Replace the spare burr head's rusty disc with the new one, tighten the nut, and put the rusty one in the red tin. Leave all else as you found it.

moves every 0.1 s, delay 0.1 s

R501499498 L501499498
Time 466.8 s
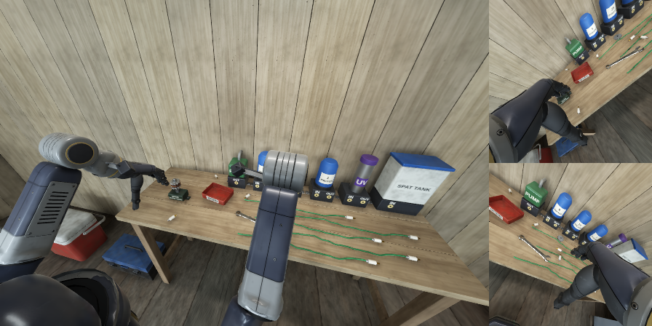C532 R527593336500600500534500594096t515488623i521606624m504606625r487607622l472604602e501595258 L429591347500600500466500406096t515512623i521394624m504394625r487393622l472396602e392594274

B501502500
B503506501
B505513502
B507520503
R498500501 L498501501 B510527504
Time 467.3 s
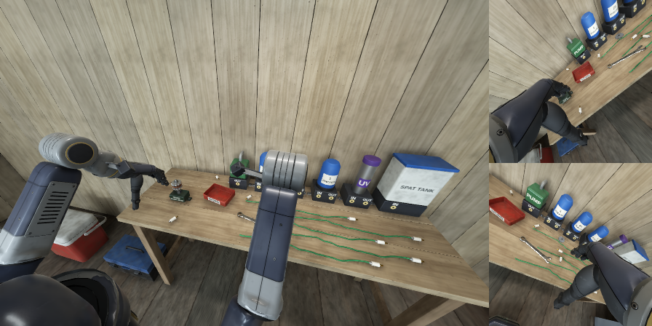C532 R527593336500600500534500594096t515488623i521606624m504606625r487607622l472604602e500595259 L428591347500600500466500406096t515512623i521394624m504394625r487393622l472396602e392594275

R498500500 B513532505
B515537506
B516542507
B518547507
B520551508
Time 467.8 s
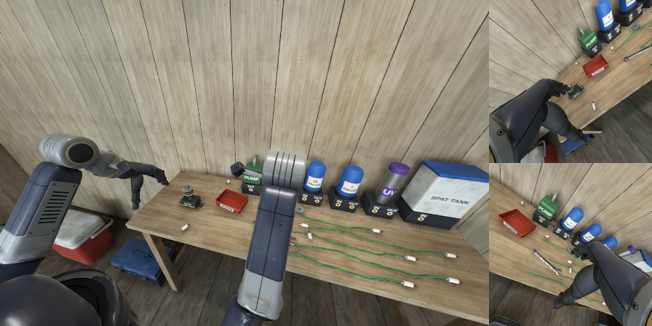C532 R527594336500600500534500594096t515488623i521606624m504606625r487607622l472604602e502595257 L428591347500600500466500406096t515512623i521394624m504394625r487393622l472396602e394594273

B521554508
B521557509
B522559509
B523561509
B524561509
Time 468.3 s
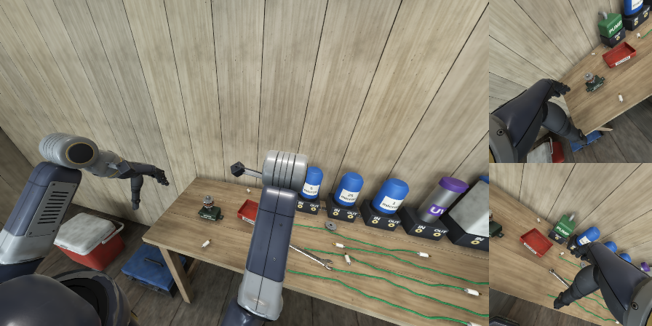C532 R527593336500600500534500594096t515488623i521606624m504606625r487607622l472604602e503595256 L428591347500600500466500406096t515512623i521394624m504394625r487393622l472396602e395594273

B524561510
B523560510
B522559509
B522556508
B521553508
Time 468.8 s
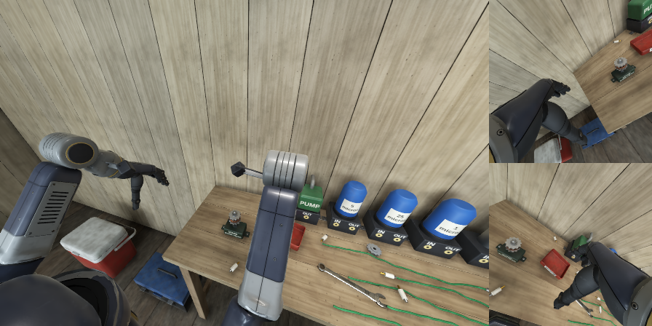C532 R528593335500600500534500594096t515488623i521606624m504606625r487607622l472604602e503595256 L429591347500600500466500406096t515512623i521394624m504394625r487393622l472396602e395594272

B519550508
B517546507
B516541507
B514536506
B512530505
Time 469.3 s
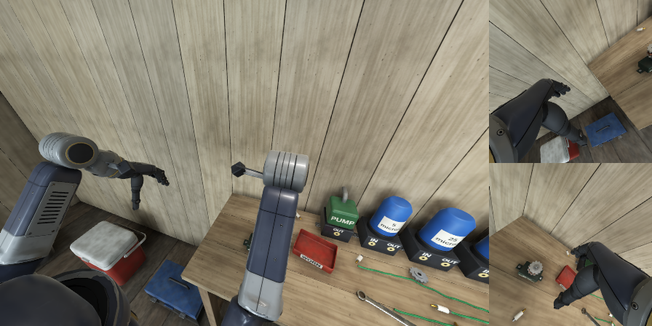C532 R528593335500600500534500594096t515488623i521606624m504606625r487607622l472604602e503595257 L429591347500600500466500406096t515512623i521394624m504394625r487393622l472396602e395594273

B509524503
B507518503
B505512502
B502506501
hold
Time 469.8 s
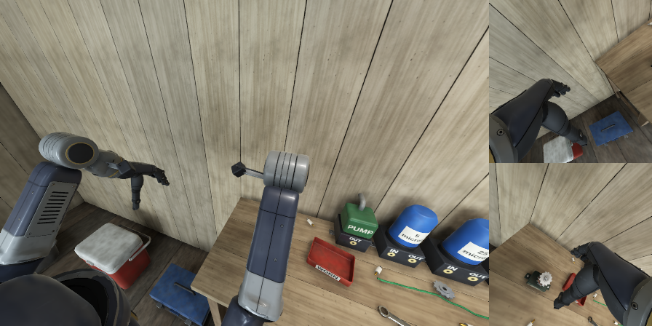C532 R528593335500600500534500594096t515488623i521606624m504606625r487607622l472604602e501595258 L429591346500600500466500406096t515512623i521394624m504394625r487393622l472396602e393593274

hold
hold
hold
hold
hold
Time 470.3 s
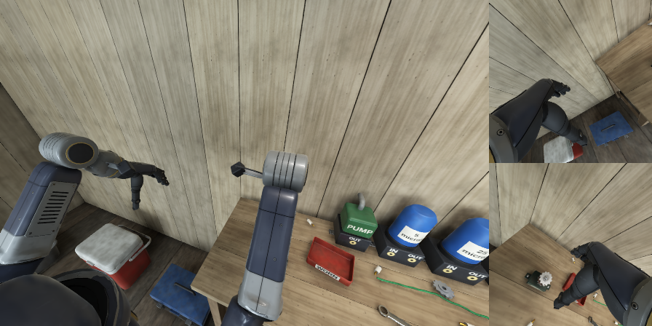C532 R527593336500600500534500594096t515488623i521606624m504606625r487607622l472604602e500595259 L429591347500600500466500406096t515512623i521394624m504394625r487393622l472396602e392594275

Ri501500500r500495501
Rm501500500r500472499l501485506
Ri502500500m502500500r501440477l505454502
Rr502443452l507437477
Rr505469448l506454454
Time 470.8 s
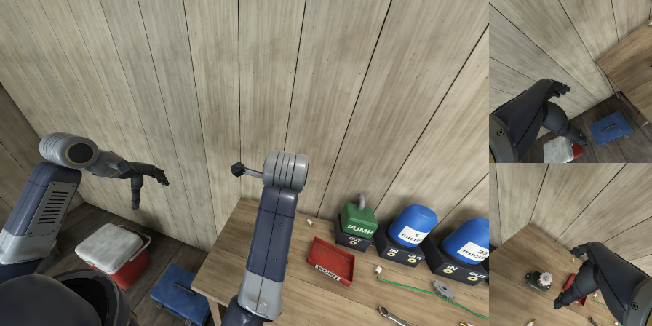C532 R527593336500600500534500594096t515488623i523605624m505606625r485557610l473569608e501595259 L429591347500600500466500406096t515512623i521394624m504394625r487393622l472396602e392594275

Rr502494469l504484458
Rr500499493l500500480
Rr500500498l500502495
Rr500500498l501500498
R501497500501500500500
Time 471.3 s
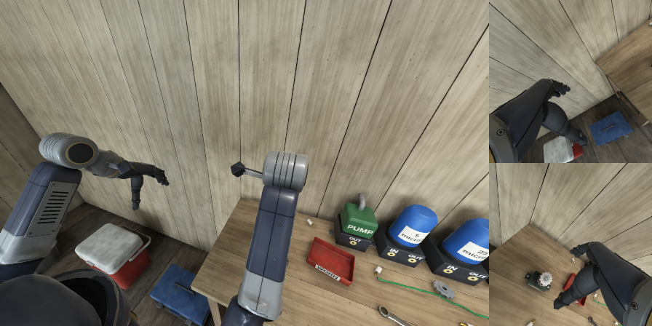C532 R527593336500600500534500594096t515488623i523606624m506606625r490540568l478539561e501595259 L429591347500600500466500406096t515512623i521394624m504394625r487393622l472396602e392594275

R502493502503501501500e504501505
R503487505506501502500e507502508
R505482508508501503500e510503512
R505477510509501503500e513503515
R505473511511502503500e516504517
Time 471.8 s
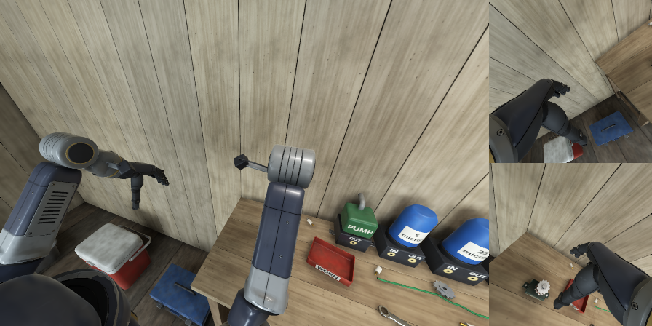C532 R529587339497600509535493593096t515488623i523606624m506606625r490540566l479539560e503595262 L429591347500600500466500406096t515512623i521394624m504394625r487393622l472396602e392593275

R505470512513501503500e520505518
R504468512514500503500e524506520
R502467510514499503500e527506521
R500469508514498502500e530506521
R497471506513497501500e534506520
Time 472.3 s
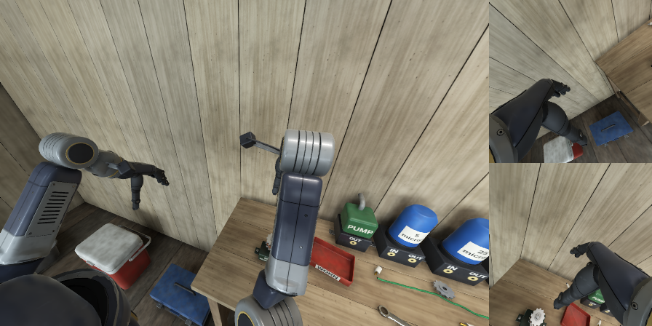C532 R530570347492594533537472589096t515488623i523606624m506606625r490540566l479539560e515598272 L429591347500600500466500406096t515512623i521394624m504394625r487393622l472396602e392594274

R494476505511495500500e537506519
R492484503509494499500e540506518
R490492501507493498500e542506515
R488501499504493497500e543505512
R488511497500493497500e543505509
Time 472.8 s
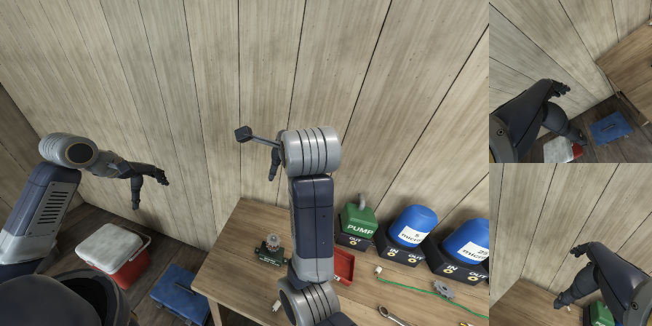C532 R525561350490587548527456586096t515488623i523606624m506606625r490540566l479539560e535601283 L428591347500600500466500406096t515512623i521394624m504394625r487393622l472396602e392594274

R489522496497493496500e544504506
R492530495494493496500e544504503
R495537493491494496500e542502501
R498542491489495496500e540503498
R502546489488496496500e537503495
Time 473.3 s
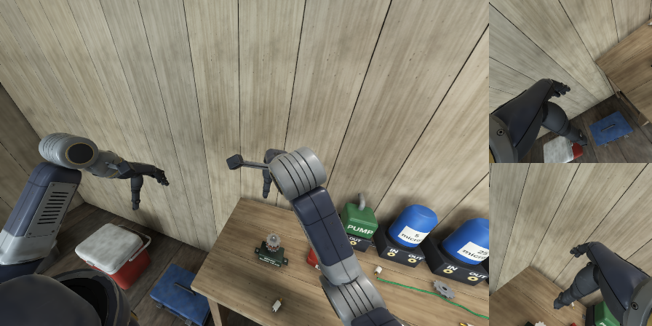C532 R520577348493592537513464592096t515488623i523606624m506606625r490540566l479539560e559603286 L428591347500600500466500406096t515512623i521394624m504394625r487393622l472396602e392594274

R505547487487497497500e534504493
R507545485487498497500e531501493
R508542484487499497500e527500493
R509538484487500498500e523500493
R510532485489500499500e519501493
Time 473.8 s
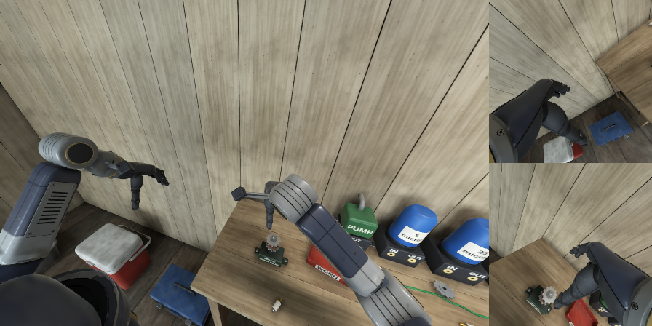C532 R523602340498599514508486599096t515488623i523606624m506606625r490540566l479539560e577605282 L428591347500600500466500406096t515512623i521394624m504394625r487393622l472396602e392594274

R509526486491501499500e515501494
R507519489493501499500e510500496
R504512492495500499500e506499498
R502505495e503499499
R501501498
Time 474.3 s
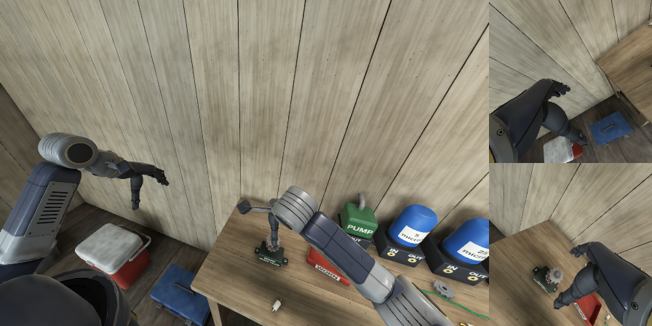C532 R527614334500600500509500600096t515488623i523606624m506606625r490540566l479539560e584605280 L428591347500600500466500406096t515512623i521394624m504394625r487393622l472396602e392594274

hold
R501499499
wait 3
R501498497
hold
hold
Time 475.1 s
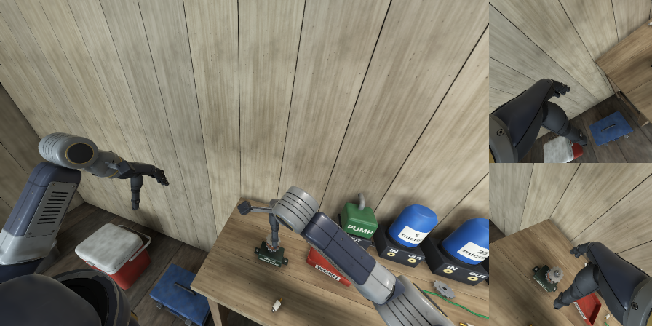C532 R527614333500600500509500600096t515488623i523606624m506606625r490540566l479539560e585605279 L428591347500600500466500406096t515512623i521394624m504394625r487393622l472396602e392594274

hold
R502501502500515500500t500507501i500489501m500493500
R503503505500529500500t500512501i500485501m500488500
R503503506500533500500t500512501i501487500m500488500
R502503506500532500500t500512500i501489500m500488500e489476517
R502504505500532500500t500513500i500488500m500488500e505447523
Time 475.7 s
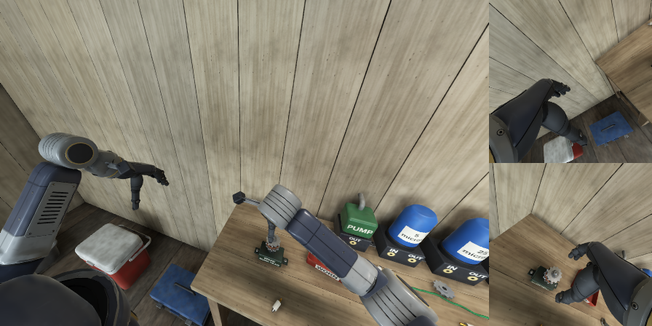C532 R528615336500600500541500591079t515499624i523591625m506595625r490540566l479539560e578604283 L428591347500600500466500406096t515512623i521394624m504394625r487393622l472396602e392594274

R504505504500533500500t500513500i500488500m500488500e506435522
R505506502500534500500t500512500i500488500m500488500e495440517
R502506501500535500500t500511500i500495500m500488500e483451513
R501506500501535501500t500509500i500495500m501493500e477460510
R500507499501534501500t500502500i500496500m501495500e477469507
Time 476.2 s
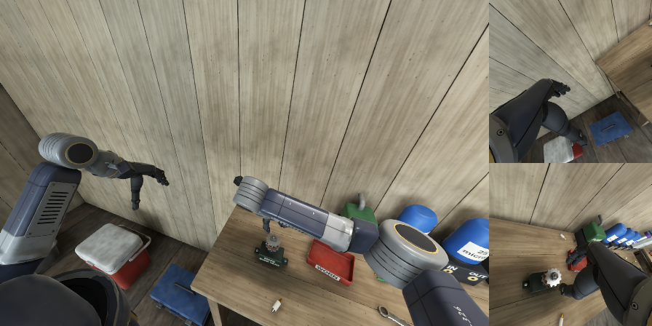C532 R529618338501600499587500549043t515517624i524574625m506576625r490540566l479539560e575575293 L428591347500600500466500406096t515512623i521394624m504394625r487393622l472396602e392594274

R501508499500533500500t500503500m500497500e474476505 Le500500502
R501508499500533500500t500505499i500497499m500496499r500500499l500500499e473483503
R500508498500534501500t500502500i500499500m500499500r499500500e473487502
R500509498500534501500i500501500e473491501
R501509498500533500500e474492499
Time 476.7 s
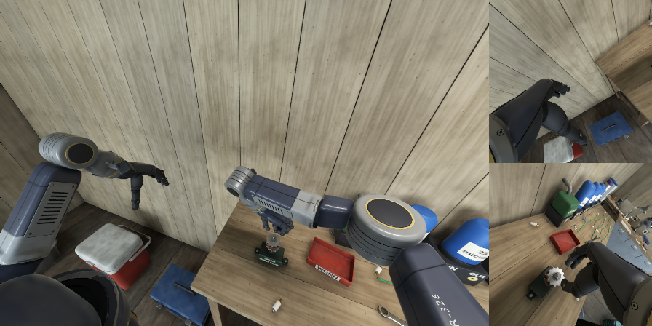C532 R529622338500600500600500494031t515524624i524569625m506570625r490540566l479539559e562563295 L428591347500600500466500406096t515512623i521394624m504394625r487393622l472396602e392594274

R501508498500532500500e473494499
R500504498500521501500r501500500e483498499
R500501498e493500500
hold
Rl500500501
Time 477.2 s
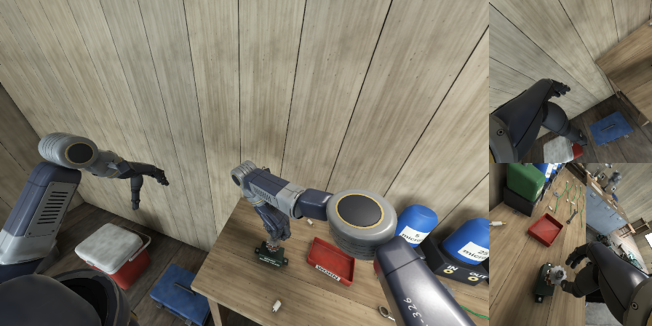C532 R529626338500600500584500445032t515523624i524571625m507570625r490540566l479539559e553560294 L429591347500600500466500406096t515512623i521394624m504394625r487393622l472396602e392594274

hold
hold
R502509499t500502500m500499500
R503517500t501509498i499496499m500496498r500500499l500500498
R503518500t500503500i500499500m500498500r499500500l500500499
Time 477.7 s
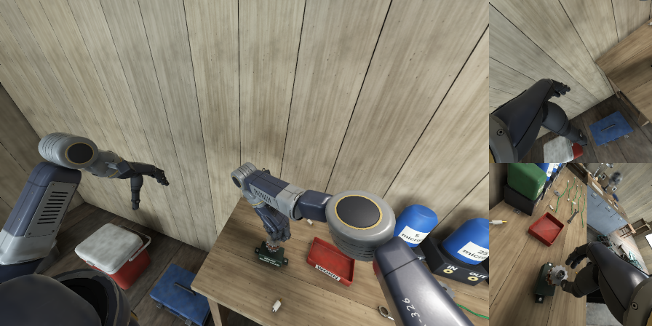C532 R530629338500600500584500446031t515524624i524571625m507570625r490540566l478539560e553561294 L428591347500600500466500406096t515512623i521394624m504394625r487393622l472396602e392594274

R502514499t501509498i500496499m500496499r500501498l501501498
R501510498t500499500i500501500m500501500r500500501l501500501
R500507498t499496501i500500501m500501501r500500501
Rt499494501l500500501
hold
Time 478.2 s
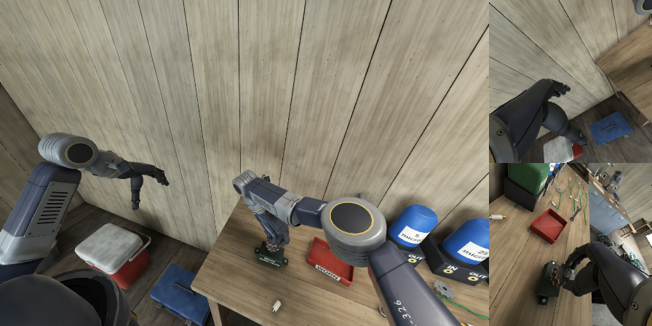C532 R530635339500600500584500446025t515528624i523568625m507568625r490540566l479539559e552565295 L428591347500600500466500406096t515512623i521394624m504394625r487393622l472396602e392594274

R501502498500500500500
hold
R500501499t500504500i500496500m500496500
R500499498t500505500i500495500m500495500
R500497498t500505500i500494500m500495500
Rt500504500i500494500m500495500
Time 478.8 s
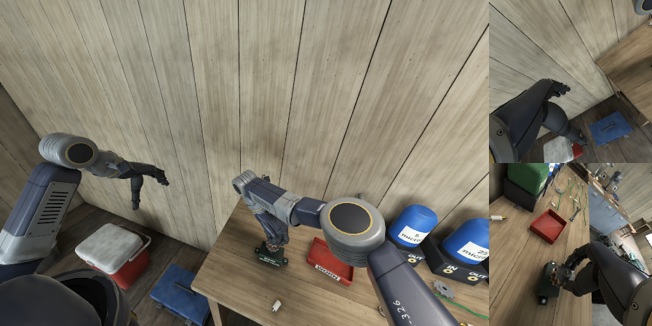C532 R530635339500600500584500446022t515528624i524565626m506565625r490540566l479539559e552565295 L428591347500600500466500406096t515512623i521394624m504394625r487393622l472396602e392594274

Rt500504500i500494500m500495500
Ri500494500m500495500
R501499498500496500500i500497499m500498499
R501499499500476500500t501511497i499494498m499494497r500500498l500500498e508487500
R500499499500454500500t502520493i498491496m499491495r500500497
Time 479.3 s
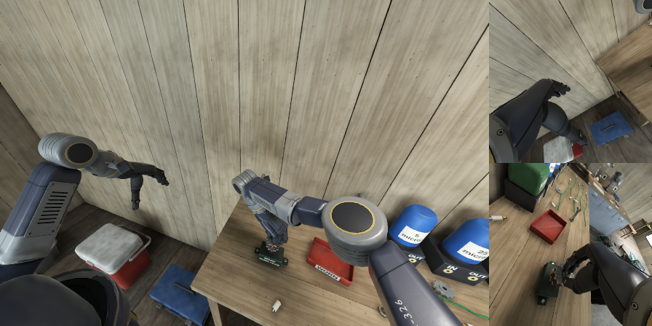C532 R530634338500600500585500448013t515531625i524559626m507560626r490540566l479539559e552564295 L428591347500600500466500406096t515512623i521394624m504394625r487393622l472396602e392594274

R500499499500444500500t502522492i498489496m499489495r500500497l501500497e526472497
R501499499500443500500t501522492i498488496m500488495r500500497
R501499499501443500500t498520492r500500497l501501498e533474492
R501499499500442500500i497490496r500500497l500500498
R500499499500442500500t497521492i497491496r500500497l500500498e540478486
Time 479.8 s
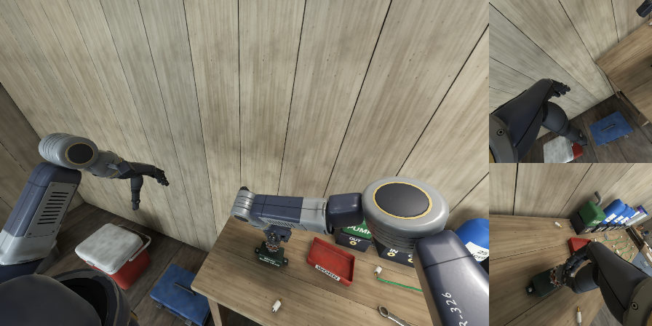C532 R530634339500600500591499542009t518534624i524556625m506559625r490540562l479540556e567550293 L428591347500600500466500406096t515512623i521394624m504394625r487393622l472396602e392594274

R501500498500443501500
R501500497499443501500r500501497l500501498e553498480
R501500497499444500500
R501500497500453501500e536500481
R501500497500463501500m500487494r500501499l500501498
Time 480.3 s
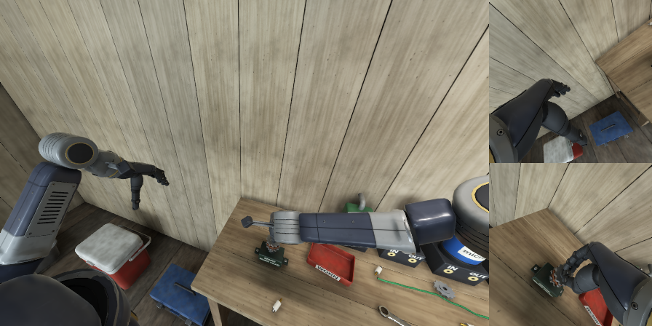C532 R530634339501600500504500600009t516534624i524557625m506560626r490541558l479540553e592545283 L428591347500600500466500406096t515512623i521394624m504394625r487393622l472396602e392594274

R501500498499467501500
R501500498499469501500e511500492
R501500498500473501500m499487494r499501499
R501500499500476501500e518525495
R501500499499477500500e523545495
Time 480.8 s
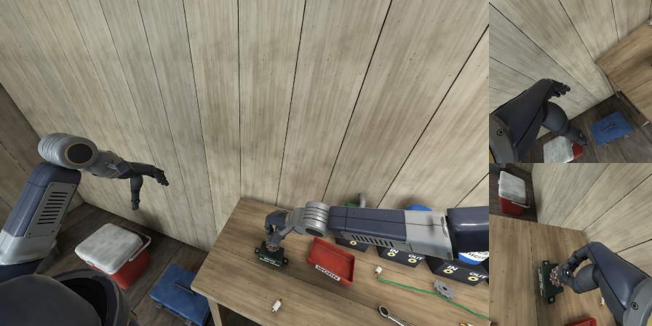C532 R530634338500600501444500583009t515534624i524557625m507560626r490542557l478541551e601544277 L428591347500600500466500406096t515512623i521394624m504394625r487393622l472396602e392594274

R501500499499476500500t500518493i499492497m499488494r500501499e522558494
R501499499500471501500t499513495i499494498m499490495e513566495
R501499499500465501500e500565499
R501499499500463500500t499516495i498493498m500489495e487551506
R501499499500458499500t500519493i498492497m500487494
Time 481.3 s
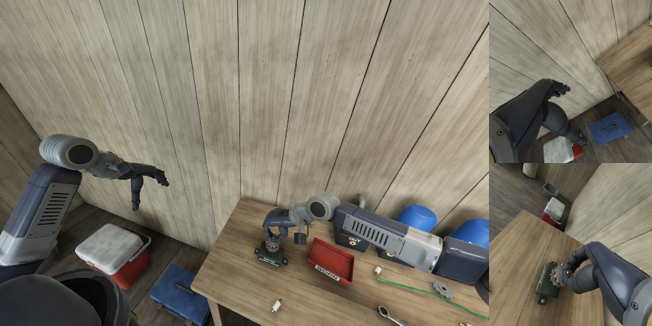C532 R529635338499600500410500544009t515534624i524557625m506560626r490543556l478541551e609574275 L428592347500600500466500406096t515512623i521394624m504394625r487393622l472396602e392594274

R501499499500451499500t500520492i498491496m500486493e465509525
R501500499500446500500m500487494
R501500499501444500500i498492497e444491534
R501500499501444500500
R500500499501445499500
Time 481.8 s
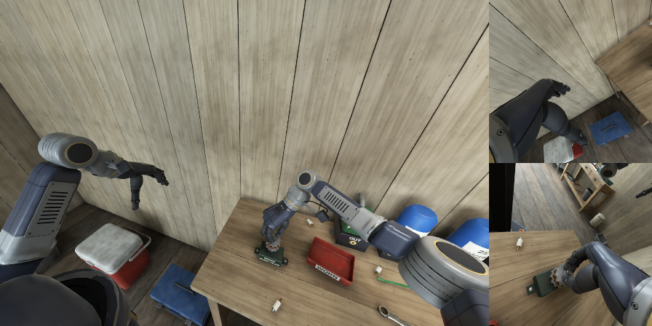C532 R530634338499600499410499456009t515534624i524556625m506560626r490543556l478541551e589580287 L428591347500600500466500406096t515512623i521394624m504394625r487393622l472396602e392594274

R500499499500454499500
R500499498500475499500
R500499498
hold
hold
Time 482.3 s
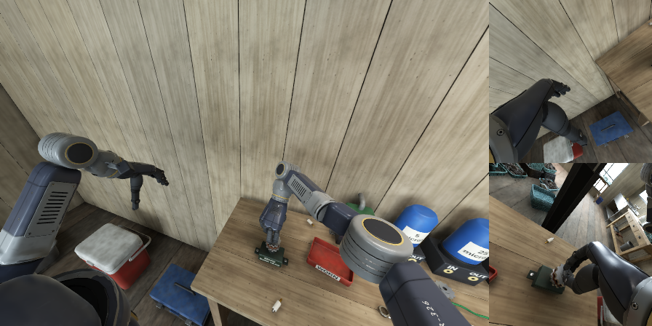C532 R530634338499600499453498412009t515534624i524556625m507559626r490543556l478541551e565576294 L428591347500600500466500406096t515512623i521394624m504394625r487393622l472396602e392594274

Rt500513496i499496498m499492496
R500499498501501499500t500502500i500499500m500499500
R500499498501502499500t500499500i500501500m500501500
R500499499500506500500t500498500i500503500m500503500
R500500499500524500500t500497500i500504500m500504500e532503493
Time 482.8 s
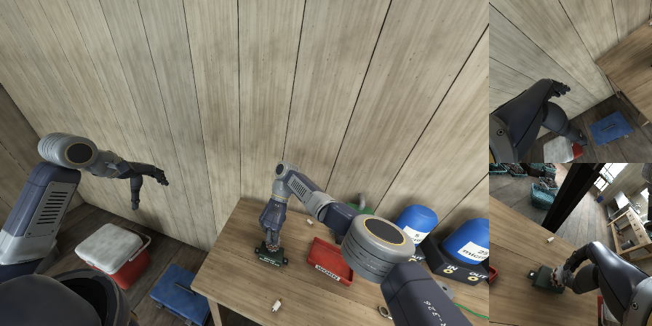C532 R530634338500600499452500412012t515532624i524557625m506560626r490543556l478541551e566576294 L428591347500600500466500406096t515512623i521394624m504394625r487393622l472396602e392594274

R501500499501544500500t500496500i500507500m500505500r500499501l500499501
R503500498500554500500t500496500i499506500r500499502e569511476
R502499498500557500500t500499500r500498506l500499504
R501499498500557500500i500502500r500499504l501499504e555508467
R499498498501556501500l501499506e546496470
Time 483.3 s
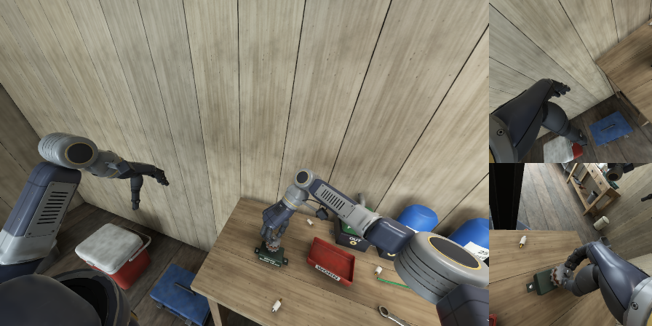C532 R530634339501600499405501470023t515527624i523566625m506566626r490541558l478540552e593580285 L428591347500600500466500406096t515512623i521394624m504394625r487393622l472396602e392594274

R499498498501550501500r500500502e535484476
R500499498501543501500l500500504e522469486
R500500499501539501500r500500502l500500502e509446495 Le500499501
R501500499500534500500r500500502e497440501
R501499499500529500500r500500502
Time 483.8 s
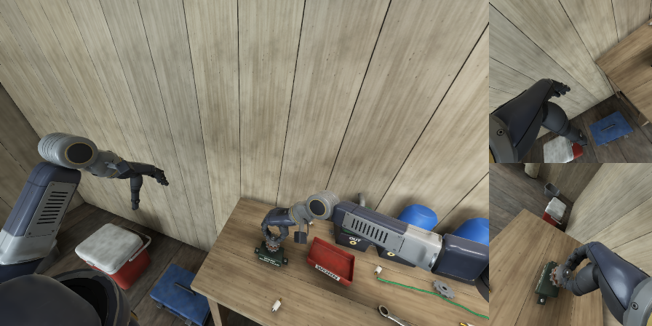C532 R529634339500600500417500555023t515528624i524566625m506566626r490541563l478539559e609566276 L428591347500600500466500406096t515512623i521394624m504394625r487393622l472396602e392594274

R500499498500526501500r500500502e484460505
R500499498500525501500e478463507
R500499498500526501500r500499501
R500500499500529500500
R501499499500532500500r500500501
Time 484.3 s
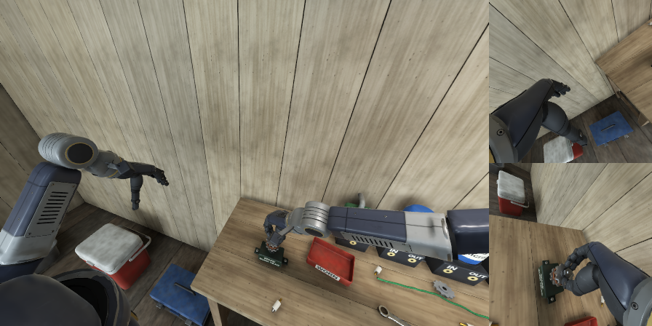C532 R530634338500600500454500589023t515528624i524566625m506566626r490540565l478539559e600544278 L428591347500600500466500406096t515512623i521394624m504394625r487393622l472396602e392594274

R500499500501534501500e483502512
R500499500500541500500
R500499499500551500500e462507522
R500500499500556500500e455510523
R500500499500558500500
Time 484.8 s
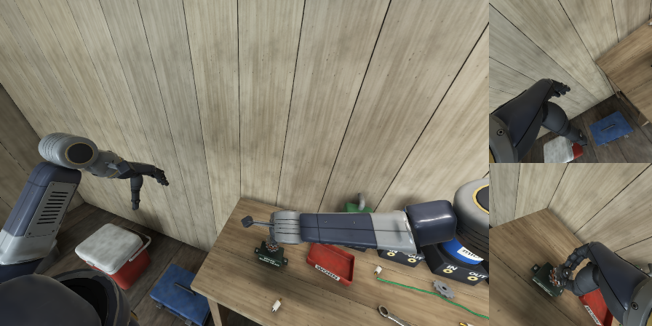C532 R530634339500600500515500599023t515528624i524566625m506566626r490540566l478539559e588546286 L428591347500600500466500406096t515512623i521394624m504394625r487393622l472396602e392594274

R500500498500558500500e456519517
R501500497499558500500
R500500498499558500500e459523510
R500500498499558500500
R500500498500557500500
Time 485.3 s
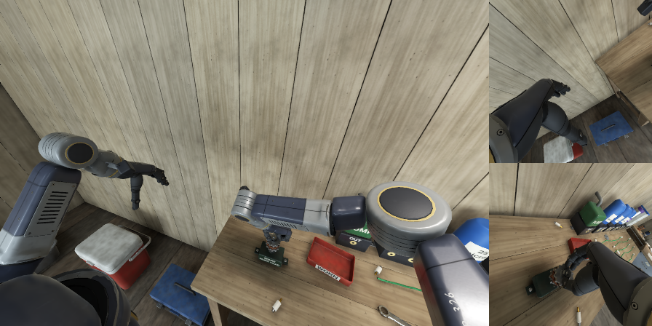C532 R530634339500600500597500522023t515528624i524566625m506566626r490540566l478539559e565556294 L428591347500600500466500406096t515512623i521394624m504394625r487393622l472396602e392593274

R501500498500556500500e467525502
R502500498500540500500
R501499498500516500500
R501499498500503500500
R501499499
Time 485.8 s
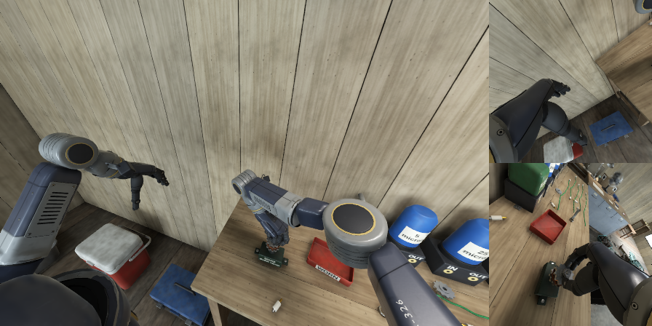C532 R530634338500600499584499446023t515528624i524566625m506566626r490540566l478539559e553566295 L429592347500600500466500406096t515512623i521394624m504394625r487393622l472396602e392594274

hold
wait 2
Rt500504500i500496500m500494499
hold
Rt500504500i500496500m500494499
Rt500499500i500496500m500495500
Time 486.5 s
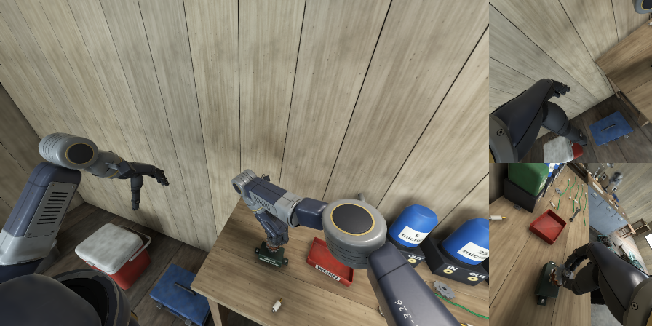C532 R530634338500600500584499446017t515530624i524563625m506562625r490540566l478539559e552566295 L428592347500600500466500406096t515512623i521394624m504394625r487393622l472396602e392594274

Ri500496500m500496500
Ri500496500m500501500
Ri500496500
hold
Rt501506499i499498499m500496499r500500499
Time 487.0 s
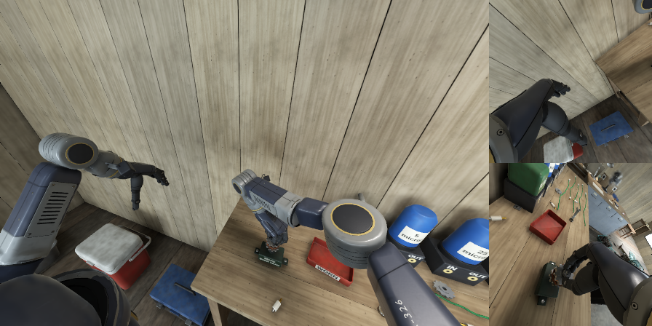C532 R530634338500600500584499446015t515529624i524558626m506560625r490540566l478539559e552566295 L428591347500600500466500406096t515512623i521394624m504394625r487393622l472396602e392594274

Rt501510497i499497498m500494498r500500497l501500497
R500500499500493500500t501509498
R500499499501471500500t501509498i499496499m499494498r500500497
R501499499501451500500t501510497i499494498m499493497r500500497l501500498e526477499
R502499499500443500500t501511497i498492498m499492497r500500497l501500498
R501499500500442500500t501512496i498491497m500492496r500500497l500500498e534474494
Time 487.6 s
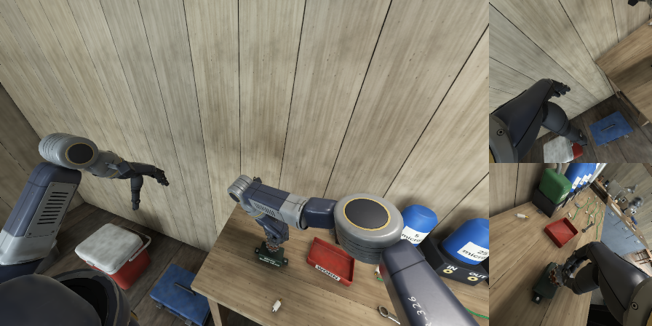C532 R530634338501600500599500483011t515533624i524559625m506559625r490540562l479539556e558561295 L428591347500600500466500406096t515512623i521394624m504394625r487393622l472396602e392594274

R500499500500442500500t501514495m500492496r500500497l500500498
R500499499500443500500t501516495i499490496m500491496l500500498e538478489
R500499499500443501500r500501497l500501498e541478485
R500499499500443501500i498491497
R499499498500443501500i498492497l500501499e546489478
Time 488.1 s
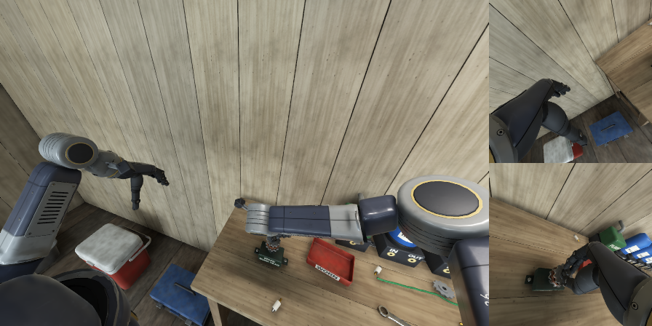C532 R530634339500600500560499580010t515532624i524557625m506558625r490540558l479540553e579548290 L428591347500600500466500406096t515512623i521394624m504394625r487393622l472396602e392594274

R499499498500445500500e539491478
R499499497500455500500r499501499l500501499
R499500497500464501500e517494487
R499500497499468501500 L500499498
R499500497499470501500t501514495i498490496m500490495r500502499e508497493
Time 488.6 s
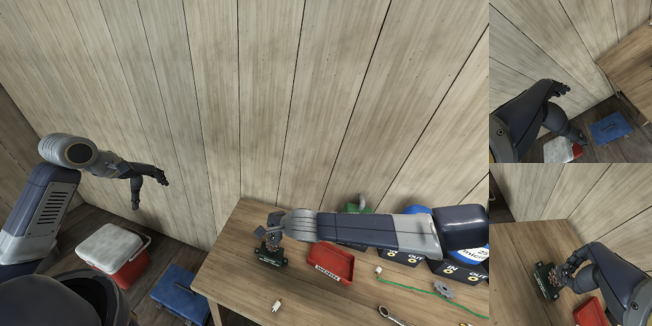C532 R530634339500600501474499596010t515533624i524559625m506558626r490542556l478541551e597543279 L428591347500600500466500406096t515512623i521394624m504394625r487393622l472396602e392594274

R499500497499473501500
R499500497499476500500e523534495
R499500497499476500500e528554494
R500500497499475501500e520559495
R499500497499471501500e511564496 Le501501503
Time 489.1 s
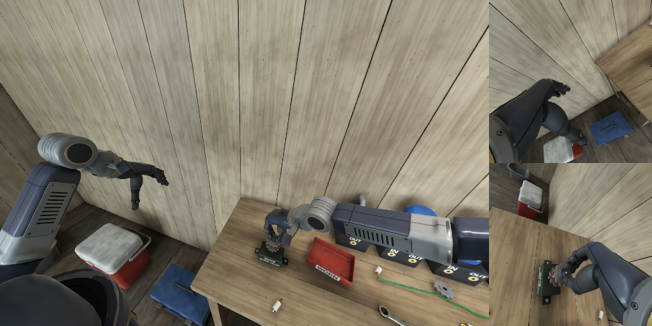C532 R530634339501600501430500571010t514533624i524558625m506558626r490543556l478541551e607554276 L428591347500600500466500406096t515512623i521394624m504394625r487393622l472396602e392594274

R500500497499466501500
R500500497498463501500t502513496i498491497
R500500496498457500500t502514496
R501500496499451499500
R501500496499446499500e453503530
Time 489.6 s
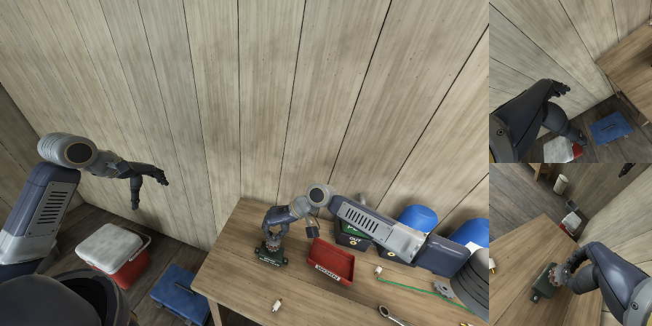C532 R530634339500600501401500513010t514533624i524559625m506558626r490543556l478541551e604578278 L428591347500600500466500406096t515512623i521394624m504394625r487393622l472396602e392594274

R501500496499443500500e441492534
R502500497499444500500
R502500497499446499500
R502500497499457499500
R502500497500478499500
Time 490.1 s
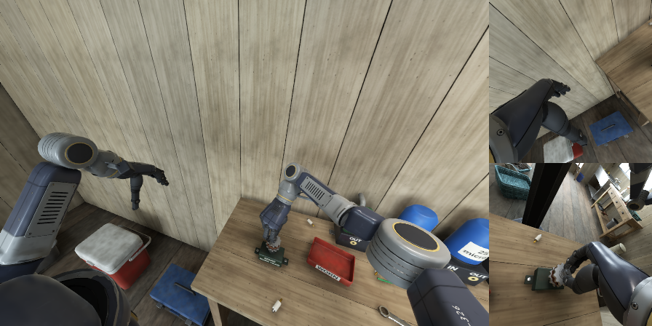C532 R530634339499600500437500422010t514533624i524558625m506558625r490543556l478541551e574576293 L428591347500600500466500406096t515512623i521394624m504394625r487393622l472396602e392594274

R503500497500494499500t502512496i499492497
R503499498500499499500t502511497i499493498m500492496
Rt502513496i498492497m499491495
Rt503515495m499489494
Rt502508498i499495499m500494497
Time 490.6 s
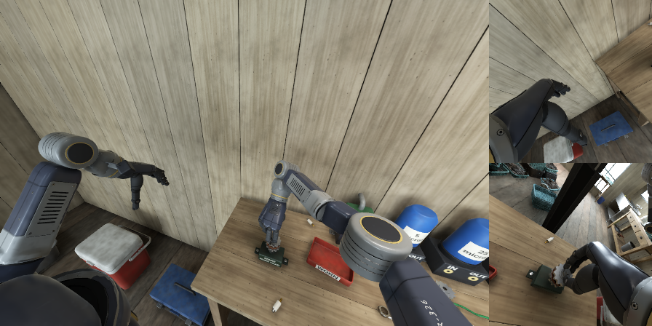C532 R530634339500600499454499411010t513533624i524558625m506558625r490543556l478541551e564575294 L429591347500600500466500406096t515512623i521394624m504394625r487393622l472396602e392594274

R502500498500502500500t501501500i501500500m501499500
R502500498500503500500t501498500i501501500m501501500
Rt500497500i500503500m500503500
R501500498501512500500t501496500i500504500m500504500
R501500498501533499500t501496500i500506500m500507500r500499502l500499501e547504491
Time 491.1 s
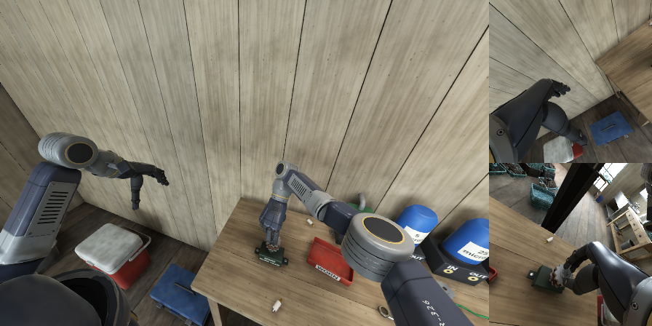C532 R530634339500600499452499412014t513530624i524560625m506560626r490543556l478541551e565575294 L429591347500600500466500406096t515512623i521394624m504394625r487393622l472396602e392594274

R501499498500550500500t501499500m500505500r500498504l500499503
R500499498500557501500t501500500r500497505e567510474
R499498498500557501500r500499506l501499505
R499498498500555501500e550501469
R498498498501553501500i499500500r500501503l500500503e540490473
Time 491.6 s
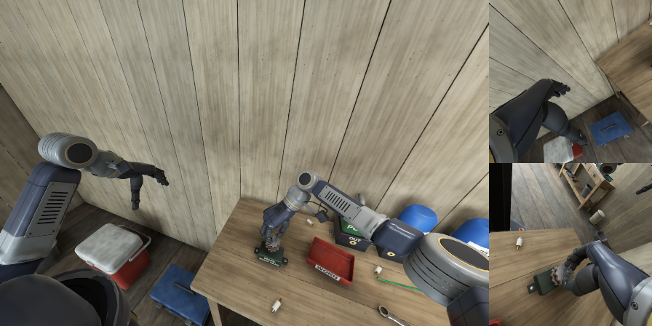C532 R530634339501600499402501478023t514528624i524566625m506566626r490540561l478540555e596579284 L428591347500600500466500406096t515512623i521394624m504394625r487393622l472396602e392594274

R499498498501547501500r500500502l500500502e529478480
R499499498501541501500r500500502l500500502e517463489
R499499499501537501500e503442497
R500499499500532501500r500499501e488437504
R500499498500527501500l501499501
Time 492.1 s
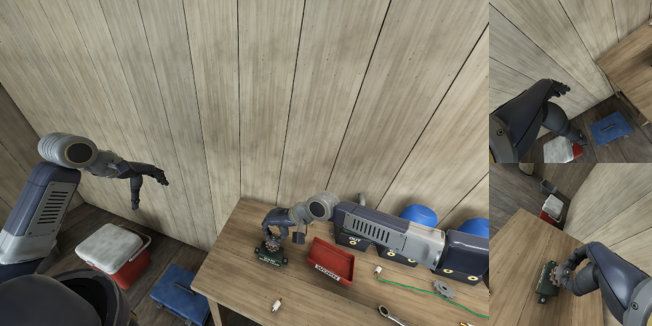C532 R530634339501600500415501553023t515528624i523566625m506566626r490541565l478540559e608562276 L428591347500600500466500406096t515512623i521394624m504394625r487393622l472396602e392594274

R500500498500525501500
R500499499500525501500
R500499499500526500500e482483506
R500499498500529500500
R500499499500532501500
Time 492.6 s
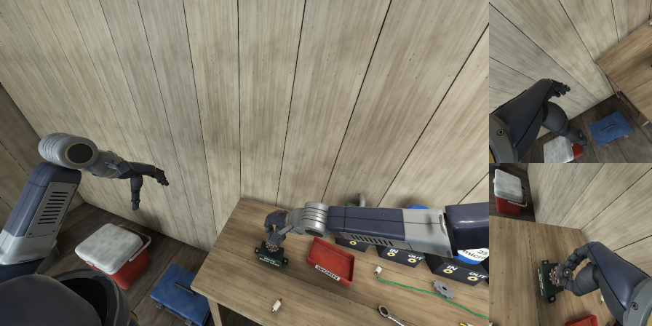C532 R530634338500600500456500590023t515528624i523566625m506566626r490540566l479539560e598541278 L428591347500600500466500406096t515512623i521394624m504394625r487393622l472396602e392594274

R500499500501533501500e483503512
R500499500500541500500
R500499499500551500500e462507521
R500500499500557500500e455510522
R500500499500558500500
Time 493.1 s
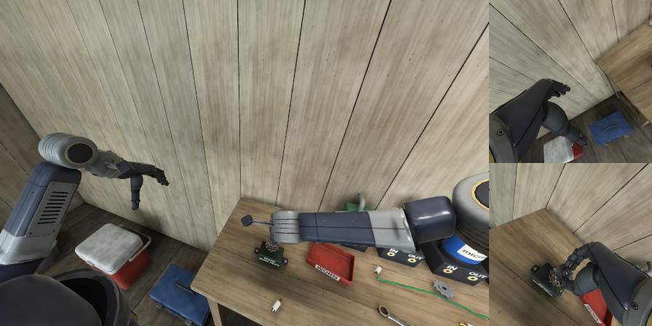C532 R530634339500600500527500596023t515528624i523566625m506566626r490540566l479539560e586543286 L428591347500600500466500406096t515512623i521394624m504394625r487393622l472396602e392594275

R500500498500558500500e456519517
R500500498499558500500
R500500498499557500500e461525510
R501500497499557500500
R500499498500557500500e466528505
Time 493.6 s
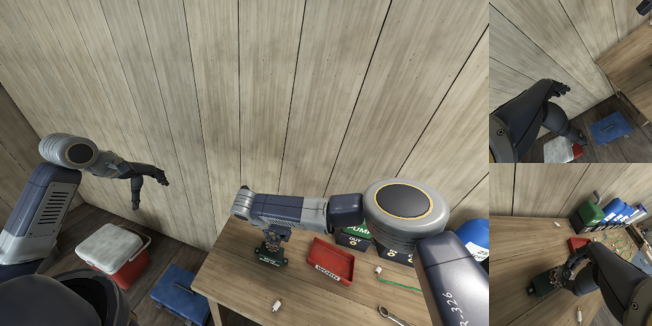C532 R530634339500600500598500520023t515528624i523566625m506566626r490540566l479539560e564554294 L428591347500600500466500406096t515512623i521394624m504394625r487393622l472396602e392594274

R501500498500556500500
R501500498500538500500
R502500499500515500500
hold
hold
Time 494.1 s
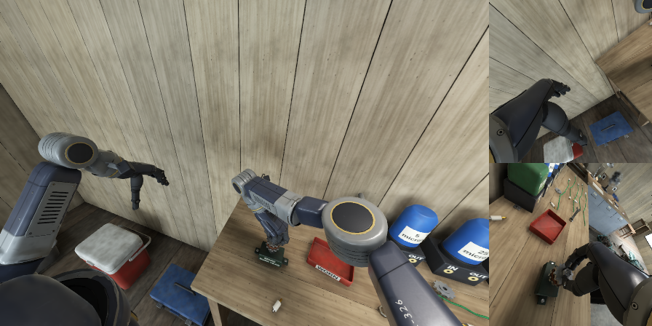C532 R530634338500600500584500445023t515528624i523566625m506566626r490540566l479539560e552565294 L429591347500600500466500406096t515512623i521394624m504394625r487393622l472396602e392594274

Rt500502501i500497500m500497500
Rt500504501i500495500m500494500
Rt500505500i500495500
Rt500506500i500495500m500494500
Rt500501500i500495500m500494500
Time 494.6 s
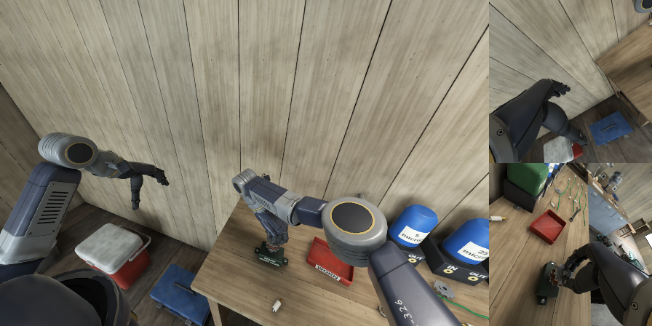C532 R530634339500600500584500446017t515530625i523562626m506562626r490540566l479539560e552565295 L428591347500600500466500406096t515512623i521394624m504394625r487393622l472396602e392594274

Rt501503499i500498499m500498499
Rt501511496i499496498m500496497r500500499l500501499
Rt502518494i499494497m500493496r500500497l500500497
R500499498500498500500t502520493i499492497m499491496l501500497
R501499498500480500500r500500497l501500497e507489500
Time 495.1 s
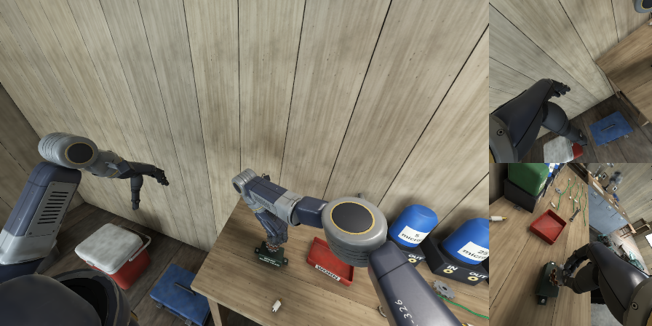C532 R530634339500600500584500446011t515533624i524559625m507559626r490540565l479539558e552565295 L428591347500600500466500406096t515512623i521394624m504394625r487393622l472396602e392594274

R501499498500458500500r500500497l501501497
R502499498500446500500m500491496r500500497e526474498
R502499498500443500500r500500497l500500498
R502499499500442500500r500500497l500500498e532474493
R501499499500442500500
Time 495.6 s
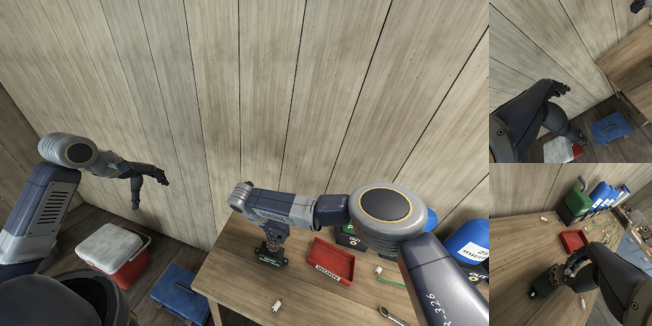C532 R530634339500600500598500518009t516534624i524558625m506559625r490540560l479540554e563555294 L429591347500600500466500406096t515512623i521394624m504394625r487393622l472396602e392594274

R501499499500443501500e541477486
R501499499500443501500t499518494i498493498r500501499l500501499
R501499499500444500500e543487481
R501499498500445500500e548500479
R501499499500451501500t499517494r499501499l500501499
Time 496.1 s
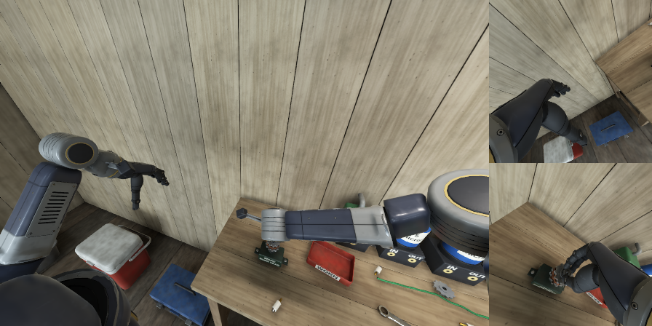C532 R530634339500600500530500595009t516534624i524558625m506559626r491540558l479541552e585544286 L428591347500600500466500406096t515512623i521394624m504394625r487393622l472396602e392594275

R501499499500460501500
R501500499500466501500e518500488
R500500499500469501500t499516494i498491497m500490495r500501499
R500500499500471501500
R500500499500474501500
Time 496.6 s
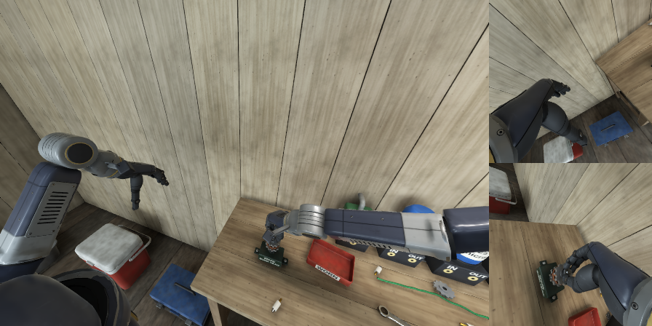C532 R530634338501600500456500590009t515535624i524559625m506560626r490541557l478542551e600544278 L428591347500600500466500406096t515512623i521394624m504394625r487393622l472396602e392594274

R500500499500475500500e521541495
R500499499500474500500e520556495
R500499499500470501500e513565495 Le501501502
R500499499500465500500e501561499
R501499499500462500500
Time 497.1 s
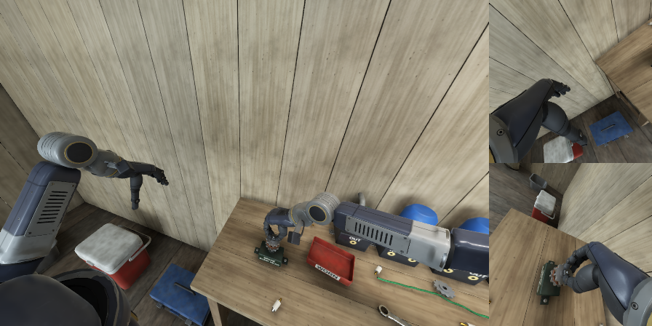C532 R529633338500600500418500557009t514534624i524558625m506560626r490542556l478542551e609566275 L428591347500600500466500406096t515512623i521394624m504394625r487393622l472396602e392594275

R501499499500457500500
R500499499501451500500e466510525
R500500499501446500500
R500500499501444499500i498494498r500501499
R500499499501444499500e434487532
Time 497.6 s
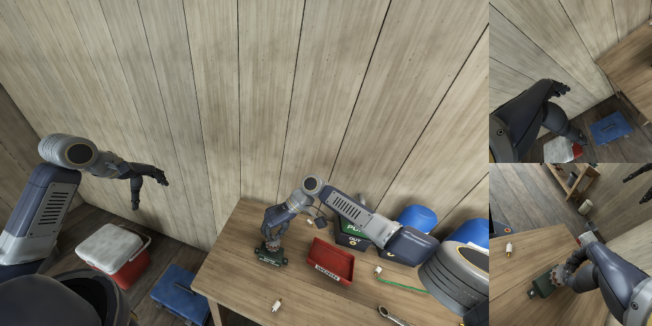C532 R530634339499600499403499476009t514534624i524557625m506559625r490542556l478542551e595580284 L428591347500600500466500406096t515512623i521394624m504394625r487393622l472396602e392594274

R500500498500445499500
R500499498500454499500
R500499498501475499500
hold
hold
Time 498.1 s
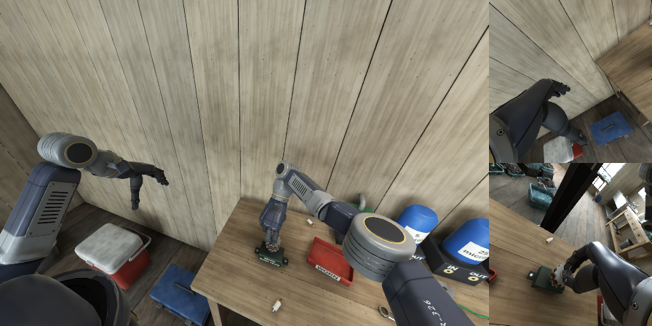C532 R530634338499600499453498412009t515533624i523557625m506559625r490543556l478542551e566575294 L428591347500600500466500406096t515512623i521394624m504394625r487393622l472396602e393594274

hold
Rt500511497i500497499m500494497
R500499498501501499500t500502500i500499500m500499500
R500499498501502499500t500499500i500501500m500501500
R501499499501506499500t500498500i500503500m500503500
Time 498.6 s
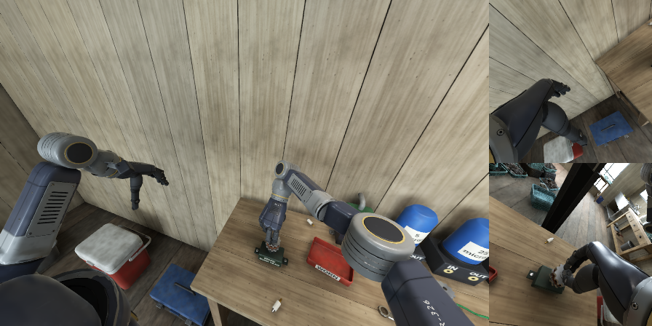C532 R530633338499600499453499412011t515532625i524557625m506559625r490543556l478542551e565575294 L428591347500600500466500406096t515512623i521394624m504394625r487393622l472396602e392594274

R501500499501525499500t500498499i500504500m500504500
R502500499501544499500t500497499i500506500m500506500r500499501l500499501e560508485
R503499499500554500500t500497499i500505500r500497503l501498503
R503499499500558500500t500498500r500498506l501498505e563507471
R501499499501557500500t500500501r500499504
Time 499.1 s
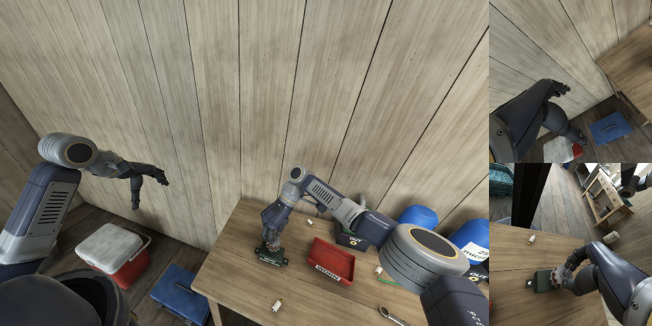C532 R530634338500600499413500450022t515528624i524564625m506565625r490541557l478540552e587579288 L428591347500600500466500406096t515512623i521394624m504394625r487393622l472396602e392594274

R500499498501554500500m501500500r500500503e545496470
R500499499501549501500r500501504l500500502e533480478
R501499499501543501500r500500504
R501499499500539500500i500501501r500500502l500500502e507451495
R500499499500534500500r500500502l500500502e493433502
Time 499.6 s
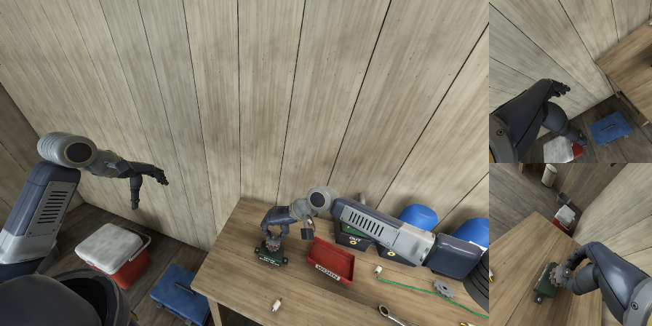C532 R530633339500600500409500542023t514528625i524565625m507566625r490541564l479539557e609572276 L428591347500600500466500406096t515512623i521394624m504394625r487393622l472396602e392594275

R501500498501530500500
R500500498501527501500
R500499498500526501500
R501499499499527501500e483482506
R501499499500529500500
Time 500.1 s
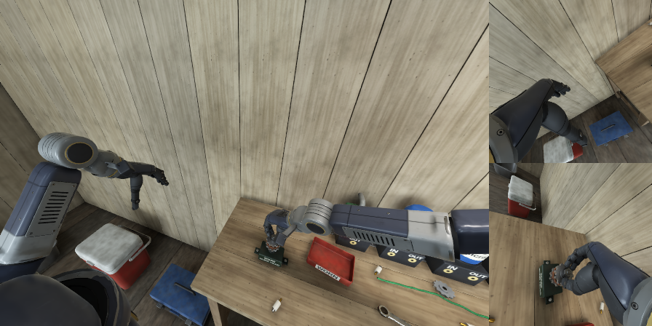C532 R530634338500600500445500584023t514528625i524566626m507566625r490541566l478539559e601544277 L428591347500600500466500406096t515512623i521394624m504394625r487393622l472396602e392594275

R500499499500532500500
R499499500501534501500e483503512
R500499500501541500500
R500499499500550500500e463506521
R500499499500556500500
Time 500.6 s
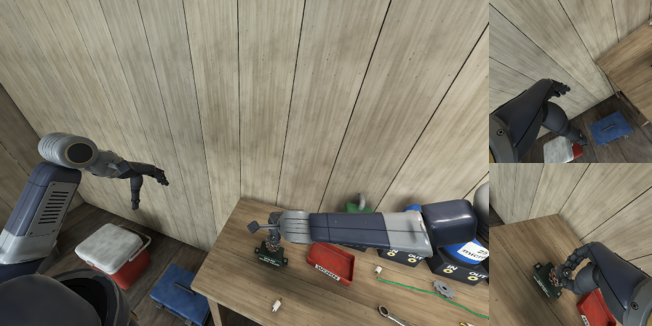C532 R530634339500600500506500600023t514528625i524566626m507566625r490541566l478539559e591543283 L428591347500600500466500406096t515512623i521394624m504394625r487393622l472396602e392594275

R500500499500558500500e454515521
R500500498500558500500
R501500498499558500500e457522514
R501501497499558500500
R500500498499558500500e463526507
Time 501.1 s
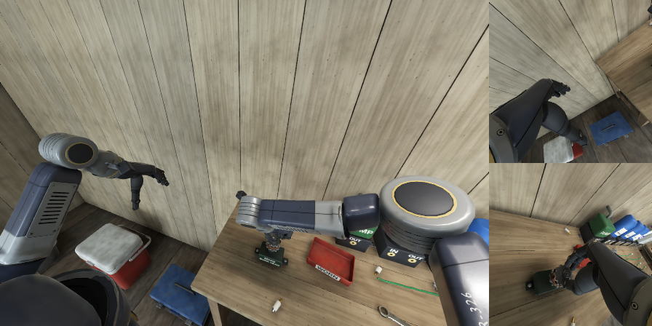C532 R530633339500600501590500543023t514528625i524566626m507566625r490541566l478539559e569552293 L428591347500600500466500406096t515512623i521394624m504394625r487393622l472396602e392594275

R500500498500557500500
R500500498500556500500
R501500498500540500500
R502500498500517500500
hold
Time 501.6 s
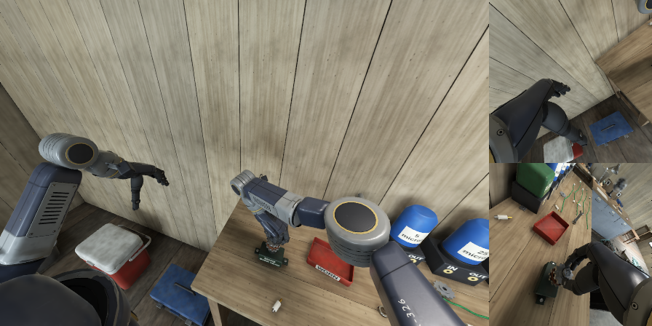C532 R530634338501600500586499448023t514528625i524566626m507566625r490541566l478539559e553566295 L429592347500600500466500406096t515512623i521394624m504394625r487393622l472396602e393594274

hold
Rt501503500i500497500m500498500
Rt501507500i500493500m500495500
Rm500495500
R501499499t500501500i500493500m500494500
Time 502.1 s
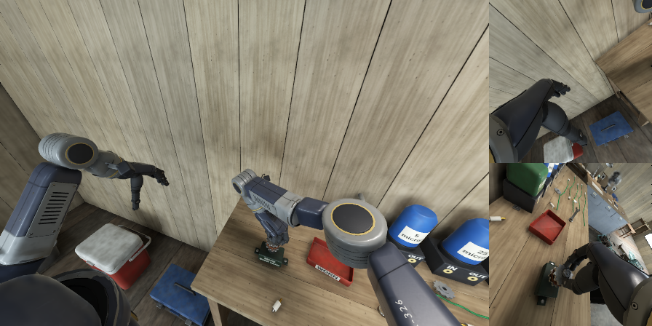C532 R530634338501600500584499446018t515530625i524563626m507564626r490541566l478539559e552566295 L428591347500600500466500406096t515512623i521394624m504394625r487393622l472396602e392594275

Rt500500499i500497499m500494500
Ri500498499m500494500
Rt501510498i499495499m500498499
Rt501513497i499495499m499498498r500500498l501500499
R500500499500499500500r500500497l501500498
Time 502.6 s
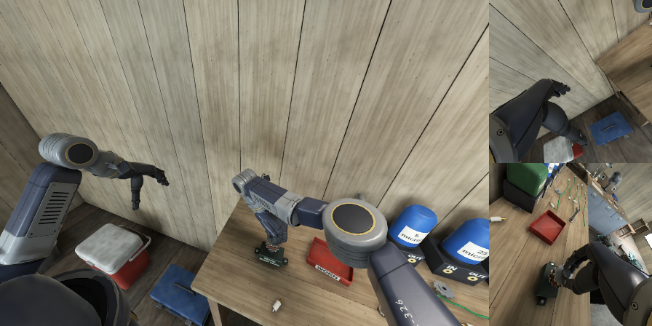C532 R530634338501600500584499446013t515530625i524558626m507558626r490541566l478539559e552566295 L428591347500600500466500406096t515512623i521394624m504394625r487393622l472396602e392594275

R501500499500483500500i499495498m499496497l500500497e506489499
R501499499501459500500t503512497i499494498m500495497r500500497
R501499499501446501500t502512497i499492497m500494497r500500497l500501498
R501499499500443500500t502513496l500501498e531473495
R501499499500443500500t502514496i498491497m500493497r500501498
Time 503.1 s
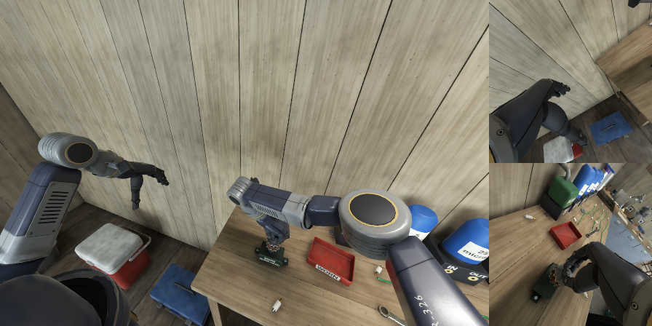C532 R530633339500600500600500494011t514533625i524558626m506559625r490540562l479540556e560558295 L429591347500600500466500406096t515512623i521394624m504394625r487393622l472396602e393594275

R501499499500443500500t503516495r499501498l500501498e536475490
R500499499500443500500t503517495i498491497m500492496r499501498
R500499499500443500500t503518494r500501498l500501498e541482484
R500499499500442500500t503519494i498490497r500501498e543485480
R500499498500442500500t504520493i497489496m499491495r500501498e543490478
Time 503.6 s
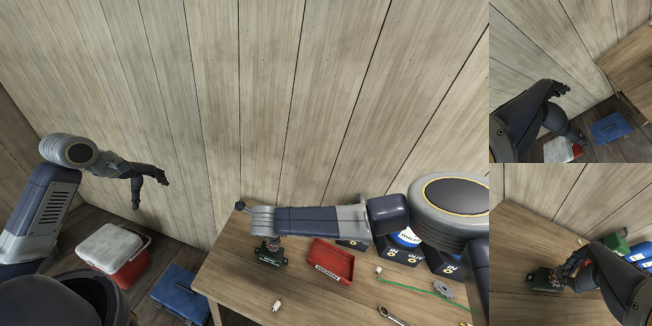C532 R530634339500600501552499585010t514533625i524558626m506558626r490542559l478541553e580546289 L428591347500600500466500406096t515512623i521394624m504394625r487393622l472396602e392594275

R500499498500451500500
R500499498500462501500e524497485
R499500498499467501500e512492489
R499500498499469500500
R500500498500472500500t502518494m500490495r500501499l500500499
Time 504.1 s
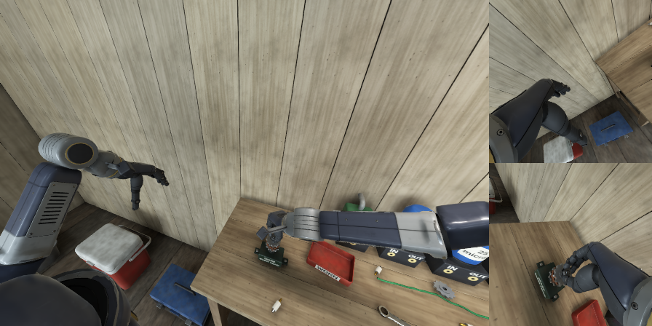C532 R530634338500600500469500595010t515534624i524559626m505559626r490543557l478542552e597541279 L428591347500600500466500406096t515512623i521394624m504394625r487393622l472396602e392594274

R500500498500475501500e518521495
R500500498499476500500e525541495
R499500498499476500500e525554495
R499499498499473501500e519563495
R500499498500468500500e507566498
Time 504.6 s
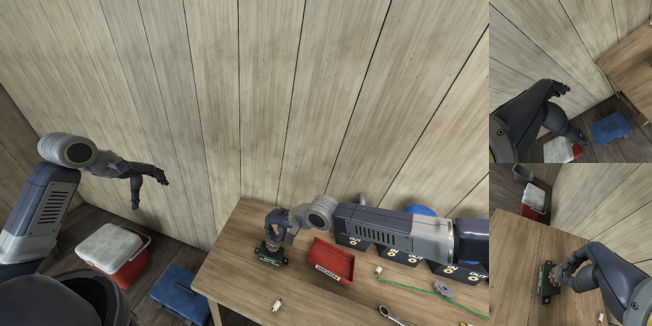C532 R530633339500600500428500569010t514534624i524559626m505558626r490543556l478542551e607555276 L428591347500600500466500406096t515512623i521394624m504394625r487393622l472396602e392594275

R500499498500463500500
R500500498500459500500
R500500498500453499500
R501500497500448499500e460506527
R501500497500445500500
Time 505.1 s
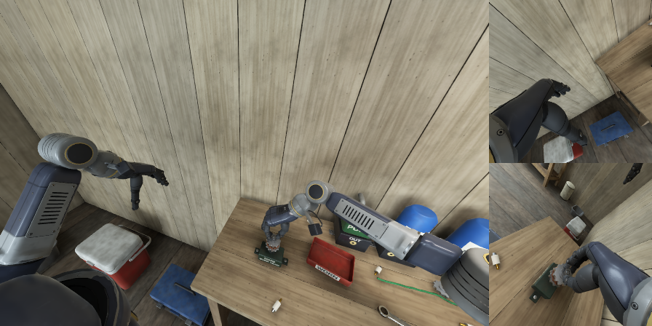C532 R530634339499600500401499514010t514534624i524559626m505558626r490543556l478542551e602579280 L428591347500600500466500406096t515512623i521394624m504394625r487393622l472396602e392594274

R501500497500443500500e438491531
R501500497501444499500
R501500498501448499500
R501499498500467499500
R502499498500488499500
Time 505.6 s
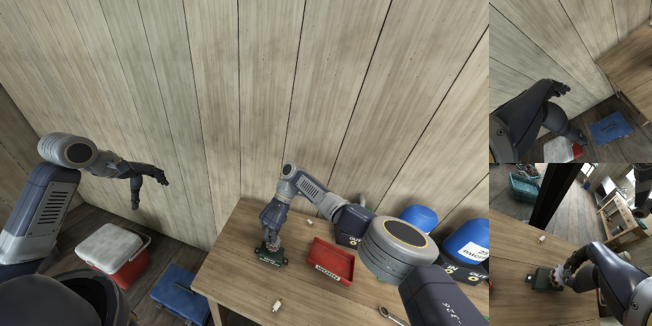C532 R530633338499600500437499422009t514533625i524558626m505558625r490543556l478542551e570575293 L428591347500600500466500406096t515512623i521394624m504394625r487393622l472396602e392594274

hold
hold
Rt503516495i498491497m500493496
R502499498501502499500t501506499i499497499m500497499
Rt500499500i500501500m500501500
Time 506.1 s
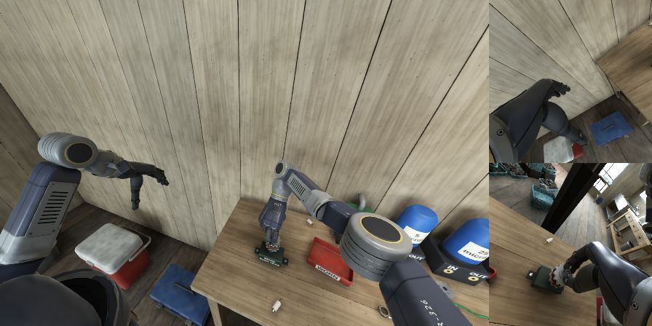C532 R529633338499600498453498412009t514533625i524558626m505557625r490543556l478542551e564575294 L428591346500600500466500406096t515512623i521394624m504394625r487393622l472396602e392594274

R502499498501506499500t500498500i500502500m500502500
R502500498501525499500t500497500i500503500m500504500e536501495
R502500499501544499500t501497500i500504500m500505500
R503500498500554500500t501495500i500507500m500506500r500500503l500500502
R502499498501557501500t501498500i500505500m501505500r500498506l500499503e564509471
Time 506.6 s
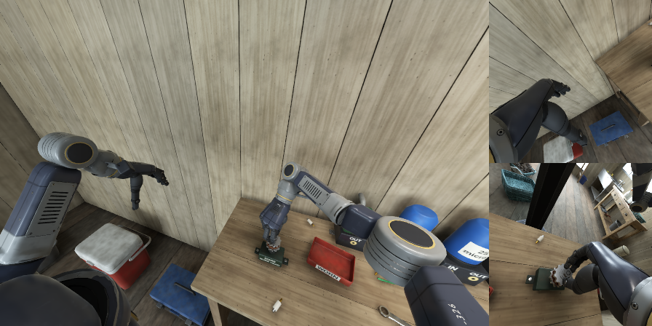C532 R530633338501600500425500433017t513529625i524561626m505561626r490543556l478542551e580576291 L429591347500600500466500406096t515512623i521394624m504394625r487393622l472396602e393594275

R500498499501557501500r500499503l501497504
R499498499501555501500t501501500r500498505l501498505e544495471
R499499499501549501500r500498504l500500503e532482478
R500499498501543501500l500500503e521470486
R501499498500539501500r500500502e509456493 Le499498500
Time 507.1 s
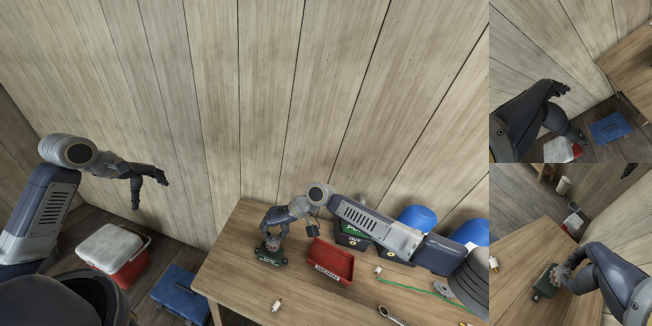C532 R529634339500600500404500528024t515527625i524566626m506566626r490541563l478539557e607575277 L428591347500600500466500406096t515512623i521394624m504394625r487393622l472396602e392594275

R501499499500534500500i500499500r500500502e494440501
R501499499500529500500l501500501e481437506
R500500498500526501500
R500499498500525501500e479467505
R500499498500526500500
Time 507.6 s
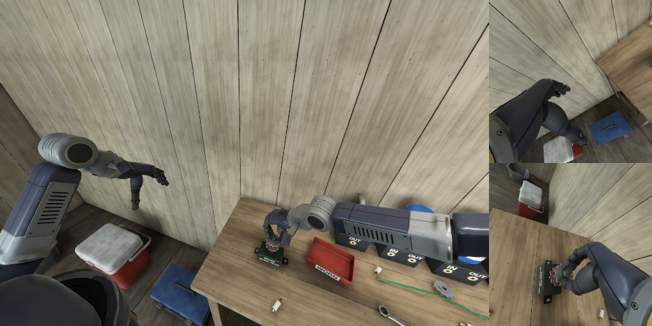C532 R530634339500600500437500578024t515527625i524565626m506566626r490540566l479539559e603546277 L428591347500600500466500406096t515512623i521394624m504394625r487393622l472396602e392594274

R501499499500529500500
R500499500500531501500
R500499500501532501500
R500499499501538500500e476504515
R500499499500549500500e464504520
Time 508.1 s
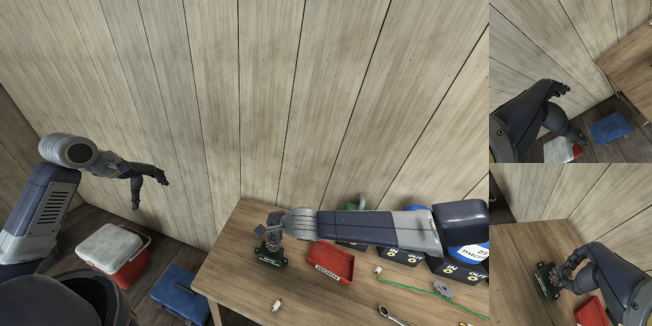C532 R530633339500600500486500599024t515527625i524565626m506566626r490540566l479539559e594542281 L428591347500600500466500406096t515512623i521394624m504394625r487393622l472396602e392594274

R500499499500556500500
R500500499500557500500e454514521
R500500498499558500500
R500500498499558500500e457522515
R500501497499558500500
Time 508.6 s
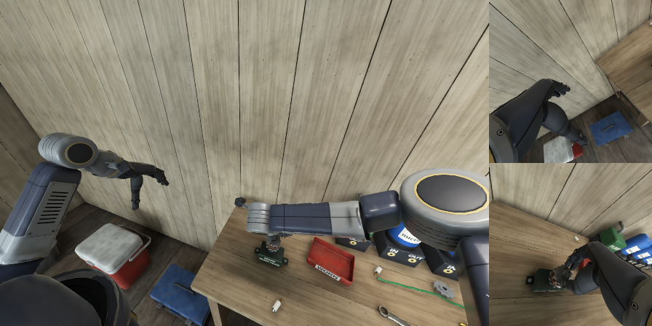C532 R530633339500600501576499565024t515527625i524565626m506566626r490540566l479539559e573547291 L428591347500600500466500406096t515512623i521394624m504394625r487393622l472396602e392594274

R500500498500558500500e464527508
R501500498500557500500
R501500498500557500500
R501500498499544500500e475522500
R501500498500521500500
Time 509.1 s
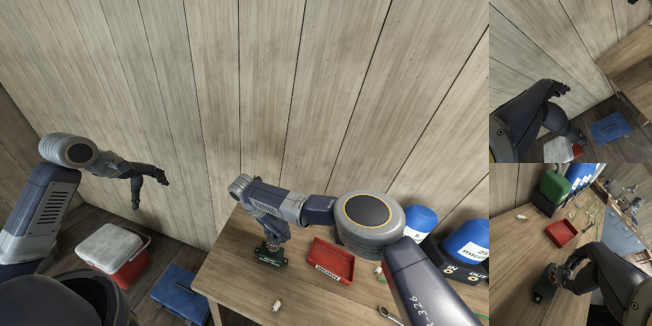C532 R530633339500600500593500462024t515527625i524565626m506566626r490540566l479539559e555562295 L429591347500600500466500406096t515512623i521394624m504394625r487393622l472396602e392594274

R501499499
hold
hold
hold
Rt500506500i500494500m500495500
Rt500507500m500494500
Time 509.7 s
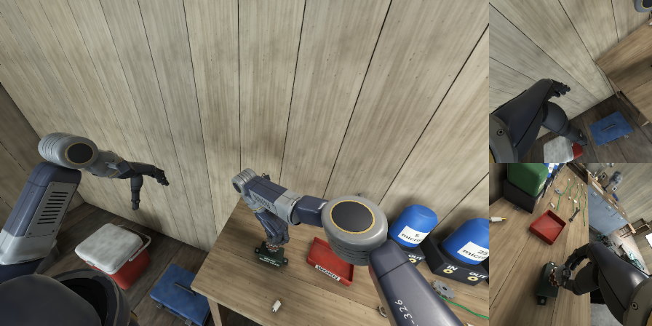C532 R530633338500600500584500446024t515527625i524565626m506566626r490540566l479539559e552564295 L428591347500600500466500406096t515512623i521394624m504394625r487393622l472396602e392594274

Rt500507499i500493499m500494499
Rt500502499i500495499m500494499
Ri500499499m500494499
Rt501509498i499496499m500497499r500500499
Rt502517495i499494498m499496497r500500497l500500498
Rm499496497
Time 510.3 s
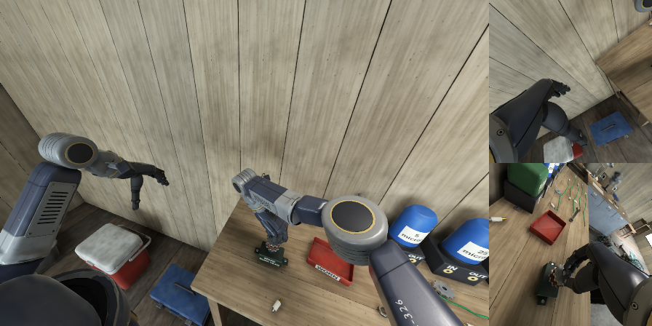C532 R530633339500600500584500446012t515532625i524559625m507559626r490540566l479539559e552564295 L428591347500600500466500406096t515512623i521394624m504394625r487393622l472396602e392594274

R501499498500496500500i499494498m500494497r500500497l501500497
R501499498500476500500t501514496i498494498m500493497r500500497
R502499498500455500500r500500497l501501498e520477499
R502499498500445500500i498493498r500500497l500500498
R502499498500442500500t501516494i499492497m500492496r500500497l500500498e532472494
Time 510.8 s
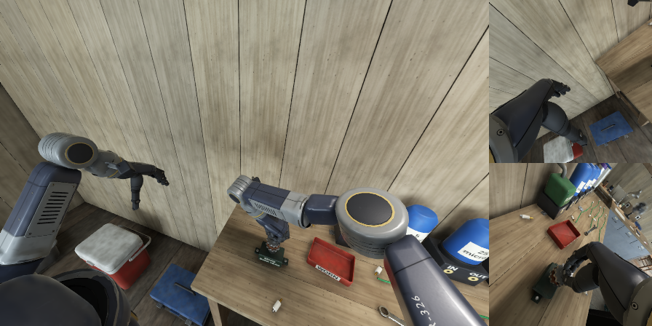C532 R530634339500600500599500489010t515534625i523558625m506560625r490540561l479540555e557559294 L429591347500600500466500406096t515512623i521394624m504394625r487393622l472396602e392594274

R501499499500442500500t501519493m500492496l500500498
R501499499500443500500i498491497m500491496r500501497l500501498e536477489
R501499499500443500500i498492498l500501498
R501499499500442500500i498492497e543484483
R501499499500442500500r499501499l500501499e551497480
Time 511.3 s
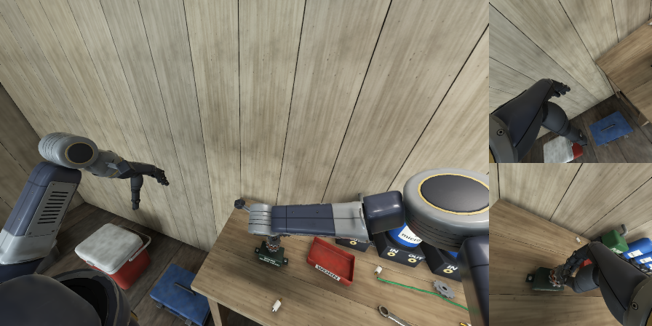C532 R530633339500600500556500583010t516534624i524558625m506560626r491541557l479540552e576546290 L429591347500600500466500406096t515512623i521394624m504394625r487393622l472396602e392594275

R501499499500444500500
R501499499500453501500
R501499499500462501500t500518494m499490495r500502499e524498485
R501500498500466500500
R500500499500469500500
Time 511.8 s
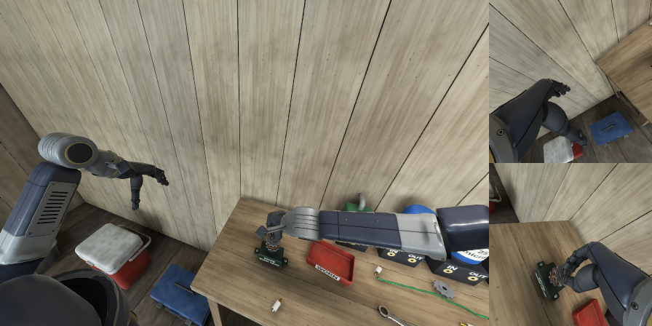C532 R530633338500600500469500595009t516535624i524559625m506560626r490542556l478541551e598544280 L428591347500600500466500406096t515512623i521394624m504394625r487393622l472396602e392594274

R501499499500473501500
R501499499500475501500e519527494
R500499500500475501500e521545495
R500499499500473501500e518557495
R500499499500468500500e509568497
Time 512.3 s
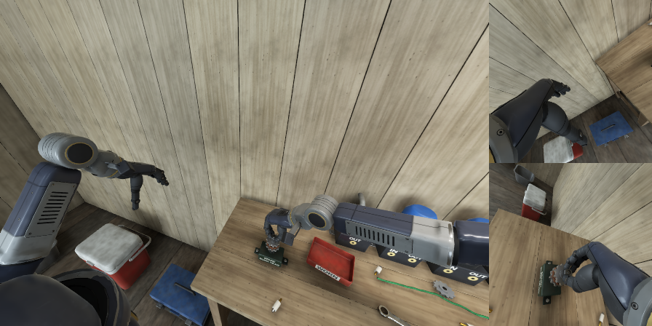C532 R530633338500600500427500568009t515535624i524558625m505560625r490543556l478541551e607554276 L428591347500600500466500406096t515512623i521394624m504394625r487393622l472396602e392594274

R500499499500464500500
R501499499500461500500
R500499499501455500500
R500499499501450500500e462509527
R500499499501446500500
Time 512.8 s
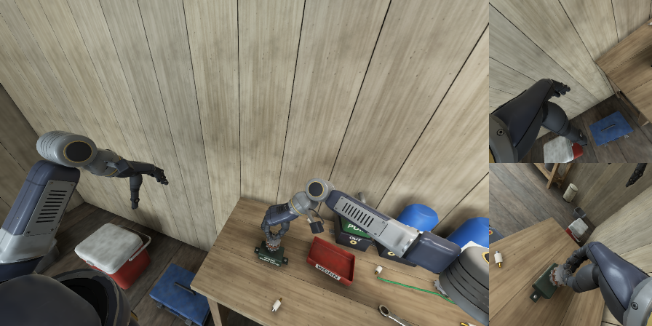C532 R530632339499600499400499501009t515535624i524558625m505560625r490543556l478541551e604578279 L428590347500600500466500406096t515512623i521394624m504394625r487393622l472396602e392593275

R500500499501443499500
R500499498500443499500e430489530
R500500498500446499500
R500499498500461499500
R500499498501482499500
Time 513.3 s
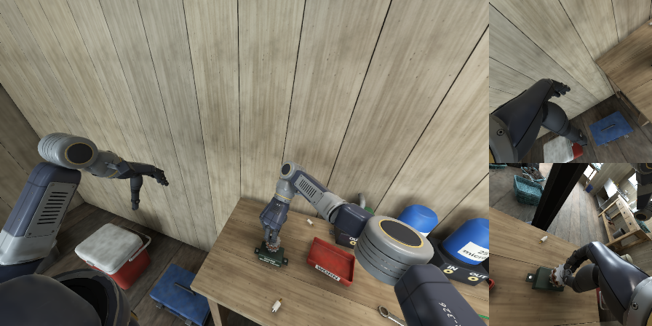C532 R530633338499600499440499420009t515534624i524557625m505560625r490543556l478541551e572576293 L428591347500600500466500406096t515512623i521394624m504394625r487393622l472396602e392594274

R500499498501495499500t499518493i499493498
hold
hold
Rt500518494i498495498
Rt500509498i499498499m500496498
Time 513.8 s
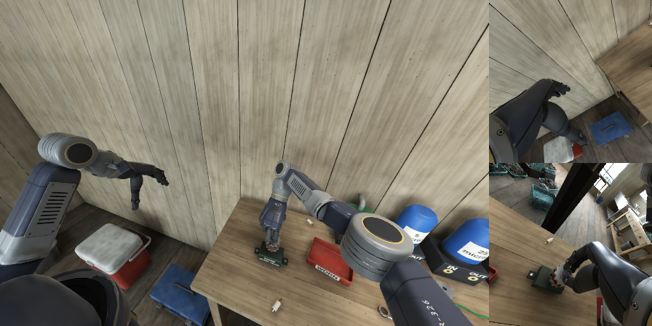C532 R530633338499600499453499412009t514534624i524556625m506559625r490543556l478541551e564575294 L428591346500600500466500406096t515512623i521394624m504394625r487393622l472396602e392594274

R500499498501501499500t501500500i500501500m500501500
R500499498501502499500t500499500i500502500m500502500
R501499499501506499500t500498500i500503500m500503500
R501500499501525499500t500497499i500504500m500504500e535502494
R501500499501545500500t500496499i500506500m500504500r500498502l500499502
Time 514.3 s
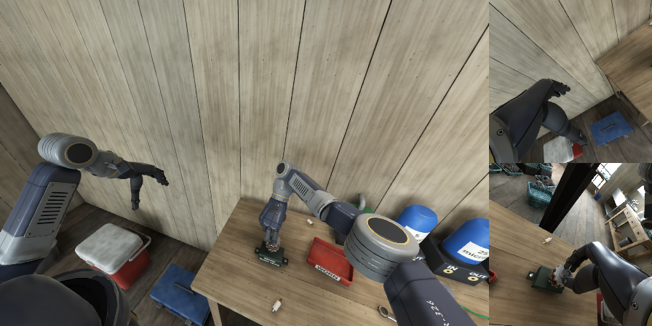C532 R530633339500600499446500416016t515530625i524560625m506562625r490543556l478541551e567575294 L428591347500600500466500406096t515512623i521394624m504394625r487393622l472396602e392594274

R503499498500554500500i500506500m500503500r500499504l500499503e568510476
R503498498500556500500i500504500r500497505l501497504
R501499499501557500500t500500501m501501500r500499506l501499505e555504468
R500499499501555500500r500500504
R500499499501549501500r500501503l500500503e533483477
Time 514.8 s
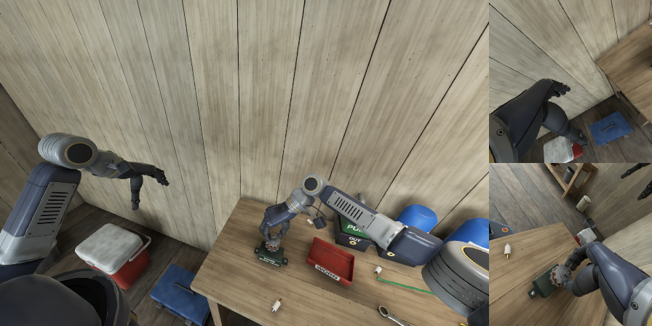C532 R530633338501600499400501501024t514527624i524566625m506565625r490540562l479539557e599579282 L428591347500600500466500406096t515512623i521394624m504394625r487393622l472396602e392594274

R500499499501542501500r500500502e522471485
R501500499501538500500r500500502l500500502
R501500499500534500500
R501499498500530501500r500500501e497466501
R500499498500529501500e489461505
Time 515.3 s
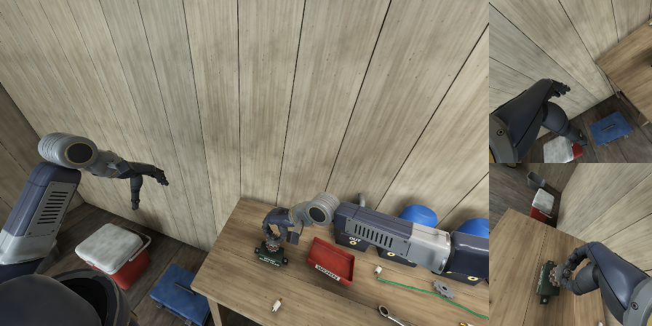C532 R530633339500600500423500564024t515527625i524566625m507566625r490541565l478539560e610565275 L428591347500600500466500406096t515512623i521394624m504394625r487393622l472396602e392594274

R500499498500529500500
R500499498500531500500
R500499499500533500500e484492511
R501499500500534501500
R501500500500541501500e474501518
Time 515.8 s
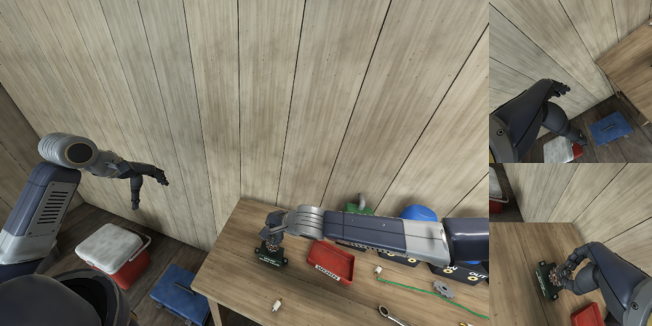C532 R530633338500600500475500597024t515527625i524566625m507566625r490541566l478539560e603552279 L428591347500600500466500406096t515512623i521394624m504394625r487393622l472396602e392594274

R500500499500550500500
R500499500501554499500e457508525
R500499499500555500500
R500499498500556500500e452514520
R500500498499556500500
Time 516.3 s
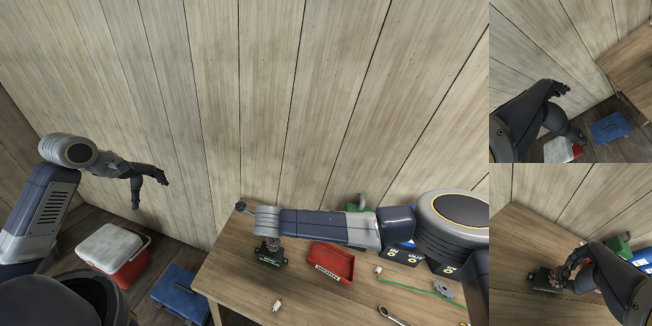C532 R530633339499600501564500577024t515527625i524566625m507566625r490541566l478539560e585555289 L428591347500600500466500406096t515512623i521394624m504394625r487393622l472396602e392594274

R500500498499556500500e456519512
R500501497499554500500
R500500497500537500500
R501500498500515500500
hold
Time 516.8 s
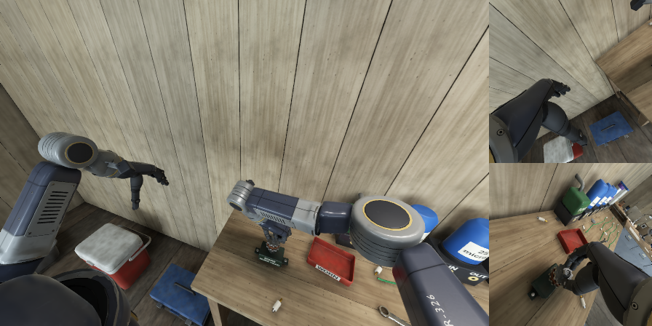C532 R530633338500600500600500501024t515527625i524566625m507566625r490541566l478539560e565564294 L429591347500600500466500406096t515512623i521394624m504394625r487393622l472396602e392594274

hold
Rt500504499i500499500m500498500
Rt500507499i500497500m500495500
hold
Rt500502500i500497500m500495500
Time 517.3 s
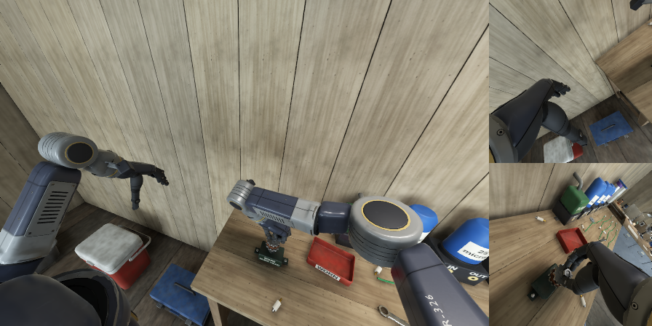C532 R530633338500600500600500501017t515531624i524564625m507562625r490541566l478539560e564564295 L428591347500600500466500406096t515512623i521394624m504394625r487393622l472396602e392594274

Rt501498500i500497500m500495500
R501499498i500497501m499500500
Ri500497501m500501500
Ri500495500
Ri500493500
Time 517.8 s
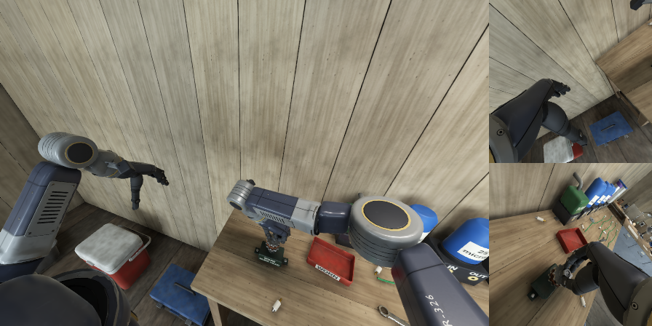C532 R530633338500600500600500501016t515530624i524561626m506560626r490541566l478539560e564564295 L428591347500600500466500406096t515512623i521394624m504394625r487393622l472396602e392594274

Rt500505499i499496499m500497499
Rt501512497i498494497m499494497r500500498l501500498
Rt501518494i498492496m499491496r500500497
R500500498500498500500t501515495l501500497
R500499498500481500500t501516495i498491497r500500497e508489499
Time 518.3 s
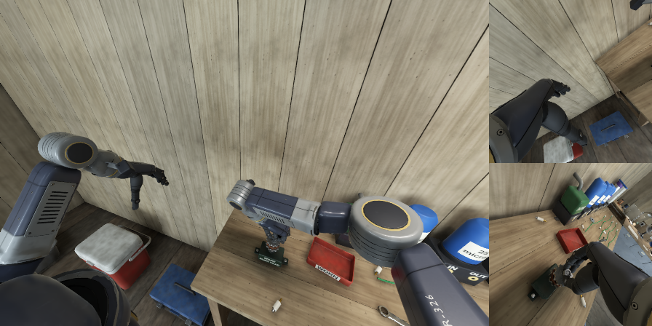C532 R530633338500600500600500502010t515533624i524557625m506559625r490541564l479539558e564564295 L428591347500600500466500406096t515512623i521394624m504394625r487393622l472396602e392594274

R501499499500459500500i498492497m500491496r500500497l501500497
R501499499500447500500r500500497
R501498499500445500500t500513496m500492496r500500497l500500498e542482488
R501498499500445501500t500515495m500491496r500500497l500500498e543481484
R501498498500445501500l500500498
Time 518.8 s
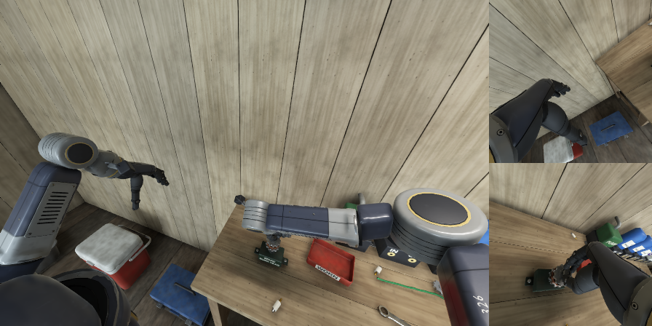C532 R530633339500600500574500567010t516533624i524557625m506560625r490540560l479539555e578557292 L428591347500600500466500406096t515512623i521394624m504394625r487393622l472396602e392594274

R500498498500444500500r500501498l500501498e546491477
R500499498500445500500e543493475
R501499498500453501500e533495478
R501499498500463501500m499490495r499501499l500501499e519491484
R501499498500468501500
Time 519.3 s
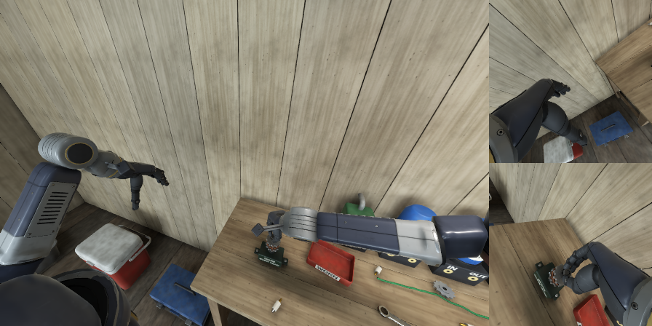C532 R530633338500600500477500597010t515534624i524558625m506560625r491541557l479540552e600552280 L428591347500600500466500406096t515512623i521394624m504394625r487393622l472396602e392594274

R501499498500470501500
R501499499500471501500m500489495r500502499l500501499
R501499499500472501500
R501499499500473501500e513546496
R501499499500471500500e509556497 Le500500500
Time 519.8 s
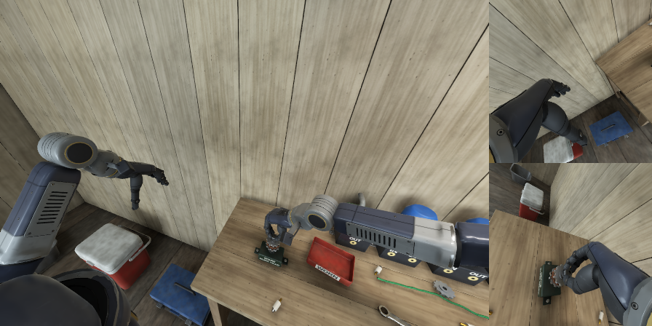C532 R530632338500600500429499570009t514534623i524557625m506560625r490543556l478542551e608555276 L428591347500600500466500406096t515512623i521394624m504394625r487393622l472396602e392594274

R501500499500467500500
R501500499500463500500
R501500499500459499500
R501500499500452499500e467511524
R501500499500446500500
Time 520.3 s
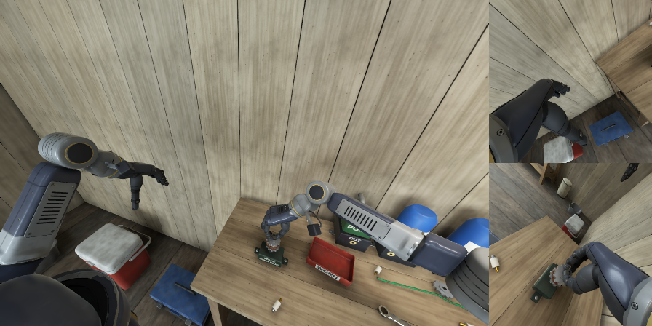C532 R530633338500600499400500509009t514534623i524557625m506560625r490543556l478542550e605577278 L428591347500600500466500406096t515512623i521394624m504394625r487393622l472396602e392594274

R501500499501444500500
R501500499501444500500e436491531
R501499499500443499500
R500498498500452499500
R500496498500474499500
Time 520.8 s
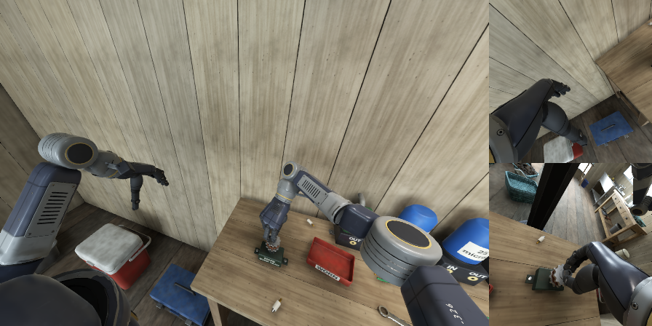C532 R530633338499600499442499419010t514533624i524557625m506560625r490543556l478542550e575576293 L428591347500600500466500406096t515512623i521394624m504394625r487393622l472396602e392594274

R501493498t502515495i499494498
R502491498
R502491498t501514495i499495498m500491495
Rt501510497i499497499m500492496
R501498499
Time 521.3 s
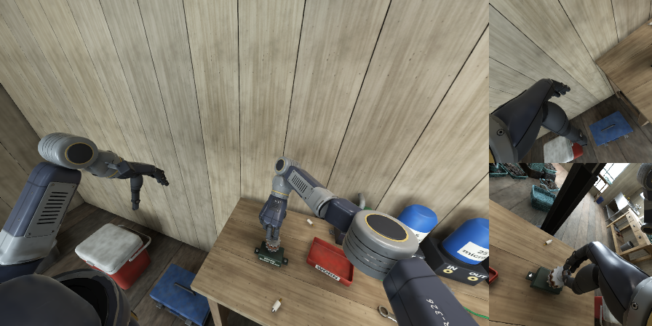C532 R530630338500600499453499412009t515533623i524556625m506559625r490543556l478542550e565573294 L428591347500600500466500406096t515512623i521394624m504394625r487393622l472396602e392594274

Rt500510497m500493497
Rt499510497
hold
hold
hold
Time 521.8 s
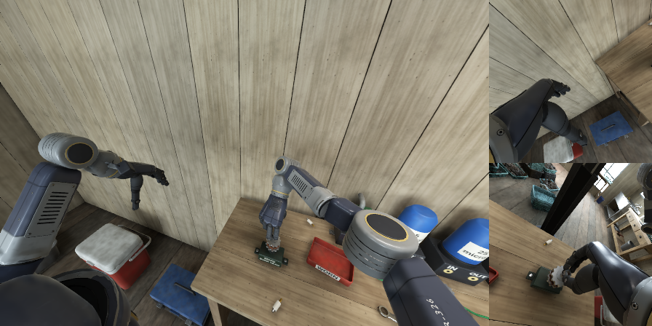C532 R530629338500600499453499412010t516533624i524557625m507559625r490543556l478542550e565573294 L428591347500600500466500406096t515512623i521394624m504394625r487393622l472396602e392594274

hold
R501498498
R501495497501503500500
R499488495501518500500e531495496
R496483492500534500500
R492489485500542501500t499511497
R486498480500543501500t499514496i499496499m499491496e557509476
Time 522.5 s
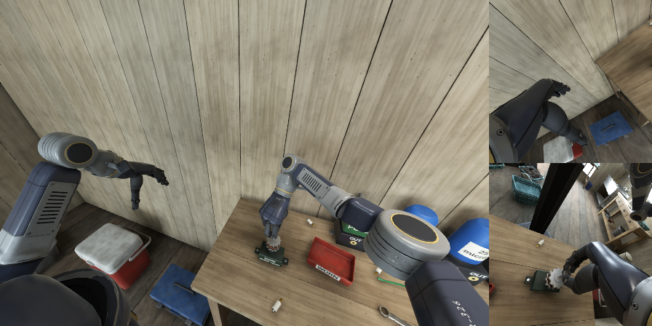C532 R529625337501600500432501426010t516533624i524557625m507559625r490543556l478542550e579572292 L429591347500600500466500406096t515512623i521394624m504394625r487393622l472396602e392593274

R482506476500543501500t500516494i499495498m499490495e549507475
R479512474500544501500
R479515473500544501500t500515495
R480515475501542501500e526486481
R485515480501536501500e513473491
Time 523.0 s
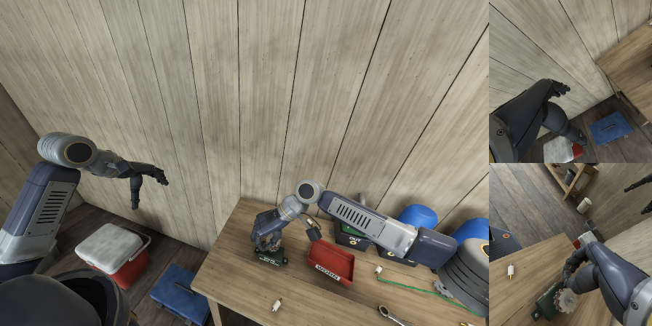C532 R520629325501600500400501499009t516534623i524556625m506559625r490543556l478542550e604575279 L428591347500600500466500406096t515512623i521394624m504394625r487393622l472396602e392593274

R489513485500529501500e505472497
R491513488500526501500e497477502
R492513489500526501500e495490504
R494515489500526501500e497516504
R494516490500527500500e498538502
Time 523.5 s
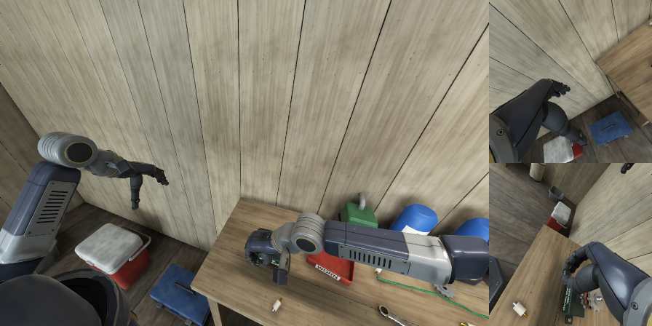C532 R513637318500600500415500553009t515533624i524556625m506559625r490543556l478542550e606563278 L428591347500600500466500406096t515512623i521394624m504394625r487393622l472396602e392593274

R495518492500529500500e493557500
R496523495501535500500e484562500
R497529496501542500500e472555504
R498533497501544500500e464547506
R499534498501540499500t499515494i499496499e464540504
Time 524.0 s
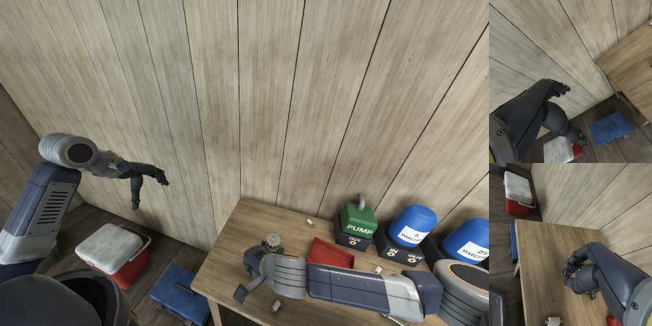C532 R510649314499600499462500592009t515533624i524556625m506559625r490543556l478542550e599590279 L428591347500600500466500406096t515512623i521394624m504394625r487393622l472396602e392594274

R501528499501524499500e476525501
R501520499
R502513500500501500500t498512496i499497499m500491496
R501508499t498509497i499498499m500492496
hold
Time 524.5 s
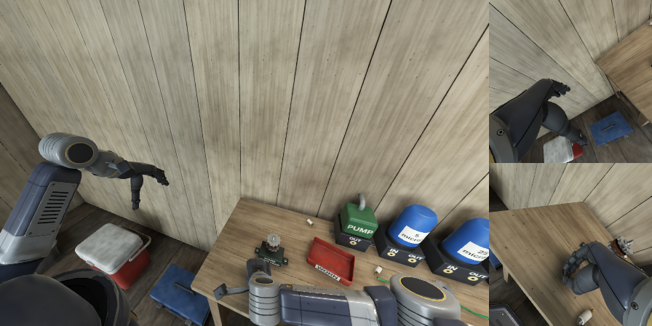C532 R510662314500600500499500600009t515534623i524557625m506559625r490543556l478542550e589603279 L428591347500600500466500406096t515512623i521394624m504394625r487393622l472396602e392594274

R500501499t499510497
Rm499493497
hold
Rt499509498i500499500m500495498
R501499499t500502500m501498500
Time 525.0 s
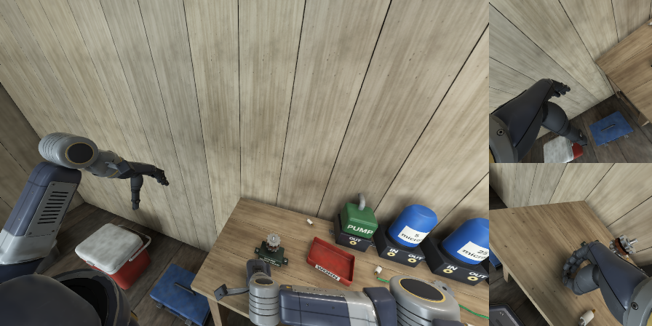C532 R510663314500600500498500600010t515533623i524556625m506559624r490543556l478542550e589603278 L428591347500600500466500406096t515512623i521394624m504394625r487393622l472396602e392594275

Rt500499500i500501500m501501500
Rt500498500i500502500m500502500
R500499499t500497500i500504500m500503500
R500497499t500496500i500506500m500505500
R500494499t500487500i500516500m500513500r500499502l500499501
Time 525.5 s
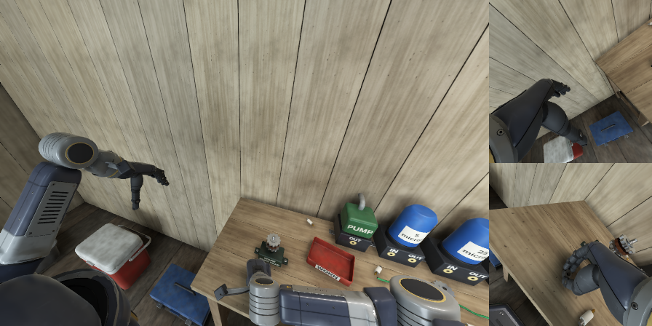C532 R510663314500600500498500600015t515530624i524559625m507561624r490543556l478542550e589603278 L428591347500600500466500406096t515512623i521394624m504394625r487393622l472396602e392594274

R501490499t500480500i500522500m500520500r500498506l501498505
R501485499i500520500m500519500r500498504l501497505
R501472499500501500500i500512500m500512501r500498506l501499506e500488507
R502459501500502500500r500499505e500481510
R506451506500503500500l500500503e502478509
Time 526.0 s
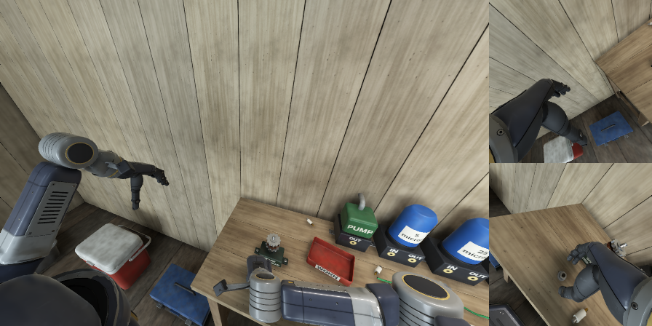C532 R510655314500600500499500600059t514510624i524584625m507584625r490541561l479539556e590600280 L428591347500600500466500406096t515512623i521394624m504394625r487393622l472396602e392594274

R512450513500503500500r500500502l500500502e506476507
R520455522500503500500r500500501
R526462530500503500500
R531469535500503500500t501499500
R531479536500503500500e515486495
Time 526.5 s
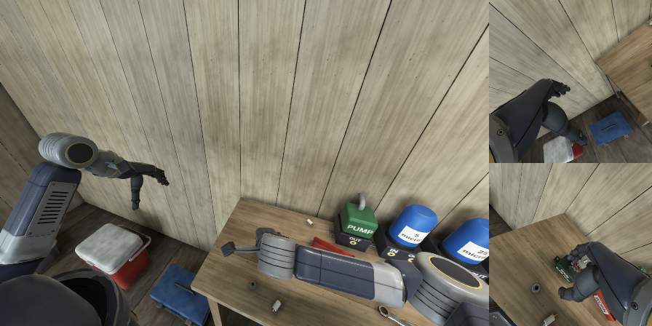C532 R518631324500600500505500600062t514508624i524585625m507586626r490540566l479539559e595588282 L428591347500600500466500406096t515512623i521394624m504394625r487393622l472396602e392594275

R526497530500503500500e510494495
R519514522500503500500e506503495
R510523510
R504524502
R501520499501500500500
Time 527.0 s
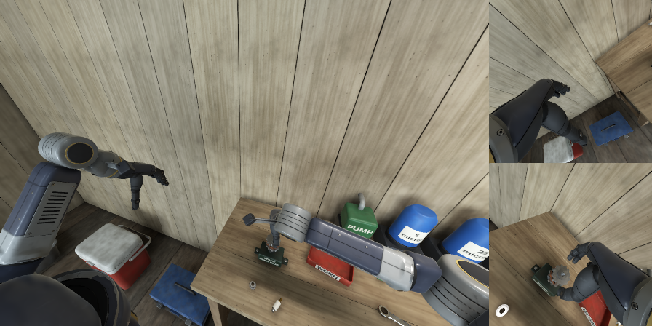C532 R530632338500600499509501600063t515508624i524585625m507586626r490540566l479539559e600587279 L428591347500600500466500406096t515512623i521394624m504394625r487393622l472396602e392594274

R500514498
R500506498
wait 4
R500499499
hold
hold
R500500499t500502500i500499500m500499499
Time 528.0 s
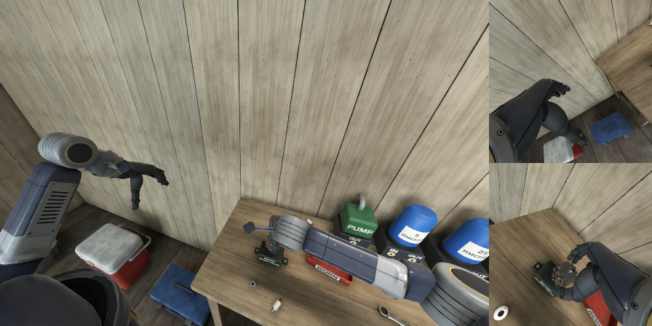C532 R530638338500600500509500600063t515508624i524585625m507586626r490540566l479539559e600591278 L428591347500600500466500406096t515512623i521394624m504394625r487393622l472396602e392594274

Rt500507500i500495500m500495499
Rm500495500
R501499499t500505500i500495500m500495500
Rt500504500i500495500m500496500
Rt500504500i500495500m500495500
Ri500495500m500495500
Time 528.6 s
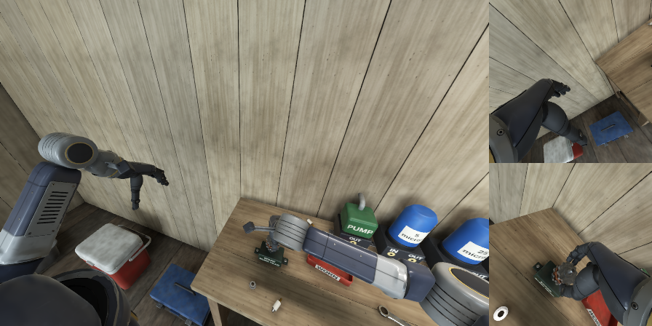C532 R530638339500600500509500600049t515515624i524579625m507579625r490540566l479539559e600591278 L428591347500600500466500406096t515512623i521394624m504394625r487393622l472396602e392594274

Rt500499500i500499500m500496500
Rt500502500i500499500m500499500
Rt500509499i499496499m500498499r500500498l500500499
Rt500515498i499494499m499495499r500500497l501500497
R500496498i499493499m499494498
R500491499t501514498i499492499m500493498r500500497l501501497
R500484499r500500497
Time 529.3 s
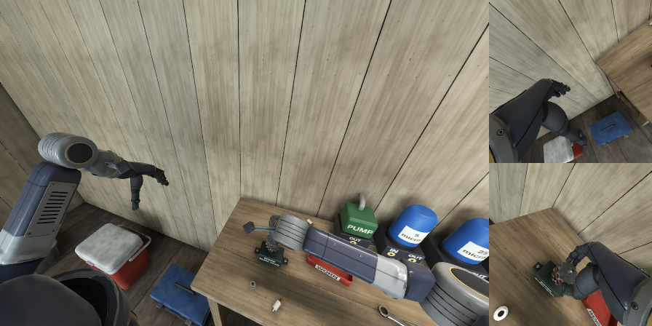C532 R530638338500600500509500600043t515518624i524576625m506576625r490540563l479539557e600591278 L428591347500600500466500406096t515512623i521394624m504394625r487393622l472396602e392594274

R501477498m500493499l500500498e501487504
R507473493500501500500r500500497l500500498
R515475485500502500500
R525490475500502500500r500501497l500501498
R535509467500502500500e531508469
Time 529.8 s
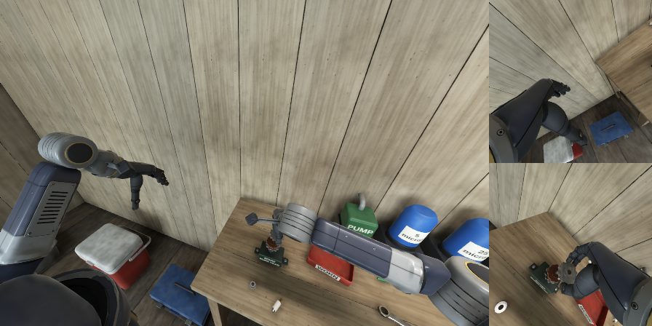C532 R533626336500600500511500599043t515518624i524576625m506575625r490540559l479540554e603585278 L428591347500600500466500406096t515512623i521394624m504394625r487393622l472396602e392594274

R539522463500503500500e533514460
R538528463500503500500t501514498r499501499l500501498e530516455
R532535468500502500500e523518455
R526542474500502500500e516519458
R519546481499503500500r500501499e508520467
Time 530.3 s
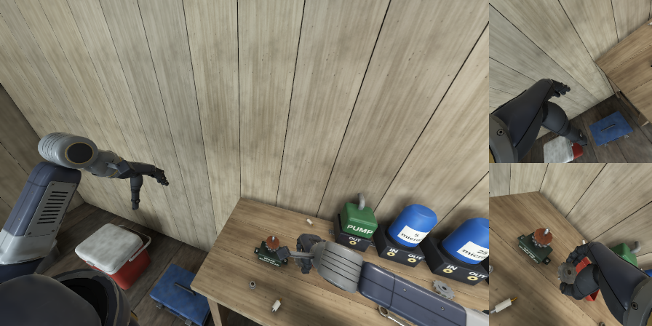C532 R552639318500600501515499599043t515518624i524576625m506575625r490542557l478542551e619593257 L428591347500600500466500406096t515512623i521394624m504394625r487393622l472396602e392594275

R511547488e501519478
R505539495500501500500e497515488
R502526498e496510495
R500516499
R500509499
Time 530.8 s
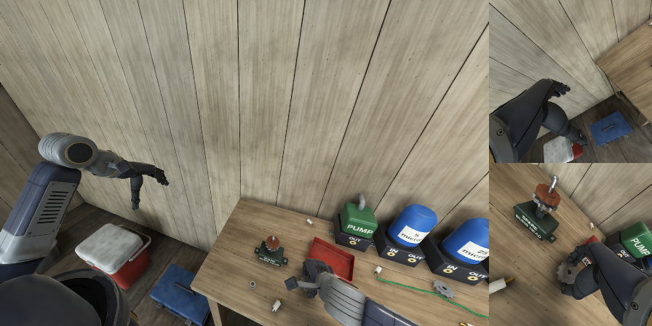C532 R557660313500600500518500598043t515518624i524576625m506575625r490543556l478542551e620602245 L428591347500600500466500406096t515512623i521394624m504394625r487393622l472396602e392594275

R501504499
R501501499
hold
hold
Rt501510499i500495500m500495499
R500498499t500503500i500498500m500499500
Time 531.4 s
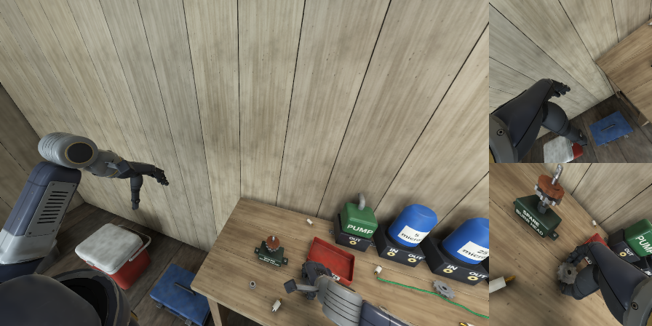C532 R557663313500600500518500598043t515518624i524576625m506575625r490543556l478542551e620603245 L428591347500600500466500406096t515512623i521394624m504394625r487393622l472396602e392594275

Rt500499500i500501500m500501500
Rt500498500i500502500m500502500
R500497499t500497500i500504500m500503500
R500495499t500496500i500505500m500505500
R501492499t500492500i500507500m500508500r500498503l500499501
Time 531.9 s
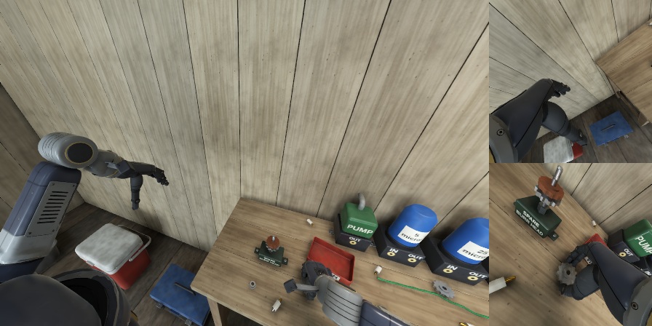C532 R557663313500600500518500598048t515515625i524578626m506577625r490543556l478542551e620603245 L428591347500600500466500406096t515512623i521394624m504394625r487393622l472396602e392594275

R501486499t500494500i500506500m500507500r500498506l500498505
R499472500r500499505l500499504
R496458502500499500500r500500503l501499506e504481514
R489450509500497500500r500500502e499476526
R481450518500497500500r500500502l501499504e491478536
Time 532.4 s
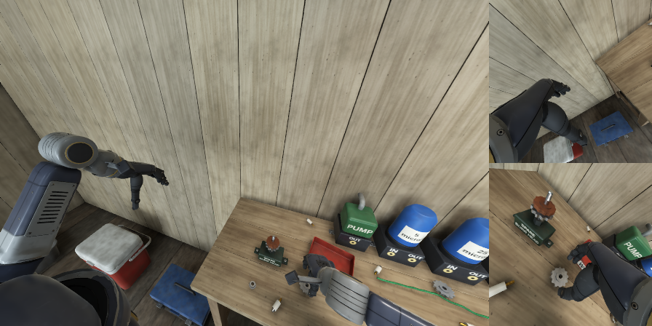C532 R557650314500600500518500598063t515508625i524586626m506586625r490541561l478540556e621598248 L428591347500600500466500406096t515512623i521394624m504394625r487393622l472396602e392594275

R472458526500497500500r500500502e481481545
R466466533500497500500r500500502e473482549
R462471536500497500500r500500502e467482548
R462476535r500500502e465484542
R468493529501498500500
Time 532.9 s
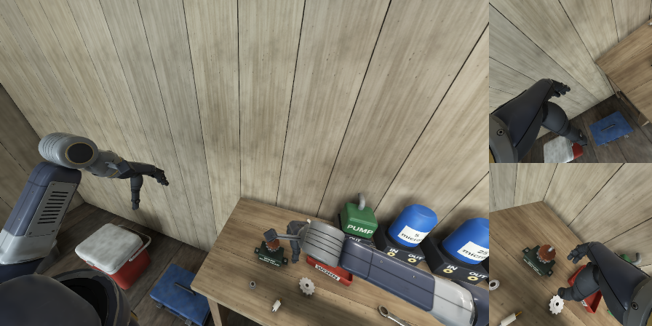C532 R541629329500600500512500599063t515508625i524586626m506586625r490541565l479539560e610587271 L428591347500600500466500406096t515512623i521394624m504394625r487393622l472396602e392594274

R477512522501497500500
R489523511
R498526503
R501523499e500510496
R501519498e500507497
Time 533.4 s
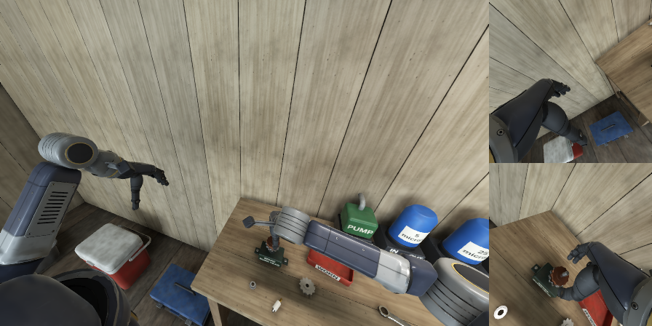C532 R530633339501600500509500600063t515508625i524586626m506586625r490540566l479539560e599589279 L428591347500600500466500406096t515512623i521394624m504394625r487393622l472396602e392594274

R501514498
R501511498
R501505499
hold
hold
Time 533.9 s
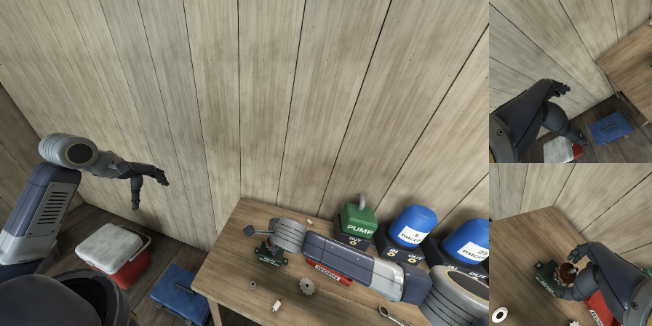C532 R530642339500600500509500600063t515508625i524586626m506586625r490540566l479539560e599593278 L428591347500600500466500406096t515512623i521394624m504394625r487393622l472396602e392594274

hold
Rt500504500i500496500m500495500
hold
Rt500504500i500495500m500495500
Rt500504500i500495500m500495500
Rt500504500i500495500m500495500
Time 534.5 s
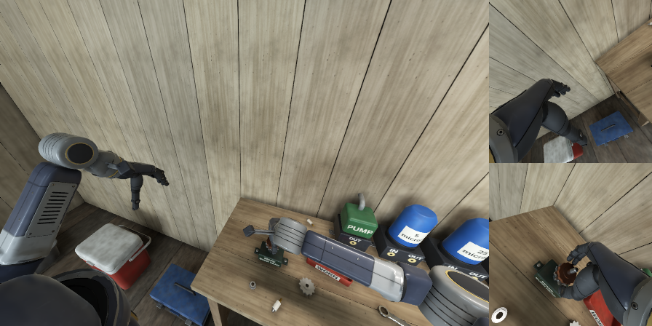C532 R530642339500600500509500600054t515511625i524581626m506581626r490540566l479539560e599593278 L428591347500600500466500406096t515512623i521394624m504394625r487393622l472396602e392594274

Rt500504500i500495500m500495500
Rt500504500i500494500m500495500
Rt500504500i500494500m500495500
Rt500501500i500499500m500499500
Rt501507499i499497499m500497499r500500499l500500499
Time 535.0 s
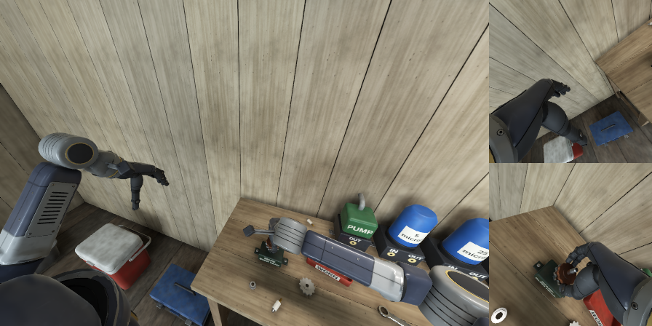C532 R530642339500600500509500600045t515515625i524575626m506575626r490540566l479539560e599593278 L428591347500600500466500406096t515512623i521394624m504394625r487393622l472396602e392594274

Rt501512498i499495499m500495498r500500497l500500497
Rt501515498i499492499m500493498l501500497
R500498499r500500497
R500494499t501515498i499491499m500492498r500500497l501501497
R500489499
R500484499i499491498r500500497l500500498
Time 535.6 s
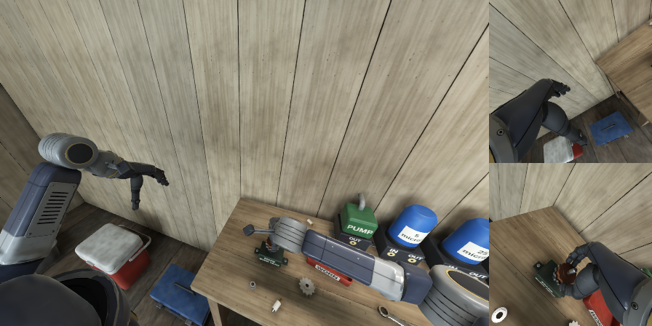C532 R530640339500600500509500600042t515517624i524575626m506574625r490540561l479540555e599592278 L428591347500600500466500406096t515512623i521394624m504394625r487393622l472396602e392594274

R500478499r500500497l500500498
R500473498e501485505
R506472493500501500500e506485501
R516475483500503500500r500501498l500501499e514490493
R527487472500504500500e524497482
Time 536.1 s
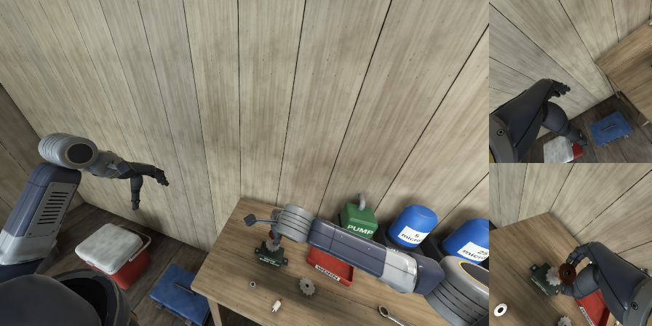C532 R532628337500600500510500599042t515516625i524574625m506573625r490540558l479540553e601587279 L428592347500600500466500406096t515512623i521394624m504394625r487393622l472396602e392594274

R536505463500504500500e532507469
R542517458500504500500r499501499l500501499e535515457
R543521456499504501500e534516449
R542522457499504500500e532513444
R541522457500504500500r500501499e527509439
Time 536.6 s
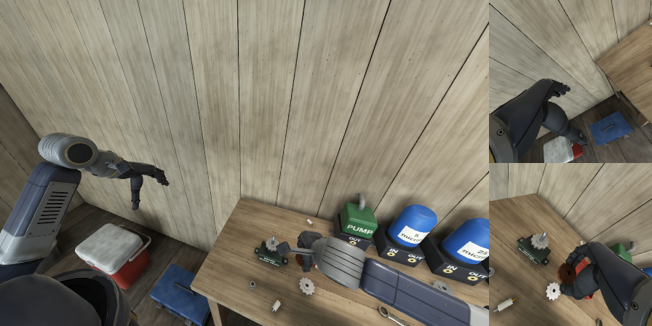C532 R552633317500600500518500598042t515516625i524574625m506573625r490542556l478541551e617591260 L428591347500600500466500406096t515512623i521394624m504394625r487393622l472396602e392594274

R540524458500504500500e522507433
R538530461499504500500e515505432
R530537469499504500500e506507443
R519544480500504500500e497513462
R510541490500503499500e495514481
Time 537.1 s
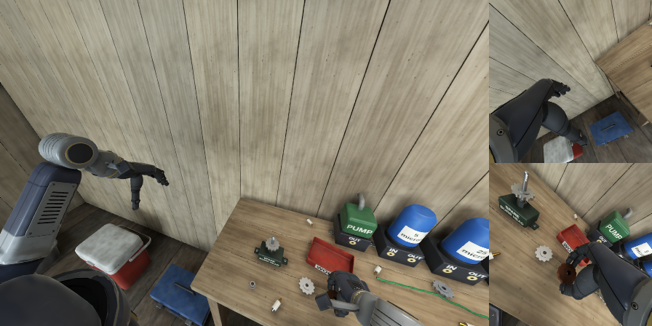C532 R571651298499600500525500597042t515516625i524574625m506573625r490543556l478542551e628595226 L428591347500600500466500406096t515512623i521394624m504394625r487393622l472396602e392594275

R503529496
R501517499
R500510499
R501505499
hold
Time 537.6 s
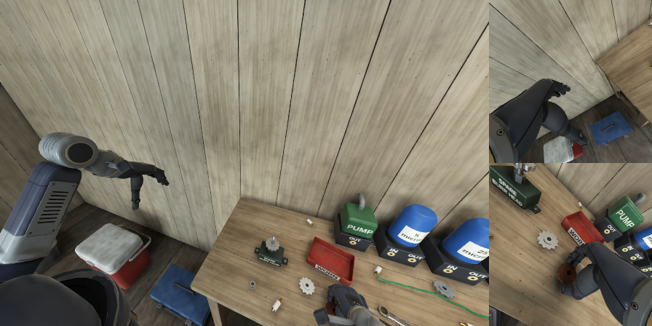C532 R573663296500600500527500596042t515516625i524574625m506573625r490543556l478542551e626600220 L428591347500600500466500406096t515512623i521394624m504394625r487393622l472396602e392594275

R500500499
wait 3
Rt501512498i499494499m500495499
R500498499t500504500i500498500m500498500
Rt500499500i500501500m500501500
Rt500498500i500502500m500502500
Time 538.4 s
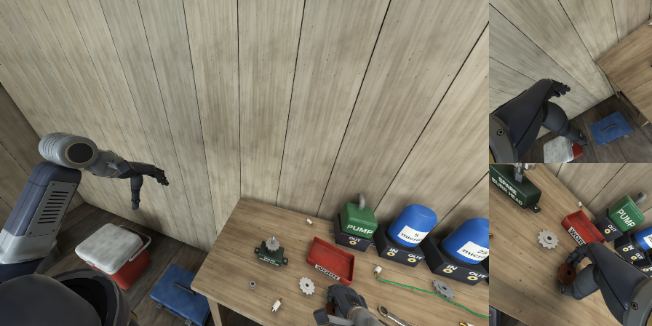C532 R573663297500600500527500596043t515516625i524575625m506574626r490543556l478542551e626601220 L428591347500600500466500406096t515512623i521394624m504394625r487393622l472396602e392594275

R500497499t500497500i500503500m500503500
R500495499t500496500i500504500m500504500
R500492499t500490500i500511500m500512500r500500503l500500503
R502486499500501500500i500511500m500512500r500499504l500499503
R508472500500506500500t500495500r500498507l501498506
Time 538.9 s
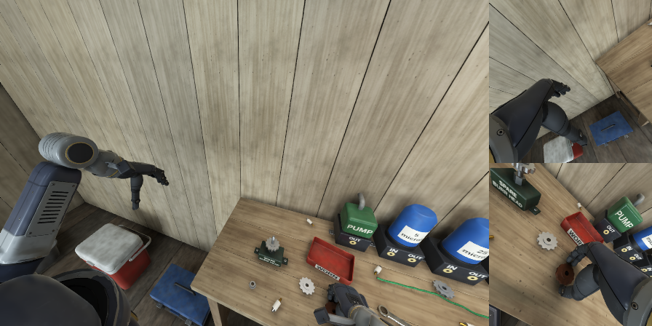C532 R573661297500600500527500596056t514510625i524581626m506580626r490542556l478542552e626600220 L428591347500600500466500406096t515512623i521394624m504394625r487393622l472396602e392594275

R516461502500511500500r500499504l500499503e506487503
R534467505500514500500r500500504l500500503e507483494
R551480507500515500500r500500502l500500502e506483482
R560491508500515500500r500500502e504486478
R562496509500514500500r500500502e503488481
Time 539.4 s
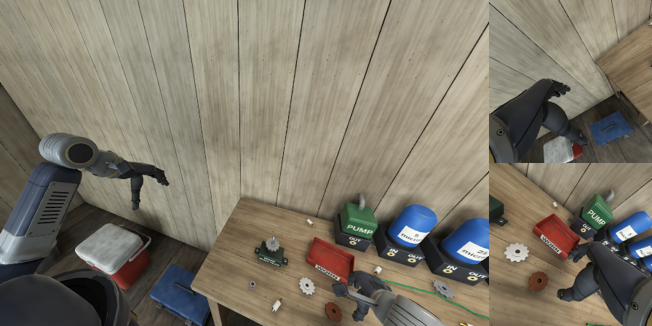C532 R587646299500600500546500589069t514505625i524589626m506589626r490541564l478540558e629593217 L428591347500600500466500406096t515512623i521394624m504394625r487393622l472396602e392594275

R563499509500513500500l501500501e502490486
R563500509500513500500r500499501e501493492
R562499509500513500500l500499501e501495497
R562499509501513499500l500499501e502494501
R562499509501513499500e502495506
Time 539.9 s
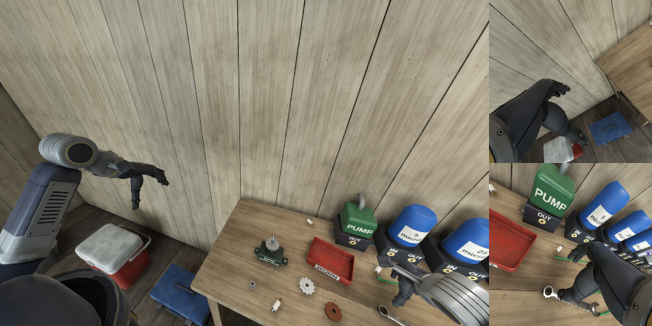C532 R621645305499600499567501575069t514505625i524589626m506589626r490540566l479539559e630588210 L428591347500600500466500406096t515512623i521394624m504394625r487393622l472396602e392594275

R562499509500513499500e502497511
R562499509500513500500e503495515
R561501509501513500500e503496520
R557511508501515499500e500504523
R549522507500516499500e498509529
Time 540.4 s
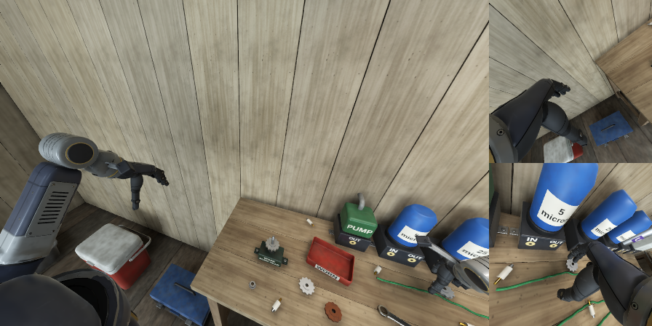C532 R655645311499600500583501556069t514505625i524589626m506589626r490540566l478539560e631585217 L428591347500600500466500406096t515512623i521394624m504394625r487393622l472396602e392594275

R531530504500513499500
R514531501500509499500
R503521499500505499500
hold
hold
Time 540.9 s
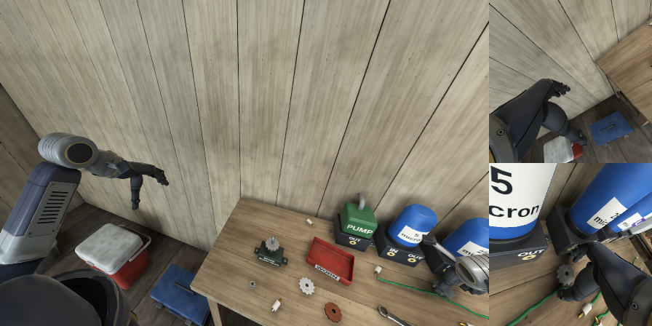C532 R670659313499600500593501538069t514505625i524589626m506589626r490540566l478539560e629591227 L428591347500600500466500406096t515512623i521394624m504394625r487393622l472396602e391594274

hold
hold
hold
R499500500
hold
R499499500
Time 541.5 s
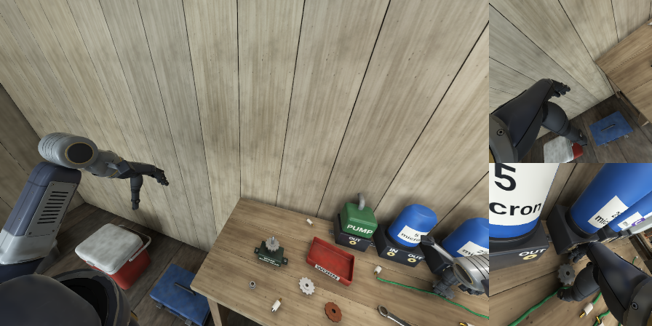C532 R670659314500600500593500538069t514505625i524589626m506589626r490540566l478539560e629592227 L428591347500600500466500406096t515512623i521394624m504394625r487393622l472396602e392594275

hold
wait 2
R504500496
R507502494
R505505495
R502507498
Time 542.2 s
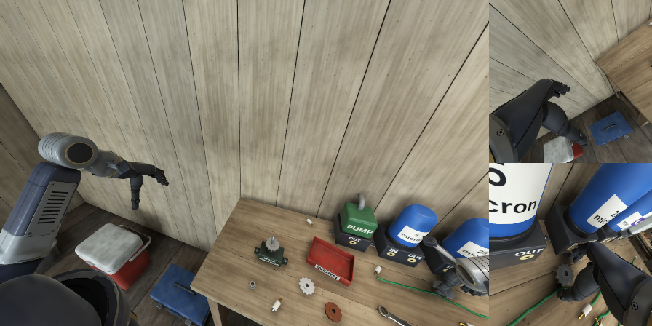C532 R671659313500600500593500538069t514505625i524589626m506589626r490540566l478539560e629592227 L428591347500600500466500406096t515512623i521394624m504394625r487393622l472396602e392594275

R500509499
R499508499
R499504499
R500501499
hold
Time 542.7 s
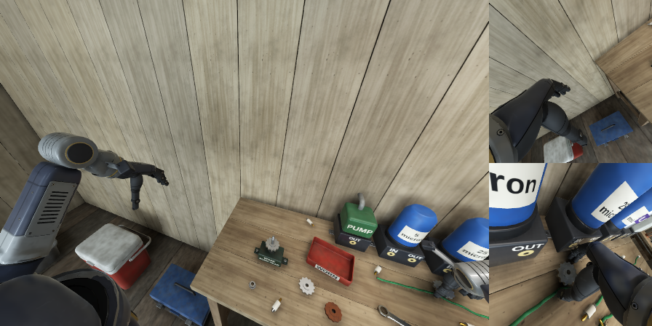C532 R672663312500600500593500538069t514505625i524589626m506589626r490540566l478539560e628594227 L428591347500600500466500406096t515512623i521394624m504394625r487393622l472396602e392594275

hold
Rt501502500i500496500m500496500
Rt501503500m500495500
Ri500496500m500495500
Rt500503500i500495500m500495500
Rt500503500i500495500m500495500
Rt500503500i500495500m500495500
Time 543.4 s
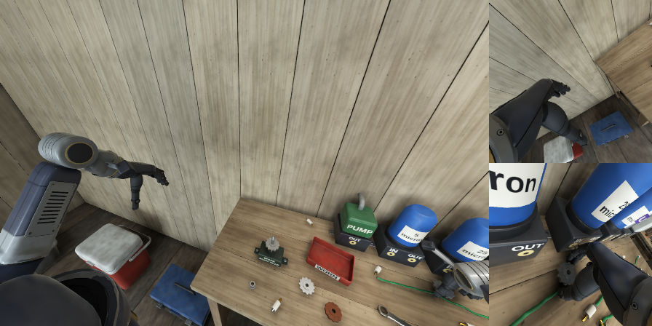C532 R672663312500600500593500538061t515508625i524583626m506583626r490540566l478539560e628594227 L428591347500600500466500406096t515512623i521394624m504394625r487393622l472396602e392594275

Rt500503500i500495500m500494500
Rt500504500i500495500m500494500
Ri500495500m500494500
Rt500504500i500495500m500494500
Rt500504500i500494500m500494500
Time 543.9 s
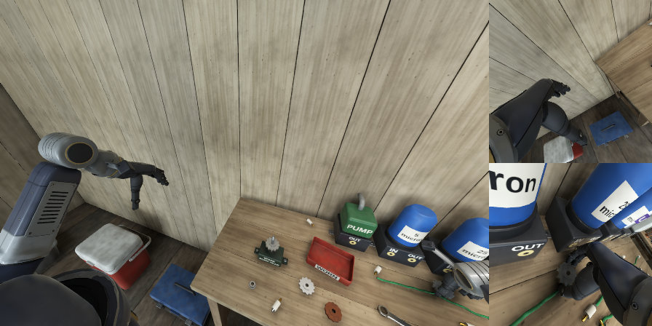C532 R672663312500600500593500538047t515513625i524575626m506575626r490540566l478539560e628594227 L428591347500600500466500406096t515512623i521394624m504394625r487393622l472396602e392594275

Rt500500499i500497500m500499500
Rt500506499m500497498l500500499
Rt501513499i499496499m500495498r500500497l501500497
Rt501517498i499494498m500493497
R500497499m500493498r500500497l501501497
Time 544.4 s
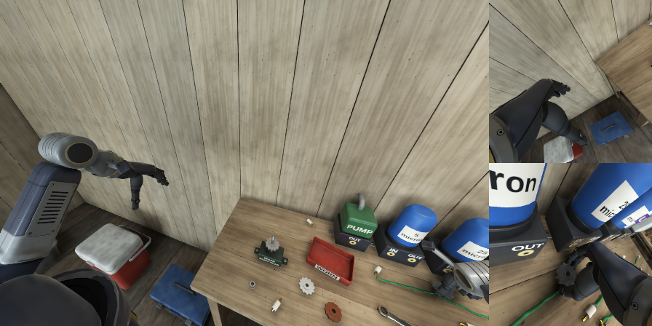C532 R672663312500600500593500538044t515514624i524573626m506572625r490540564l479539558e628594227 L428591347500600500466500406096t515512623i521394624m504394625r487393622l472396602e392594275

R500495499t501516498i499492499m500491498r500500497l501501497e502495501
R500492499r500500497
R499487500t500516498r500500497l500500498
R493472501500495500500
R484458502500490500500i499492498r500501497l500500498e506482488
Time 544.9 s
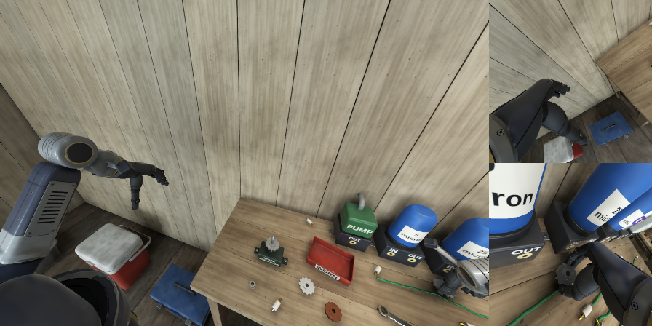C532 R671659312500600500592500538043t515514624i524572626m506572626r490540560l479540554e629592226 L428591347500600500466500406096t515512623i521394624m504394625r487393622l472396602e391594275

R467459505500488500500e506480489
R450469509500487500500e504486493
R441480511500487500500t501516498r499501499l500501499e502493498
R438486512500487500500e501496503
R438489512500488500500e500498509
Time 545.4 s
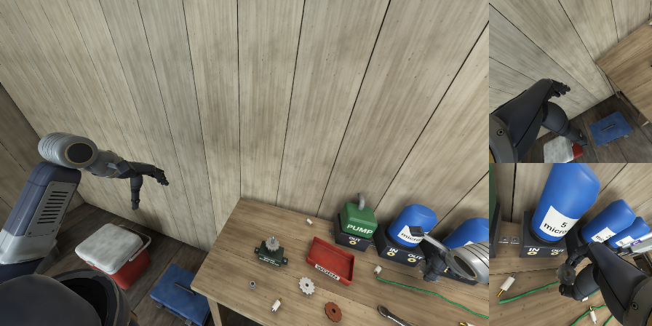C532 R648642317501600500581499559043t515514624i524572625m506572626r490541557l479540552e631584221 L428591347500600500466500406096t515512623i521394624m504394625r487393622l472396602e392594275

R438489512500488501500r500501499l500501499e500498514
R437489512500488501500e499498520
R437488512500488500500e498498525
R438488512500488500500e497497528
R438489512500488501500e495497532
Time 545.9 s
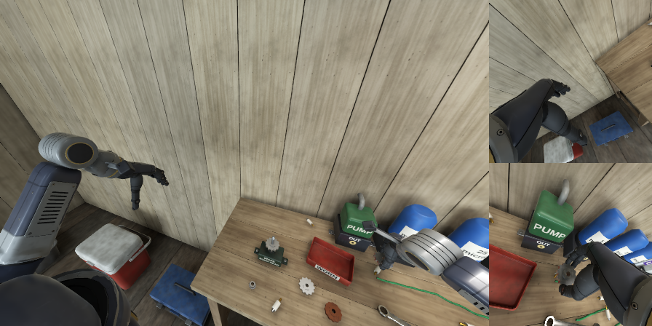C532 R614636323501600500565499576043t515514624i524572625m506572626r490542556l478542551e631583230 L428591347500600500466500406096t515512623i521394624m504394625r487393622l472396602e392594275

R438489511500488501500e492497536
R438488511500488500500e490497538
R438488512500487500500e487497540
R439488512500488501500e483496542
R439489511500488501500e479494543
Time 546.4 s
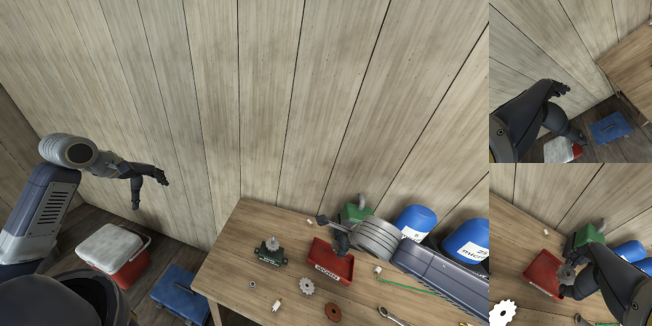C532 R580630330501600500546499589043t515514624i524572625m506572626r490542556l478542551e626581249 L428591347500600500466500406096t515512623i521394624m504394625r487393622l472396602e392594274

R438488511500488500500e475496543
R438488511500488500500e470495543
R439489511500488501500e469494539
R439490511501488501500e465494537
R443493510501488500500e465497532
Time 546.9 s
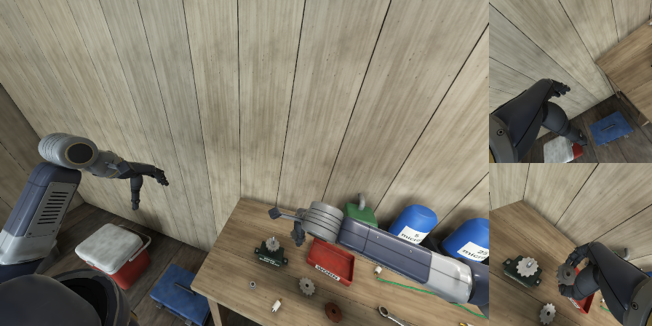C532 R546625336500600500525500597043t515514624i524572625m506572626r490542556l478542551e612578272 L428591347500600500466500406096t515512623i521394624m504394625r487393622l472396602e392594274

R459506507500489500500e475502520
R477518504500491501500
R492515501501494501500
R499505499
R501500498
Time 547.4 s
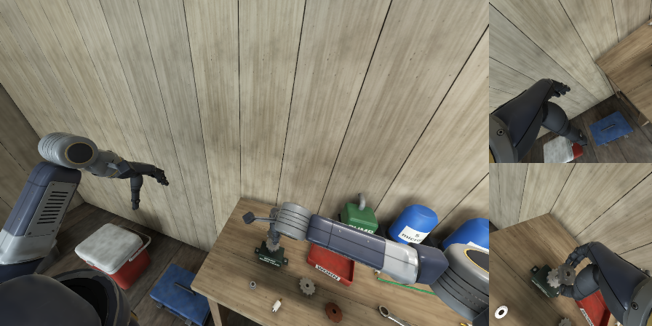C532 R530629339500600500509500600043t515514624i524572625m506572626r490542556l478542551e601580281 L428591347500600500466500406096t515512623i521394624m504394625r487393622l472396602e392594274

hold
hold
hold
R502499499
R502499498
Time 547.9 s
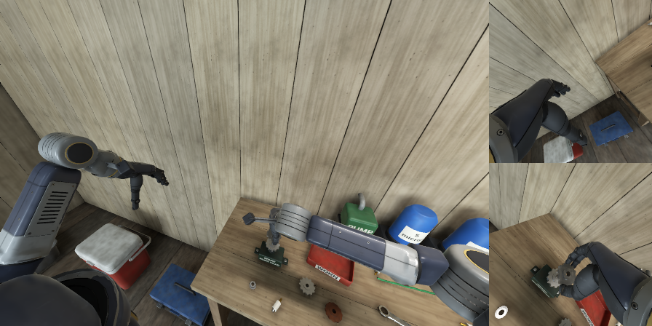C532 R530629339500600501509499600043t515514624i524572625m506572626r490542556l478542551e601580281 L428591347500600500466500406096t515512623i521394624m504394625r487393622l472396602e392594274

hold
hold
hold
R501500501499500500500
R501501502
R501504501
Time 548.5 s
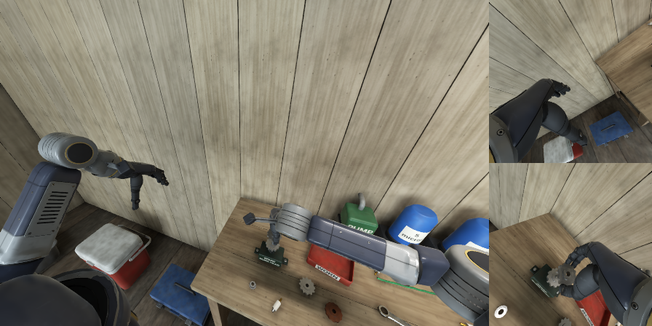C532 R530629339500600500509500600043t515514624i524572625m506572626r490542556l478542551e601580281 L428591347500600500466500406096t515512623i521394624m504394625r487393622l472396602e392594274

R501505499500500499500
R501503498
hold
hold
hold
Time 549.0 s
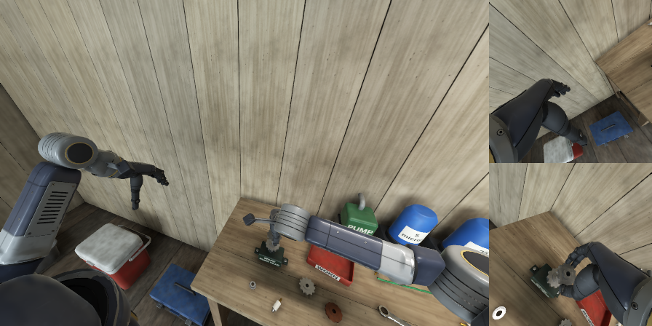C532 R530631339501600500509500600043t515514624i524572625m506572626r490542556l478542551e600581281 L428591347500600500466500406096t515512623i521394624m504394625r487393622l472396602e392594274

R500509499
R500519499
R501520499e499510498
R501515498e500504499
R502513498
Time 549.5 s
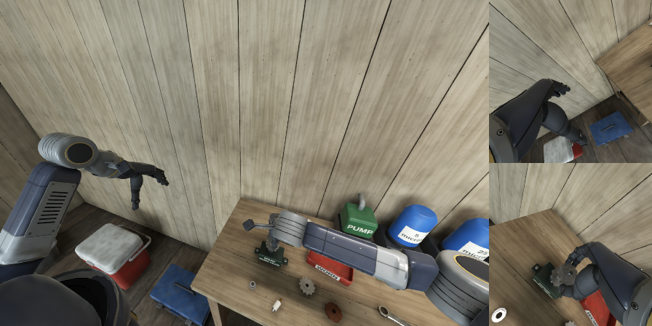C532 R530638340501600500509500600042t516514624i524572625m506572626r490542556l478542551e600584281 L428591347500600500466500406096t515512623i521394624m504394625r487393622l472396602e392594275

R501507499
hold
hold
hold
hold
Rt500512498i500495499m500493498r500501500
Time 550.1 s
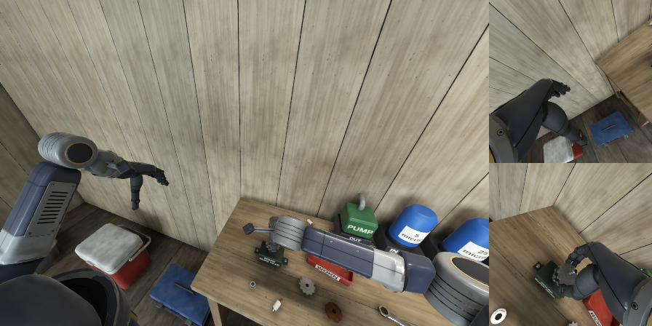C532 R530641339501600500509500600042t516514625i524572625m506572626r490542556l478542551e600585280 L428591347500600500466500406096t515512623i521394624m504394625r487393622l472396602e392594274

R501498498t500504500i500498500m500498500
Rt500499500i500501500m500501500r500499500
Rt500498500i499502500m500502500r500499500
R501496499t500497500i499503500m500503500
R501492499t500496500i500504500m500504500
R500488499t500490500i500513500m500514499r500500503l500499504
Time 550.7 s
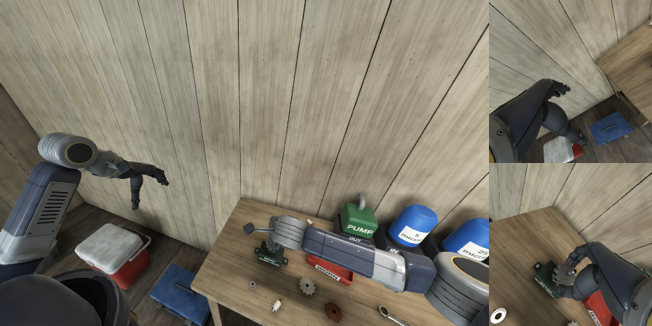C532 R530640339501600500509500600047t516512625i524574626m506574626r490542556l478542551e600585280 L428591347500600500466500406096t515512623i521394624m504394625r487393622l472396602e392594274

R500483498t499493500i500513500m500513499r500499504l500499503
R500478498t499497500r500499507l501498506
R503475497l500500503e503487501
R511476489500501500500r500500504l500500503e511487495
R521483478500503500500r500500502l500500502e521491486
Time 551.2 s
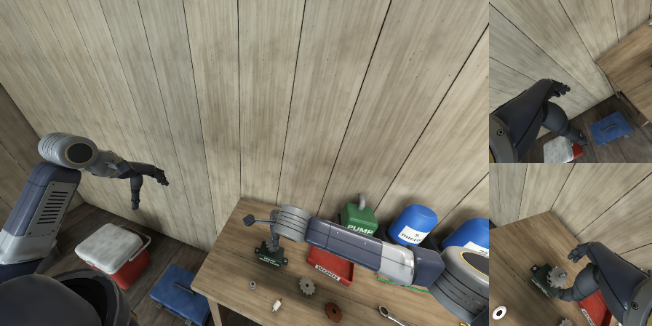C532 R530630339501600500509500600069t515504625i524588626m506589625r490540563l478540557e601580281 L428591347500600500466500406096t515512623i521394624m504394625r487393622l472396602e392594274

R532500468500503501500r500500502e529502474
R539518461500503500500e535512463
R540529460500503500500l501500501e534517457
R536535463500503500500e528518456
R529544470499502500500l501499501e519521460
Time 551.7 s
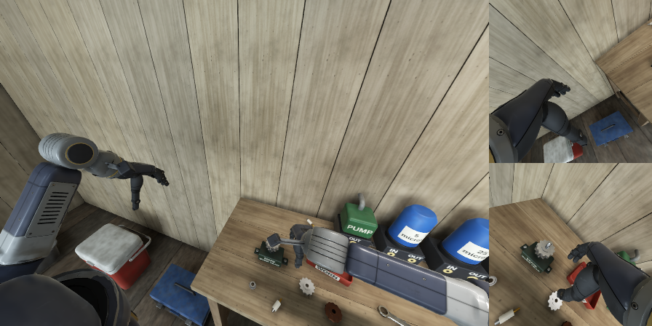C532 R547634323500600500515500599069t515505625i524588626m506589625r490540566l478540559e616583265 L428591347500600500466500406096t515512623i521394624m504394625r487393622l472396602e392594274

R521550478499502500500e511522468
R512546486500502500500e503522479
R506536493500502500500e498517490
R502520497e497510497
hold
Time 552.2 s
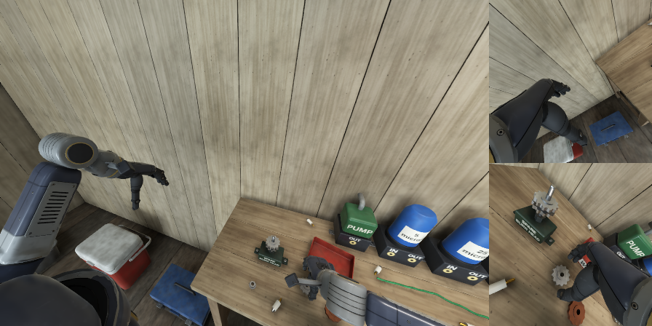C532 R557657313500600500518500598069t515505625i524588626m506589625r490540566l479539560e622594250 L428591347500600500466500406096t515512623i521394624m504394625r487393622l472396602e392594275

hold
hold
R501506500t500504500i500496500m500495500
R501511501
R500511500t500504500i500496500m500495500
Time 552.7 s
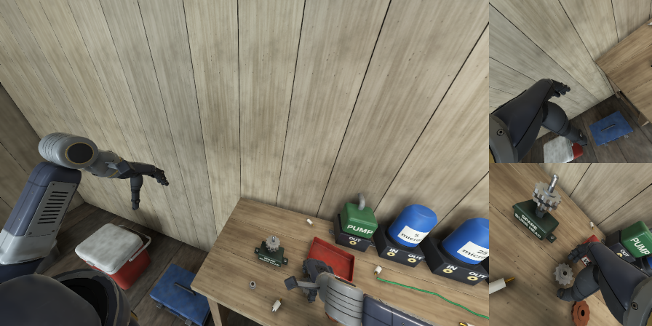C532 R558661313500600499519501598065t515506625i524586626m506586625r490540566l479539560e622595250 L428591347500600500466500406096t515512623i521394624m504394625r487393622l472396602e392594275

R500507499t500504500i500495500m500495500
R500503499m500495500
Rt500504500i500495500m500495500
Rt500504500i500495500m500495500
Rt500504500i500495500m500495500
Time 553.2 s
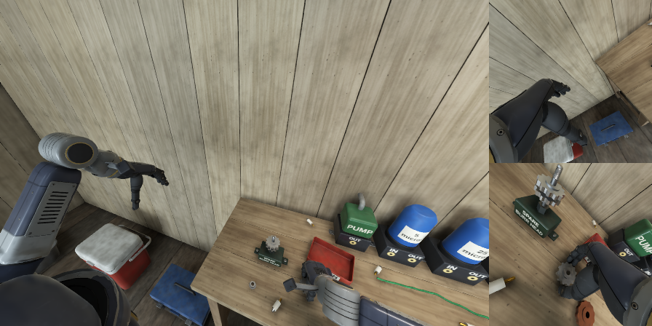C532 R557663313500600499519501598053t515511625i524580626m506579625r490540566l479539560e621597249 L428591347500600500466500406096t515512623i521394624m504394625r487393622l472396602e392594275

Rt500504500i500495500m500495500
Rt500504500i500495500m500495500
Rt500499500i500498500m500499500
Rt500506499i500498499m500498499l500500499
Rt501512498i500496499m500496498r500500497l500500498
Rt501516498i499494499m500494498l501500497
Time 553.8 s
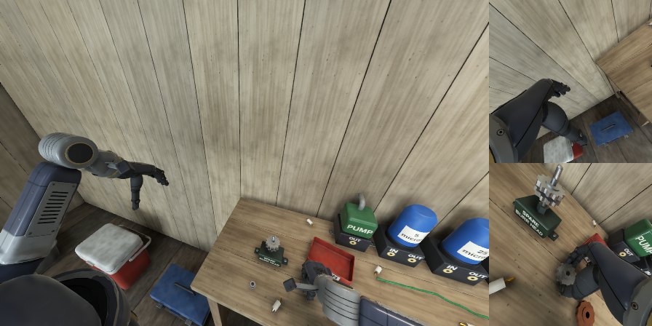C532 R557663313500600499519501598045t515514625i524574626m506574625r490540566l479539560e621597249 L428591347500600500466500406096t515512623i521394624m504394625r487393622l472396602e392594275

R500498499i499493499r500500497
R500495499t501515498i499491499m500492498r500500497l501500497
R501492499r500500497
R501488499r500500497l500500498
R499471500501499500500r500500497l500500498e504484506
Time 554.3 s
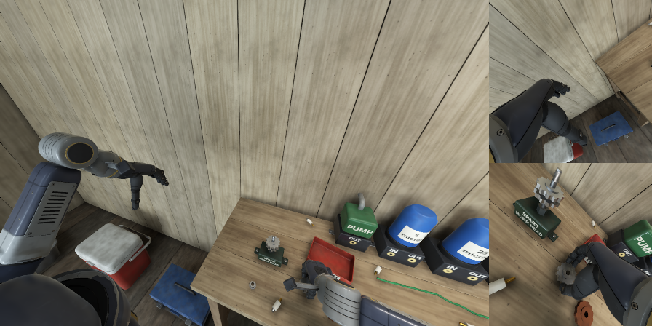C532 R557662313500600499519501598042t515516624i524574626m506573625r490540561l480539555e621597249 L428591347500600500466500406096t515512623i521394624m504394625r487393622l472396602e392594274

R496453503501498500500e504475512
R489446511500498500500r500501497l500501498e498474522
R480447519500497500500e488476533
R469454528500497500500e479478543
R462463535500497500500r499501499l500501499e470482547
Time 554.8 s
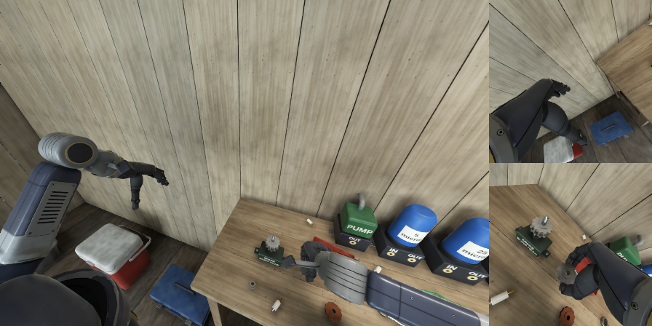C532 R552639318500600500515500599042t515516624i524574626m506573625r491541557l479540552e620585259 L428591347500600500466500406096t515512623i521394624m504394625r487393622l472396602e392594275

R459470539500497500500e463485546
R460477538501497500500e463487539
R470495528r500502499l500501499
R483512516501498500500
R494513506
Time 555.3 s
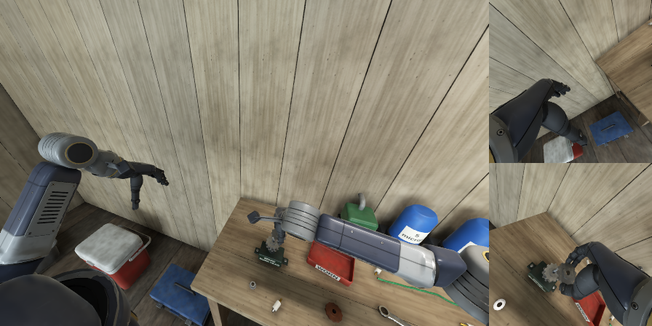C532 R532626337501600500510500599042t515516624i524574626m506573625r490542556l478541551e603578280 L428591347500600500466500406096t515512623i521394624m504394625r487393622l472396602e392594274

hold
R501500499
hold
hold
R501500499500500501500
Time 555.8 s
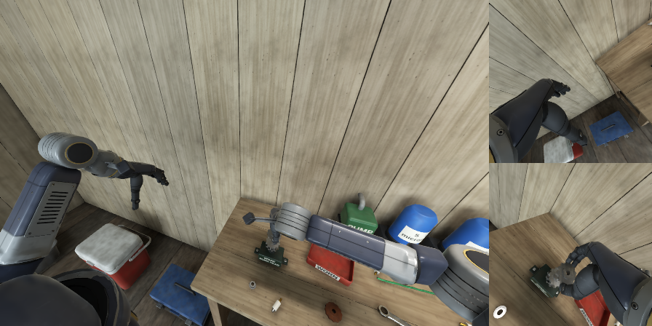C532 R530629339501600500509500600042t515516624i524574626m506573625r490543556l478542551e600580281 L428591347500600500466500406096t515512623i521394624m504394625r487393622l472396602e392594274

R501502499
R501504499
R501505499
hold
hold
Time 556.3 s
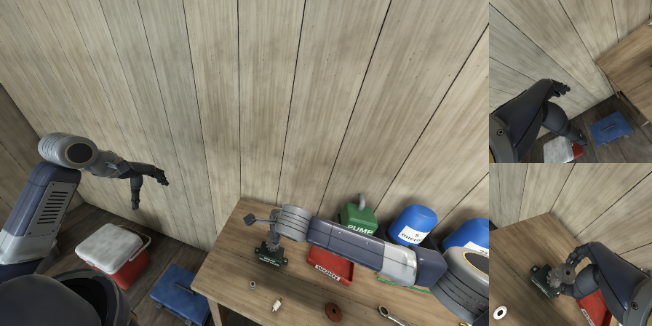C532 R530631339500600500509500600042t515516624i524574626m506573625r490543556l478542551e601581280 L428591347500600500466500406096t515512623i521394624m504394625r487393622l472396602e392594274

hold
R500508498
R500516498
R501515498e499505499
R501508499
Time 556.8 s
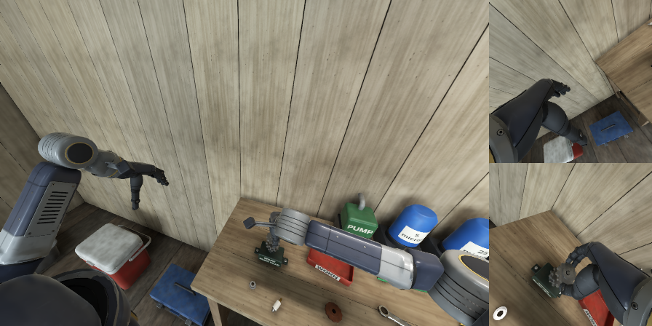C532 R530635339500600500509500600042t515516624i524574626m506573625r490543556l478542551e600584280 L428591347500600500466500406096t515512623i521394624m504394625r487393622l472396602e392594274

R501503499
hold
hold
Rt500508499i499496499m500497499
Rt500501500i500499500m500499500
Rt500499500i500502500m500501500
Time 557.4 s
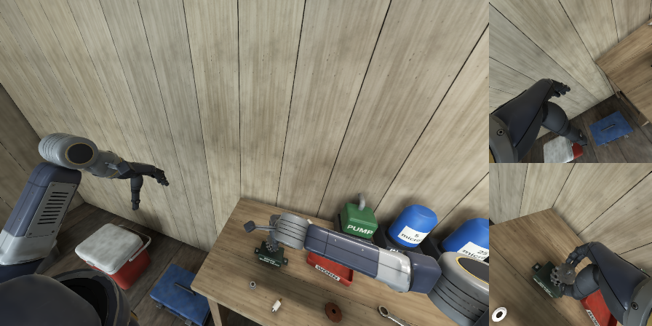C532 R530638339500600500509500600043t515516624i524574626m506574625r490543556l478542551e601584280 L428591347500600500466500406096t515512623i521394624m504394625r487393622l472396602e392594274

R500498499t500498500i500502500m500502500
R500494498
R500489498
R501483499t500501500i500502500m500501500r500499502l500499501
R499478497500498500500t500502500i500501500m500502500r500498504l500499503
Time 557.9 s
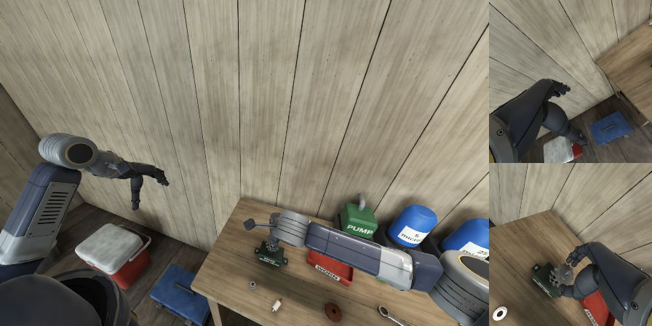C532 R530634339500600500509500600047t515514625i524577626m506576625r490543556l478542551e601583280 L428591347500600500466500406096t515512623i521394624m504394625r487393622l472396602e392594274

R492477488500491500500r500497505l501498506e504488500
R483482478500483500500r500499506e504490499
R475499467500480500500t500501500e503500498
R469517460500480500500r500500504l500500502e499510499
R469531461500480500500r500500502l500500502e496517499
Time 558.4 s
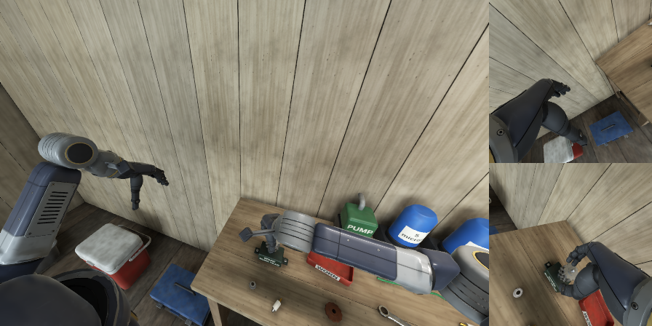C532 R521628328500600500484500599047t515516625i524577626m506578625r490541563l479539557e602579280 L428591347500600500466500406096t515512623i521394624m504394625r487393622l472396602e392594274

R473539465500479500500r500500502e496521497
R480547474500479501500l500500502e500523493
R488551483500480501500e502521491
R495546492500484500500
R499535497500488500500
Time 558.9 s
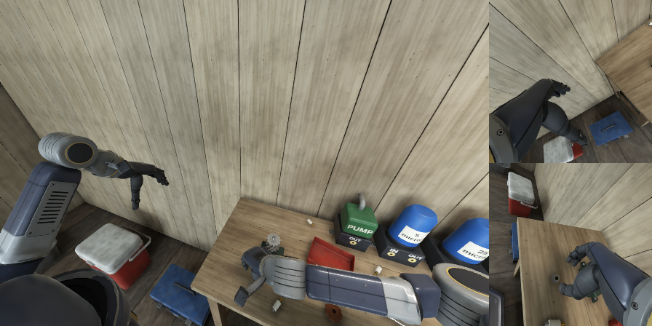C532 R510652314500600500448500586046t515516625i524577626m506578625r490541566l478539560e601590278 L428591347500600500466500406096t515512623i521394624m504394625r487393622l472396602e392594275

R501519499
hold
hold
hold
R502505498t500505500i500495500m500495500
R503511498
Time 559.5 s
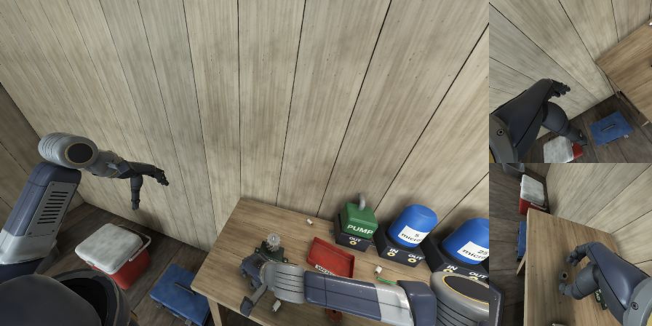C532 R510659314500600500442500582046t515516625i524577626m506578625r490541566l478539560e602593276 L428591347500600500466500406096t515512623i521394624m504394625r487393622l472396602e392594275

R503511498t500505500i500494500m500495500
R502506499t500504500i500494500m500495500
R500503499t500504500i500494500m500495500
R500501499t500505500i500494500m500495500
Rt500506500i500494500m500495500
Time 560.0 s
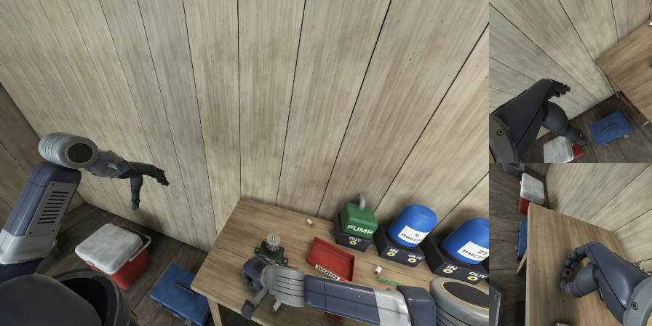C532 R511663314500600500442500582033t515521625i524568626m506569625r490541566l478539560e602596274 L428591347500600500466500406096t515512623i521394624m504394625r487393622l472396602e392594275

Rt500506500i500494500m500495500
Rt500507499i500494499m500495500
Rt500508499i500494500m500495500
Ri500495500m500495500
Rt500506500i500495500m500495500
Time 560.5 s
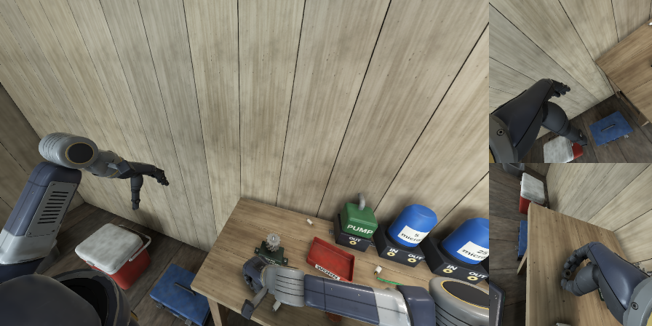C532 R511663314500600500442500582019t515527625i524559625m506562625r490541566l478539560e602596275 L428591347500600500466500406096t515512623i521394624m504394625r487393622l472396602e392594275

Rt500501500i500496500m500495500
Rt500503499i499498499m500499499
Rt501509497i499496498m500497498r500500499l501500499
R501501498t501515496i498494497m499495497r500500497l501500497
R501499498t502516496i499493498m499494497
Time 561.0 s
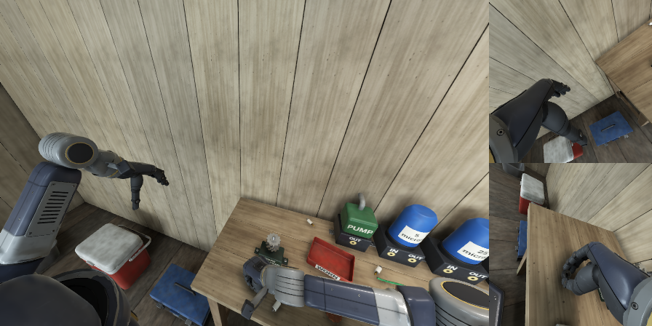C532 R511663314500600500442500582013t515529624i524556625m507558625r490541566l479539560e602596274 L428591347500600500466500406096t515512623i521394624m504394625r487393622l472396602e392594275

R501497499m499493497r500500497l501500497
R501493499i498492497r500500497l501500498
R500489499500497500500t502512496l500500498e502487505
R500479499500486500500t501512496i498491496m500491496r500500497l500500498e507467509
R501468499500474500500
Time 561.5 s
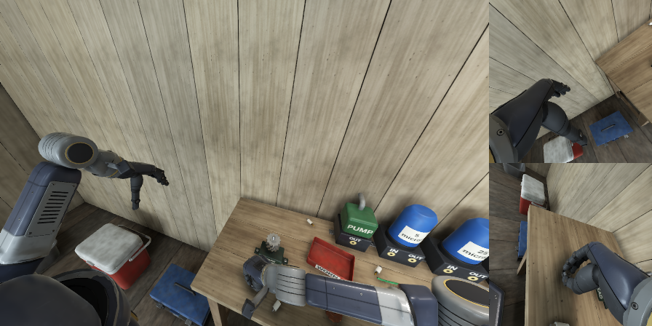C532 R511661314500600500441500581009t516533624i524556626m505558625r490540561l479539555e602594275 L428591347500600500466500406096t515512623i521394624m504394625r487393622l472396602e392594275

R502465500499469500500t500513496i498491497m501493497r500501497l500501498
R503469502500471500500
R504472505500474501500
R504474506500474501500r499501498l500501498e506503495
R507474509500470500500e503529495
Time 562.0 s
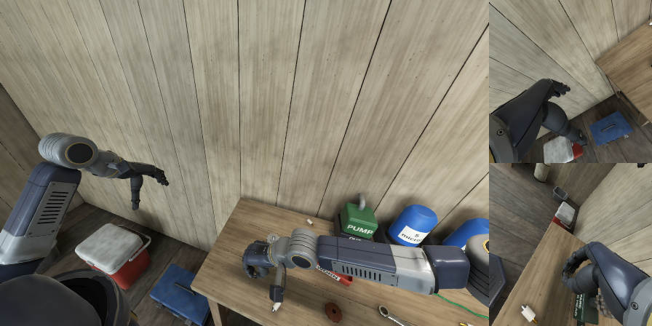C532 R512645315500600500409501542009t515532624i524555625m506557625r490541558l479540553e605569279 L428591347500600500466500406096t515512623i521394624m504394625r487393622l472396602e392594274

R512474512500466500500e494537500
R516474517499463500500
R520475524500459500500
R523477529500457500500
R523482528500460500500e457482528
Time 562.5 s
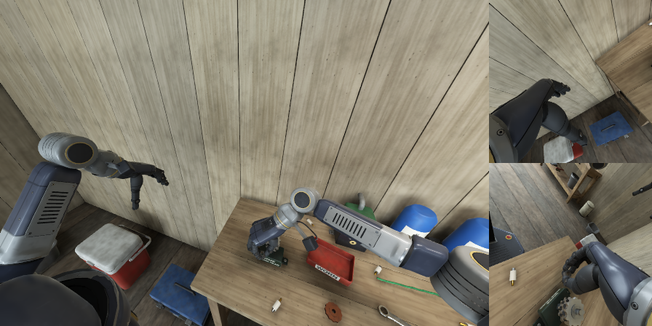C532 R519631324500600500402500479009t515532624i524555625m506557625r490542556l478541551e600580281 L428591347500600500466500406096t515512623i521394624m504394625r487393622l472396602e392594274

R521487525500464499500e453476526
R519492522501465499500
R513505515501465499500
R509516509500467499500
R505513503500480499500
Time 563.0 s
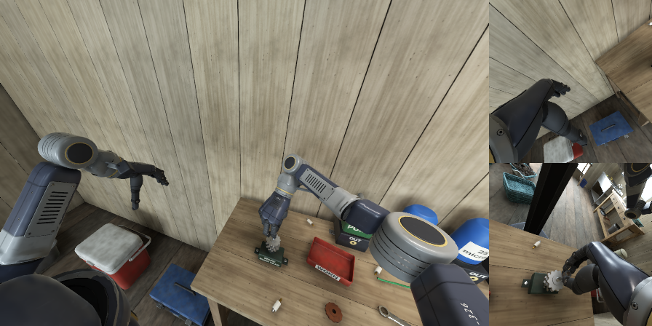C532 R529626337499600500439499421009t515532624i524555625m506557625r490542556l478541551e575572293 L428591347500600500466500406096t515512623i521394624m504394625r487393622l472396602e392594274

hold
R502500498501499498500
hold
R501500498501500499500
R501501498
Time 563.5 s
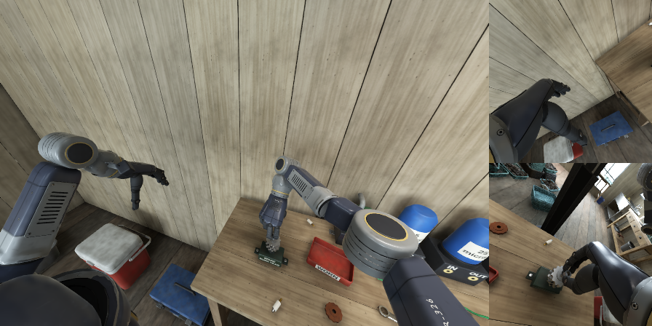C532 R530629339500600499454499411009t515532624i524555625m506557625r490542556l478541551e565573294 L428591347500600500466500406096t515512623i521394624m504394625r487393622l472396602e392594274

R501503497501500499500
R501505497
R501505498
hold
hold
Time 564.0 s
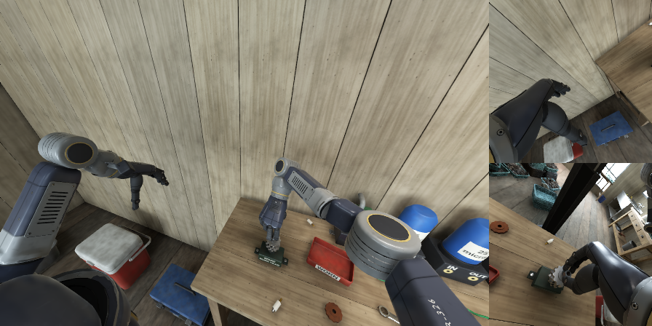C532 R530631338501600500454501411009t515532624i524555625m506557625r490542556l478541551e566573294 L428591347500600500466500406096t515512623i521394624m504394625r487393622l472396602e392594274

hold
R500503498
R498503498
R499502497
R501499497
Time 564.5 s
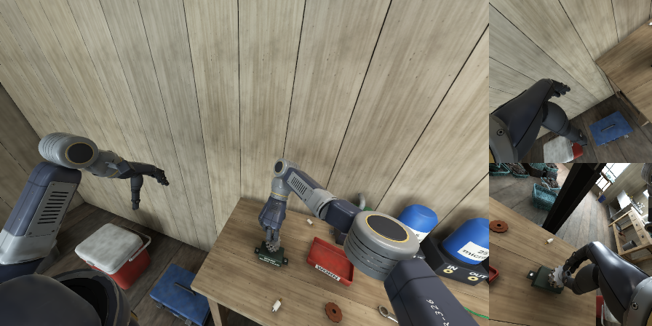C532 R529632338501600500454501411009t515532624i524555625m507557625r490542556l478541551e566574294 L428591347500600500466500406096t515512623i521394624m504394625r487393622l472396602e392594274

R502499497
R502499498
R502499499
R502499500
hold
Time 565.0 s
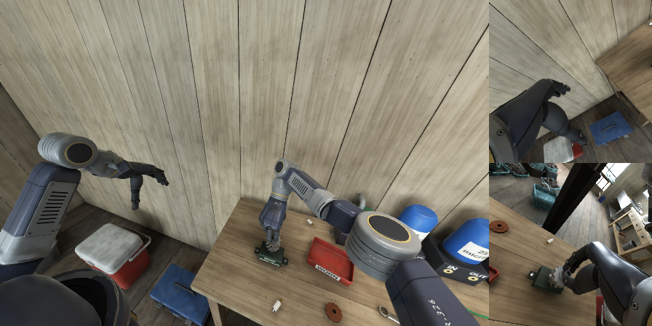C532 R530632338501600500454501411009t515532624i524555625m507558625r490542556l478541551e567574294 L428591347500600500466500406096t515512623i521394624m504394625r487393622l472396602e392594274

R501499500
R500500500
R499500499
hold
R501499498
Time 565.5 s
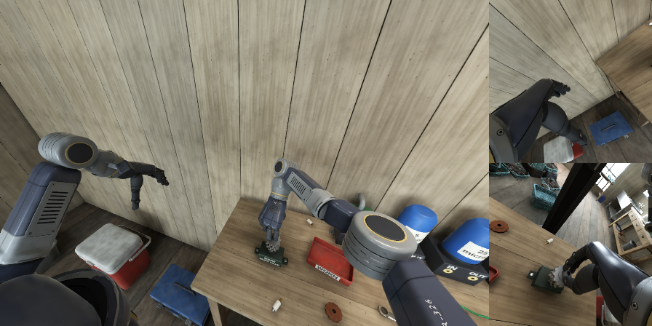C532 R530632339501600500454501411009t515532624i525555625m507558625r490542556l478541551e565574294 L428591347500600500466500406096t515512623i521394624m504394625r487393622l472396602e392594274

hold
hold
R501502498t501515496i497491497m499491496r500501500l500501500
R501504498501504500500t501517495i497490496m499490496
R500504499501524500500e531503494
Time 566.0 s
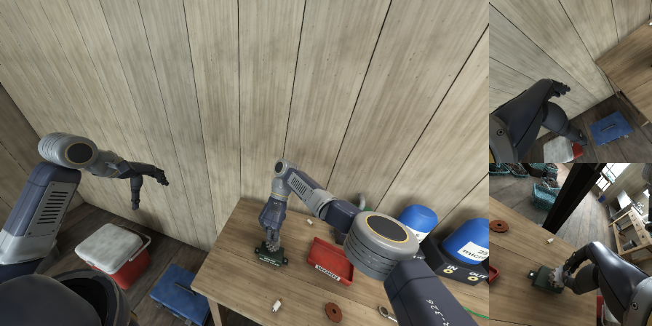C532 R530632338501600501453501412009t515532624i524555626m506558625r490542556l478542551e566574294 L428591347500600500466500406096t515512623i521394624m504394625r487393622l472396602e392594274

R500502499500546500500m500491496e557507485
R501502499500556500500
R501501500500558500500e562509471
R501501500501558501500e555502470
R501501500501556501500e546492471
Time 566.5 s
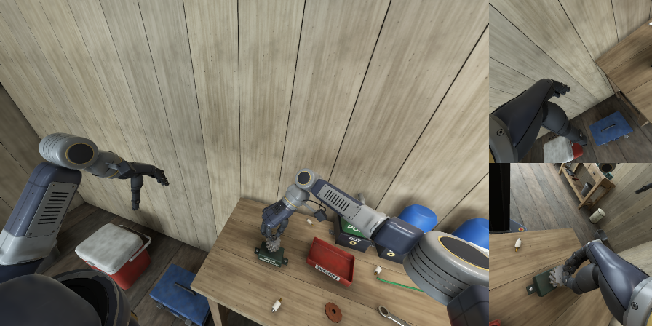C532 R529633339502600500402502480009t515532624i524555625m506557625r490543556l478542551e593578286 L428592347500600500466500406096t515512623i521394624m504394625r487393622l472396602e392594274

R501501500500549501500e532483478
R502501500500542501500
R502501500501539500500e510469492
R502501499501535500500
R502501499500531500500e494463502
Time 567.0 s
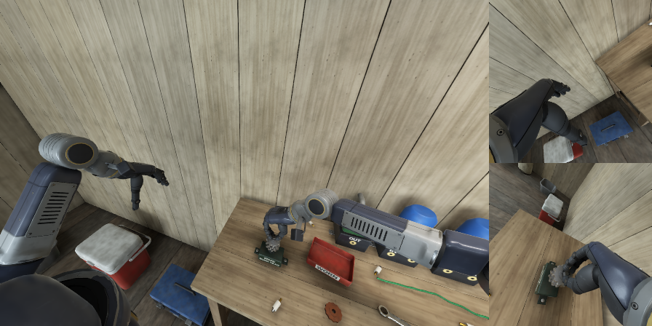C532 R529633339501600499420502560009t515532624i524555625m506557625r490543556l478542551e608567276 L428591347500600500466500406096t515512623i521394624m504394625r487393622l472396602e392594275

R502501499500529500500e485459506
R502501499500529500500
R502501499500531500500
R502501499500533500500e482488510
R502501499500534499500
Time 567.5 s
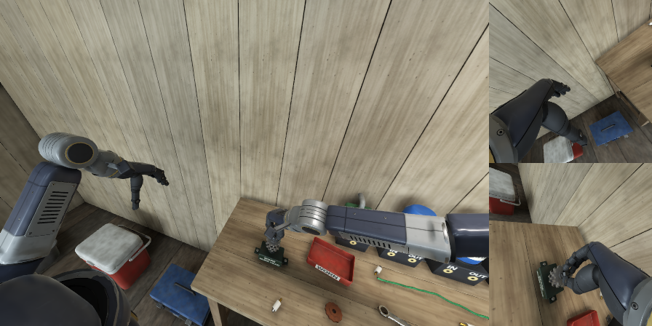C532 R530633339499600498464501593009t515532624i524555625m506557625r490543556l478542551e603549278 L428591347500600500466500406096t515512623i521394624m504394625r487393622l472396602e392594275

R502501499500539499500e476500516
R502501499500549499500e466503521
R503501499500556499500
R503501499500558499500e454513523
R502501498500558499500e452514520
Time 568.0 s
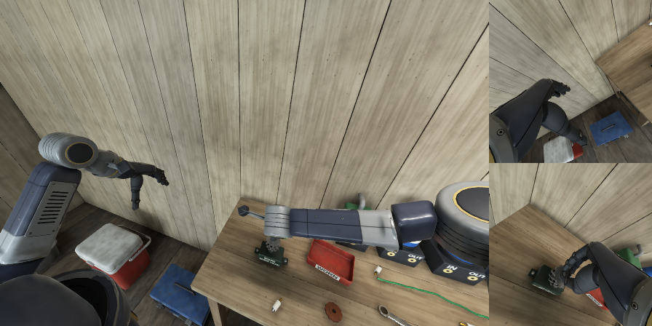C532 R530633340498600499548501588009t515532624i524555625m506557625r490543556l478542551e588549287 L428591347500600500466500406096t515512623i521394624m504394625r487393622l472396602e392594275

R502501497499558499500
R502501497499559500500e459522512
R502501497499559500500
R501501497499558499500e462524506
R501501497499558499500t502518494i497490496
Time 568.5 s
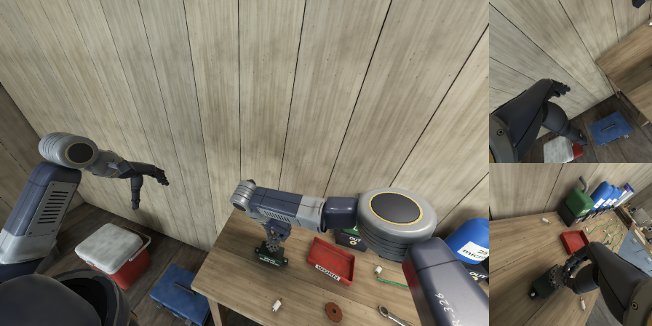C532 R531633339498600501600502497009t514532624i524554625m506557625r490543556l478542551e566559294 L429591347500600500466500406096t515512623i521394624m504394625r487393622l472396602e392594275

R500502497499547500500
R501502497499524500500
R501502497500507500500
hold
hold
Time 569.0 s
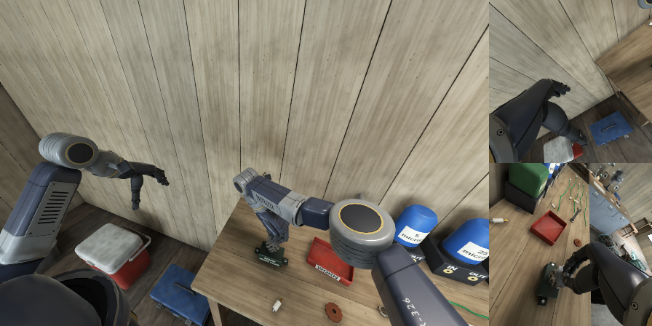C532 R531633339500600502584501446009t514532624i524554625m506557625r490543556l478542551e555567295 L429591347500600500466500406096t515512623i521394624m504394625r487393622l472396602e392594275

R501501498499499501500t502510497i499494498m500496498
R501501498499498501500t500501500i500499500m500499500
R501501498499498500500t500499500i500501500m500501500
R500502498500494500500t499498500i500503500m500503501
R500501499500474500500t500498500i500504500m500505501e509489500
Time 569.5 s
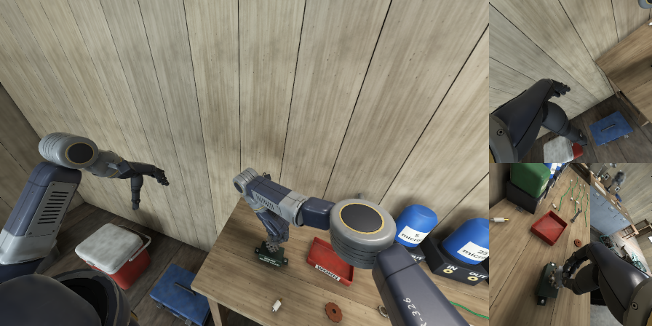C532 R531633339500600501586501448012t514529625i525556626m506556624r490543556l478542551e556567295 L429591347500600500466500406096t515512623i521394624m504394625r487393622l472396602e392594275

R499501500499454501500t500496499i500510500m500509501r500499502l500499501
R500501500499444500500t500498500i499510500m501511502r500500504l501498503e527478497
R501501499500442500500t501500500i499506500m501510502r500499503l501498506
R501500498500442500500m500503501r500498506l500499503e536478492
R500499497500443500500i500499500m500499500r500499505l500500502
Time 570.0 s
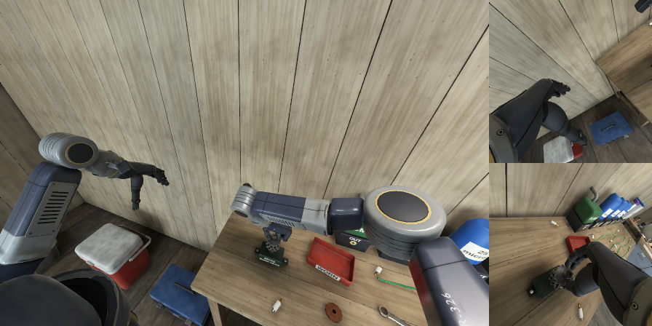C532 R530633339499600500594501535026t515527624i524567626m506568626r490542560l478540555e568557294 L429591347500600500466500406096t515512623i521394624m504394625r487393622l472396602e392594274

R500499497500443500500t500501500r500499505l500500502e541482485
R500499498500443500500r500500502
R500499498499443500500r500500502e544491479
R500499498499444501500l501500501e541493477
R500499499500453501500l501500501
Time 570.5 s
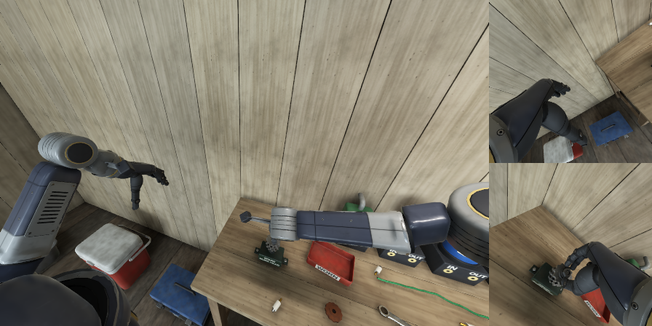C532 R530633339500600498513502599023t515528625i524566626m506566626r490540566l478540558e590549285 L428591347500600500466500406096t515512623i521394624m504394625r487393622l472396602e392594274

R500499499501463501500e519494486
R500500499500467501500l500499501
R501499500500469501500
R500499500500471501500
R500499500501471501500e518532494
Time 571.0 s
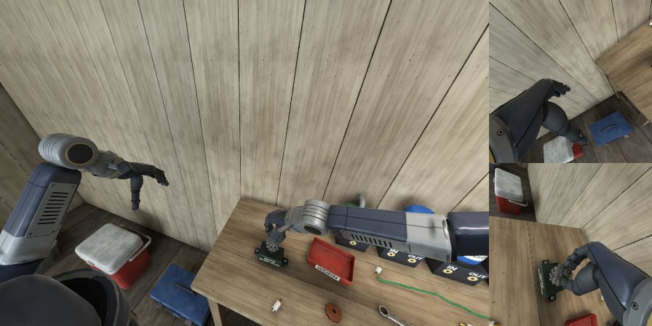C532 R530634339500600498447502585023t515528625i524566626m506566626r490540566l478539559e602547278 L428592347500600500466500406096t515512623i521394624m504394625r487393622l472396602e392594274

R501500499501471500500e520550493
R501500498501469500500e513562495 Le500501501
R501500498500465500500e500556501
R501500499500462499500
R500499499500457499500
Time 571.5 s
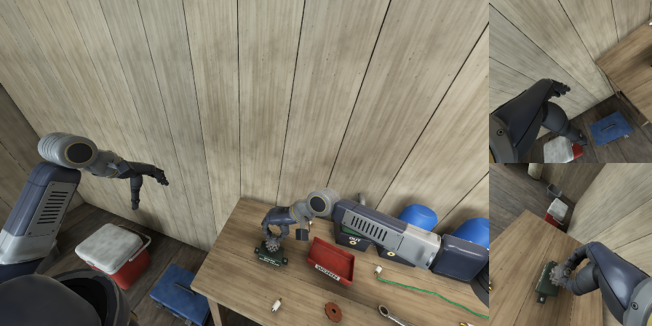C532 R530633339501600499409501541023t515528625i524566626m506566626r490540566l478539559e609572276 L428591347500600500466500406096t515512623i521394624m504394625r487393622l472396602e392594275

R500500499500450500500
R500500498501445500500e456503529
R501500498501443500500
R501499499501443500500
R501499499500442499500
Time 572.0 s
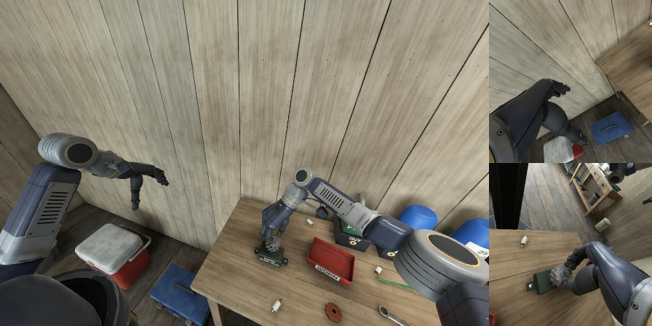C532 R530634339501600500415501448023t515528625i524566626m506566626r490540566l478539559e589578287 L428591347500600500466500406096t515512623i521394624m504394625r487393622l472396602e392594274

R501498498500453499500
R500498497500476499500
hold
R503499499501499499500
hold
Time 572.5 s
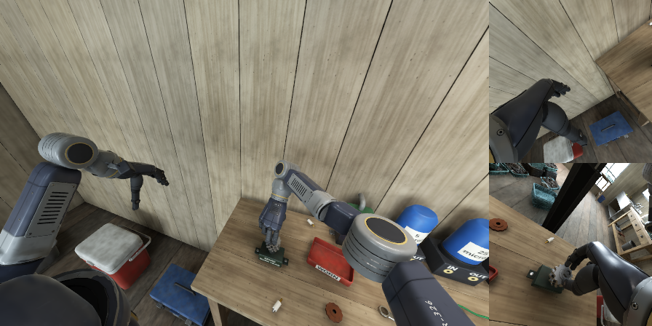C532 R530633338500600500454500411023t515528625i524566626m506566626r490540566l478539559e566575294 L429591347500600500466500406096t515512623i521394624m504394625r487393622l472396602e393594274

hold
Rt500505500i500494500m500495500
hold
Rt500505500i500494500m500494500
Rt500501500i500496500m500494500
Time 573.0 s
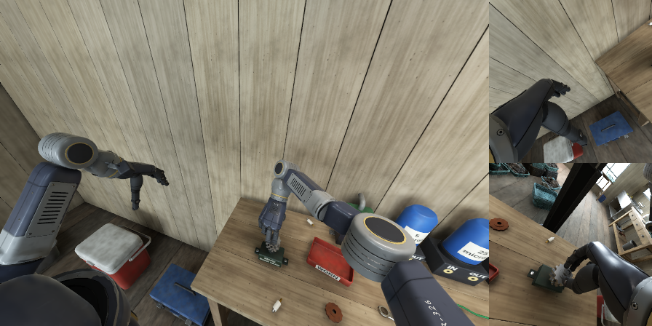C532 R530633339501600501454501411016t515531625i524561626m506562626r490540566l478539559e566575294 L428591347500600500466500406096t515512623i521394624m504394625r487393622l472396602e392594274

Rt500503499i499497499m500498499
Rt501509497i499496498m500497498r500500498l501500499
R502501498500511500500r500500497l501501498e514498499
R502501498500534500500t501509498i499496499m500496499r500500497
R502501499501551500500r500500497l500501498
R501501499501557500500e567511473
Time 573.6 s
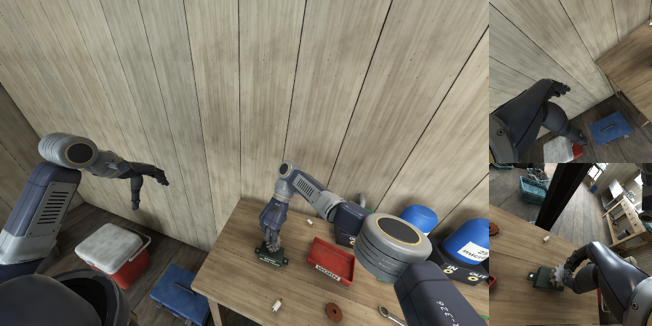C532 R530633339502600500435501424012t515533624i524559625m507561625r490540564l479540557e575575293 L429591347500600500466500406096t515512623i521394624m504394625r487393622l472396602e393594274

R501501499500558500500i500496499m499495498r500501498l500500499
R501501499500558501500e551503469
R501501500500554501500t500510497i499495498m499493497r500501498l500500499e541488473
R501500500501547500500
R501500500501543500500t501512496m500493497r500500498l500501498e515460489 Le500500500
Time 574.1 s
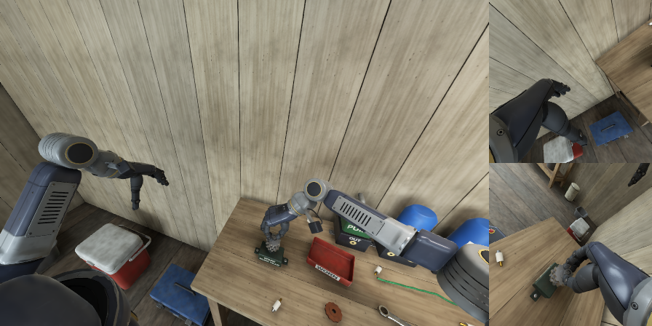C532 R530633339501600499402502518011t515533624i524558625m506561625r490541561l478540556e605576279 L428591347500600500466500406096t515512623i521394624m504394625r487393622l472396602e392594275

R501500500501538501500e502441497
R502500499500532500500t502514495i499494498m500492497r500501498l501501498e489438502
R502500499500528500500t501515495m500491497
R502500499500527500500e480464505
R502500499500527500500t501517495i498492498m500489496r500501498l500500499
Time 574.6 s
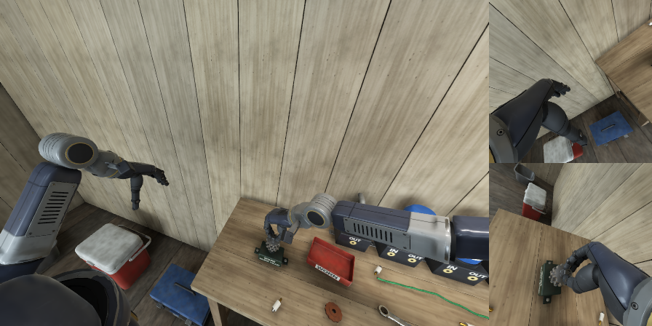C532 R530633339501600499431501572010t515534624i524558625m506561625r490542559l479541553e604549277 L428591347500600500466500406096t515512623i521394624m504394625r487393622l472396602e392594275

R501501499499528500500
R501501499499530500500
R502501499500531500500t502518494i498492497m499490496l500500499
R502501499500535500500e480502513
R502501499499545500500e469503518
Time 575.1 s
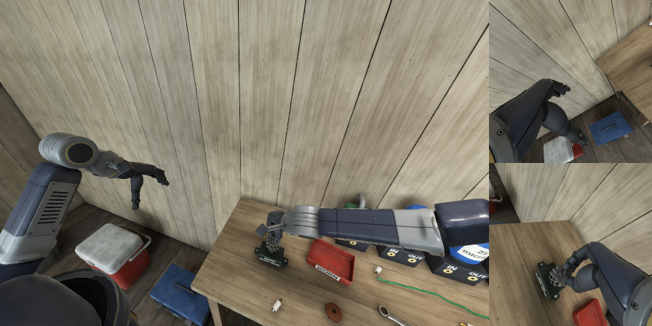C532 R530633339500600499481501598010t514534624i524557626m507561626r490543557l478541552e595541280 L428591347500600500466500406096t515512623i521394624m504394625r487393622l472396602e392594275

R502501500499554500500
R502501499500558500500e456512521
R502501499500559500500
R502501499499559500500e458521516
R502500498499558500500
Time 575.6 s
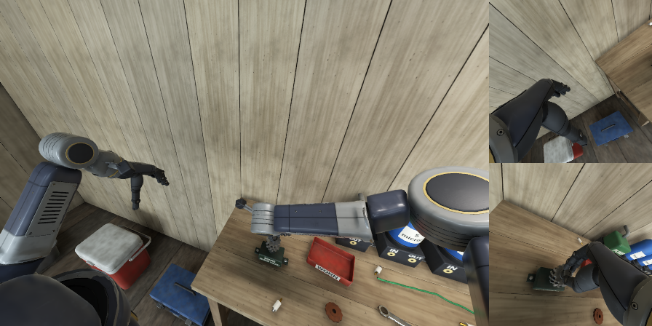C532 R530633339499600500571501571010t514533625i524556625m506560625r490543556l478541551e575546290 L429591347500600500466500406096t515512623i521394624m504394625r487393622l472396602e393594275

R502500498499558500500e463526510
R502501498499558500500
R502501498500558501500t503519493i499494498r499500499
R501501497500551501500e475526502
R501501497500530501500
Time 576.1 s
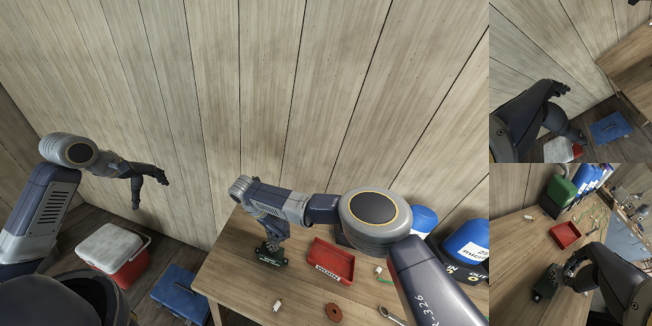C532 R530633339500600501595501470010t514534625i524556625m506560626r490543556l478541551e557560295 L429591347500600500466500406096t515512623i521394624m504394625r487393622l472396602e393594274

hold
hold
Rt504517494i499495498
R501500498499498501500t501508498i499498499m500496498
Rt499500500i500501500m500501500
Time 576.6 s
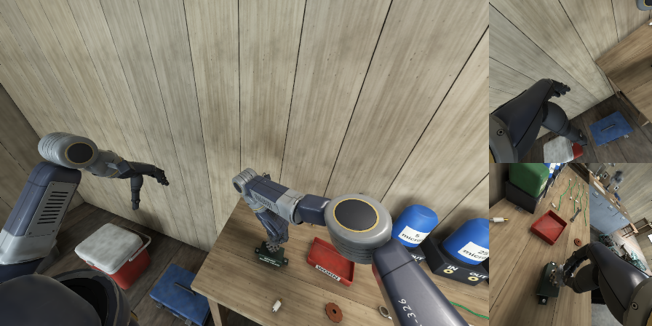C532 R530633339500600502584501446010t514533624i524556625m506560625r490543556l478541551e553563295 L429591347500600500466500406096t515512623i521394624m504394625r487393622l472396602e392594274

R501500498500494501500t500498500i500502500m500502500
R501500498500474501500t500497500i500503500m500504500
R501501498500454501500t500497500i500504500m500505500e521477498
R500500498500445501500t500496499i500507500r500499502l500499502
R500499498500443500500t501497499i500506500r500498506l500499503e529474494
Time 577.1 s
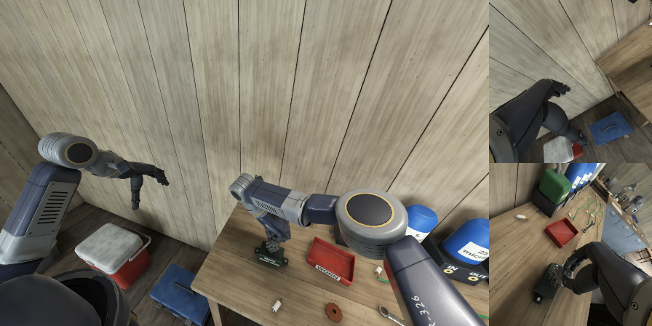C532 R530633339499600501596501472016t514529625i524559625m506563625r490543556l478541551e558558294 L429591347500600500466500406096t515512623i521394624m504394625r487393622l472396602e392594274

R500500498500443500500t501499499r500499505e532475491
R500500498500443500500t501501500l501499505
R500500498500443500500r500500502e539481486
R500499498499443500500r500500502l501499504
R500500497499443500500r500500502e550501481
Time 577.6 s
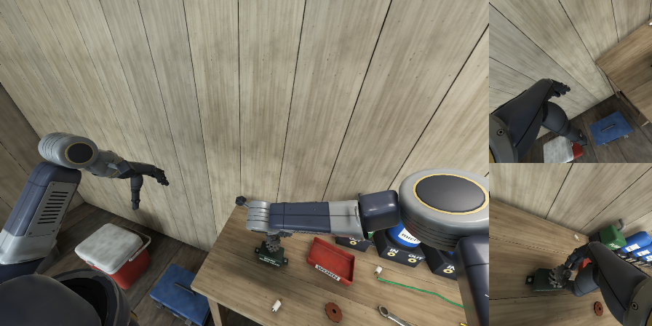C532 R530633339499600500570501571024t515527624i524565625m506566625r490541561l478540556e577545289 L428591347500600500466500406096t515512623i521394624m504394625r487393622l472396602e392594274

R500500498500445501500r500500502
R500499499500454501500r500500502l500500501e536502481
R500498499500463501500
R499499499500467501500r500499501e515500490
R500500499500469501500
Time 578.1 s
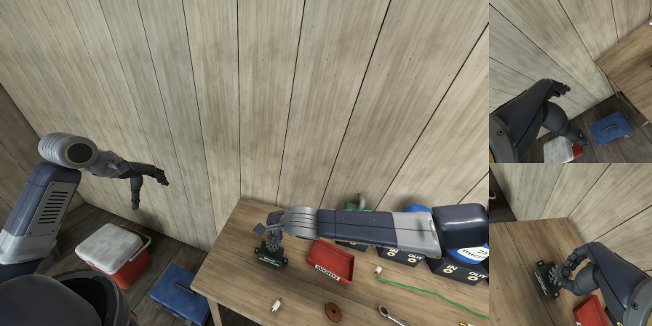C532 R530633338501600498474502597023t515528624i524565625m506566625r490541565l478539559e597544280 L428591347500600500466500406096t515512623i521394624m504394625r487393622l472396602e392594275

R501499500501471501500r500499501
R501499500501472501500e521534494
R501500499500473500500e522552494
R501500499500471500500e516562495
R501500499500466500500e504563498
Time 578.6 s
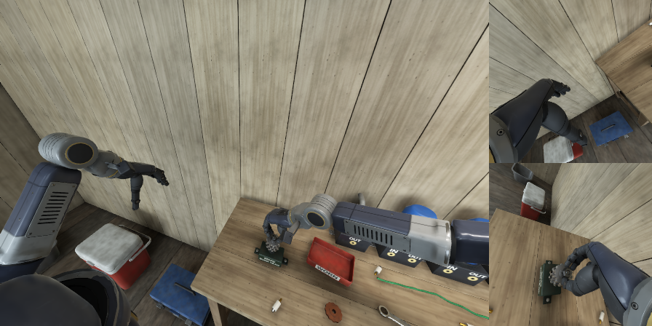C532 R530634339501600499428501570023t515528624i524565625m506566625r490540566l478539560e608558276 L428591347500600500466500406096t515512623i521394624m504394625r487393622l472396602e392594274

R500500498501462500500
R500500498501458499500
R500500499501451499500
R500500499500446500500e457504529
R501500498500444500500
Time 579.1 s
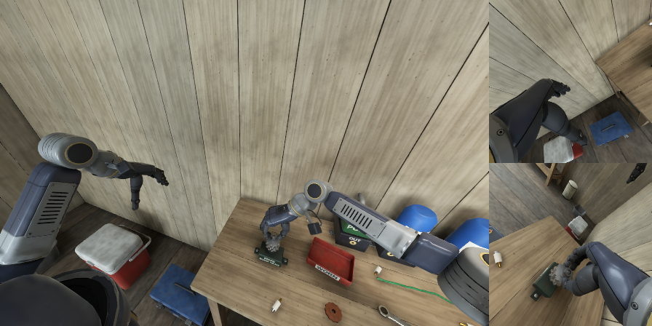C532 R530634339502600500400502502023t515528624i524565625m506566625r490540566l478539560e601580280 L428591347500600500466500406096t515512623i521394624m504394625r487393622l472396602e392594274

R501499499500443500500
R501499498500442499500
R500498498501449499500
R501497498501471499500
hold
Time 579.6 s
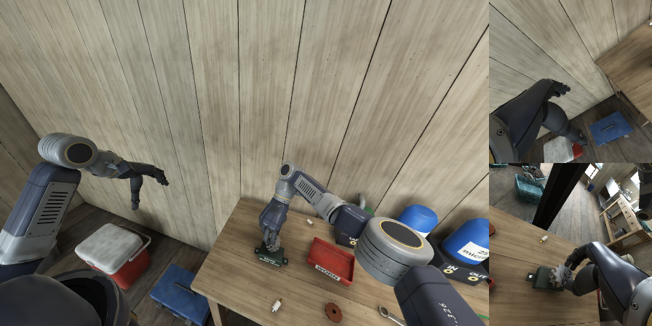C532 R530634338500600500447500415023t515528624i524565625m506566625r490540566l478539560e569576293 L428591347500600500466500406096t515512623i521394624m504394625r487393622l472396602e392594274

hold
R502500499500500499500
hold
hold
Rt500504500i500496500m500495500
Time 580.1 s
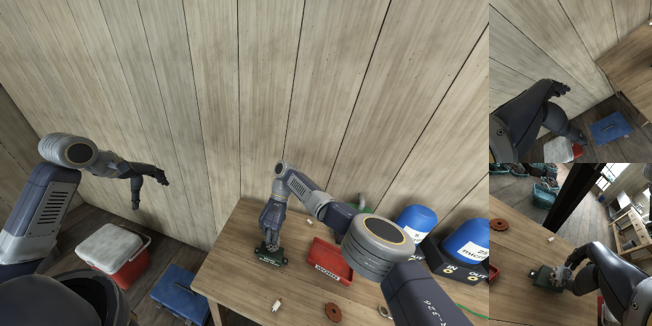C532 R530634339501600500454501411023t515528624i524565625m506566625r490540566l478539560e565576294 L428591347500600500466500406096t515512623i521394624m504394625r487393622l472396602e392594274

hold
Rt500504500i500496500m500495500
Rt500503500i500496500
R501499498t500499500i500496500m500500499
Ri500495500
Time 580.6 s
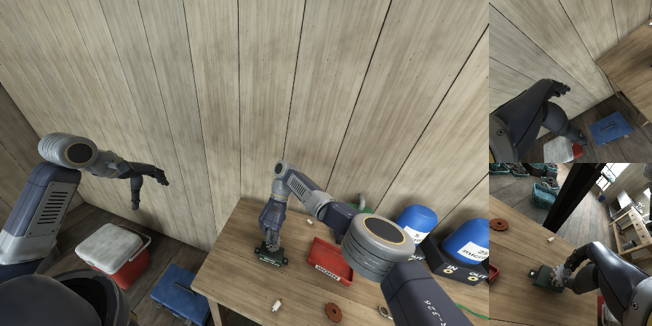C532 R530633339501600500454501411015t515531624i524561625m506562626r490540566l478539560e565575294 L428591347500600500466500406096t515512623i521394624m504394625r487393622l472396602e392594274

Rt501506499i499498500m500496499
Rt501512497i498496498m500493498r500500497l501500498
R501500498501507500500e509498500
R501501499501528500500t501511496i499495497m500493497r500500497l501501497
R502501499500548500500t502513496i499494498m500492497r500500497e562508483
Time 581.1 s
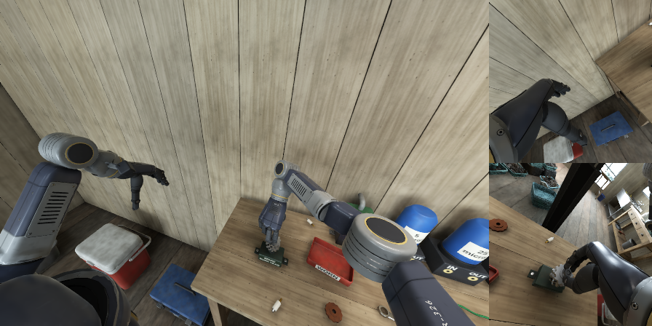C532 R530634339501600501450501413012t515533624i523559625m506561625r490540564l479539558e568576294 L428592347500600500466500406096t515512623i521394624m504394625r487393622l472396602e392594274

R502501499500557500500t502514496i499493498l501500497
R502500498500559500500t502516495i499492498m499491497r500500497l500500498e563510470
R502500498501558501500m499490496l500500498
R501500499501555501500t502516495i498491497m499489496r500501497l500500498e543493472
R501500499500549501500t503516495l500501498e530479480
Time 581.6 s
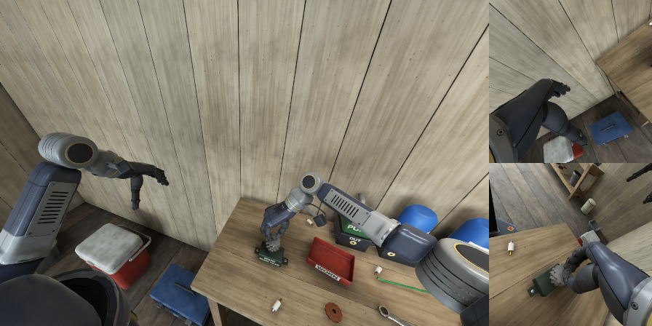C532 R530633339502600500400502495011t514534624i524559625m506560625r490540560l479540554e600579281 L428591347500600500466500406096t515512623i521394624m504394625r487393622l472396602e392594274

R500500498500543501500e518463489
R500500498500539500500r500501498l500501498e504444497
R501500498500533500500e492440502
R501500498500529500500
R501500498500527500500t503517494r500502499l500501499e483465505
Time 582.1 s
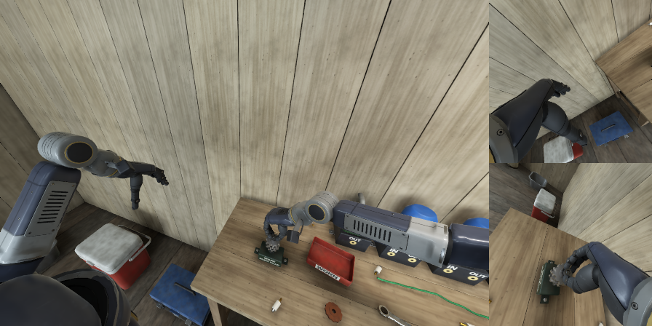C532 R530633339501600499426501567010t514534624i524559625m505559625r490541557l478541551e607557276 L428591347500600500466500406096t515512623i521394624m504394625r487393622l472396602e392594275

R501501498500527500500
R501501498499529500500
R501501498499531500500
R501500499500532500500
R501500499500535500500e480501513
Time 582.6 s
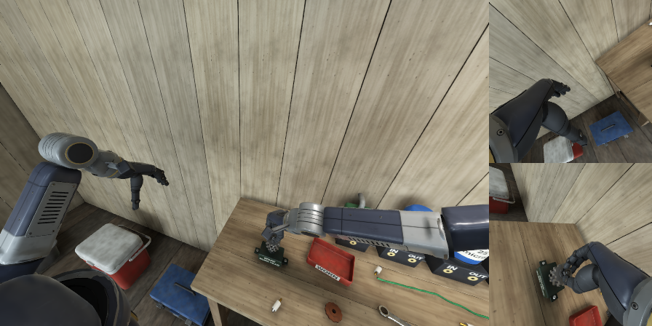C532 R530633339500600498470501595010t515534624i524559625m505559625r490543556l478542550e598544279 L428591347500600500466500406096t515512623i521394624m504394625r487393622l472396602e392594275

R501501499500545500500e468503519
R501500499500554500500e460507522
R501500499500558500500e455512522
R501500500500559500500
R501500500500558500500e457519516
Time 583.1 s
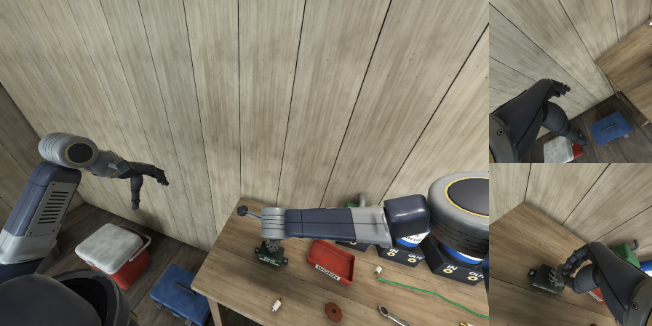C532 R530633339499600500554501584010t515533624i524559625m505558625r490543556l478542550e581546289 L428591347500600500466500406096t515512623i521394624m504394625r487393622l472396602e392594275

R501500500500558501500
R501500499500558501500e462524510
R501500499500558501500
R501500500500558500500
R502500499500551501500
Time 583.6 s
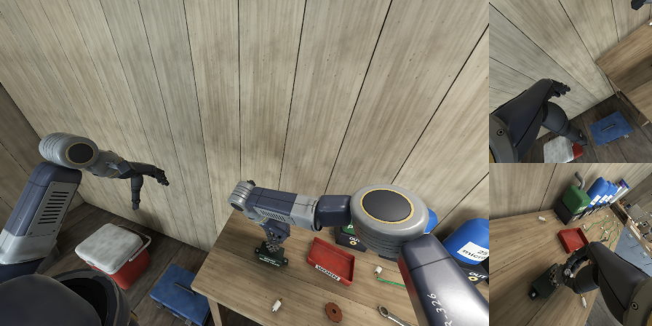C532 R530634339499600501600501492010t514533624i524558625m505558625r490543556l478542550e561558295 L429591347500600500466500406096t515512623i521394624m504394625r487393622l472396602e392594275

R502500499500530501500e484512500
hold
hold
R502500499
Rt502512496i499496498m500494497
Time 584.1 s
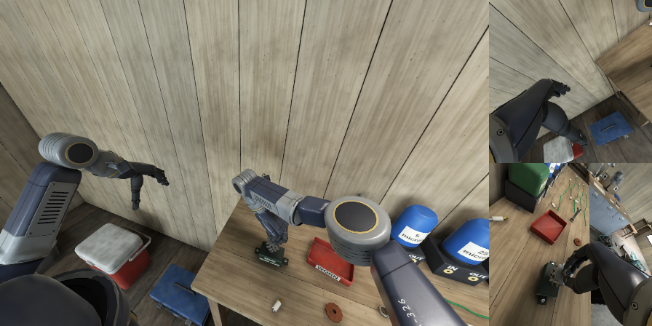C532 R530634338500600501585500447010t514533624i524558625m505558625r490543556l478542550e553564295 L429591347500600500466500406096t515512623i521394624m504394625r487393622l472396602e392594274

R502500499500499501500t500503499i500499499m500499499
Rt500499500i500501500m500501500
R502500499500498501500t500498500i500502500m500503500
R501500500500491501500t500497500i500504500m500504500
R501500500500470501500t501497500i500505500m500506500r500500501l500500501
R501500499500451501500t501497500i500505500m500505500r500498504l500498504e524477498
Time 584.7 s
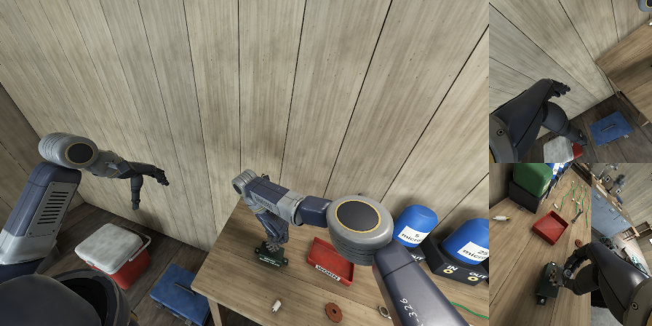C532 R530634339500600501588501452016t513530624i524560625m505560625r490543556l478542550e554564295 L429591347500600500466500406096t515512623i521394624m504394625r487393622l472396602e392594274

R501499498500444500500t501499500m501504500r500499503l501497504
R500499498500443500500t501500500r500498506l500499504e530475494
R500499498500443501500r500499504l501500502
R500500498500443501500r500500504l501500502e538479488
R500500498500443500500r500500502
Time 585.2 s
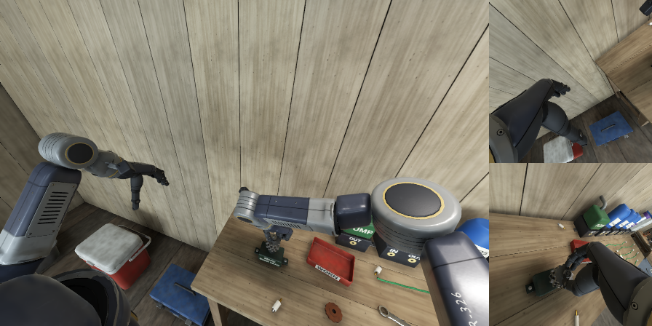C532 R530634339499600500587501549023t514528624i524565625m506566625r490541562l478540556e571551292 L428591347500600500466500406096t515512623i521394624m504394625r487393622l472396602e392594274

R500499498500443500500r500500502l500500502e542486482
R500499498500443501500r500500502l500500502e543489479
R500500498500446501500
R500499499500457501500r500500501l500500502e529498483
R500499499500466501500e515493488
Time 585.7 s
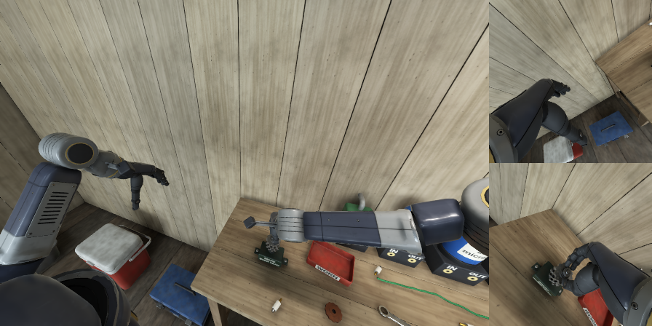C532 R530634339500600498499502600023t515528624i524565625m506566625r490541565l479539558e593544283 L428591347500600500466500406096t515512623i521394624m504394625r487393622l472396602e392594274

R500500499500470501500
R500499500500471501500
R501499500501473500500
R501499499501473500500
R500500498500473500500e523547494
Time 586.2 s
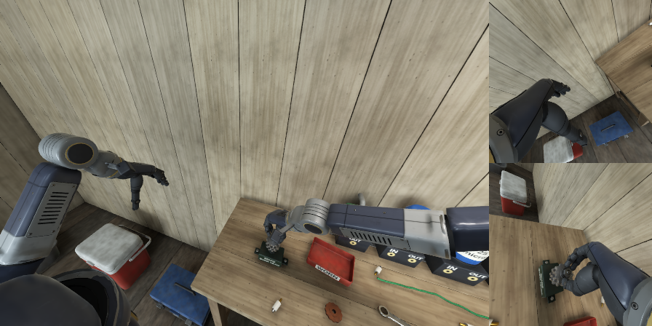C532 R530634339501600498444502583023t515528624i524565625m506566625r490541566l478539560e601546278 L428592347500600500466500406096t515512623i521394624m504394625r487393622l472396602e392594274

R500499499500473500500e519559495
R501499499500468500500e509564497
R501500499501463500500
R501501498501459500500
R500500499500453500500e472518520
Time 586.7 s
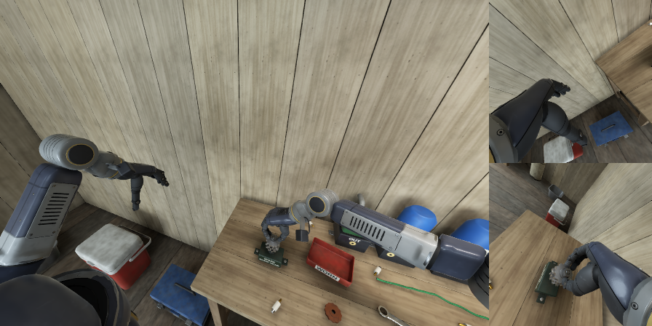C532 R530635339501600499408501540023t515528624i524565625m506566625r490541566l478539560e608574276 L428592347500600500466500406096t515512623i521394624m504394625r487393622l472396602e392595274

R500500499500447500500
R500499499501443500500e449499531
R501499498501442499500
R501499498501442499500
R500499498500446499500
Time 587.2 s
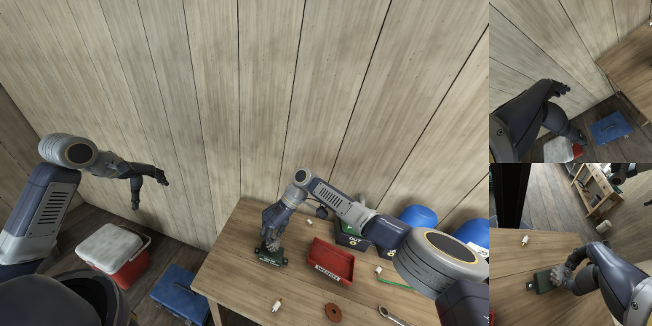C532 R530634339501600500416501445023t515528624i524565625m506566625r490541566l478539560e585577289 L428591347500600500466500406096t515512623i521394624m504394625r487393622l472396602e392594274

R501498498500467499500
R501497498500488499500
hold
hold
hold
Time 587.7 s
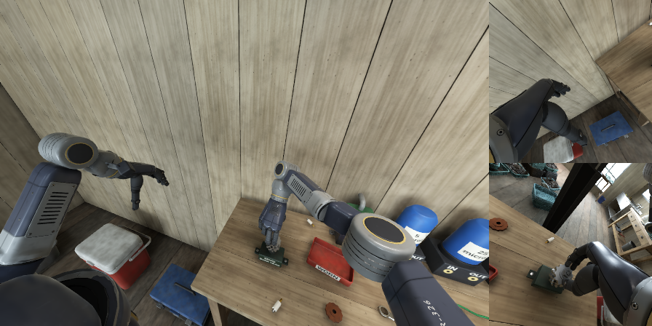C532 R530634338500600500454500411023t515528624i524565625m506566625r490541566l478539560e566575294 L429591347500600500466500406096t515512623i521394624m504394625r487393622l472396602e392594274

hold
Rt500505500i500497500m500496500
hold
Rm500496500
Rt500499500i500497500m500496500
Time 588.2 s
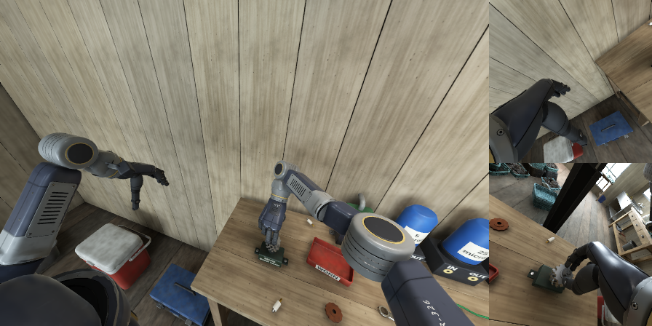C532 R530634339501600500454501411017t515531624i524563625m506563625r490541566l478539560e565575294 L428591347500600500466500406096t515512623i521394624m504394625r487393622l472396602e392594274

Ri500497501m500496500
Rm500501500
Ri500496500
Ri500494500
Ri500498500m500500501
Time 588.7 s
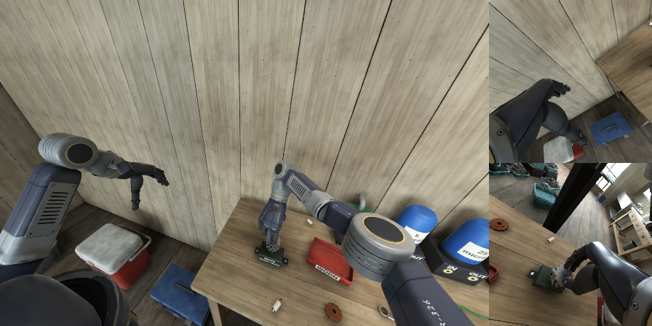C532 R530634339501600500454501411016t515530624i524560626m506562625r490541566l478539560e565575294 L428591347500600500466500406096t515512623i521394624m504394625r487393622l472396602e392594274

Rt501507498i499497498m500496499r500500499l500500499
R501500499t501510498i499496498m500495498r500500497l500500498
Rt501511498i499495498m500495498l501500497
R501500499501513500500t501510497i499494498m500495498r500500497e518500498
R501501499501536499500t501511497i499493498m500493498r500500497l501501498
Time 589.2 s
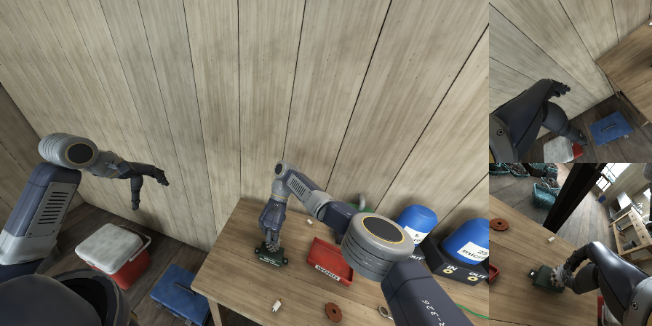C532 R530634339501600500454501411011t515533624i524558625m506561625r490541563l479539558e565575294 L428591347500600500466500406096t515512623i521394624m504394625r487393622l472396602e392594274

R501501499501552500500t501512496m499492497l500500498e567508481
R502501499501558501500t501513496i498493497r499500497l500500498
R501501499500559501500t501514495i498492497m499491496l500500498e560506470
R501501500500558500500t502515495r500501497l500501498
R501500500500553500500t503516494i498491497m500490496l500501498e538485475
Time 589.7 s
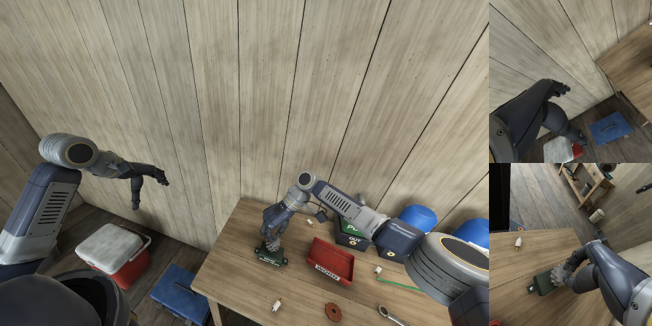C532 R530634339502600500402502480010t514534624i524556625m506561625r490541559l479540554e596578284 L428591347500600500466500406096t515512623i521394624m504394625r487393622l472396602e392594275

R501500500501545501500e526476482
R501500500501540501500t503516495m500491497r500501498l500501498
R502500499500537500500e505465496
R502500499500533500500
R501500499500529500500e491461503
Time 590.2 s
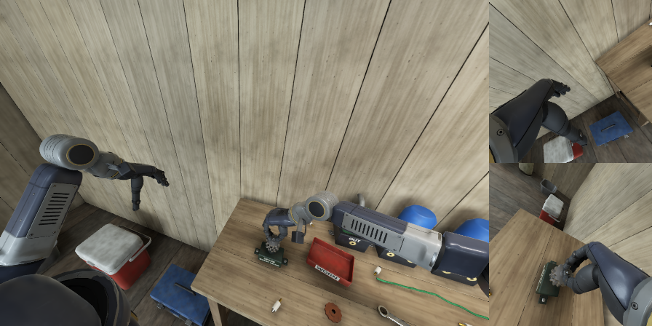C532 R530634339501600499419501559009t515534624i525556625m506561625r490542556l478542551e609565276 L428592347500600500466500406096t515512623i521394624m504394625r487393622l472396602e392594275

R502500499500528500500e482460507
R502501499500529500500r499501500
R502501499500531500500t502515495i497492497
R502501499500533500500t502516494i497491497m500491496e482493511
R502500499499534500500
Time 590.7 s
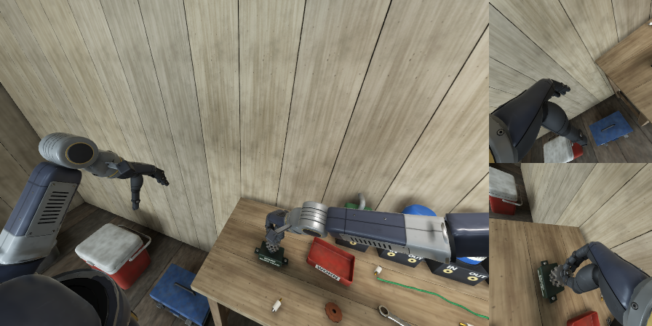C532 R530634339500600499462501593009t515534624i524556625m506561625r490543556l478542551e602548279 L428591347500600500466500406096t515512623i521394624m504394625r487393622l472396602e392594275

R502501499499542500500e474502517
R502501499500551500500
R502500499500557499500e457509523
R502500499499559500500e452512522
R502500499499558500500
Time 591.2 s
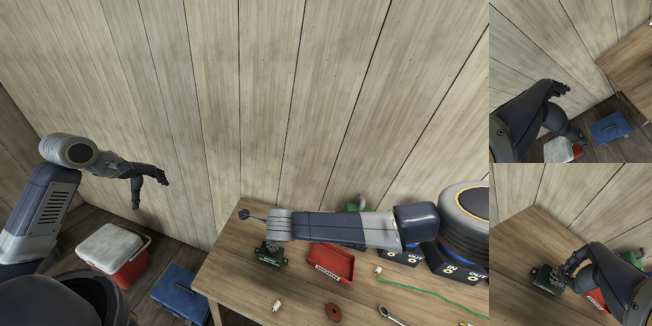C532 R530634339499600500544501590009t514533624i524556625m506560625r490543556l478542551e585549288 L428591347500600500466500406096t515512623i521394624m504394625r487393622l472396602e392594275

R502500498500558500500e458520514
R502500498500558500500t504518494i498493497
R501500498499558500500e462523507
R501500498499558500500
R501500498500557500500
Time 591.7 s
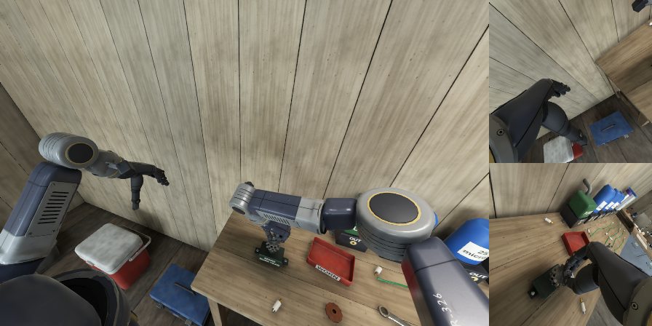C532 R530634339499600500600501502009t514533624i524555625m506560625r490543556l478542551e563560294 L429591347500600500466500406096t515512623i521394624m504394625r487393622l472396602e392594274

R501500497500540500500
R501500497501517501500
hold
hold
R501500498500498500500t504517495i499494498m499493497
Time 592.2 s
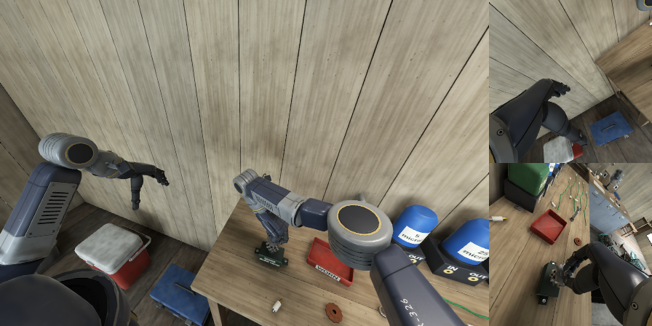C532 R530634338499600501584501446009t514533624i524555625m506560625r490543556l478542551e555567295 L429591347500600500466500406096t515512623i521394624m504394625r487393622l472396602e392594274

R501500498500497500500t502508498i499497499m500497499
R501500498500497500500t500499500i500501500m500501500
R501500498500493500500t500498500i500502500m500502500e500495500 Le500499501
R501500499500474501500t500497500i500503500m500504500
R500500499500454501500t500497500i500504500m500505500
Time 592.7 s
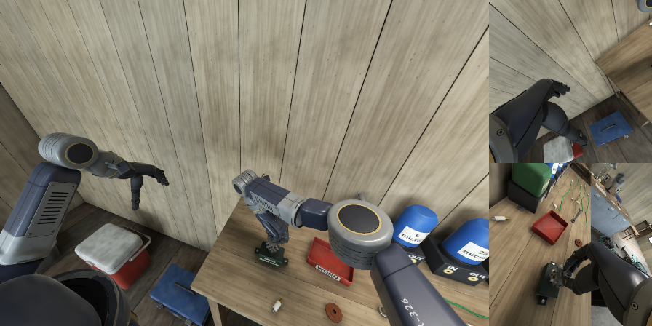C532 R530634339500600501586501448012t514531624i524556625m506560625r490543556l478542551e555566295 L429591347500600500466500406096t515512623i521394624m504394625r487393622l472396602e392594274

R501499499500444500500t500496500i500508500r500499502l500499501e529477497
R501499499500442500500i500507500r500500504l500499503
R500499498500443500500t501500500r501497505e535477492
R500500498500443501500r500498506l501498505
R500500498500443500500l501499503e542481485
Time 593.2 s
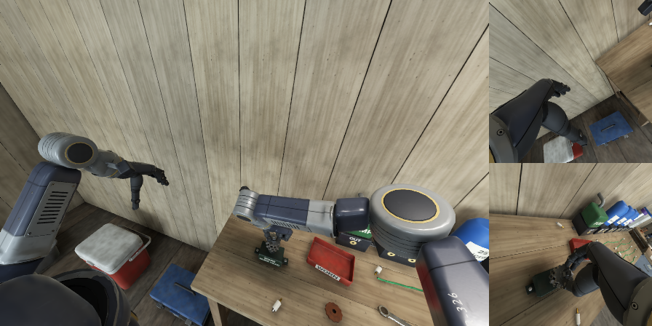C532 R530634339499600500589501545024t514526624i524566625m506565625r490542560l478541554e571555293 L428591347500600500466500406096t515512623i521394624m504394625r487393622l472396602e392594274

R500500498500443500500r500501503l500500503e542484482
R500499498500443501500r500500502l500500502e545489478
R500499498500445501500r500500502e542494477
R500499499500454501500l501500501
R500499500500463501500l501500501e519494486
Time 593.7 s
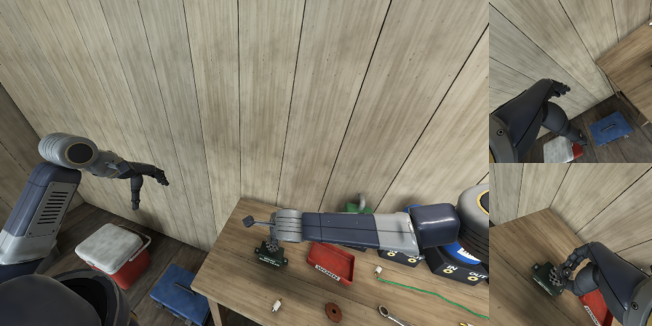C532 R530634338500600498502502600023t515528624i524566625m506565625r490540565l478539558e594547283 L428591347500600500466500406096t515512623i521394624m504394625r487393622l472396602e392594274

R500499500500468501500e511492490
R501499500501470501500
R501499500501471501500
R501499499500472500500
R501499499500472500500e519545495
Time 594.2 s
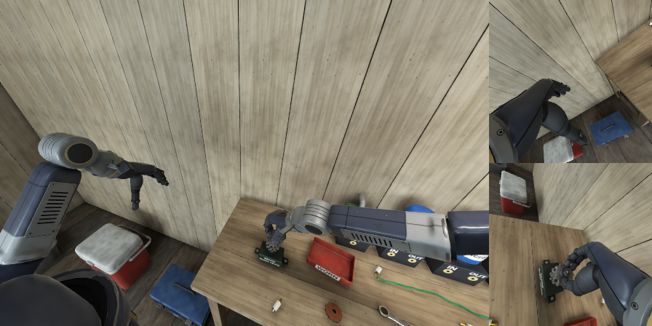C532 R530634339500600498444501583023t515528624i524566625m506565625r490540566l479539559e603548277 L428591347500600500466500406096t515512623i521394624m504394625r487393622l472396602e392594274

R500499499501471500500e516559495 Le500499501
R500500499501466500500e505565498
R501500498500462500500
R501501498500458500500
R500500499501451499500
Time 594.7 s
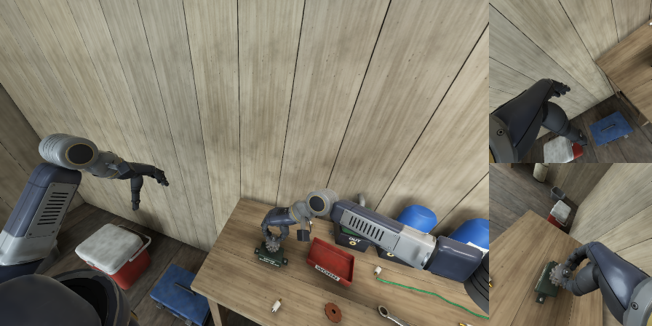C532 R530635339501600499407501537023t515528624i524566625m506565625r490540566l479539559e607576276 L428592347500600500466500406096t515512623i521394624m504394625r487393622l472396602e392594274

R500500499501446499500e457504530
R500500498500444500500
R501498499500443500500
R501499498500442499500e427487526
R501498498500449499500
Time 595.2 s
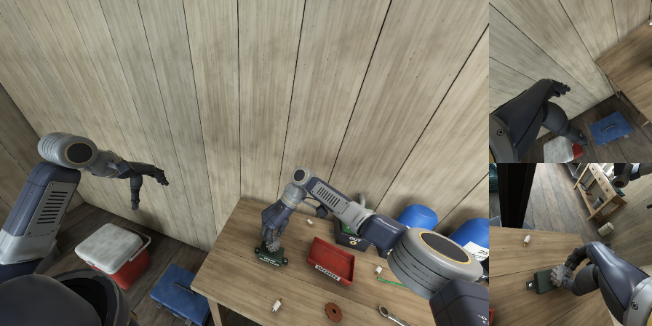C532 R530634339501600500418501442023t515528624i524566625m506565625r490540566l479539559e583578290 L428591347500600500466500406096t515512623i521394624m504394625r487393622l472396602e392593274

R501497498501471499500
R501498498501491499500
hold
hold
hold
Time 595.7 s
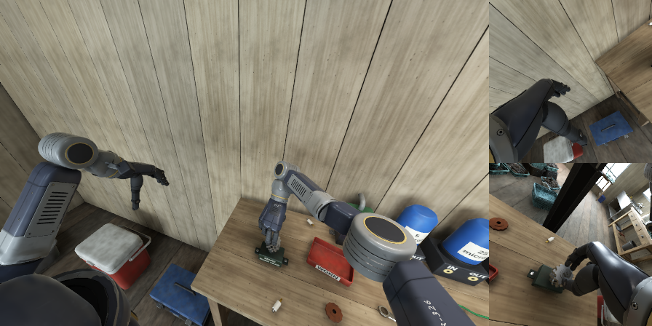C532 R530634339500600501454501411023t515528624i524566625m506565625r490540566l479539559e566575294 L429591347500600500466500406096t515512623i521394624m504394625r487393622l472396602e392594274

hold
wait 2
R501500498
hold
hold
Rt500501500i500499500m500499500
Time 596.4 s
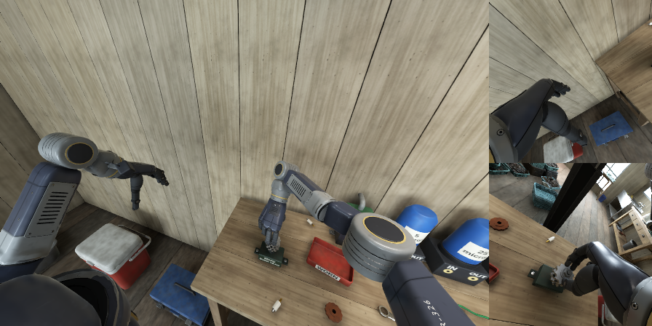C532 R530634339501600501454501411023t515528624i524566625m506565625r490540566l479539559e566575294 L428591347500600500466500406096t515512623i521394624m504394625r487393622l472396602e392594274

Rt500505500i500496500m500495500
Ri500496500
Rt500504500i500496500m500495500
Rt500499500i500495500m501500500
Rm500501500
Rt500501500i500499500m500499500
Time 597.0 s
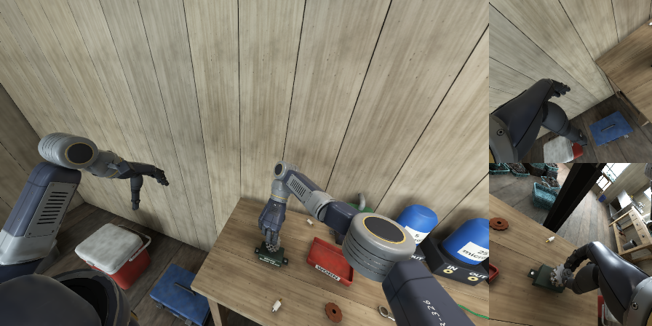C532 R530634339501600501454501411016t515530625i524560625m507562625r490540566l479539559e566575294 L428591347500600500466500406096t515512623i521394624m504394625r487393622l472396602e392594274

Rt501509498i499498499m499495499r500500499
Rr500500497l500500498
R501500499500517500500i499497499
R501500499500540500500t501509498i499496499m500496498r500500497l500500497e552507488
R502501498501554500500t501510498r500500497
R502501498501558500500t501511497i499495498m500496498l501501498e568510471
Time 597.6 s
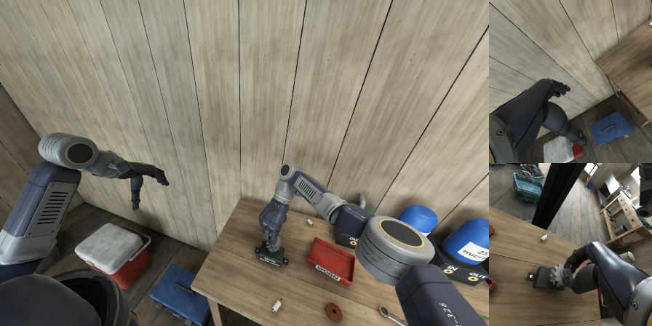C532 R530634339502600500431502428012t515532624i524560625m506559625r490540563l479539557e577576292 L429592347500600500466500406096t515512623i521394624m504394625r487393622l472396602e393594274

R501500498500558501500t502512496i499494498m500495498r500501497l500501498
R501500498500557501500t502513496m500493498l500501498e548500470
R500500498500552501500t503513496i499493498r500501498e537483476
R500500498500545501500t503514496i498492498r500501498l500501499
R500500498500541500500t503516495m500493497l500501499e511453493 Le501500502
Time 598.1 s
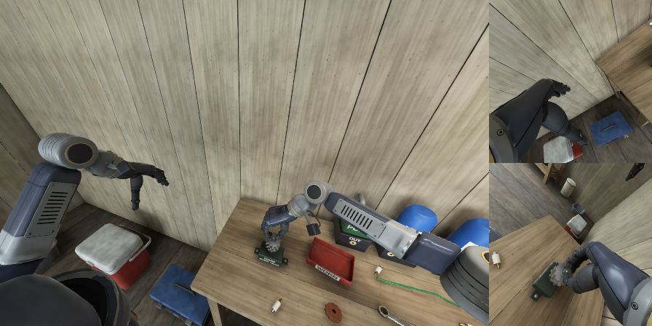C532 R530634339502600499403502523011t514533624i524559625m506559625r490541559l478541554e605576278 L428591347500600500466500406096t515512623i521394624m504394625r487393622l472396602e392594274

R500500498500536500500t503517494i498491497m500492496r500501498l500500499e497435500
R500501498500530500500t504519493m500491496l500500499
R500500498500527500500e480453505
R500500498500526500500e478463506
R500501497500526500500
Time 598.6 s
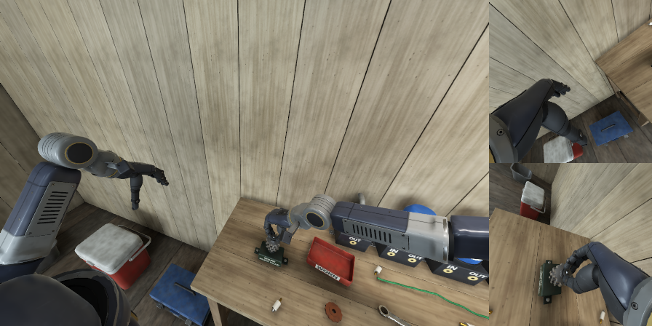C532 R530634339500600499436501577010t514533624i524558625m506559625r490542557l478541552e603549277 L428591347500600500466500406096t515512623i521394624m504394625r487393622l472396602e392594275

R500501497500528500500
R500501498500530500500
R500500498500531500500i498490497r499501499l500500499
R499501498499536499500e478504515
R499501499499547499500e466505520
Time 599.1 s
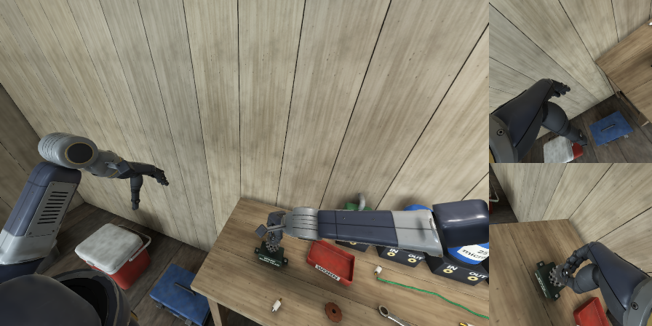C532 R530634339499600499484501599010t514534624i524559625m506559625r490543557l478541552e595542281 L428591347500600500466500406096t515512623i521394624m504394625r487393622l472396602e392594275

R500501499500555500500e458509522
R500501499500558500500
R500501499499558500500e456519519
R500500499499558500500
R500500499499558500500t506520494i498492497e459525513
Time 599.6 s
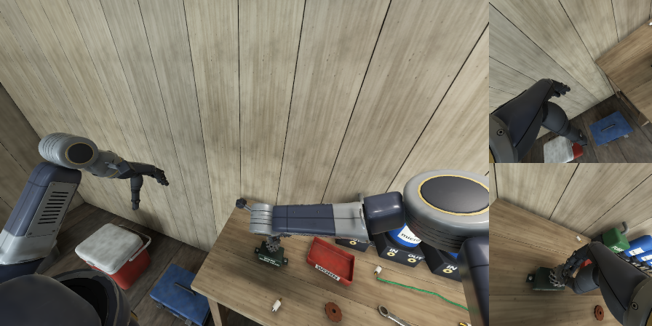C532 R530634339498600500573501568010t513533624i524558625m506558625r489543556l478541551e574547291 L428591347500600500466500406096t515512623i521394624m504394625r487393622l472396602e392594275

R500500499499559500500
R500500499500559500500e465529507
R501501500500558500500
R501501499499547500500
R501501499499525500500
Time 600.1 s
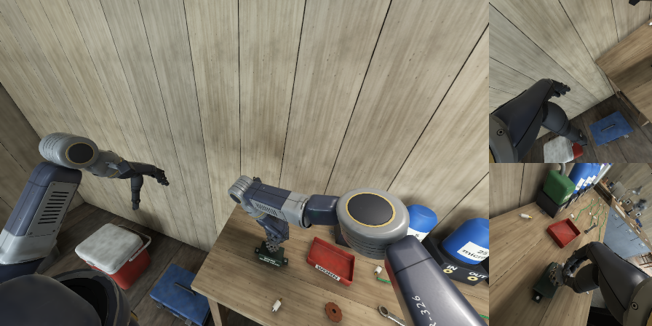C532 R530634339499600501594501466010t513534624i523558625m506559625r489543556l478541551e556561295 L429591347500600500466500406096t515512623i521394624m504394625r487393622l472396602e392594275

hold
hold
R502501499500499501500t505515495i499492497m500493497
R502501499500498501500t502506498i500497499m500497499
Rt500499500i500501500m500501500
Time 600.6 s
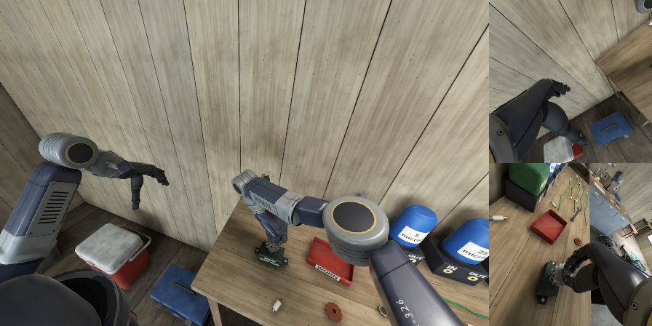C532 R530634339500600501585501447010t514534624i524559625m506558625r489543556l478541551e553564295 L429591347500600500466500406096t515512623i521394624m504394625r487393622l472396602e392594275

R502500500500494500500t500498500i499502500m500503500
R502500500500474500500t500497500i499503500m500504500e510486499
R502500499500453501500t500496500i500504500m500505500
R502500498500443500500t500496500i500505500m500506500r500500503l500500502e529472496
R501500498499441500500t501498500r500498506l500499503
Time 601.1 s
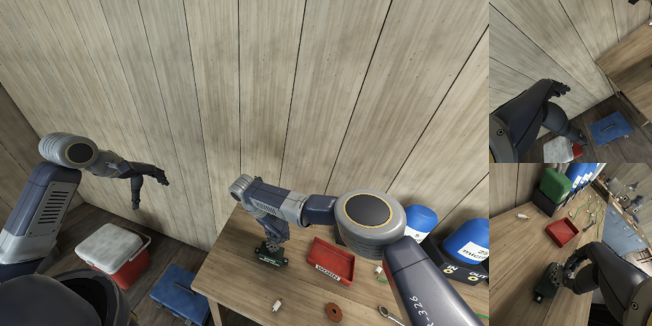C532 R530634339499600501598501482018t514530624i523562625m506562625r489543556l478541551e559558294 L429591347500600500466500406096t515512623i521394624m504394625r487393622l472396602e392594275

R500500498499441500500m500502500r500499504l501498506e532474491
R500500498500442500500r500498505l501499504
R500499498500442500500e540480485
R500499498500442501500r501498503l501500502
R500500497500442501500r500500502
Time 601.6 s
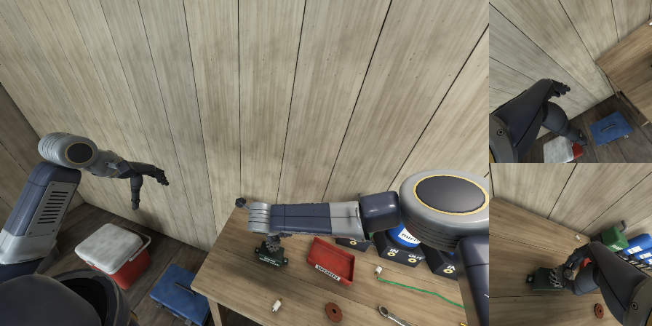C532 R530634339499600499559501581024t515528624i523566625m506567625r490541563l478540557e578545289 L428591347500600500466500406096t515512623i521394624m504394625r487393622l472396602e392594275

R500500497500444501500r500500502
R500499499500454501500l500500501
R500499500500465501500
R499499500500471501500
R500499499500472500500l500499501
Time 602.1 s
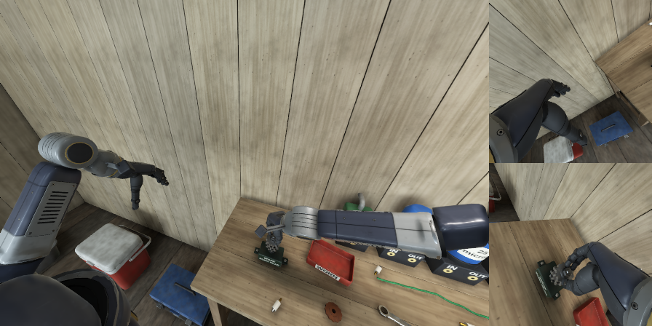C532 R530634339500600498471502596024t515528624i523566625m506566625r490540566l478540559e598545280 L428591347500600500466500406096t515512623i521394624m504394625r487393622l472396602e392594275

R501499499501473500500
R501500500501473501500
R501500499500473501500e521548494
R500499499500473500500e515557496
R500499499501469500500e506561497
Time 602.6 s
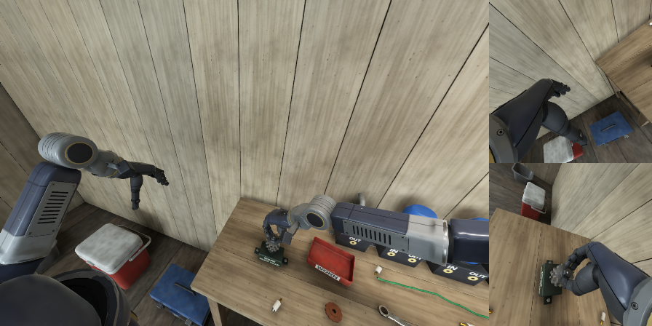C532 R530634339500600498428501569024t515528624i523566625m506566625r490540566l478539560e607557276 L428591347500600500466500406096t515512623i521394624m504394625r487393622l472396602e392594275

R500500499501463500500e493561502
R501500498501460499500e480554508
R501500498500470500500e480534508
R501500498500487500500
hold
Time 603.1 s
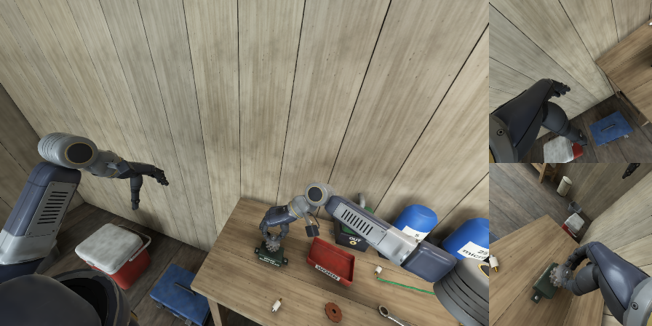C532 R529634339501600499402501519024t515528624i523566625m506566625r490540566l478539560e603585278 L428591347500600500466500406096t515512623i521394624m504394625r487393622l472396602e392594274

hold
hold
hold
hold
R501500500
hold
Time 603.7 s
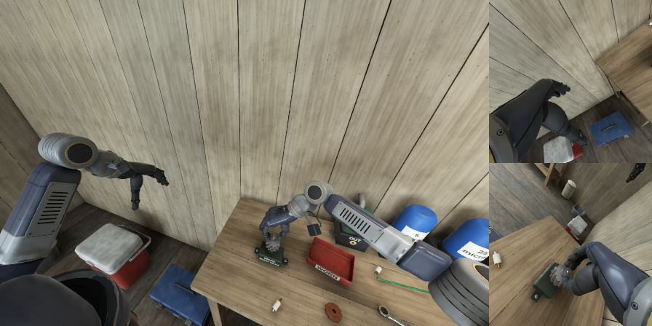C532 R530634339501600499401501513024t515528624i523566625m506566625r490540566l478539560e603585278 L428591347500600500466500406096t515512623i521394624m504394625r487393622l472396602e392594274

hold
R501499498t500502500i500498500m501499500
Rt500505500i500495500m501495500
Rt500505500m500495500
Rt500505500i500495500m500495500
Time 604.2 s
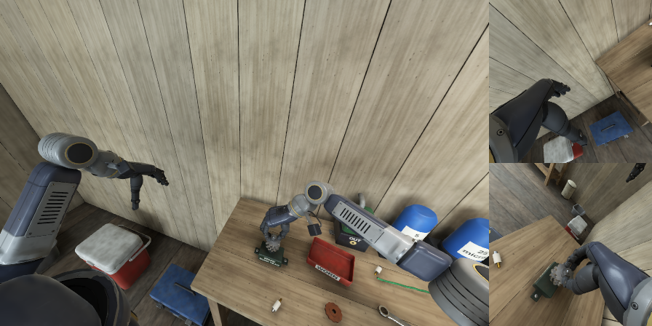C532 R530634339501600499401501513018t515531625i523563626m507564625r490540566l478539560e603586278 L428591347500600500466500406096t515512623i521394624m504394625r487393622l472396602e392594274

Rt500501500i500499500m500499500
Rt501507498i500496499m500497499r500500499l501501499
Rm500497498r500501498l501501498
R501500499500513500500t500508498i500495499m499495498r500500497l501500497
R501500499500531500500r500500497l500500497
R501500498500540500500i499495498
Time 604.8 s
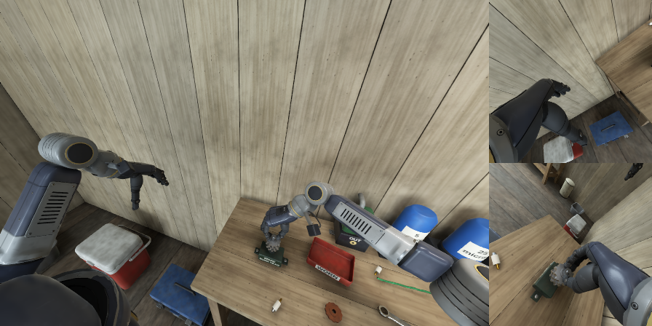C532 R530634339501600499402501521013t515533624i524561626m506561625r490541564l479539558e604585277 L428591347500600500466500406096t515512623i521394624m504394625r487393622l472396602e392594274

R500500498500541500500t502507498r500501498
R500500499500540500500
R500500499500539500500t503509497i499494498m500496499l500501499
R500500499500539500500t503510497r500501498l500501498
R500500499500540500500t503512497i498493499m500496499
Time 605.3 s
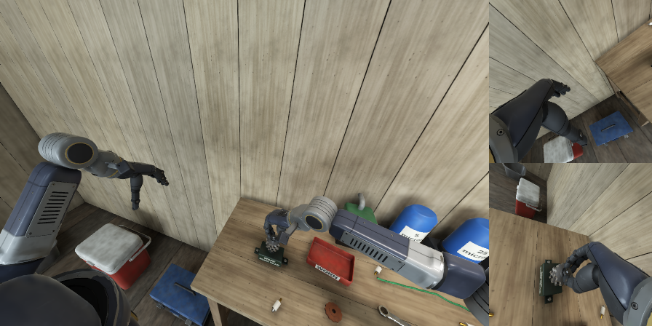C532 R530634339501600499436502577011t514534624i524560625m506560625r490541561l479540556e610580273 L428591347500600500466500406096t515512623i521394624m504394625r487393622l472396602e392594275

R500500499500545500500t503513496i498493498r500501498
R500500499500550500500t504514495i498492497m500495498l501500499e470505523
R501500500500553500500t504516495i498491497m500494498r500500498
R501500500500553500500t504517494r500500498l500501498e455505526
R501500500500553500500t504519493
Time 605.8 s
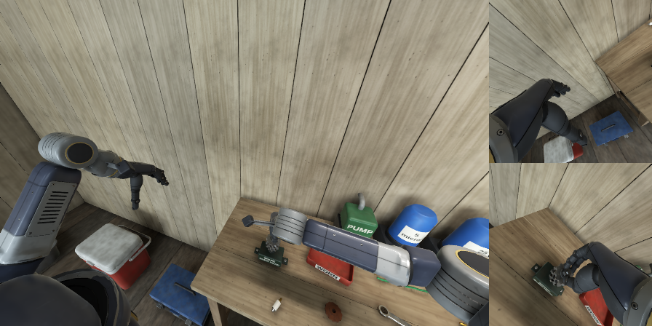C532 R530634339499600499524501597010t514534624i524559625m506559625r490542559l479540553e597582283 L428591347500600500466500406096t515512623i521394624m504394625r487393622l472396602e392594275

R501500500500554500500e451508519
R501500500499554500500t505520493i499492497m500494497r500501499l500500499e451500517
R501500499499553500500e456486515
R501500499499553500500e459474513
R502500499499554500500e460472510
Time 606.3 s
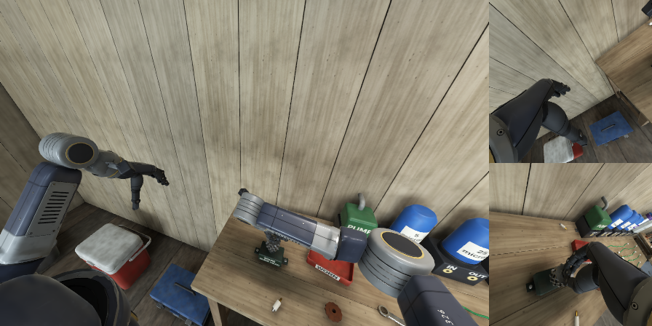C532 R530635339499600501594501533010t513534624i524558625m506558625r490543557l478541551e573582293 L428591347500600500466500406096t515512623i521394624m504394625r487393622l472396602e392594275

R502500499499554500500t507520493i498492497r499500499e462476505
R502500499500551500500e463479503
R502499500500534501500
R502499500
R502499499500503501500
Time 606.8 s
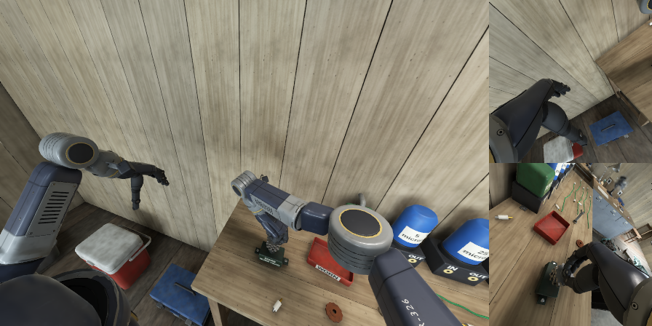C532 R530635339500600501586501449010t513534624i524558625m506559625r489543556l478541551e556571295 L429591347500600500466500406096t515512623i521394624m504394625r487393622l472396602e393594275

hold
hold
R502498500t506516495i498493498m500495498e497495500
R502498500500497501500t502506498i499497499m500498499
R502497500500478500500t500499500i500501500m500501500
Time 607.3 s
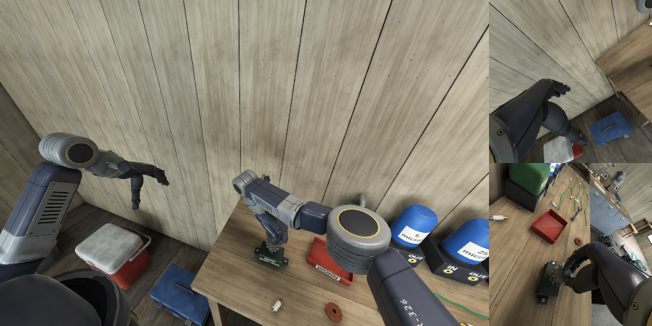C532 R530634339500600501585501447010t513534624i524559625m506559625r489543556l478541551e555570295 L429591347500600500466500406096t515512623i521394624m504394625r487393622l472396602e393594275

R503498500500458500500t500498500i500502500m500502500
R503498499500449501500t500497500i500503500m500503500e530481499
R501498498499447501500t501497500i500504500m500504500
R500499498499447500500t501490500i500511500m500511500r500498503l501498502e532479494
R500500498500447500500t502480499i500518500m501518500r500498506l501498505
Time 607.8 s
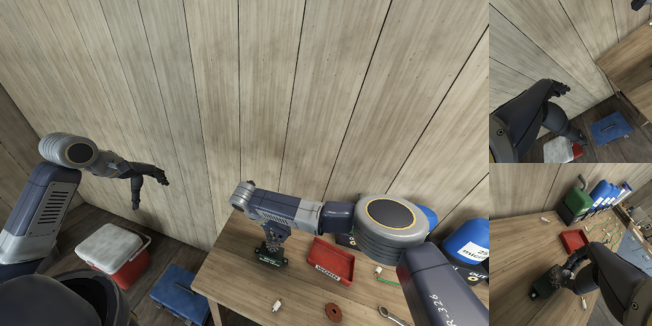C532 R530634339499600501599501516019t513529624i523562625m505562625r489543556l478541551e567562294 L429591347500600500466500406096t515512623i521394624m504394625r487393622l472396602e392594274

R500500497500448500500t502479499i500519500m501519500r500499504l501498505e539483488
R500500497500448500500t501488500r500500502
R500499498500447500500i500506500m500506500r500500502l500500502e541489482
R500499499500447501500
R500499499499448501500t500501500r500500502l501500502e540495477
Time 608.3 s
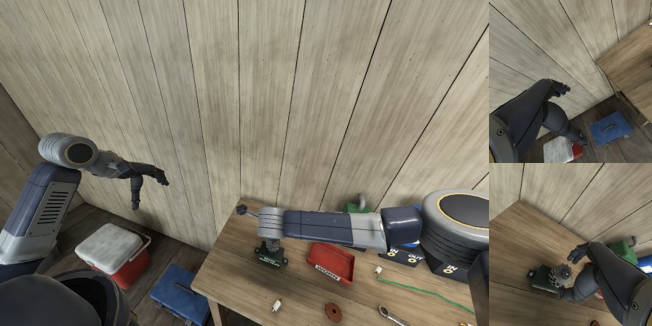C532 R530634339500600499549501587061t515508624i524583625m506584625r490541561l479539556e588554288 L428591347500600500466500406096t515512623i521394624m504394625r487393622l472396602e392594274

R500499498500450501500r500500502l501500502e529490479
R500499499500458501500r500500502
R500499499500467501500r500500502l500500501e513499490
R500499500500471501500
R501501500501476500500r500499501
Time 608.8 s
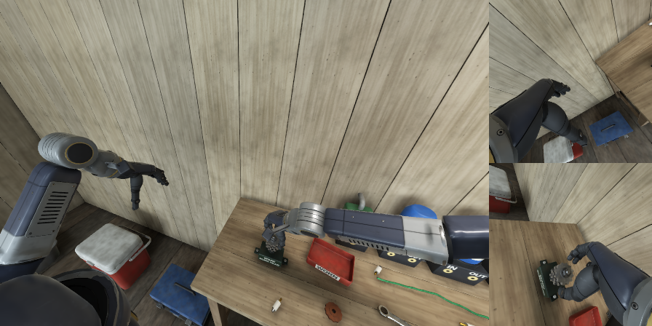C532 R530634338501600498457502590061t515509624i524585625m506585625r490541565l479539559e603550278 L428591347500600500466500406096t515512623i521394624m504394625r487393622l472396602e392594275

R501506500501487501500e505512499
R501509499
R500510498500499500500
R500508498
hold
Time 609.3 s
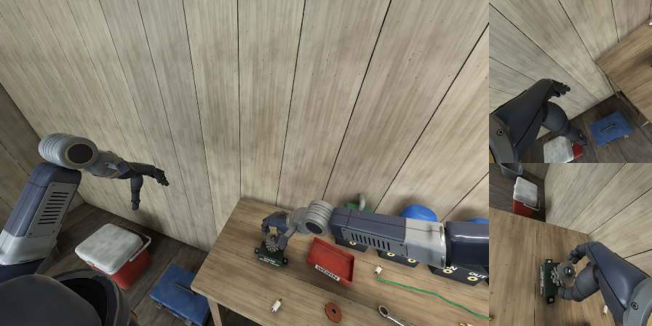C532 R530638339500600499438501579061t515509624i524585625m506585625r490540566l478539559e605555277 L428592347500600500466500406096t515512623i521394624m504394625r487393622l472396602e392594274

hold
hold
R500500499t500506500i500495500m500495500
hold
Rt500505500i500495500m500495500
Rt500504500i500495500m500495500
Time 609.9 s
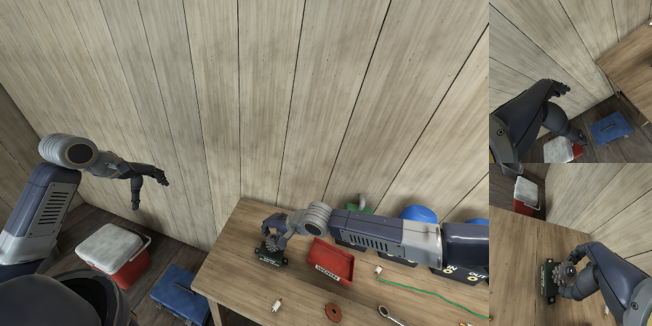C532 R530639339500600499438501579053t515513624i524581626m506581625r490540566l478539559e605556278 L428592347500600500466500406096t515512623i521394624m504394625r487393622l472396602e392594274

Rt500504500i500495500m500495500
Ri500495500m500495500
Rt500499500i500499500m500495500
Rt500504500i500498500m500498500
Rt501517497i499492498m500493497r500501498l501501499
Rt503530493i499486497m500488496r500500497l501500497
R501499498500504500500t503533491i499484497m500485495l501500497
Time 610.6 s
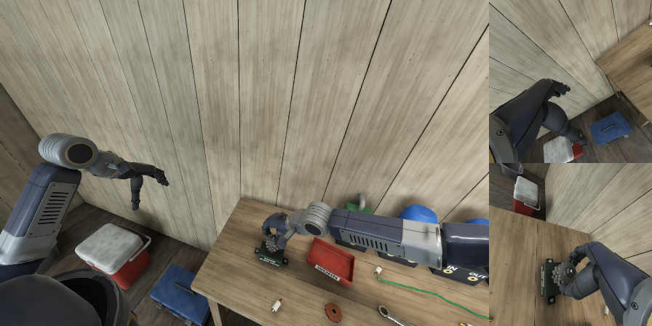C532 R530639339500600499438501579043t515517624i524575625m506575625r490540565l479539559e605556278 L428592347500600500466500406096t515512623i521394624m504394625r487393622l472396602e392594274

R501499498500514500500t503533490i498482496m500484495r500500497l501500497
R500499498500521500500r500500497
R500499498500524500500l500500498e488493507
R500499499500525500500r500500497l500500498
R500499499500525500500
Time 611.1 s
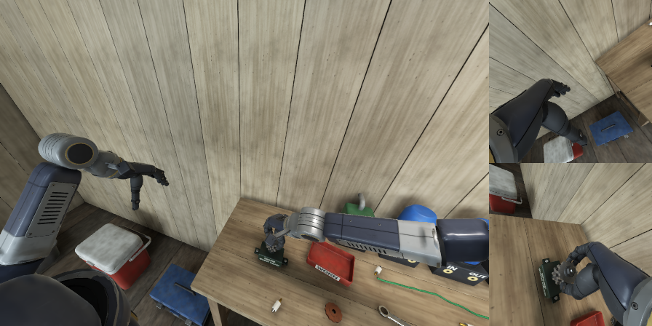C532 R530639339500600498462502592041t515519624i524575625m506574625r490540561l479539555e602552279 L428591347500600500466500406096t515512623i521394624m504394625r487393622l472396602e392594274

R500499499501521500500r500501497l500501498
R500499499501511500500
hold
Rr500501499l500501499
R500499499500500500500
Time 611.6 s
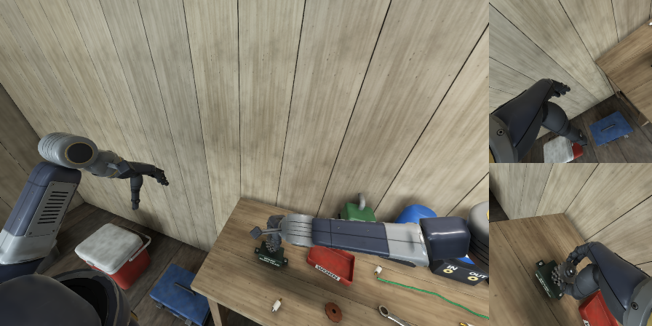C532 R530639339500600499489501599041t515519624i524575625m506574625r490541557l478541552e598554282 L428591347500600500466500406096t515512623i521394624m504394625r487393622l472396602e392594275

Rt502520496i499489498m500490497
Rt500503500i500498500m500498500r500499500l500499501
R501498499t500499500i500501500m500501500
Rt500498500i500503500m500503500
Rt500498500i500504500m500504500
Rt500494500i500506500m500506500r500500502l501500501
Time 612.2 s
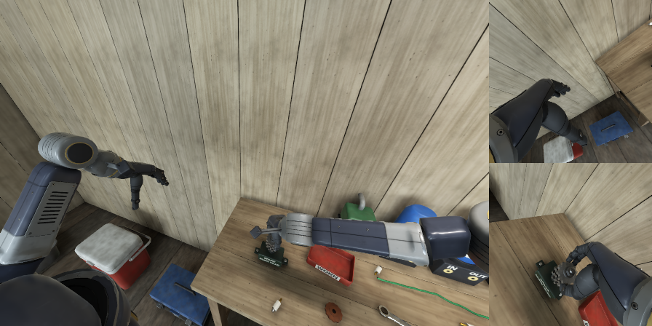C532 R530638339500600499489501599047t514516624i524578625m506577625r490540557l478540552e598553282 L428591347500600500466500406096t515512623i521394624m504394625r487393622l472396602e392594274

R500498499i500504500r500500504l501500502
R500495499t501497500r500499504l501499505e498494500
R500491498r500500505
R501489498r500500504l500500504
R501490498r500501503l500500502
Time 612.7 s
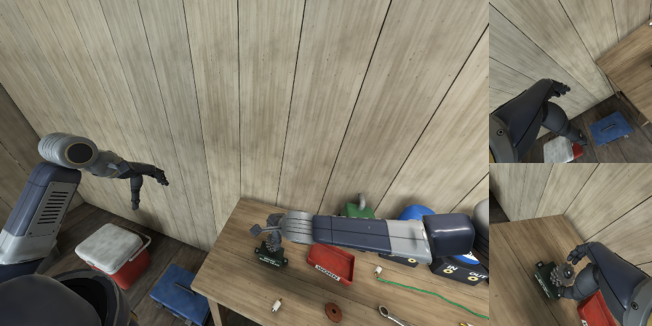C532 R530636339500600499489501599056t515511625i524582625m506582625r490540563l479539557e598551282 L428591347500600500466500406096t515512623i521394624m504394625r487393622l472396602e392594274

Rr500500502l500500502
hold
hold
Rt500507500i500493500m500493500
R501499499500499500500t500512500i500488500m500488500
R501499499500498500500t500512500i500488500m500488500
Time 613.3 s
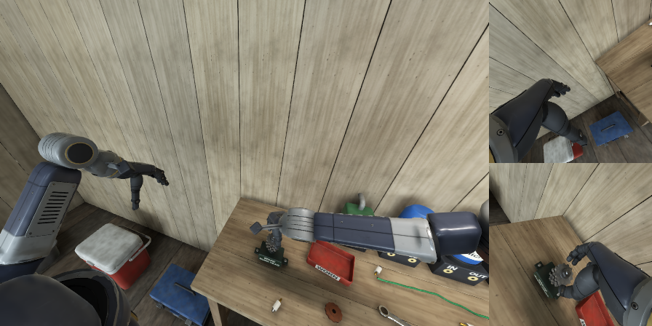C532 R530634339500600499489501599049t515514625i524578626m506578625r490540566l479539560e598550281 L428591347500600500466500406096t515512623i521394624m504394625r487393622l472396602e392594274

R501499499500496500500t500511500i500494500m500495500
R500500499500485500500t500503500i500494500m500495500e505494495
R500501499500475500500t500504500m500496500e508491492
R501501498500470500500t500503499i499497499m500497499
R501500498500470500500t501513497i499494498m500494498r500501498l500501498
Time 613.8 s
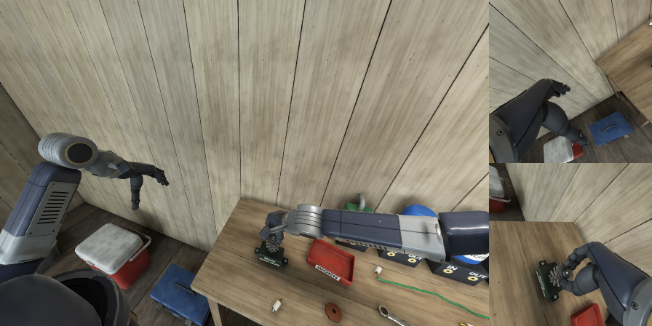C532 R530634339501600498463502593025t515526625i524566626m506567625r490540566l479539560e600548279 L428591347500600500466500406096t515512623i521394624m504394625r487393622l472396602e392594274

R501499500500471501500t500501500i499500500m500499500r500500501l501500500
R501499500500472500500i500501501m500501501l500500501
R500499499501472500500t499495501e515548495
R499500498500468500500e509563496
R501500498500463500500e497565500
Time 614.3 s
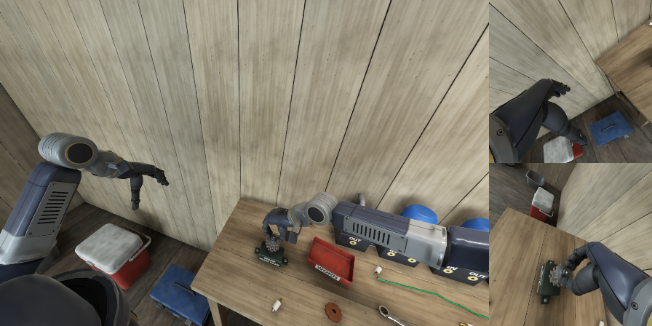C532 R530634339501600499420501560023t515528624i523565626m506566625r490540566l478539560e608561276 L428591347500600500466500406096t515512623i521394624m504394625r487393622l472396602e392594274

R501500498501462500500e485552506
R500500498501474500500
R500499499500490500500
R501499498500498500500
hold
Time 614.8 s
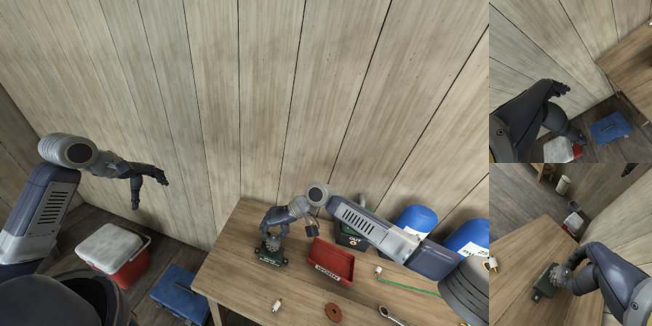C532 R530634339501600499402501520023t515527624i523565626m506566625r490540566l478539560e605582277 L428591347500600500466500406096t515512623i521394624m504394625r487393622l472396602e392594274

Rt500504500i500496500m500497500
Rt500505500i500494500m500495500
Rt500505500i500494500m500495500
Rt500504500i500494500m500495500
Rt500504500i500500499m500495500
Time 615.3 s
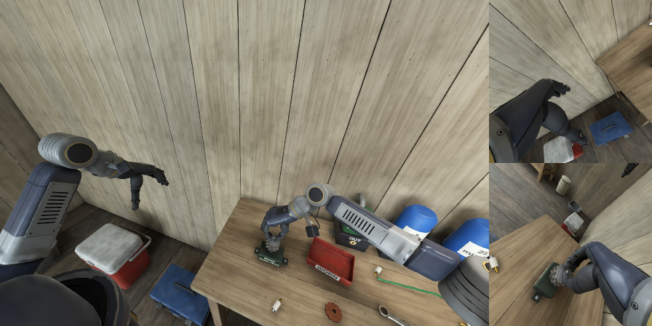C532 R530634339501600499402501520014t515532624i524561626m506561626r490540566l478539560e605582277 L428591347500600500466500406096t515512623i521394624m504394625r487393622l472396602e392594274

Rt500504499i500497499m500498499r500500499l501500499
Rt501511496i499494497m500496497r500500498l501500498
Rt501516494i498490497m499493496r500500497l501500497
R501500499500502500500t501512496i499492498m499493497r500500497
R501500499500515499500r500500497l500500497
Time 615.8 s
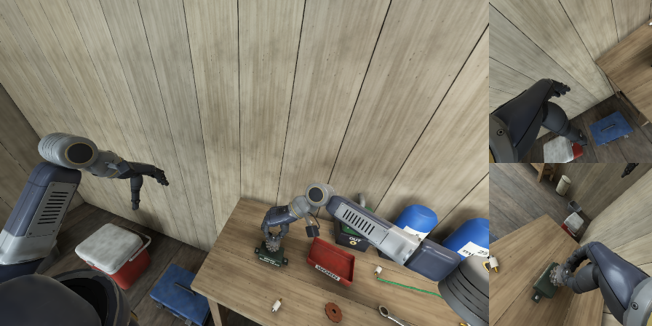C532 R530634339501600499402501520011t515534624i524559625m506561625r491540564l479539558e605582277 L428591347500600500466500406096t515512623i521394624m504394625r487393622l472396602e392594274

R501500499500531499500r500500497
R502500499500538500500t502513496i498492497r500500497l500500498
R501500499500538500500t503514496m500492497r500500497l501501498
R501500499500537500500t504516495i497491497m500491496r500500497l501501498e503489499
R501500499500537500500t504517494l500501498
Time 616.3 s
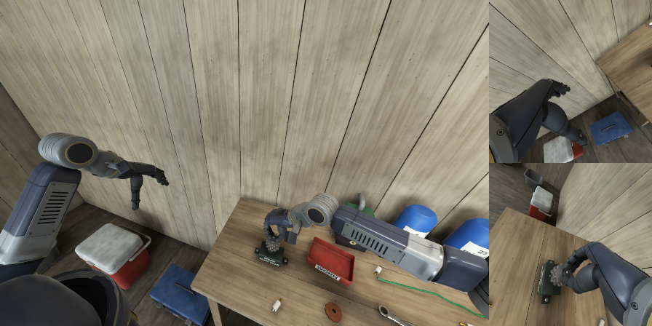C532 R530634339501600499430502571011t514534624i524559625m506560625r491540559l479540554e610577274 L428591347500600500466500406096t515512623i521394624m504394625r487393622l472396602e392594275

R501500499500539500500r499501498l500500498
R501500499500541500500l500501498
R501500499500543500500e479500518
R501500499500549500500i499490496r500501499l500501499
R501500500500555500500e460504527
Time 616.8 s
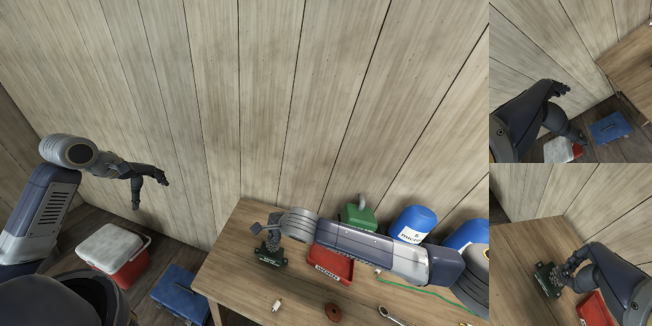C532 R530635339500600499498501600011t514534624i523559626m506560625r490541557l479541551e605576279 L428592347500600500466500406096t515512623i521394624m504394625r487393622l472396602e392594275

R501500500500558500500
R501499499500558500500t506517494i498492497r500502499e449509523
R501499499500558500500
R502500499499559500500e449496516
R502500498499559500500e452476514
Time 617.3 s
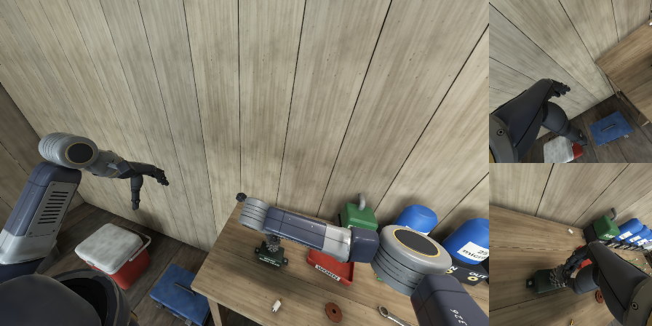C532 R530635339499600500587501549011t513533624i524557625m506560625r490543556l479542551e580580291 L428591347500600500466500406096t515512623i521394624m504394625r487393622l472396602e392594275

R501500498500559500500e454472510
R501499499501559501500t508518494i498493498e457486506
R501499499501554501500e463493502
R501499499500534501500e476494500
hold
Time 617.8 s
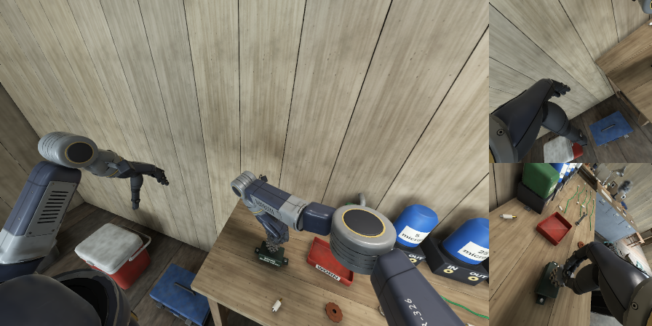C532 R530634339500600501590501456011t512533624i523557625m507560625r490543556l479542551e557570295 L429591347500600500466500406096t515512623i521394624m504394625r487393622l472396602e392594275

hold
R501499499501500500500t509519493
hold
hold
R501498499t507514496i499494498m499493497
R502497499500497500500t502505499i500498499m500497499
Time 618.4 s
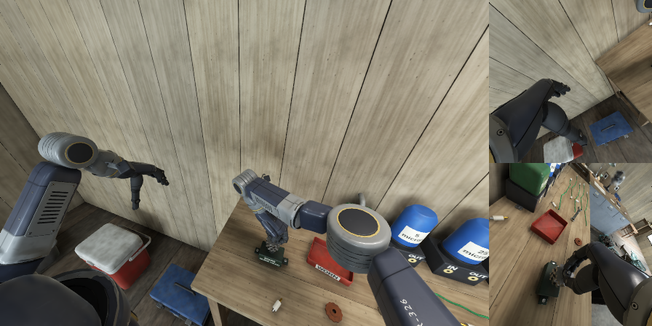C532 R530634339500600501585501447011t513533624i523558625m506561625r490543556l479542551e555570295 L429591347500600500466500406096t515512623i521394624m504394625r487393622l472396602e392594275

R502497499500478501500t500499500i500501500m500501500e512490501
R502497499500457501500t500498500i500502500m500502500
R502498499501447500500t500496500i499502500m500504500e529481499
R501498499501445500500t500496500i500504500m500505500
R501500498500446500500t501488500i500513500m500511500r500498504l500500503e533480494
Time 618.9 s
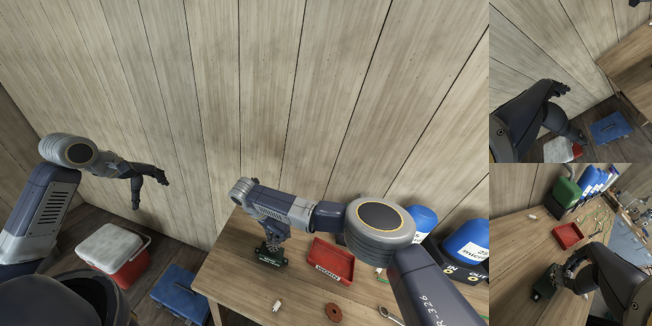C532 R530634339499600501600501497016t513530624i523560626m506563626r490543556l479542551e564564295 L429591347500600500466500406096t515512623i521394624m504394625r487393622l472396602e392594274

R500500498500446500500t502481500i500518500m500518500l500499503
R500499498500446500500t502483501i500520500m500518500r500498507l501498506e538484488
R500499498500446500500t501490500l500499503
R501500498500446500500r500500504l500500503e541488481
R500499498500447500500r500500502l500500502
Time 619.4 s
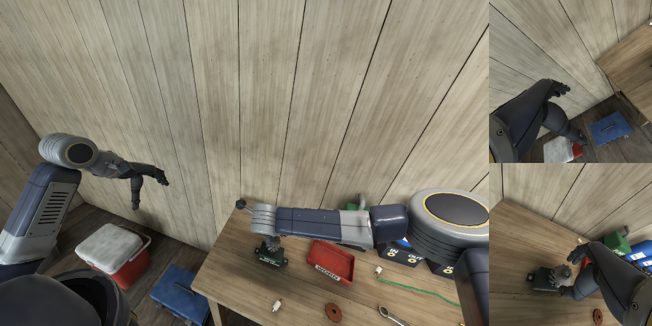C532 R530634339499600499554501584058t515510625i524583626m506584626r490540563l479540556e585555289 L428591347500600500466500406096t515512623i521394624m504394625r487393622l472396602e392594274

R500499498500452501500r500500502e535496479
R500499499500456501500r500500502l500500501e527493481
R501500499500461501500l500500501e518492485
R501499500500467501500
R501499500500471501500
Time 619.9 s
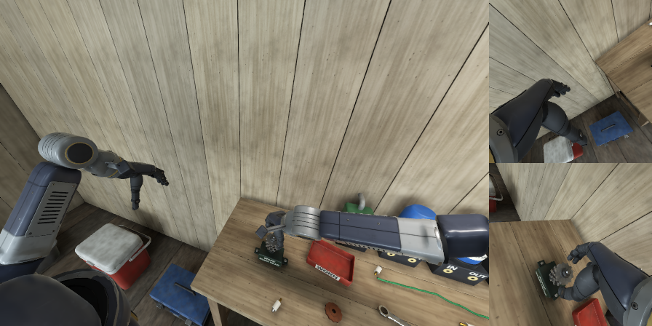C532 R530634338501600498468502595061t515509624i524585626m506585626r490540566l478540558e601550279 L428591347500600500466500406096t515512623i521394624m504394625r487393622l472396602e392594275

R500499500500472500500
R500502500501479500500l501499501
R501507499501490500500e504514500
R501510499500497500500e498507503
R500510499
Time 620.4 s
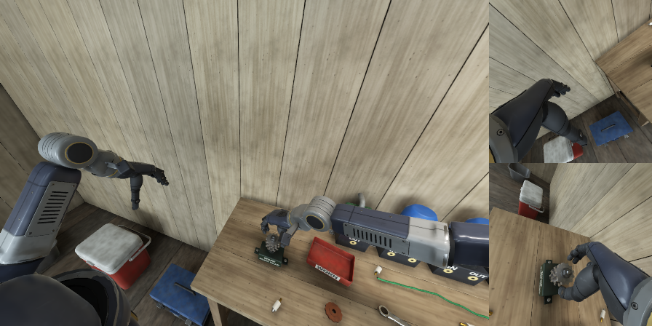C532 R530635339501600499433501574061t515509624i524585626m506585626r490540566l479539560e606556276 L428591347500600500466500406096t515512623i521394624m504394625r487393622l472396602e392594274

R500507498
hold
hold
hold
R500499499
hold
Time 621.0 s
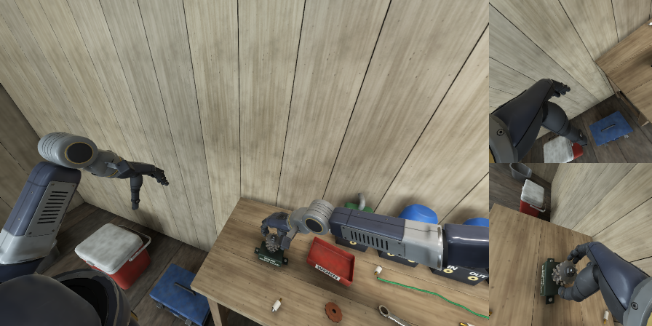C532 R530638339501600499433501574061t515509624i524585626m506585626r490540566l479539560e606557277 L428591347500600500466500406096t515512623i521394624m504394625r487393622l472396602e392594275

hold
R500499499
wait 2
Rt500501501m500499500
Rt500506501i500496500m500495500
Rt501505500
Rt500503500i500496500m500495500
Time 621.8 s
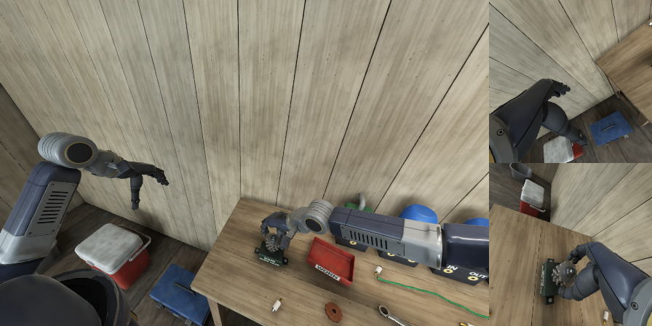C532 R530638339501600499433502574060t514510625i524585626m506585626r490540566l479539560e606557277 L428591347500600500466500406096t515512623i521394624m504394625r487393622l472396602e392594275

Rt500503500i500495500m500494500
Rt500503500i500495500m500494500
Rt500504500i500495500m500494500
Rt500499500i500494500m500499500
Rt500500499i500499499m500499499
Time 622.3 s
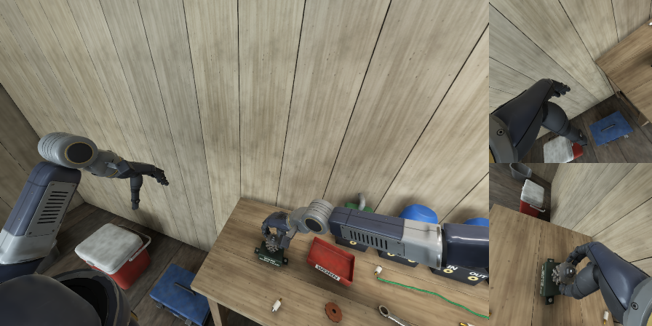C532 R530638339501600499433501574046t515514625i524575626m506576626r490540566l479539560e606557277 L428591347500600500466500406096t515512623i521394624m504394625r487393622l472396602e392594275

Rt501514498i499494499m500493498r500500498l500500499
Rt502527494i499489498m500487496r500500497l500500497
Rt503534491i499484497m500483495
Rr500500497l501500497
R500499498500507500500t502533490i498483496m499482494r500500497
R500499498500517500500l501501498
R500499498500522500500t501524494i498487497m500486496r500500497l500500498
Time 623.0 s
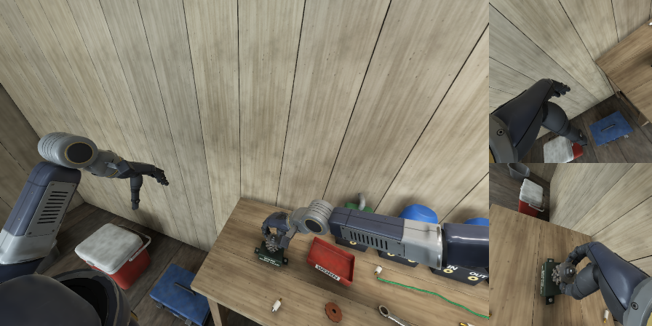C532 R530638339501600499436502577041t515518624i524574625m506574625r491540562l479539556e605556278 L428591347500600500466500406096t515512623i521394624m504394625r487393622l472396602e392594274

R500499498500524500500t502523495i498488498m500487496l500500498
R501499499500525500500r499500497l500500498
R501499499500525500500t502525494i499487497m500486496l500501498e489500508
R500499499501519501500t502524495i499488498r500501498
R500499499l500501499
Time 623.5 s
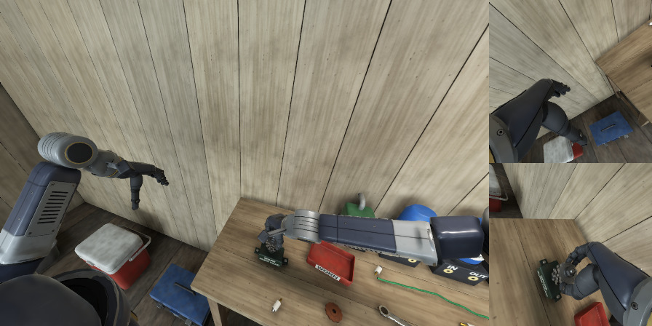C532 R530638339500600498475502597042t515517624i524574625m506574625r490540558l479540553e600551281 L428591347500600500466500406096t515512623i521394624m504394625r487393622l472396602e392594274

R500499499500502500500r500501499l500501499
Rm499487497r499501499
Rt502523495i498489498m499488497
Rt501511498i499495499m500494498
R501498498t500499500i501500500m501500500r501499500
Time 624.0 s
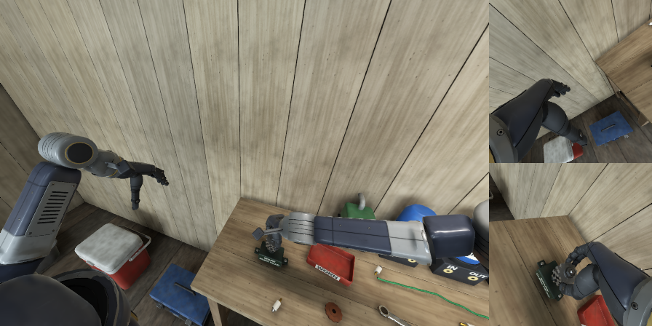C532 R530638339500600499483501598042t515517624i524574626m506574626r490542556l478541551e598552282 L428591347500600500466500406096t515512623i521394624m504394625r487393622l472396602e392594275

Rt500498500i500502500m501502500
Rt500498500i500503500m500503500
Rt500497500i500504500m500503500
Rt500495500i500506500m500506500r500500503l500499502
R500497499t500497500r500499504l500499503
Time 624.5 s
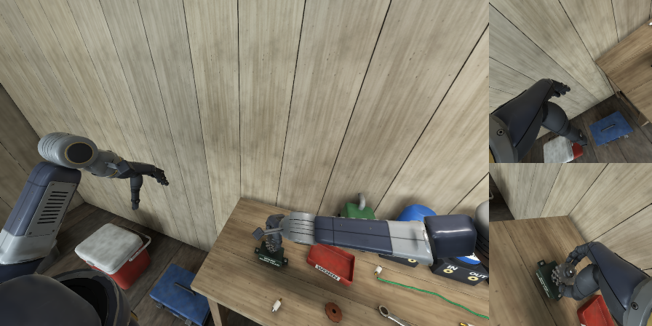C532 R530638339500600499482501598049t515514624i524578626m507577626r491541557l478541551e599552281 L428591347500600500466500406096t515512623i521394624m504394625r487393622l472396602e392594275

R500494499r499500507
R501491499l501499505
R501489498
R501491498t500501500r500500502l500499504
Rr500500502l500500502
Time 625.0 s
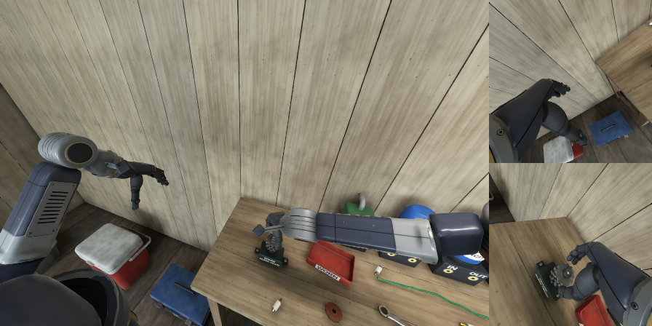C532 R530634339500600499482501598057t515511624i524582626m507582626r490540564l479539557e599550281 L428591347500600500466500406096t515512623i521394624m504394625r487393622l472396602e392594274

hold
hold
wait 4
R501500498500499500500t500505500i499495500m499494500
R501500498500498500500t500512500i499488500m499487500e499497500
R501499499500498500500t500512500i500488500m500487500
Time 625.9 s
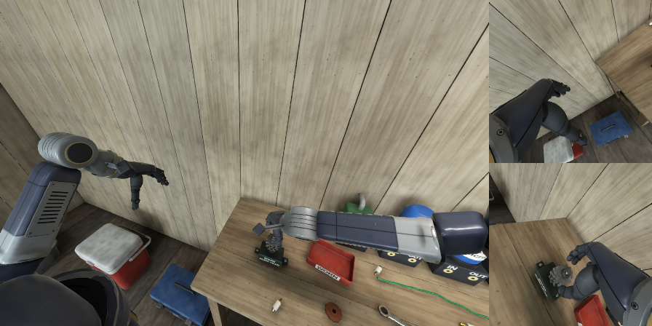C532 R530634339500600499482501598054t515512624i524581626m507581626r490540566l479539559e599549280 L428591347500600500466500406096t515512623i521394624m504394625r487393622l472396602e392594275

R500499499500496500500t500511500i500489500m500494500
R501500499500487500500t500503500m500495500e504496496
R501501498500477500500t500503500
R501500498500473500500t500502499i500497499m500497499e509500493
R501500499500472500500t500502500i500499500
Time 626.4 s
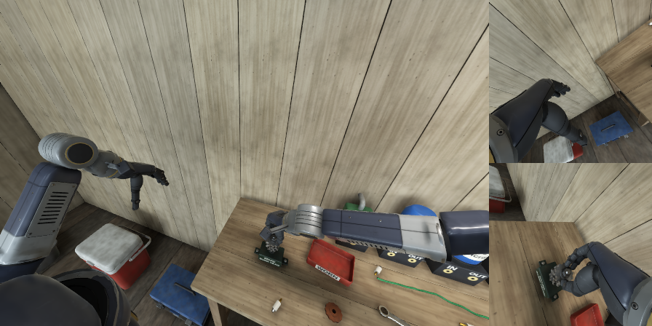C532 R530634338501600498462502593026t515525625i523566626m506567626r490540566l479539559e601548279 L428591347500600500466500406096t515512623i521394624m504394625r487393622l472396602e392594274

R500499500500472500500t500502500
R500499499500472501500i500501500e518543495
R500499498501472501500e517557494
R501500499501467500500e506564497
R501500499500461499500e491562503
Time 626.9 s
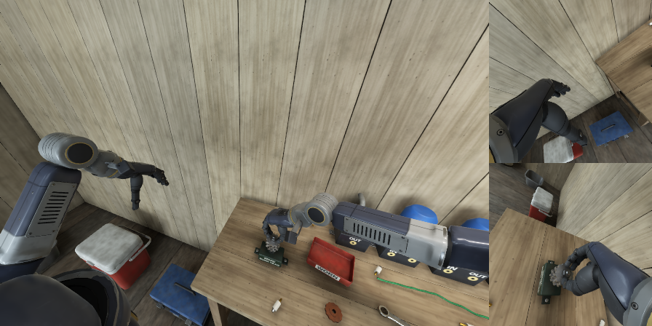C532 R530634339500600499421501562023t515528624i524565625m506566625r490540566l479539559e609564276 L428592347500600500466500406096t515512623i521394624m504394625r487393622l472396602e392594274

R500500498500464500500e484543507
R500500498501480500500
R501499498501494500500
R501499498
hold
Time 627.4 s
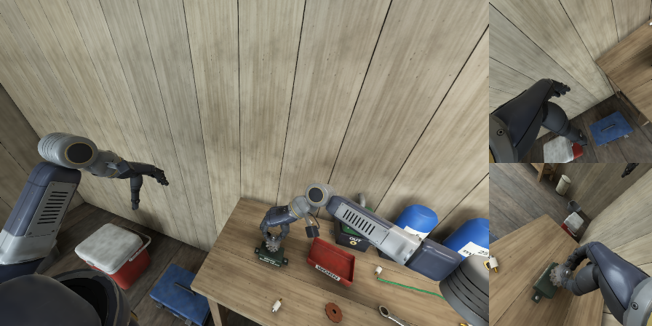C532 R530634338501600499402501520023t515528624i524566625m506566625r490540566l479539559e605582277 L428591347500600500466500406096t515512623i521394624m504394625r487393622l472396602e392594274

Rt500505500i500495500m500496500
hold
Ri500495500m500496500
Rt500499500i500495500m500496500
Rt500499500i500495500m500496500
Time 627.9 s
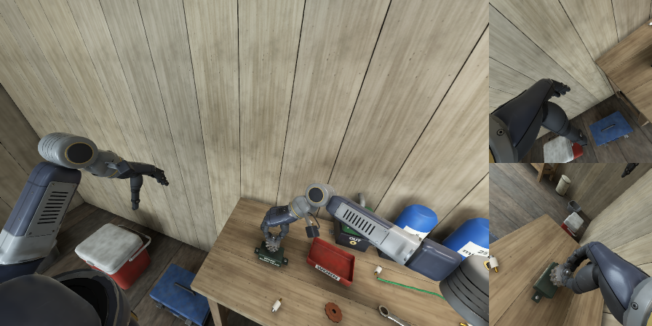C532 R530634339501600499402501520015t515531625i524561625m506562625r490540566l479539559e605582277 L428591347500600500466500406096t515512623i521394624m504394625r487393622l472396602e392594274

Rt500502500i500499500m500499500
Rt501510497i499497498m500497498r500500499l500500499
Rt501517495i498493497m500494497r500500497l501500497
R501500499500506500500t502519494i498491497m500492496
R501499499500522500500t501512496i499493498m500493497r500500497l501501497
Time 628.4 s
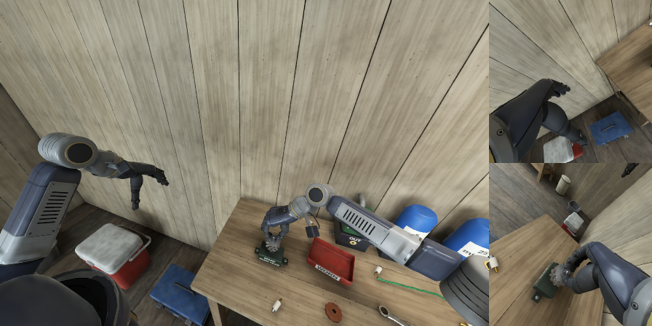C532 R530634339501600499402501521012t515533624i523559625m506561625r490540564l479539557e605582277 L428591347500600500466500406096t515512623i521394624m504394625r487393622l472396602e392594274

R501499499500535499500t502511497i499494498r500500497
R501499499500538500500t502512497l500500498
R501500499500538500500t502511497m499493497r500500497l500500498
R501500499500537500500l500500498
R501499499500537500500r500501497l500501498
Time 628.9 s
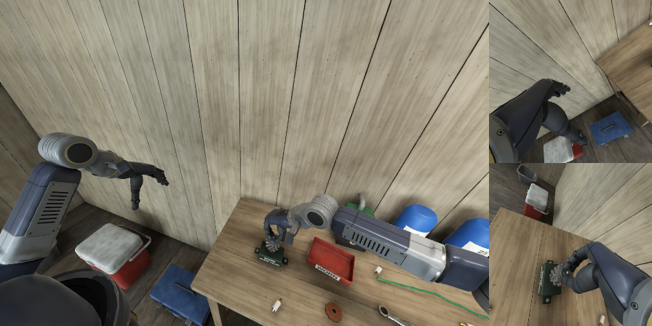C532 R530634339501600499434501575012t514533624i523559625m507562625r490540560l479540554e610575274 L428591347500600500466500406096t515512623i521394624m504394625r487393622l472396602e392594275

R501499499500539500500t503511497l500501498
R502500499500542500500i499495498m499492496r500501498
R501500499500545500500t504511497r500501498l500501499
R501500500500552500500t504512496i499494498e465506525
R502499500500557500500t503510497i499496499r499501499
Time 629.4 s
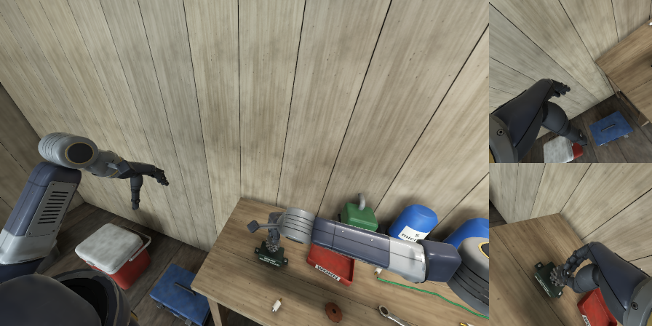C532 R530634339500600499496501600010t515534624i523558625m506561625r490541557l478541551e603573280 L428591347500600500466500406096t515512623i521394624m504394625r487393622l472396602e392594275

R503499499500559500500r499502499e452506525
R503499499500559499500t504512496m500492497
R503499498500558499500t505514495i499496498m500491496e449507517
R502500498500558500500t506518494i499493497m500496498e452490514
R501500499499558500500t508518494e452474512
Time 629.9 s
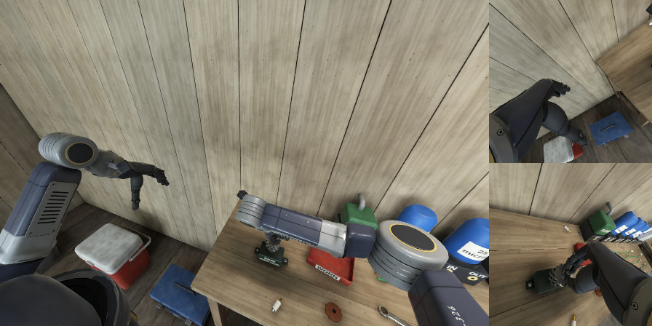C532 R530634339498600500591501541009t512533624i524558625m506557623r489543556l478542551e578577292 L428591347500600500466500406096t515512623i521394624m504394625r487393622l472396602e392594275

R501499500500559500500i498492497m500497499e454481508
R502499500500559500500t511517495i497491497m500498500e459494503
R502499499500547500500e467496501
R503499500500524500500
R503499500501507501500
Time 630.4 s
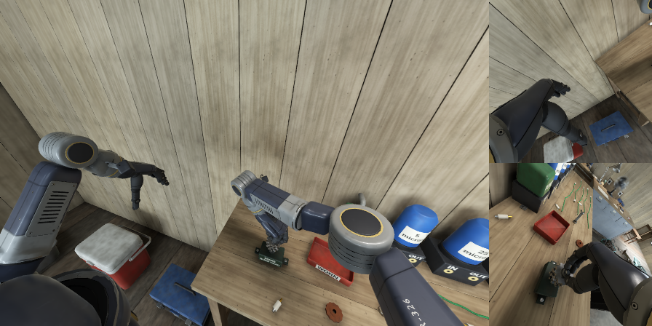C532 R530634338500600500588500452008t511535623i524559625m506557624r489543556l478542551e556570295 L429591347500600500466500406096t515512623i521394624m504394625r487393622l472396602e393594275

Rt512516495m500495498
hold
Rt507509498i499495499m500498499
R503498500t500501500i500499500m500501500
R503498501500490500500t500499500i500501500m500502500e502492500
R502498501500469500500t500498499i500503499m500503500
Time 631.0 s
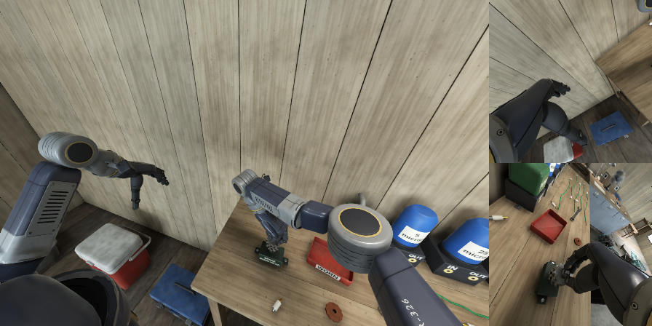C532 R530634338500600501585501447009t510534624i524559626m506558624r489543556l478542551e556570295 L429591347500600500466500406096t515512623i521394624m504394625r487393622l472396602e392594275

R502499499500452501500t501497499i500504499m500504500
R501500498500446501500t502493500i500508500m500507500r500499502l500499501e531481498
R501500498500446500500t504483501i500515501m500516501r500498504l501498503
R500499498500447500500t504478501i500521501m500521502r500498507l501498505e533481493
R500499499500447500500t503484500m500517501r500500504l500499503
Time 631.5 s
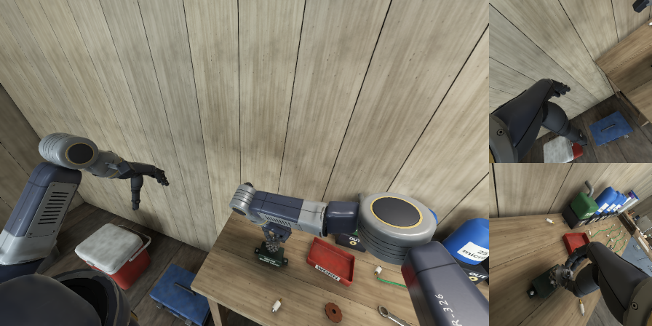C532 R530634339499600500597501526028t512525624i524569625m506568624r490542558l478541552e569561294 L429591347500600500466500406096t515512623i521394624m504394625r487393622l472396602e392594274

R500499499500446500500t501492500r500500504l500500502e541484486
R500500498500446501500l500500502e541486483
R500500498500446501500
R501499498500449500500r500500502l501500502e540494478
R501499498500453500500l501500502e531494480
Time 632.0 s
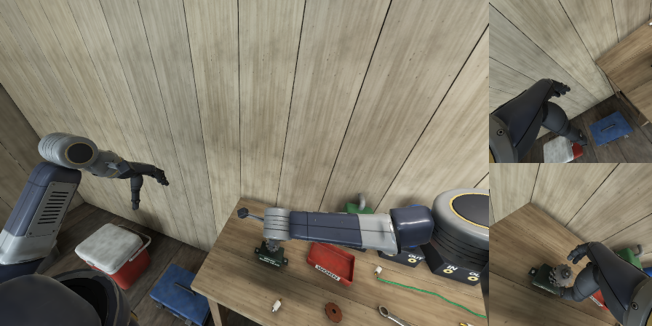C532 R530634339499600499528501596061t514509624i524585626m506585625r490541564l478539557e591553286 L428591347500600500466500406096t515512623i521394624m504394625r487393622l472396602e392594275

R500500499500457501500r500499501e524491482
R500499500500462501500r500499501l500500501
R501498500500468501500
R501499500500471501500
R501501500500475500500e510517496
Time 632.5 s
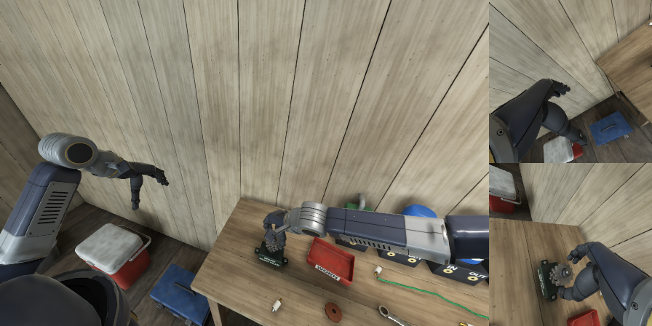C532 R530634338501600498453502588061t514509624i524585626m506585625r490540566l478539559e604550278 L428591347500600500466500406096t515512623i521394624m504394625r487393622l472396602e392594275

R500505499500485500500
R500509499
R500510499
R500508498
R501504498
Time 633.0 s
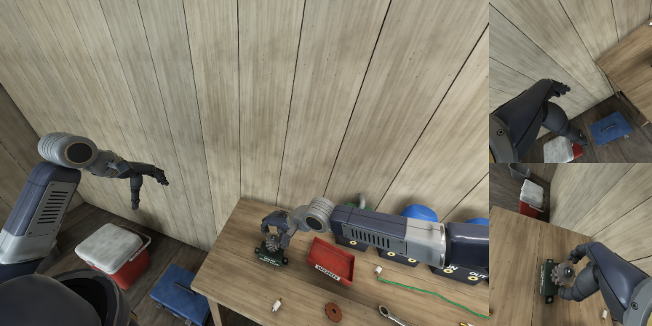C532 R530637339501600498434502575061t514509624i524585626m506585625r490540566l478539559e606557277 L428591347500600500466500406096t515512623i521394624m504394625r487393622l472396602e392594275

R501501499
hold
hold
Rt501505500i500496500m500495500
hold
Rt500505500i500496500m500495500
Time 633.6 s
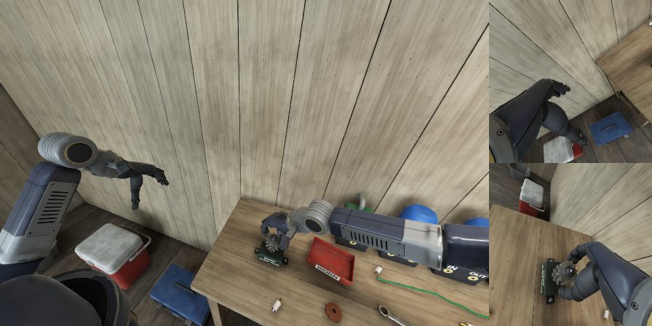C532 R530638339501600498434502575059t515510624i524584626m506584625r490540566l478539559e606558277 L428591347500600500466500406096t515512623i521394624m504394625r487393622l472396602e392594275

Rt500504500i500495500m500495500
Rt500504500i500495500m500495500
Rt500504500i500495500m500495500
Rt500499500i500494500m501500500
Rt500507499i500496499m500496499
Rt501520496i499491498m500490497r500500497l501500498
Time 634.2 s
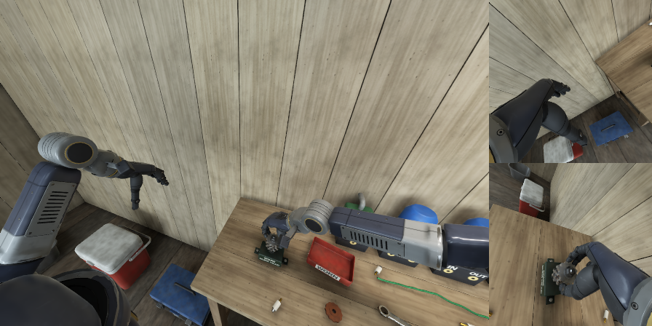C532 R530638339501600498434502575046t515515624i524576626m506576626r490540566l478539559e606558277 L428591347500600500466500406096t515512623i521394624m504394625r487393622l472396602e392594274

Rt503532492i498486497m499485495
R501499498501503501500t503532491i498484497m499485495r500500497l501501497e499494500
R501499498501512500500t502533491i498483496m500483495r500500497
R501499499500521500500i498482496m500483495l501500498
R501499499500525500500t504532491r500500497l500500498
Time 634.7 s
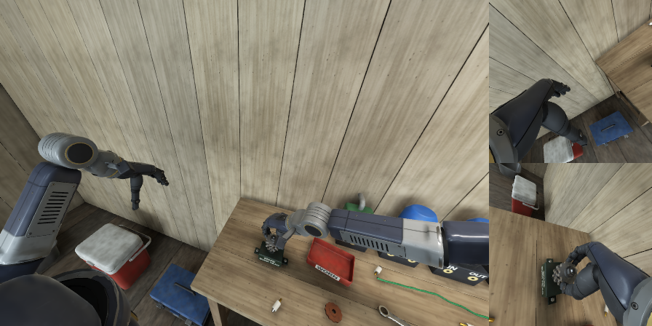C532 R530638338500600499443501582041t513519624i524575625m507576625r490540562l479540556e605554278 L428591347500600500466500406096t515512623i521394624m504394625r487393622l472396602e392594274

R502499500500525500500i498484496m499482494l500500498
R504500500500526500500t509532491m499481494r500501497l500500498e488498508
R504499500500523500500e488500508
R504499500500514499500i497486497r500501498l500501498
hold
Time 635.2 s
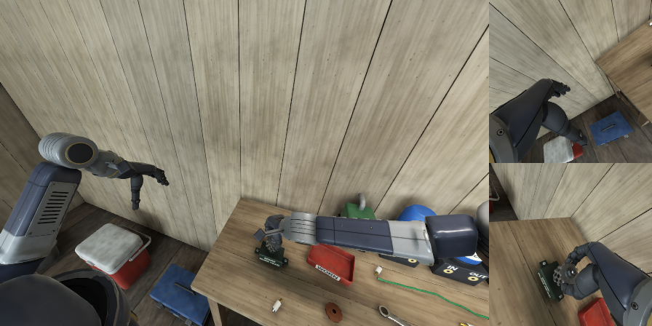C532 R529638338499600499481501598041t512518624i525573625m508576625r490541558l479540553e599551281 L428591347500600500466500406096t515512623i521394624m504394625r487393622l472396602e392594274

Rt509533490r500501498
hold
R504499499500505500500
R504499499500515500500
R504499499500524499500
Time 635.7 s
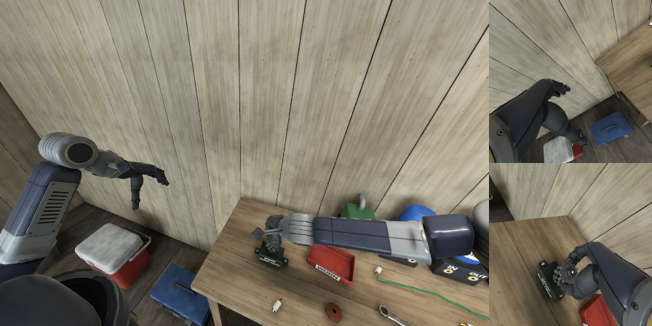C532 R529638338499600499486501599041t513519624i525573625m508576625r490542556l478541552e598552282 L429591347500600500466500406096t515512623i521394624m504394625r487393622l472396602e392594275

R504499499500528499500e481504512
R505500499500525499500t509532490i497485496r499501499l500501499e483501510
R505500499500515500500
hold
hold
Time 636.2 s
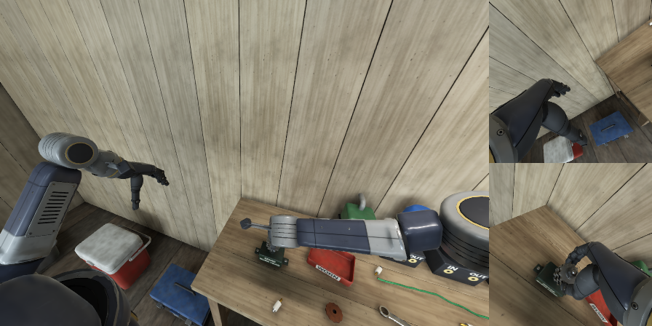C532 R529638339499600499520501598041t513519624i525573625m508577626r489543556l478542551e592553286 L429591347500600500466500406096t515512623i521394624m504394625r487393622l472396602e393594274

R505499498499503499500
hold
R504500498500504499500
R504499498500509500500
R504499498500514500500
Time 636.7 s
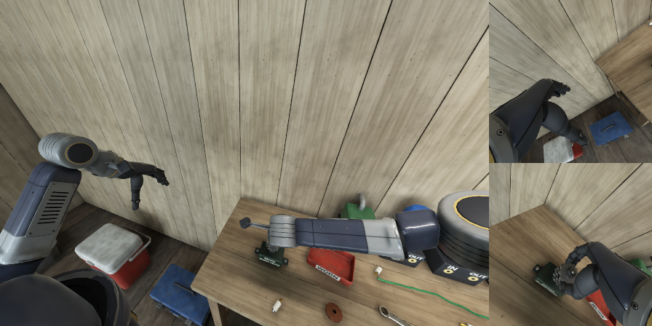C532 R529638339499600499523501597041t516519624i524573625m507576626r489543555l478542551e591553286 L429591347500600500466500406096t515512623i521394624m504394625r487393622l472396602e392594274

R504500498499516500500
R505499498499515499500
Rt510533490m497480493
hold
R505500497500503500500
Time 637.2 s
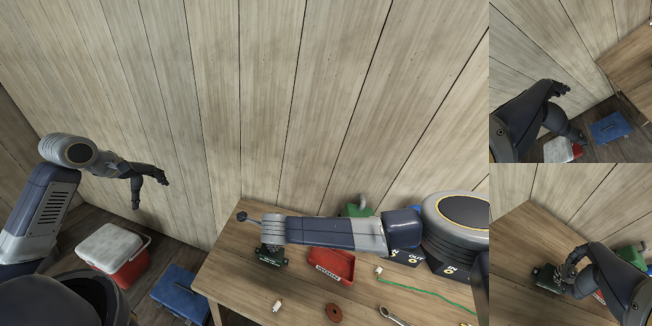C532 R529638339499600499540501591041t515518624i525573625m507576626r489543555l478542551e587555288 L429591347500600500466500406096t515512623i521394624m504394625r487393622l472396602e393594274

hold
Rm501482494
hold
hold
R503499498499511500500t505533490e490500504
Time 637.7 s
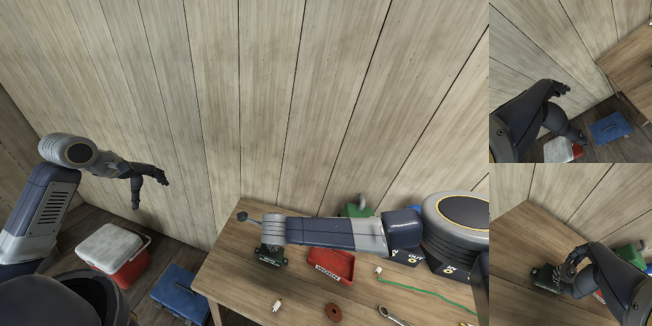C532 R530638339499600500542501591041t518518624i525574625m505575625r489543555l478542551e587555288 L428591347500600500466500406096t515512623i521394624m504394625r487393622l472396602e392594274

R502499498499518500500
R502500498500513499500
R503500498500506499500
hold
hold
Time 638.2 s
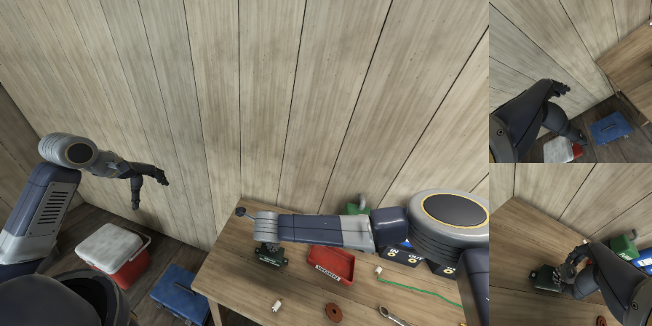C532 R530638339499600500555501583041t515518624i525574625m505575625r489543555l478542551e583556290 L429591347500600500466500406096t515512623i521394624m504394625r487393622l472396602e392594274

R503500498499502500500
hold
R503500498499507500500
R503500498500515500500
R503500497500516500500
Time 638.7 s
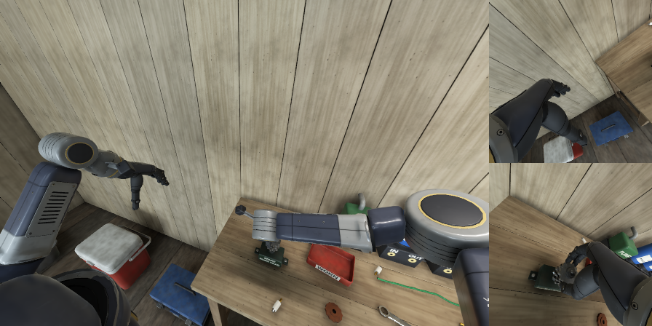C532 R530638339499600500560501580041t515518624i525574625m506575625r489543555l478542551e582556290 L428591347500600500466500406096t515512623i521394624m504394625r487393622l472396602e392594274

hold
hold
hold
Rt508532491m500485495
R501499499t504516497i498492499m500493498
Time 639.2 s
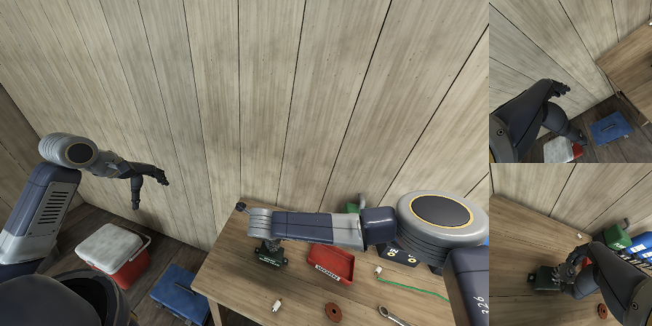C532 R530638339499600500568501573041t515518624i524574625m506574625r489543555l478542551e580558291 L428591347500600500466500406096t515512623i521394624m504394625r487393622l472396602e392594275

Rt499500500i501500500m499500500
Rt500499500i500502500m500502500
R500498499t500498500i500503500m500503500
R500493499t500497500i500504500m500504500e497494500
R500488499t500492499i500508500m500508500r500498502l501499502
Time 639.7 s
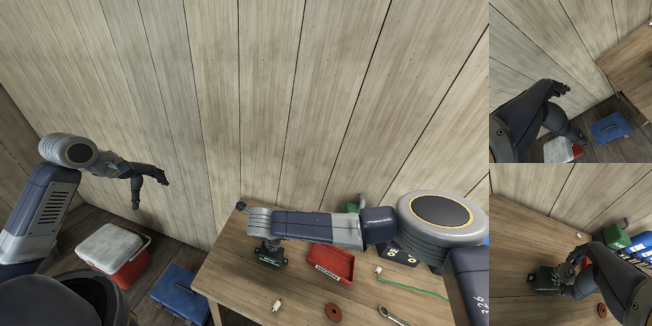C532 R530638339499600499569501573047t515515624i525577625m506577625r489543555l478542551e580558291 L428591347500600500466500406096t515512623i521394624m504394625r487393622l472396602e392594275

R500480498t500488500i499511500m500512500r500499503l500499503
R502475496500499500500t500492500m500509500r500498507l501498506
R512475488500491500500l500499504
R524481477500483500500e539477478
R535498465500479500500t500501500r500500502l500500502e547483471
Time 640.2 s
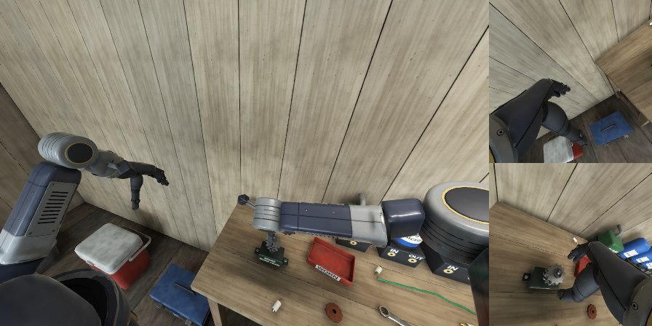C532 R534627335499600500562501579069t515504624i524588625m506588625r490540562l478540556e585551288 L428591347500600500466500406096t515512623i521394624m504394625r487393622l472396602e393594274

R542515458500480500500r500500502e552492465
R544523455500480500500e551498460
R544524455499480500500r500500502l501500501e549499454
R543523454499480500500e545499447
R543525455500480500500e544509438
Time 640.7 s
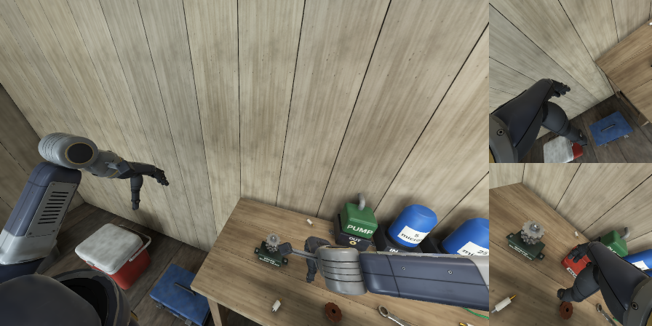C532 R556636314499600499527501596068t515505624i524589625m506589625r490540565l478540558e612546268 L428591347500600500466500406096t515512623i521394624m504394625r487393622l472396602e392594275

R539532459500480500500l500499501e541522435
R533540466500480500500
R522541479500482500500
R510536490500486500500
R503521496500493500500l501500500
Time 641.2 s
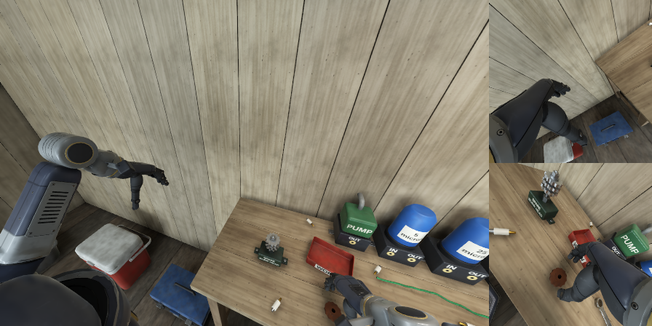C532 R573655297500600499491501600068t515505624i524589625m506589625r490540566l478539559e630556240 L428591347500600500466500406096t515512623i521394624m504394625r487393622l472396602e392594275

R501507499500498500500
hold
R500499499
hold
Re502507494
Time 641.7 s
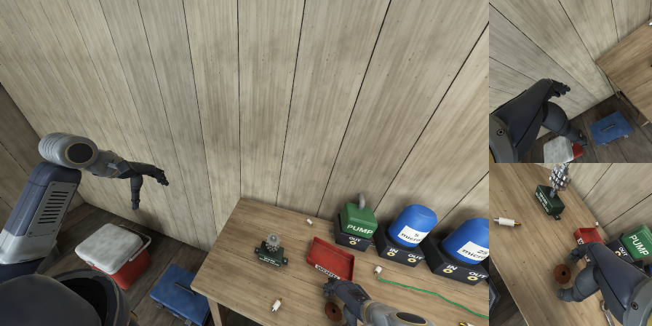C532 R573659296500600499487501599068t515505624i524589625m506589625r490540566l479539559e631560238 L428591347500600500466500406096t515512623i521394624m504394625r487393622l472396602e392594275

Re505518483
Re505525478
Re504527476
Re501529477
Re499531476
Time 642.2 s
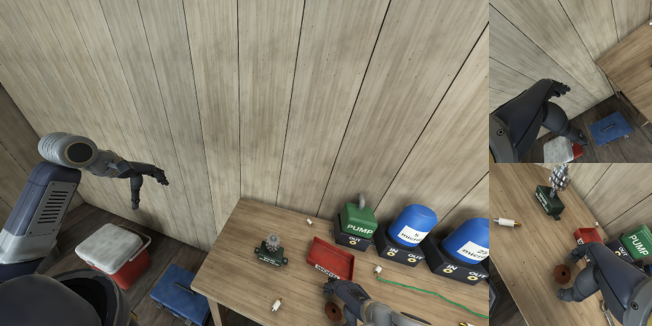C532 R573658296500600499487501599068t515505624i524589625m506589625r490540566l479539559e633570229 L428591347500600500466500406096t515512623i521394624m504394625r487393622l472396602e392594275

Re497532476
Re494534476
Re491535477
Re488535478
Re485536479
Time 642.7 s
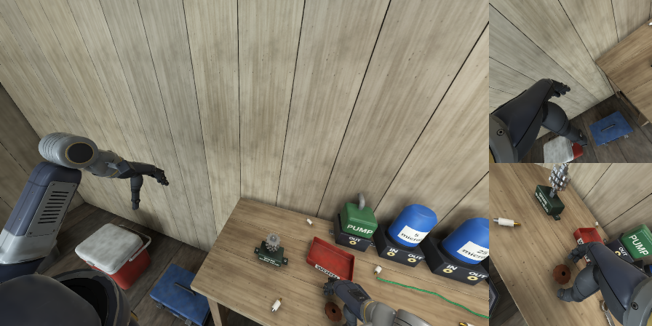C532 R573658297500600499487501599068t515505624i524589625m506589625r490540566l479539559e630588216 L428591347500600500466500406096t515512623i521394624m504394625r487393622l472396602e392594275

Re481537480
Re478537481
Re475536483
Rt500504500i500497500m500497500e473534486
R499505499t500505500i500495500m500495500e480524491
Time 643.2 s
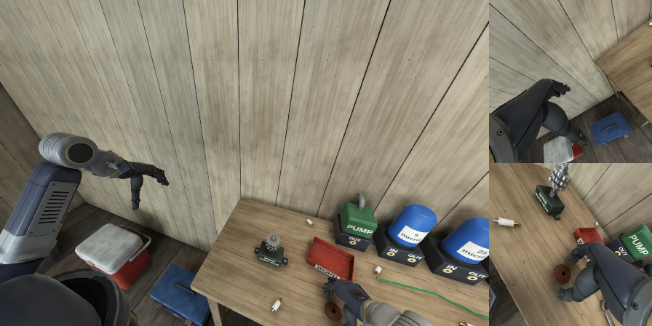C532 R573659297500600499487501599068t515505624i524588625m506589625r490540566l479539559e620608205 L428591347500600500466500406096t515512623i521394624m504394625r487393622l472396602e392594275

R498511499t500505500i500495500e490512496
R498511499t500505500i500495500m501495500
R499507499t500505500i500495500m501495500
R500503499t500504500i500495500m500495500
Rt500504500i500495500m500495500
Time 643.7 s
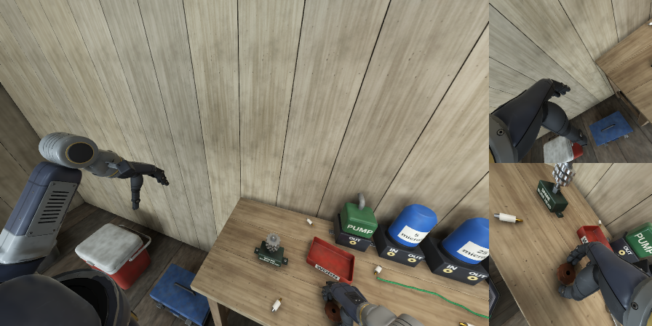C532 R572663296500600499487501599052t515513624i524580625m507581625r490540566l479539559e614615202 L428591347500600500466500406096t515512623i521394624m504394625r487393622l472396602e392594275

Rt500504500i500495500m500495500
Rt500504500i500495500m500495500
R500500499t500499500i500498500m500495500
Rt500504500m500499500
Rt501511499i500496499m500498499r500500498l500500498
Rt501517498i499494499m500496499r500500497l501500497
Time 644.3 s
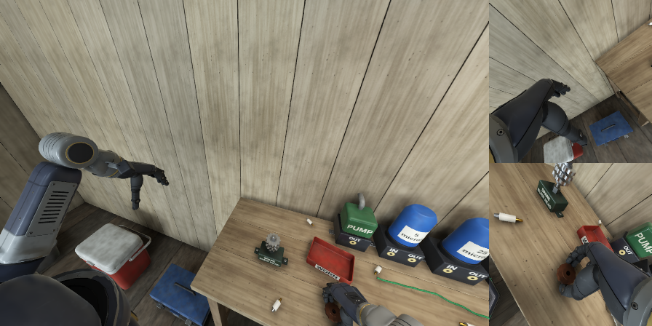C532 R572663297500600499487501599045t515515625i524575625m506575625r490540566l479539559e614615202 L428591347500600500466500406096t515512623i521394624m504394625r487393622l472396602e392594275

Rt501515498m500494498
Rt501515497i499491499m500492498r500500497l501501497
R501498499r500500497
R501496499l500500498
R500493499r500501497l500500498
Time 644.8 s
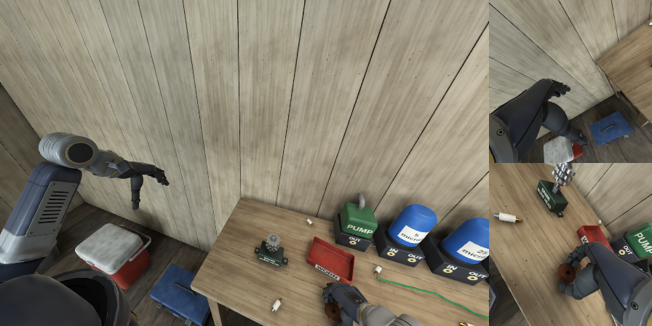C532 R572663296500600499487501599043t515517624i524575626m507575625r490540561l479540555e614615202 L428591347500600500466500406096t515512623i521394624m504394625r487393622l472396602e392594275

R500489499
R501476503500498500500r500501497l500501498
R504463509500495500500
R510463524500493500500
R514469538500492500500r500501499l500501499
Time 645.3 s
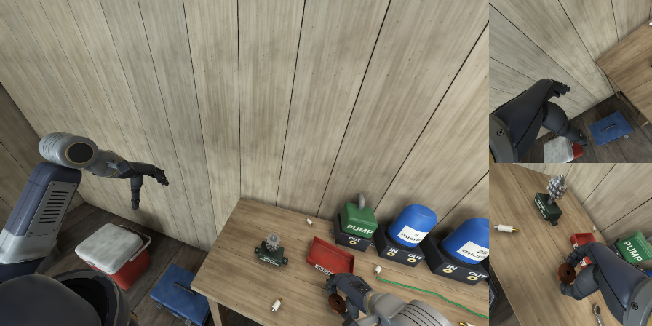C532 R574650300500600499483501598043t515517624i524575626m507574625r490541557l478541552e618611207 L428591347500600500466500406096t515512623i521394624m504394625r487393622l472396602e392594275

R517478548501493500500e516479546
R519486552501493500500
R520496552501493500500r500501499
R519505549501493500500
R514521535501493500500
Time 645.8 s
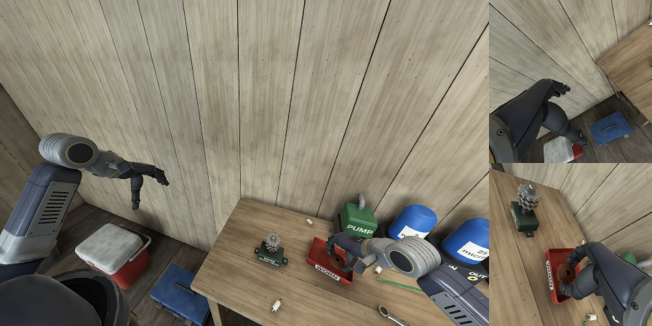C532 R583643327500600499469501595043t515517624i524575626m507574625r490542556l478542551e624601230 L428591347500600500466500406096t515512623i521394624m504394625r487393622l472396602e392594275

R509535520502493500500e492510513
R504535507e493512503
R502527500501499500500e494511499
R501519497
R501514498
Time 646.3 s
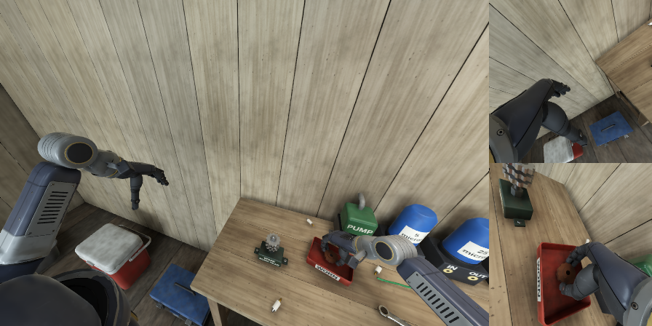C532 R586658335499600500461500592043t515517624i524575626m507574625r490542556l478542551e621605238 L428591347500600500466500406096t515512623i521394624m504394625r487393622l472396602e392594275

R500510499
R500507499
hold
hold
R500500498
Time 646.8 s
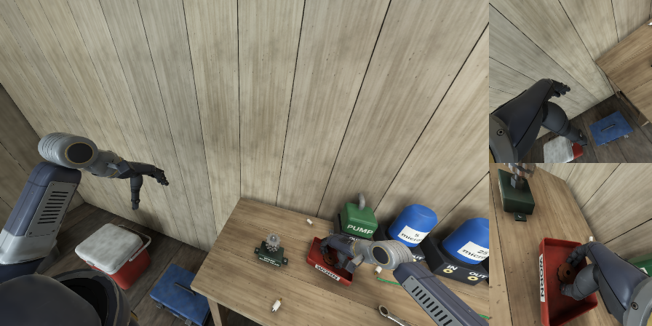C532 R586662335500600500461500592043t515517624i524575626m507575625r490542556l478542551e619607237 L428591347500600500466500406096t515512623i521394624m504394625r487393622l472396602e392594275

hold
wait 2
Rt500508499i500495499m500496499
R500499499t500501500i500499500m500499500
Rt500499500i500501500m500501500
Rt500498500i500503500m500503500
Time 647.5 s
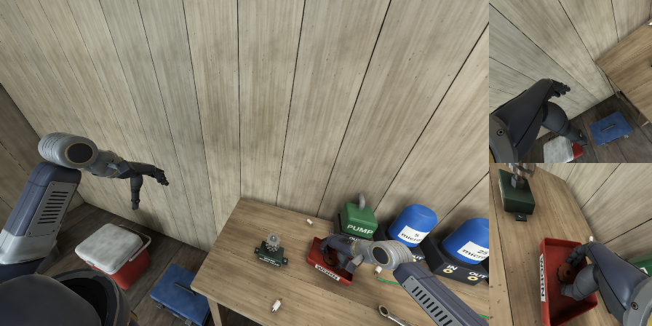C532 R586662335500600500461500592045t515516624i524575626m507575625r490542556l478542551e619607237 L428591347500600500466500406096t515512623i521394624m504394625r487393622l472396602e392594275

Rt500497500i500504500m500504500
R500497499t500495500i500506500m500506500r500499502l500500501
R500486499t500497500r500499504
R500474499l501498505
R500462499r500499506l500499503e510481503
R500454497l501498504
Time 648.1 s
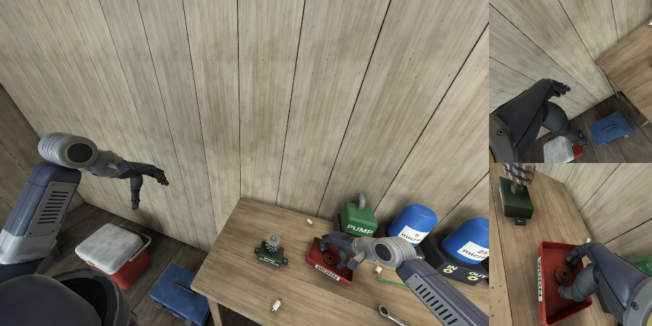C532 R586656335500600500461500592056t515511624i524582626m507582625r490541559l478541553e621605238 L428591347500600500466500406096t515512623i521394624m504394625r487393622l472396602e392594275

R498451493r500499505l501498503
R496452489r500500502l501499503
R494454483r500500502e510479496
R493458479e510479493
R493466478l500500501
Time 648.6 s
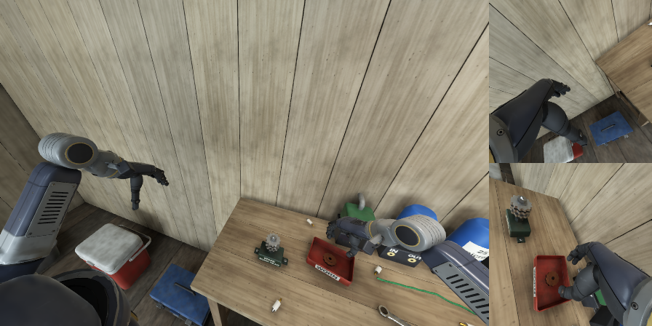C532 R584631331500600500461500592056t515511624i524582626m507582625r490540565l479539558e626594237 L428591347500600500466500406096t515512623i521394624m504394625r487393622l472396602e392594275

R494475481
R497486489
R499496496
R500500499
hold
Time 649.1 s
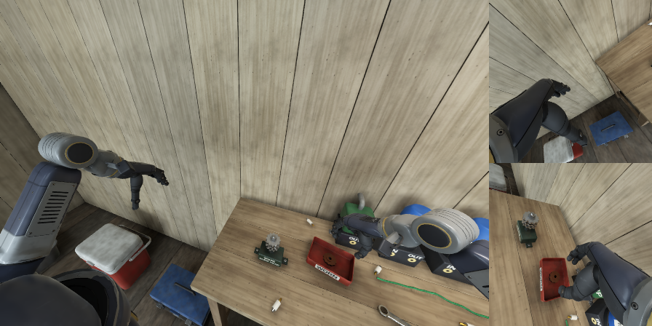C532 R582620324500600500461500592056t515511624i524582626m507582625r490540566l479539559e629589234 L428591347500600500466500406096t515512623i521394624m504394625r487393622l472396602e392594275

hold
hold
hold
hold
hold
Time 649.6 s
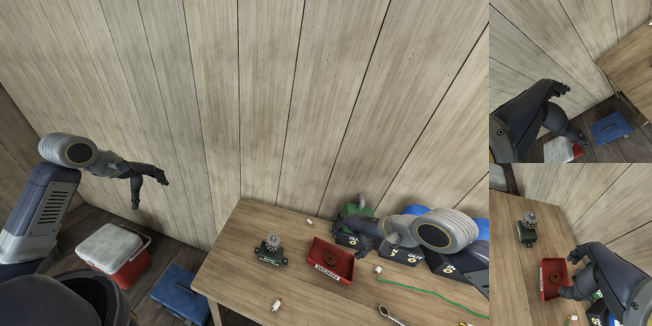C532 R582620324500600500461500592056t515511624i524582626m507582625r490540566l479539559e629589234 L428591347500600500466500406096t515512623i521394624m504394625r487393622l472396602e392594275

hold
hold
hold
hold
hold
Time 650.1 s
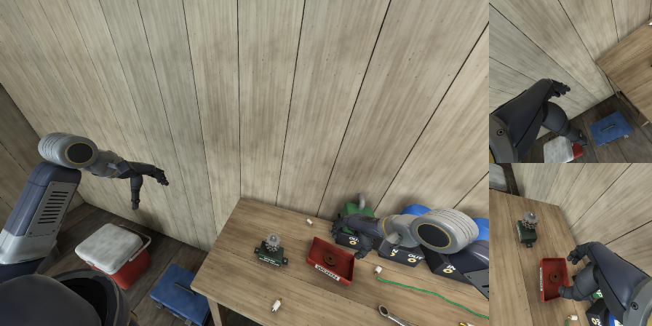C532 R582620324500600500461500592056t515511624i524582626m507582625r490540566l479539559e629589234 L428591347500600500466500406096t515512623i521394624m504394625r487393622l472396602e392594275

done
